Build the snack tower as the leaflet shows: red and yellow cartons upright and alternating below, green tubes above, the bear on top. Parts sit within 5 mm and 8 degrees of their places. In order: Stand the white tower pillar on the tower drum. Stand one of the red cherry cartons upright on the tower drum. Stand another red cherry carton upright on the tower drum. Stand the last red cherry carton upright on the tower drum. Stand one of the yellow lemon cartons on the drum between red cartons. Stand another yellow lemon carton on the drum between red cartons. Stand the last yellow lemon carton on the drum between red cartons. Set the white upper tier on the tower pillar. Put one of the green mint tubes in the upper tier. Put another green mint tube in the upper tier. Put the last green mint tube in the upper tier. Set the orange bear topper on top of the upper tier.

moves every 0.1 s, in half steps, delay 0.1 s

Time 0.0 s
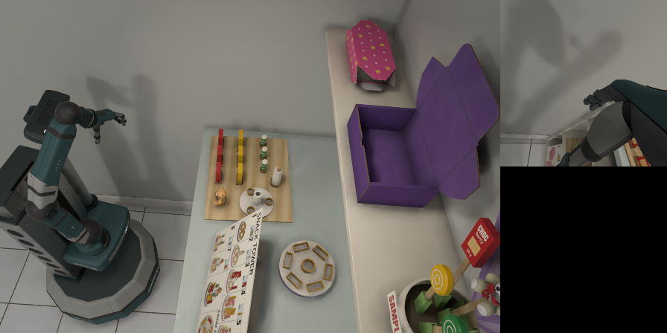C556 R383770461500600500557500582096t515488623i521606624m504606625e338787388

hold
R500498500
R500494500e500494500
R500486500e500486498
R500480500e500478498
R500474500e500474498
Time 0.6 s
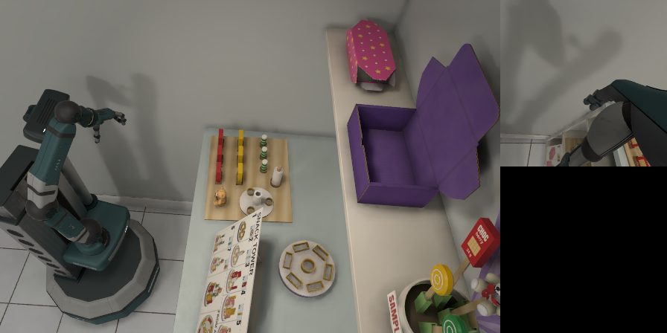C556 R383768461500600500557500582096t515488623i521606624m504606625e339785389

R500468500e500468498
R500462500e500462498
R500456500e500458500
R500452500e502456504
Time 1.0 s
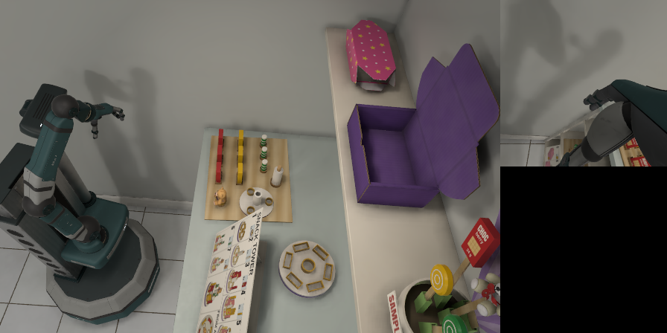C556 R383760461500600500557500582096t515488623i521606624m504606625e339776389

R500446500e507456510
R500452500e504458506
R500460500e500460500
R500460498e500460500
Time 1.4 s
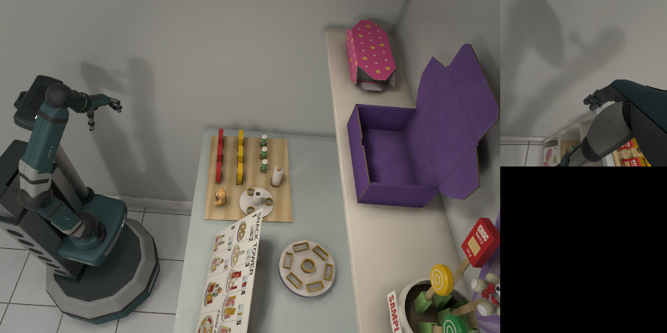C556 R383749461499600500557500582096t515488623i521606624m504606625e339766390

R500460500e500460498
R500460500e498460498
R500458500e500458500
R500458500e500458500
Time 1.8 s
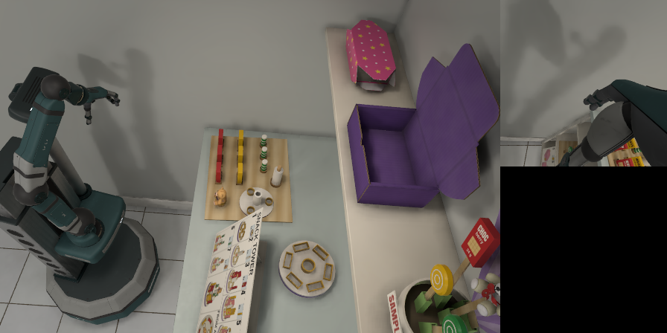C556 R383742461500600500557500582096t515488623i521606624m504606625e339760390

R500460500e498458498
R500458498e500458498
R500458500e500458500
R500458500e500458502
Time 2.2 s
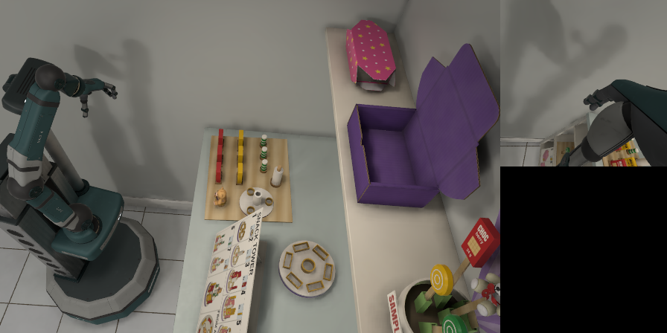C556 R383732461500600500557500582096t515488623i521606624m504606625e339750390

R500458500e500458500
R500460500e500458498
R500458500e500458500
R500458500e500458500
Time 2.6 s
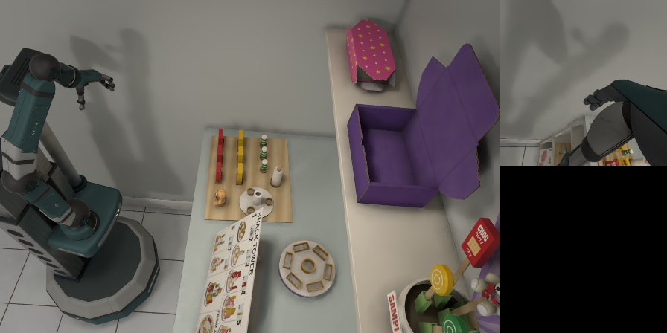C556 R383722461500600500557500582096t515488623i521606624m504606625e339739390

R500460500e500458498
R500456500e500458500
R500456498e500458500
R500458500e500458500
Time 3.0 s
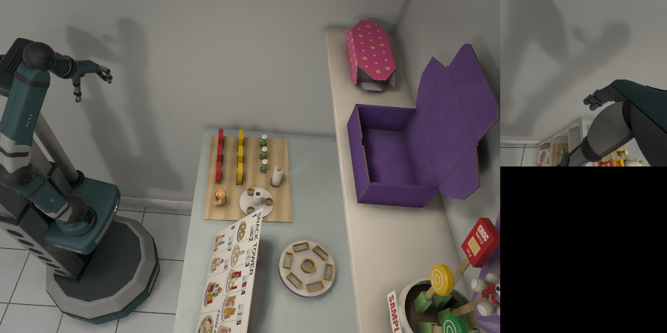C556 R383713461500600500557500582096t515488623i521606624m504606625e339730390

R500458500e500458500
R500458500e500458500
R500460500e498460498
R500458500e500458500
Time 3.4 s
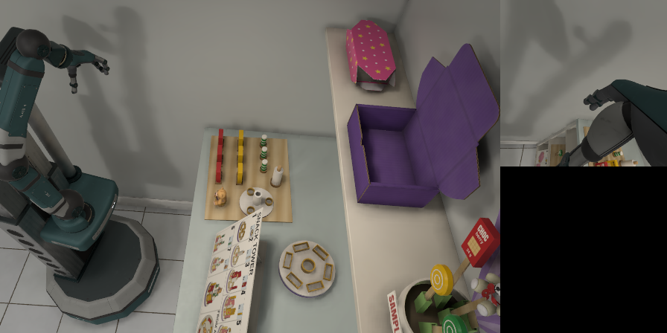C556 R383704461500600500557500582096t515488623i521606624m504606625e339721390

R500458500e500458500
R500458500e500458500
R500458498e500458500
R500460500e498460498
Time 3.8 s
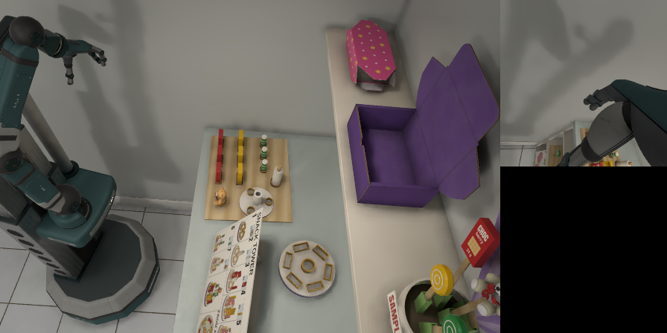C556 R383694461500600500557500582096t515488623i521606624m504606625e339711390

R500460500e500460500
R500460500e500460500
R500458500e500460500
R500458500e500458500
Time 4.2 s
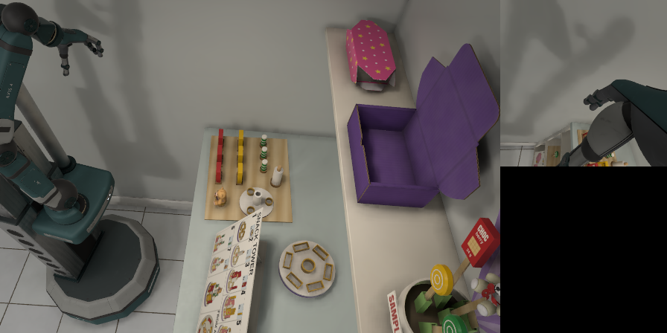C556 R383686461500600500557500582096t515488623i521606624m504606625e339702390

R500460500e500458498
R500460500e500458498
R500460498e498458498
R500464500e496460494
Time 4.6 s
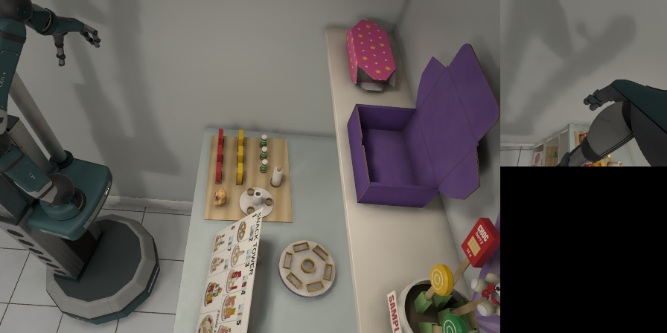C556 R383678461500600500557500582096t515488623i521606624m504606625e339696390

R500470500e493462490
R500476500e496472494
R500484500e500484498
R500490500e500492502
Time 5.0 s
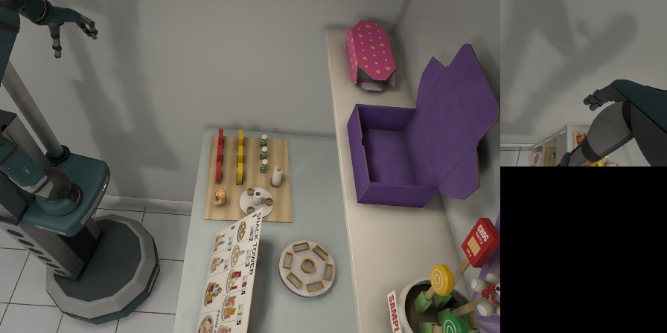C556 R383671461500600500557500582096t515488623i521606624m504606625e338688388

hold
hold
hold
R500494500
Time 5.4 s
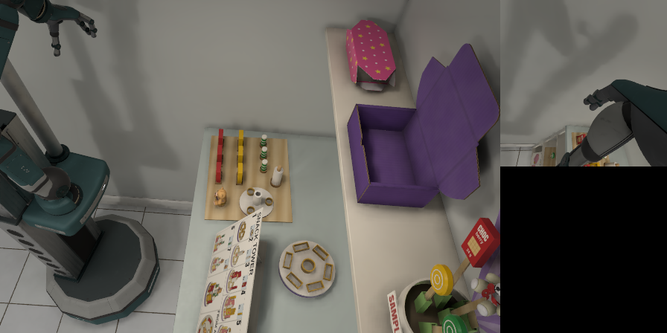C556 R383670461500600500557500582096t515488623i521606624m504606625e338687388

R500484500e500484500
R500472500e498470498
R500460498e500460500
R500450498e505458508
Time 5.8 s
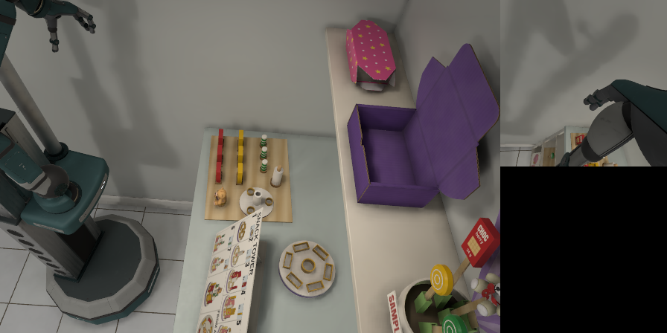C556 R383664461500600500557500582096t515488623i521606624m504606625e339681389

R500448500e507456510
R500454502e502458504
R500460500e500458500
R500460498e500460500
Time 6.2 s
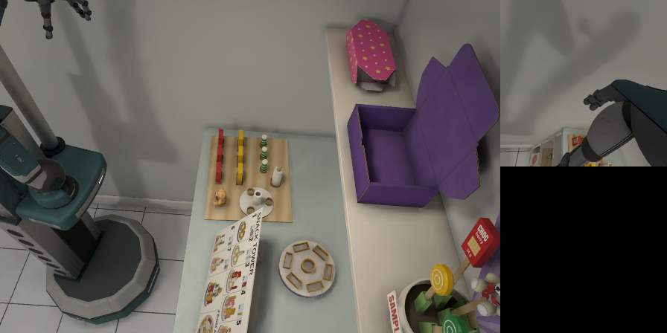C556 R383654461500600500557500582096t515488623i521606624m504606625e339672390

R500462500e500462498
R500460500e500460500
R500458500e500460500
R500460500e500458500
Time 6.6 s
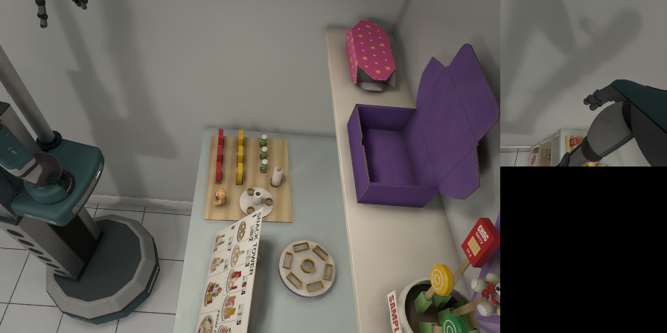C556 R383645461500600500557500582096t515488623i521606624m504606625e339663390

R500458500e500458500
R500458500e500458500
R500458500e500458500
R500460498e498460498
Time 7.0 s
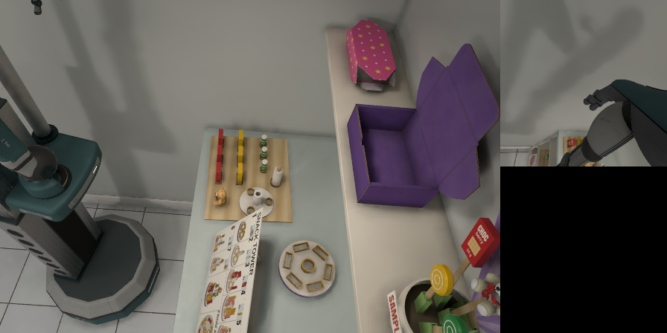C556 R383636461500600500557500582096t515488623i521606624m504606625e339654390

R500464498e498460496
R500472500e493462490
R500484500e493476492
hold
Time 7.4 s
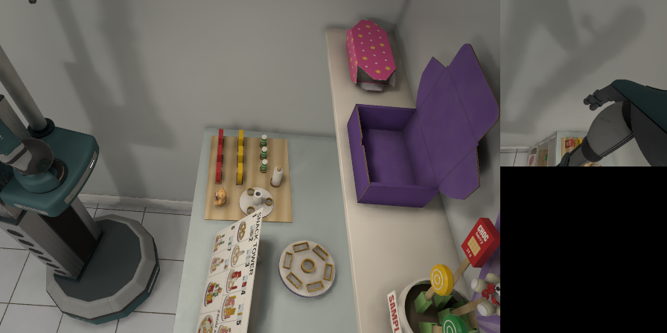C556 R383630461500600500557500582096t515488623i521606624m504606625e338647388

hold
hold
hold
R515494493500508500500t500505501i500495501m500494500
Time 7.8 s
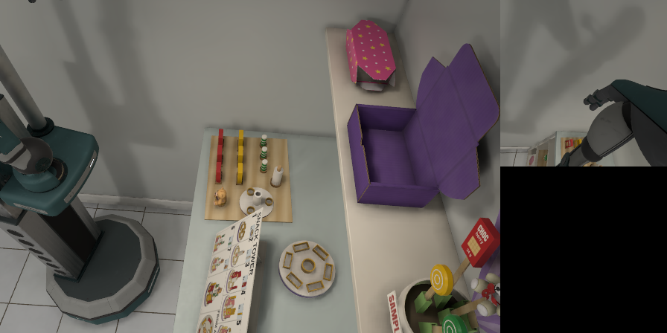C556 R383630461500600500557500582096t515488623i521606624m504606625e338647388

R535492483500516500500t500512501i500488501m500488500
R560504473500526500500i500486501m500488500
R579518464500532500500t500513500i500489500m500488500
R589530455500536500500t500511500i500490500m500488500
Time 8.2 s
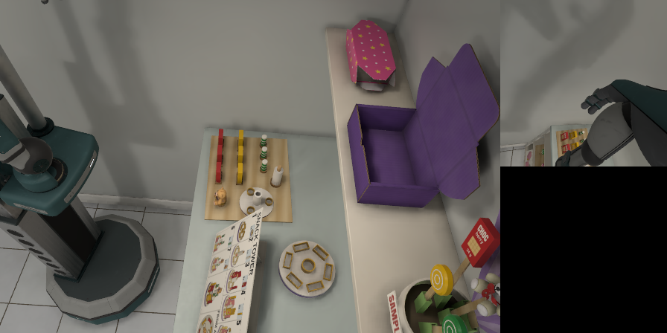C556 R395631457499600501571500571077t515501624i521591626m504593625e337646391

R592536451500536498500t500509501i500495500m500497500
R594542446500534498500t500505500i500497500m500497500
R592544441498534498500t500509500i500496500m500497500
R587546437498532498500t501519498i500489499m500492499
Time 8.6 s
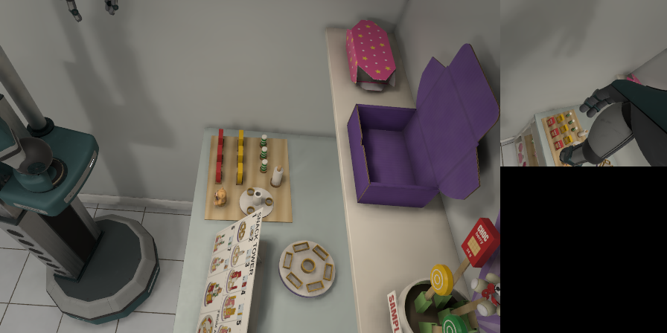C556 R414640447499600501586501550061t515510625i521585626m504587625e334646394

R583548431498530498500t500503500i500497500m500498500
R578550426498530498500t500494500i500502500
R572552422500530498500i500506500
R566554417500530498500t500493500
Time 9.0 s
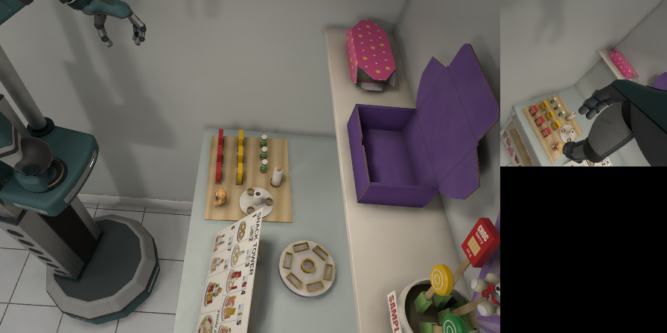C556 R430650434499600501596501530056t515512625i521583625m504584625e333646398

R557554411498528498500
R547554406498528498500
R541556405498528498500
R531556403498528498500
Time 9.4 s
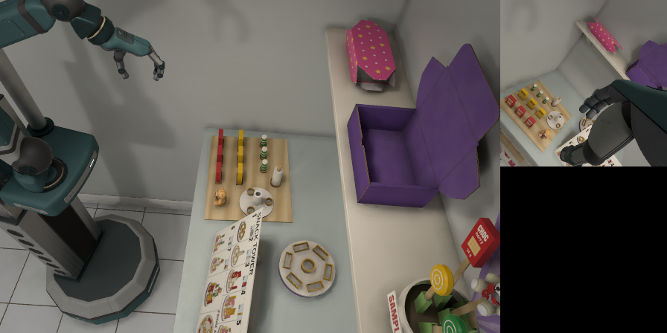C556 R441662416499600501600500509060t515510624i521584625m504585625e332646401

R524558400498528498500
R518558400498528498500
R512560401498526500500
R506564401498526500500
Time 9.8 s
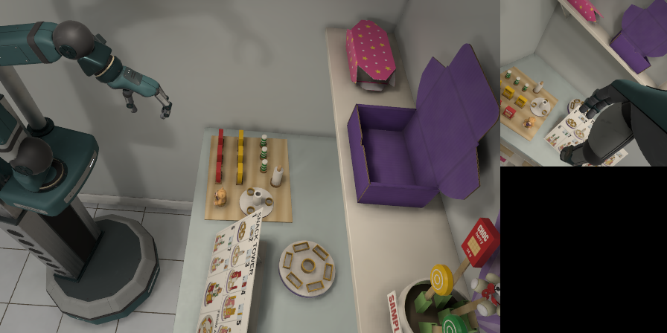C556 R446675396500600501599500489060t515510624i521584625m504585625e332647404

R502568404498526500500
R499570406498524500500
R499574410498522498500
R497580416498520498500
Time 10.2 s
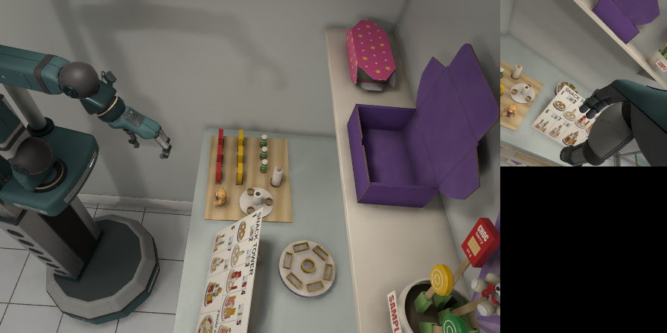C556 R447690378500600501596500471060t515510624i521584625m504585625e333646407

R494584422498518500500
R495588436498514500500
R496588452498510500500
R496572470500506500500
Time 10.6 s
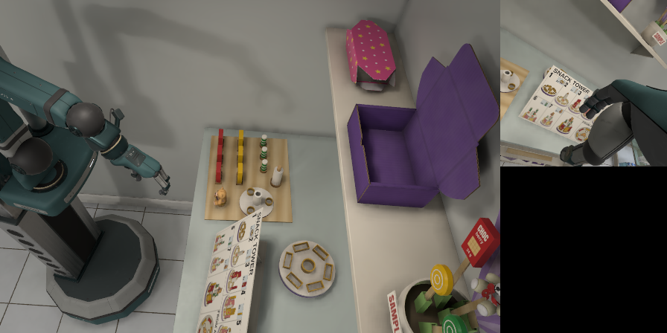C556 R447709365500600500592500461060t515510624i521584625m504585625e338646407

R495550486
R498524494
hold
R498500498500500500500
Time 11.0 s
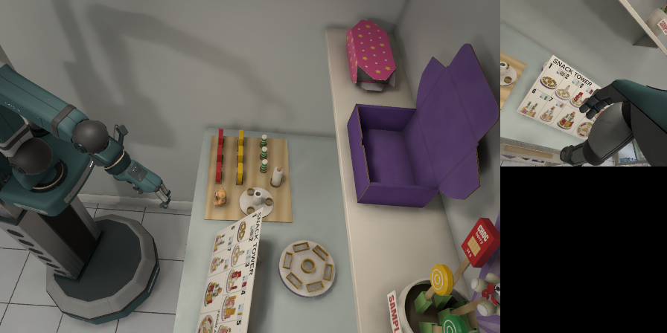C556 R446715363500600500591500460060t515510624i521584625m504585625e339646406

R498500498
hold
hold
B502500504
B509500514
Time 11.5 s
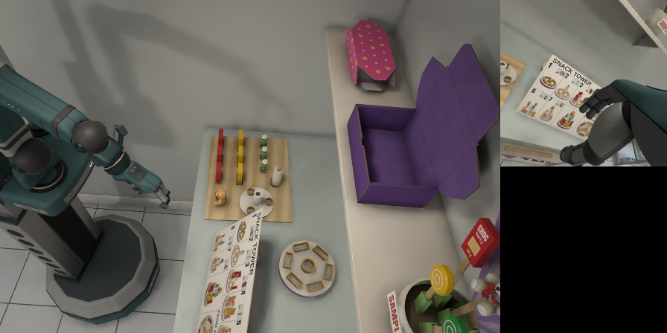C556 R446715363500600500591500460060t515510624i521584625m504585625e339646406

B518500528
R506502500500500500500 B528501543
B535502556
R502502502 B541502565
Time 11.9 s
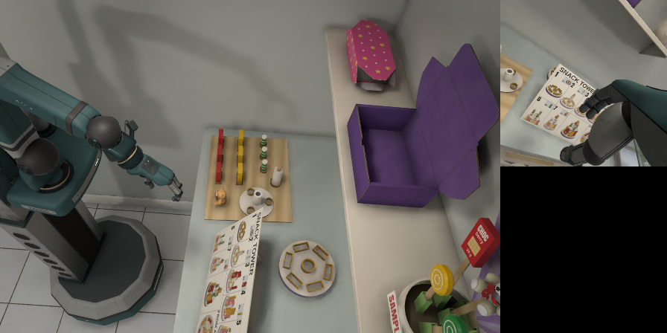C556 R459715373500600500595500469060t515510624i521584625m504585625e350646405

B544503569
B546503572
B545503570
B543503566
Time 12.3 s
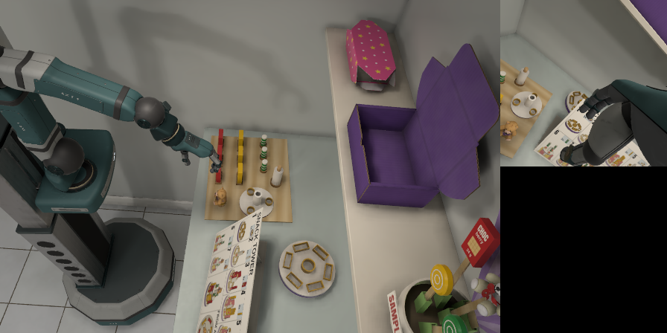C556 R482715398500600500599500489060t515510624i521584625m504585625e369646406

B538502559
B531502547
R498498499 B523501535
B513501519
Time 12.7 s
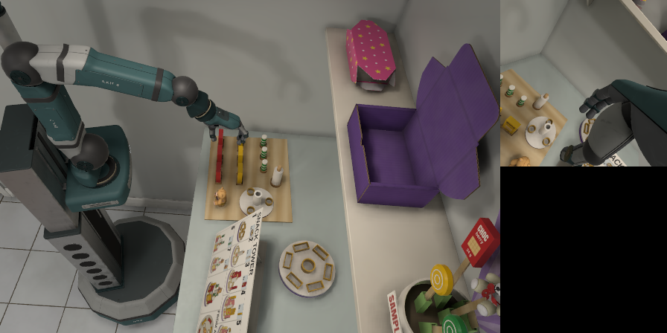C556 R497716420500600500600500506060t515510624i521584625m504585625e382646409

B504500509
R496498498 B500500512
B499500525
B500500541
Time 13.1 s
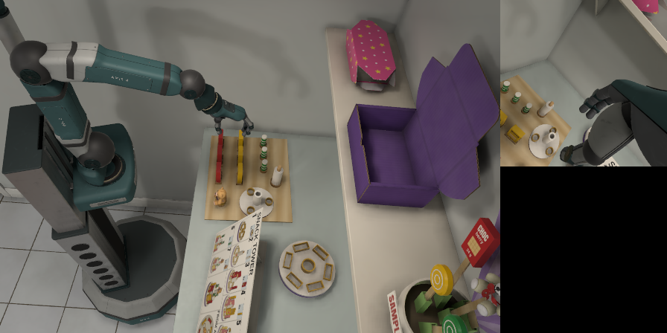C556 R498715426500600500599500510060t515510624i521584625m504585625e383646410

B500500554
R499500502 B500500563
B500500569
B500500572
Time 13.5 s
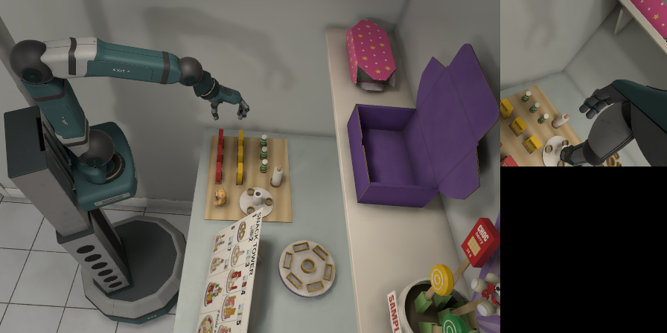C556 R493715446500600500596500527060t515510624i521584625m504585625e383646410

B500500571
B500500567
B500500560
B500500550
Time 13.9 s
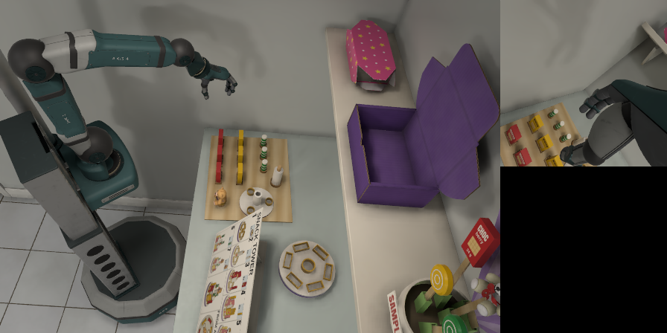C556 R484715466500600500590500545060t515510624i521584625m504585625e382646411

B500500537
B500501522
R502500499
hold
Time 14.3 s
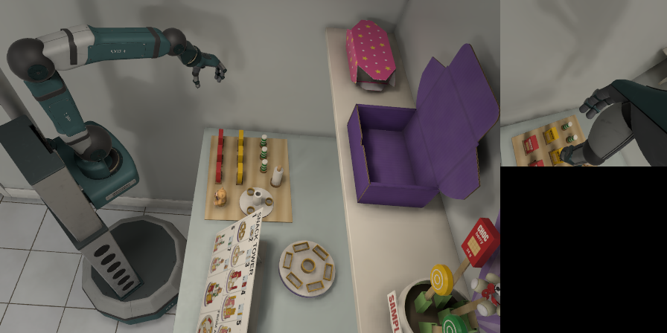C556 R476715478500600500583500555060t515510624i521584625m504585625e381646411

hold
R500500500
hold
hold
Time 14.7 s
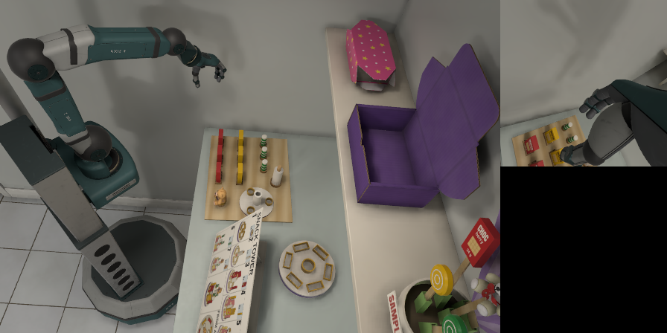C556 R476715478500600500584500555060t515510624i521584625m504585625e382646411

E496502
E478513
E449531
E414552
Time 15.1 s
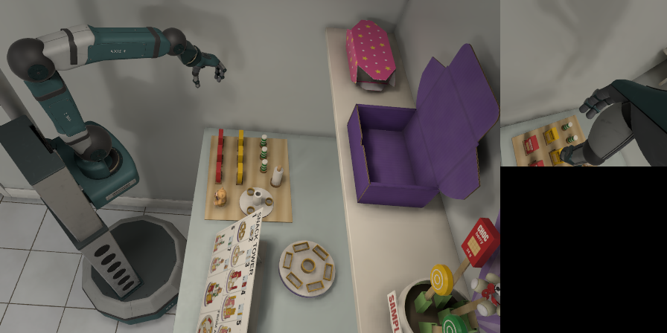C556 R476715478500600500584500555060t515510624i521584625m504585625e382646411

E385569
E368579
E365581
E377574
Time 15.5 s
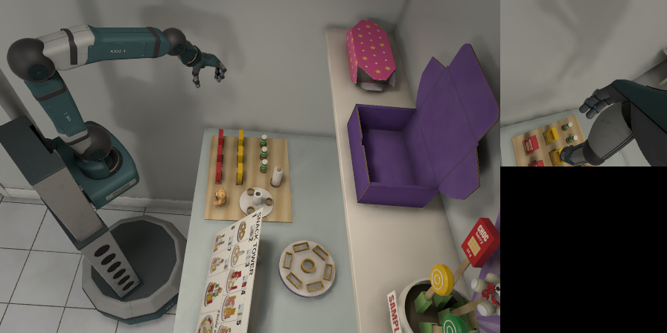C556 R476715478500600500584500555060t515510624i521584625m504585625e382646411

E402559
E437537
hold
hold
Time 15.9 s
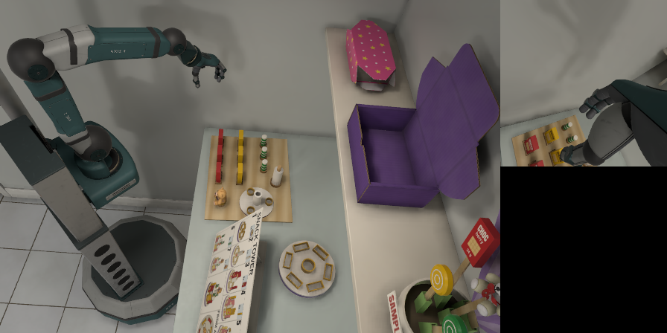C556 R476715478500600500584500555060t515510624i521584625m504585625e382646411

hold
hold
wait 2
R514512491500504500500
R531526481500508500500
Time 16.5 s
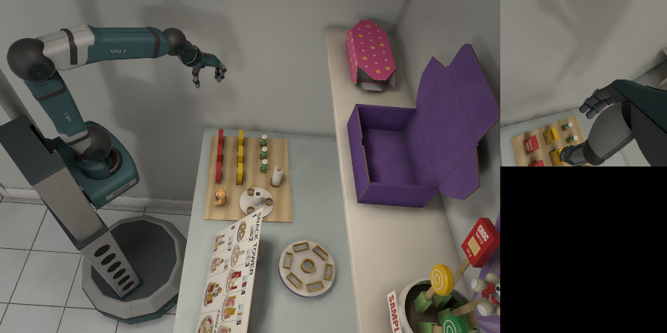C556 R476715478500600500584500555060t515510624i521584625m504585625e382646411

R551540468500514500500
R564550459500518500500
R570554455500518500500
R572556451500518498500
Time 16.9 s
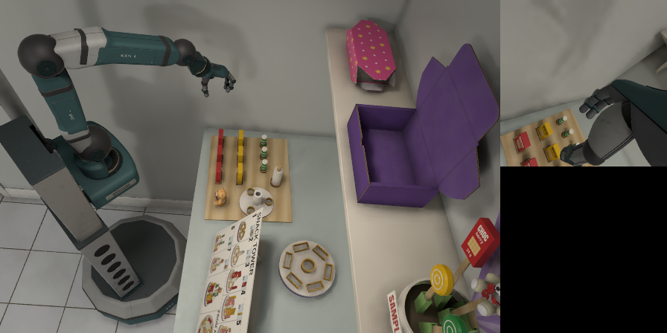C556 R488725471499600500589501545060t515510624i521584625m504585625e391645417

R574558449500516498500
R574558449500516498500
R574558449500516498500
R572556449500516498500
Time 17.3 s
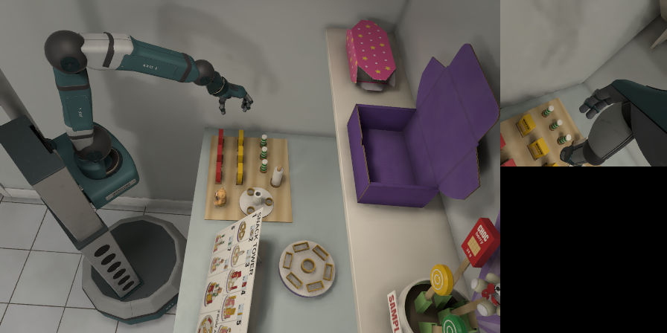C556 R503737462500600500594500533060t515510624i521584625m504585625e405646422

R572558449500514498500
R574556451500514498500
R574556451500512500500
R572558449500512500500
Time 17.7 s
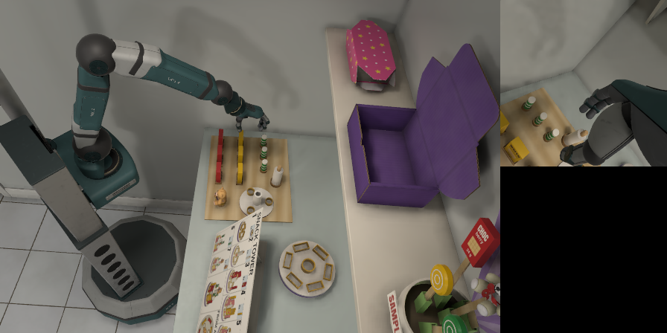C556 R519750452499600500597501523060t515510624i521584625m504585625e421651424

R572558449500512498500
R570558451500510498500
R568556453500510498500
R562552457500508498500
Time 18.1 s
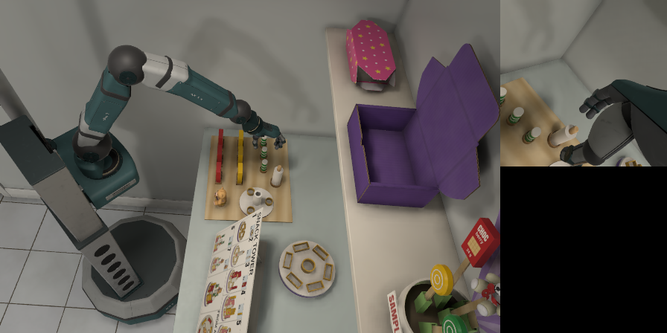C556 R534762442499600500599501515060t515510624i521584625m504585625e437660423

R547540468500506498500
R529528479500504498500
R514514489
hold
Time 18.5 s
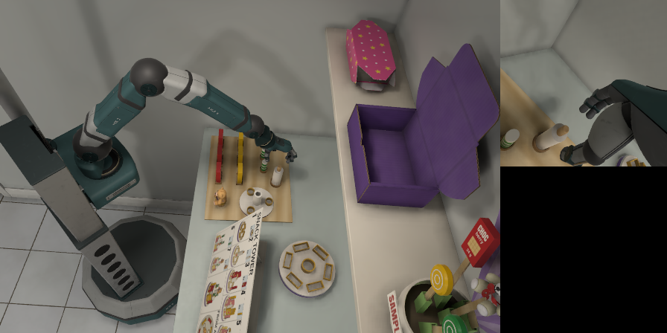C556 R543770437499600500599501510060t515510624i521584625m504585625e445665423

hold
hold
R512514501
R522530503
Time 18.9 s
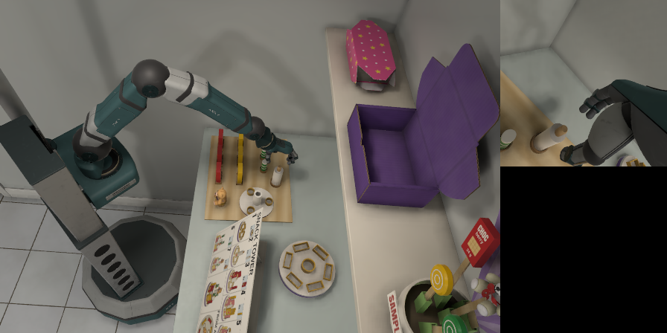C556 R543771437500600500599500510060t515510624i521584625m504585625e445665422

R518546503
R508556502
R502558502
R500556500t500506500i500495500m500495500
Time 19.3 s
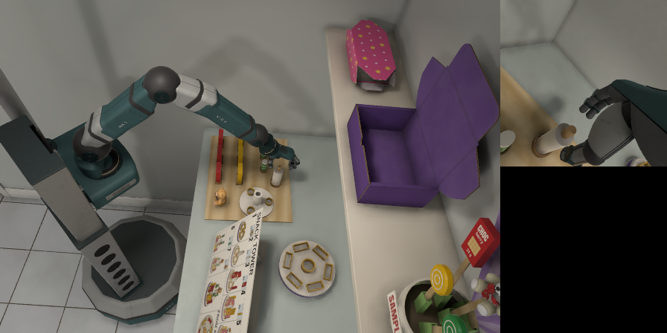C556 R547781437500600500599500510060t515510624i521584625m504585625e451671423

R500546500
R498532500i500495500m500495500
R500516500t500504500i500495500m500495500
Rt500504500i500495500m500495500
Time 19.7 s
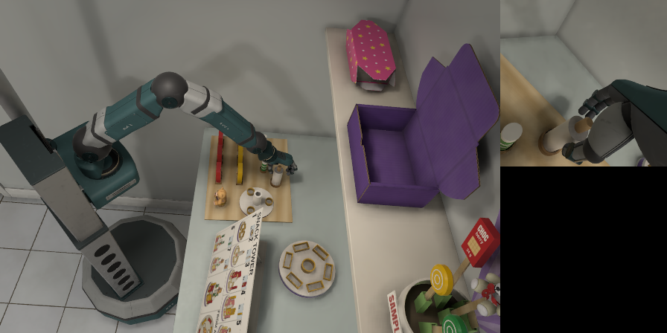C556 R547790437500600500599500510048t515515624i521579625m504579625e456676424

Ri500495500m500495500
Rt500504500i500495500m500495500
Rt500504500i500496500m500495500
Rt500504500i500496500m500495500
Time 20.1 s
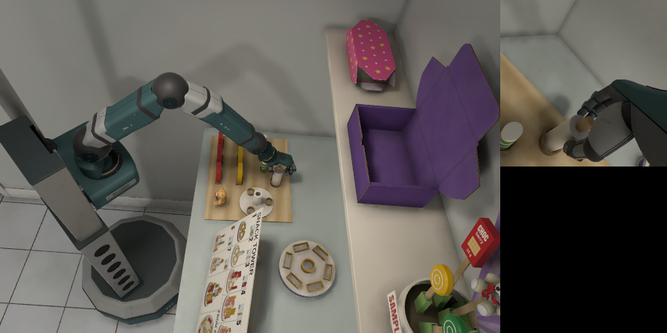C556 R547790437500600500599500510038t515520625i521573625m504573625e456676424

Rt500504500i500496500m500495500
Rt500504500i500496500m500495500
Rt499500500i500496500m500495500
Ri500501500m500495500
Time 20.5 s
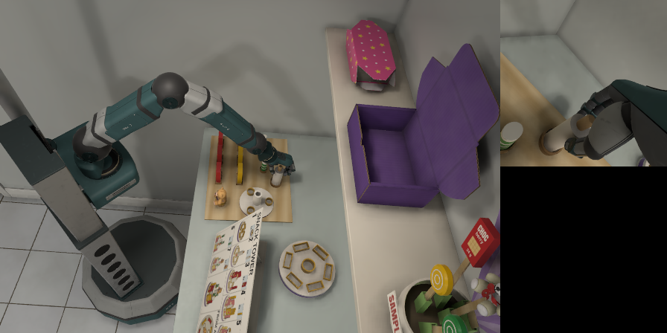C556 R547790437500600500599500510031t515522625i521570625m504567625e456676424

Rm500495500
Rm500495500
Rt501506499i500496499m500499499
Rt501511498i500493499m500499499
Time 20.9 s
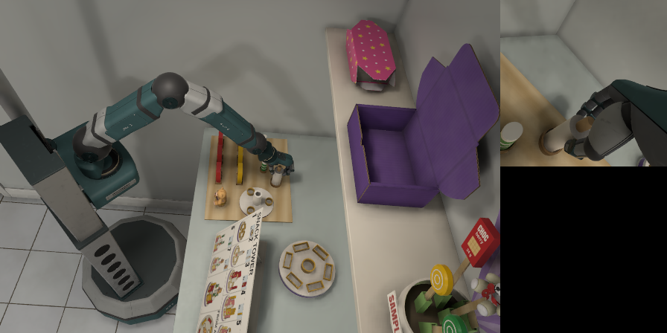C556 R547790437500600500599500510031t515520625i521570625m504563626e456676424

hold
Rt500511498i500494499m500497498
hold
hold
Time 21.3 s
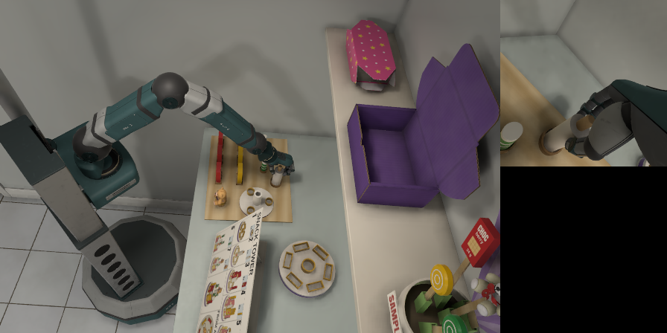C556 R547790437500600500599500510029t515523624i521569625m504564625e456676424

hold
hold
hold
R500482500
R500464498
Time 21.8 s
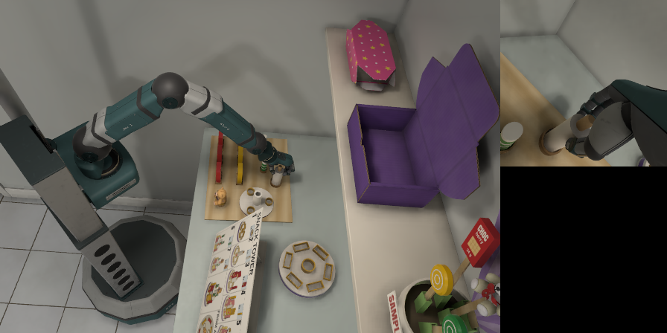C556 R547790437500600500599500510029t515523624i522569625m504564625e456676424

R501448484500502500500
R507438468500506500500
R513442441500510500500
R519456419500514500500t501511498i499493498
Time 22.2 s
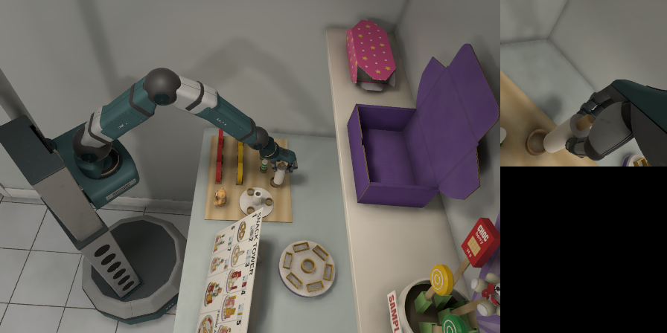C556 R548779432500600500600500507029t515523624i522569625m504564625e451671422

R522468407500516500500t502512497i499492498m500496499
R524476403500518500500t502514497i499491498
R522482401500518500500
R522486399500516500500t501513497
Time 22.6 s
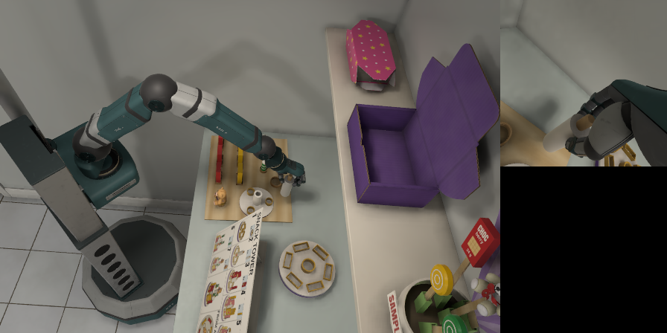C556 R553772410500600500600500493028t515523624i521568625m504564625e451671413

R522490397500516500500
R522492397500516500500
R522492399500516500500
R522492399500516498500
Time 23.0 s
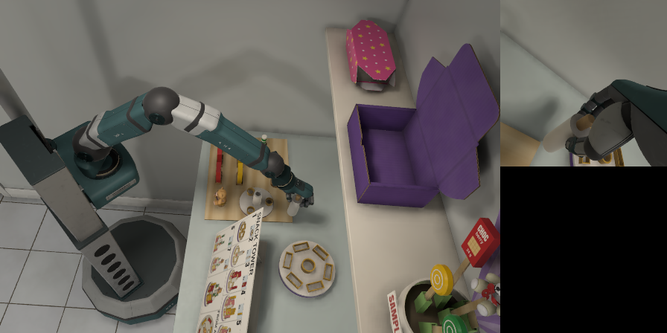C556 R559770389499600501598501481028t515523624i521569625m504564625e454675405

R522494397498514498500
R522494397498514500500
R520494403500514500500
R518498413500512498500
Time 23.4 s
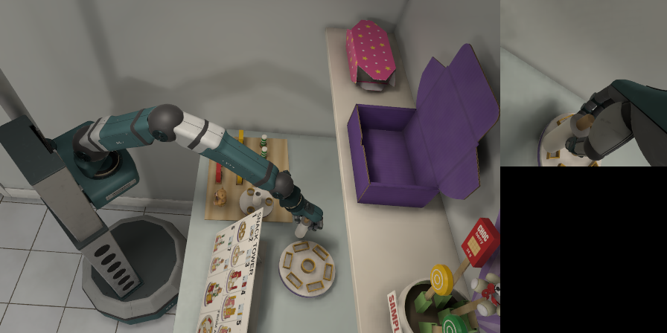C556 R564768368499600501595501470028t515523624i521569625m504564625e457682396

R513500433498508498500
R508502456500506500500
R503502478
R502500492498500498500
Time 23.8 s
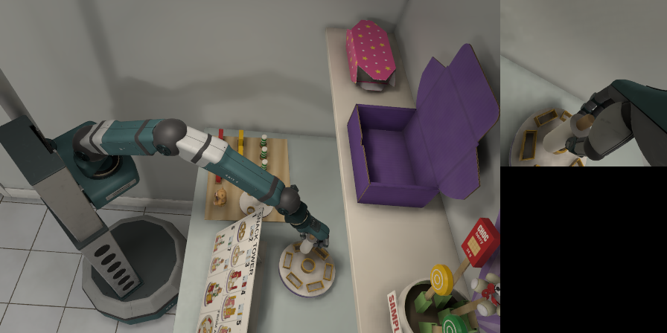C556 R566769358499600501594501466028t515523624i521569625m504564625e459687392

hold
hold
R505508482502504500500
R512516463504510500500
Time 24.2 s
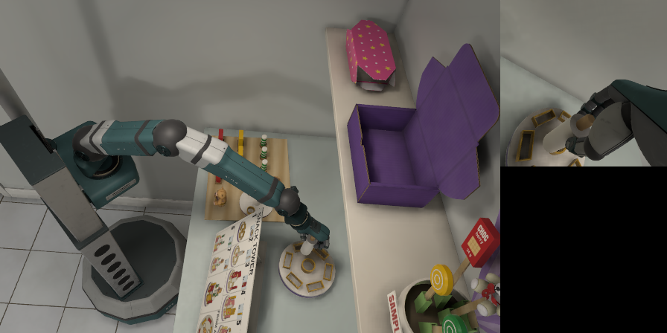C556 R567769356500600500594500465028t515523624i521569625m504564625e460689391

R518524453504512498500
R516528455504510498500
R509528472502506498500
R504528490t500513498m501496499
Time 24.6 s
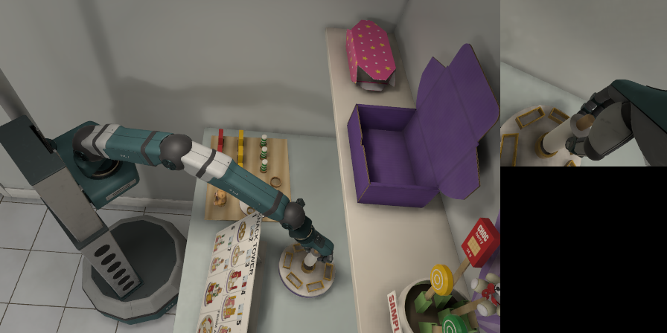C556 R570774348501600503591500458028t515523624i521569625m504564625e463697387

R500516498
R498506500
hold
hold
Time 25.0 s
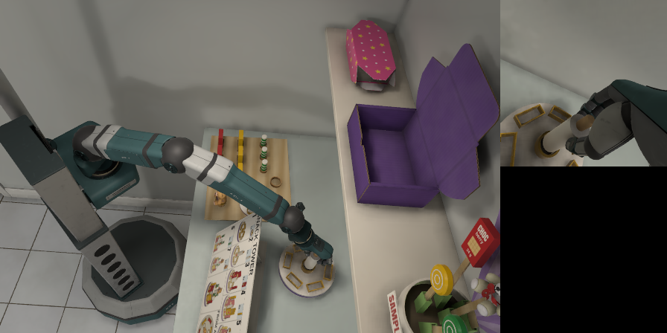C556 R570778347502600503591500458028t514523625i521568625m504565625e463699387

R500500502498498500500
R498504502
R498512502498498502500
R498518500
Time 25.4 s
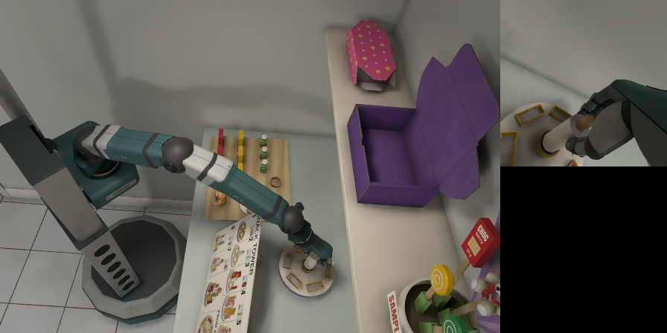C556 R570779347501600502591500459028t514523625i521568625m504565625e463699387

R500520500500500500500
R500518500
R500518500t501511498i500492498
R500518500t501509498i500493498m500497499
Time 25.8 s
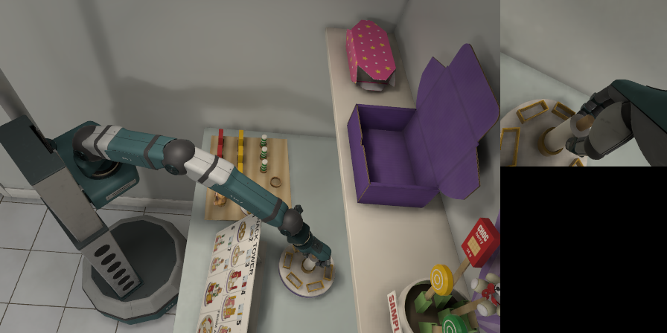C556 R570783347501600502591500459028t514523625i521568625m504565625e464701386

hold
R498502502
hold
R500500500
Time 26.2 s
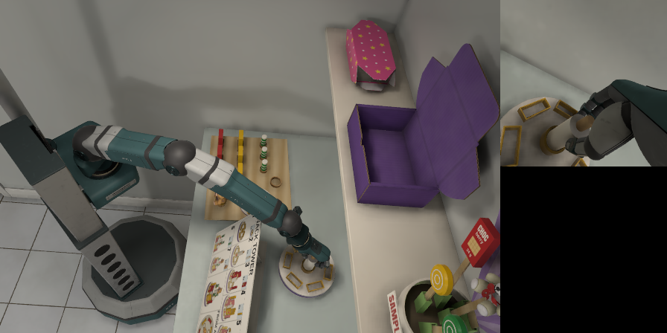C556 R570784347501600502591500459029t514522625i521568625m504564625e464702386

Rt501507498i499495499m500498499
Rt500502500i500498500m500499500
Rt500499500i500501500m500501500
Rt500497500i500503500m500504500
Rt500496500i500505500m500506500
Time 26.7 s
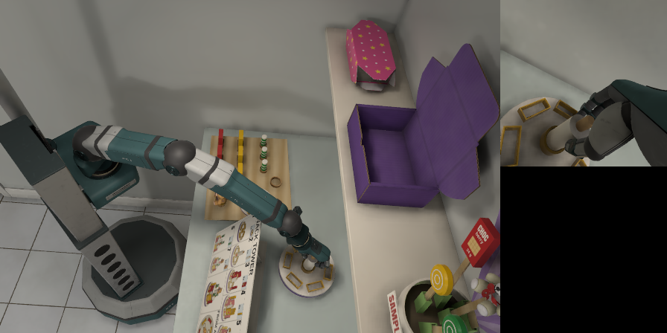C556 R570784347501600502591500459032t514520625i521569625m504566625e464702386

Rt501490500i500512500m500515500
Rt501493500i500508500m500512500
Rt501497500
hold
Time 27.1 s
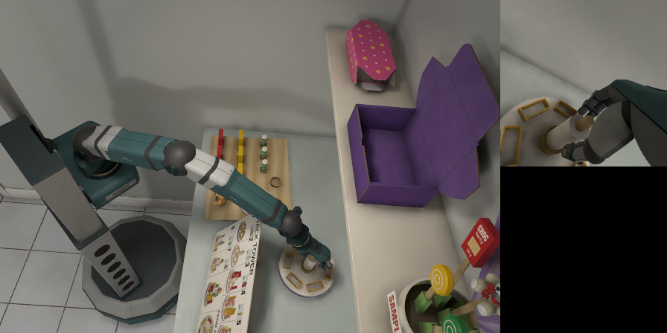C556 R570785347501600502591500459051t515513625i521579625m504579625e464702386

hold
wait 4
R500484500
R500466500
R500450500
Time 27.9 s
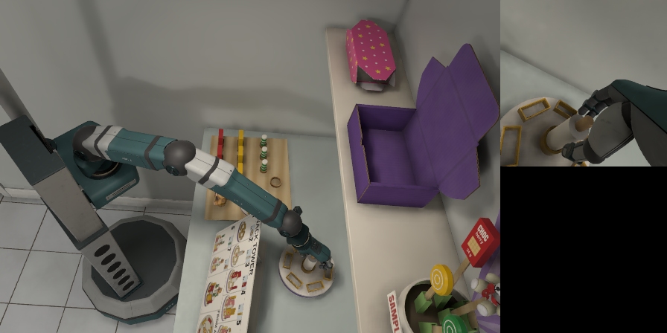C556 R570783347501600502591500459050t515514625i521579625m504580625e464701386

R500442500
R500448500
R500460500
R500478500
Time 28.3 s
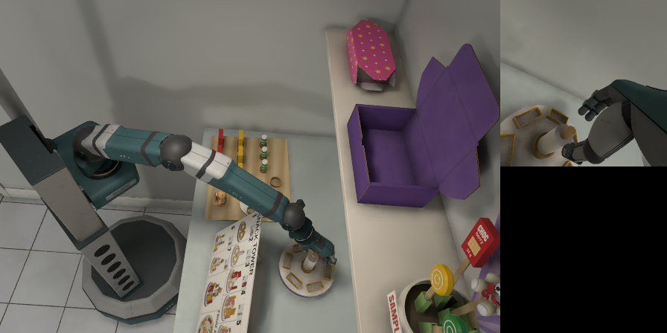C556 R570771347501600502591500459050t515514625i521579625m504580625e462696387

hold
hold
Ri500501500
Rt500497500i499504501m500495498
Rt500490501i498513502m500482489
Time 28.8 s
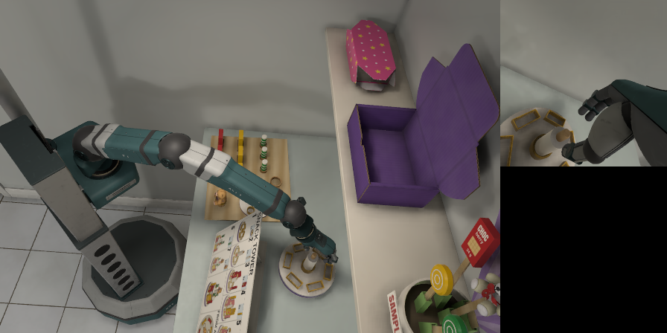C556 R570769347501600502591500459050t515514625i521579625m504579625e462696387

Rt500481500i496518500m501469471
Rt500479499i495521498m502470458
Rt500483498i496515497m502484464
Rm501494478
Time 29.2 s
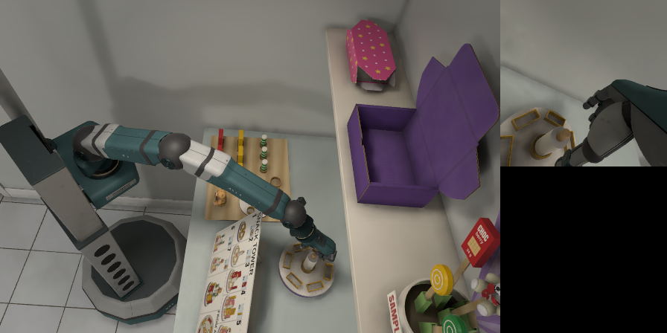C556 R570769347501600502591500459064t515494625i517601625m505546590e462696387

hold
Rm500499496
hold
R498500502t500506501i500496501
R491498516t500517501i500487501
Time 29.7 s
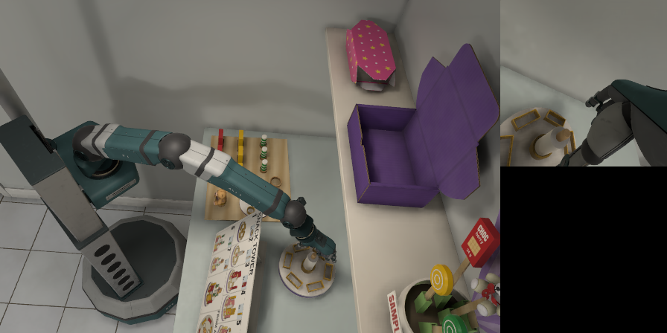C556 R570769347501600502591500459071t515488623i515604624m506543575e462696387

R479496535500498500500t500516501i500487501
R467494560500496500500t500513500
R455494578502494500500t500513500i500491499
R446494588502492500500t500515500i500489500
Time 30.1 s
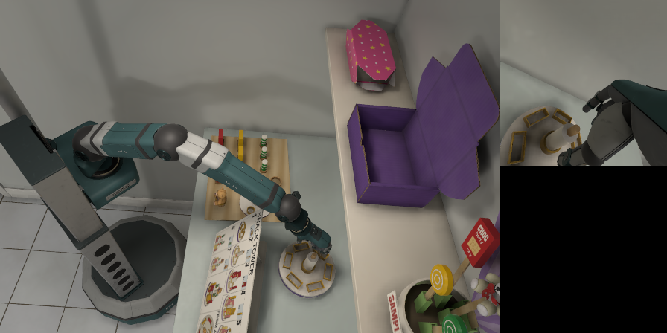C556 R564769357502600503592500462046t515506624i515590626m506543575e457683393

R444494591502492500500t500514500i500489500
R442494589502492500500i500488500
R440494587504492502500t500499500i500498500m500500499
R436492583504492502500t500498500i500498500
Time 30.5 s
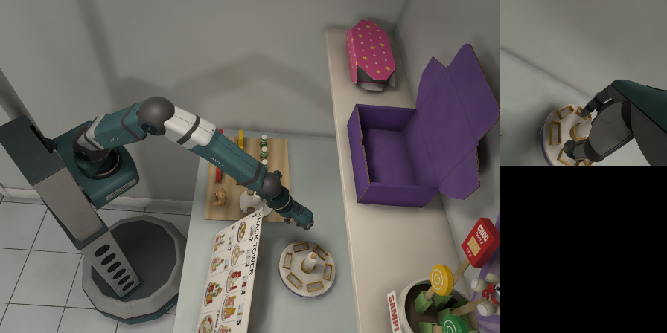C556 R553768373503600504594499467026t515520624i515578626m506543575e450672399

R431492581504492502500t500502500i500496500
R427494579504492500500
R425494575504494500500t500502500i500497500
R423494571502494502500t500507499i500493499m500500499
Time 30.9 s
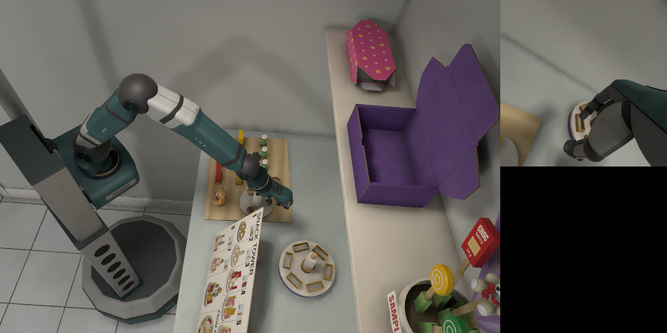C556 R535766392503600506596499472022t515521624i516573626m506543574e436659408

R419494568502492502500t500501500i500498500m500500501
R415494562502494502500i499500500m500500501
R413494560504494502500
R410494556502494502500
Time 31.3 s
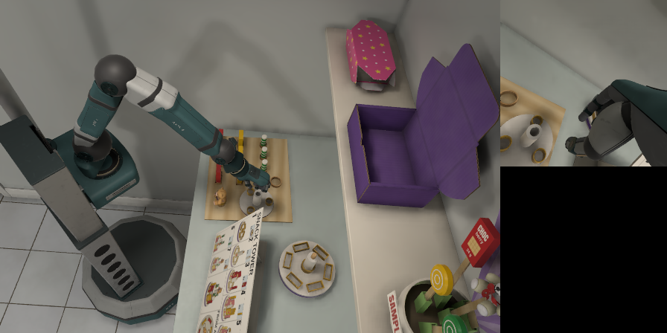C556 R517765405502600508597499477019t515523624i515571625m506543574e422651413

R410496552502494500500
R410496548502494500500
R416498546502494502500
R433500535502494502500
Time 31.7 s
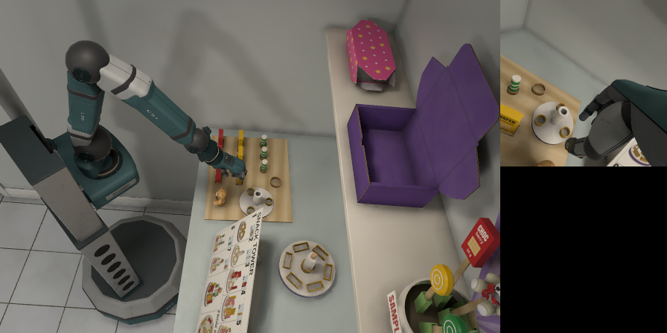C556 R499764414503600509598499481020t515522624i515571626m506543574e409647415

R455502526502496502500
R479502515
R494502506
hold
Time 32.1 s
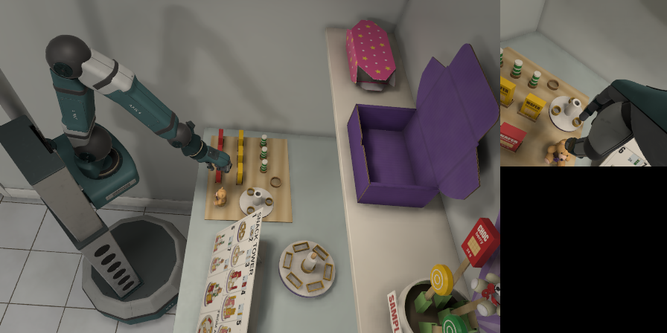C556 R488764420502599510599499484020t515522624i515571626m506543574e401646417

R500500502
hold
hold
B500500499
B500500492
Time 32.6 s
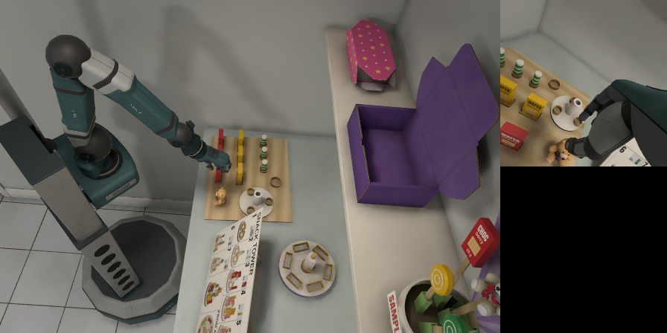C556 R488764420502599510599500484020t515522624i515571626m506543574e401646417

B500500481
B500500469
R500500498 B500500459
B500500450
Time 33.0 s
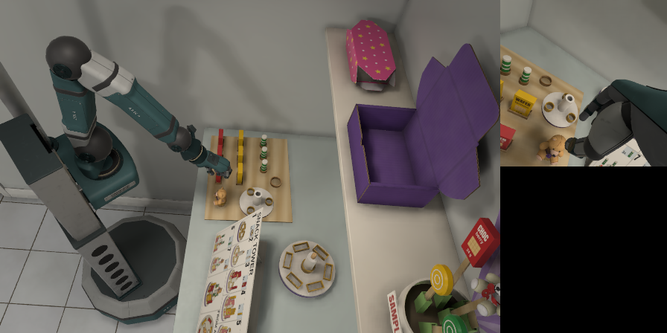C556 R489764411503599510597500476020t515522624i515571626m506543574e402646415

B500500441
B500500434
R502500498 B501500429
B501500425
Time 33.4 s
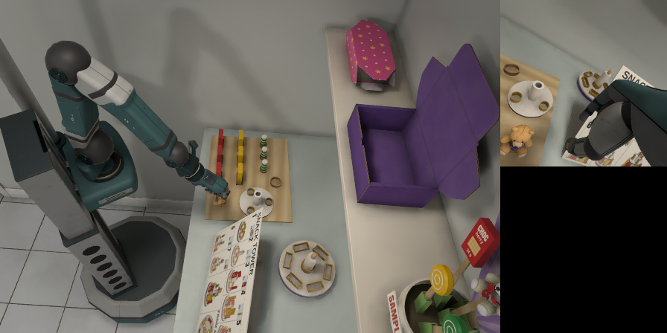C556 R487764389504599509591500457020t515522624i515571626m506543574e403646410

B501500422
B501500421
B501500423
B501500425
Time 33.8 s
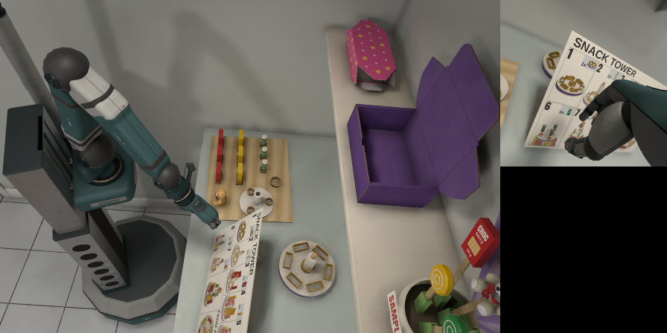C556 R480764364507599508578500437020t515522624i515571626m506543574e403646404

B501500429
B501500436
B501501444
B502501452
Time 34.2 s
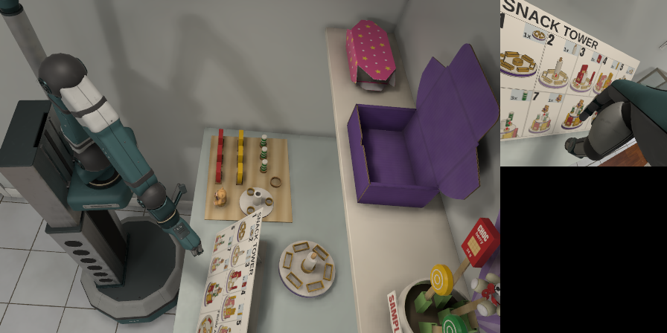C556 R470764344508599507564500423020t515522624i515571626m506543574e402646399

R499500501 B502501461
B501501471
R500500500 B500501482
R501500501 B499501494
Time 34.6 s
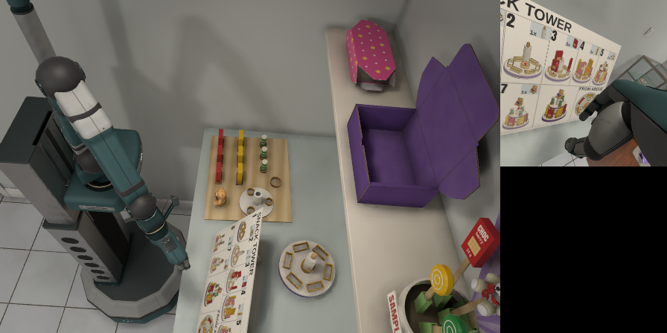C556 R464764336509599506557500418020t515522624i515571626m506543574e401646397

R502500501 B493501500
B486501502
B485501506
hold
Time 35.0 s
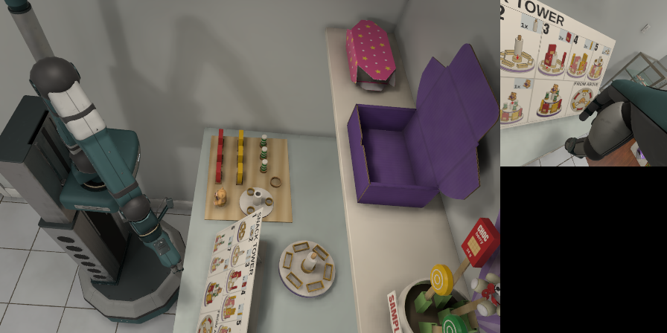C556 R458764336509599506556500417020t515522624i515571626m506543574e396646397

B498501512
B500501517
B500501527
B500500537
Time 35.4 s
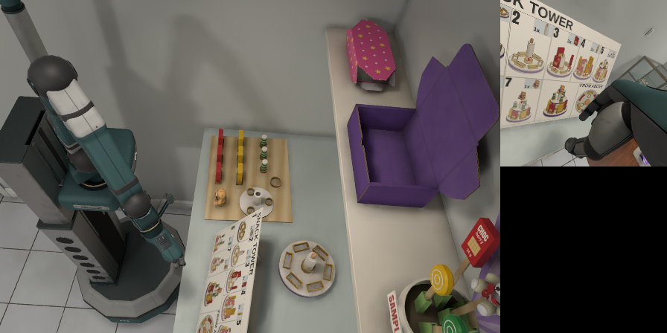C556 R462764341508599506561500421020t515522624i515571626m506543574e397646399

R501500501 B500500547
B500500556
B500500564
B500501570
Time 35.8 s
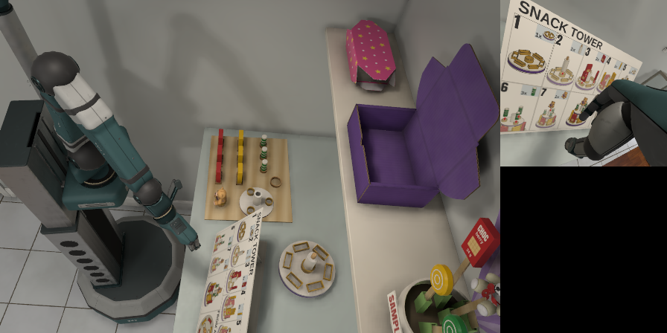C556 R472764357507599508573500432020t515522624i515571626m506543574e398646403

R501500502500498500500 B499501575
B499501577
R500498500500500500500 B499501579
B499501578
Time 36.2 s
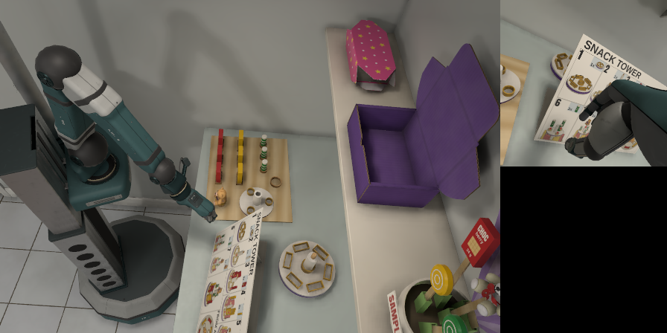C556 R481764381505599509587500451020t515522624i515571626m506543574e398646408

B499501575
B499501570
B499501565
B499501557
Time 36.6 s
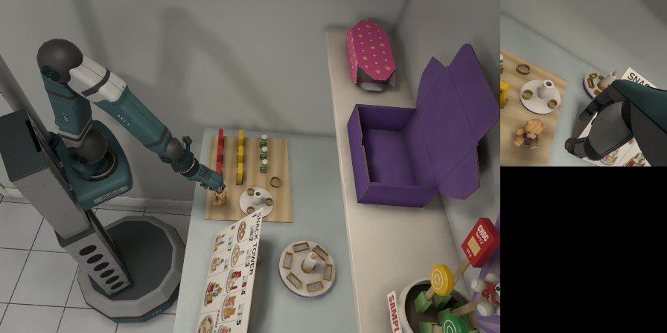C556 R484764405503599510596500471020t515522624i515571626m506543574e397646414

B499501549
B499501539
R500500500 B499501529
B499501517
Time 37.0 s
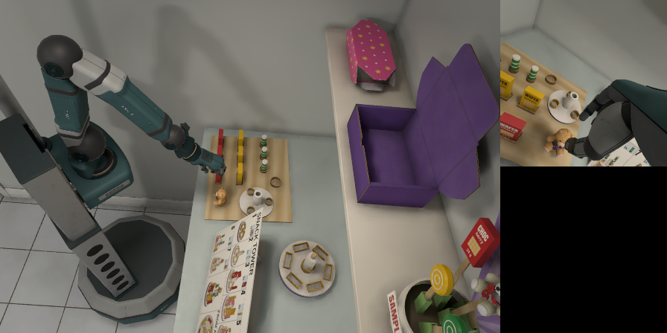C556 R483764419502599510599500483020t515522624i515571626m506543574e396646416

R500500498
hold
hold
hold
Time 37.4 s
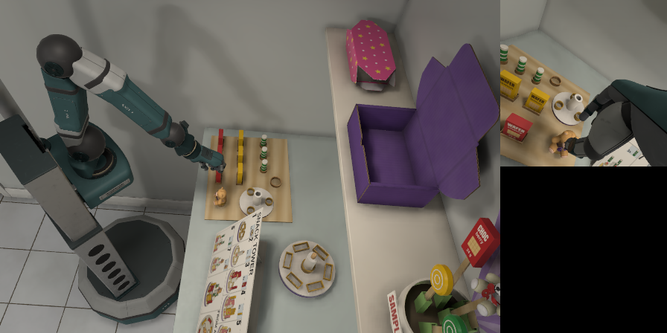C556 R483764419502599510599500484020t515522624i515571626m506543574e396646417

R505514514500498500500 B500500500
R511530529502494500500
R518546543502492500500
R518552549504490500500
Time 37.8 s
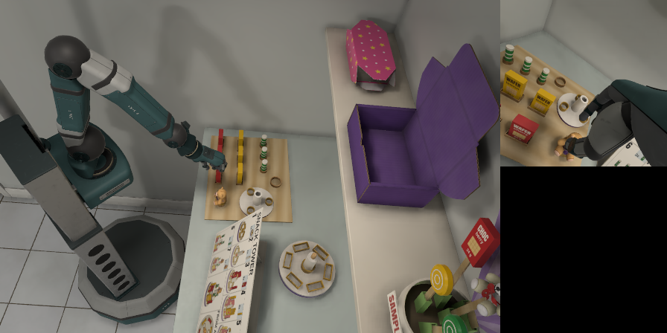C556 R485770425501599511599500488020t515522624i515571626m506543574e404647417

R514546541
R507534528502496498500
R503518516
hold
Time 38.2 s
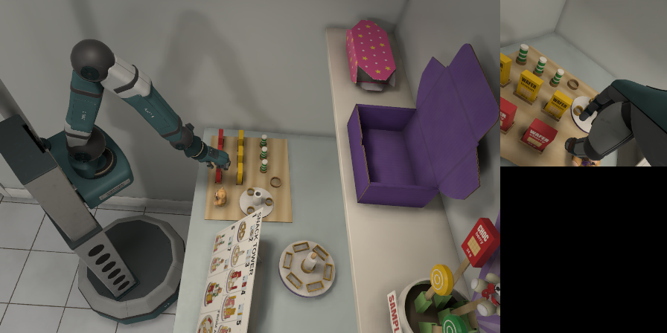C556 R487778431501599513600500492020t515522624i515571626m506543574e414650419

R500500502500500500500
hold
R500502504
R499510516500496500500
R499520530500492500500
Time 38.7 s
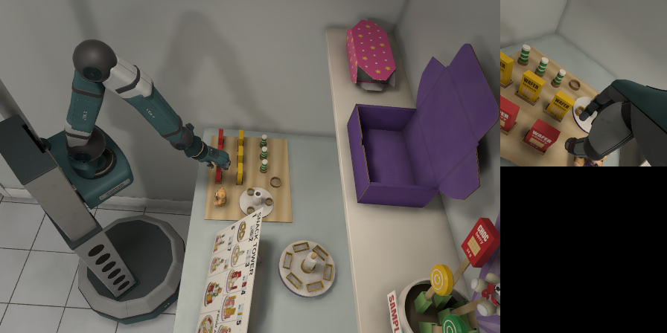C556 R487779433501599513600500493020t515522624i515571626m506543574e415650420

R500530536500490500500
R500538534500490500500
R501544522
R500546510t500504500i500494500
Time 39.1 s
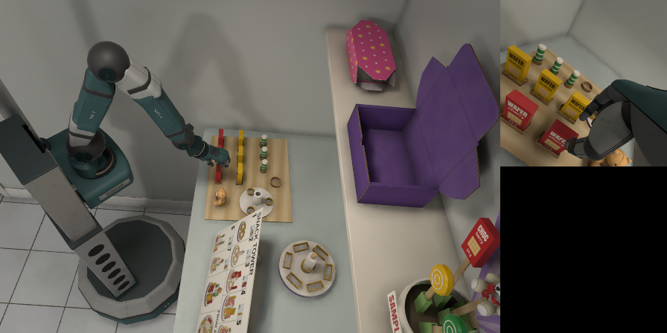C556 R487787439500599513600500499020t515522624i515571626m506543574e423654423

R500540504
R500530500t500504500i500494500
R498516500t500504500i501494500
Rt500504500i501494500
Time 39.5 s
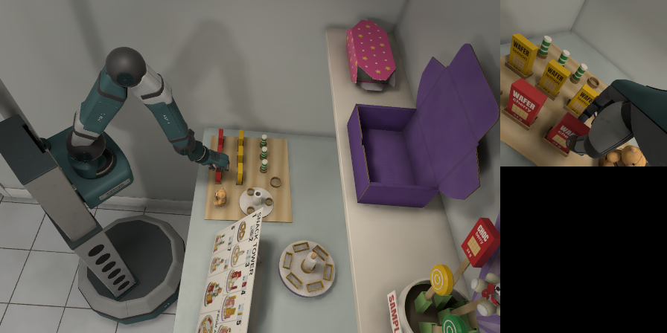C556 R487793439500599513600500499012t516527624i515565626m506543574e430658424

Rt500504500i501494500
Rt499504500i500494500
Rt499504500i500494500
Rt500502499i500496498
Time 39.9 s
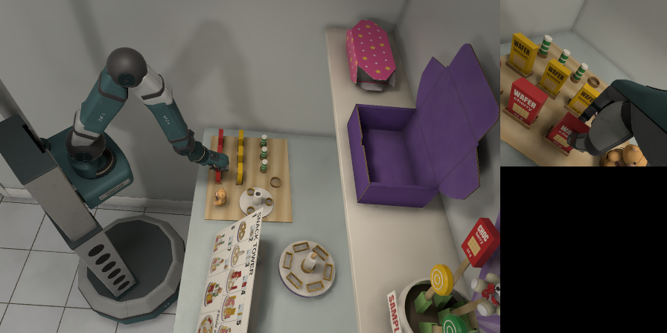C556 R487793439500599513600500499007t515530625i516560626m506543574e430658424

Rt501507498i501492497m500500498
Rt502513496i502488495m500500497
hold
Rt501514496i502487496m500500497
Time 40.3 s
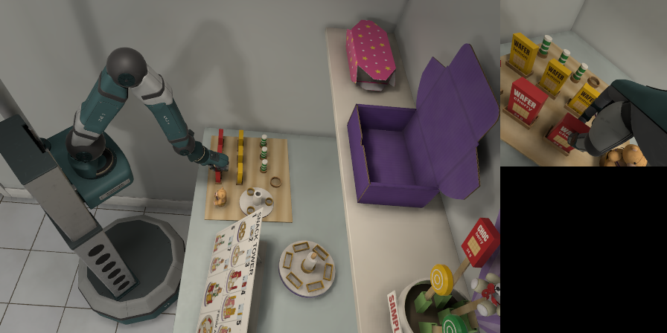C556 R487793439500599513600500499005t515530624i516558625m506544572e430658424

Rm500500497
Rm500500497
Rm500500497
hold
Rm500500497
hold
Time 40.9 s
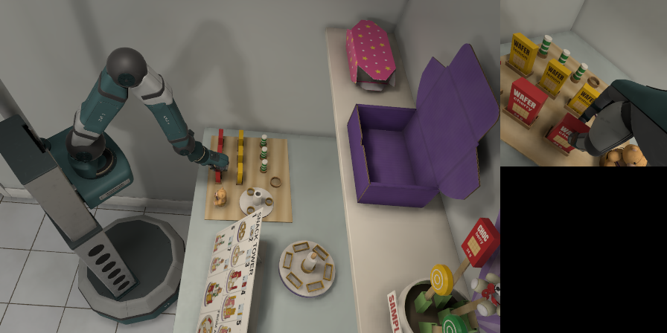C556 R487793439500599513600500499006t515530624i516558626m506544567e430658424

R500496496m500500497
R500492490498500500500
R499492482496500500500m500500497
R501494478496500500500
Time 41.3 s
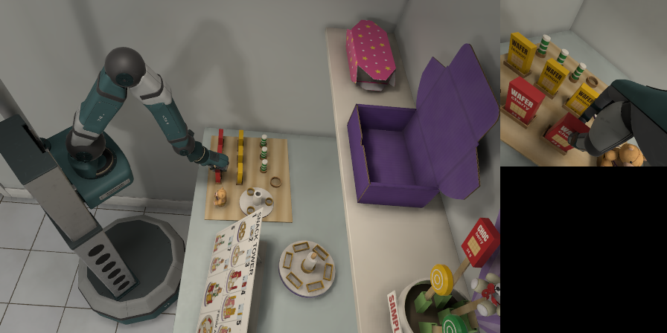C556 R487792438500599512600500499006t515530624i516558626m506544565e429658424

R501494478496500500500
R499494478496500500500
R499480484496500500500
R502462492
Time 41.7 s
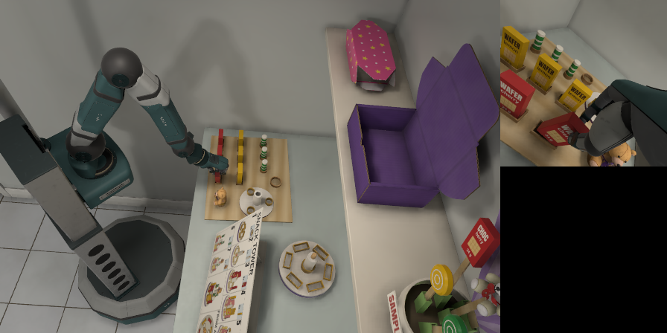C556 R487791433500600509600500499006t515530624i516558626m507544563e428657422

R506440496
R514426491
R535426480498504500500
R558434467496506502500
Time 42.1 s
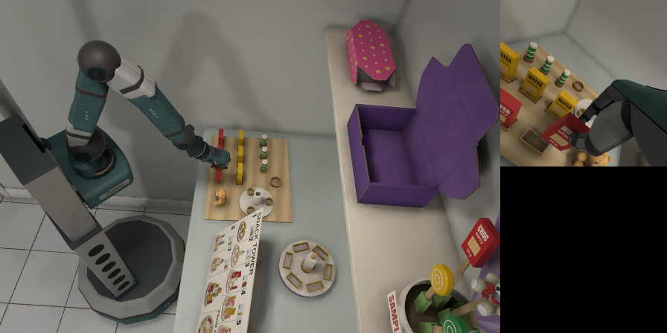C556 R491776431501600508600500498005t515530624i516558626m507544563e414650419

R576450456496506502500
R584464450494506500500
R585476446494506500500
R585484440494506498500
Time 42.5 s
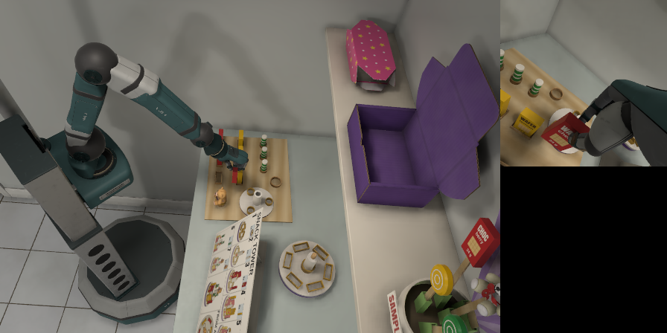C556 R508767421499600505600501494005t515531624i516558626m507544563e418652417

R583492434494506498500
R581496430494506500500
R576500426494506500500t503513496m500501500
R572502422494506498500
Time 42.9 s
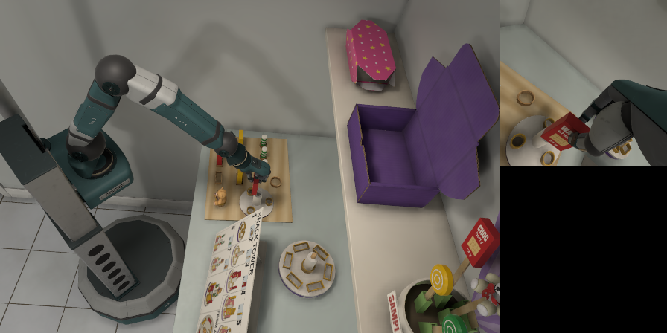C556 R524766409499600501599501490005t515531624i516558626m507544563e426656414

R566504419494506498500
R562504413494506500500
R558506409494506502500
R556506407496506504500
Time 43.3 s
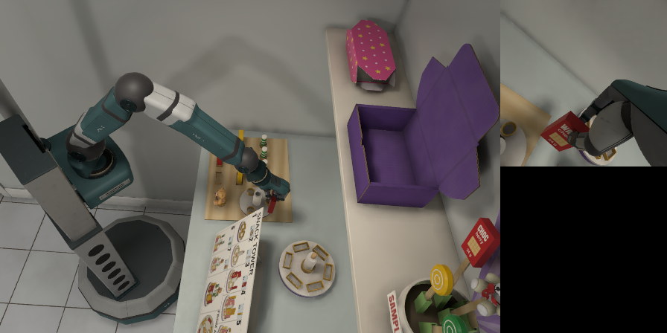C556 R540767389497600497599502485006t516531624i516558626m507545563e440666406

R550504407496506506500
R545504406496506506500
R541506406496506504500
R536508414496506502500
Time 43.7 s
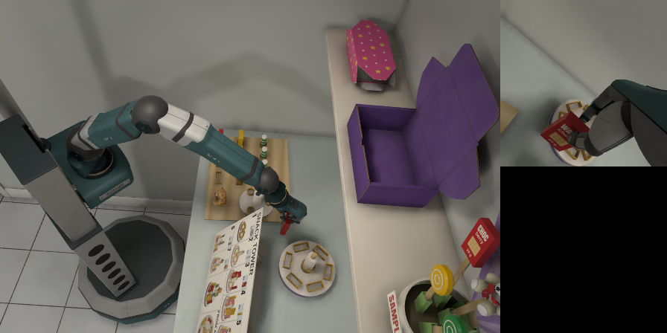C556 R551768369492600495598507480006t516531624i516558626m507545563e449677397

R525508435496504500500
R516506455t500513497i502487495
R507504478498502498500
hold
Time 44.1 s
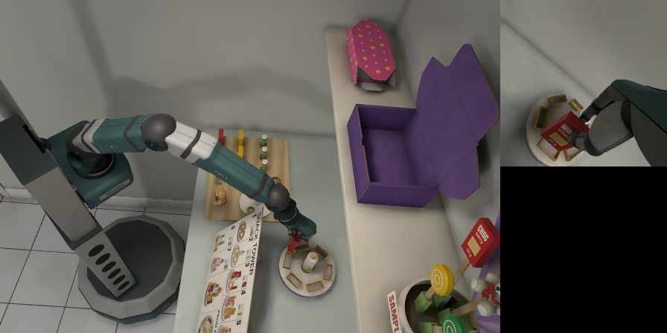C556 R555770359492599494597507478006t516531624i516558626m507545563e453684393

hold
hold
R498512490
R495526480500504498500
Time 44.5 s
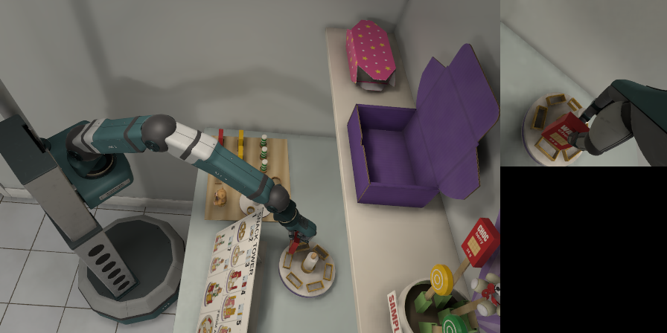C556 R555771358492599493597506478006t515531624i516558625m507545563e453685392

R495540474500506498500
R495546474500504500500
R495540484
R498530494
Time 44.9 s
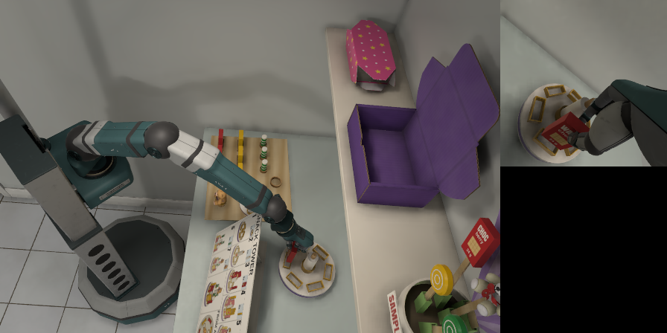C556 R554780353492599494597506475006t515531624i516558625m507545563e454689390

R500516498
hold
hold
hold
R498498502
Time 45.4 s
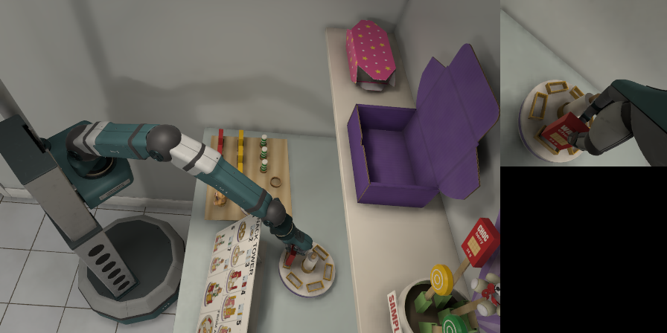C556 R554782353492599494597506475006t515531624i516558625m507545563e455690389

hold
R500500500500502500500
R498502498502502500500
R498506498502502500500
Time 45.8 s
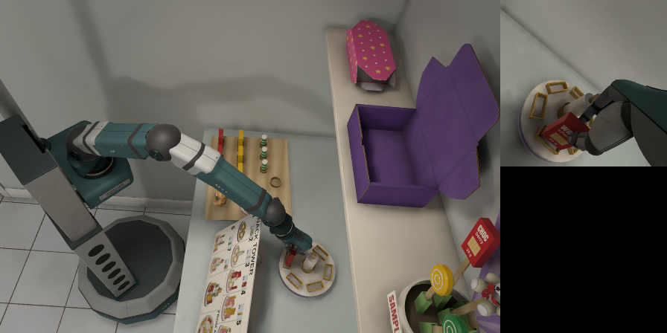C556 R554782353492600494596506474006t515531624i516558625m507545563e455690389

R498510500
R500516500
R500516498
R498516496
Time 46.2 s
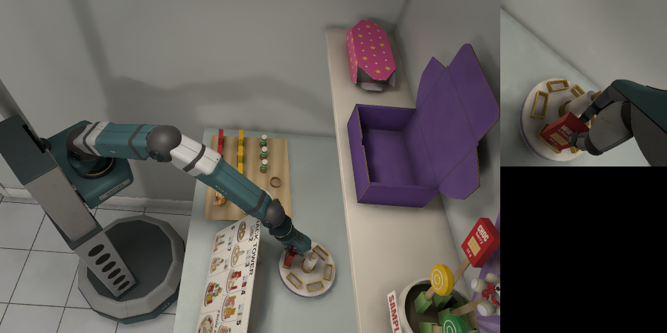C556 R554784353492600495596506473006t515531624i516558625m507545563e455691389

R498516496500502500500
R498512496
hold
hold
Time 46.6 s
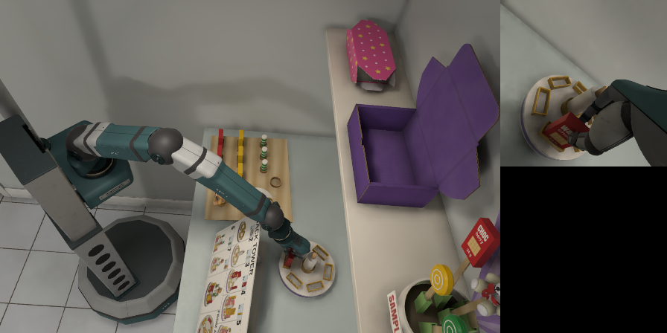C556 R553787352492600495596506473006t515531624i516558625m507545563e456692388

hold
Rt501507498i501494498
Rt500501500i500499500
Rt500498500i500502500
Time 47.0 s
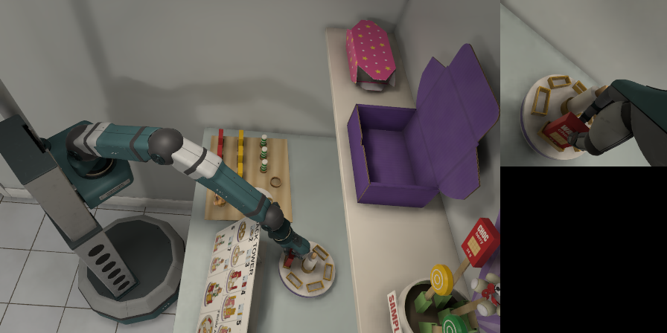C556 R553787352492600495596506473007t515530624i516559626m507545563e456692388

Rt500496500i500504500
Rt500492499i499510499m500500502
Rt500493500m500500504
Rt500498500m500499504
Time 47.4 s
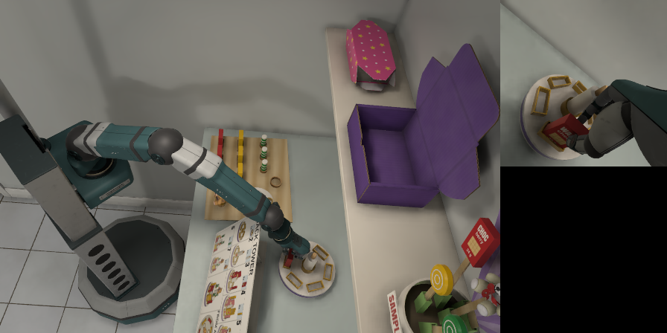C556 R553787352492600495596506473015t515525624i515565625m507545564e456692388

Ri500502500m500499507
Rm500500504
Rm500501504
Rt500501500m500500502
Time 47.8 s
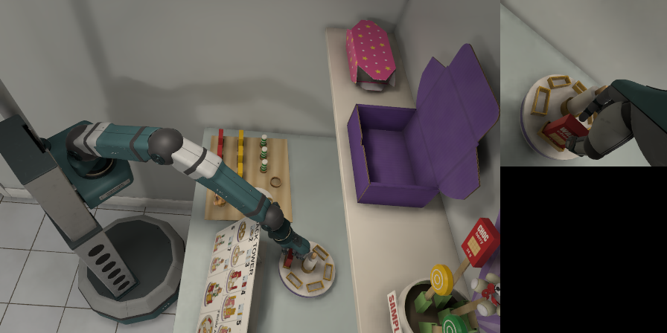C556 R553787352492600495596506473018t515524624i515569625m507544571e456692388

Ri500499500m500500502
Rm500500502
hold
Rm500500502
R500490500
R500472500
R498452504t500497500i500503500
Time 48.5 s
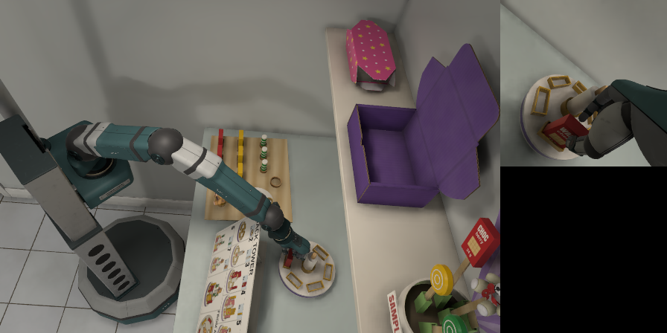C556 R553786352492600495596506473017t515525624i515569625m507544574e455691389

R495432512
R490426533502500500500
R481436561504500500500
R472452581506500498500
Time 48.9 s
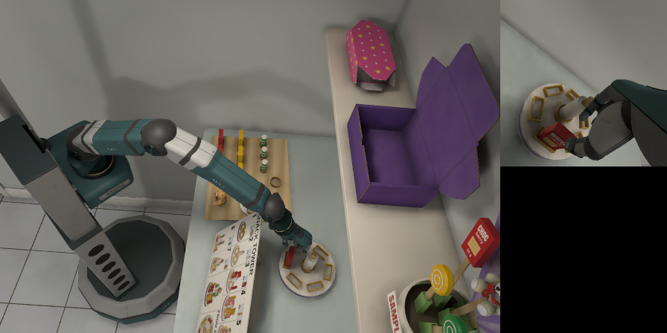C556 R552772357493600496596506473021t515522624i515572625m507544574e450680393

R469470594508500498500
R465484598508500496500
R463494600508498494500
R459500598508498492500
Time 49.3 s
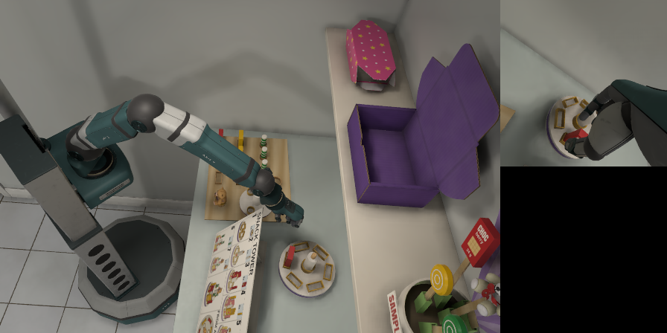C556 R544766377497600501596504474021t515522624i515572625m507544574e442668402

R457504596508498492500
R453508594508498494500
R449512595510498498500
R445514593510498500500
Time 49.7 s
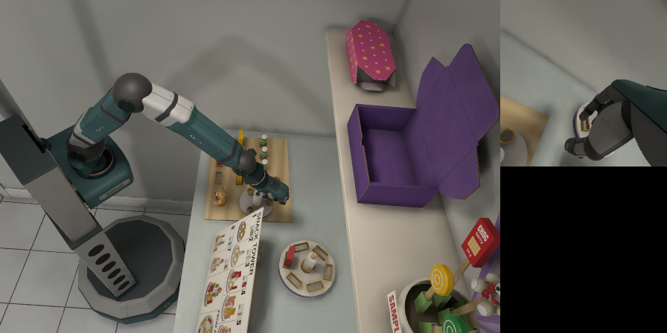C556 R535767395502600506597499475021t515522624i515572625m507544574e436662408

R442514589510496500500
R438516585510496498500
R434516583510496498500
R430516582510496500500
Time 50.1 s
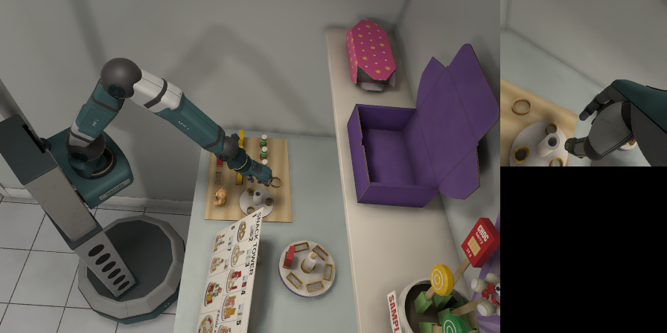C556 R520770416504599513597499477021t515522624i515572625m507544574e427656415

R428516578510496500500
R426516576510496500500
R423516572510494500500
R423516570508492500500
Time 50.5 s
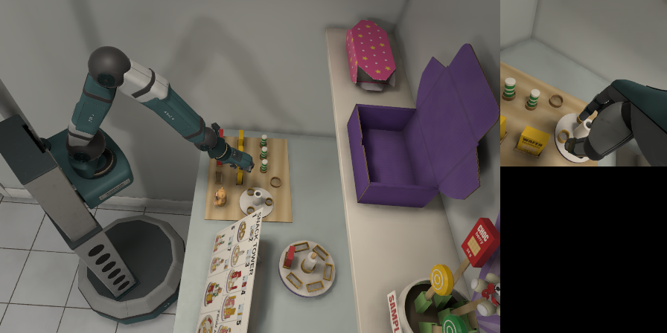C556 R504774431505598520598499480021t515522624i515572625m507544574e419652420

R425516566508492500500
R437516555508494500500
R456514540506496500500
R475510525504496500500
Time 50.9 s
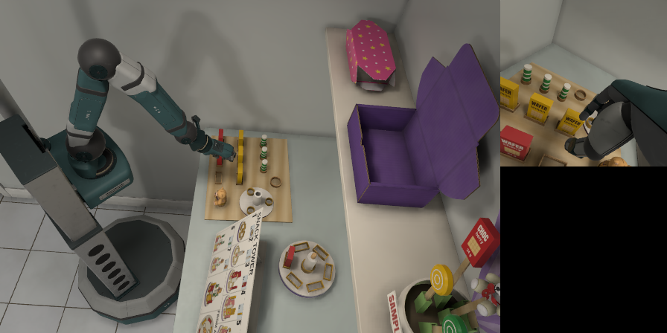C556 R489777443504597526599499485021t515522624i515572625m507544574e415651423

R491504514
R496502506
hold
hold
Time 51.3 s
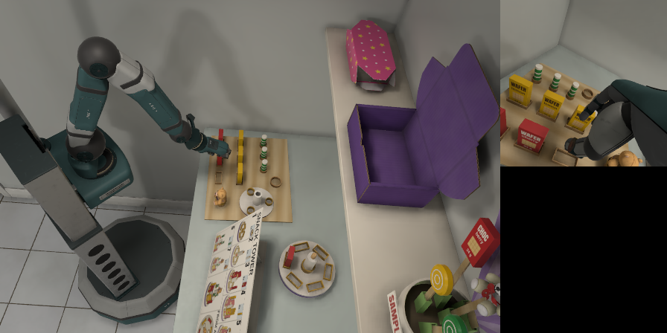C556 R487778446504596527599499486021t515522624i515572625m507544574e415651423

hold
R501506516500496502500
R502514536500492502500
R503522554500486500500
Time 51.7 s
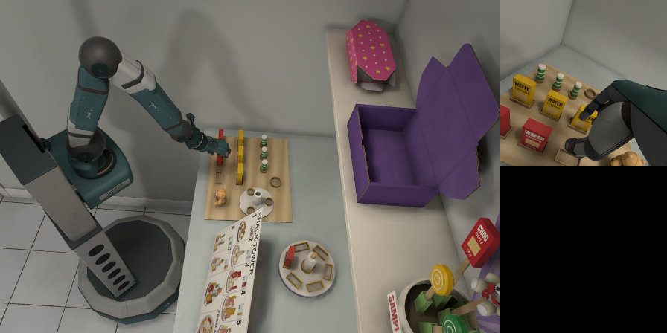C556 R487779448503596527599500488021t515522624i515572625m507544574e416651424

R503526564500484500500
R503526554500486500500
R502526536500492500500
R499534520502496500500
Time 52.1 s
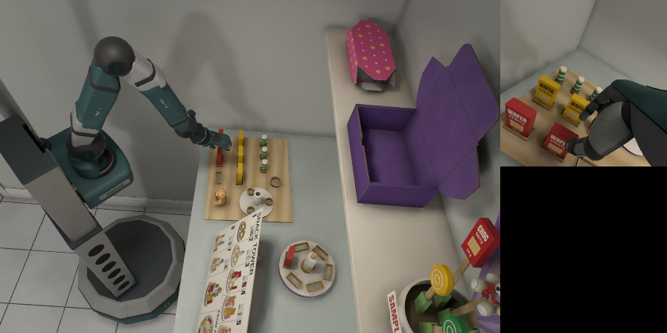C556 R488785459500596527600500499021t515522624i515572625m507544574e422655429

R498542508t500506500i500496500
R500538502
R500528500t500506500i500496500
R498516500t500505500i500496500
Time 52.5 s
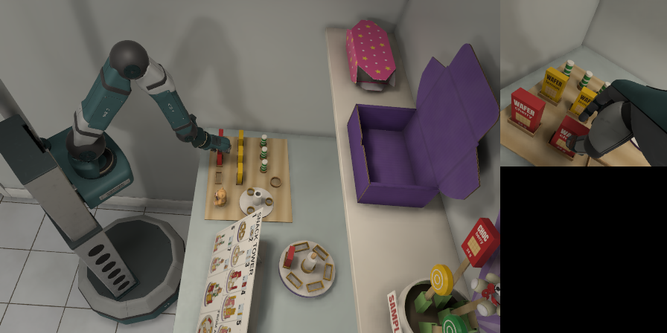C556 R488793461500596527600500499014t515527624i515568625m507544574e431660433

Rt500504500i500496500
Rt500504500i500496500
Rt500504500i500496500
Rt500504500i500496500
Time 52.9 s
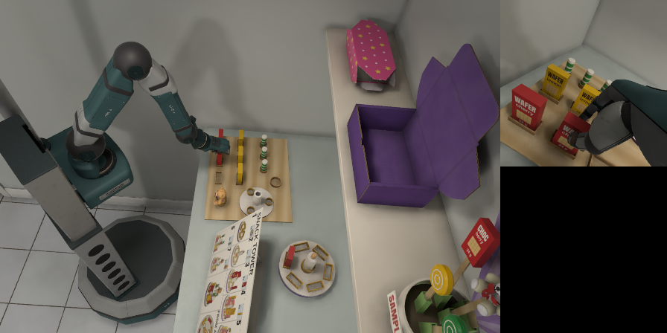C556 R487794461500596527600500500007t516532625i515564625m507544574e432661434

Rt499505500i500495500
Rt500503499i500497499
Rt500508497i501493497m500500498
Rt501512496i502488496m500500497
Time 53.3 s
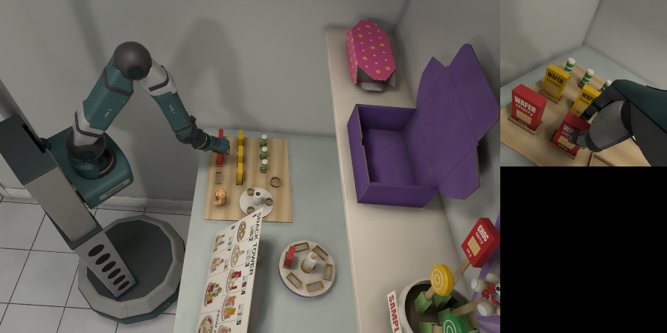C556 R487794461500596527600500499005t515533625i515562625m507544574e432661434

Rt501513496
Rm500500497
Rm500500497
Ri502488496m500500497
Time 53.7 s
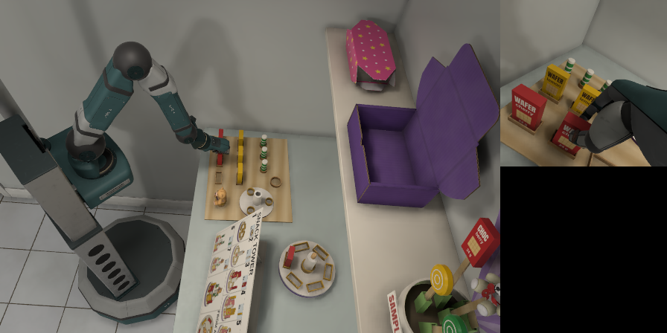C556 R487794461500596527600500499004t515534624i515562625m507544571e432661434

Rm500500497
hold
R500498498m500500497
R500494492498500500500
R501492486496500500500m500500497
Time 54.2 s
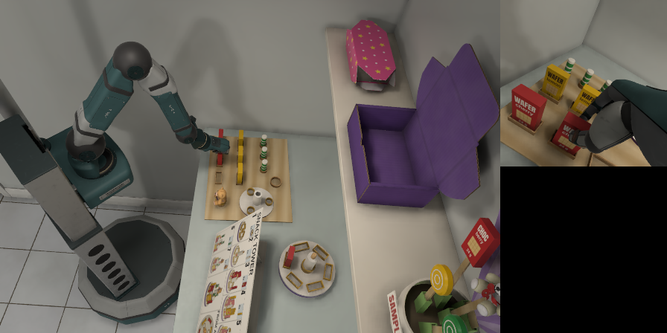C556 R487794461500596527600500499004t515534624i515562625m507544566e431660433

R501492478496500500500
R499494470494500500500m500500497
R498496468494500500500
R500500468494500500500
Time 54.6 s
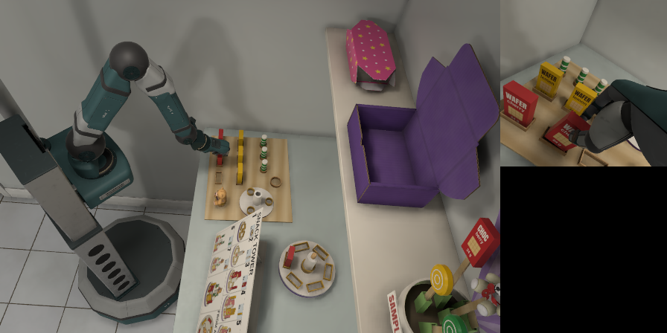C556 R487792456500597524600500500004t515534624i516561625m507544564e430659431

R500504466492500500500
R500506468492500500500
R501508470494500498500
R501508474494500498500
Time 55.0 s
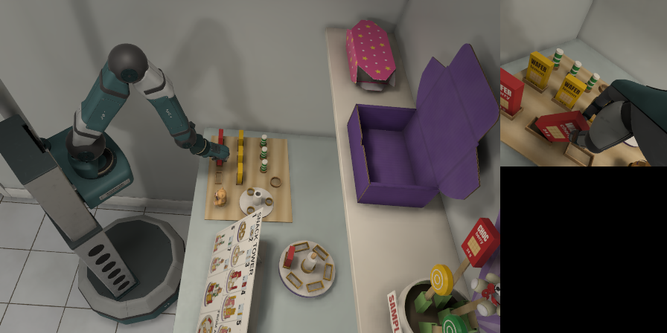C556 R487793449500598519600500500003t515534624i516561625m507544562e431659428

R499490482
R500466492
R500442492
R497426484496500500500
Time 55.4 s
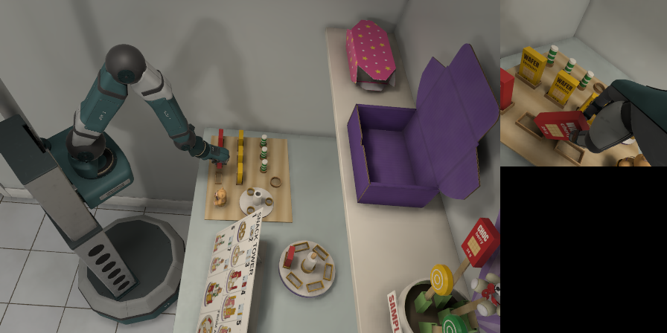C556 R487791446500599517600500500004t515534624i516561625m507544562e428657426

R496420464492500502500
R493422444488500503500
R492430428486502501500
R492438418484502501500
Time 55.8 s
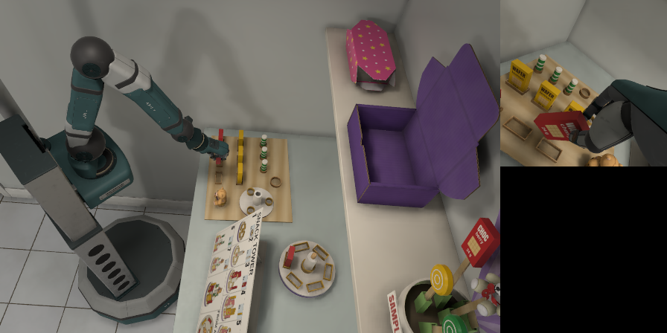C556 R486772436500599511600500500004t515534624i516561625m507544562e405648419

R492446412482500501500t502512496m499501500
R491452408482500501500
R489454404480502501500
R489456404480502501500
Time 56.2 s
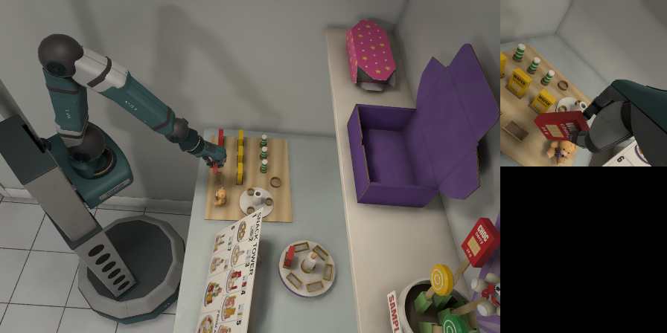C556 R485762420500600500600500499004t515534624i516561625m506545562e395646417

R491458406482502501500
R492462412482502501500
R493474430486502501500
R494488450490502500500
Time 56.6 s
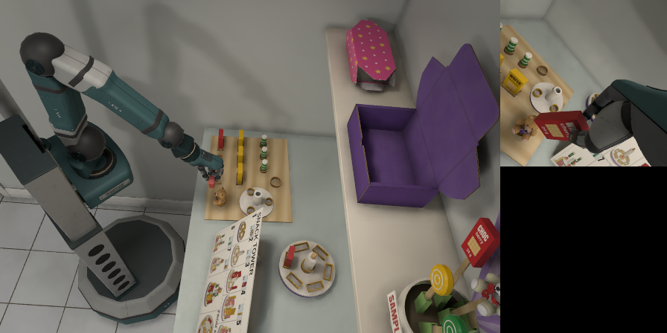C556 R483752400500599487600500498004t516534624i516561625m506545562e385645417

R499496470494500500500
hold
hold
hold
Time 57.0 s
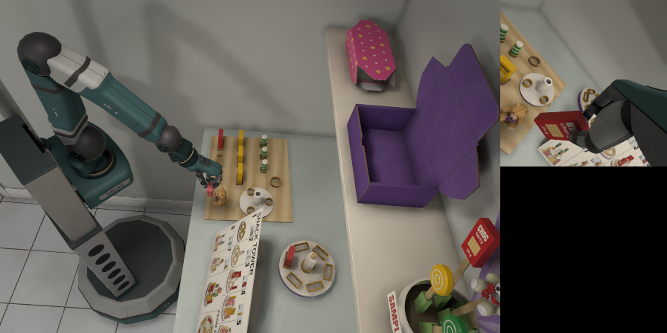C556 R482751395500599484600500498004t516534624i516561625m506545562e385645417

hold
B500500505
B500500515
B500500526
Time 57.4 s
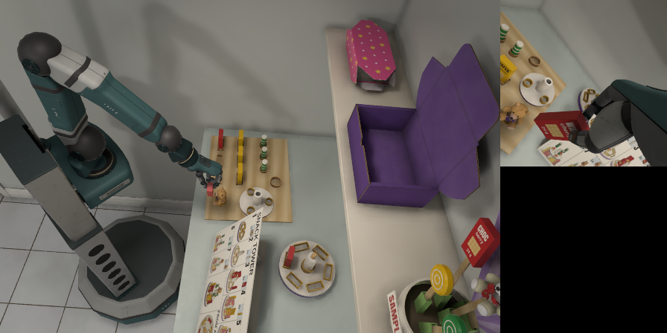C556 R483751397500599483600500500004t516534624i516561625m506545562e385645417

B500500536
R500498502 B500500546
B500500555
B500500561
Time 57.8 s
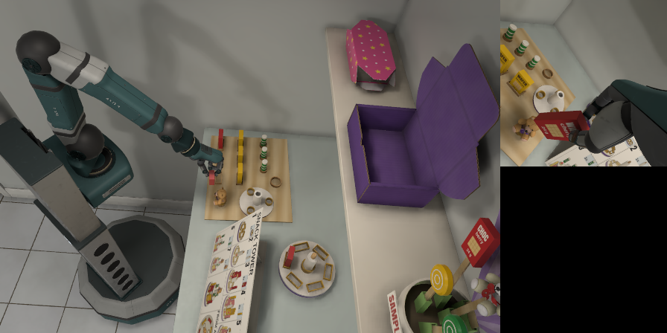C556 R483751411502599484599500513004t516534624i516561625m506545562e384645418

B500500567
B500500573
R500500502 B500500577
B500500579
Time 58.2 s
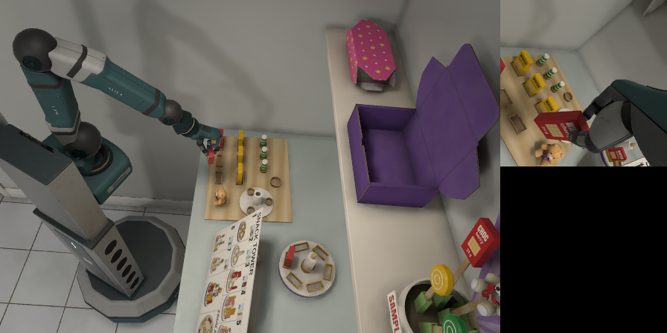C556 R480751432505599484595500531004t516534624i516561625m506545562e382645420

B500500580
B500500579
B500500577
B500500574
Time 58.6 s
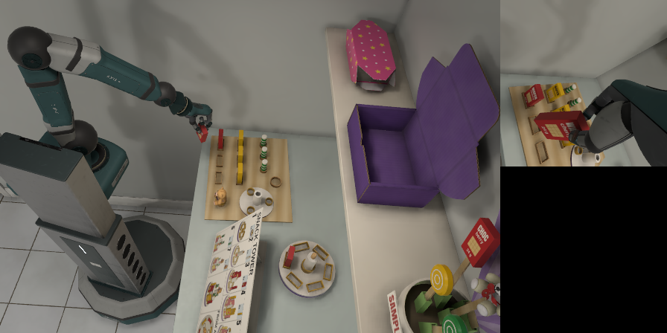C556 R469751459509599486583500556004t516534624i516561625m506545562e378645421

B500500569
R500500500 B500500563
B500500555
B500500547
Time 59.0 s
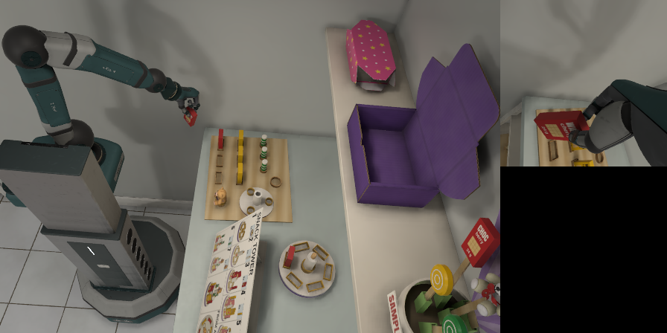C556 R458751477512599488571500570004t516534624i516561625m506545562e375645422

R500500500 B500500538
B500500527
B500500517
R501500499
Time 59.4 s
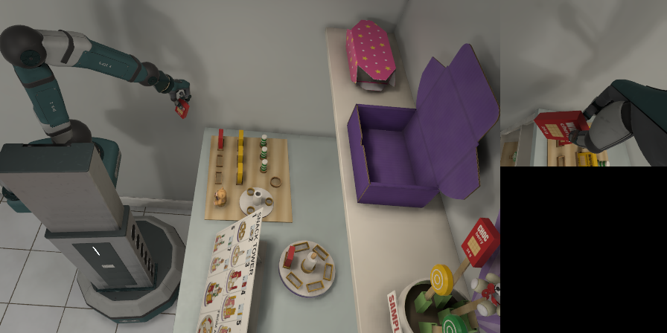C556 R451751483513599489565500576004t516534624i516561625m506545562e373645422

B495500501
B485500499
B475500499
B465500500
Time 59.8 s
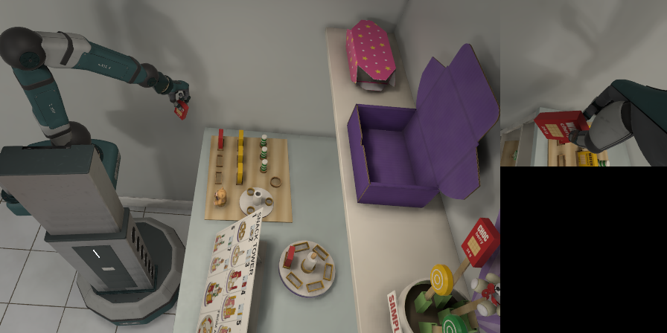C556 R451751480513599489564500577004t516534624i516561625m506545562e373645419

B457500500
B449500500
B443500500
B437500500
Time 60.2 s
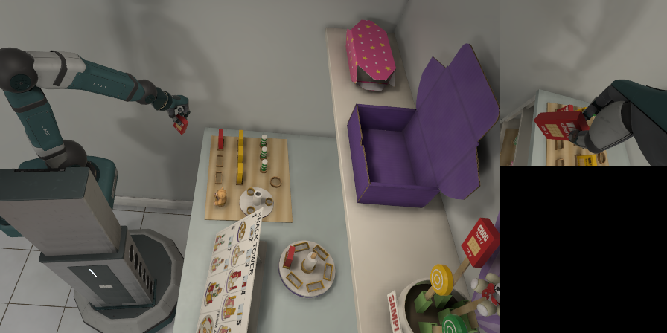C556 R453751460513599489564500577004t516534624i516561625m506545562e375645401

B434500500
B433500500
B432500500
B434500500
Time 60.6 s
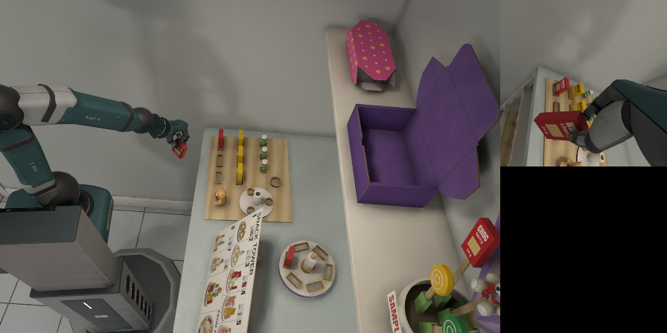C556 R455751427513599490564500577004t516534624i516561625m506545562e377645366

B437500500
B442500500
B448500500
B456500500
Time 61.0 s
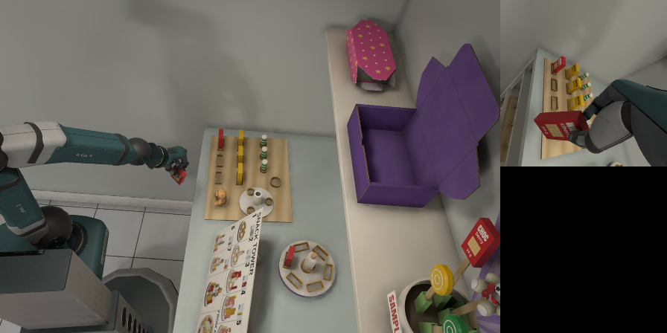C556 R457751402513599490564500577004t516534624i516561625m506545562e379645340

B464500500
B474500500
B484500500
Rt502513496i501489497
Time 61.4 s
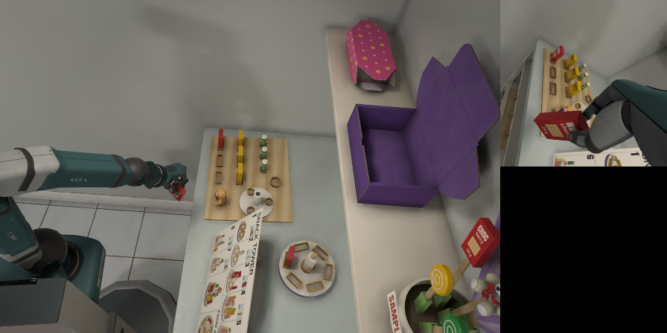C556 R458751389513599490564500577004t516534624i516561625m506545562e380645328

B499500494
B501500485
B500500474
B500500463
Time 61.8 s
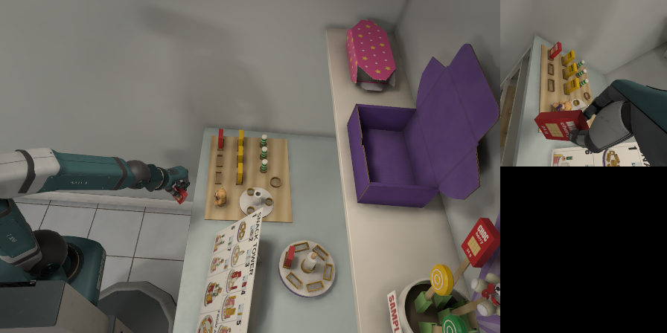C556 R461751386512599489567500574004t516534624i515562625m506545562e381645328

R501500499 B500500454
B500500446
B500500439
B500500432
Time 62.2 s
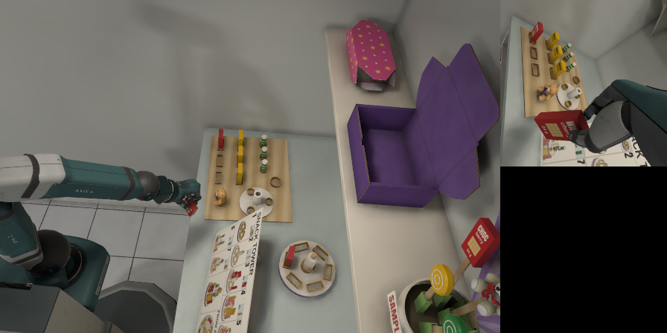C556 R472751372511599487578500562004t516534624i515562625m506545562e383645328

B500500427
B500500423
B500500422
R501500498 B500500421
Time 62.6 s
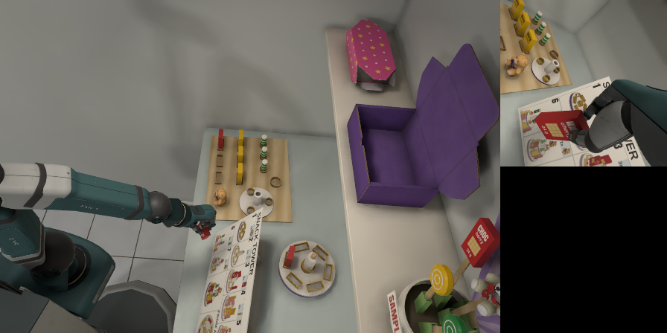C556 R482751353508599485589500545004t516534624i515562625m506545562e386645327

B500500421
B500500422
B500500426
B500500431
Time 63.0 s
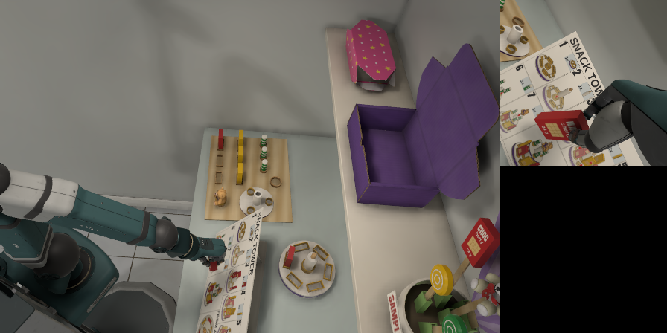C556 R489751325504599484598500520004t516534624i515562625m506545562e390645325

B500500437
R500498500 B500500443
B500500451
B500500460
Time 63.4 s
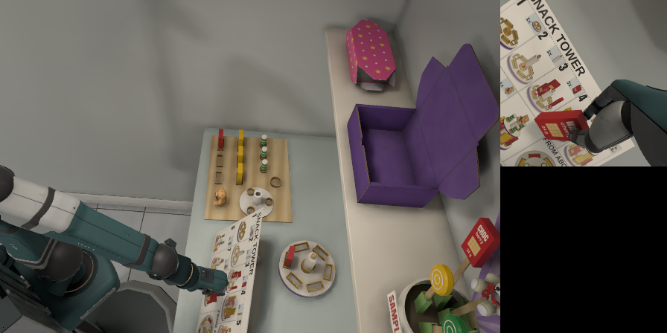C556 R490751306501599483600500503004t516534624i515562625m506545562e392645323

B500500470
R500500500 B500500480
B500500491
R500500502
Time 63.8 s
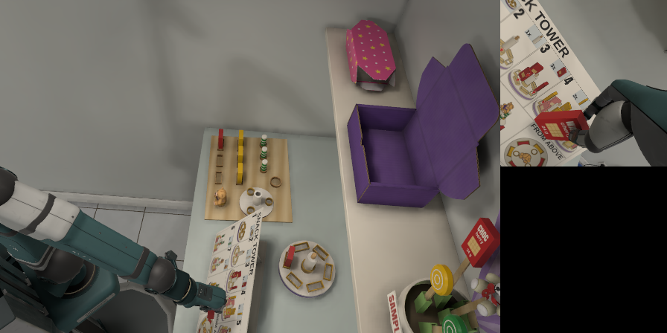C556 R489751299500599483600500496004t516534624i515562625m506545562e393645322

hold
hold
hold
R502476500
R504448502500498500500
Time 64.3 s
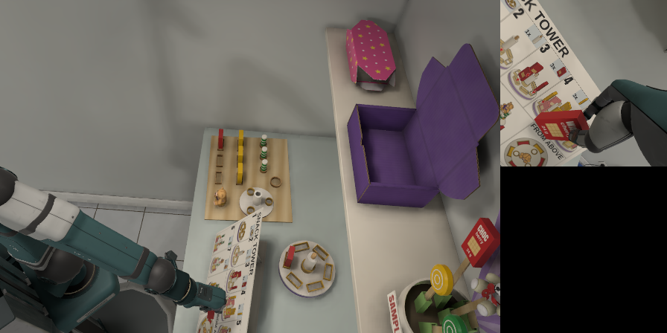C556 R489751299500599483600500497004t516534624i515562625m506545562e393645322

R510422505498496500500t500511496i502488496
R522406507498494500500
R545404511496488500500
R563416520494484500500
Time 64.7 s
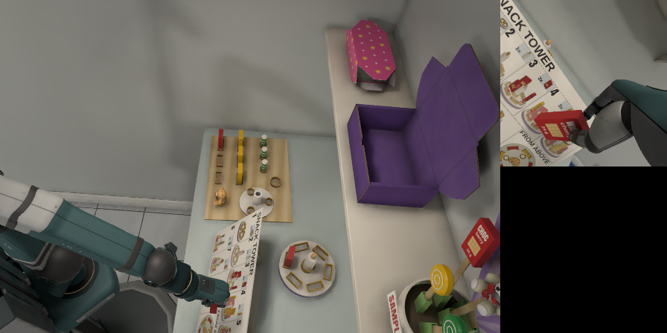C556 R492735300500598482600500499004t516534624i515562625m506545562e385645324

R582440527494480500500
R596466532492478500500
R602488536490476499500
R603506542490476497500
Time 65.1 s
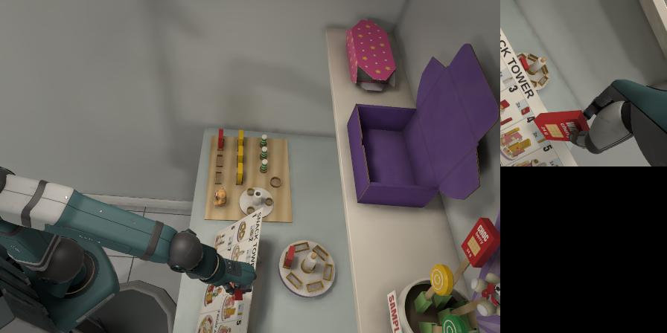C556 R511721306503597477599501516004t515534624i515562625m506545562e400645322

R599520548492476495500
R597530552492476495500
R594538554492476495500
R588542557492478495500
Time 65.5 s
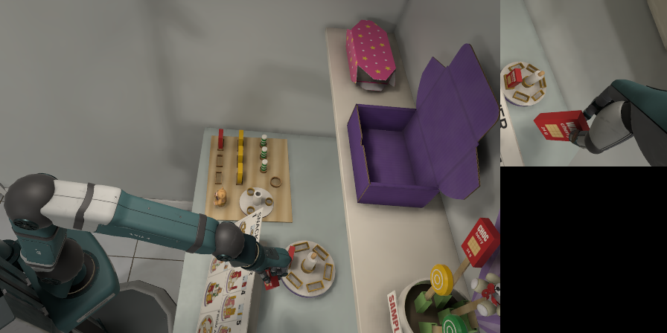C556 R533726315510595471594501533004t515534624i515562625m506545562e420650322

R582544561492478495500
R580546565492478495500
R576548569492478495500
R575550571492478493500
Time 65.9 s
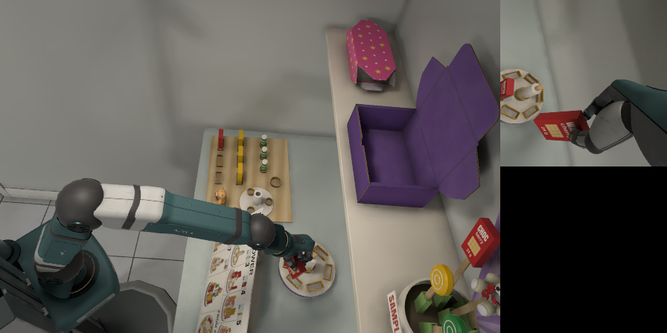C556 R551735328517593467587501548004t515534624i515562625m506545562e437658325

R571550574494480492500
R567552578494480492500
R563554578494480492500
R561556576494482492500
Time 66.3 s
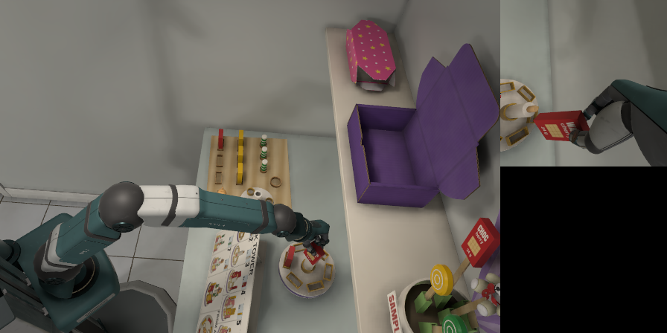C556 R566746344526590465579501561004t515534624i515562625m506545562e451669331

R557558573496484492500
R548558565496486494500
R533552548496490494500
R518542529498494496500
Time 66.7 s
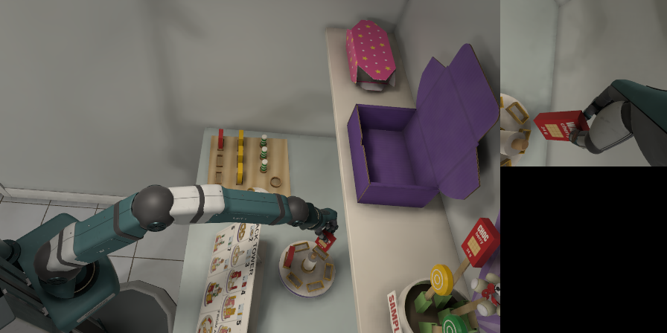C556 R578758358533588465571501570004t515534624i515562625m506545562e461682337

R507522514
hold
hold
R498500500
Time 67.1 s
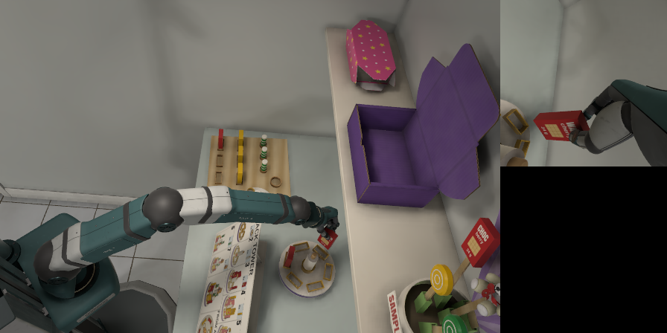C556 R580762361535587465570500571004t515534624i515562625m506545562e462684338

R500504500
R502524502500498498500
R506546504498498498500
R508570505498496498500
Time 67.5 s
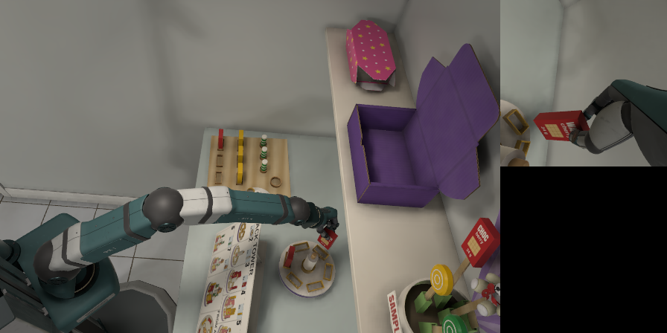C556 R580764361536587466570500572004t515534624i515562625m506545562e463685338

R510582507498496498500
R506570506
R502546504500498498500
R500524502
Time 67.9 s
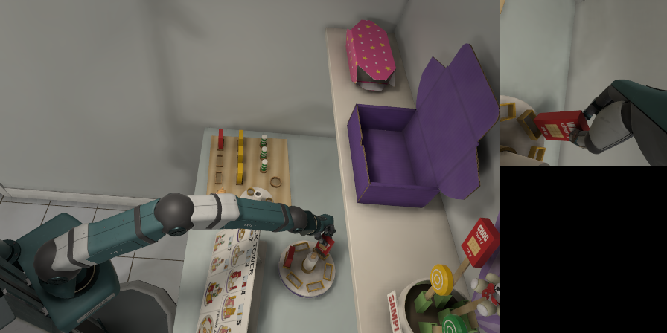C556 R582781362537586465568500573004t515534624i515562625m506545562e468695340

hold
hold
hold
R500500498t502512496
R500504498
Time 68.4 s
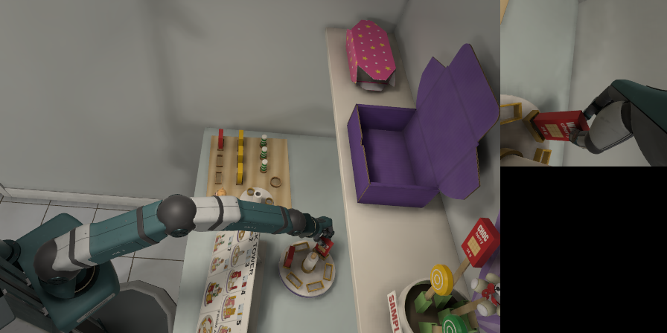C556 R582783362538586465568500573004t515534624i515562625m506545562e468696340

R500510498
R500514500
R502516500
R502516498500502500500
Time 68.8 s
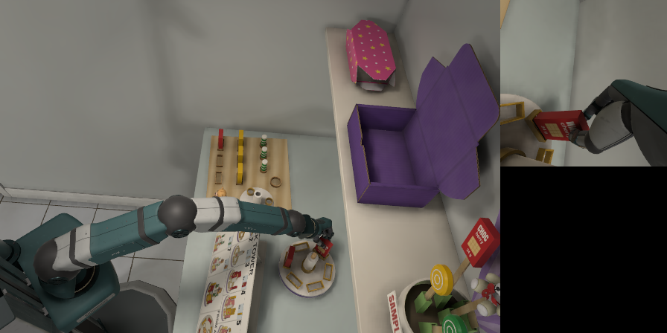C556 R582785362538586465568500573004t516534624i515562625m506545562e469697340

R502516496
R500514498
R500508500500500500500
hold
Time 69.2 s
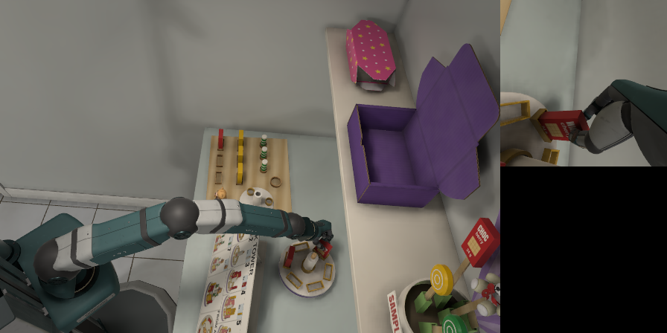C556 R582788361537586465569500573004t516534624i515562625m506545562e469699340

R500502500
hold
Rt501509497i501491497
Rt500503499i500497499
Rt500499500i500501500
R500500502t500497500i500503500
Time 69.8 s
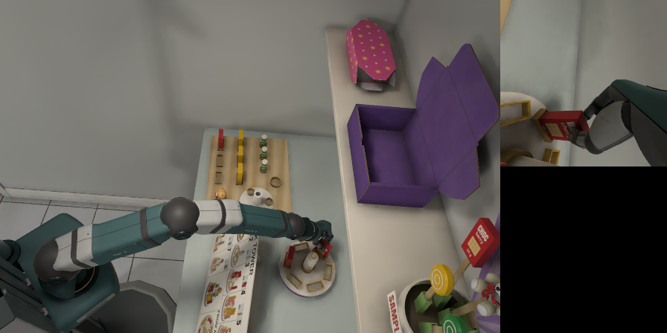C556 R582788361537586465569500573005t516533624i515562625m506545562e470699340

Rt500495500i500505500
R500500500t500492500i500506500m500499505
R500500498t500494500i500504500m500499504
Rm500499508
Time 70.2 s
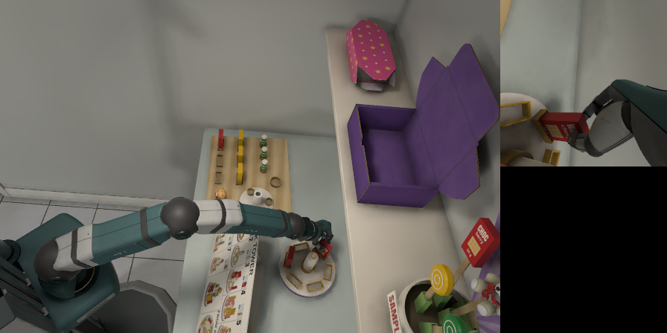C556 R582788362537586465569500573012t515529624i515567625m506545563e470699340

hold
Rm500501504
Rm500500502
Rm500500502
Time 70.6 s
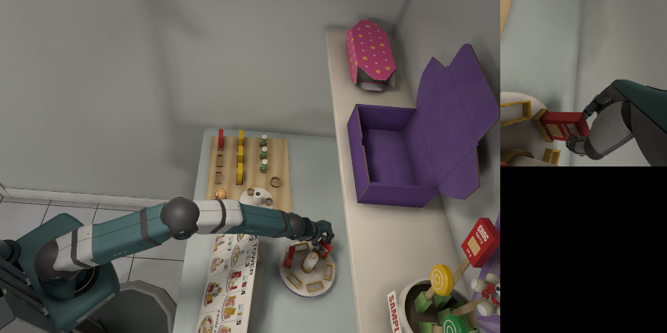C556 R582788361537586465569500573017t515525624i515569625m506544571e470699340

Rm500500502
Rm500500502
Rm500500502
R500496500
R500482500
R500464502t500493500i500507500
R499450510500498500500t500482500i500518500
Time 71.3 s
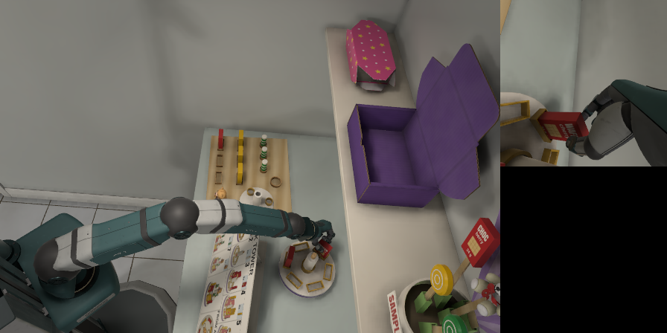C556 R582786361537586465569500573017t515525624i515569625m506544574e469697340

R496444526500496500500
R492452557500492502500t500488500
R489464585502490502500
R488476601502488502500
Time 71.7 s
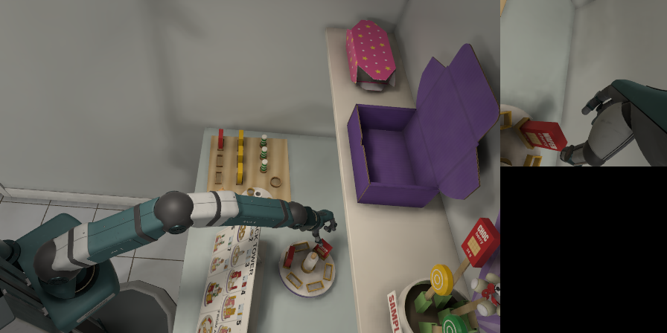C556 R581775370538586467565500576042t515508624i515586625m506544574e466693344

R485486605500486502500
R483492605500486502500
R479494608502486500500
R475498606502486500500
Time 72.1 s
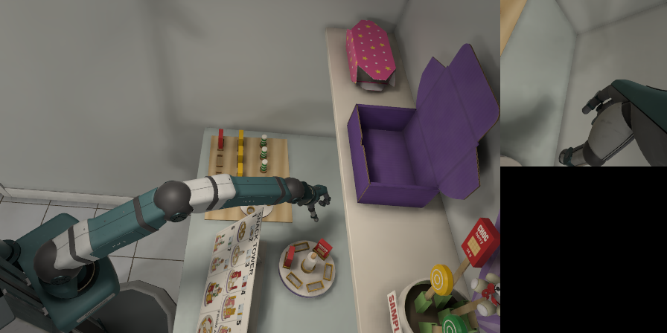C556 R578772393540587471557500582044t515507624i515587625m506544574e464696352

R468500604502486502500
R464500602502486502500
R458502601502486502500
R450506595502486502500
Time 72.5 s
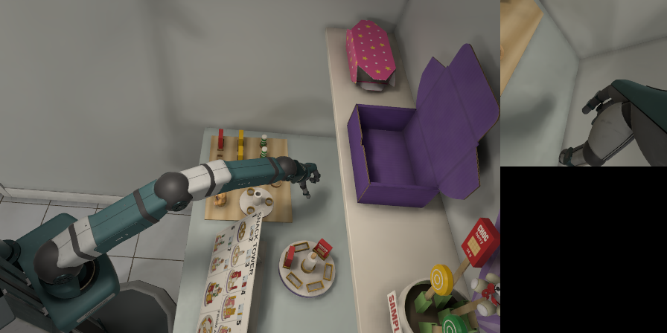C556 R570772415542588476549500587044t515507624i515587625m506544574e462700361

R444504592502486502500
R437504588502486502500
R431504584502486502500
R425506577500486502500
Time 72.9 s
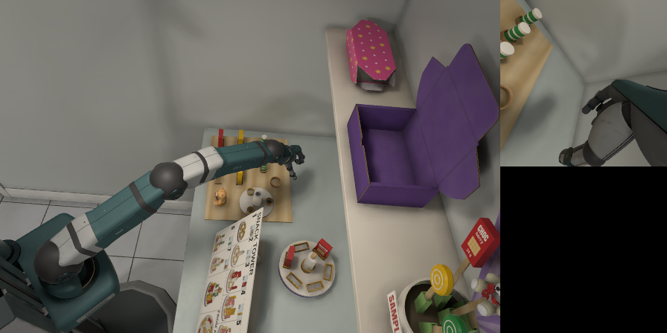C556 R558773434543588482539500592044t515507624i515587625m506544574e456699369

R420508571500486502500
R416506567502488502500
R410506562502488504500
R407506556500486502500
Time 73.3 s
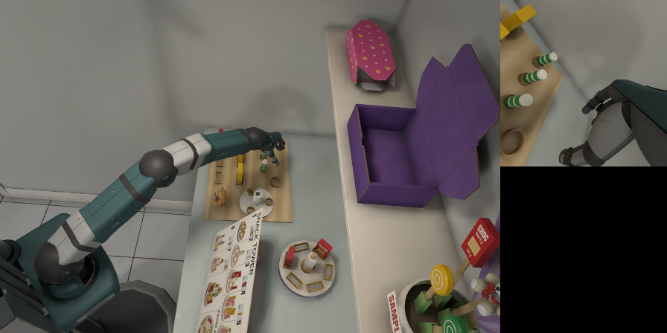C556 R540775449544589487530500595044t515507624i515587625m506544574e449693374

R405506554500486502500
R405506550500486504500
R403506548500486504500
R407508544500486502500
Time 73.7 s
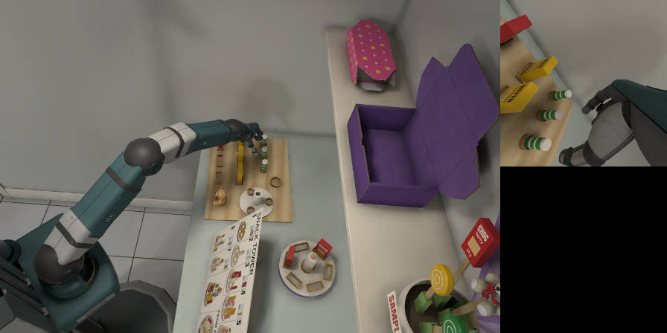C556 R522776459544589490521500598044t515507624i515587625m506544574e443688377

R414508537500488502500
R434508530500492502500
R453508521500494502500
R477506511
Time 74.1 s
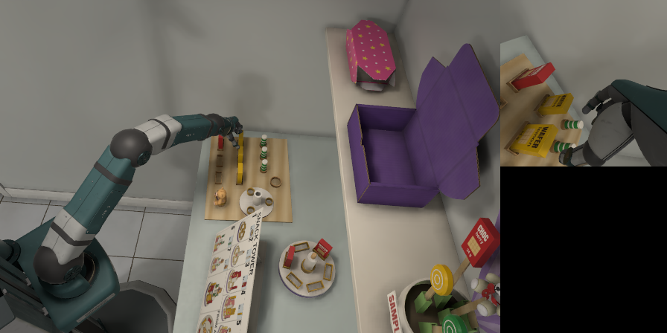C556 R503778467543590495512500599044t515507624i515587625m506544574e435684380

hold
R498500500
hold
R496500502
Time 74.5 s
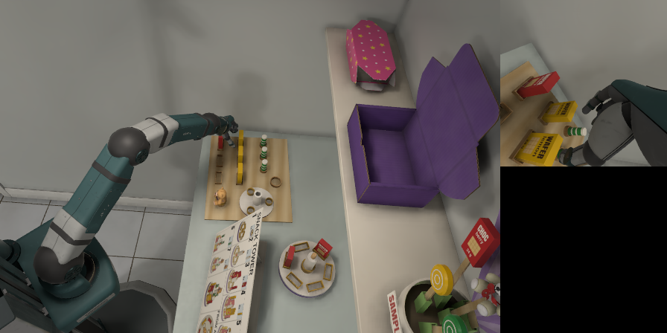C556 R501778468543590495511500599044t515507624i515587625m506544574e434684380

R485504515500496500500
R470510532500492500500
R453516549500490500500
R442522560500488500500
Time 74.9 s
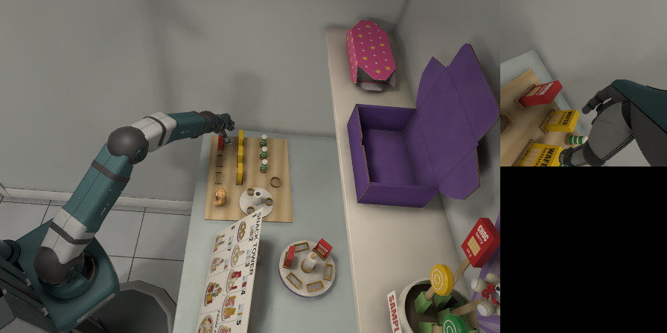C556 R495780474543590497506500600044t515507624i515587625m506544574e432686384

R447522553500490500500
R460524541500492500500
R477532523
R491540509t500506500i500494500
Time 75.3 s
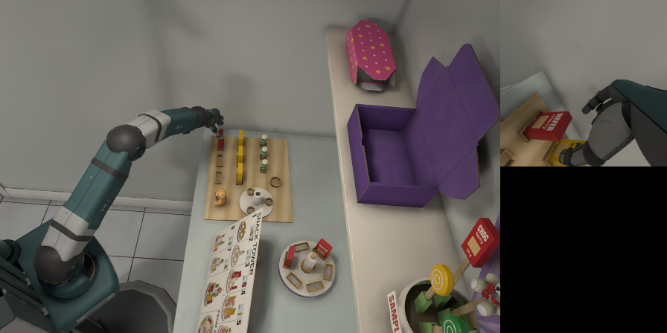C556 R487785483543590500500500600044t515507624i515587625m506544574e430690388

R496542502
R498534500t500506500i500494500
R500520500t500504500i500495500
Rt500503500i500495500
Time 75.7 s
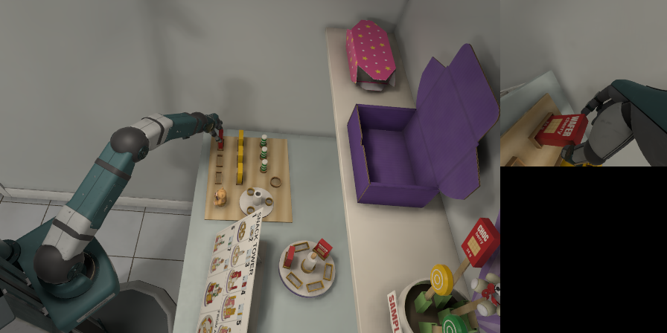C556 R486793483543590500500500600034t515513624i515580625m506544574e431696390

Rt500503500i500495500
R500498500500500500500t500504500i500495500
Ri500496500
Rt500501500i500499500
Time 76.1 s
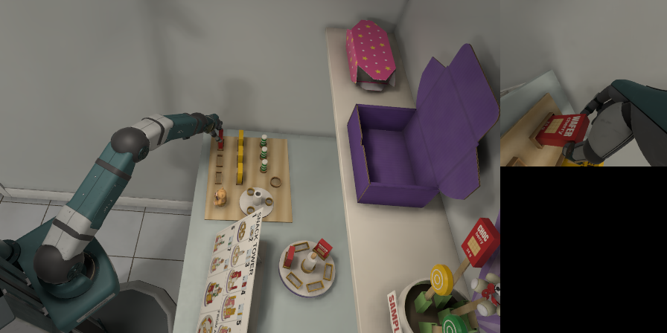C556 R486793483543590500500500600029t515515624i515576625m506544574e431696390

Rt500506499i500494499m500500498
Rt501511498i501489498m500500497
Rt501513498i501488498m500500497
Rt501513499i502487498m500500497
Ri501486498m500500497
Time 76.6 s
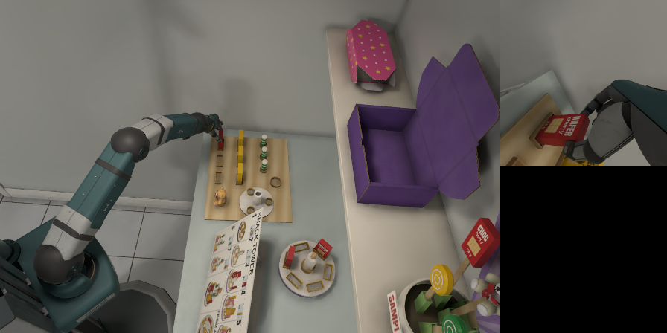C556 R486793483543590500500500600027t515517624i515575625m506544571e431696390

Rm500500497
Rt501513498i501487498m500500497
hold
Rm500500497
R498500498
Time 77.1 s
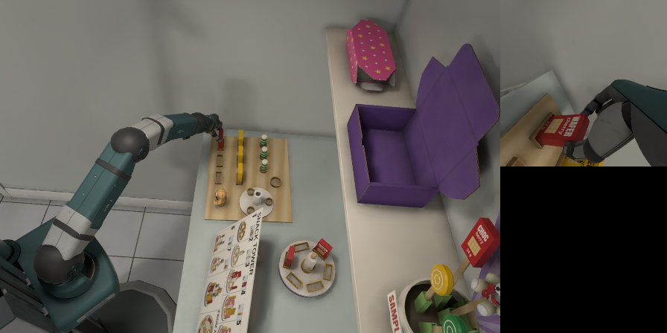C556 R486793483543590500500500600027t515517624i515574625m506544567e431696390

R492496499m500500497
R486494501500500502500
R480496501
R476498500500500504500m500501499
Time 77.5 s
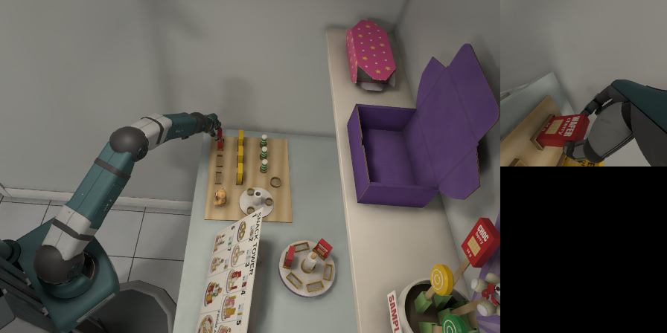C556 R485793483542591500500500600027t515517624i515574625m506544564e430695390

R474500500500500504500
R476500500500500504500
R486484501
R496462500
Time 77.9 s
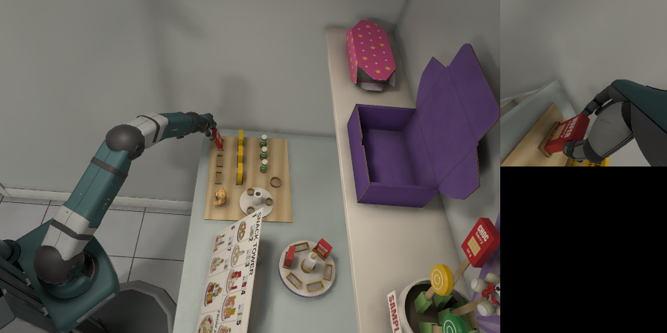C556 R480793483540592500500500600028t515517624i515574625m506545563e428693390

R502438496
R507420490498502502500
R522412473500506502500
R537414456500512502500
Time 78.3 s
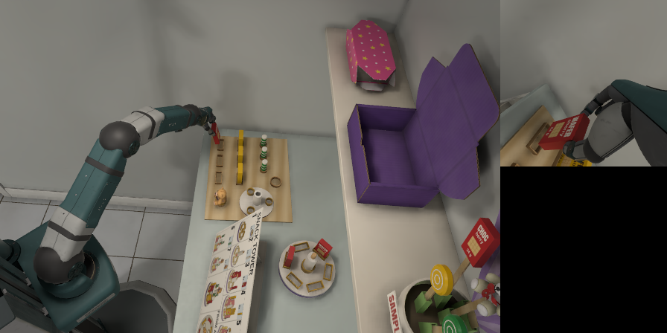C556 R480778482540592499501500600028t515517624i515574625m506545563e426683384

R550426439500516504500
R558440430500518504500
R563450424500518504500
R565458420498520504500
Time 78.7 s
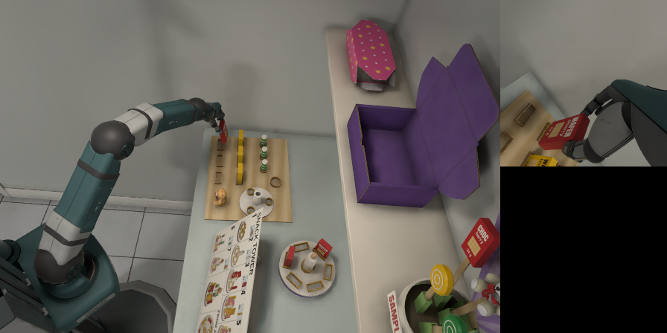C556 R491763468537593496513499599028t515517624i515574625m506545563e428673374

R567466418500522506500
R567472414500522504500
R567476412500522504500
R567476412500522504500
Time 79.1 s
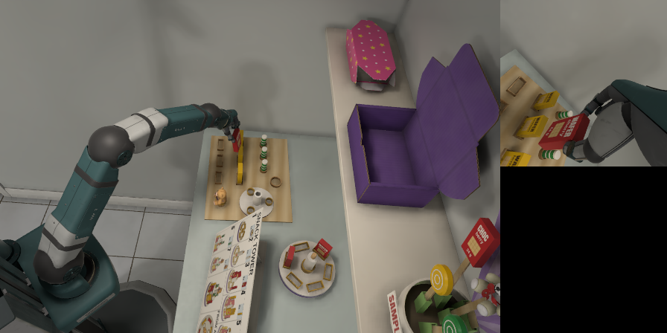C556 R503757453533594491527500596028t515517624i515574625m506545563e430669368

R564482410500522504500
R562484408500522504500
R560486404502524504500
R560486402502524504500
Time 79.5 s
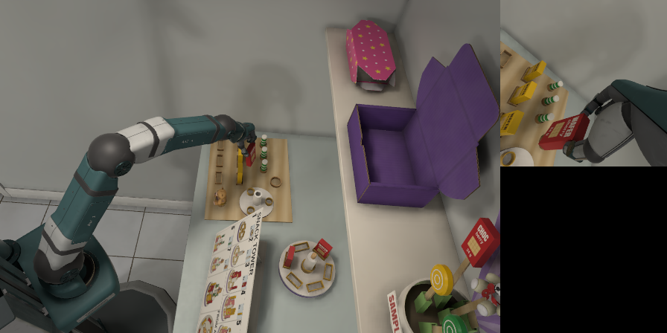C556 R518752432528595486545500589028t515517624i515574625m506545563e433664357

R558488402502524504500
R556490402502524504500
R552492401502524504500
R550492397502524504500
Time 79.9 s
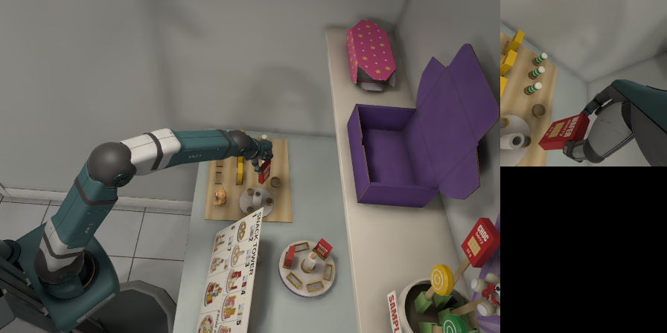C556 R530750411522596484561500580028t515517624i515574625m506545563e436663350

R548492395502524502500
R546494395502524502500
R544494395502524502500
R542496395502524504500
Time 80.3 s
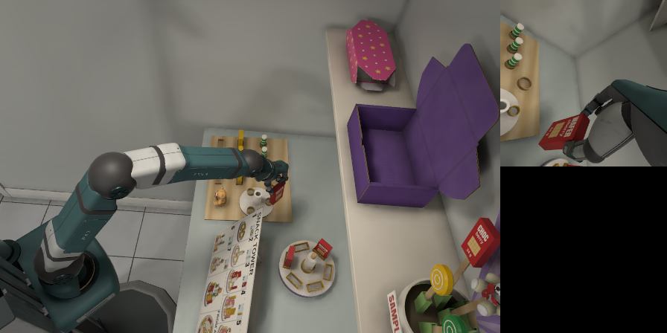C556 R539749392517597482573500569028t515517624i515574625m506545563e438662344

R539498393502524504500
R537502391502524502500
R535504392502524502500
R533506392504524502500
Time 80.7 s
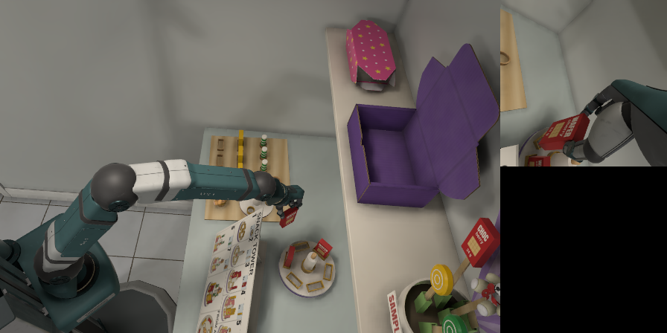C556 R548748367511598482585500552028t515517624i515574625m506545563e442662336

R531512392504524502500
R531520392504524502500
R528532402502522500500
R523542414502518500500
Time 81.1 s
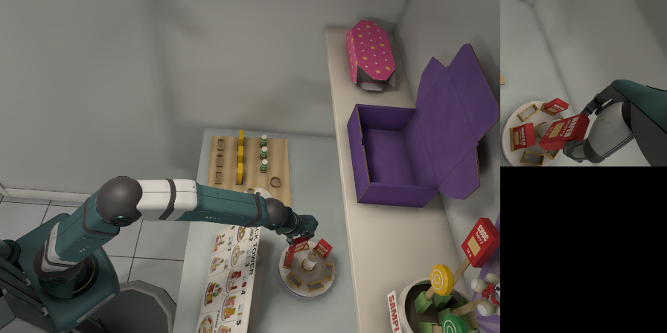C556 R555752345506598483593500536028t515517624i515574625m506545563e447665329

R514544443502512500500
R506538472500506500500t499513498
R501522488
hold
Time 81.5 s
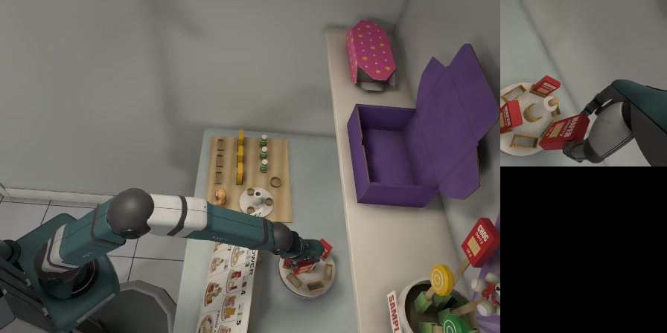C556 R558761335504599484596500529028t515517624i515574625m506545563e450668326

R500500498
hold
R504502500
R516514497500502500500t502513498
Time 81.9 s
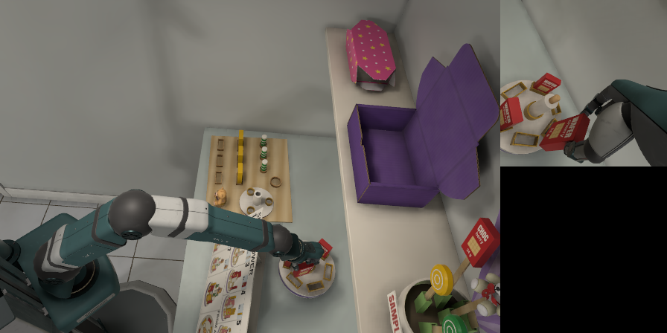C556 R558761335505599483596500529028t514517624i515574625m506545563e451668326

R532532492
R553552489502504500500
R565562486502506500500
R559562486502506498500
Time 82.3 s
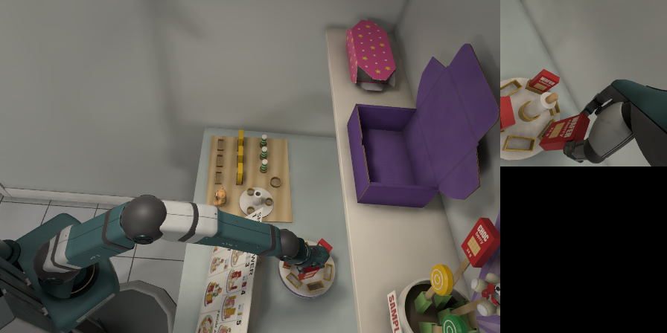C556 R565767333504599484596501527028t515517624i515574625m506545563e457675326

R543552489
R524540495500502498500
R510532497
R502518500
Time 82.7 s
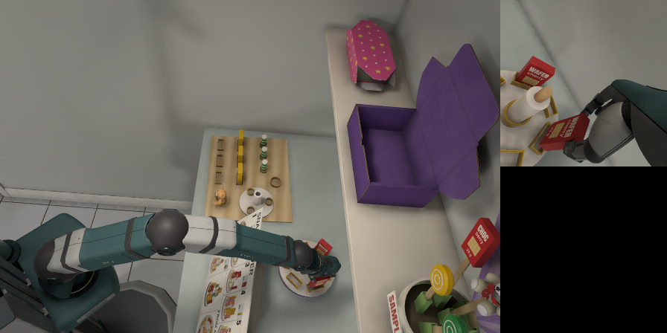C556 R575780331504599485597500524028t515517624i515574625m506545563e467689325

hold
hold
hold
R500502500
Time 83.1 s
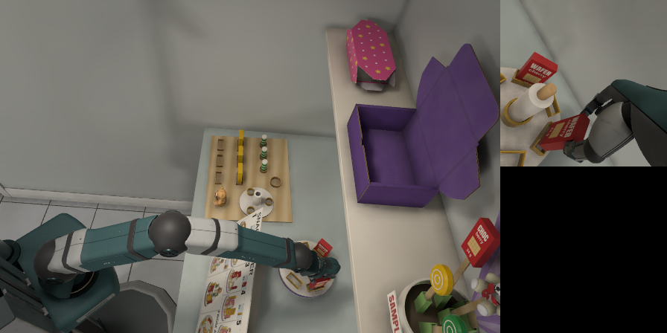C556 R575781331504599485597500524028t515517624i515574625m506545563e467689325

R498502500498498500500
hold
R498502502498498500500
R498508500
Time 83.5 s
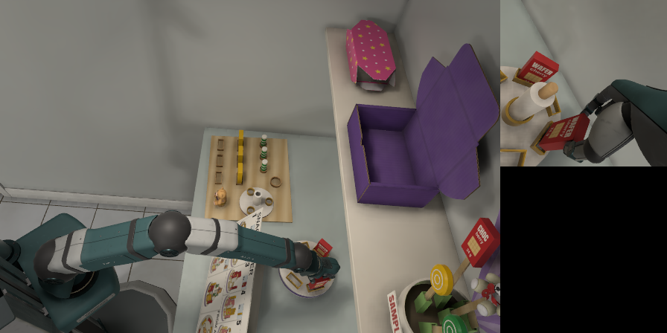C556 R575782331504599484597500525028t515517624i515574625m506545563e467689325

R500514500
R500516502
R500516502
R498514502
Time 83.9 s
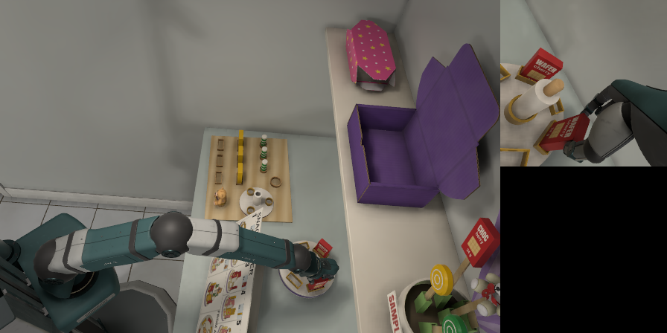C556 R575785331504599484597500526028t515517624i515574625m506545563e468691326

R498514504
hold
hold
hold
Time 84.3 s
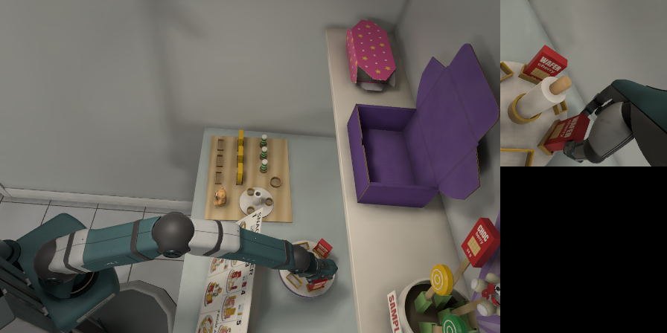C556 R574787332504599484597500526028t515517624i515574625m506545563e468692326

R500500500t502510499i501490499
Rt500503500i500497500
Rt500499500i500501500
Rt500497500i500503500
Rt500495500i500505500
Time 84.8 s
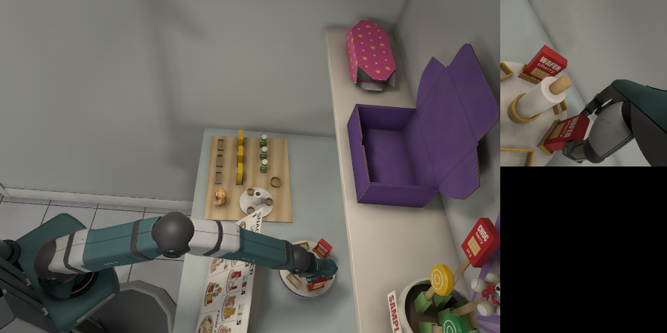C556 R574787332504599484597500526030t515515625i515576626m506545563e468692326

Rt500492500i500509500m500499505
Rt500495500i500506500m500498507
Rt500498500m500498508
Rm500500506
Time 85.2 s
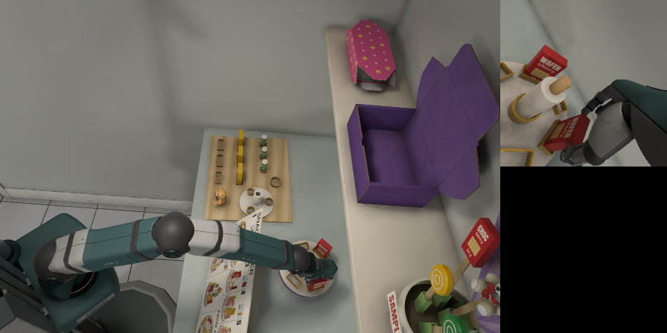C556 R574787332504599484597500526039t515509625i515584626m506543570e468692326

Rm500501504
hold
hold
R500480500m500500501
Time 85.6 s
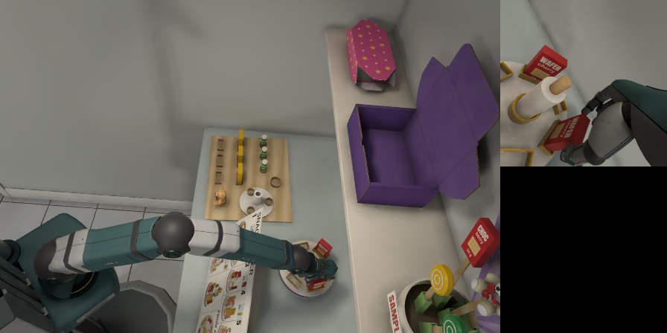C556 R574787332504599484597500526039t515509625i515584626m506544573e468692326

R500458500t500498500i500503500
R496436504498498500500
R493420514498496500500t500498500
R482414535496490498500
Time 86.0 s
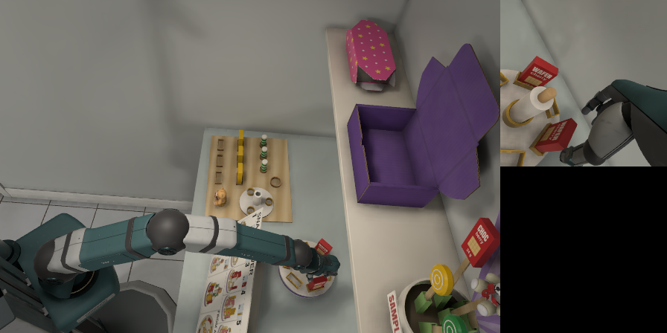C556 R574774333505598483596500527042t515508625i515586626m506544574e464685326

R472422558494482498500
R461440579492476499500
R456462591490472497500
R452480597490470495500
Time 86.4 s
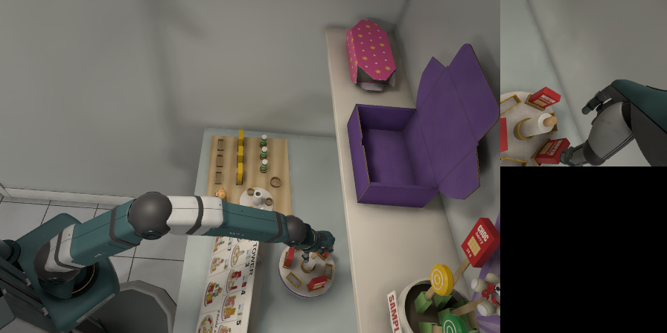C556 R567762346510597479591500541042t515508625i515586626m506544574e458677330

R450490599490470495500
R448500601492470495500
R448506601492470495500
R448512601492470495500
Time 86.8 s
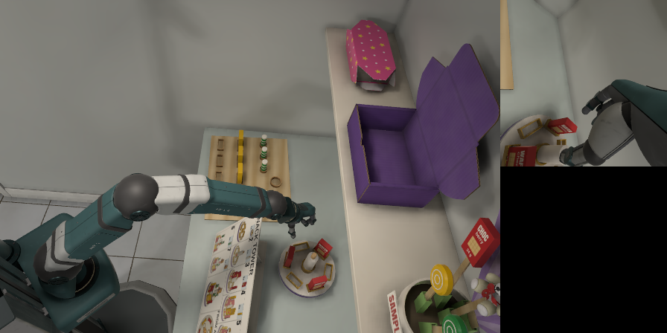C556 R555760369521595475578499563042t515508625i515586626m506544574e449669339

R450514601492470495500
R450518601492470493500
R448522599494470492500
R448522599494470492500
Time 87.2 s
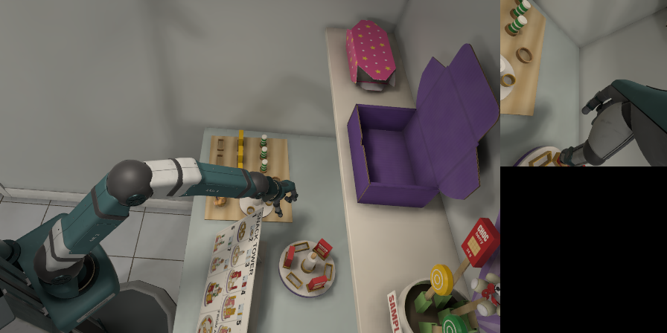C556 R544764390532592476561500579042t515508625i515586626m506544574e445668347

R448522599494470492500
R448522599495470490500
R448522599495472490500
R446522600495472490500
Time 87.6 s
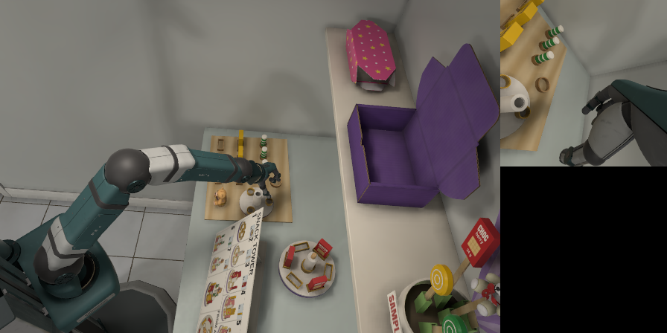C556 R534769411543588480542500591042t515508625i515586626m506544574e442669355

R446522600497472490500
R448524597497472490500
R448524597497474490500
R450524593499476490500
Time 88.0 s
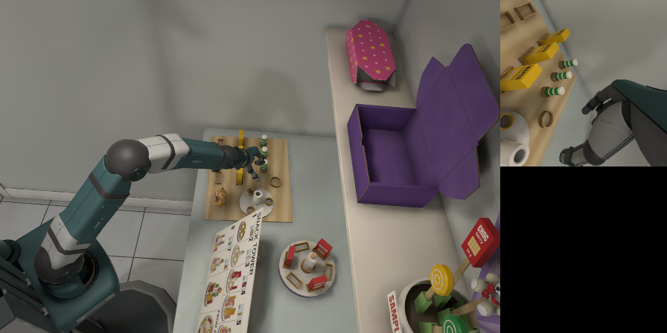C556 R523774432553584487523500597042t515508625i515586626m506544574e440673364

R453522585499478490500
R464518566499482492500
R475514546500488496500
R485508523500494498500
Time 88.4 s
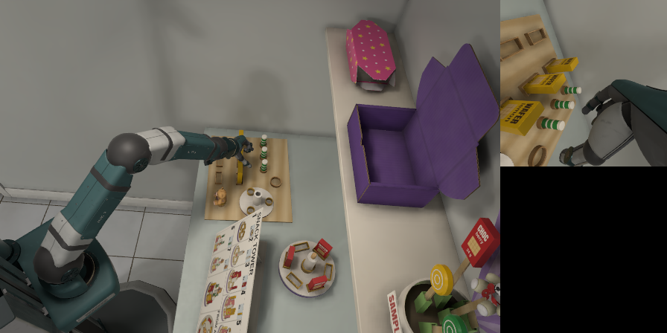C556 R516778446559581494510500600042t515508625i515586626m506544574e438677371

hold
hold
hold
R491506517500498500500
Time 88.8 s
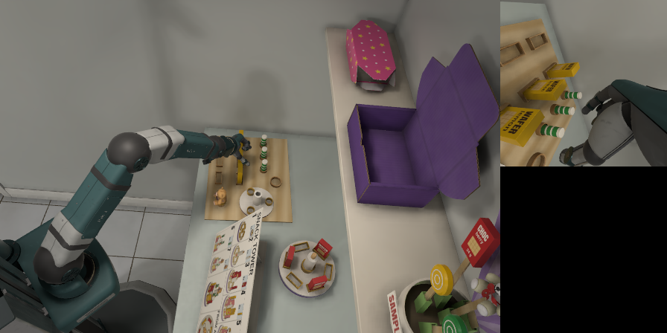C556 R515778447559580495509500600042t515508625i515586626m506544574e438677371

R484514535500494500500
R475522552500492500500
R470524560500490500500
R473526552500492500500
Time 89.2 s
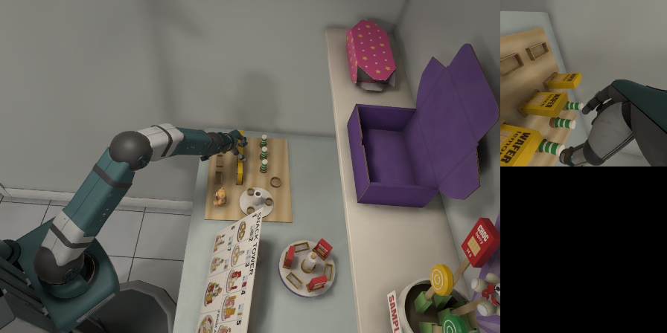C556 R510782457559581498503500600042t515508625i515586626m506544574e437682376

R480526537502494500500
R489534521
R495540508t500504500i500497500
R498538500
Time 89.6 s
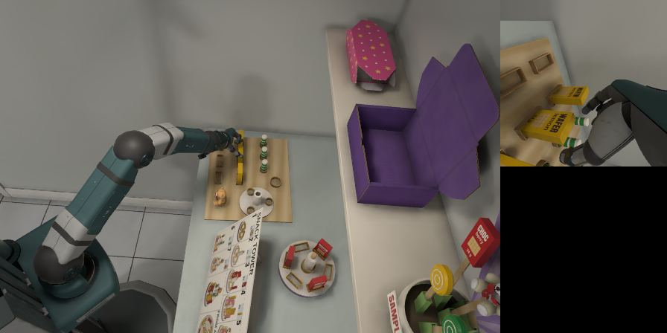C556 R507789462559581500500500600042t515508625i515586626m506544574e438688381

R500532500i500497500
R500518500t500503500i500496500
Rt500503500
Rt500503500i500496500
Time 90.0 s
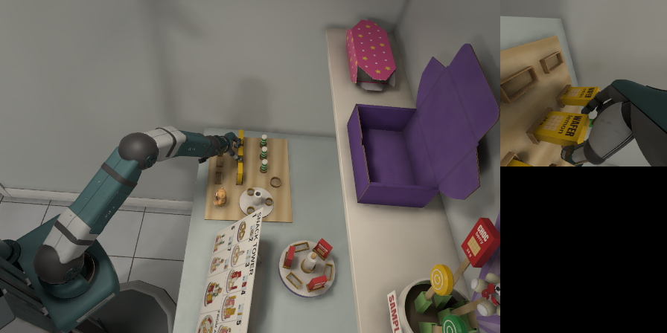C556 R507794462559581500500500600035t515512625i515581626m506544574e439690382

Rt501503500i500495500
Rt501503500i500495500
Rt500504500i500495500
Rt500504500i500494500
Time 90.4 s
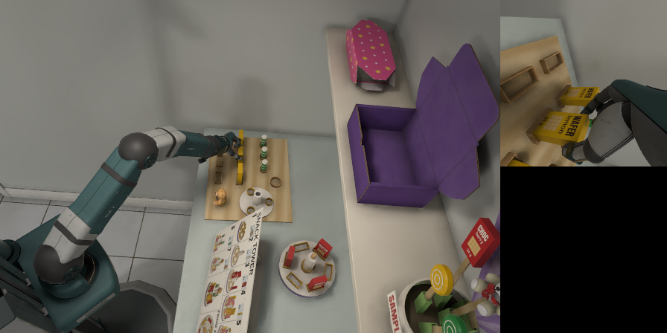C556 R507794462559581500500500600029t515516625i515576626m506544574e439690382

Rt500501500i500497500
Rt500505499i500493499m500500499
Rt501511498i501489497m500500497
Rt501514498i501487497
Rm500500497
Rt501515498i502487498m500500497
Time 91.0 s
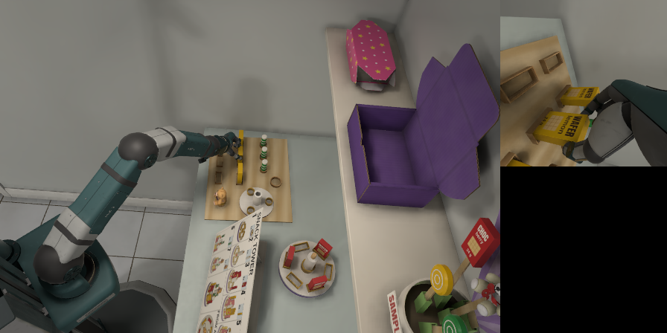C556 R507794462559581500500500600028t515516624i515574625m506544572e439690382

Rm500500497
Rm500500497
hold
R494496500i501486497m500500497
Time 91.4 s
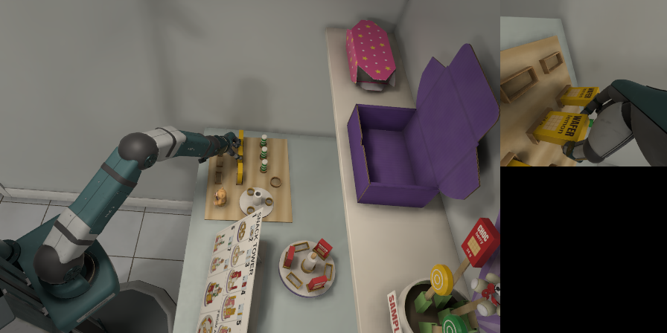C556 R507794462559581500500500600027t515517624i516574625m506544568e439690382

R484492499500500502500
R476494500498500504500
R470500500498500506500m500500497
R468504502500500506500
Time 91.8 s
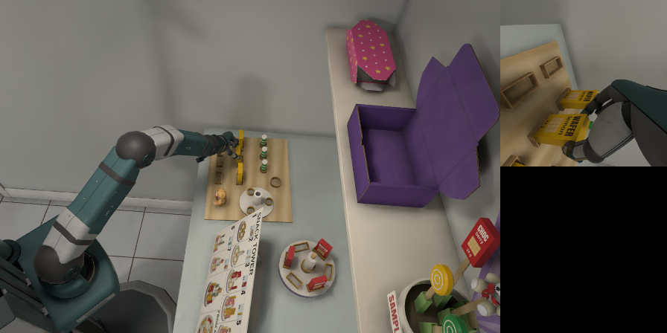C556 R504793462558582500500500600027t515517624i515574625m506544565e437688381

R468506502500500506500
R470510500m500501499
R474512500500500504500
R484494501500500504500
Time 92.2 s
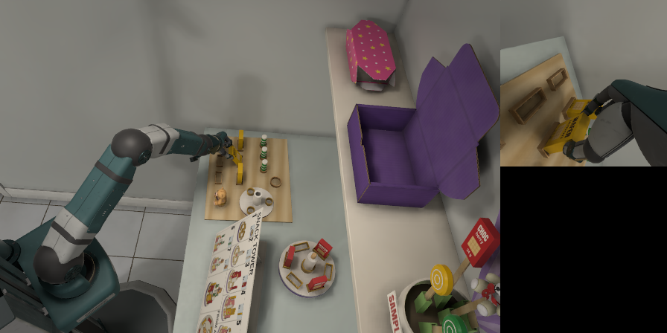C556 R498794462555583500500500600027t515517624i515574625m506544563e435687382

R492470501
R498442498498500502500
R504422496498502502500
R515410483500506504500
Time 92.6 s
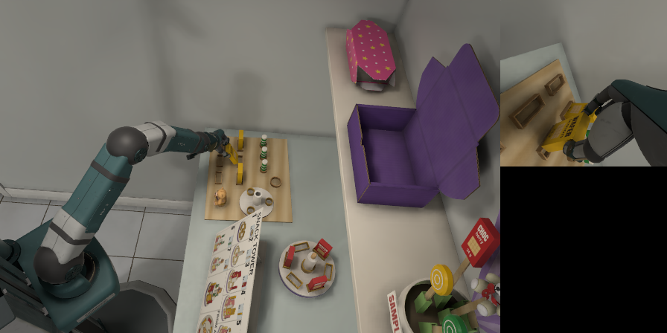C556 R496786462553585500500500600026t515518624i516572625m506545563e432680378

R528408466500512506500
R543418449501518510500
R554432436501524512500
R564448428503528514500
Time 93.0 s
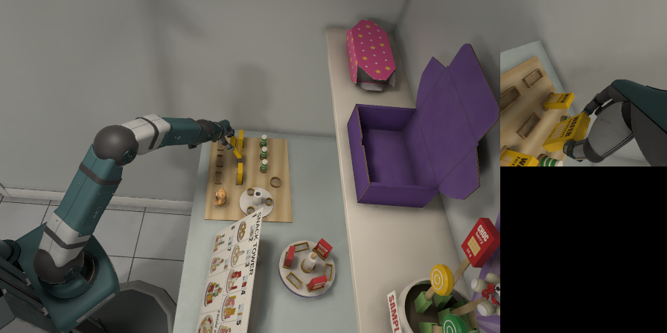C556 R502768453548587495511500599026t515518624i516573625m506545563e431670369

R567462422503532516500
R569474418503534516500
R571480415505534514500
R569488418505534514500
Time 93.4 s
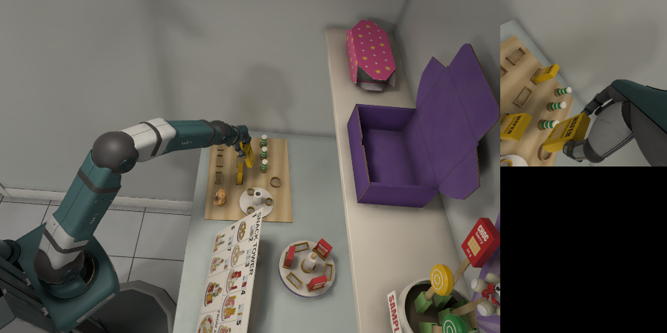C556 R516761437536592487534500594027t515517624i516574625m506545563e435668362

R567494418507534514500
R567498418507534512500
R567500418507532512500
R565500420509534511500
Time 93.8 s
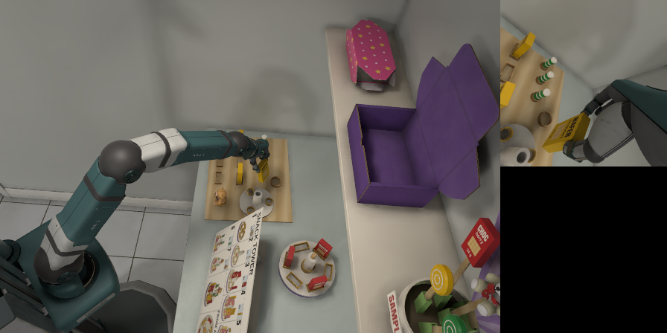C556 R528759422524596485554500584027t515517624i516574625m506545563e439668357

R565500420509534509500
R563500422508532507500
R561502420511534509500
R561500420510534507500
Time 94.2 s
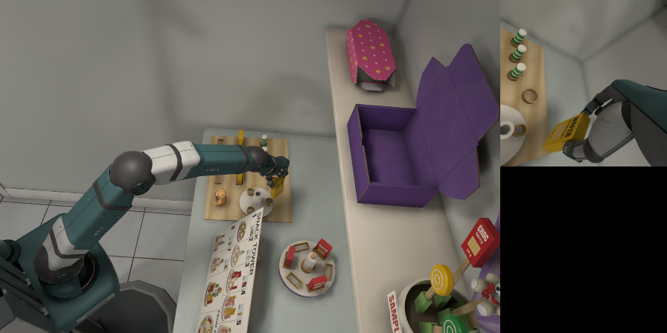C556 R541760405512598486574500568027t515517624i516574625m506545563e446671352

R561500420510534507500
R559502422510532505500
R556504426510530503500
R542506441510524503500
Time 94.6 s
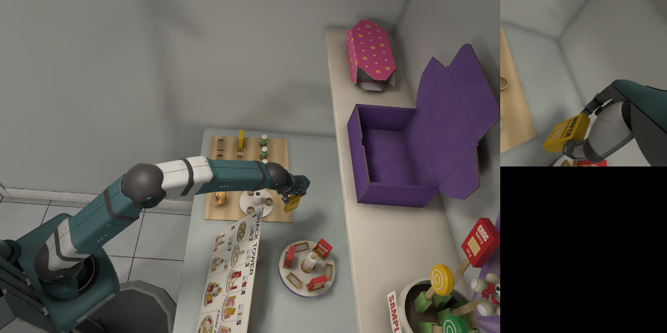C556 R556760388503600493590500544027t515517624i516574625m506545563e454676345

R530506460506518502500
R517502477504510500500
hold
hold
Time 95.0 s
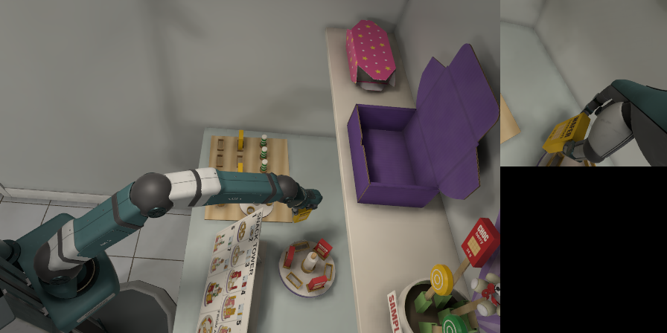C556 R561761381501600498594500534027t515517624i516574625m506545563e456678343

R500500498
hold
hold
R503516486500502500500
R508534469500504500500
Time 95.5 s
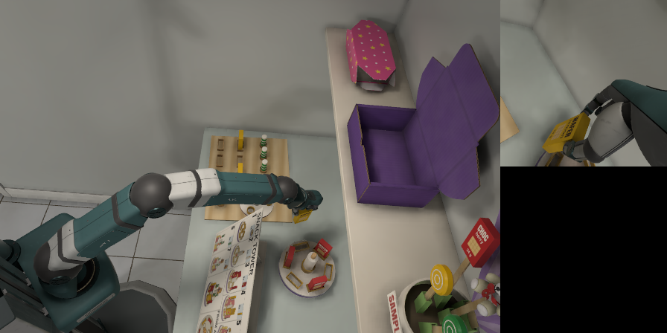C556 R561761380501600498594500534027t515517624i516574625m506545563e456678343

R513552451500508500500
R516562441500508500500
R513562445498508500500
R509552457500506500500
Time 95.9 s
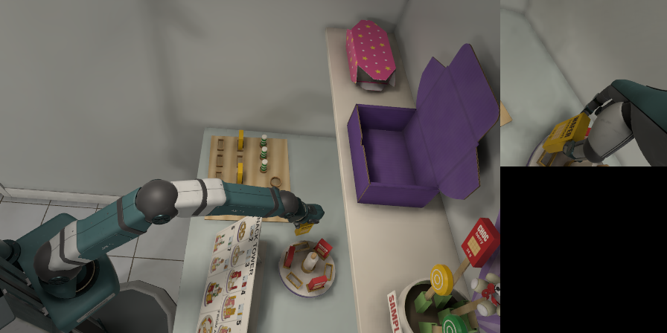C556 R564773369501600497596500528027t515517624i516574625m506545563e461683339

R506542476
R501532490
R500518496
R500504498500500500500
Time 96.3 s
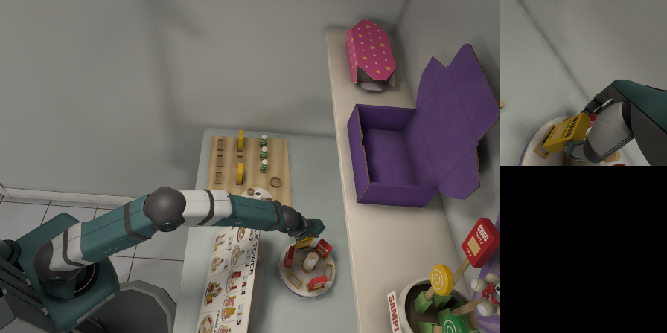C556 R565781365501600497597500526027t515517624i516574625m506545563e463686339

hold
hold
R500506500
R500514502
R500518502
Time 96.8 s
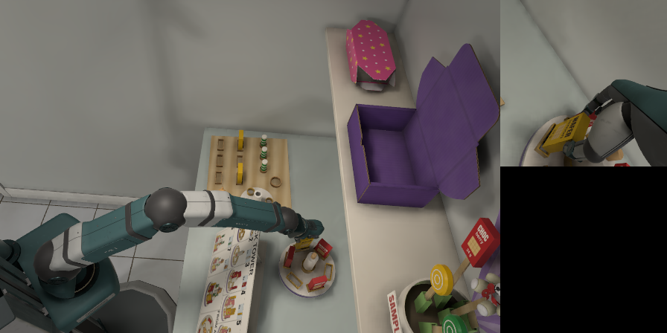C556 R565783365501600497597500526027t515517624i516574625m506545563e464687339

R500518504
R498516504500498500500
R498514506
R498508504
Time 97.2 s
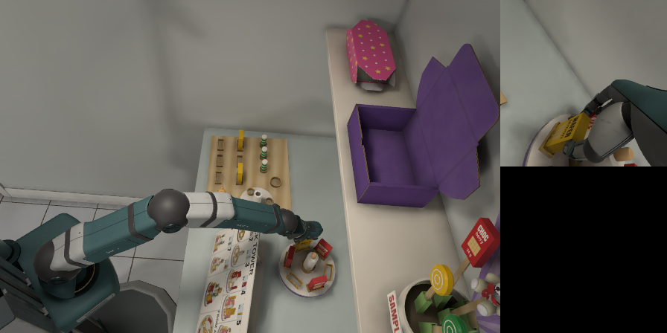C556 R565787366501600497596500527027t515517624i516574625m506545563e465689339

hold
hold
R500500500t501510499i500490499
Rt500504500i500497500
Rt500499500i500501500
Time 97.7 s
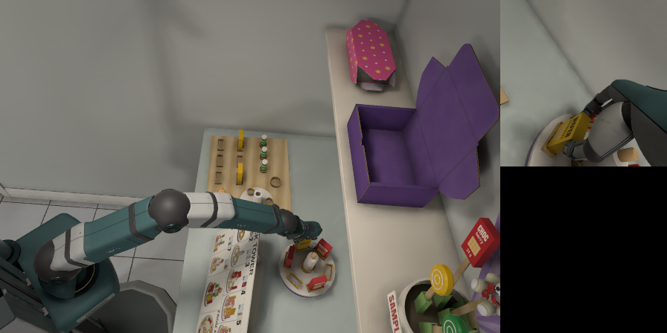C556 R565788366501600497596500527028t515517625i515574625m506545563e465689339

Rt500497500i501503500
Rt500495500i501505500
Rt500493500i500508500m500499505
Rt500495500m500499506
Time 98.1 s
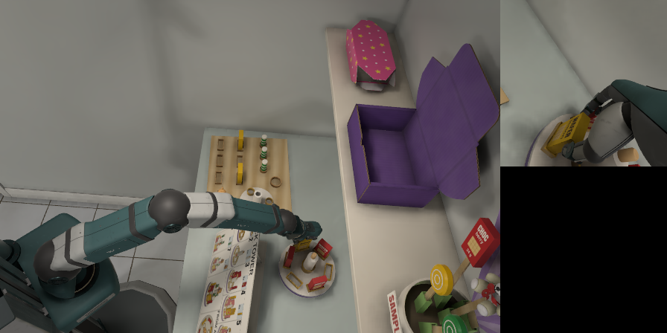C556 R565787366501600497596500527032t515514625i516577625m506545563e465689339

Rt500498500m500500506
Ri500501500m500500506
Rm500500506
hold
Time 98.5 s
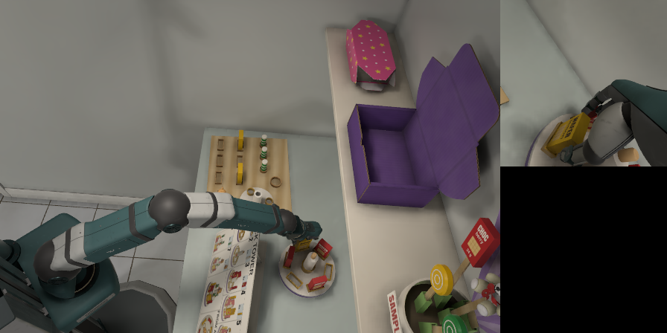C556 R565788366501600497596500527039t515509625i515584625m506544571e465689339

hold
R500482500
R498460502t500505500i500494500
R495442512504502500500t500511500i500488500
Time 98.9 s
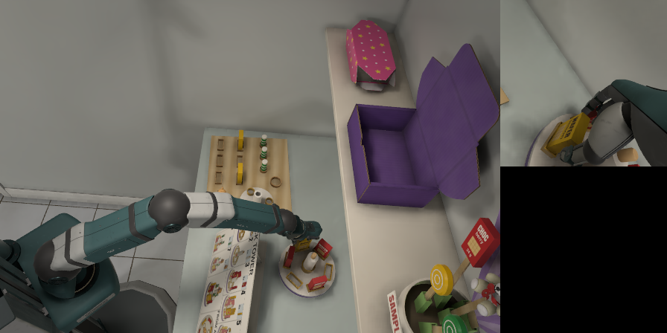C556 R565786366501600497596500527039t515509625i515584625m506544574e464688339

R490434527508506501500
R479442553514512503500t500508500i500495500
R469458578520516505500t500503500i500498500
R462474591524518504500t500499500i500499500
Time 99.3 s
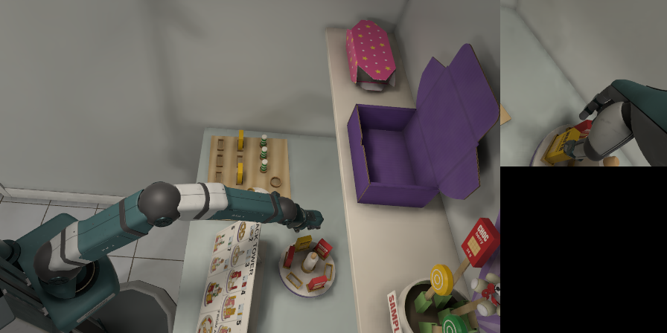C556 R563773372500600503598499522024t515520625i515573626m506544574e459681341

R456484593528520504500t500503499i500494499m500500499
R448490591530520504500t500501500i500499500m500500501
R439496588530518502500t500502500
R431500582528516500500m500500501
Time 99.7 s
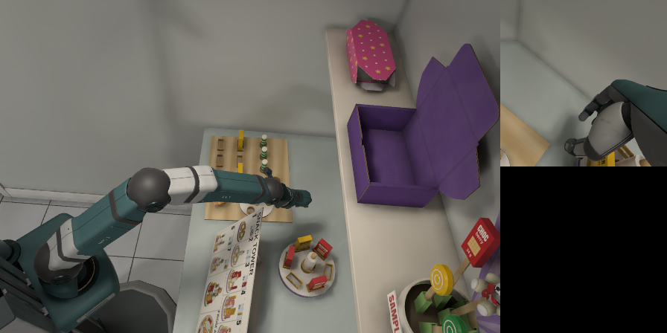C556 R553769392499597523600500507020t515522624i516570625m506544574e453676347

R425502577528514500500
R418506569530512500500
R412508564530510500500
R407512558528506498500
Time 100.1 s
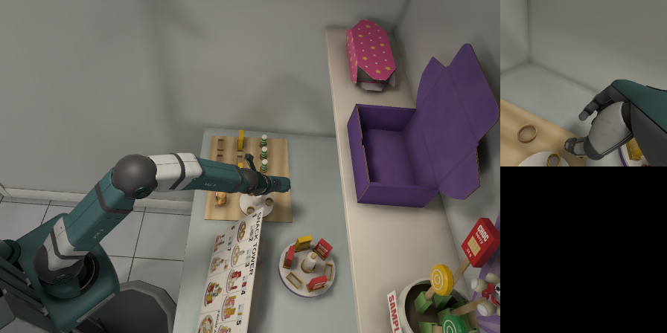C556 R534770411503588547600500495021t515522625i516572626m506544575e443669352

R405516552528504498500
R407524546526502498500
R416530539522500499500
R442534528516500499500
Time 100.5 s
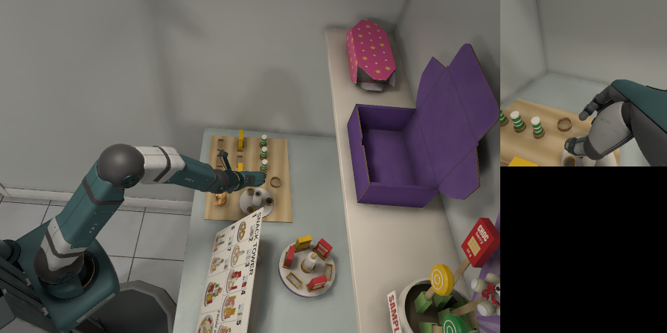C556 R515773421505577563600499492021t515522625i516572626m506544575e438667356

R467532516508500501500
R485520509
R494508504502500500500
hold
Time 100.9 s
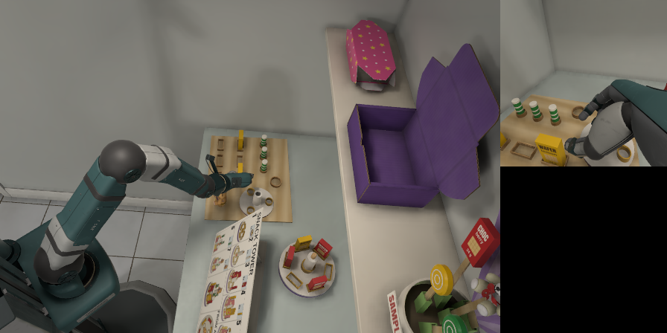C556 R508778424505574567600500493021t515522625i516572626m506544575e439669359

R500500500
R500500502
R501506516498498500500
R502514534498494500500
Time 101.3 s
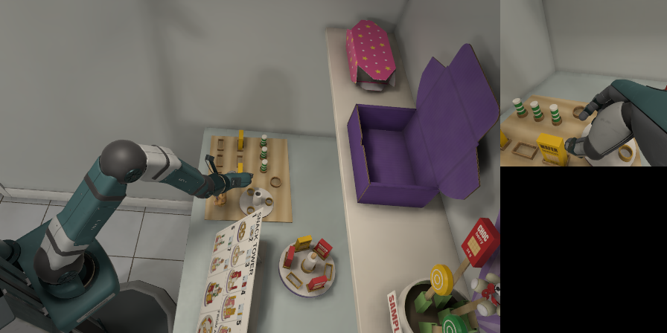C556 R508779425505573568600500493021t515522625i516572626m506544575e439669359

R503520552500492500500
R502526562500492500500
R501526552500494500500
R500526534500496500500
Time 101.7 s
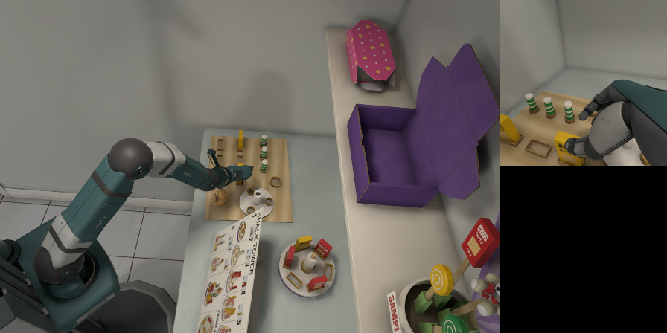C556 R509784436501574567600500499021t515522625i516572626m506544575e441674364

R501534516
R500540504t500506500i500495500
R498538500
R498530498t500506500i500495500
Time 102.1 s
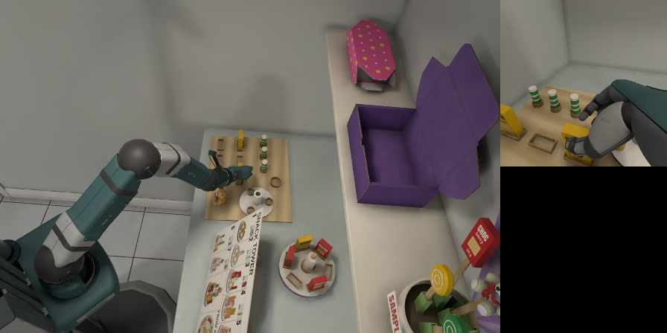C556 R508792439500574567600500500015t515526625i516568626m506544575e444682369

R500516500t500505500i500494500
Rt500505500i500495500
Rt500505500i500494500
Rt499505500i500494500
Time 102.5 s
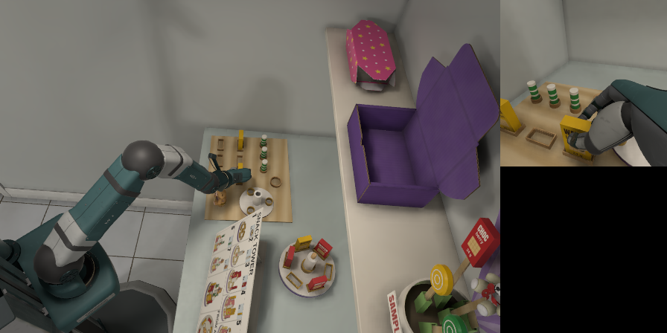C556 R508794439500574568600500500007t516531625i516563626m506544575e445683370

Rt500501500i500497500
Rt500505498i500494498m500500499
R500498498t501511496i501490496m500500497
R499494492t501515495i502487495
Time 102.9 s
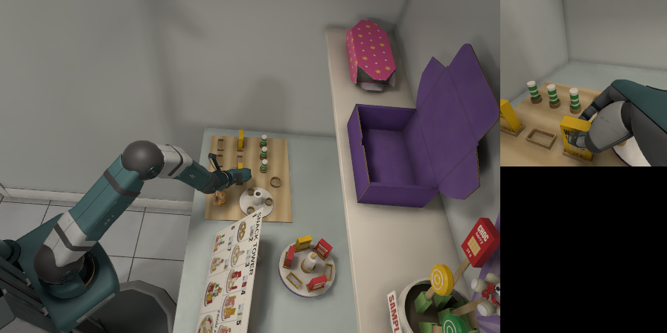C556 R508794439500574567600500500005t515532624i515560626m506544574e445683370

R499490486498500500500m500500497
R501492478494500500500i502487496m500500497
R500494474492500500500m500500497
R500496472492500501500m500500497
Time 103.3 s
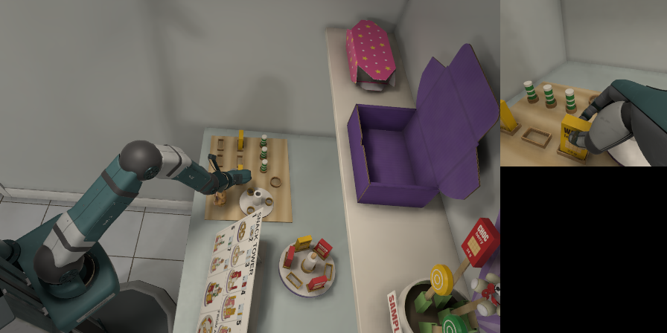C556 R508793435500576565600500500004t515533624i515560625m506544570e444680368

R498498470494500500500
R498500472494500498500m500500497
R500500476494500498500
R501484484496500500500
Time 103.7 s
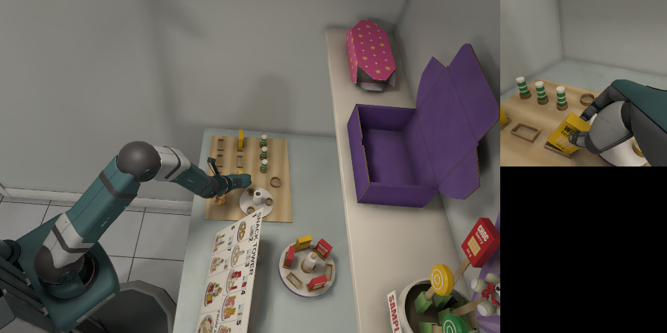C556 R508792430500578562600500500004t515533624i515560625m507544567e444678366

R502462494m500500497
R506438494498500500500
R515420489496502500500
R539418478496504500500t502513496m500501498
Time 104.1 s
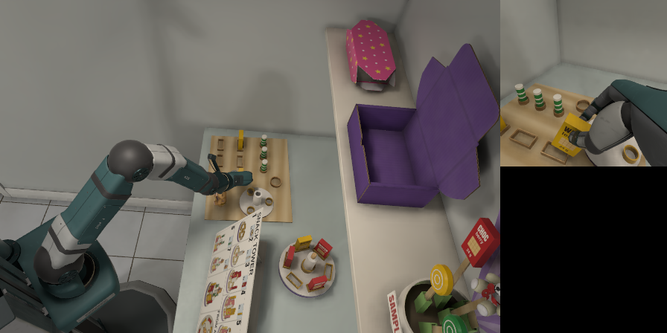C556 R510780427501580560600500499004t515533624i515560626m507544564e439670360

R560426464494508500500
R575440453492508501500
R583452449490508501500
R587464442490510501500
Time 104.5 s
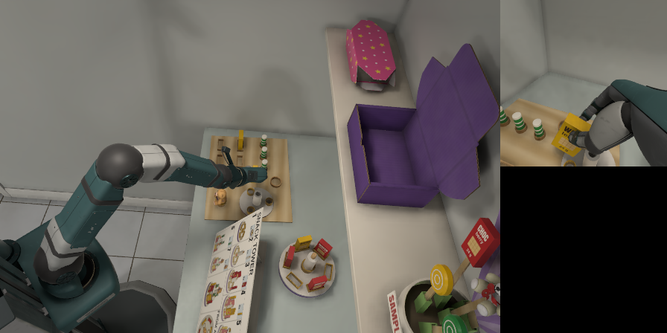C556 R525767418504583555600500493005t515533624i515560626m507545563e439666353

R586470438490510501500
R586474434488508501500
R586478431488508501500
R584482427490508501500
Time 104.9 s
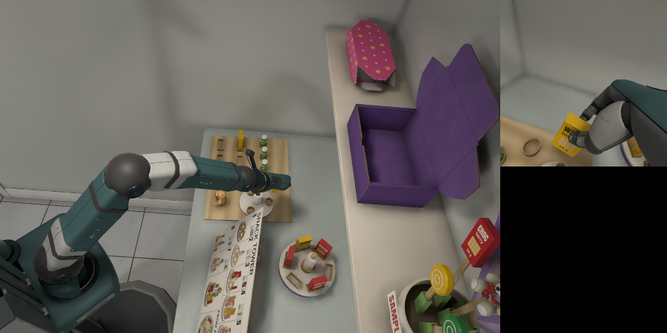C556 R544761405506587548599500487005t515533624i515560626m507545563e445669348

R579484423490508501500
R575486417490508501500
R571488415490506501500
R567488412488506501500
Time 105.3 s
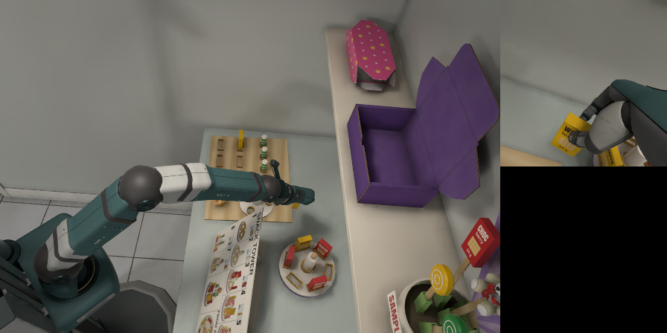C556 R561758388507591541598500482005t515533624i515560626m507545563e453674343

R564490408488506503500
R560492406490506503500
R558494404490506501500
R554496402490504501500
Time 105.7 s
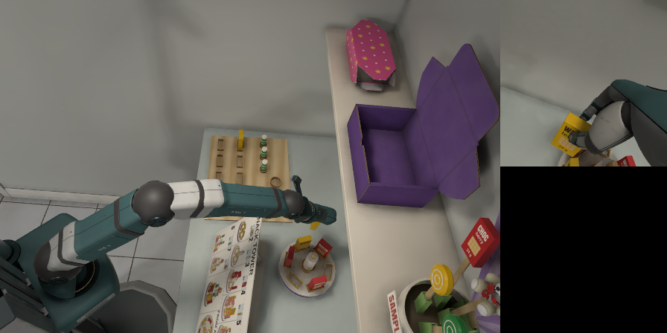C556 R574757368507594533597500478005t515533624i515560626m507545563e460680337

R550500401490504501500
R548506403490504503500
R543514413490504503500
R528522438
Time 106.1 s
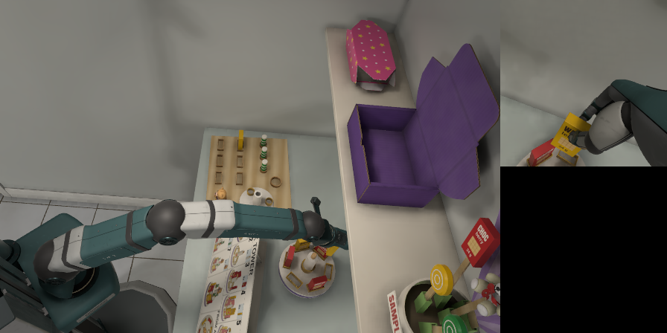C556 R585758348506596526597501475005t515533624i515560626m507545563e467690330

R516524463496502498500
R507514482
hold
R500500498
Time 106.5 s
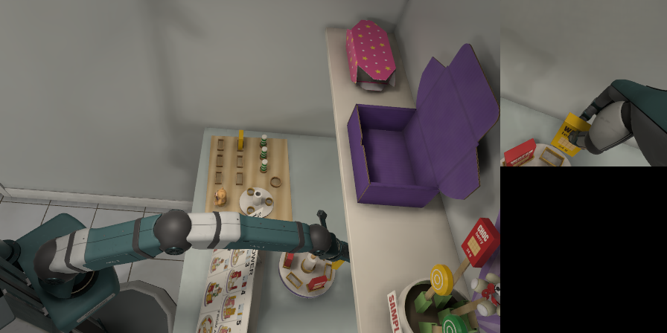C556 R587762343507597525597500474005t515533624i515560626m507545563e469693328

hold
R500504500
R500522500
R500546502500502500500
R502570502502502500500
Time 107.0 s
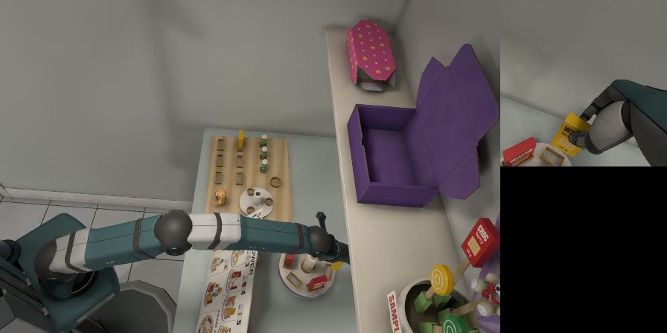C556 R587765343507597525597500474005t515533624i515560626m507545563e469693328

R502584502502502500500
R500572500
R500550500
R500524500
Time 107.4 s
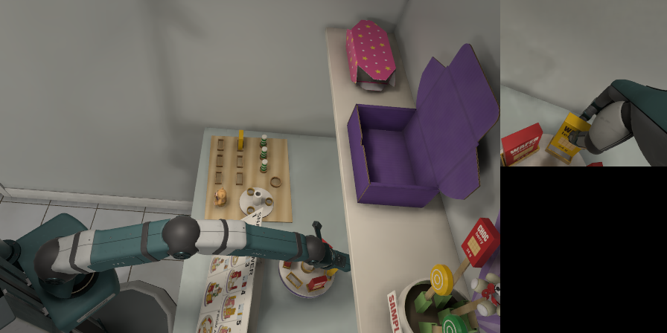C556 R587781343507596526596500473005t515533624i515560626m507545563e472700328

hold
hold
hold
R498506500
R498514500
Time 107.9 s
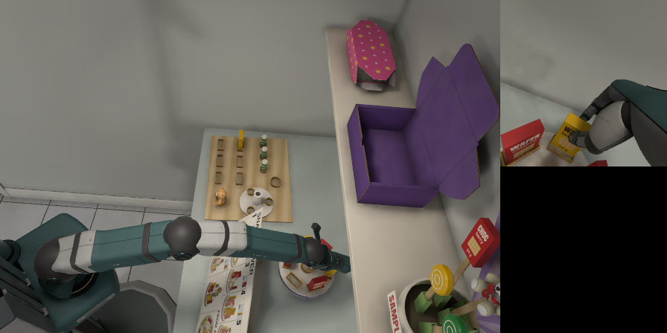C556 R587783343507596526596500473005t515533624i515560626m507545563e472702328

R500518500502502500500
R500516500
R500516500500500500500
R500516500
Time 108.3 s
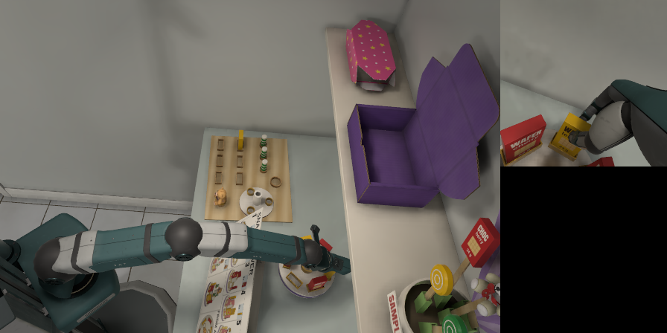C556 R587786343507596526596500472005t515533624i515560626m507545563e473703328

hold
hold
hold
Rt502510498i502490497
Rt501503499i501497499
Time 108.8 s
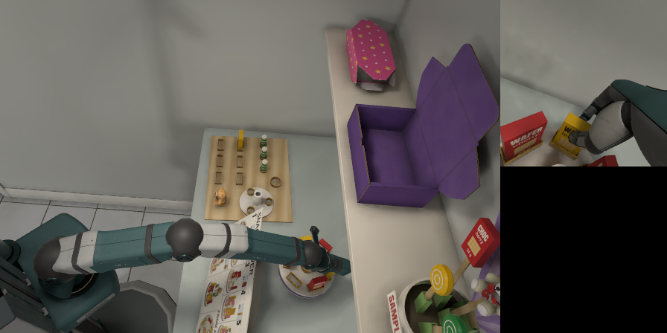C556 R587788343507596526596500473005t515533624i515560626m507545563e473705328

Rt500499500i500501500
Rt499497500i499503500
Rt500495500i499505500
Rt500493500i500508500m500498503
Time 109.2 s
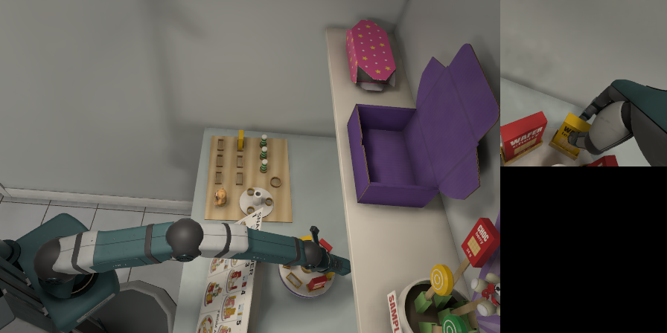C556 R587788343507596526596500473009t515530624i515563626m507545563e473705328

Rt500495500i500506500m500499503
Ri500503500m500499508
Rm500501507
Rm500500506
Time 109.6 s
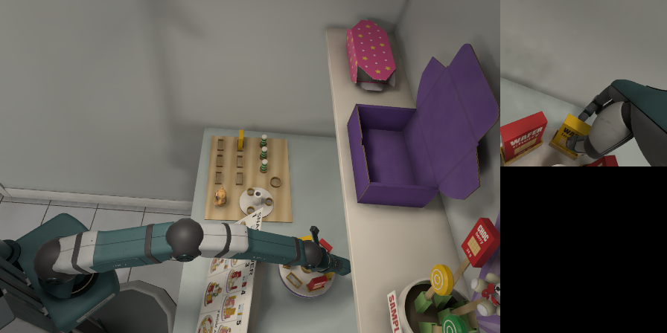C556 R587788343507596526596500473016t515525624i515569626m507544568e473705328

hold
Rm499500502
Rm499500502
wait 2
R500482500m500500501
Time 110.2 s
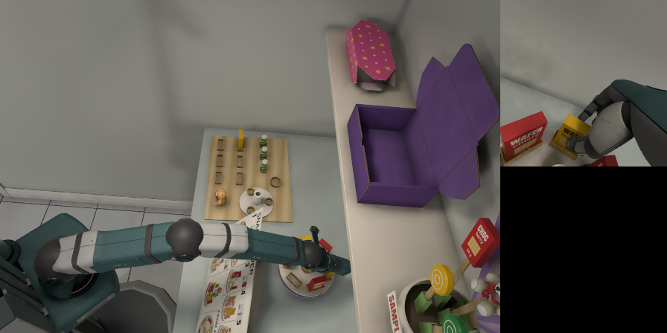C556 R587788343507596526596500473017t515525624i515569626m506544574e473705328

R500460500t500495500i500505500
R498440498496496500500t500483500i500517500
R498430496492492502500t500483500
R498438492486484503500
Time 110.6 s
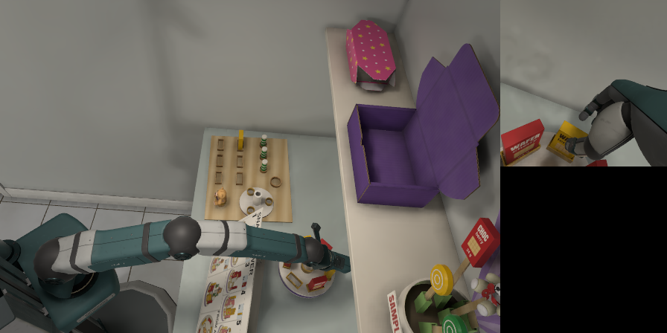C556 R587778343507597525597500475031t515516625i515579626m506544574e471699328

R497452488480478503500
R497466486478474503500
R495476486478472503500
R495484486476472501500
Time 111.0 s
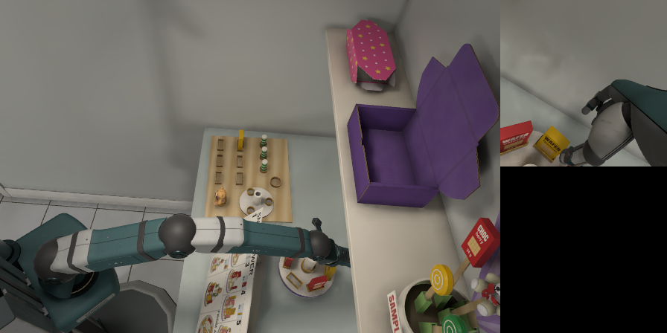C556 R586769340502599513599499489043t515507624i515586626m506544574e470697328

R493490486476470502500
R493492486478472499500
R493494486478472497500
R491496487478472497500
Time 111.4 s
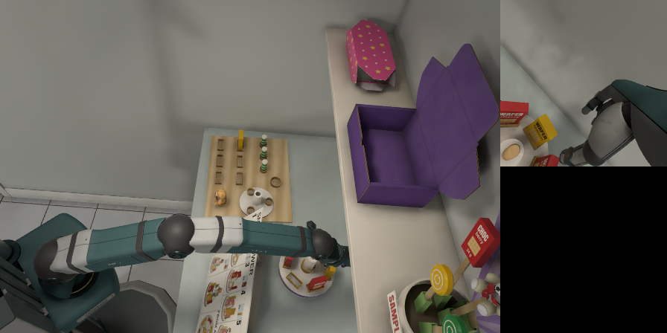C556 R585767336501600494599499514043t515507624i515586626m506544574e470695327

R491496487478472495500
R491496485478472493500
R491496485478472493500
R491496485477474491500
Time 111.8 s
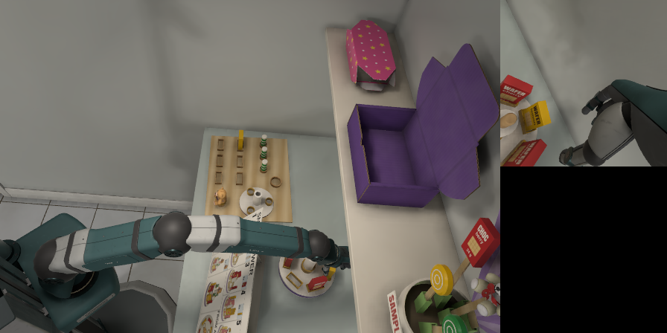C556 R583766332509597478594500534043t515507624i515586626m506544574e467691326

R491500487479476491500
R491502489484482493500
R494504492490488495500
R498504496
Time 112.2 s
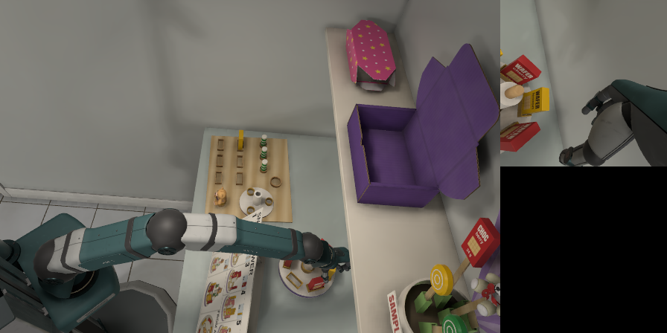C556 R582766329519592467587500549043t515507624i515586626m506544574e465686326

R500502498
hold
hold
R498500502
B501500510
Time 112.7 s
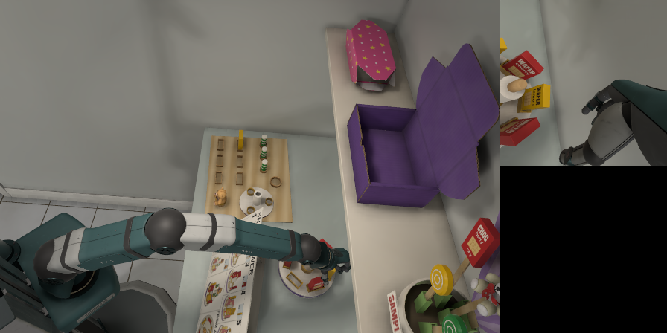C556 R582766329520592466587500550043t515507624i515586626m506544574e465686326

B502500527
R500500504 B502500544
R500500504 B503500555
B503500561
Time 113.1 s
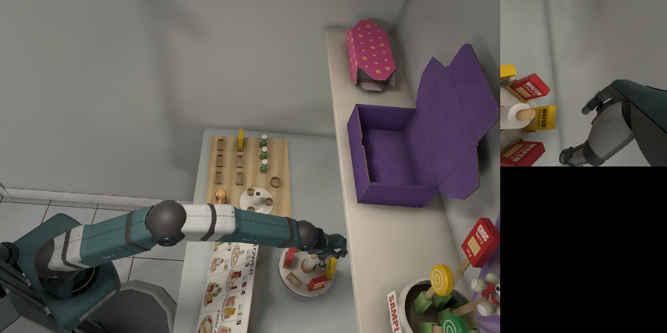C556 R580766349523592468582500558043t515507624i515586626m506544574e464686336

R500500500 B503500558
B503500548
B502500532
R500500498 B501500514
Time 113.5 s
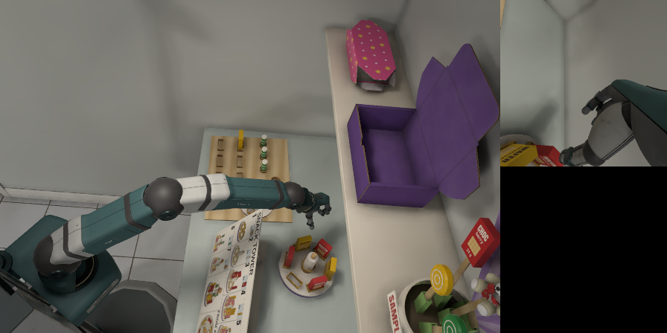C556 R573766379527592472572500569043t515507624i515586626m506544574e461686347

R501500496 B500500503
B500500500
B500500503
B500500505
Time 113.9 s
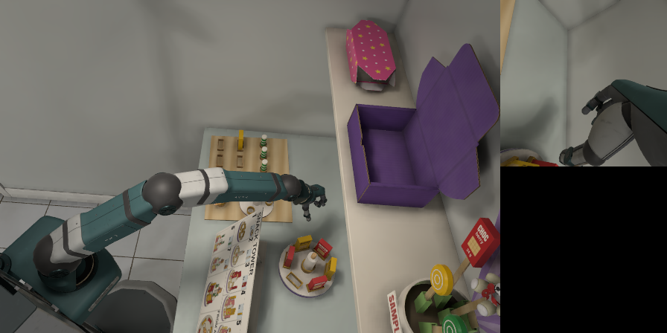C556 R572766383528592473570500571043t515507624i515586626m506544574e460686349

B501500507
B501500508
B500500510
B500500511
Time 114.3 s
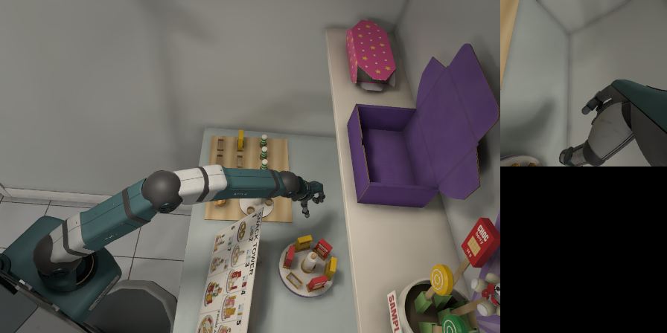C556 R570766387529592473569500572043t515507624i515586626m506544574e459686351

B501500512
B501500513
B501500514
B501500515
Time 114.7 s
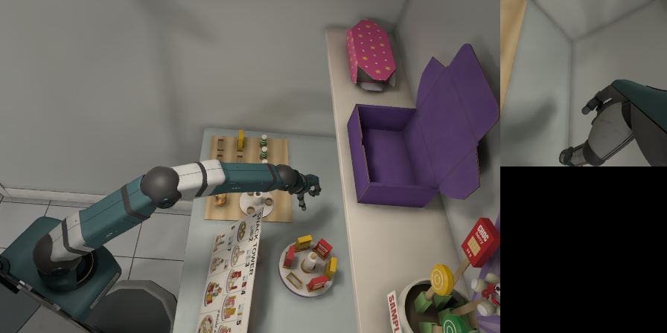C556 R568766394530592474566500575043t515507624i515586626m506544574e458686354

B501500516
B501500516
B501500517
B501500517
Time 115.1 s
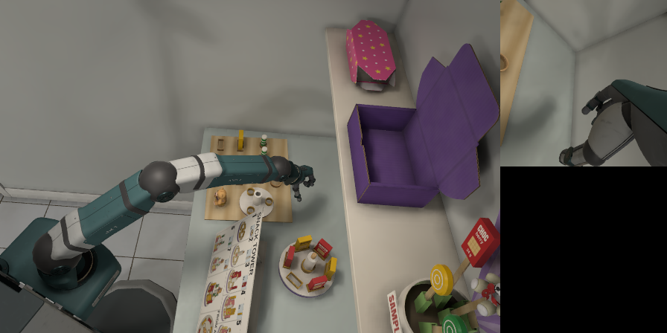C556 R564766403531592476563500578043t515507624i515586626m506544574e456686358

B501500518
B501500518
B501500518
B501500517
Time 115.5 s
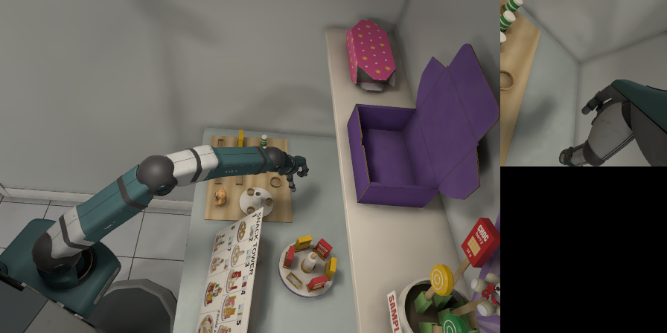C556 R559766413532592477558500581043t515507624i515586626m506544574e454686362

B501500517
B501500517
B501500516
B501500515
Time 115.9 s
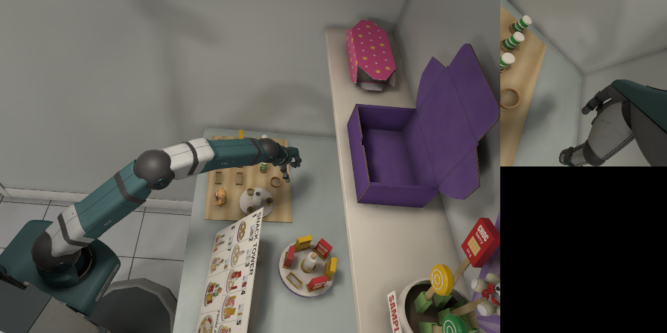C556 R554766423533592479554500584043t515507624i515586626m506544574e452686366

B501500515
B500500514
B500500513
B501500511
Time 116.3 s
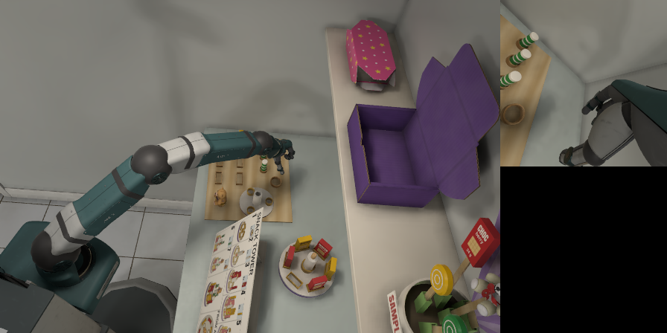C556 R549766431534592480550500587043t515507624i515586626m506544574e450686370

B501500510
B501500509
B500500508
B500500507
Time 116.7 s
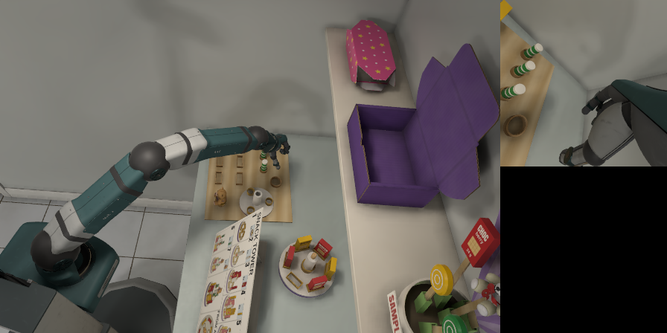C556 R545766436535592482547500588043t515507624i515586626m506544574e448686372

B500500505
B500500503
B500500502
hold
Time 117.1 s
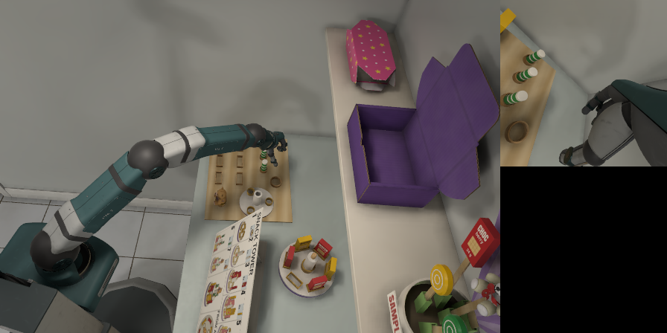C556 R543766439535592482546500589043t515507624i515586626m506544574e447686373

hold
hold
hold
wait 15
R485506515499494497500
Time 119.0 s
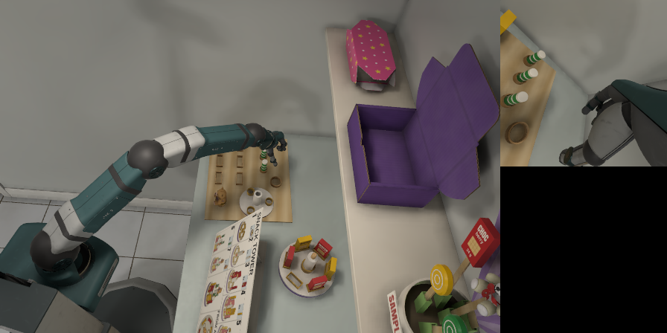C556 R543766439535592482546500589043t515507624i515586626m506544574e447686373

R468512533497486494500
R450518552496480491500
R436524565495474488500
R429526570496472486500
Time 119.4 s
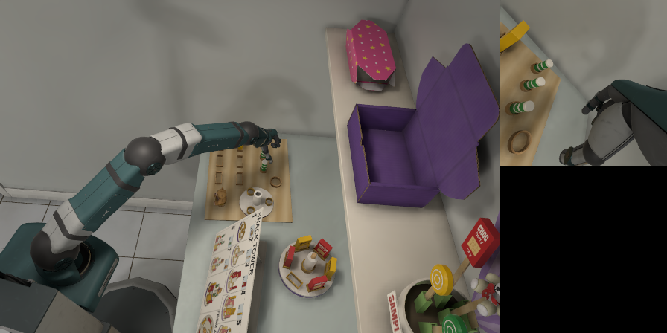C556 R535769447542590485535500594043t515507624i515586626m506544574e443685377

R428528572496472486500
R430528571497474489500
R436528565497478489500
R450524548499482490500
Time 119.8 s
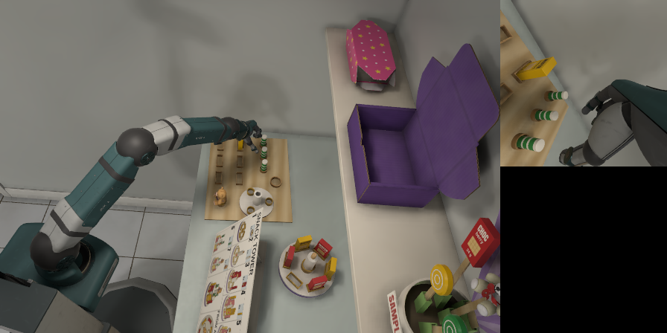C556 R522774461552585491518500598043t515507624i515586626m506544574e439685382

R467520530499488493500
R484512516
hold
hold
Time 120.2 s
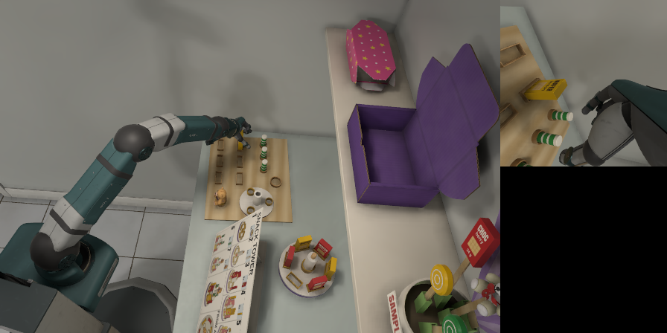C556 R515778468557582495508500600043t515507624i515586626m506544574e436687385

hold
R491506516500498500500
R483512534500494500500
R473520552500492500500
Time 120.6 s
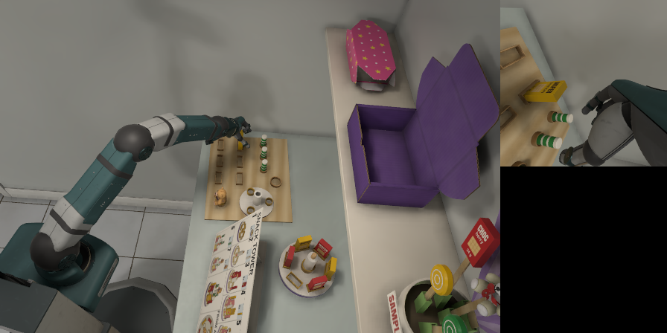C556 R514779471557582496507500600043t515507624i515586626m506544574e436689387

R469522560500492500500
R472526553500492500500
R481526538500494500500
R489534519
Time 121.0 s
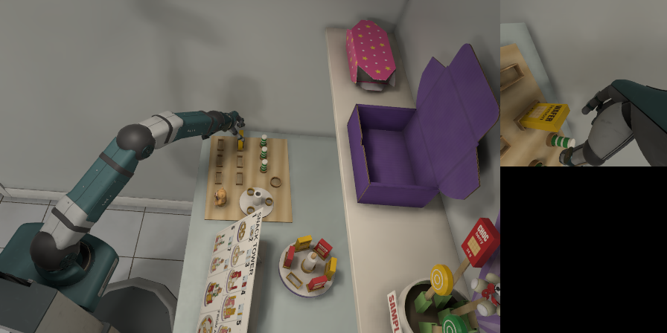C556 R509784481557582499502500600043t515507624i515586626m506544574e435694392

R496540507t500505500i500496500
R497540501
R498530499t500505500
R500516500t501504500i500496500
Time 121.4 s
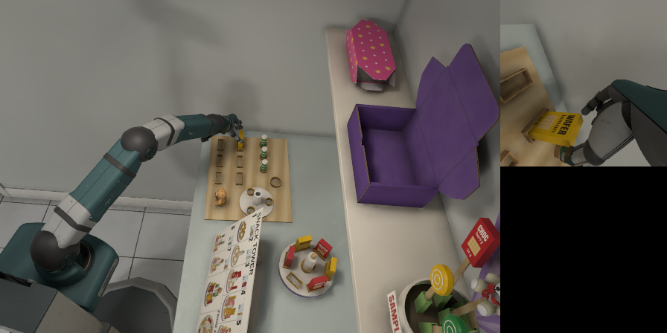C556 R507792483556583500500500600038t515510624i515583626m506544574e435700394

Ri500496500
Rt500503500i500496500
Rt500503500i500495500
Rt500504500i500495500
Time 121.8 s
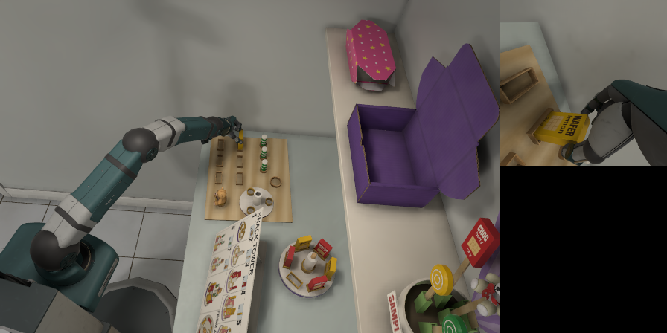C556 R507794483557582500500500600032t515514624i515579626m506544574e436701395

Rt500504500i500494500
Rt500501500i500498500
Rt500505499i500493499m500500499
Rt501510499i501489498m500500497
Rt501513498i501486497
Rt501513498m500500497
Rt501515498i502486498m500500497
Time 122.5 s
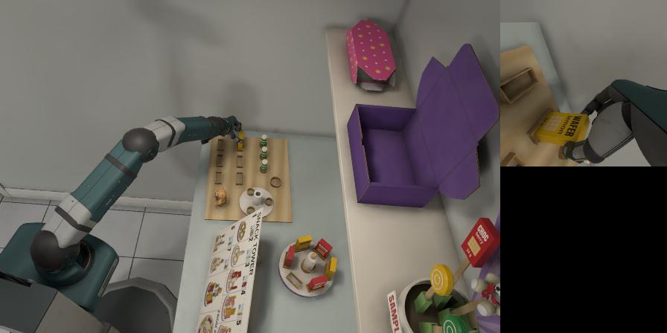C556 R507794483557582500500500600027t515516624i515574625m506544571e436701395

Rm500500497
Rm500500497
hold
R497500501i501486497m500500497
R491498500
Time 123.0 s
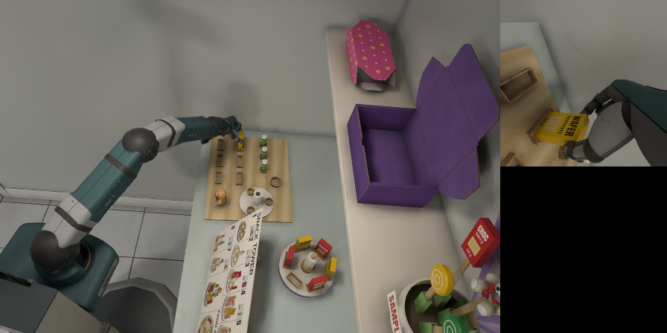C556 R507794483557582500500500600027t515517624i516574626m506544567e436701395

R482494499501500503500m500500497
R475494500500500504500
R471498502500500504500t501514498m500501498
R469504501500500504500
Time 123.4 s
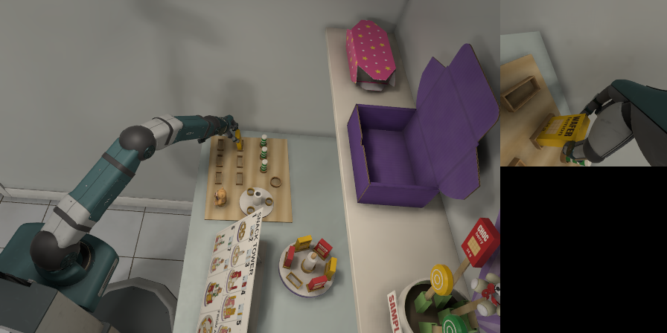C556 R503793483555584500500500600027t515517624i516574626m506544564e434699395

R469508501500500504500
R470510500500500504500
R472512501500500504500
R474516502500500504500
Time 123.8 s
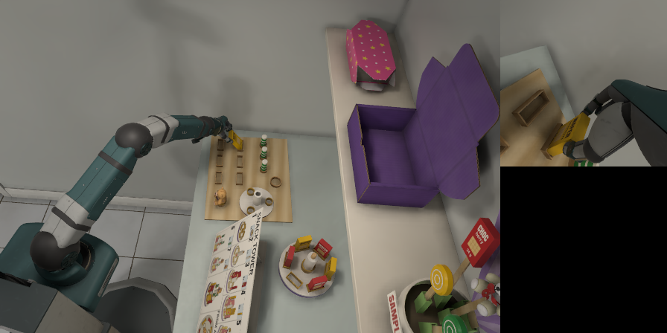C556 R496795483552585500500500600028t515517624i516574626m506545564e432697395

R478514502500500504500
R487492499
R494466499
R499442490499502502500
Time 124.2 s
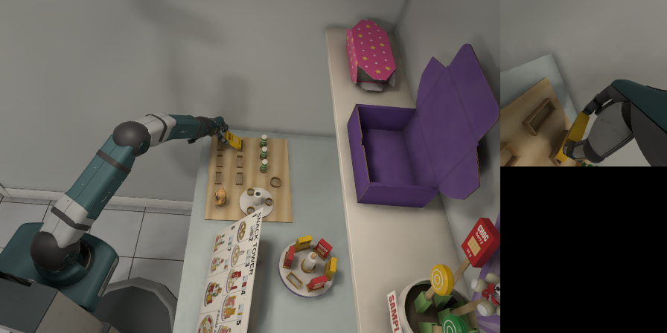C556 R493794483550586500500500600027t515517624i516573626m506545564e430694395

R500430475501504503500
R502428446500508504500
R503432424499512506500
R504440411501514507500
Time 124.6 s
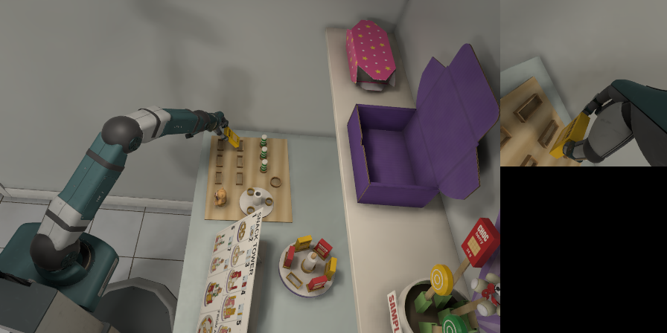C556 R493779473548588497506500600028t515517625i516574626m506545564e427680387

R505446404501516507500
R504450402501518507500
R505452400501518507500
R506454398501518507500
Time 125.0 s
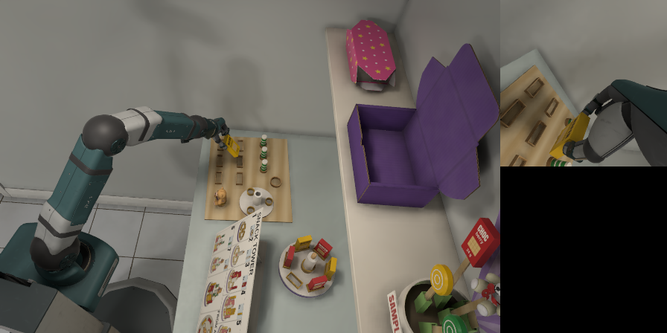C556 R494768452543590493518499598028t515517625i516574626m506545564e423666373

R506456398500520509500
R507458396500520509500
R508460395501522507500
R507460394501522507500
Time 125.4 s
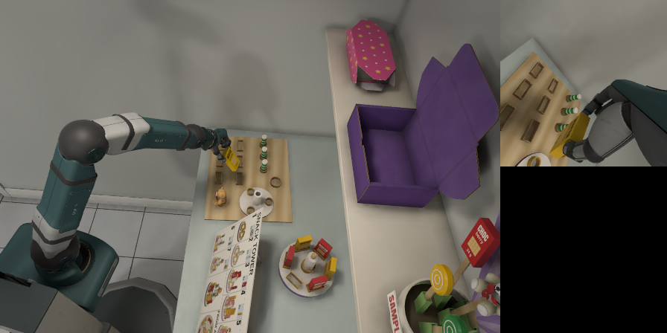C556 R494759430537592488533499594028t515517625i516574626m506545564e417656360

R507460394501524507500
R508462395502524505500
R508462395503526506500
R508460392502528508500
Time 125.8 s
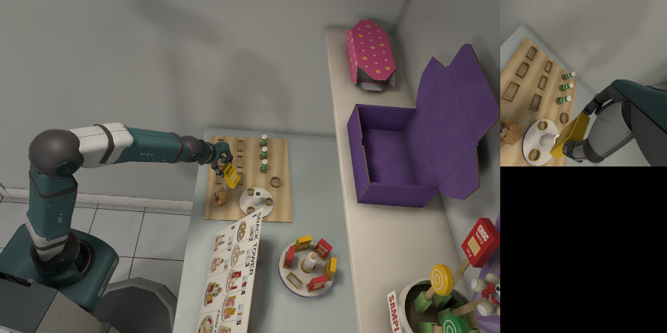C556 R495750408530594484550499587028t515517625i516574626m506545564e409650347

R509462390502528508500
R508462392502528505500
R508462392503530506500
R509462390504532505500
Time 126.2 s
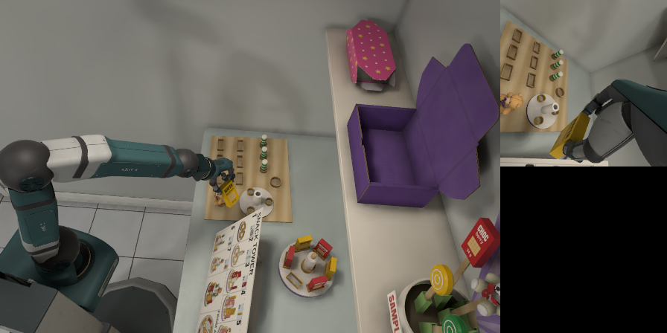C556 R496742386521596481567499574028t515517625i516574626m506545564e400646337

R509462390504532505500
R507462389504532505500
R507464389504534505500
R508464388504534505500
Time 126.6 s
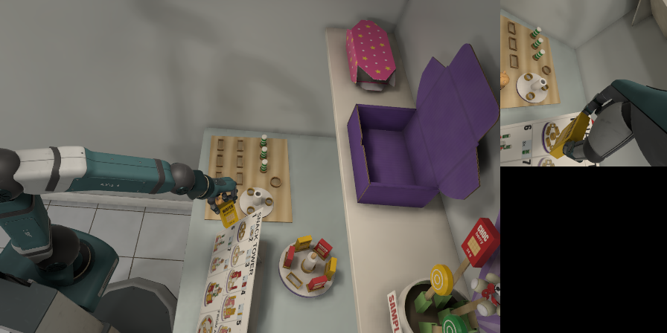C556 R496735367515597481581499558028t515517625i516574626m506545564e393645333

R508462388504534505500
R507464389504534505500
R506468398503532502500
R505478418502526501500
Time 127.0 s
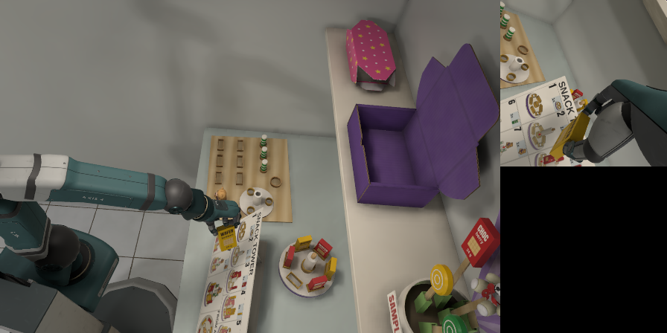C556 R497727343506598482594500533028t515517625i516574626m506545564e385645331

R504486440502518501500
R503494465
hold
hold
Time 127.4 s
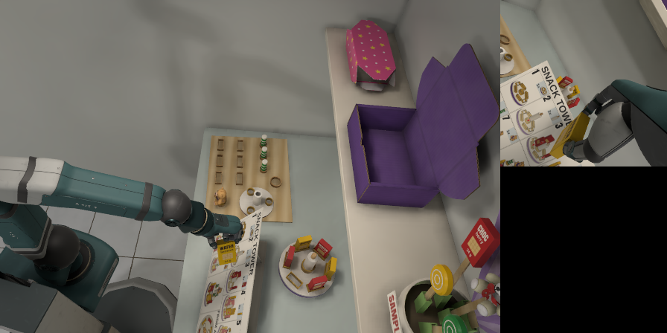C556 R498725335504598483597500526028t515517625i516574626m506545564e385645331

hold
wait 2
R501500498500500500500
hold
hold
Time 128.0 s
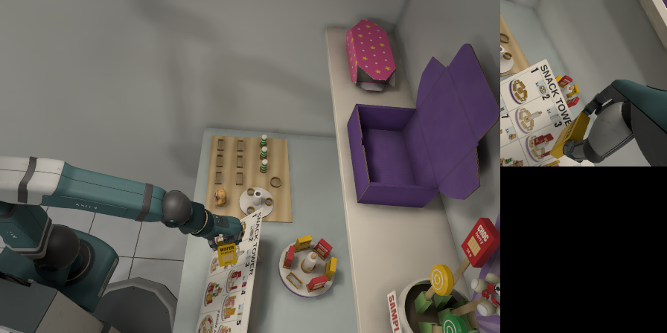C556 R498725335504598483597500526028t515517625i516574626m506545564e385645331

hold
B500500501
B500500504
B500500509
B500500513
B500500515
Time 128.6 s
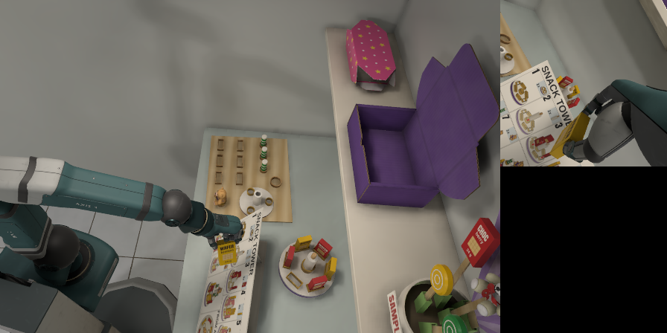C556 R498725337505598483596500527028t515517625i516574626m506545564e384645331

B500500514
B501500513
B501500510
hold
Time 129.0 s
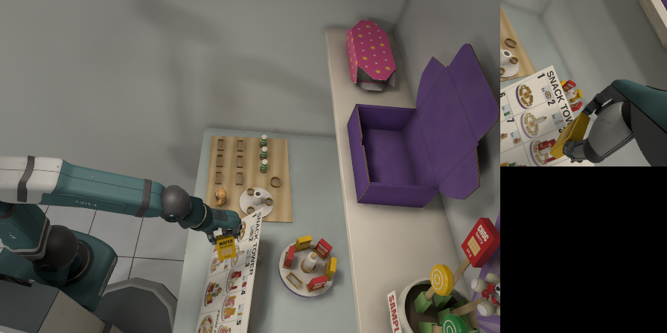C556 R497725339505598483595500530028t515517625i516574626m506545564e384645330

hold
hold
hold
B500500500
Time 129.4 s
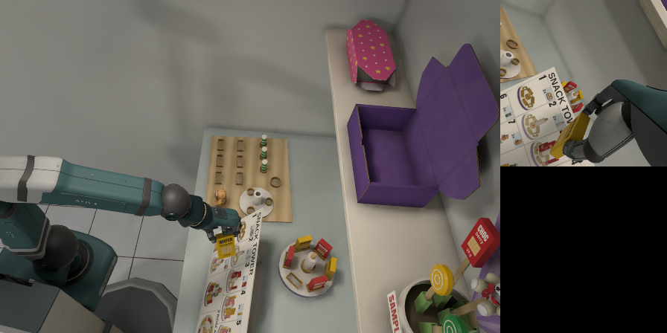C556 R497725340505598483595500531028t515517625i516574626m506545564e384645331

hold
hold
hold
hold
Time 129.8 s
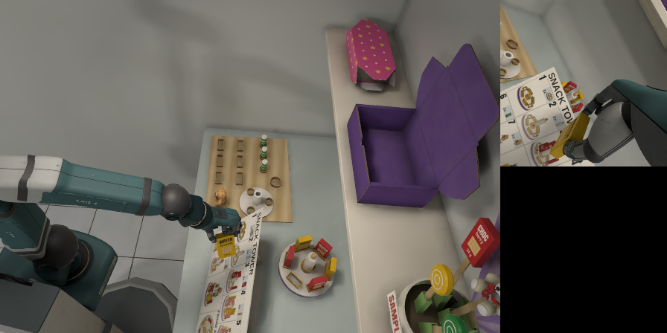C556 R497725340505598483595500531028t515517625i516574626m506545564e384645331

hold
hold
hold
hold
hold
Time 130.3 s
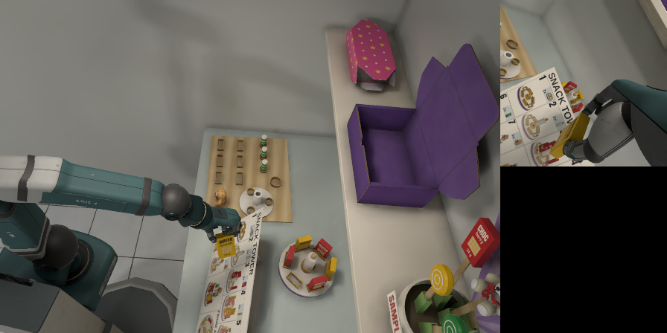C556 R497725340505598483595500531028t515517625i516574626m506545564e384645331

hold
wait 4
B497500497
B487500484
B471501463
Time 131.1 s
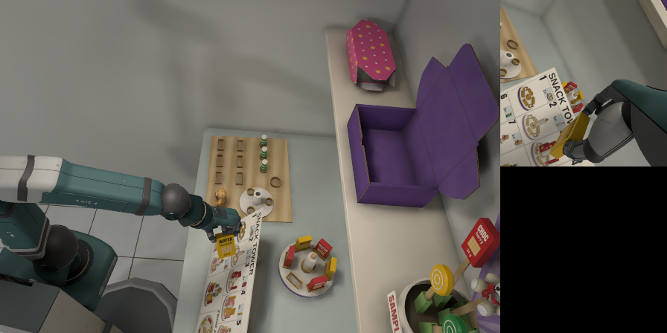C556 R497725339505598482595500530028t515517625i516574626m506545564e384645329

B457502446
R499498490 B455502448
B462501456
B477501473
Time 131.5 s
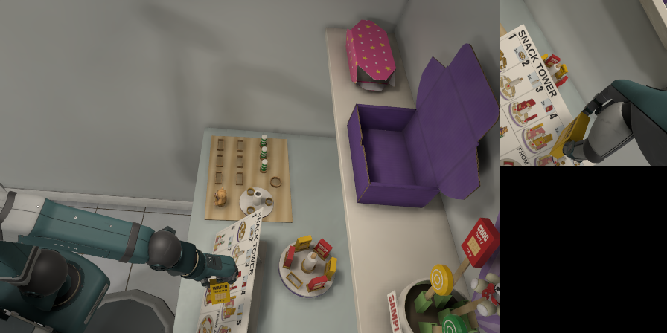C556 R494725303503598483599500515028t515517625i516574626m506545564e381645312

hold
hold
R501500503
hold
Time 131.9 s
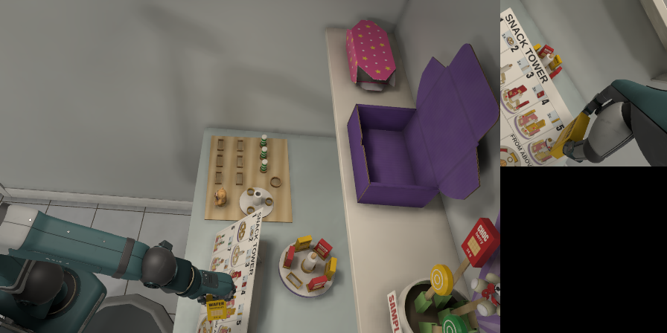C556 R493725300502598482599500513028t515517625i516574626m506545564e380645310

hold
R500500500
hold
hold
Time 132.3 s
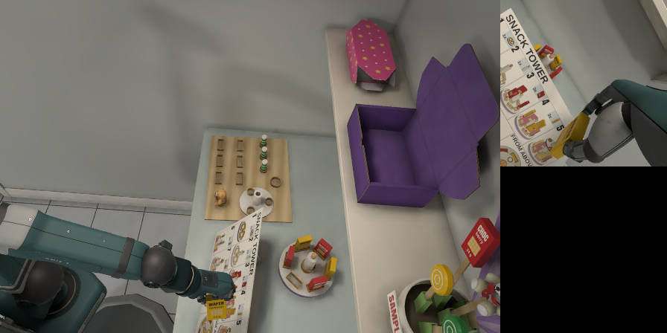C556 R493725300502598482599500514028t515517625i516574626m506545564e380645310

hold
B500500503
B500500515
B500500532
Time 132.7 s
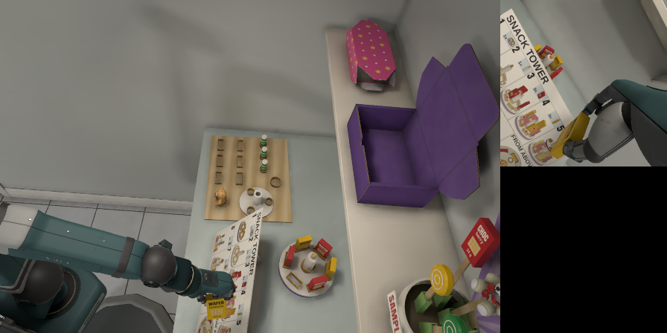C556 R493725302503598482599500515028t515517625i516574626m506545564e380645310

R499500502 B500500548
B500500559
Rt502514498m500500499 B500500566
B500500565
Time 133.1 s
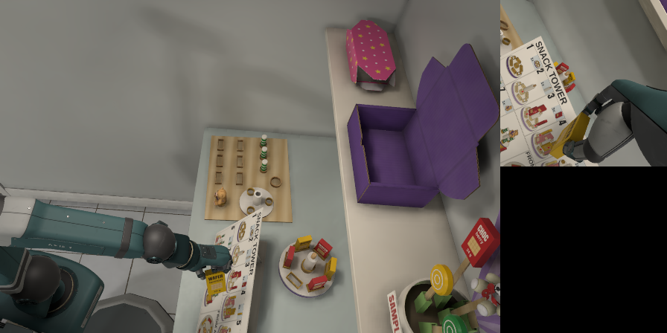C556 R491725318505598483596500529028t515517625i516574626m506545564e378645310

B500500560
B500500549
B500500535
B500500518
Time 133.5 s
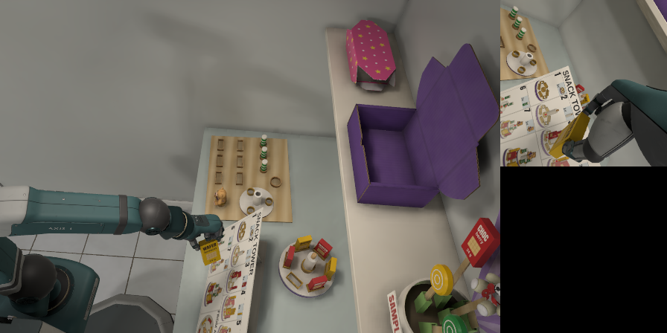C556 R485725338508598484589500546028t516516625i516574626m506545563e375645310

B502500504
R501500499 B508500499
B517500498
B526500498
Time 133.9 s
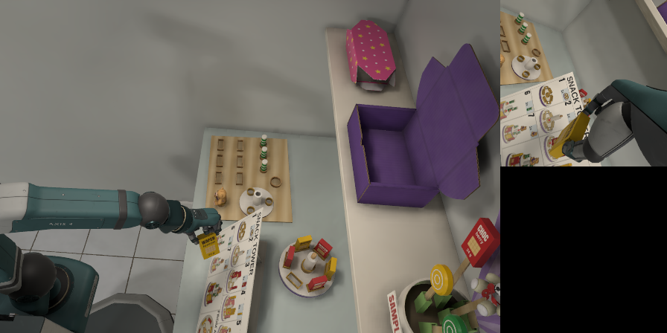C556 R485725342508598484589500546028t516516625i516574626m506545563e375645314

B533500498
B540500499
B547500499
B553500499
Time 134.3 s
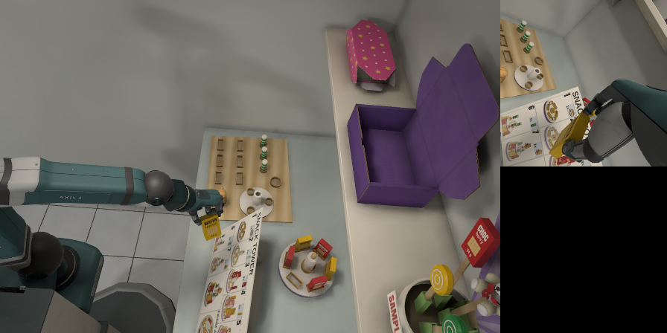C556 R486725359508598484589500546028t516516625i516574626m506545563e376645331

B558500499
B563500500
B566500500
B568500500
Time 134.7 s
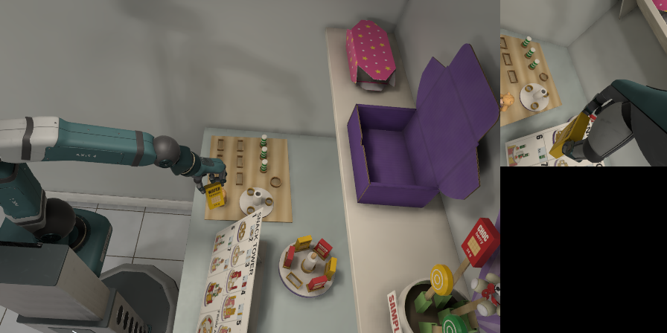C556 R487725382508598484589500546028t516516625i516574626m506545563e377645350

B570500500
B571500500
Rt500514498i501487498 B570500500
B569500500
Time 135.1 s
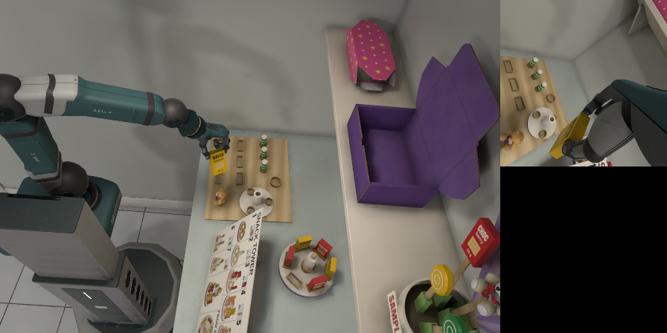C556 R488725413508598484589500546028t516516625i516574626m506545563e378645381

B567500500
B564500500
B559500500
B555500500
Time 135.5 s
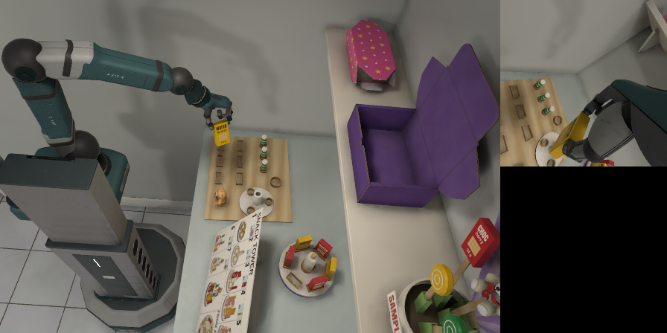C556 R489725442508598484589500546028t516517625i515574626m506545563e379645410

B549500500
B542500500
B535500500
B527500500
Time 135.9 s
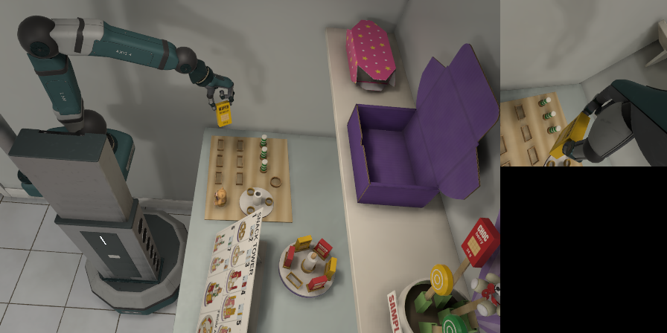C556 R490725464508598484589500546028t516517625i515574626m506545563e380645435

B520500500
B512500500
B504500499
B500500495
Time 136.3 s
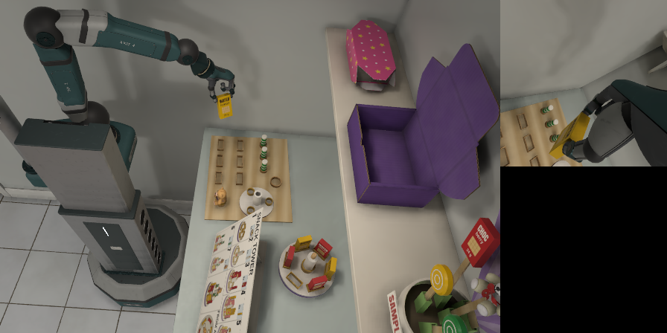C556 R490725470508598484589500546028t516517625i515574626m506545563e381645441

B500500488
B500500479
B500500470
B500500462
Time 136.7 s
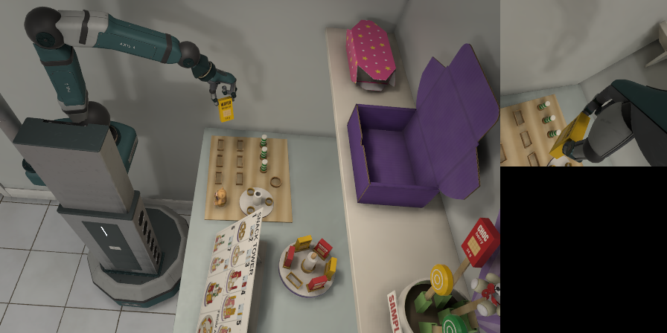C556 R492725464507598483591500542028t516517625i515574626m506545563e381645441

B500500456
R500500500 B500500449
B500500443
Rt500515497 B500500437
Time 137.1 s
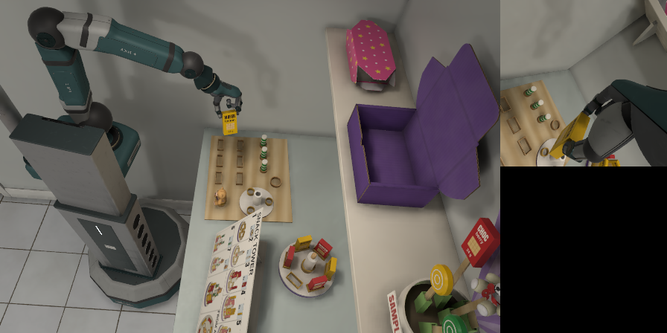C556 R497725446505598482596500526028t516517625i515574626m506545563e384645441

R501498498 B500500431
B500500427
B500500424
B500500421
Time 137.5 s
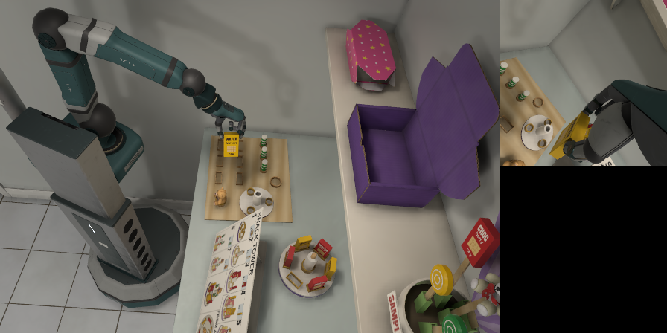C556 R498725423501598482600500508027t515517624i515574626m506545563e386645441

B500500419
R499500498 B500500418
B500500417
B500500418
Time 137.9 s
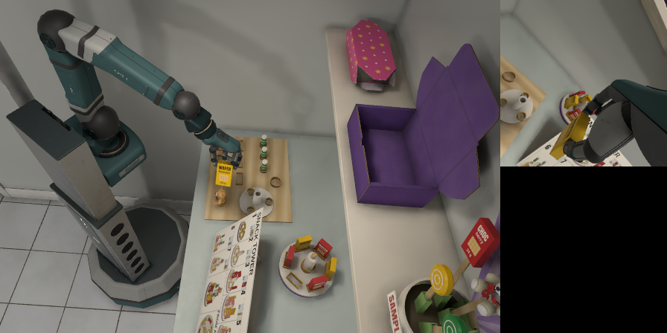C556 R494725395497598482599500483027t515517624i515574626m506545563e389645439

R500500500500500500500 B500500418
B500500421
B500500424
B500500429
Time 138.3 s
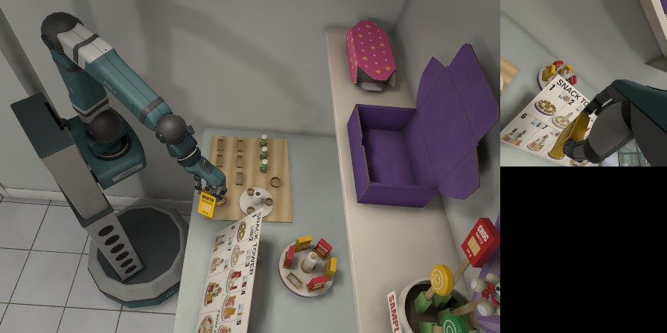C556 R483725369492598484591500459027t515517624i515574626m506545563e392645437

B500500433
R500500500 B500500438
B500500444
B500500451
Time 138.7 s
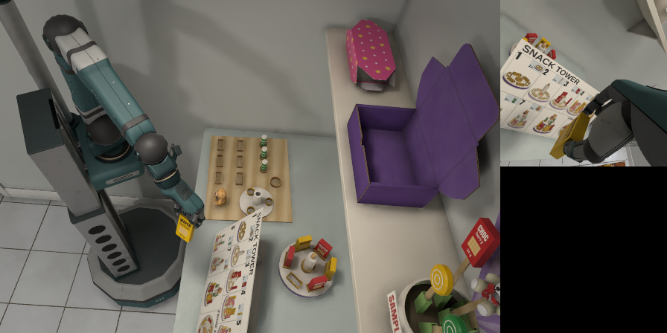C556 R468725348489598486580500441027t515517624i515574626m506545563e394645434

B500500458
B500500465
R500500500 B500500473
R501500502 B500500481
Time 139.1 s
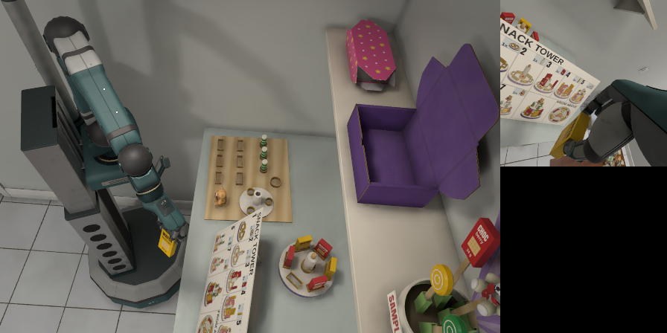C556 R459725339488598487573500432027t515517624i515574626m506545563e395645433

B501500489
hold
hold
hold
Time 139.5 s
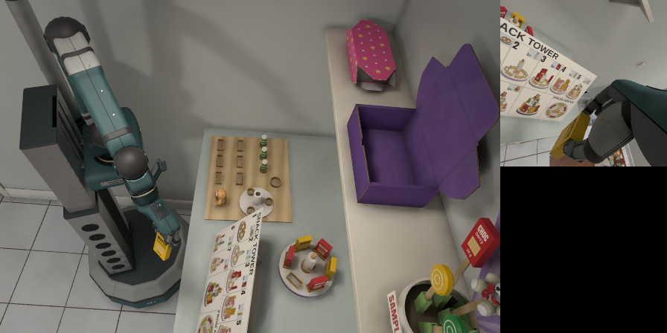C556 R458725338487598487572500431027t515517624i515574626m506545563e395645433

R519494501502498499500 B500500500
R544490500502498496500
R569484500505498493500
R589480503508496493500
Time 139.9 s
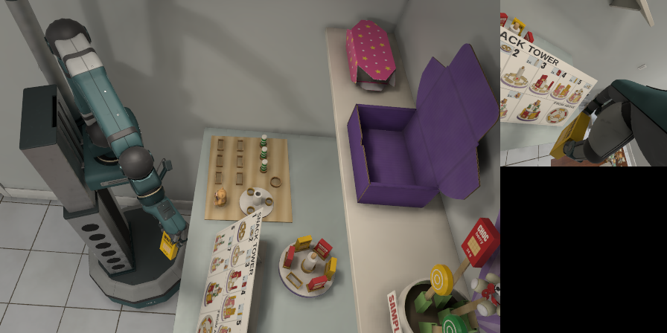C556 R464724338489599489573500431027t515517624i515574626m506545563e397645431

R597478505509496492500
R601478505508498491500
R603478504508500491500
R602478506508500491500
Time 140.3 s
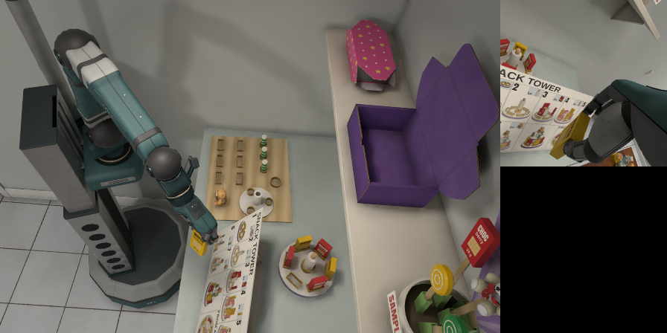C556 R487718339496600496574501433027t515517624i515574626m506545563e406646420

R602478506508500491500
R602480506508502491500
R604488505508502491500
R604498505508504491500
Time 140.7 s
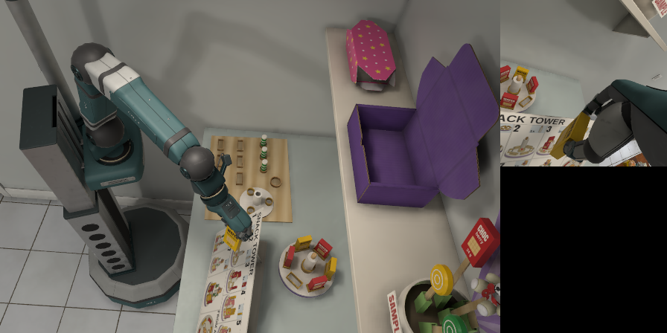C556 R509714340501600503573501432027t515517624i515574626m506545563e418650412

R601514505508504491500
R597530505508504493500
R587550504509504495500
R575568503506504494500
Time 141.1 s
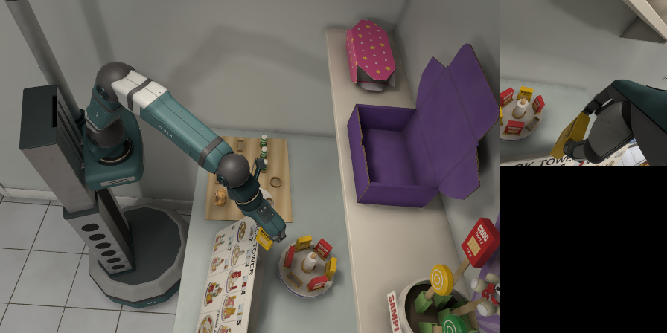C556 R528719341505599509572503430027t515517624i515574626m506545563e429655407

R559582503504504495500
R543592503504504495500
R531596501
R522598502501502497500
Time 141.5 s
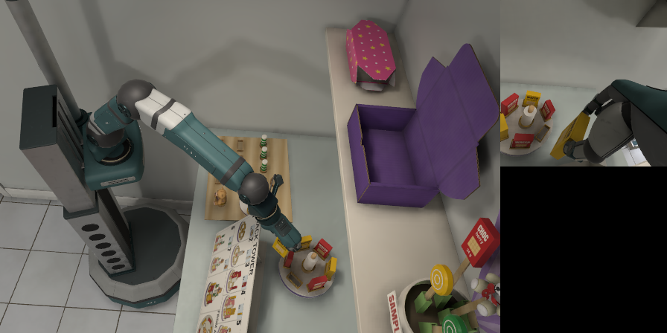C556 R540740342508599513570504429027t515517624i515574626m506545563e442665400

R513596502
R507588501
R503566501
R502544499
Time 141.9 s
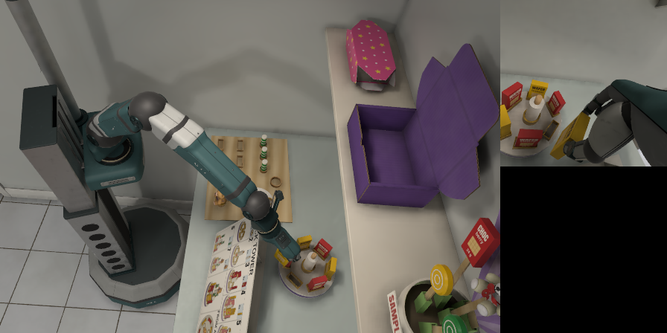C556 R543758342509599514570504428027t515517624i515574626m506545563e447670397

R500522500
hold
R498500501
hold
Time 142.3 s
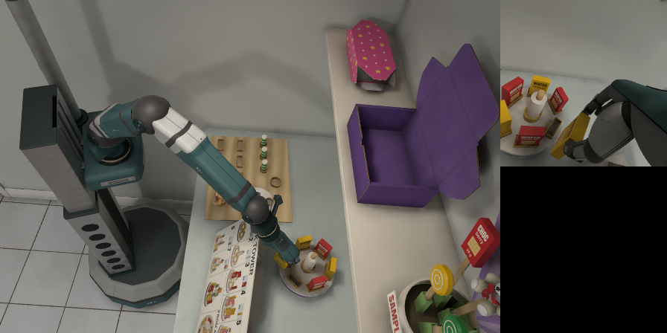C556 R542761342509599514570503428027t515517624i515574626m506545563e448671397

R503500498500500500500
R516500491
R531500485
R547504478500498500500t501513498i501485497
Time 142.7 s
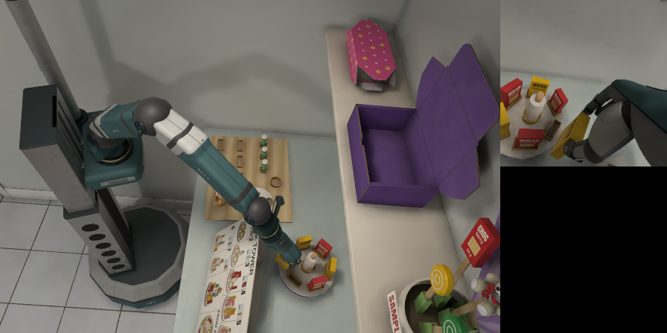C556 R546761340509599514570504428027t515517624i515574626m506545563e450674396

R558514472
R551538476
R537562484
R522572490
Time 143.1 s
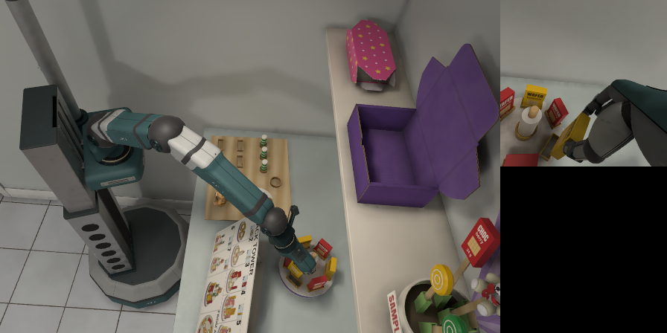C556 R556769335508599514570504429027t515517624i515574626m506545563e459687391

R510570494
R502554499
R500536500
R500516500
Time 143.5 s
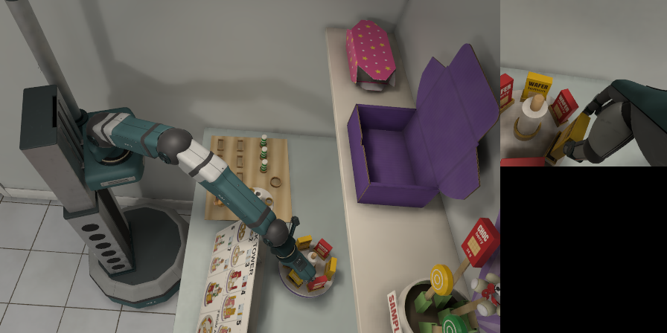C556 R558781335509599514570504429027t515517624i515574626m506545563e462694389

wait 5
R501500502
hold
hold
hold
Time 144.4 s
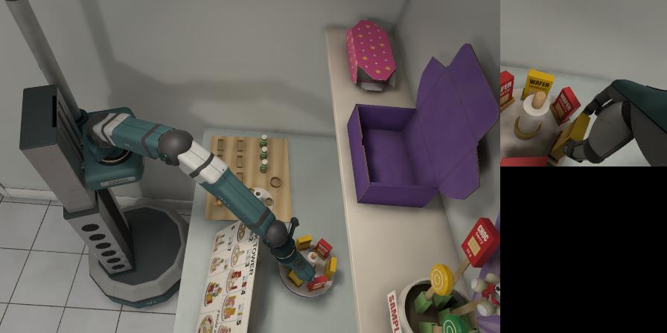C556 R558782335509599514570503429027t515517624i515574626m506545563e462694389

R501500497498498501500
R503500494497496502500
R505500493498496504500
R503500494498496504500
R501508497
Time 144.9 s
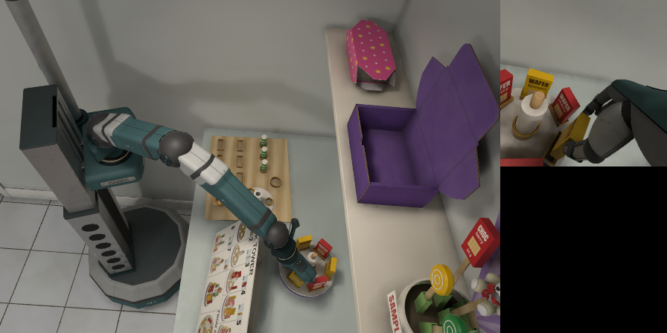C556 R559782334507599513572504431027t515517624i515574626m506545563e463696388

R500514500
R500518500
R500518500
R502522503500500500500
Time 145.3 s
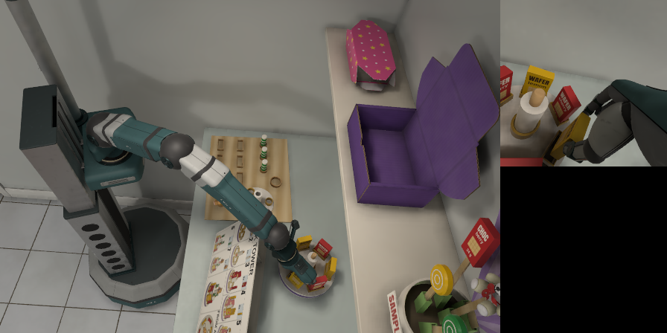C556 R559784333507599512573503432028t515516624i515573626m506545563e463697388

R506524506
R505516504
hold
hold
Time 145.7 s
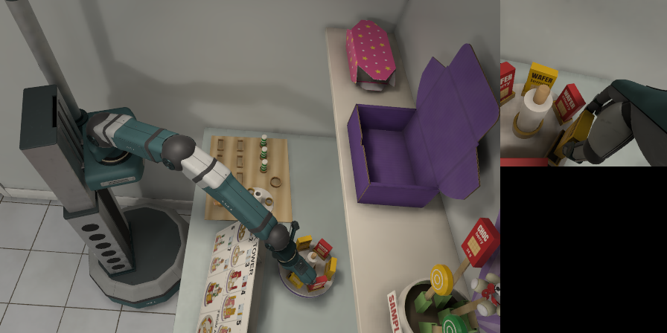C556 R559786334507599512573503432028t515516624i515572625m506545563e464699388

R500500500t500515498i502488498
R499492503
R499488503
R500486500
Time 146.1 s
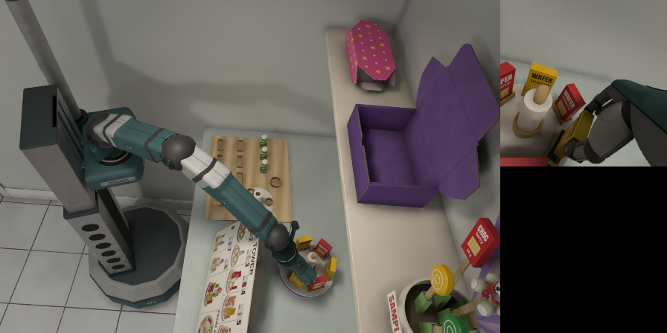C556 R559786334507599512573503432027t514517624i515573626m506545563e463698388

hold
hold
hold
R499496503
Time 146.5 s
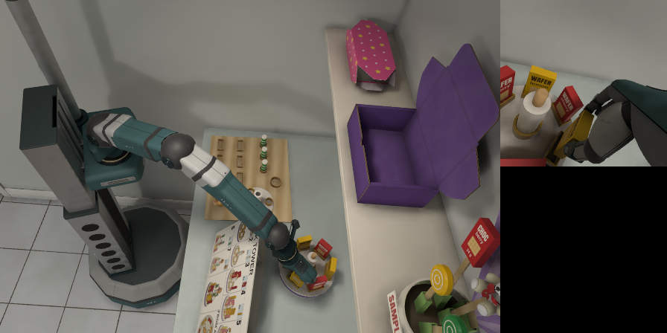C556 R559784334507599512573503432027t514517624i516573626m506545563e463697388

R498496504502504499500
R496494505502506496500
R493496504502506496500
R495502503503504498500
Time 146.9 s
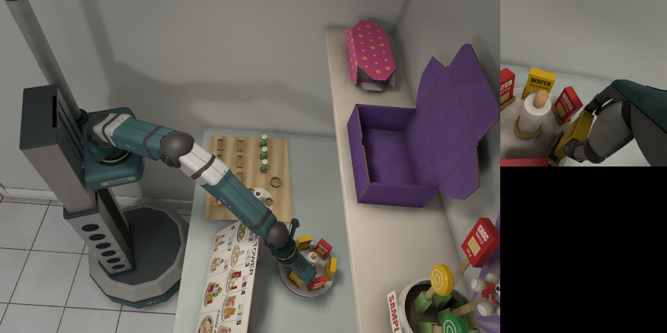C556 R558783335509599513571503430026t514518624i516573626m506545563e463696389

R498506504502504499500
R499506503502502499500
hold
Rt503513498
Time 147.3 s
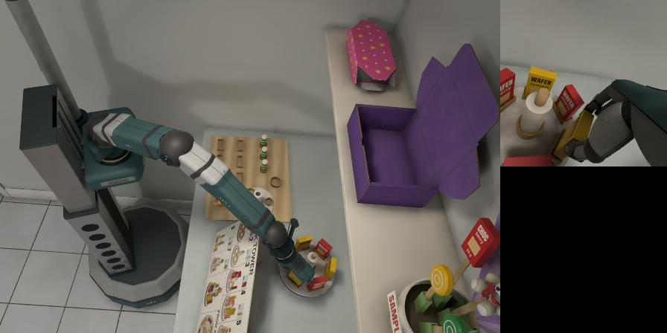C556 R558784335510598515569504428026t514518624i516573626m506545563e462695389

hold
hold
R501498497498498501500
R502498495
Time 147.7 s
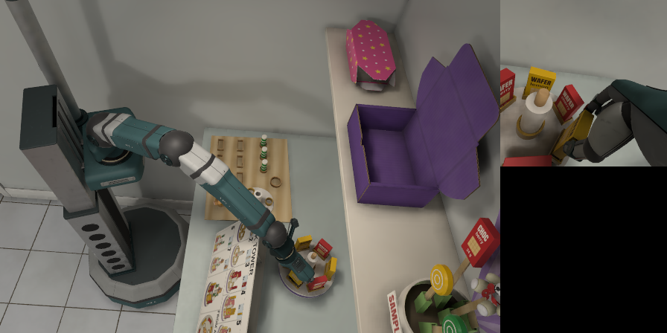C556 R558784335510598514570504428026t516518624i516573626m506545563e462695389

R503500494498496501500
R504500495497496502500
R504500495498496501500
R504502495499498503500
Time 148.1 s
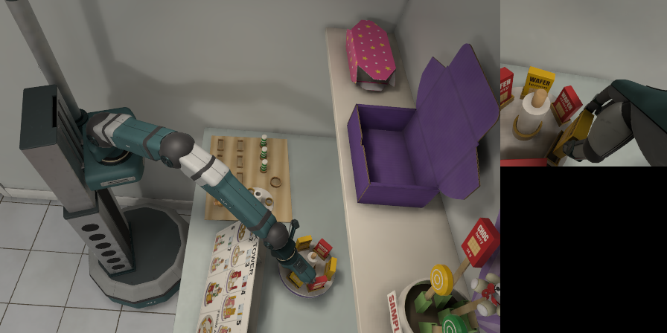C556 R559784334508599513572503430027t516518624i516574626m506545563e463696389

R502508496499498503500
R502512499
R500514500
R500516500
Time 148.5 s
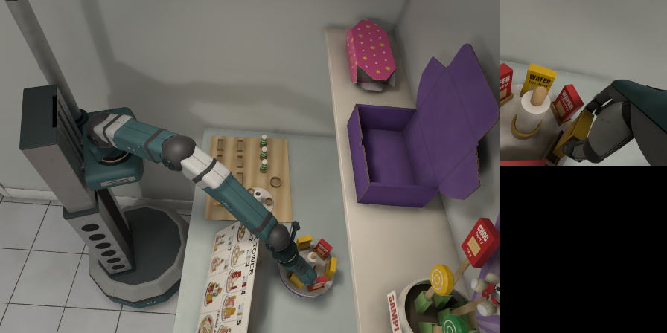C556 R559786333507599513572504431027t516517624i516574626m506545563e464699388

R499518503t500514498i501486497
R500522504500500500500
hold
hold
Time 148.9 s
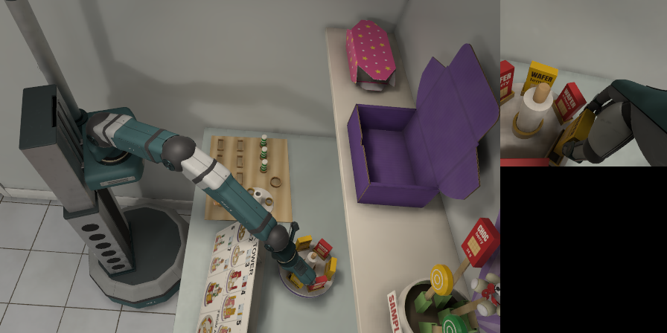C556 R559787334508599512572503431028t516515624i515573625m506545563e464699388

hold
R498506501
R498500501
R500496500
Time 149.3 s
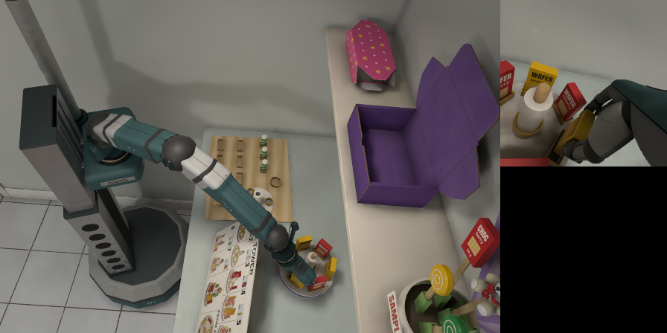C556 R559787334508599512572503431028t516516624i515573625m506545563e464699388

R501492502
R501492502
hold
hold
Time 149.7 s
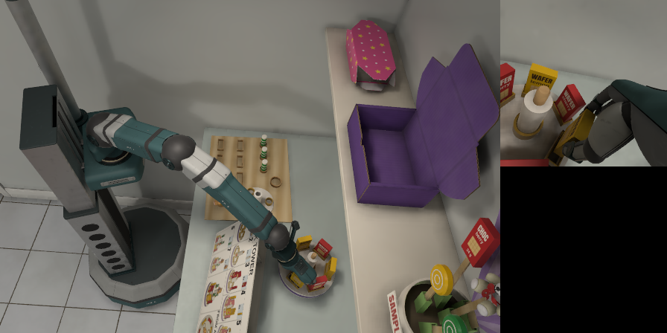C556 R559786334507599513572503431028t515516624i515573625m506545563e464699388

hold
R499494498498496501500
R501488497498494504500
R501490497498494504500
R501498497497494502500
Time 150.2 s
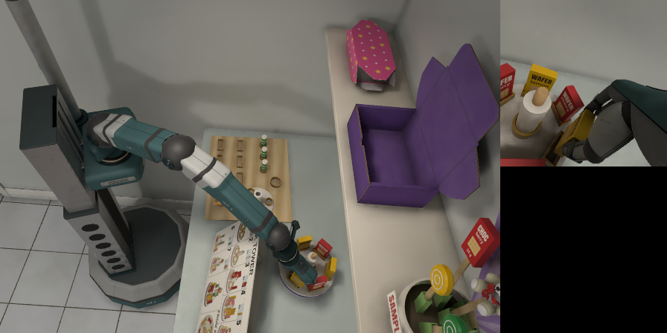C556 R559785334505599511575504434028t515516624i515573625m506545563e464699388

hold
hold
hold
R499500503
R498502504502502499500
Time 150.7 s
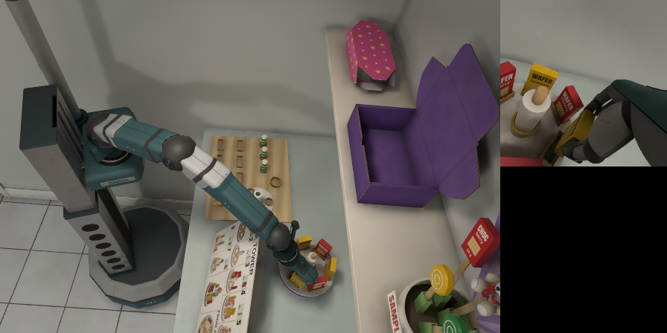C556 R559785333505599510576503435028t515516624i515573625m506545563e464699388

R497502506503504498500
R494502506503504498500
R494502506502504499500
R494502506502504499500
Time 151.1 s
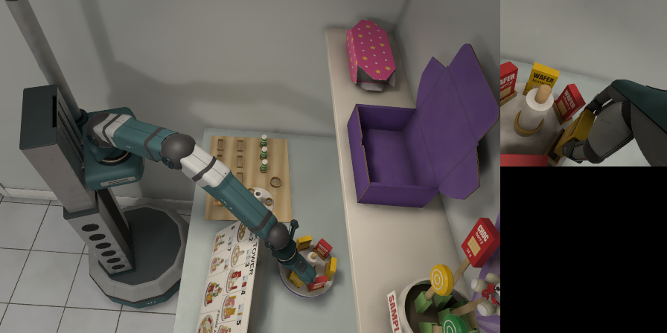C556 R558785335506599512574504433028t515516624i515573625m506545563e463698388

R497502506501504497500
R497504506501504497500
R498508504502502499500
R498512501
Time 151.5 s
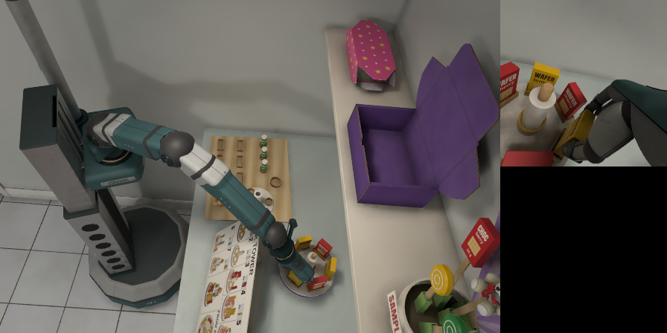C556 R558786336508599513572503431028t515516624i515573625m506545563e463696389

R500516500
R500516500
R499514498t499515498
R497512499
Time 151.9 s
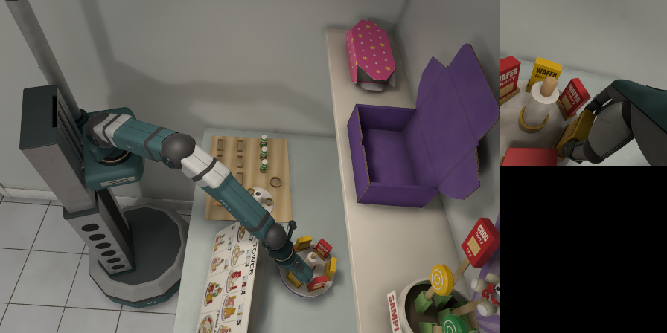C556 R558790336508599513572503431028t515516624i515573625m506545563e463698388

R498508501
hold
R500500500
hold
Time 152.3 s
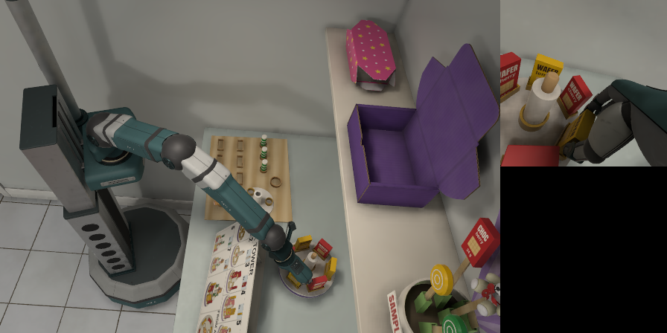C556 R558791336508599513572503431028t514516624i515573625m506545563e464698388

Rt501511498i501491498
Rt500504500i500497500
Rt500499500i500501500
Rt500497500i500503500
Rt500495500i500505500
Rt500492500i500510500m500499505
Rt501496500i500508500m500499506
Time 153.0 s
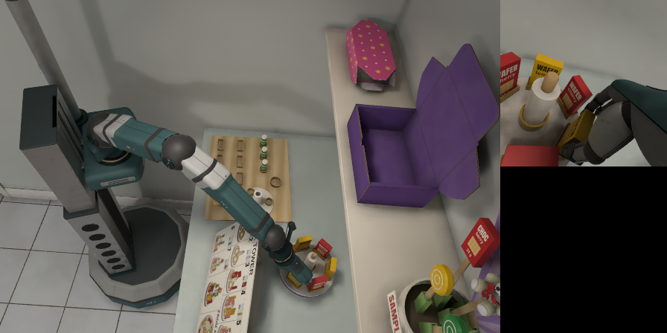C556 R558791336508599513572503431034t514512624i515578626m506545563e464698388

Rt501499500i500504500m500501507
Rm500500506
Rm500500505
Rt500501500m500499504
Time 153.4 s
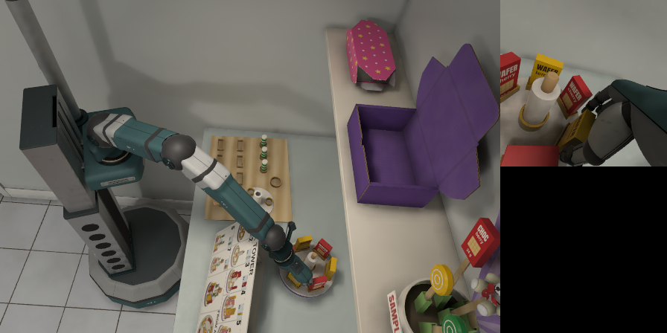C556 R558791336508599513572503431040t515509624i515584626m506544571e464698388

hold
hold
R500486500
R500472500
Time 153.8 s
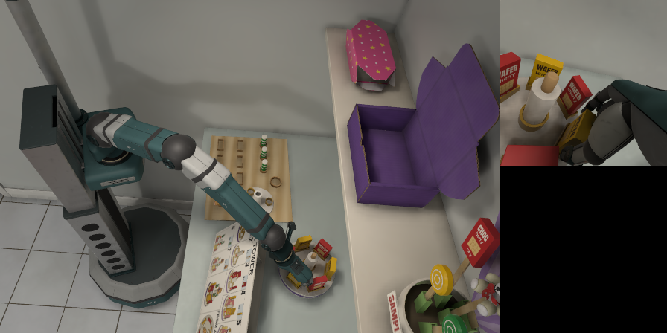C556 R558790336508599513572503431039t515510624i515584626m506544574e463698389

R500458500
R500452500
R500456500
R500468500
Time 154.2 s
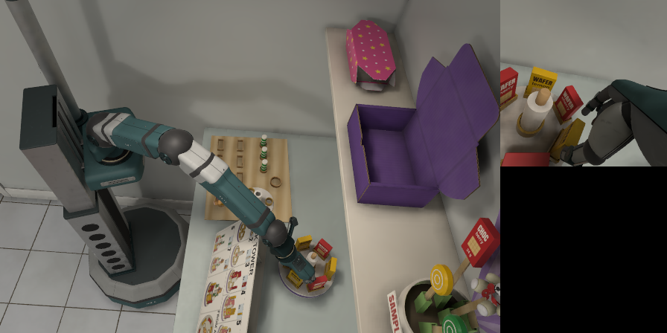C556 R557780336508599513572503431039t515510624i515584626m506544574e462693390

R500482500
hold
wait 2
Rt500499500i500501500m500500501
Rt500495501i501507501m500501512
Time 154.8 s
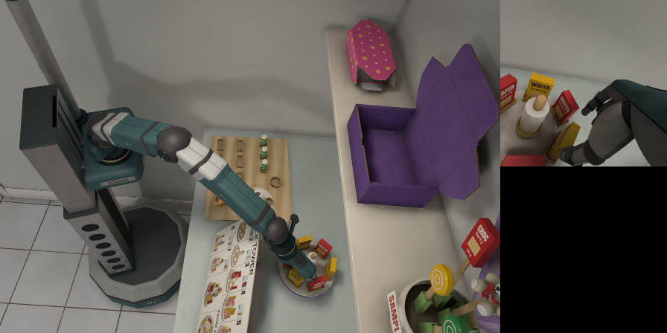C556 R558778336508599513572503431039t515510624i515584626m506544574e461692390

Rt500487501i503512501m499512533
Rt500482499i505519499m498541547
Rt500484498i505513499m498554539
Rt500490498i504509498m499546519
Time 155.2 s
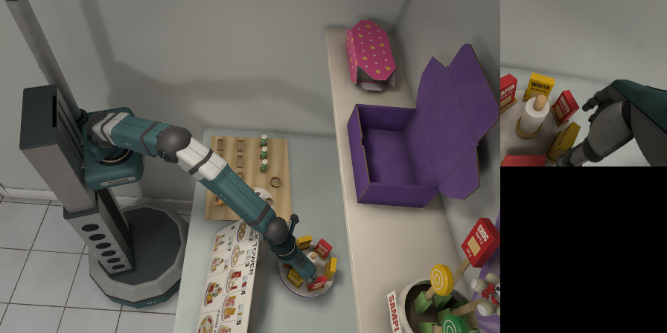C556 R558778336508599513572503431062t515498625i518597626m505554607e461692390

Ri502504499m500529503
Rm500514499
hold
R499488503t500512501i500488501m500489499
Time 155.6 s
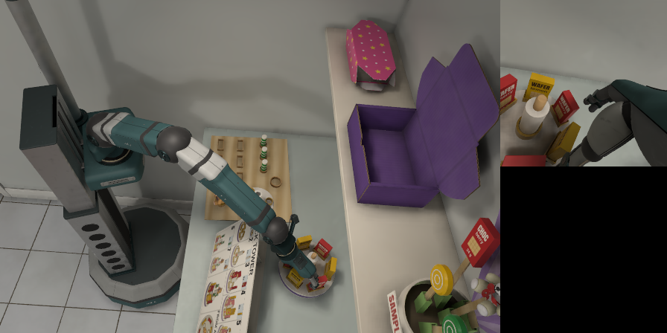C556 R558778336508599513572503431096t515488623i521606624m504604626e461692390

R499468507t500516501m500489500
R499450526500498500500t500515501i500487501m500488500
R499440551500494500500t500512500i500489500m500488500
R497446575502492499500t500511500i500488500m500488500
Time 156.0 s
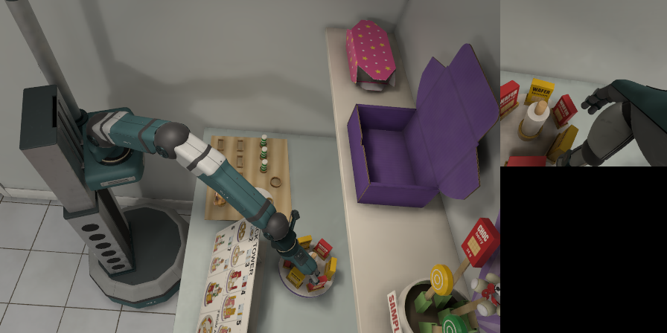C556 R557771340508599513573503432074t515504624i521592626m504593625e459685394

R494458591502490499500t500506500i500490500m500489500
R491472597502490499500t500504500i500496500m500495500
R486484602501490497500m500499500
R478492602501490497500t500507500i500497500m500499500
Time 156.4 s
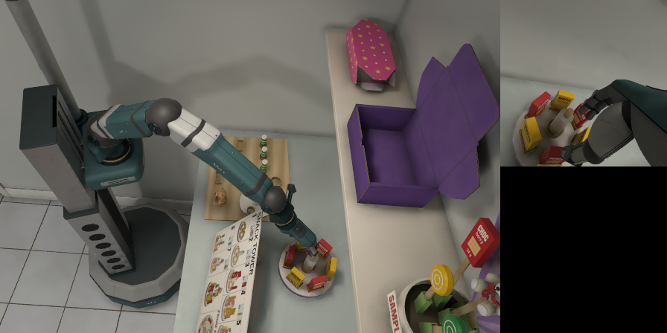C556 R556763356508599514577503436055t515511625i521581626m504582625e455675401

R470496602501490497500t500501500i500498500
R461500598501490497500t500506499i500494499m500496499
R453504596501490497500t500498500i500501500m500499500
R445508589502492499500
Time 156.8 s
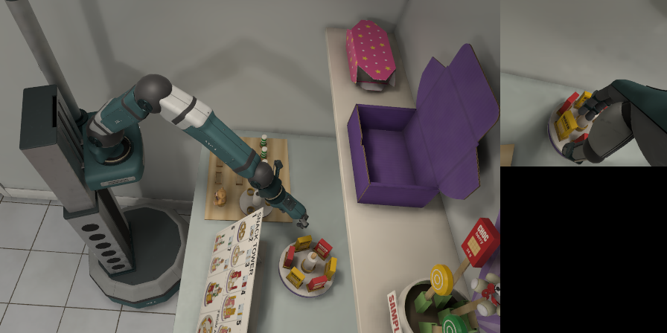C556 R549762378510598515582500443049t515515624i521579626m504580625e447665411

R437514584503492501500i500503500
R436522578503492501500
R433532572503492501500
R439544562503494501500
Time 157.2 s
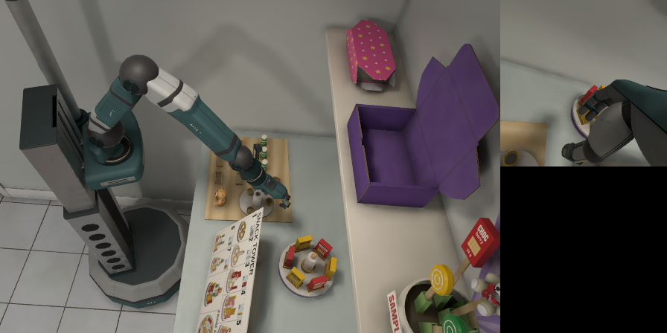C556 R533766397511598517586499448051t515514625i521580625m504580625e437656419

R449556552502496499500
R465558536503496501500
R481550520501498502500
R493532508
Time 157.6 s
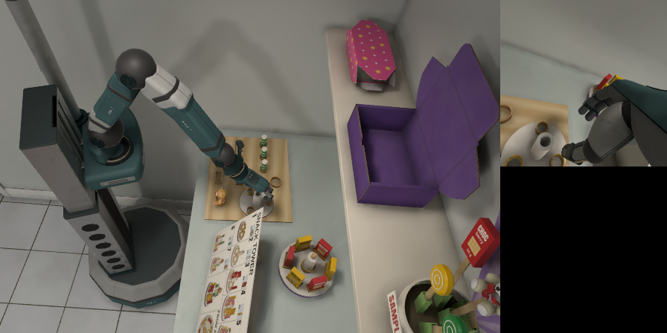C556 R523777406510598518587500451052t515513625i521580625m504580625e439657420

R499516503
hold
R500500500
hold
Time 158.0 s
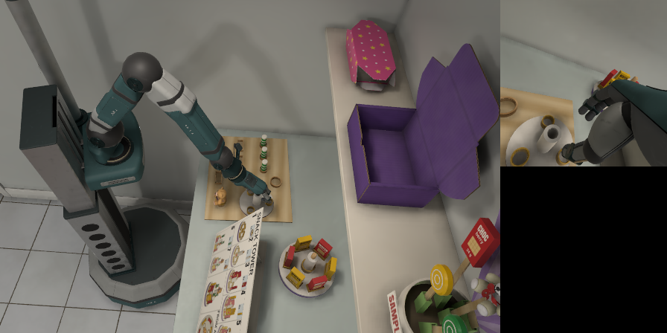C556 R523780407510598518587500451052t515514625i521580625m504580625e441658420

R504506507500498500500
R511516519500496500500
R514528529500494500500
R515536531500492500500
R511542524500494500500
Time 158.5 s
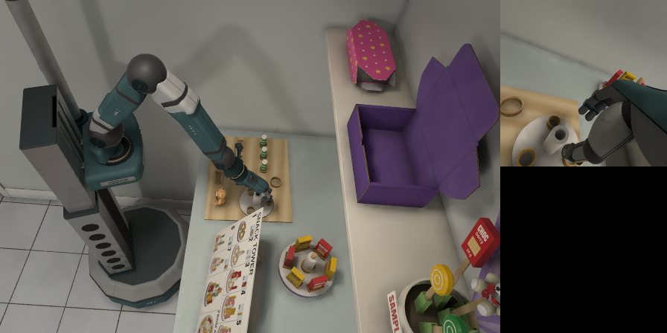C556 R525785411509598519589500455052t515514625i521580625m504580625e446661421

R507546512
R502544503t500506500i500495500m500495500
R500536500
R498522501i500495500m500495500
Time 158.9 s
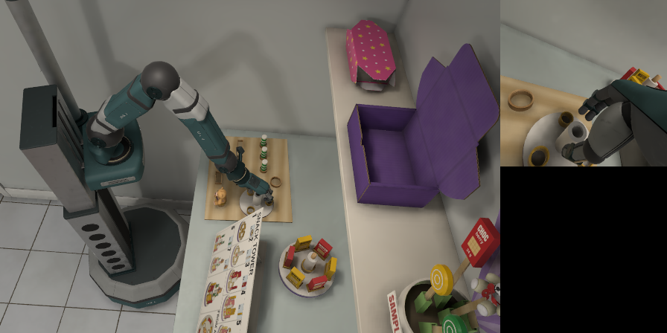C556 R526793413509598519590501456050t515514625i521580625m504579625e451666421

R498510501t500505500i500495500m500495500
Rt500504500i500495500m500495500
Rt500504500i500495500m500495500
Rt500504500i500495500m500495500
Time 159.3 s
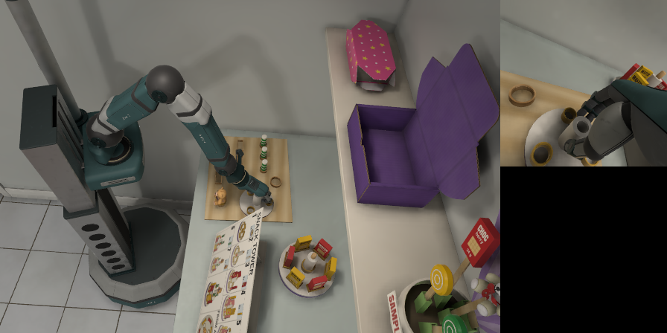C556 R526796414509598519590500456037t515521625i521573625m504572625e454667420

Rt500505500i500495500m500495500
Rt500505500i500495500m500495500
Rt500502500i500495500m500495500
Rt500504499i500498499m500499499
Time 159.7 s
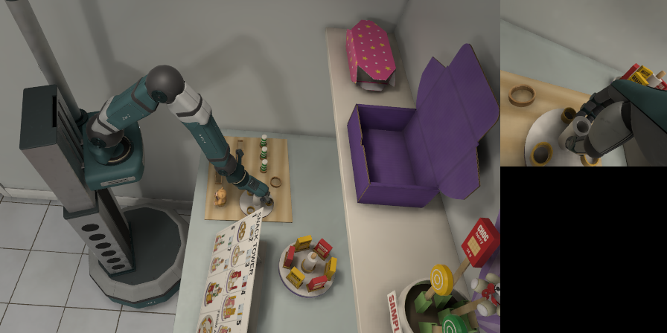C556 R526796414509598519590500456027t515525625i521567626m504566626e453667420

Rt500510497i500495498m500498498
Rt501517496i499493498m500496498
Rt501514496
Rt501510498i499494499m500496499
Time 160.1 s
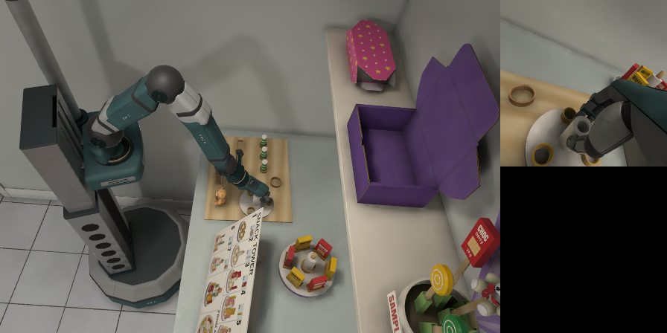C556 R526796414509598519590500456025t515527624i521567625m504567625e453667420

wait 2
R502482499
R503462498
R514442488500502500500
R530430476500504500500
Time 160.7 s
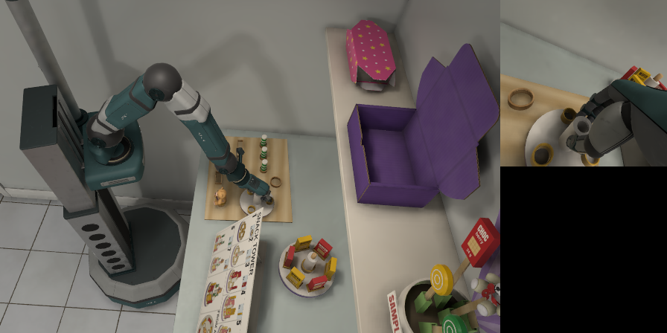C556 R526791413509598519590500456025t515526624i521567625m504567625e449664421

R547428462500506500500t501512497i500493498
R557432451500506500500t501513496i500492497m501495498
R562438444500508500500t501515496i500491497m501494498
R561442438500508500500
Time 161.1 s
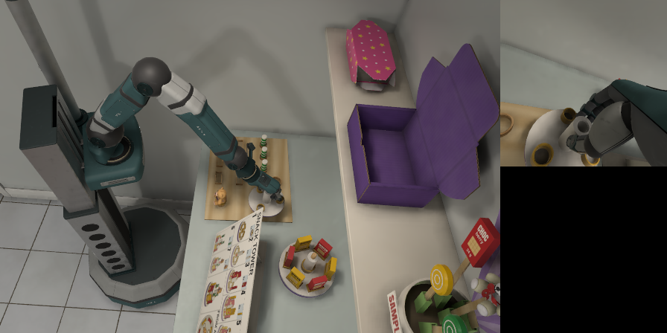C556 R537776405510598518588500452025t515527624i521566625m504567625e446662419

R560446431499510498500
R555448427499510498500
R547452421500510500500
R541450415500512500500
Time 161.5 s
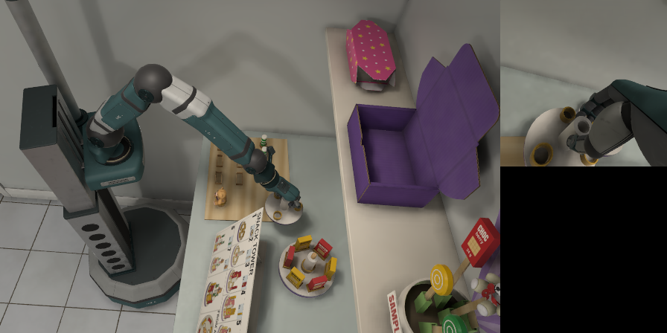C556 R550764390511598518584500446025t515527624i521566625m504567625e449665414

R532454411499512498500
R524456408499512498500
R517458405499514498500
R511462402499514498500
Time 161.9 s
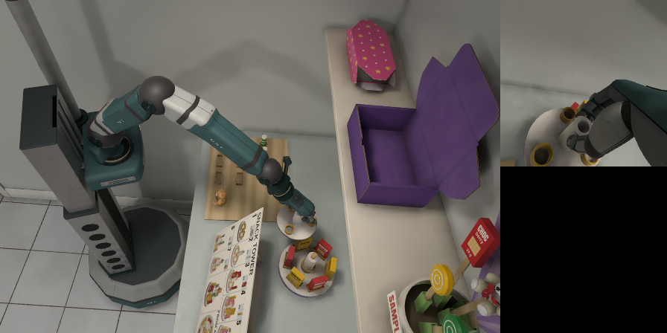C556 R558754371513598517579500438025t515527624i521566625m504567625e451669407

R505474403500514500500
R502486409500512500500
R500502436499508498500
R499514462499504498500
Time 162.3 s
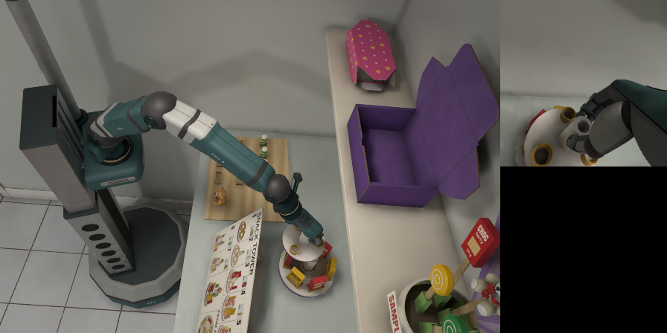C556 R559750351514598516572501431025t515527624i521566625m504567625e454675400

R497512483
hold
R499500498500500500500
hold
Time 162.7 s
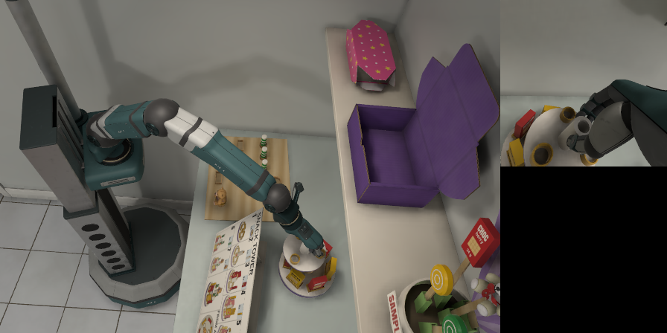C556 R559752348515598515571500430025t515527624i521566625m504567625e454676399

Rt502514496m500494498
R503500501
R517504502500498500500
R536510503500496500500
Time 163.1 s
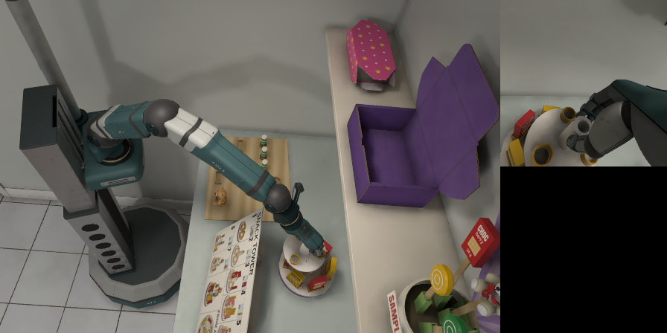C556 R560752348515598515571500430025t515527624i521566625m504567625e455677399

R548514500500496500500
R546520499500496500500
R528524500
R510524501
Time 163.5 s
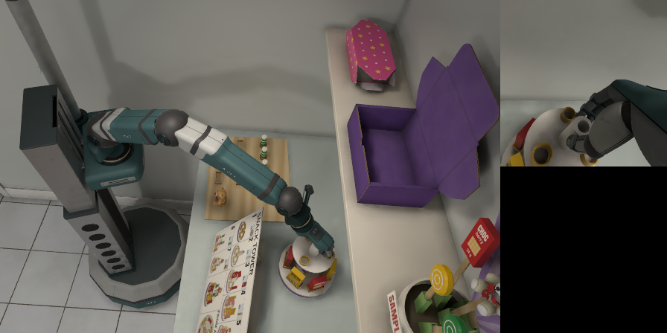C556 R569756348513598515574501432025t515527624i521566625m504567625e462687397

R501514502
R498506501
hold
hold
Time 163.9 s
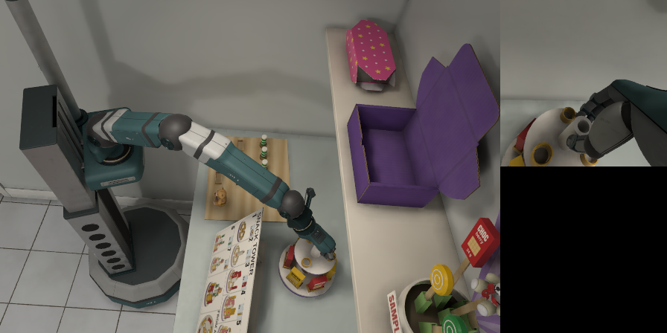C556 R570759349514598515574500432025t515527624i521566625m504567625e462687397

R500506500
R502514499
R502518499
R500516500
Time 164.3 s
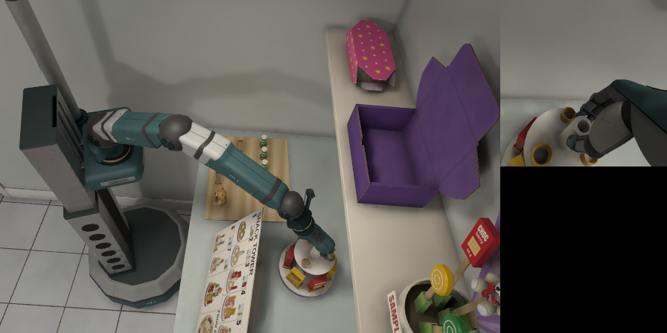C556 R570761348514598515573500432025t515527624i521566625m504567625e463688397

R500516500498498501500
R501516502
R501516502500500500500
R501516502
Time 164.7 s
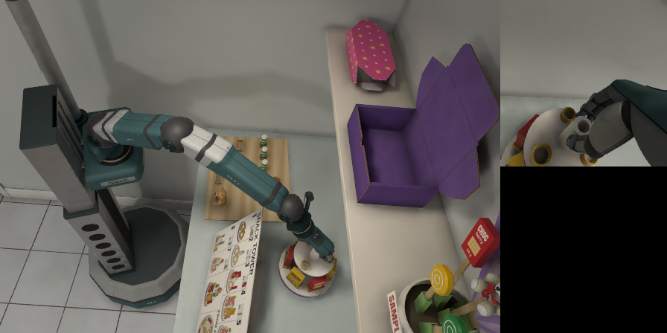C556 R570765349513598515574500433025t515527624i521566625m504567625e463690396

hold
R500502500
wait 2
Rt501507499i500496499m500497499
Rt499500500i500499500m500499500
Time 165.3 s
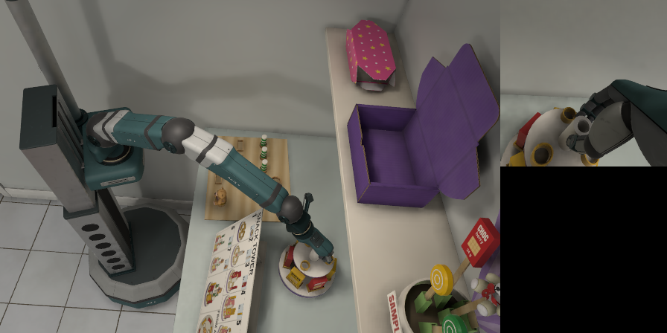C556 R570766349514598515574500433025t516526624i521566625m504567625e464690396

Rt500498500i500502500m500502500
Rt500496500i500504500m500505500
Rt500493500i500509500m500510500
Rt500492500i500509500
Rt500495500i500506500m500505500
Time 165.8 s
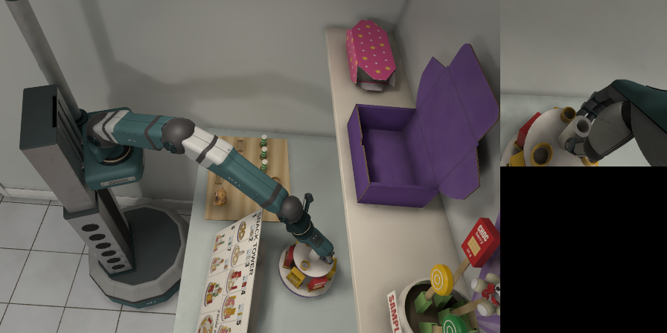C556 R570766349513598515574500433040t515519624i521574625m504575625e464690396

hold
hold
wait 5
R500482500
R499462503t500503500i500497500m500497500
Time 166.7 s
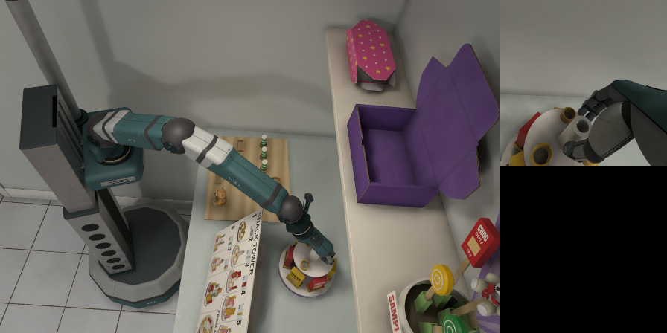C556 R570766349513598515574500433044t515517624i521576625m504576625e464690396

R497448511498498501500t500505500i500498500m500499500
R492446527498494501500t500503500i500497500m500497500
R485460559495486503500t500505499
R476480587494478506500t499500500
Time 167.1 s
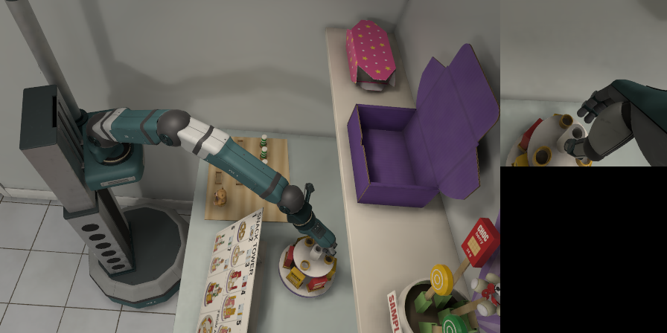C556 R568755355512598514578499437037t516521624i521574625m504574625e460682400

R472496601492476507500t500504500i500498500
R474506604492474507500t500498500i500500501
R473514607492474507500t500498500
R473516607492472507500i500501500
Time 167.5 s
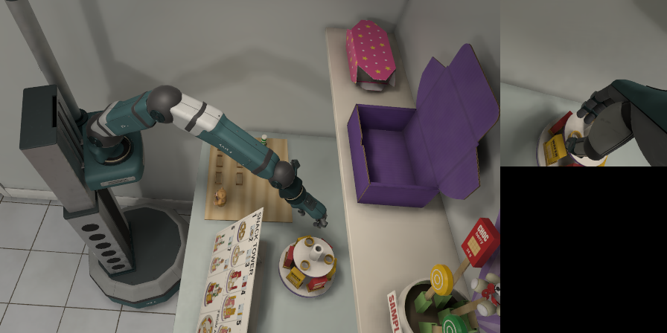C556 R561756377506599509588499453036t515522624i521573626m504573625e454671410

R474518609491472505500
R473520607493472504500
R473524607493472504500
R473524607491470505500
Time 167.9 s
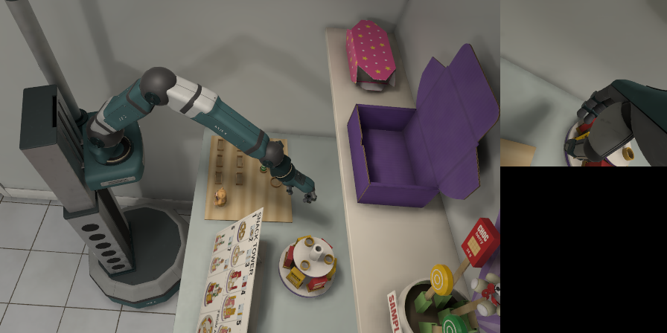C556 R555760399502600503596499473038t515520624i521573625m504573625e450665419

R473524607490470503500
R471526606492470502500
R471526606492468502500
R473526607491468500500
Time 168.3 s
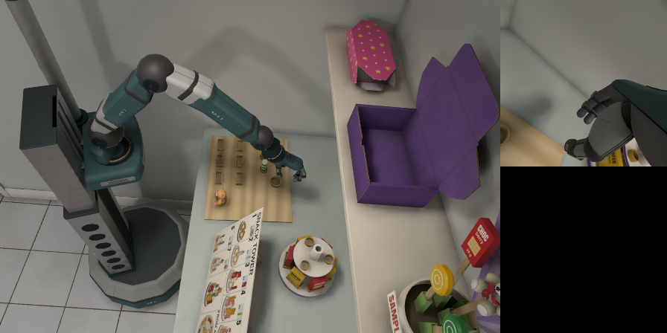C556 R548766421500600496600500496038t515520624i521573625m504573625e447662426

R473524607491468500500
R472526608491468500500
R470526609493468499500
R469526607492468498500
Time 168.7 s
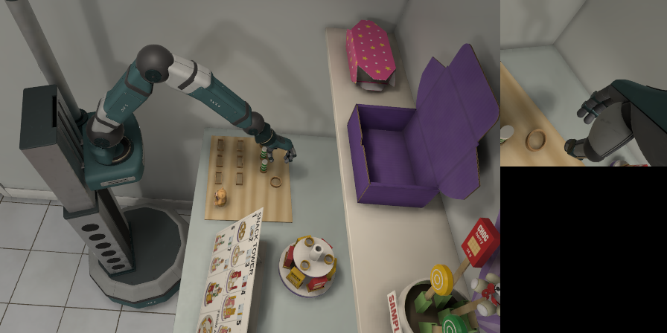C556 R542771443502599490598500521038t515520624i521573625m504573625e446661434

R469526607492466498500
R469528607492466498500
R470528602492468498500
R471528595494470497500
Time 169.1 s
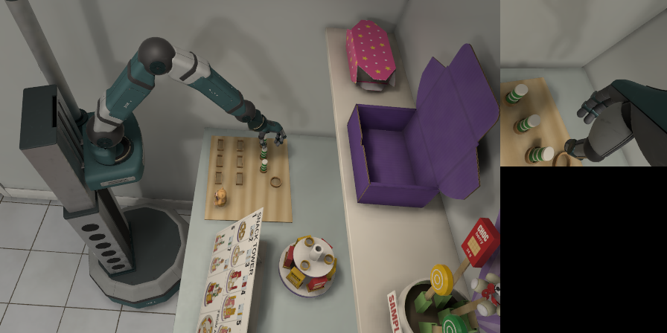C556 R535777464508598484589500545038t515520624i521573625m504573625e446662442

R478522575496478498500
R485516550497486499500
R491508526
R497502511500498500500
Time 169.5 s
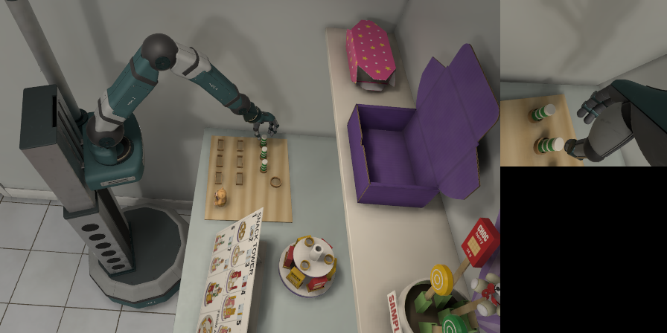C556 R532781475511598482583500555038t515520624i521573625m504573625e447663447

hold
hold
R503514517502498499500
R505528534502494499500
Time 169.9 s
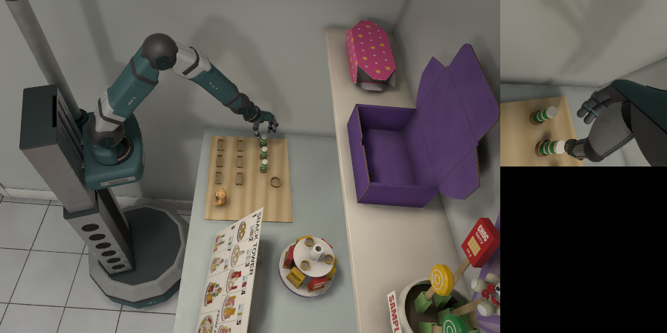C556 R532781476511598483583500556038t515520624i521573625m504573625e447663447

R508538546500492500500
R508542546500492500500
R504546532500494500500
R501546513t500504500i500496500m500495500
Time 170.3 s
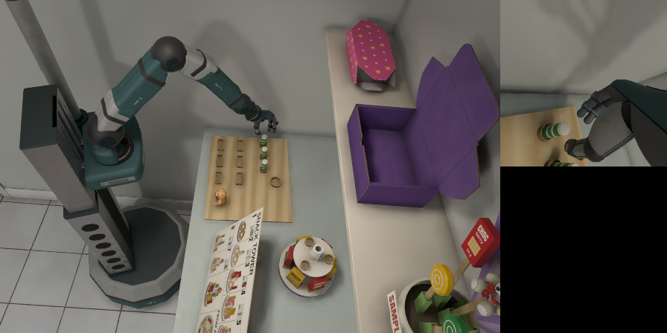C556 R533791486512598483580501560038t515520624i521573625m504573625e454671453

R498540505
R498534501t500504500i500496500m500495500
R500518500t500504500i500496500m500495500
R500506500i500496500m500495500
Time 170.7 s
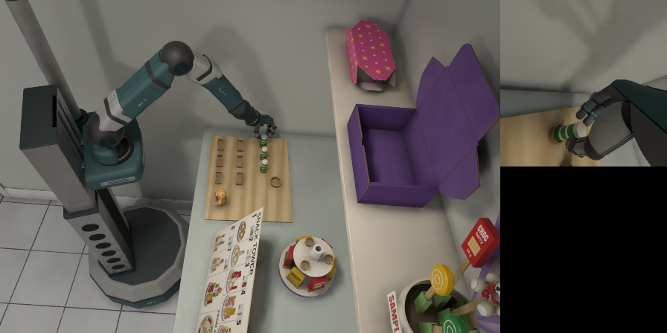C556 R533798486512598483580500560029t515524624i521569625m504568625e457675455

Rt500503500i500496500m500495500
Rt500503500i500496500m500495500
Rt500504500i500496500m500495500
Ri500496500m500495500
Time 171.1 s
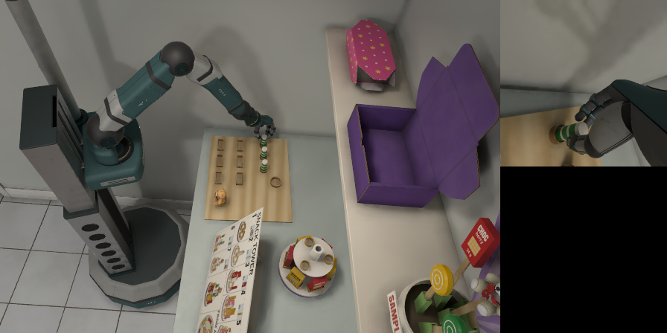C556 R533798486512598483580500560019t515528624i521564625m504561625e457675455

Rt500499500i500496500m500499500
Ri500496500
Ri500495500
Ri500495500
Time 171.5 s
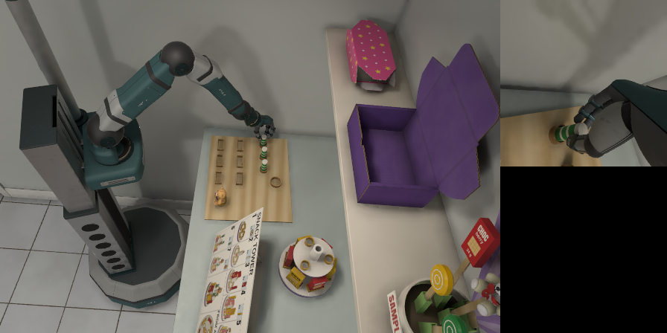C556 R533798486512598483580500560018t515527624i521559625m504560626e457675455

Rt500503500i500499500m500499500
Rt500508499i499498499m500498499
Rt501509498m500497499
Ri499496498
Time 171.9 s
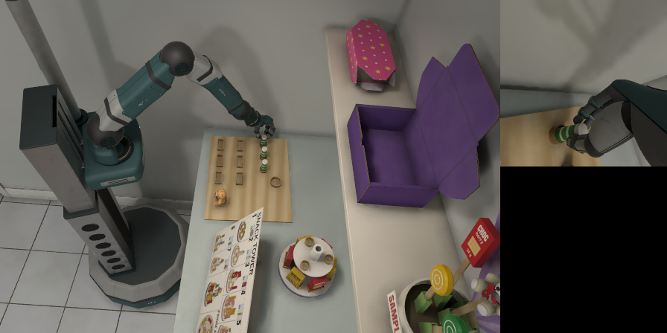C556 R533798486512598483580500560016t515528624i521559626m504560625e457675455

Rt501508498i500495498
R500496500t500507498
R500482500
R501462497
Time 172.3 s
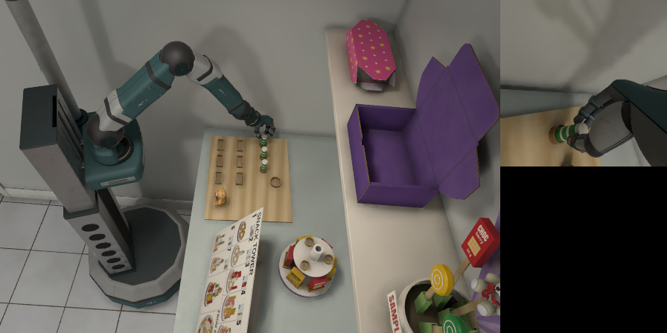C556 R533796486512598484580500560015t515529624i521559625m504560625e456674455

R509444483500504500500
R522434467500508500500
R537434444500512500500
R547440429500516500500
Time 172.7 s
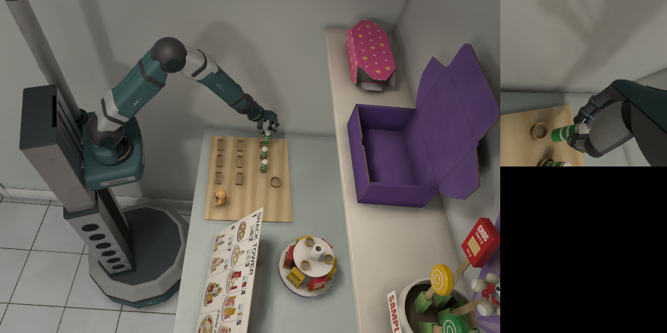C556 R538783480512598483583500556015t515529624i521559625m504560625e452668449

R551446420500516500500
R553452415500518500500t501508498i499495498m500496498
R551458411500518500500
R550458410500518500500t501509498i499494498
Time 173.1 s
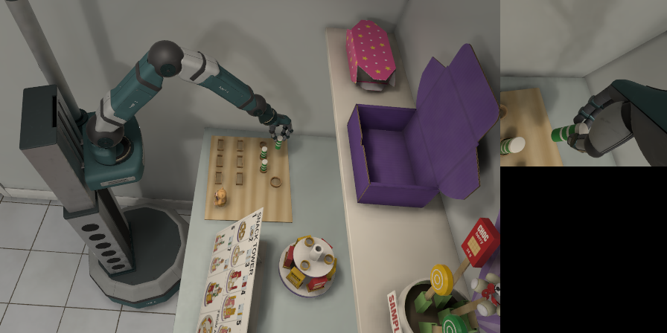C556 R549773462509598482590500545015t515529624i521559625m504559625e452666442

R548460406500516500500t500510498
R544462404499516498500i500493498
R541464401499516498500
R535464400500518500500t501511497
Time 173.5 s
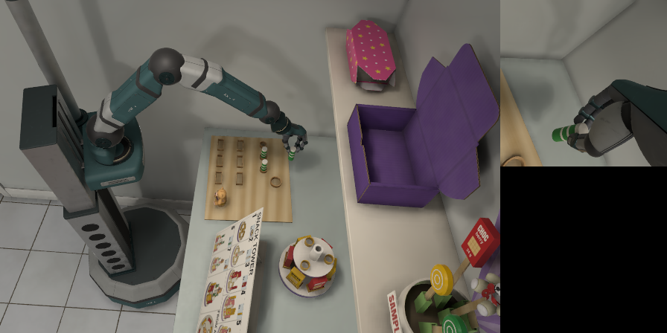C556 R558765445507598481594500534015t515529624i521558625m504559625e453666436

R531466397500518500500
R529466396500516500500
R523466395500516500500
R519466395500516500500
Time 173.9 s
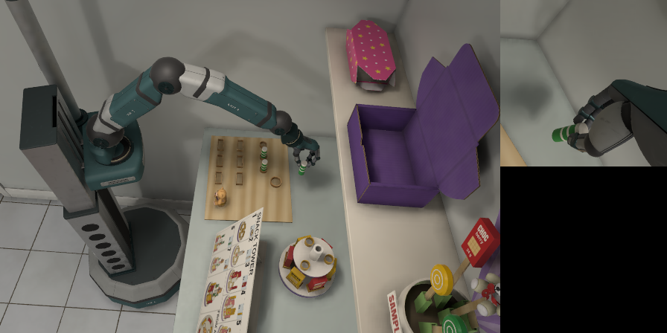C556 R565758424504598480598500522014t515529624i521558625m504559625e455668429

R514466395499516498500
R511466393499516498500
R506466393500516500500
R504468394500516500500
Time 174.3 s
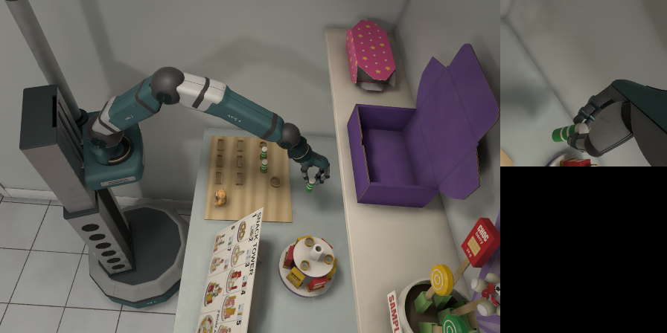C556 R568750401502598480600500509014t515529624i521558625m504559625e456669421

R502472398500516500500
R500474403500514500500
R501482424499512498500
R498490448499508498500t500509498i499494498
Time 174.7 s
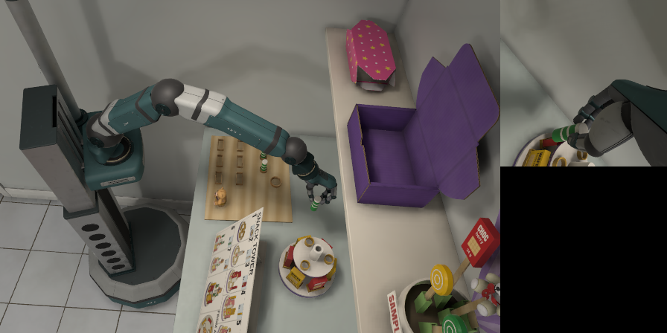C556 R569744379499598480600500497014t515529624i521558625m504559625e457673412

R499494473t500508498i500495498m501497499
Rt500507498i500496498
Rm500498499
hold
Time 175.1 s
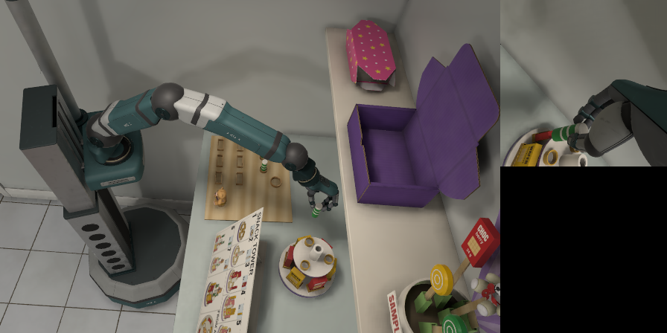C556 R569743376499598479600500495015t515529624i521558625m504560625e457674411

R499502498i499496499
R498512485500502500500
R497526470500504500500
R494540453498506501500
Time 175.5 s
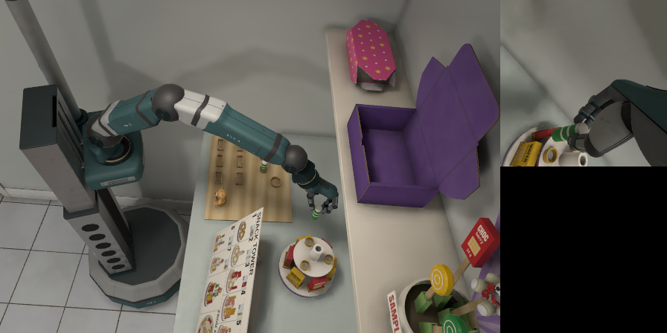C556 R568746373499598479600500494015t515529624i521559625m504560625e458675410

R493548442498508501500
R494548448
R494542462498504501500
R495534480
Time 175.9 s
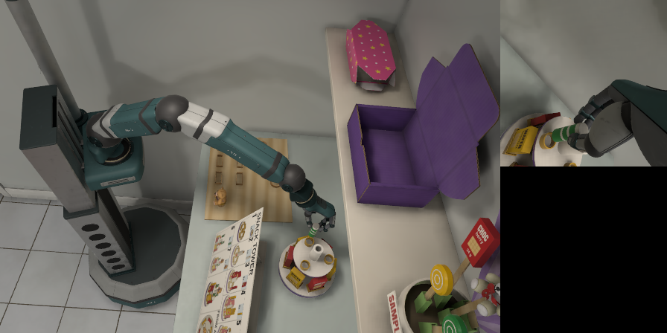C556 R567756362497598479599500490015t515529624i521559625m504560625e461680405

R498526492499502498500
R499516498
hold
hold
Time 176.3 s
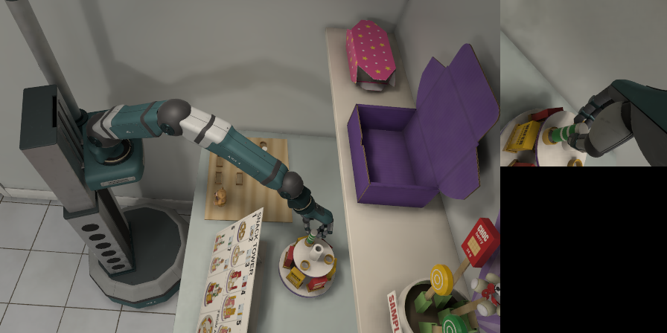C556 R567760361498598478599500489015t515529624i521559625m504560625e461681404

hold
R500500500503502501500
R500504500
R500508500502502499500
R500512500
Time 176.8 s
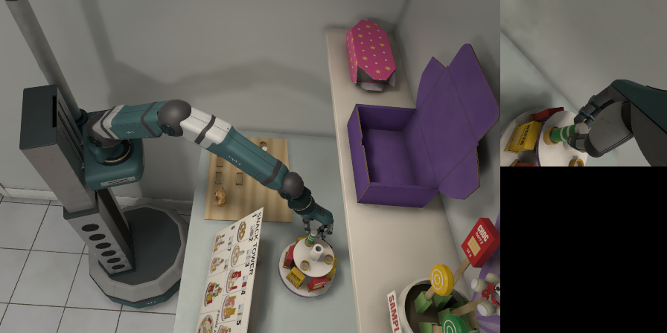C556 R567761361497598480599500488015t515529624i521559625m504560625e461681404

R500514500
R500516500
R500518500
R499516498
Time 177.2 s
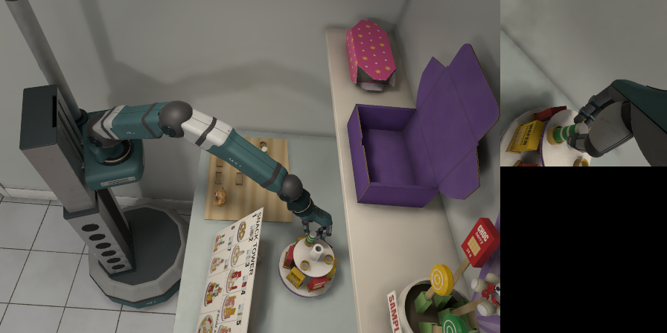C556 R567764361498598480599500487015t515529624i521559625m504560625e462683404

hold
R500502500
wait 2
Rt500505499i500496499
Rt500502500i500499500m500499500
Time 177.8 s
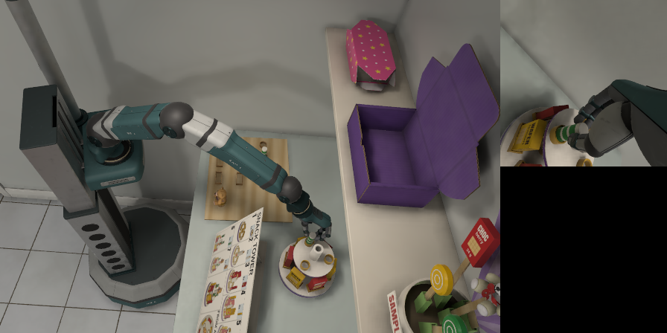C556 R567766361498598480599500487015t515529624i521559625m504560625e462683404

Rt500499500i500501500m500501500
Rt500497500i500503500m500504500
Rt500495500i500505500m500506500
Rt500494500i500509500m500508500
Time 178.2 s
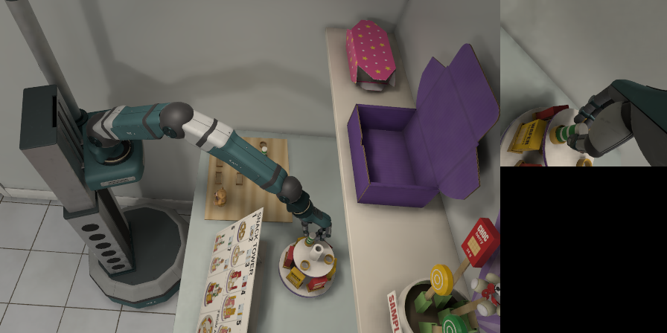C556 R567766361498598480599500487020t515527624i521561625m504562625e462683404

Rt500498500
hold
hold
hold
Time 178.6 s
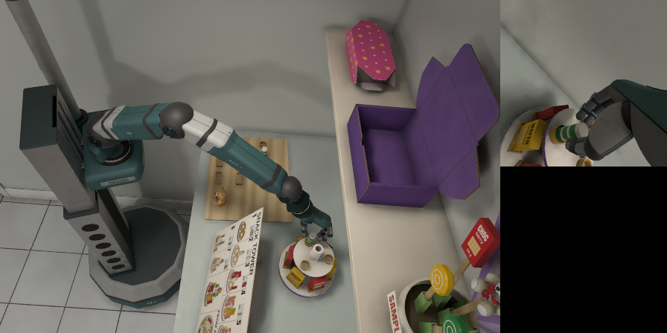C556 R567766361498598480599500487030t515524624i521569625m504569625e462683404

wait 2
R498482501
R498464501t500496500i500504500m501504500
R495460512
R490470527503500501500
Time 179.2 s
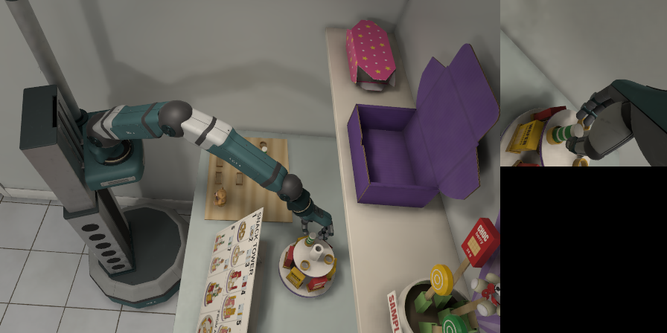C556 R567761362498598480599500487033t515523624i521571625m504571625e461680405

R479488553504500500500m500501500
R469504580506498499500
R463516592507496501500
R462522595507496501500
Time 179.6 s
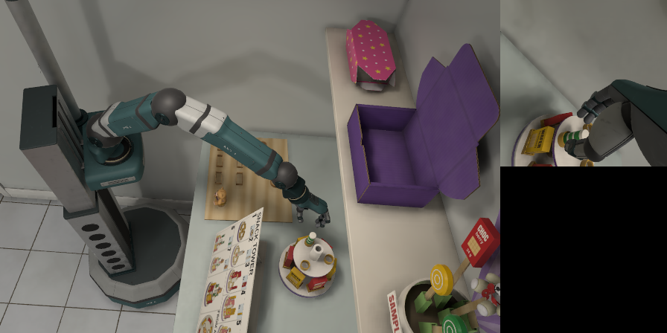C556 R561759375499599483599499488038t515520624i521573625m504573625e455672411

R465526596507496501500
R463528597507496501500
R464530599509496500500
R466530598509496500500
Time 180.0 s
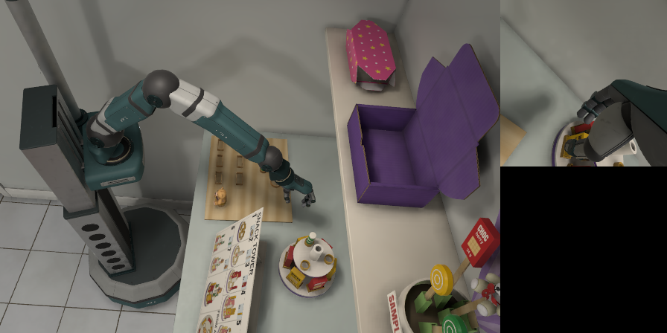C556 R553765395500599488600499492038t515520624i521573625m504573625e451665418

R464532599507494501500
R463532597507492501500
R463530597507492501500
R463532597507492501500
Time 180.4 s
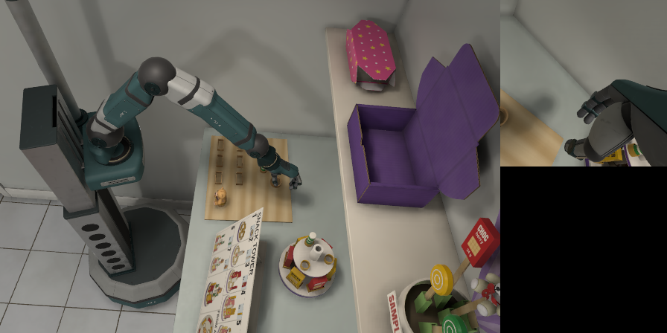C556 R546771413500600493600499496038t515520624i521573625m504573625e449663424

R465532593507494501500
R469532587507494501500
R477526566505494502500
R484520546503496501500
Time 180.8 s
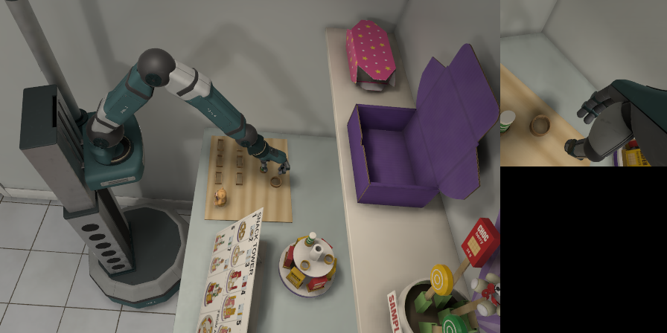C556 R537779434500600499600500502038t515520624i521573625m504573625e448662431

R493510525
hold
R499500503
R498500501500500500500
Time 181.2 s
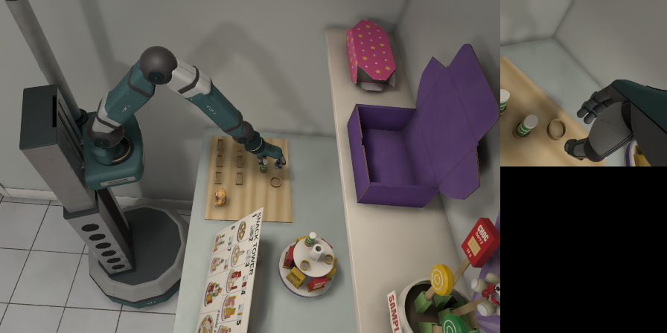C556 R535781438500600500600500503038t515520624i521573625m504573625e448662432

R499502503
R498508517500498500500
R495516532500494500500
R494526550500490500500
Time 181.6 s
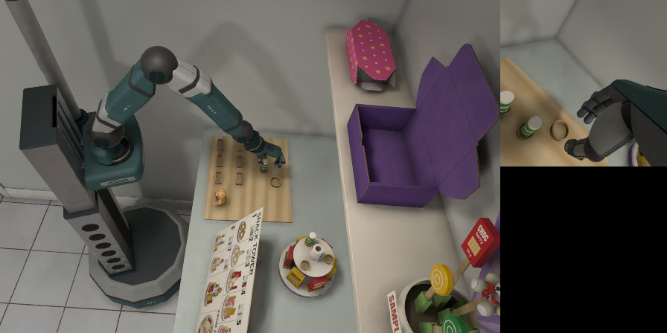C556 R535782441500600500600500505038t515520624i521573625m504573625e449663433

R493534561500488500500
R494534554500488500500
R495532540500492500500t500505500i500495500m500495500
R497534520
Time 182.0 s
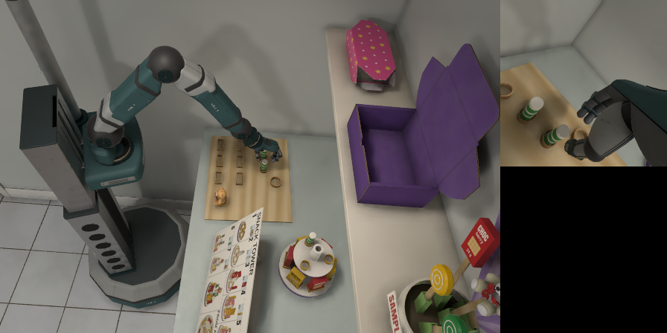C556 R534789452500600500599500513038t515520624i521573625m504573625e452666437

R499538507t500505500i500495500m500495500
R499536503t500504500i500495500m500495500
R498528501t500504500i500495500m500495500
R500516500i500495500m500495500
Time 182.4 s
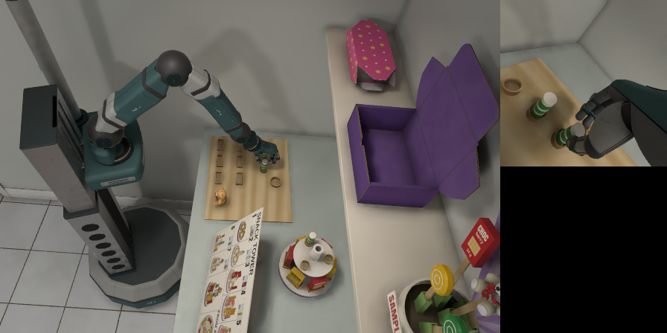C556 R533797454500600500599500514024t515527624i521566625m504565625e457671439

Rt500504500i500495500m500495500
Rt500504500i500495500m500495500
Rt500504500i500495500m500495500
Rt500501500i500499500m500499500
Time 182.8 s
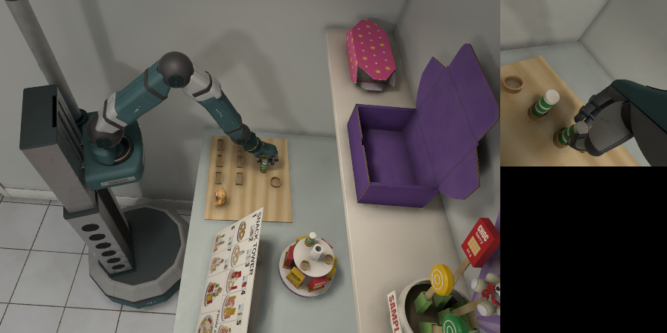C556 R533798454500600500599500513017t515529625i521561626m504561626e458671439

Rt500505499i500497499m500499499
Rt501510497i500495498m500498498
Rt501513496i500493497m500496498
Rt501510497i499495498
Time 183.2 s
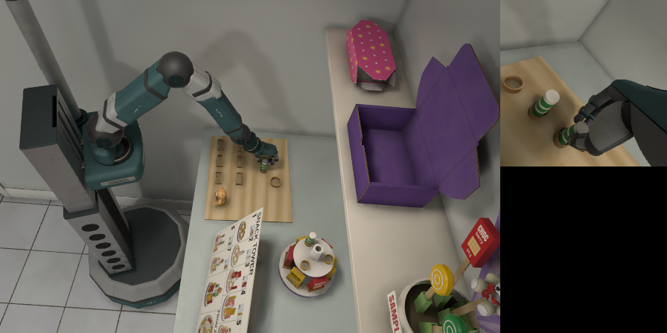C556 R533798454500600500599500513015t515531624i521560625m504561625e458671439

Rt500508498
Ri499494499
hold
hold
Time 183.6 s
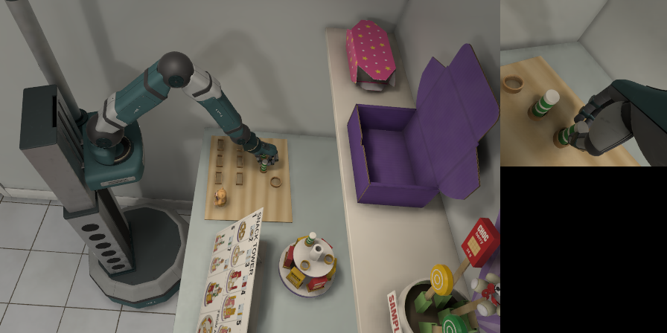C556 R533798454500600500599500513015t515530624i521560626m504561625e458671439

hold
R500480500
R501460497
R504440482500504500500
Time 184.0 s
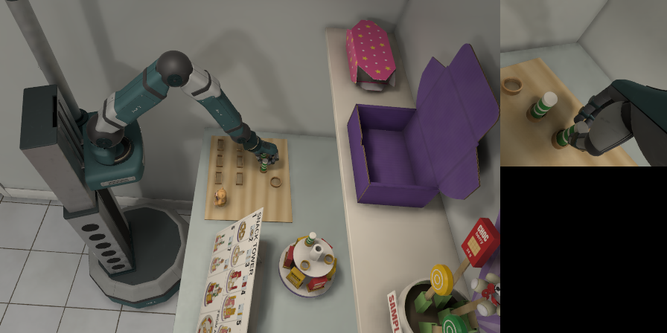C556 R534794453500600500599500513015t515530624i521560626m504561625e455669439

R508428461500508500500
R514428439500512500500
R517432421500516500500
R520440410500518500500
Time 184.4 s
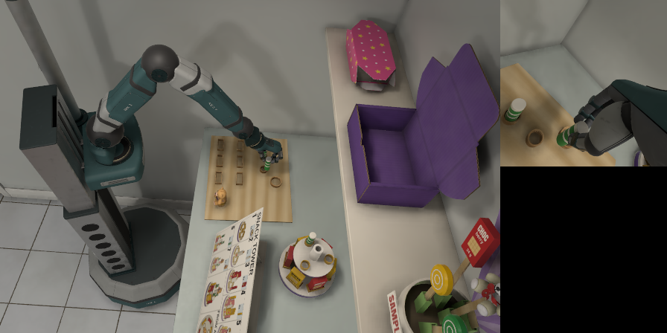C556 R536779441500600500600500505015t515530624i521560626m504561625e447662433

R524444404500518500500
R523450399498518501500t501510498i500494498
R522452398500520500500t501511497i500493497m500495498
R522454398500520500500t501510498i500494498m500496499
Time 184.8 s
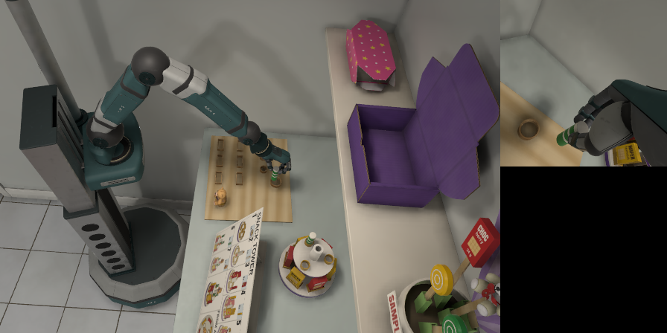C556 R541769424500600500600500492015t515530624i521560626m504561625e445660428

R522456398498518501500t501509498
R521458396498518501500t501510497
R521460396500518500500t501509497
R521460396500518500500i499495498
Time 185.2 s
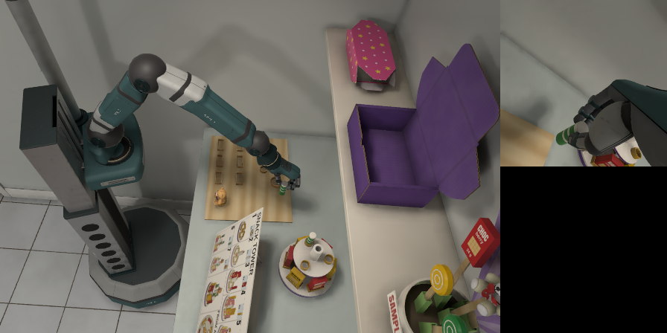C556 R547758400500600501597500477015t515531624i521560625m504561626e444660420

R521460396500516500500t500508498
R521460396499516498500
R521460396499514498500
R522462400500514500500
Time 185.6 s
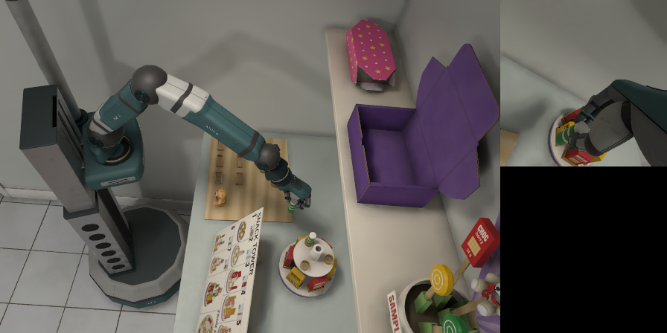C556 R552750380500600501594500466015t515530624i521560625m504560626e446663414

R518466407500512500500
R514476428499510498500
R508486449499506498500
R504494475
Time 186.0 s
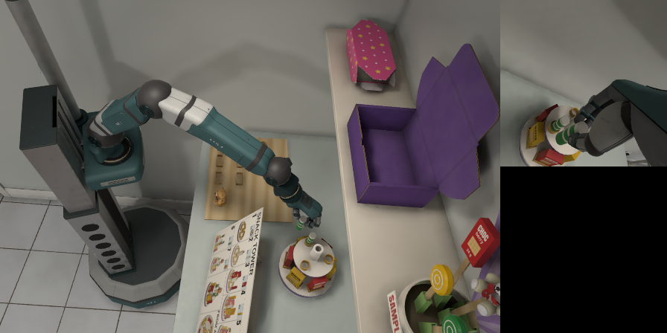C556 R556744362500600501591500458015t515530624i521560625m504560626e450669406

hold
hold
hold
R504504479500502500500
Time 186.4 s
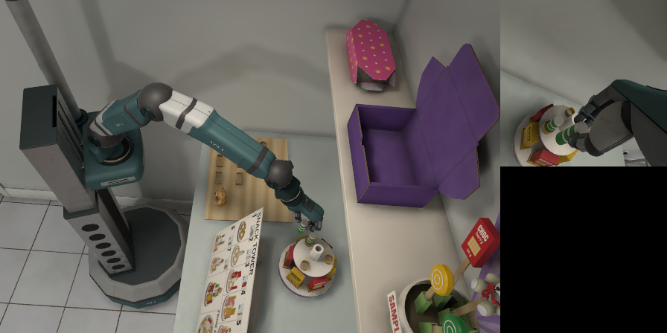C556 R556744361500600500591500458015t515530624i521560625m504560626e451669406

R511510455498504501500
R519520432498506501500
R523528418497508499500
R519548427497506499500
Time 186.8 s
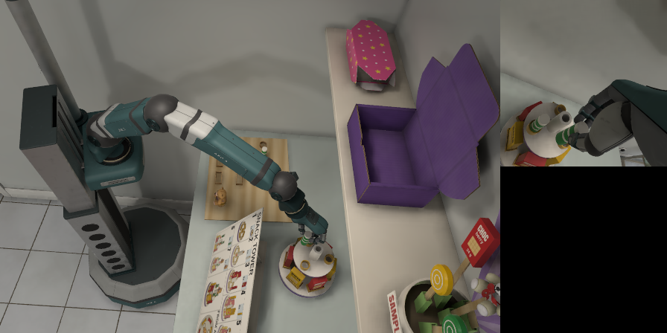C556 R560747348500600499589500454015t515530624i521560625m504560626e456678399

R512562447498504501500t501511497i500494498
R505558472t501512497i500493498m501495498
R501542490t501511497i500494498m501496498
R499522498t501509498i500495499
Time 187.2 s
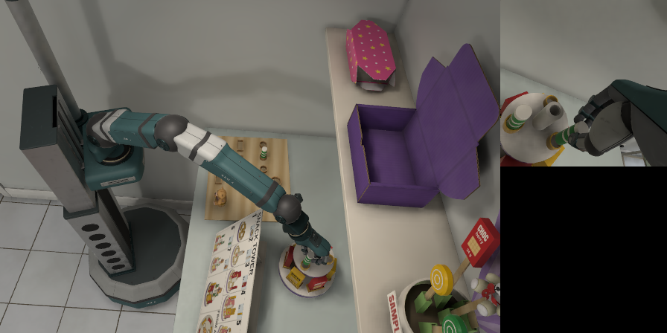C556 R562759341499600499588501452015t515530624i521560625m504560626e460686394

R499508498499500498500
hold
hold
R498500501502502499500
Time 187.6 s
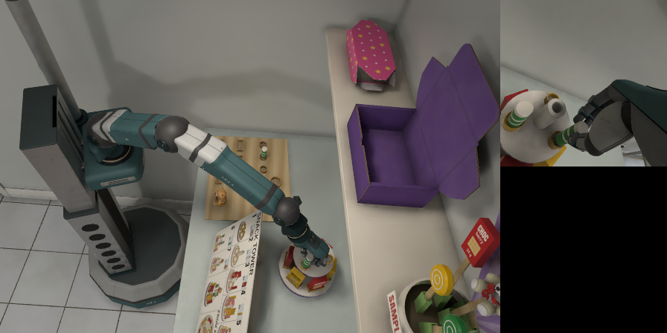C556 R562760340500600498588500452015t515530624i522560626m505561625e460687394

R500500500502504499500
R500500500502504499500
R499502498502504499500
R499506498502504499500
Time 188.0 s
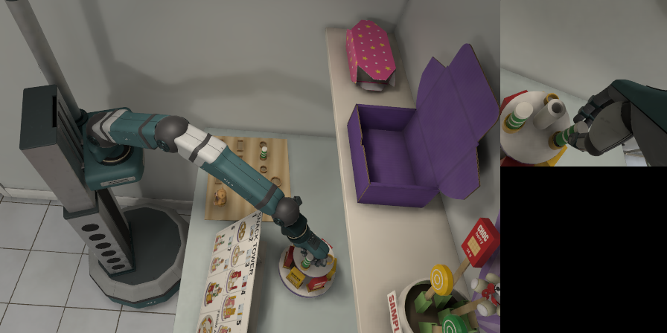C556 R562760341500600500587500450015t515530624i522560626m505561625e460686394

R500512500
R500516500
R500516500
R500516500
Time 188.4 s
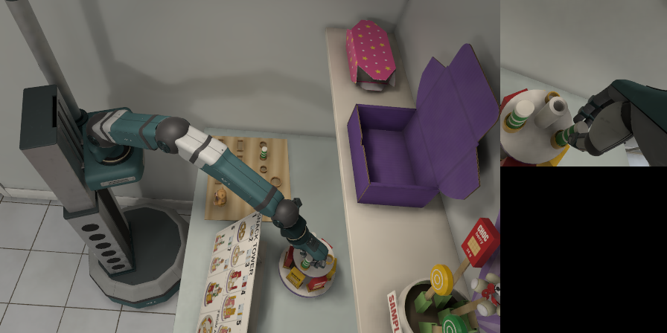C556 R562763340501600501586500449015t515530624i522560626m505561625e461688394

R500514500
R498508501
hold
hold
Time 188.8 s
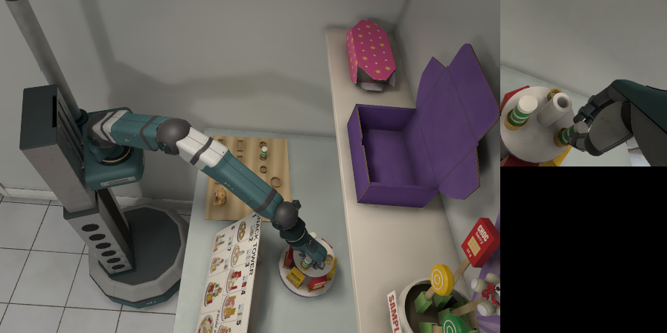C556 R562766340501600501586500449015t515530624i522560626m505561625e461688394

hold
R502500499t501507499i499496499m500497499
Rt500502500i500499500m500499500
Rt500499500i500501500m500501500
Rt500497500i500503500m500503500
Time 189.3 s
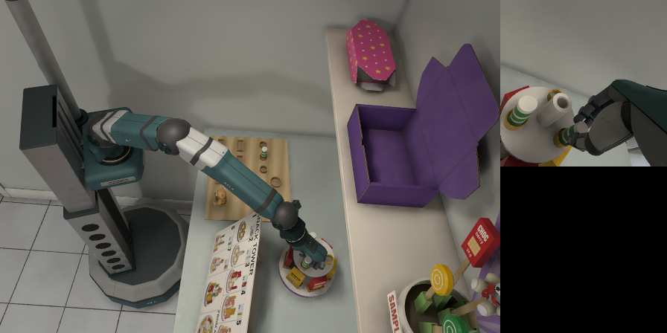C556 R562766340501600501586500449016t515530625i521560626m504561626e461688394

Rt500495500i500505500m500505500
Rt500493499i500510499m500509499
Rt500497500i500507500m500506500
hold
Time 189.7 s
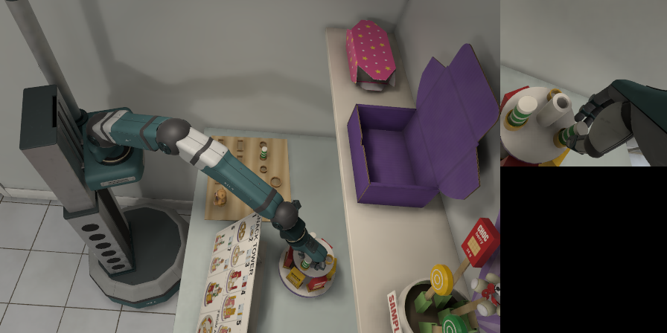C556 R562766340501600501586500449026t515525625i522565626m504566626e461688394

hold
hold
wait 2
R500480500
R497460499t500497500i500504500m500504500
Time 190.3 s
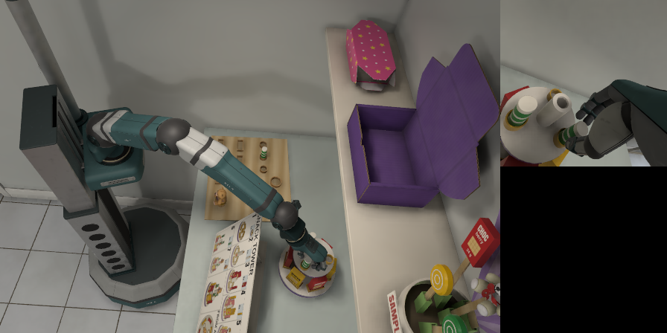C556 R562764340501600501586500449031t515524625i522570626m504569626e461688394

R484440495498500501500
R469430490497498502500
R444430483493496504500
R422438475492496507500
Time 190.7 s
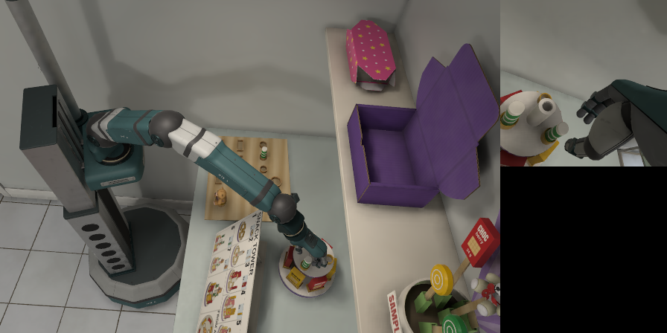C556 R555750338500600498587499450037t515521625i522573626m504573626e455679395

R409448469491496508500
R406458468491496508500
R403464467491496508500
R400468465489496509500
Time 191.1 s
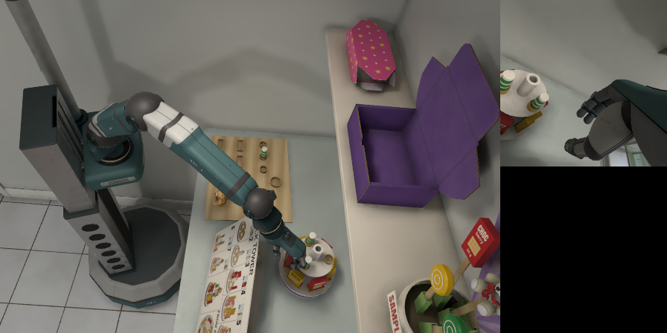C556 R535740331495599490588500453037t515521625i522574626m504573626e441666397

R397470464488498507500
R397474464488498507500
R397476464489500509500
R397478464489500509500
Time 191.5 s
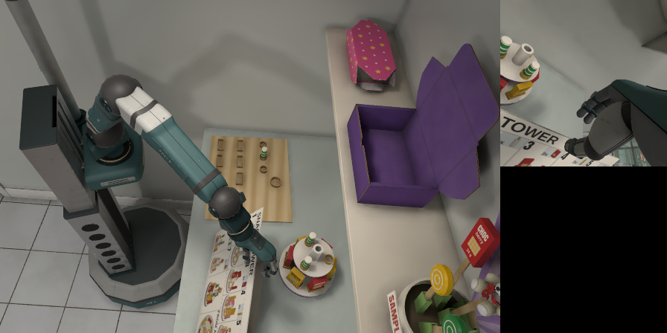C556 R513734323491598481589499454037t515521625i522574626m504573626e429657401

R398480461489502509500
R396484462489502509500
R399492463488504507500
R407502465490504506500
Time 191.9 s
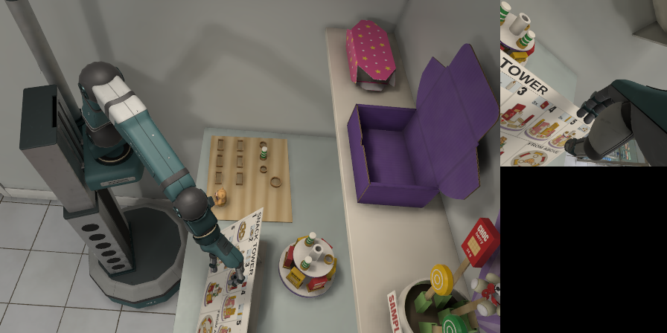C556 R491731315486595472588499453037t515521625i522574626m504573626e418652405

R433516476494502506500
R462524485496502505500
R482518492
hold
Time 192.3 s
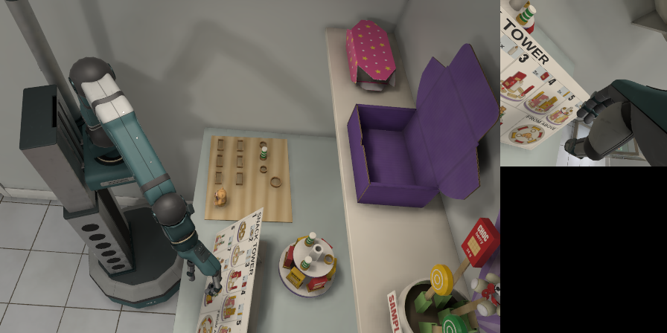C556 R482735312483594469588500452037t515521625i522574626m504573626e416651405

hold
hold
hold
B500500504
B500500511
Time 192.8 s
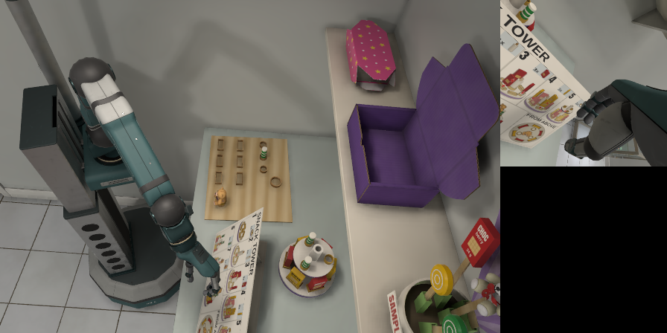C556 R482735311483594469588500452037t515521625i522574626m504573626e415651405

B500500520
B500500529
R501500502500500500500 B500500536
B500500544
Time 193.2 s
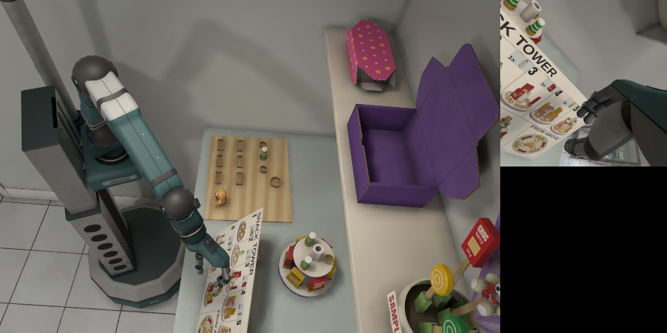C556 R491735320486594468591500459037t515521625i522574626m504573626e417651408

B500500550
B500500556
B500500562
B500500568
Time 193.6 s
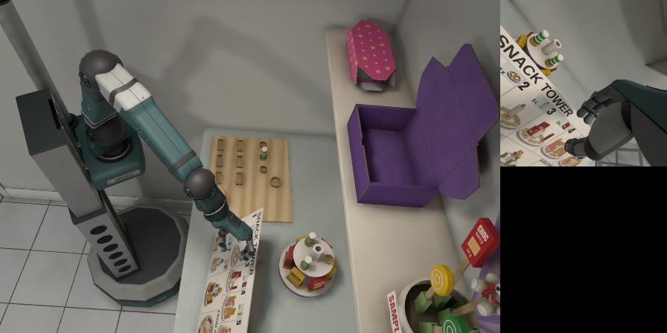C556 R507735340491594466597500475037t515521625i522574626m504573626e420651414

R502500501 B500500572
B500500575
B500500579
B500500581
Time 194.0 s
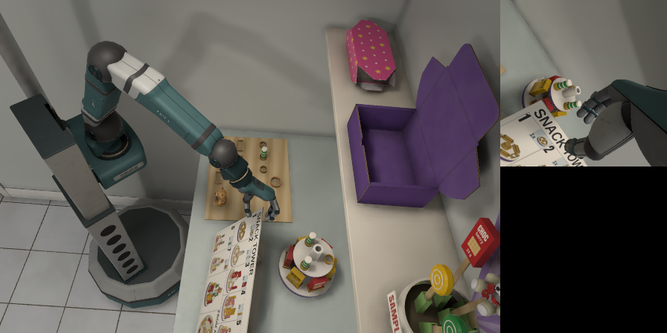C556 R522735366498594465600500495037t515521625i522574626m504573626e422651420

B500500583
B500500583
B500500582
B500500581
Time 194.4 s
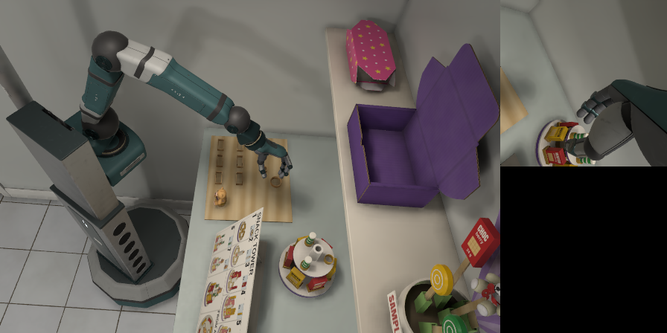C556 R533735407508594466597500523037t515521625i522574626m504573626e422651433

B500500580
B500500577
B500500573
B500500569
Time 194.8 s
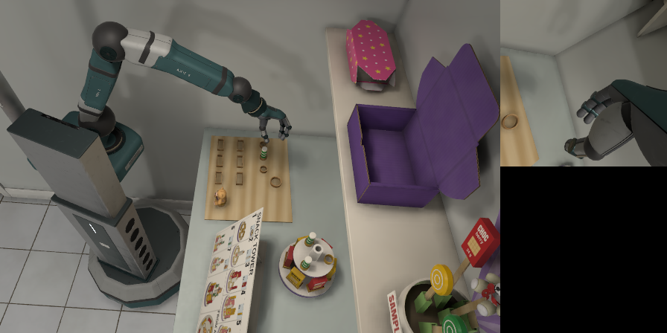C556 R533735443516594468590500545037t515521625i522574626m504573626e419651441

B500500563
B500500557
B500500551
R500500500 B500500545
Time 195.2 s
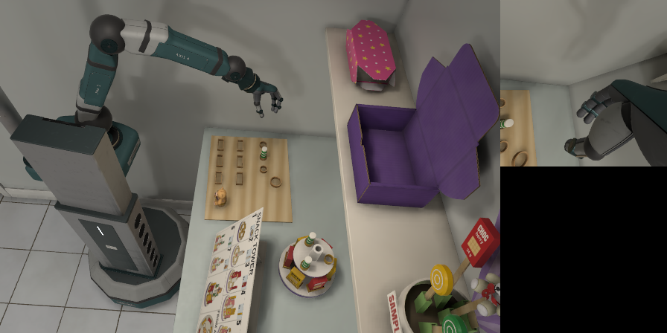C556 R528735470521594472580500560037t515521625i522574626m504573626e416651448

B500500537
B500500529
R500500500 B500500522
B500500514
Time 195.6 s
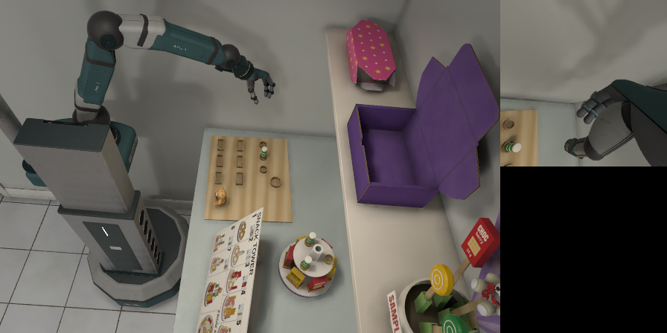C556 R523735483524594474574500567037t515521625i522574626m504573626e414651451

R500498497
B495500500
R500500500 B487500499
B477500499
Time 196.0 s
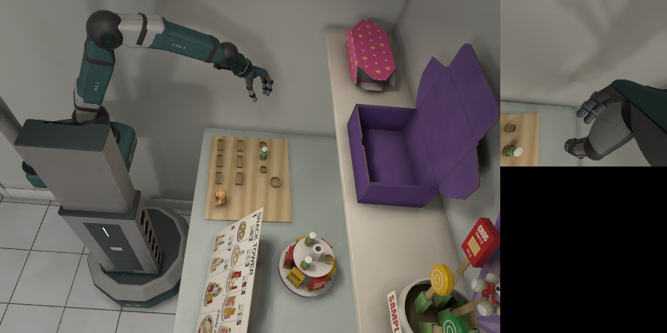C556 R523735482524593474574500568037t515521625i522574626m504573626e413651449

B468500500
B460500500
B452500500
B446500500
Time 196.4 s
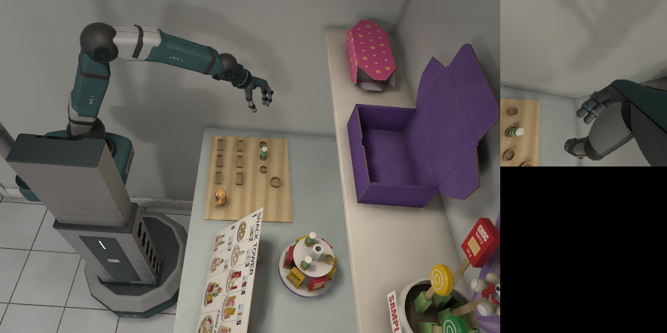C556 R522735465524593474574500568037t515521625i522574626m504573626e413651432

B440500500
B436500500
B433500500
R500500500 B431500500
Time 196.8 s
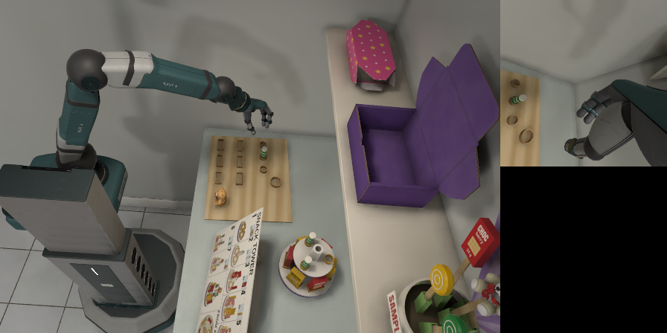C556 R521735438524594474574500568037t515521625i522574626m504573626e412651404

B432500500
B432500500
B434500500
B438500500
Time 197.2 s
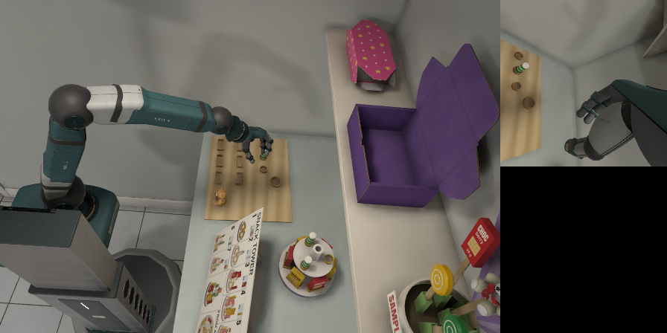C556 R520735408524594474574500568037t515521625i522574626m504573626e411651375

B443500500
B450500500
B457500500
B465500500
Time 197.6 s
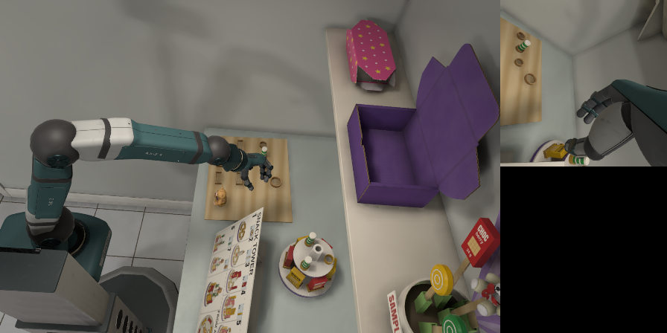C556 R519735385524594474574500568037t515521625i522574626m504573626e410651352

B473500500
B483500500
B492500500
hold
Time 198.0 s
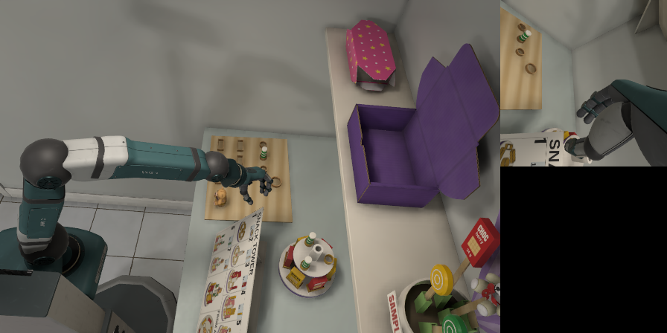C556 R519735377524594474574500568037t515521625i522574626m504573626e409651344

hold
hold
hold
R504510520499494499500
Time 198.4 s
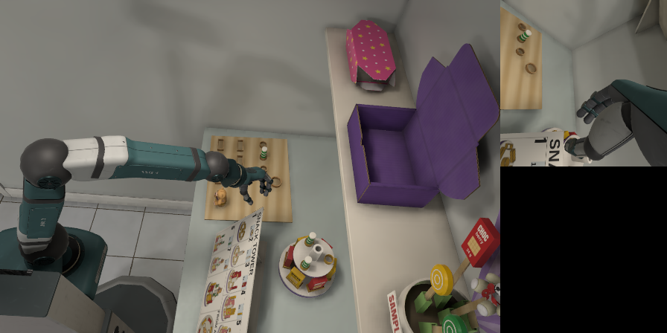C556 R519735377524594474574500568037t515521625i522574626m504573626e409651344

R507522544496486496500
R511534566494480495500
R511542583494476492500
R512548591494474492500
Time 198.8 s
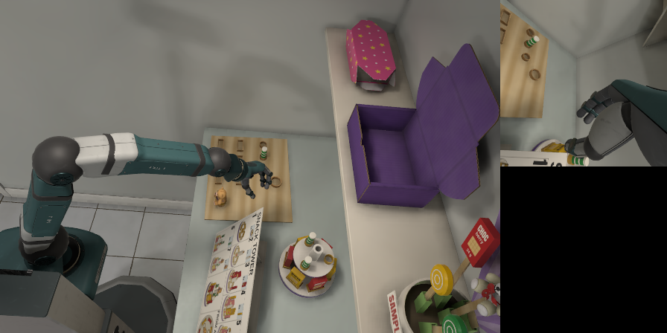C556 R521741390531591474564500577037t515521625i522574626m504573626e415654349

R512548594494474492500
R512548597495476490500
R512548597497476489500
R512550597497476489500
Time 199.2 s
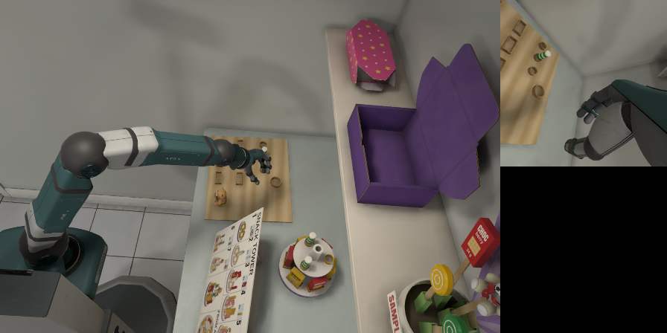C556 R525752410542588476548500587037t515521625i522574626m504573626e423662359

R512550597497478489500
R512548597497478489500
R512548594497478489500
R512550594497480489500
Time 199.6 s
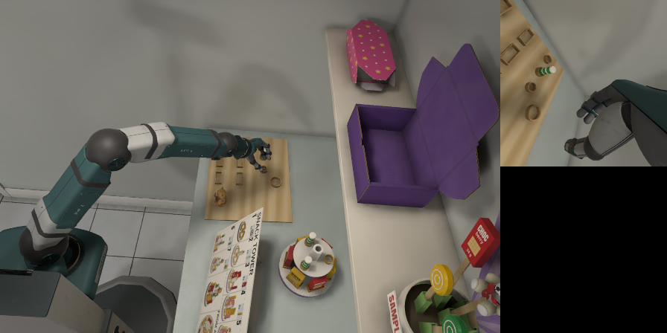C556 R527761428551584480535500594037t515521625i522574626m504573626e429669367

R512550597498480487500
R512550594498482487500
R512550594498482487500
R512548591499484489500
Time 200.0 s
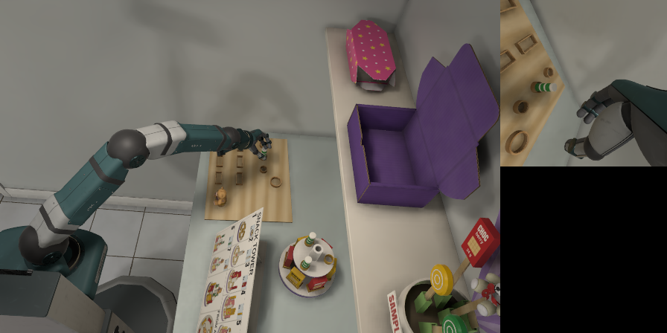C556 R531772448560579486522501598037t515521625i522574626m504573626e435682378

R511546583499486489500
R506536562500490492500
R504524541500494494500
R501512523501496496500
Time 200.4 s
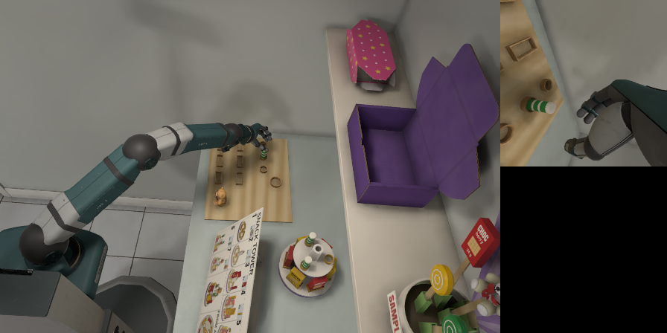C556 R533781463565575491513501599037t515521625i522574626m504573626e438698386

hold
hold
hold
R496512507
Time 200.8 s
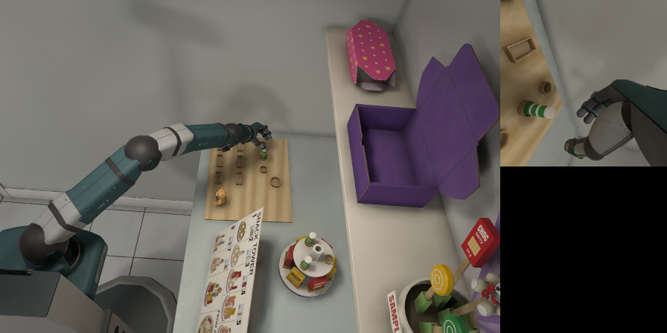C556 R533781465567574492512500599037t515521625i522574626m504573626e439701388

R495528514500498500500
R494542519
R494548519500498500500t500507500i500493500m500494500
R496550513
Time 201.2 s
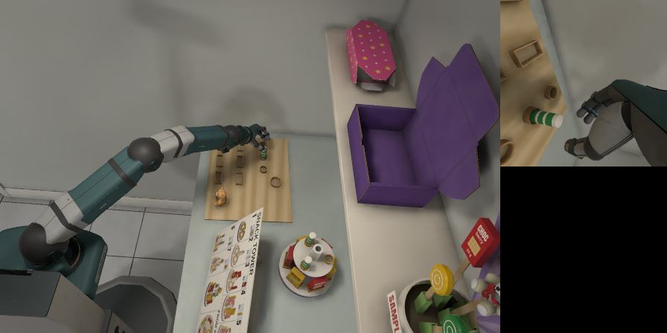C556 R532789469566574493510500599036t515522625i522572626m504573626e439707390

R497546506t500507500i500493500m500494500
R499536501t500506500i500493500m500494500
R499526501t500505500i500493500m500494500
R499514501t500505500i500493500m500494500
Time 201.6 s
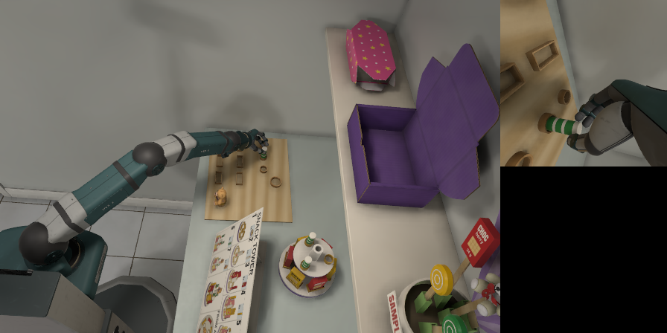C556 R532798469566574493510500599019t515530625i522563626m504564626e440714391

Rt500501499i500498499m500494499
R499502499t501503499i499497499m500499499
Rt501508498i499494498m500499499
Rt502514497i499492498m500498499
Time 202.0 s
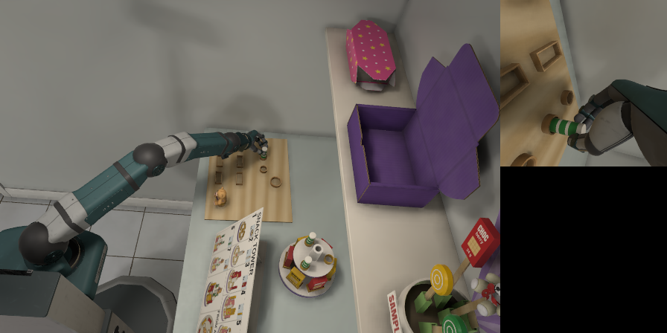C556 R532798469567574494510500600017t514529625i521561626m504562625e440714391

Rt502515496i500490497m500496499
R500498500
R500482500m500496498
R503462497i499490497
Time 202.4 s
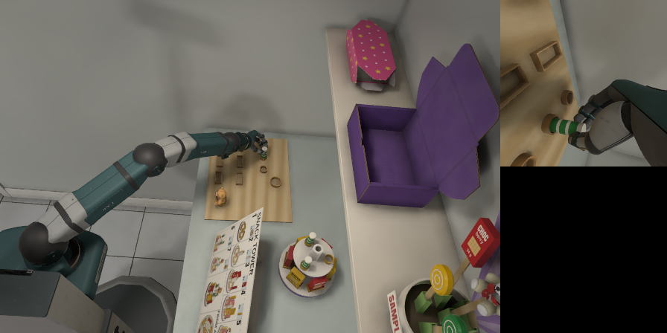C556 R532797469566574493510500600015t515531625i522561626m504562626e440713391

R513442482500502500500
R528434463500506500500
R542434444500510500500
R551444428500512500500
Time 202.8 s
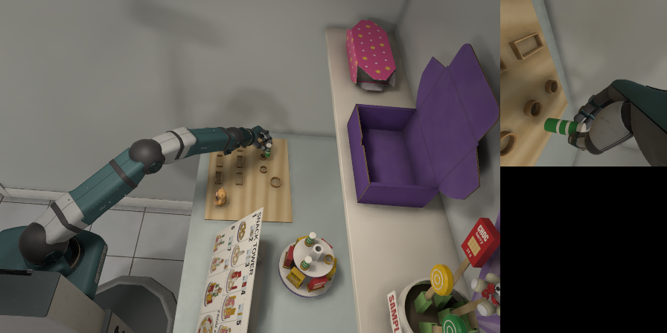C556 R537784462566574491514500599015t515531625i522561626m504562625e441703387

R555450421500514500500
R558454415500514500500
R558458412499514501500
R556462411499516501500
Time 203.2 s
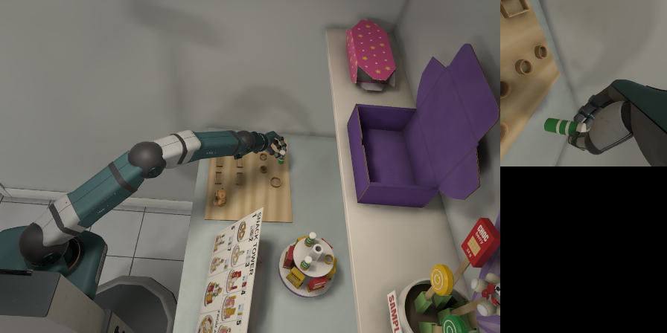C556 R549774444565574484524500597015t515531625i522561626m504562625e444697379

R555462409500516500500
R553464408500514500500t501511497i499491497
R549466407500514500500t501509497i499492497m500497499
R546466404500516500500
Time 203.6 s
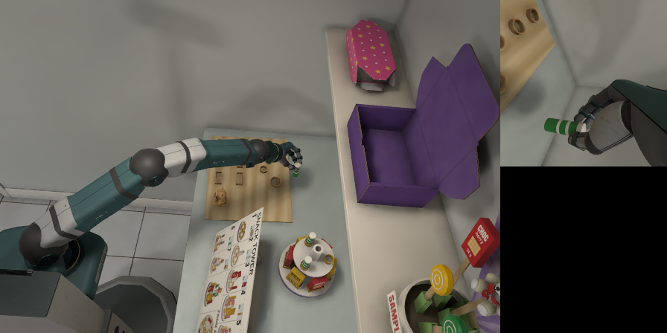C556 R561766425562574476535500594016t515531625i521561626m504562625e447694371

R543468401500516500500t501510497i500493498
R540468399500514500500
R537468399499514499500
R533470398500514500500
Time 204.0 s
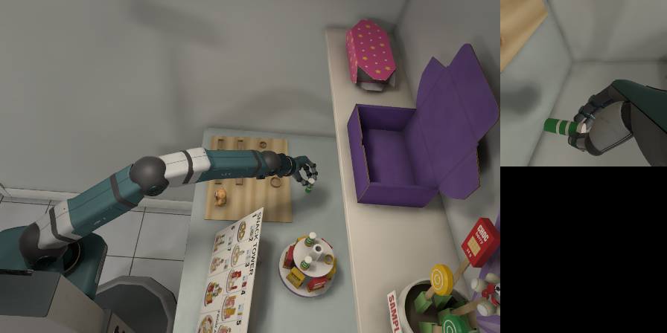C556 R569760406560574470544500590016t514530624i522561626m504562625e449691364

R528470397500516500500
R526468394500516500500
R523470394500516500500
R520470394500516500500
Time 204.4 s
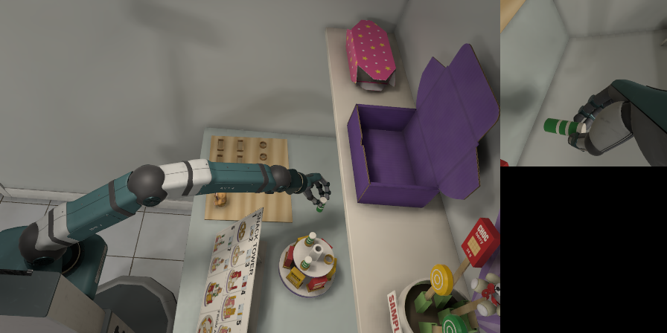C556 R575752381555575463556500583016t514530624i522561626m504562625e450687353

R517470394500514500500
R516470393499514499500
R513472396500514500500
R512476403500514500500
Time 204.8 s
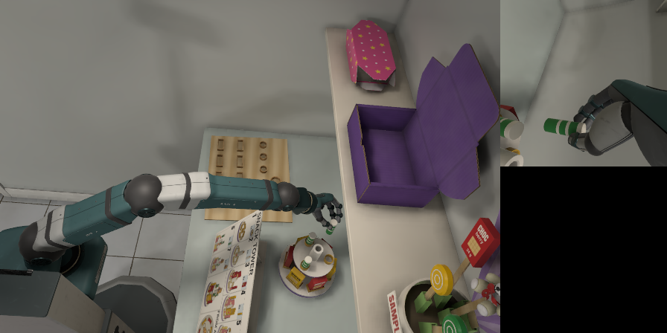C556 R579746359551574457565500576016t514530624i522561626m504562625e450685345

R509484424500510500500
R506492449500508500500
R503496473
hold
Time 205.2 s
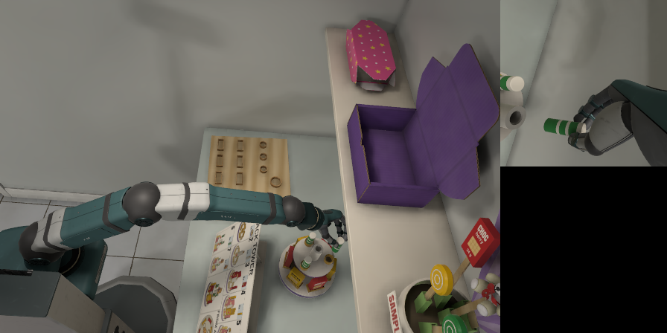C556 R580744347548575454569500572016t514530624i522561626m504562625e451685341

R500500497
hold
hold
hold
R501518501501500501500
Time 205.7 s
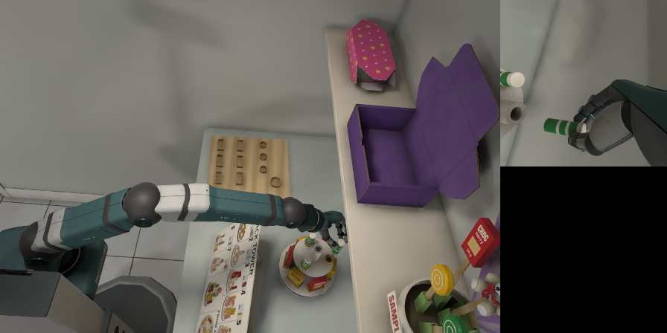C556 R580744347548574454569500572016t514530624i522561626m504562625e451685341

R501538501502502504500
R503556500504504504500
R503564500506506505500
R500554500
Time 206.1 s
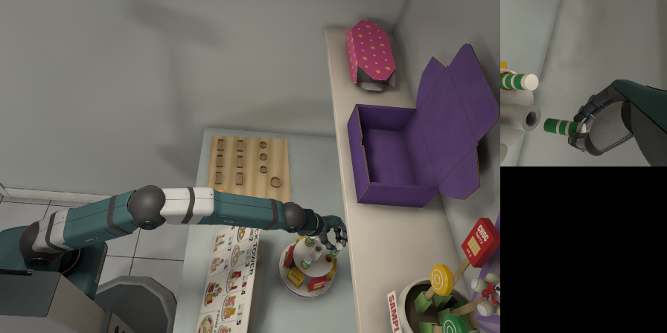C556 R581755347545577455571500570016t514530624i522561626m504562625e454690341

R500538500
R500518500
hold
R499500501
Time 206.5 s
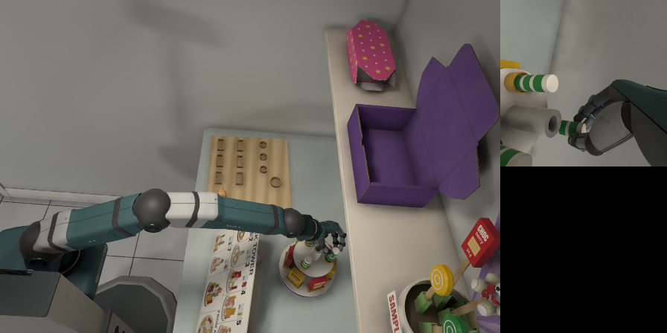C556 R581760347544578455571500570016t514530624i522561626m504562625e455692341

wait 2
R500502500
R499504501
R499510501
R499514501
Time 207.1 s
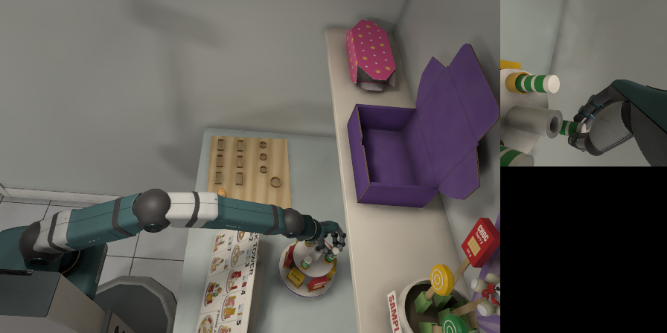C556 R581761347544578455571500570016t514530624i522561626m504562625e455692341

R500516500
R500514500499500499500
R499514499
R499514499
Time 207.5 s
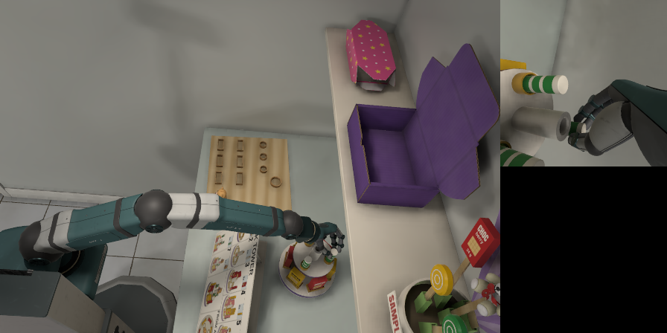C556 R581764347544578455571500570016t514530624i522561626m504562625e455693341

hold
hold
hold
Rt500508498i499494498m500498499
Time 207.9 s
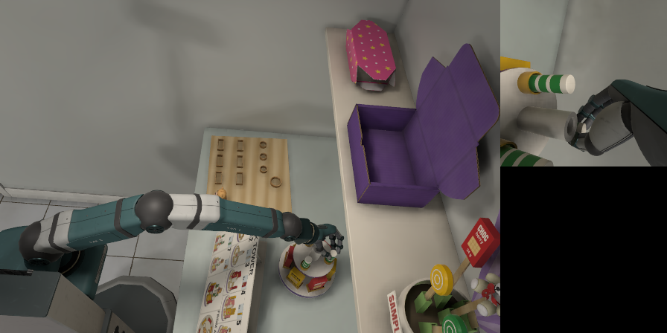C556 R581766347545577455571500570016t514530624i522561626m504562625e456694341

Rt500503500i500498500m500499500
Rt500499500i500501500m500501500
Rt500497500i500503500m500503500
Rt500495500i500505500m500505500
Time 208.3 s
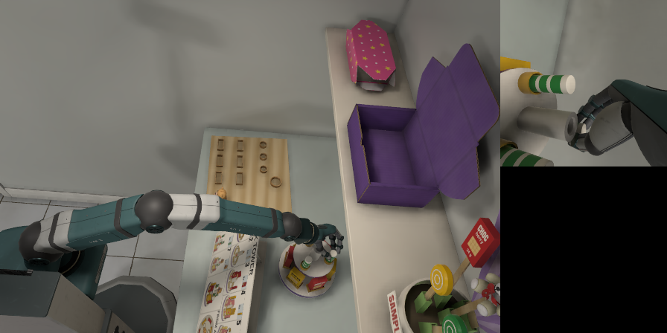C556 R581766347545577455571500570019t514528625i522562626m504563625e456694341

Rt501493500i500509500m500507500
Rt501496500i500506500m500505500
R500500500t501499500
hold
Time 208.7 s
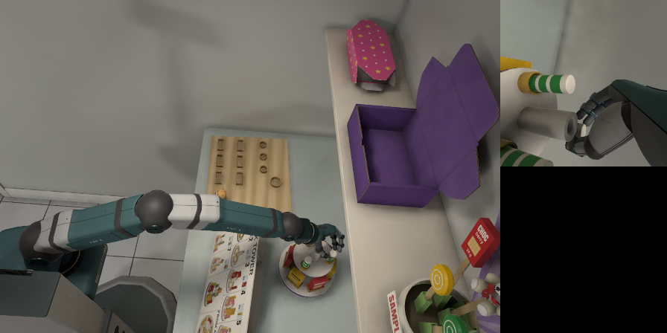C556 R581766347545577455571500570031t515524625i522570626m504569625e456694341

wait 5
R500480500
R499462501500500500500t500496500i499504500m500505500
R494448516501498501500t500488500i499512500m500512500
R488448535503498503500
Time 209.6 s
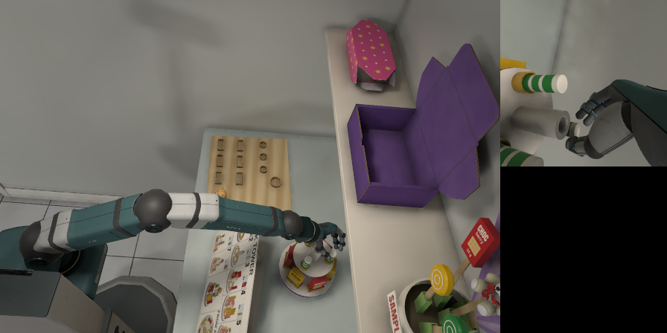C556 R580761347545578455571500570034t515522625i521572626m504572625e454691341

R478464563506496505500
R468482587508494510500
R461496597508494510500
R458506597509494508500
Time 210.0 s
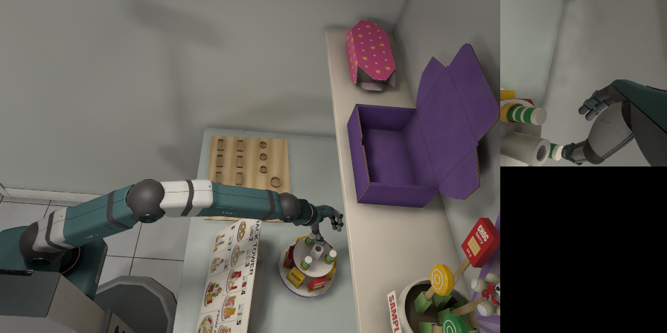C556 R575754362542581460568500573054t515512625i521581626m504581625e450685347

R451514596510494509500
R445520594509496511500
R438520587509496511500
R431524580509498511500
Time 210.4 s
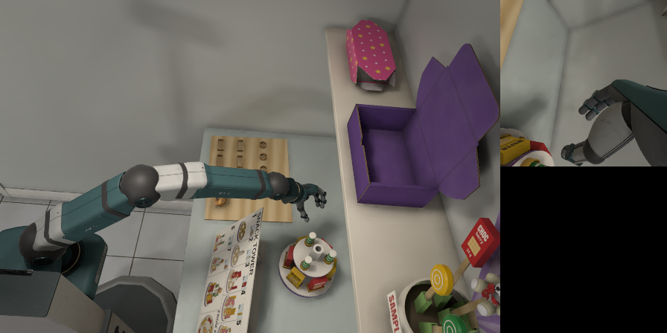C556 R563758382538587467566500575054t515512625i521582626m504581625e446681354

R422526569511500512500
R414528557511502512500
R407530543509502511500
R402528531509504511500
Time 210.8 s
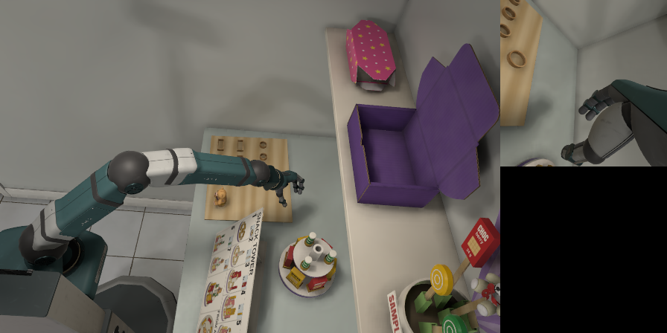C556 R548763395531591473566500575054t515512625i521582626m504581625e440675357

R398528521509506511500
R397528513509506511500
R397528504509506511500
R397526498509508511500
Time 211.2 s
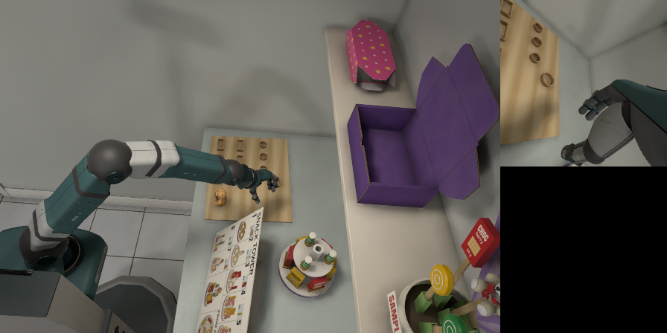C556 R526770399524595479568499573054t515512625i521582626m504581625e431667358

R401526494508508510500
R409524491508506510500
R430520494505506507500
R455516497503504505500
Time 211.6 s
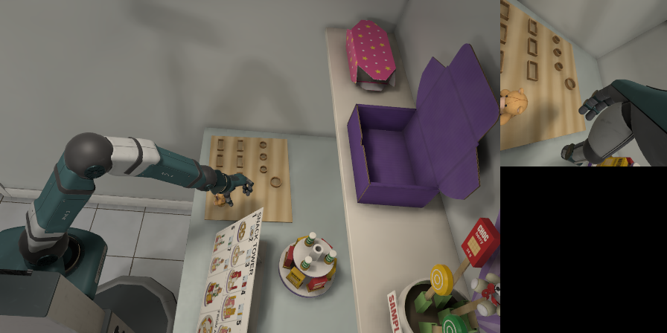C556 R502776397516597484573499569054t515512625i521582626m504581625e421659356

R477510498
hold
hold
hold
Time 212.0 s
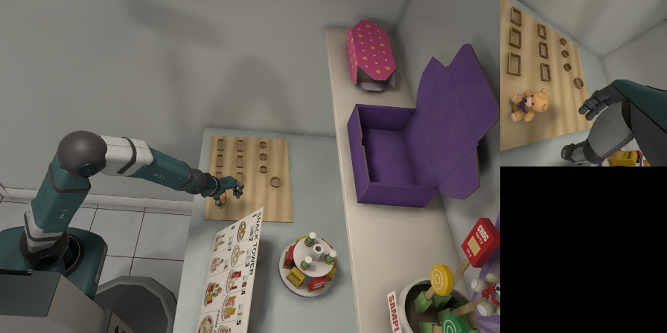C556 R498777397514598485573500568054t515512625i521582626m504581625e420659356

R491504519500496500500
R484508539500492500500
R476514559500486500500
R472518567500484500500
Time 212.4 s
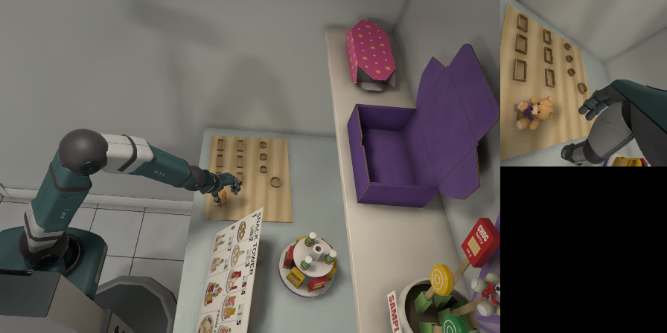C556 R495779404515598486569500572054t515512625i521582626m504581625e420660359

R476522554500488500500
R485526535500494500500
R492538517
R496548507500498500500t500506500i500495500m500495500
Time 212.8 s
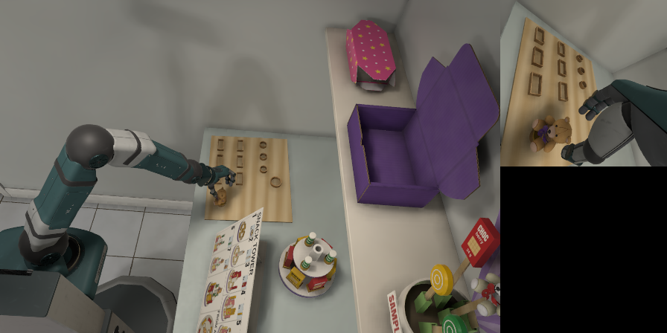C556 R491784412516598486565500576054t515512625i521582626m504581625e421662363

R497546503
R499534501m500495500
R500518500t500505500i500494500m500495500
Rt500504500i500493500m500495500
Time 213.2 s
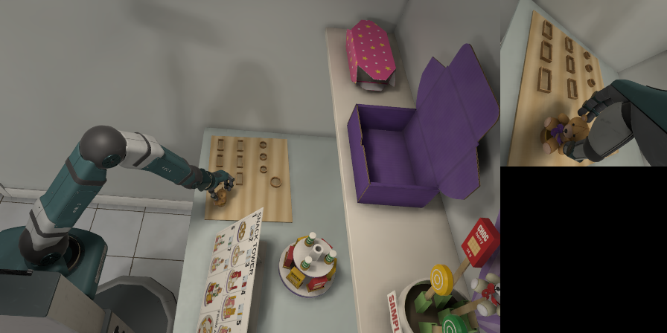C556 R491793413516598486564501577044t515518625i521577626m504576625e426667367

Rt500505500i500493500m500495500
Rt500505500i500493500m500495500
Rt500505500i500493500m500495500
Rt500501499i500497499m500495500
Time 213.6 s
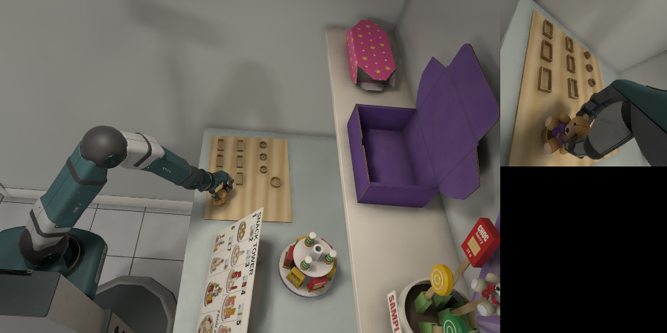C556 R491793413516598486564500577032t515522625i521569626m504569625e427668367

Rm500495500
Rt500504499i500495499m500499500
Rt501509499i500493499
Rt501513498i500491499m500499499
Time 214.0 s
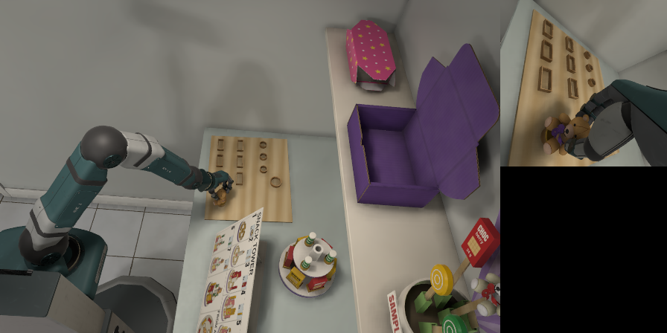C556 R491793413516598486564500577031t515521624i521567626m504567626e427668367

Rt501515498i500490498m500497499
Rt501513497
hold
Ri499490497
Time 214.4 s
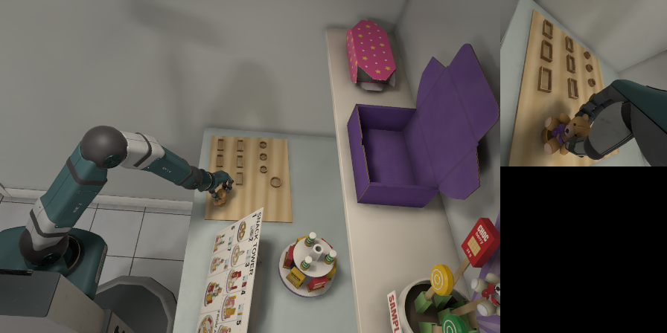C556 R491793413516598486564500577029t515523624i522567626m504567625e427668367

hold
R500496500
R500480500
R499460501
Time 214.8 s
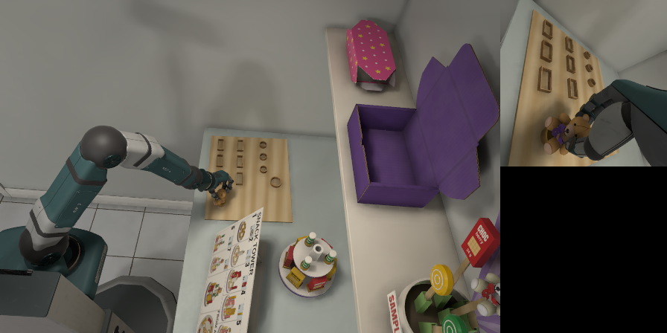C556 R491791413516598486564500577029t515523624i521566626m504567625e426667367

R498436509
R495420520500496500500
R492414541500492500500
R488416564500488500500
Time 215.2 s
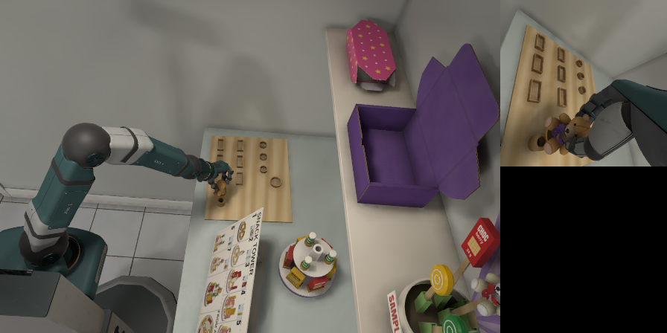C556 R490775417516598487562500579029t515523624i521566626m504567625e417660363

R487422577500486500500
R485426583500486500500
R483430587500486500500
R482434589500486500500
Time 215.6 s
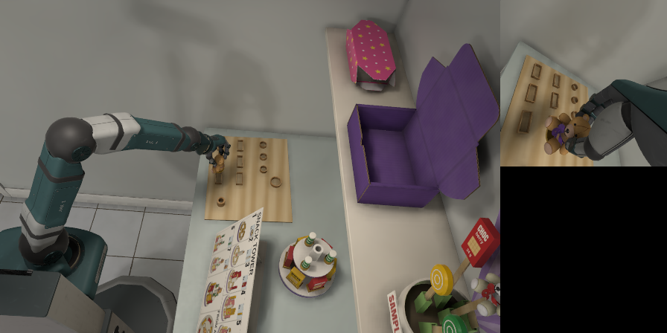C556 R487759435518598489553500585029t515523624i521566626m504567625e412657365

R482438592500486500500
R482438594500486500500
R481440593500486500500
R481440593500488500500
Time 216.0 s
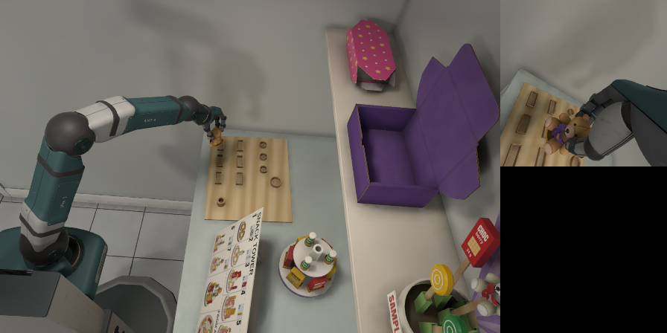C556 R483745454519598490543501590029t515523624i521566626m504567625e410659370

R481440593503488500500
R481442593501488499500
R481444590500488500500
R483448584500490500500
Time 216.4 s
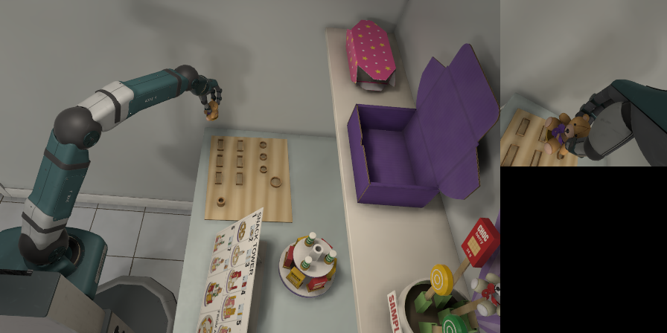C556 R479732474519598492535501594029t515523624i521566626m504567625e411665379

R487464566501492499500
R491478546
R494488524503498500500
hold
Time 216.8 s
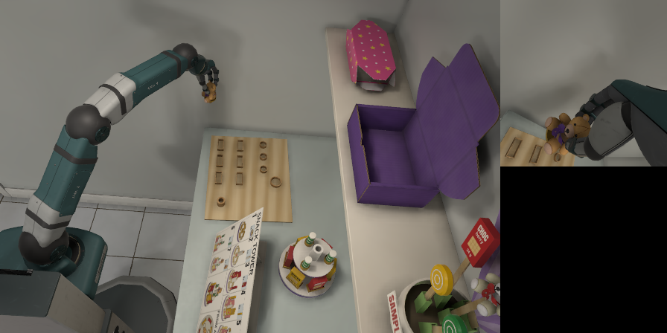C556 R477727484520598493531500595029t515523624i521566626m504567625e413670385

hold
Rt502513498m501497499
B499500500
B492500499
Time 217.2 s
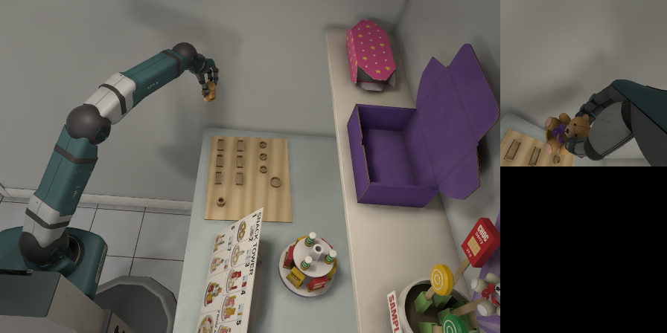C556 R477727485520598494531500595029t515523624i521566626m504567625e412671385

B478500496
B463500494
B452500492
B445501490
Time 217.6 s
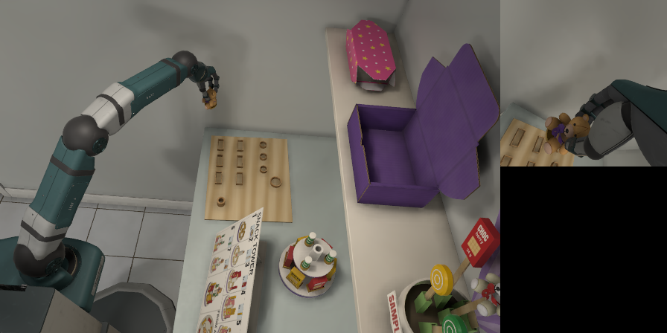C556 R479727472520598494532500595029t515522625i521566626m504567625e413671376

B444501490
B447500492
B455500494
B467500494
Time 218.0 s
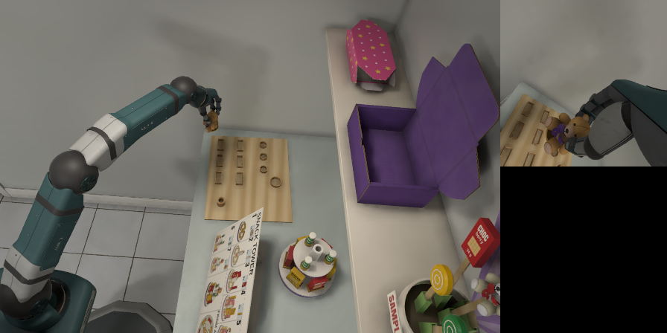C556 R481726443520598493535499594029t515522625i521566626m504567625e413671347

B483500497
R501504506 B496500496
B501500488
B501500476
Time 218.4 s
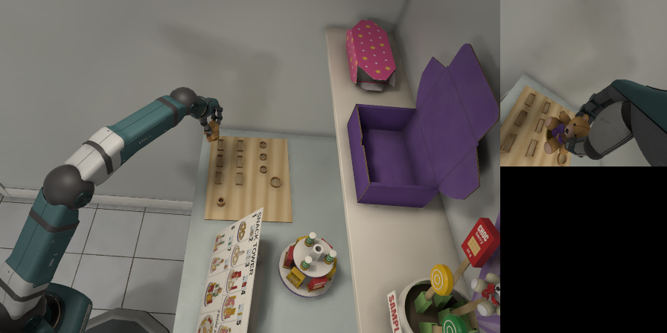C556 R484727438519598493537500593029t515522625i521566626m504567625e414670342

R504498495 B500500464
B500500454
R502502501 B500500445
R501500498 B500500436
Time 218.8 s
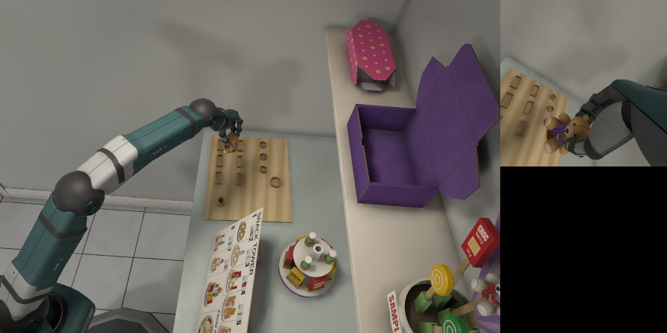C556 R501727424519598491547500588029t515522625i521566626m504567625e420671338

R502498497 B500500430
R501498498500500500500 B500500426
B500500423
R500500500 B500500423
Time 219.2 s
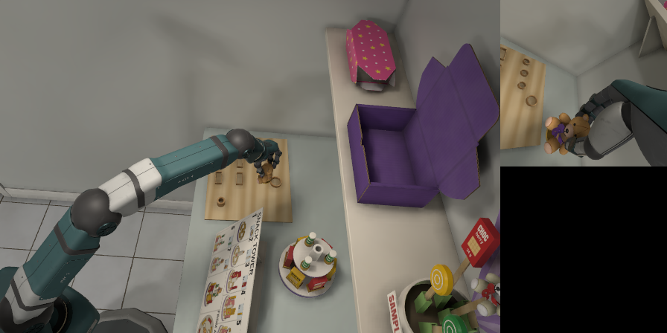C556 R533727389516598486567500574029t515522625i521566626m504567625e434671325

B500500423
B500500427
B500500433
B500500440
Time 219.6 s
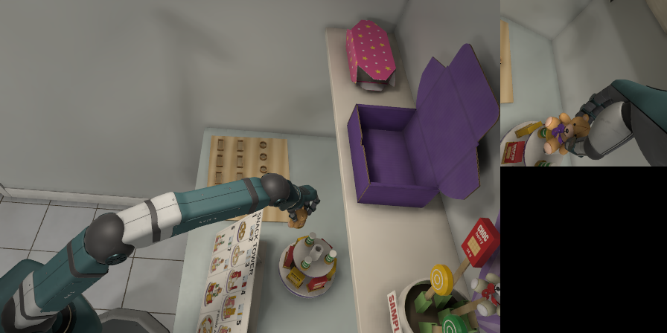C556 R554727352512598483582500558029t515522625i521566626m504567625e443671311

B500500447
R500500500 B500500456
B500500467
R498500502 B500500480
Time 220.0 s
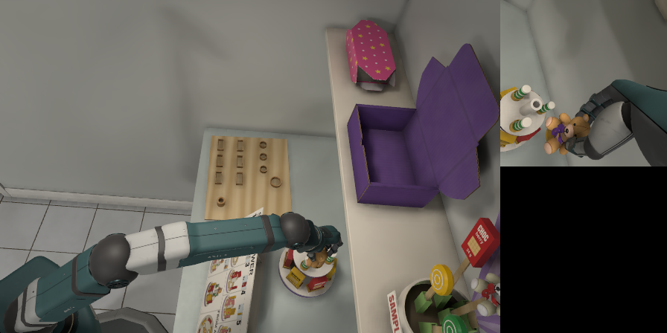C556 R562727327510598482589500546029t515522625i521566626m504567625e446671301

B500500492
R498498502
hold
hold
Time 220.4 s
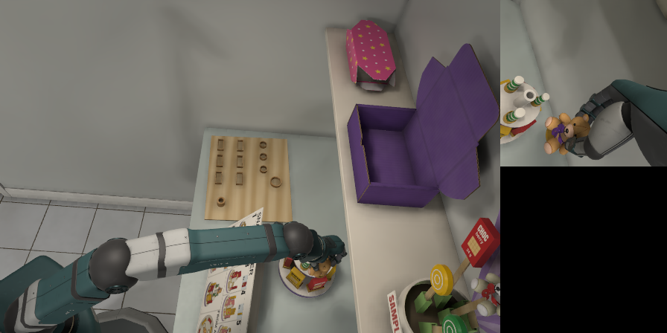C556 R563727324510598482589500545029t515522625i521566626m504567625e447670300

R500500500
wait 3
R505506520500498500500
R510512541500494500500
R516520567500490500500
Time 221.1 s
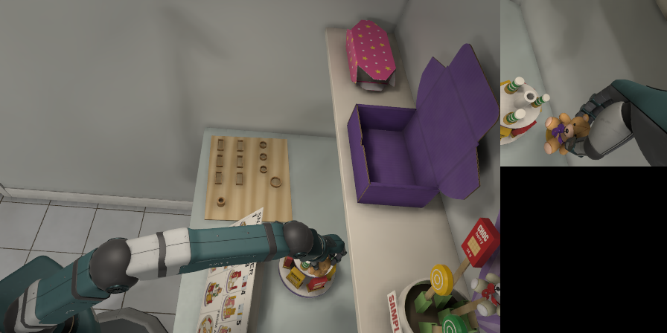C556 R563728327510598482589500546029t515522625i521566626m504567625e448673302

R521524583500488500500
R521526587500486500500
R519528581500488498500
R514524561500490498500
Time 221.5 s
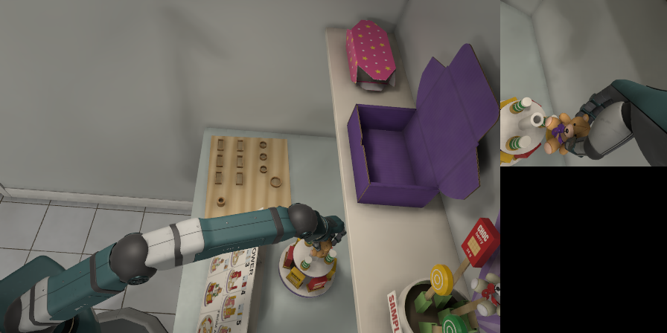C556 R567733345511598482584500554029t515522625i521566626m504567625e455684310

R508518540
R503510520500498500500
Rm500496498
hold
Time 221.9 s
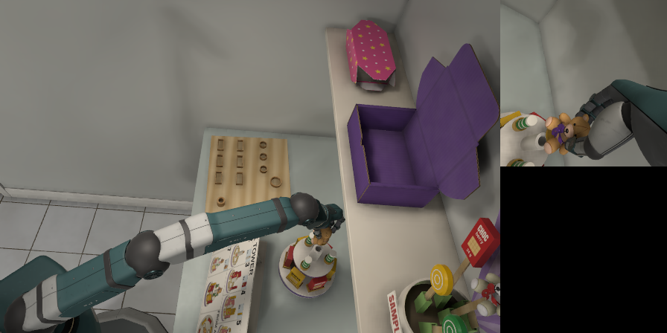C556 R569736352512598482582500557029t515522625i521566626m504567625e457688313

hold
R504516492
R505530484
R503534486
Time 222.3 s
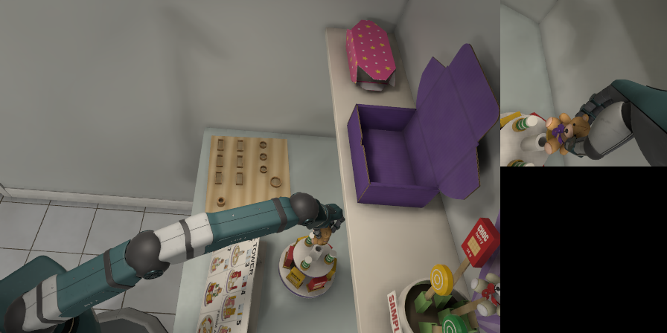C556 R569737351512598482582500557029t515522625i521566626m504566625e457688312

R502530494500500498500
R500518498
hold
hold
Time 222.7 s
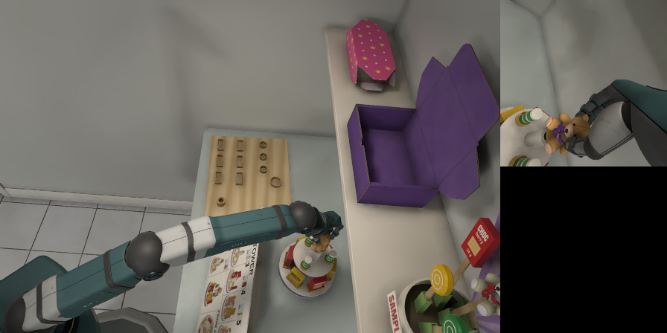C556 R570744349513598482582500557029t515522625i521566626m504566625e457688312

R500500500
hold
R500502500
R498504500
R498512500
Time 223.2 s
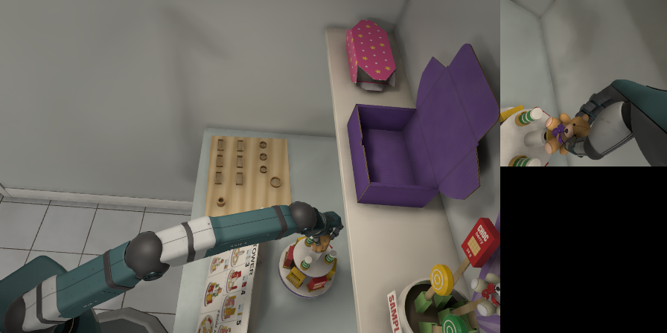C556 R570744349513598482582499557029t515522625i521566626m504566625e457688312

R498518500
R500520500
R502520498
R502520496
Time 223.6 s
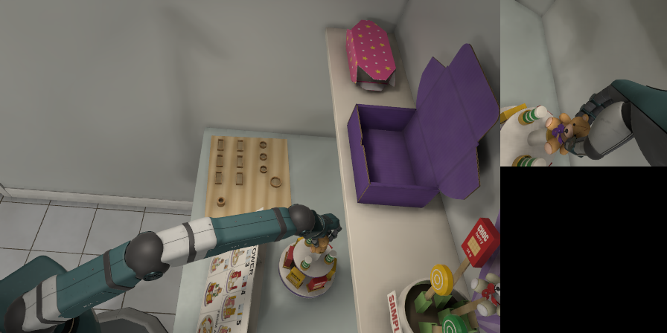C556 R569748349513598482582499557029t515522625i521566626m504566625e457688312

R502518498
hold
hold
R500502498
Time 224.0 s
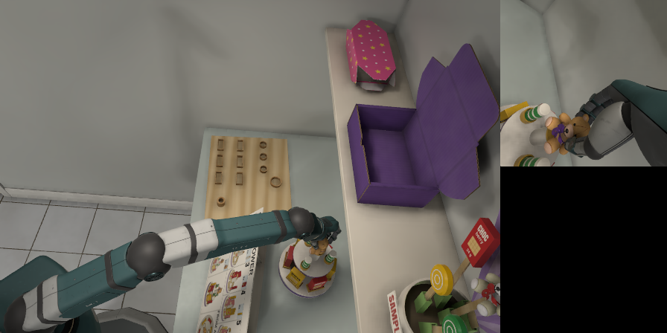C556 R570751349513597482582499557029t516522625i521566626m504566625e458689312

R500502498
Rt501510498i500494498m500498499
Rt500503500i500498500m500499500
Rt500499500i500501500m500501500
Rt500497500i500503500m500503500
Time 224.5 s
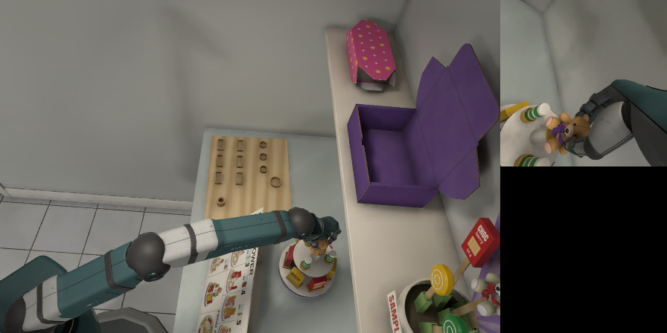C556 R570751349513597482582500557030t515522625i521567626m504567625e458688312

Rt500495500i500505500m500505500
Rt500489499i500515499m500513500
Rt500493499i500511499m500511500
Rt500497499
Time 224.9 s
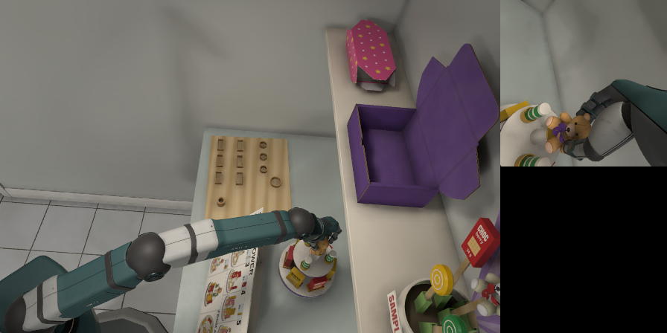C556 R570751349513597482582500557041t515517625i521573626m504572625e458689312

Rt500501500i500501500m500502500
hold
hold
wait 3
R500482500
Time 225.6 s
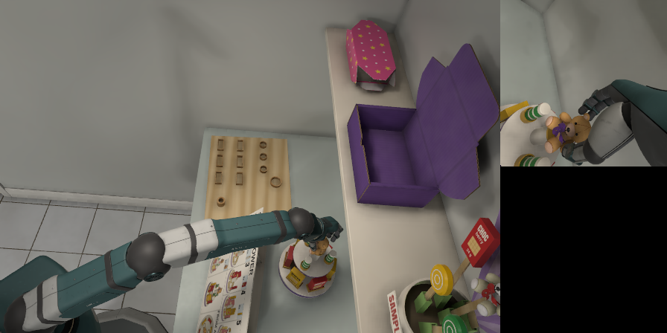C556 R570751349513597482582500557051t515514624i521580625m504580625e458688312

R500462500
R498448498
R495444490t500494500i500506500m500506500
R484454461498502500500t500488500i500512500m500513500
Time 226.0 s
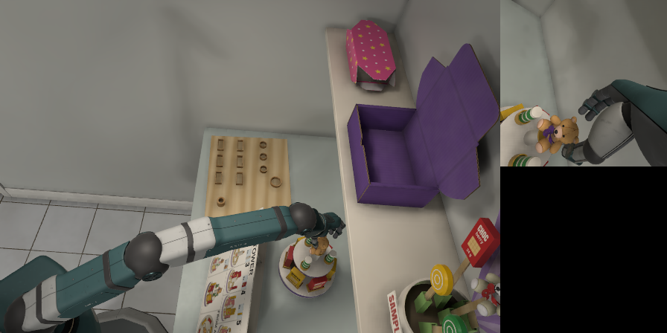C556 R569742348513597482582499557051t515514624i521580625m504580625e457687311

R472468433496502498500
R463482416494502496500t500492500
R461494408494504496500m500502500
R463502410494504496500
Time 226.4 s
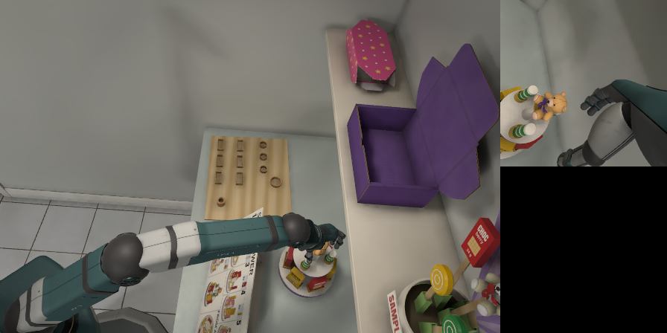C556 R562737331515596478584499555076t515501624i521592625m504592625e447672303

R467504414494504498500
R474508433496504500500
R484510459496502500500
R493508478
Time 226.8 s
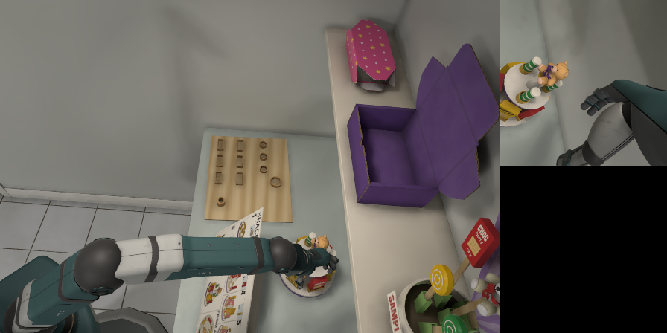C556 R557738317516595474585500553076t515501624i521592625m504592625e441665298

hold
hold
hold
hold
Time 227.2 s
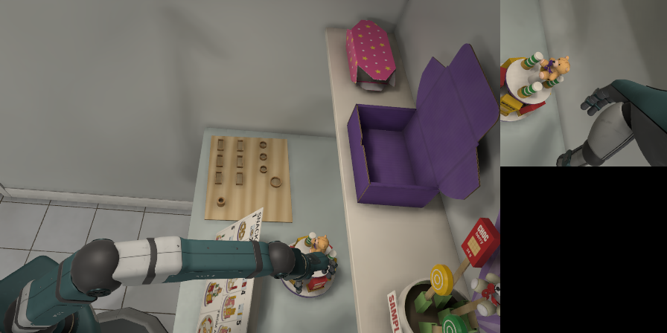C556 R557738316516595474585500553076t515501624i521592625m504592625e441665298

hold
hold
hold
hold
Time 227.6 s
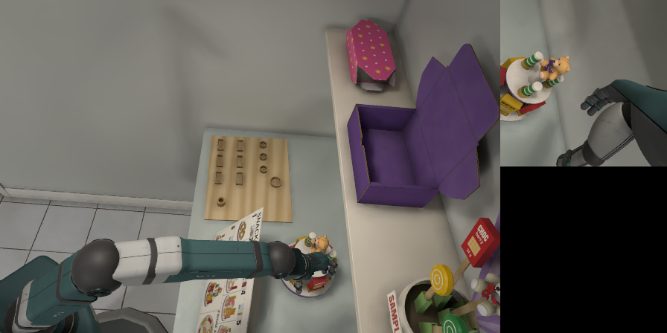C556 R557738316516595474585500553076t515501624i521592625m504592625e441665298

hold
hold
hold
hold
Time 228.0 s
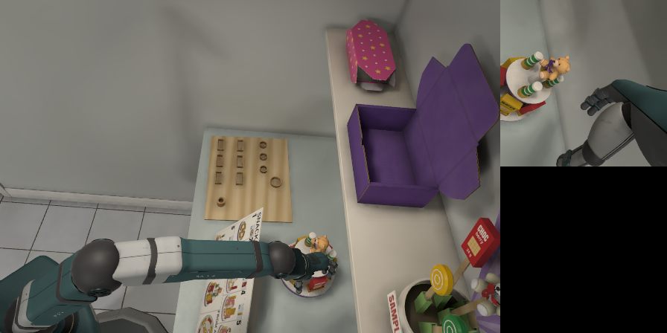C556 R557738316516595474585500553076t515501624i521592625m504592625e441665298

done
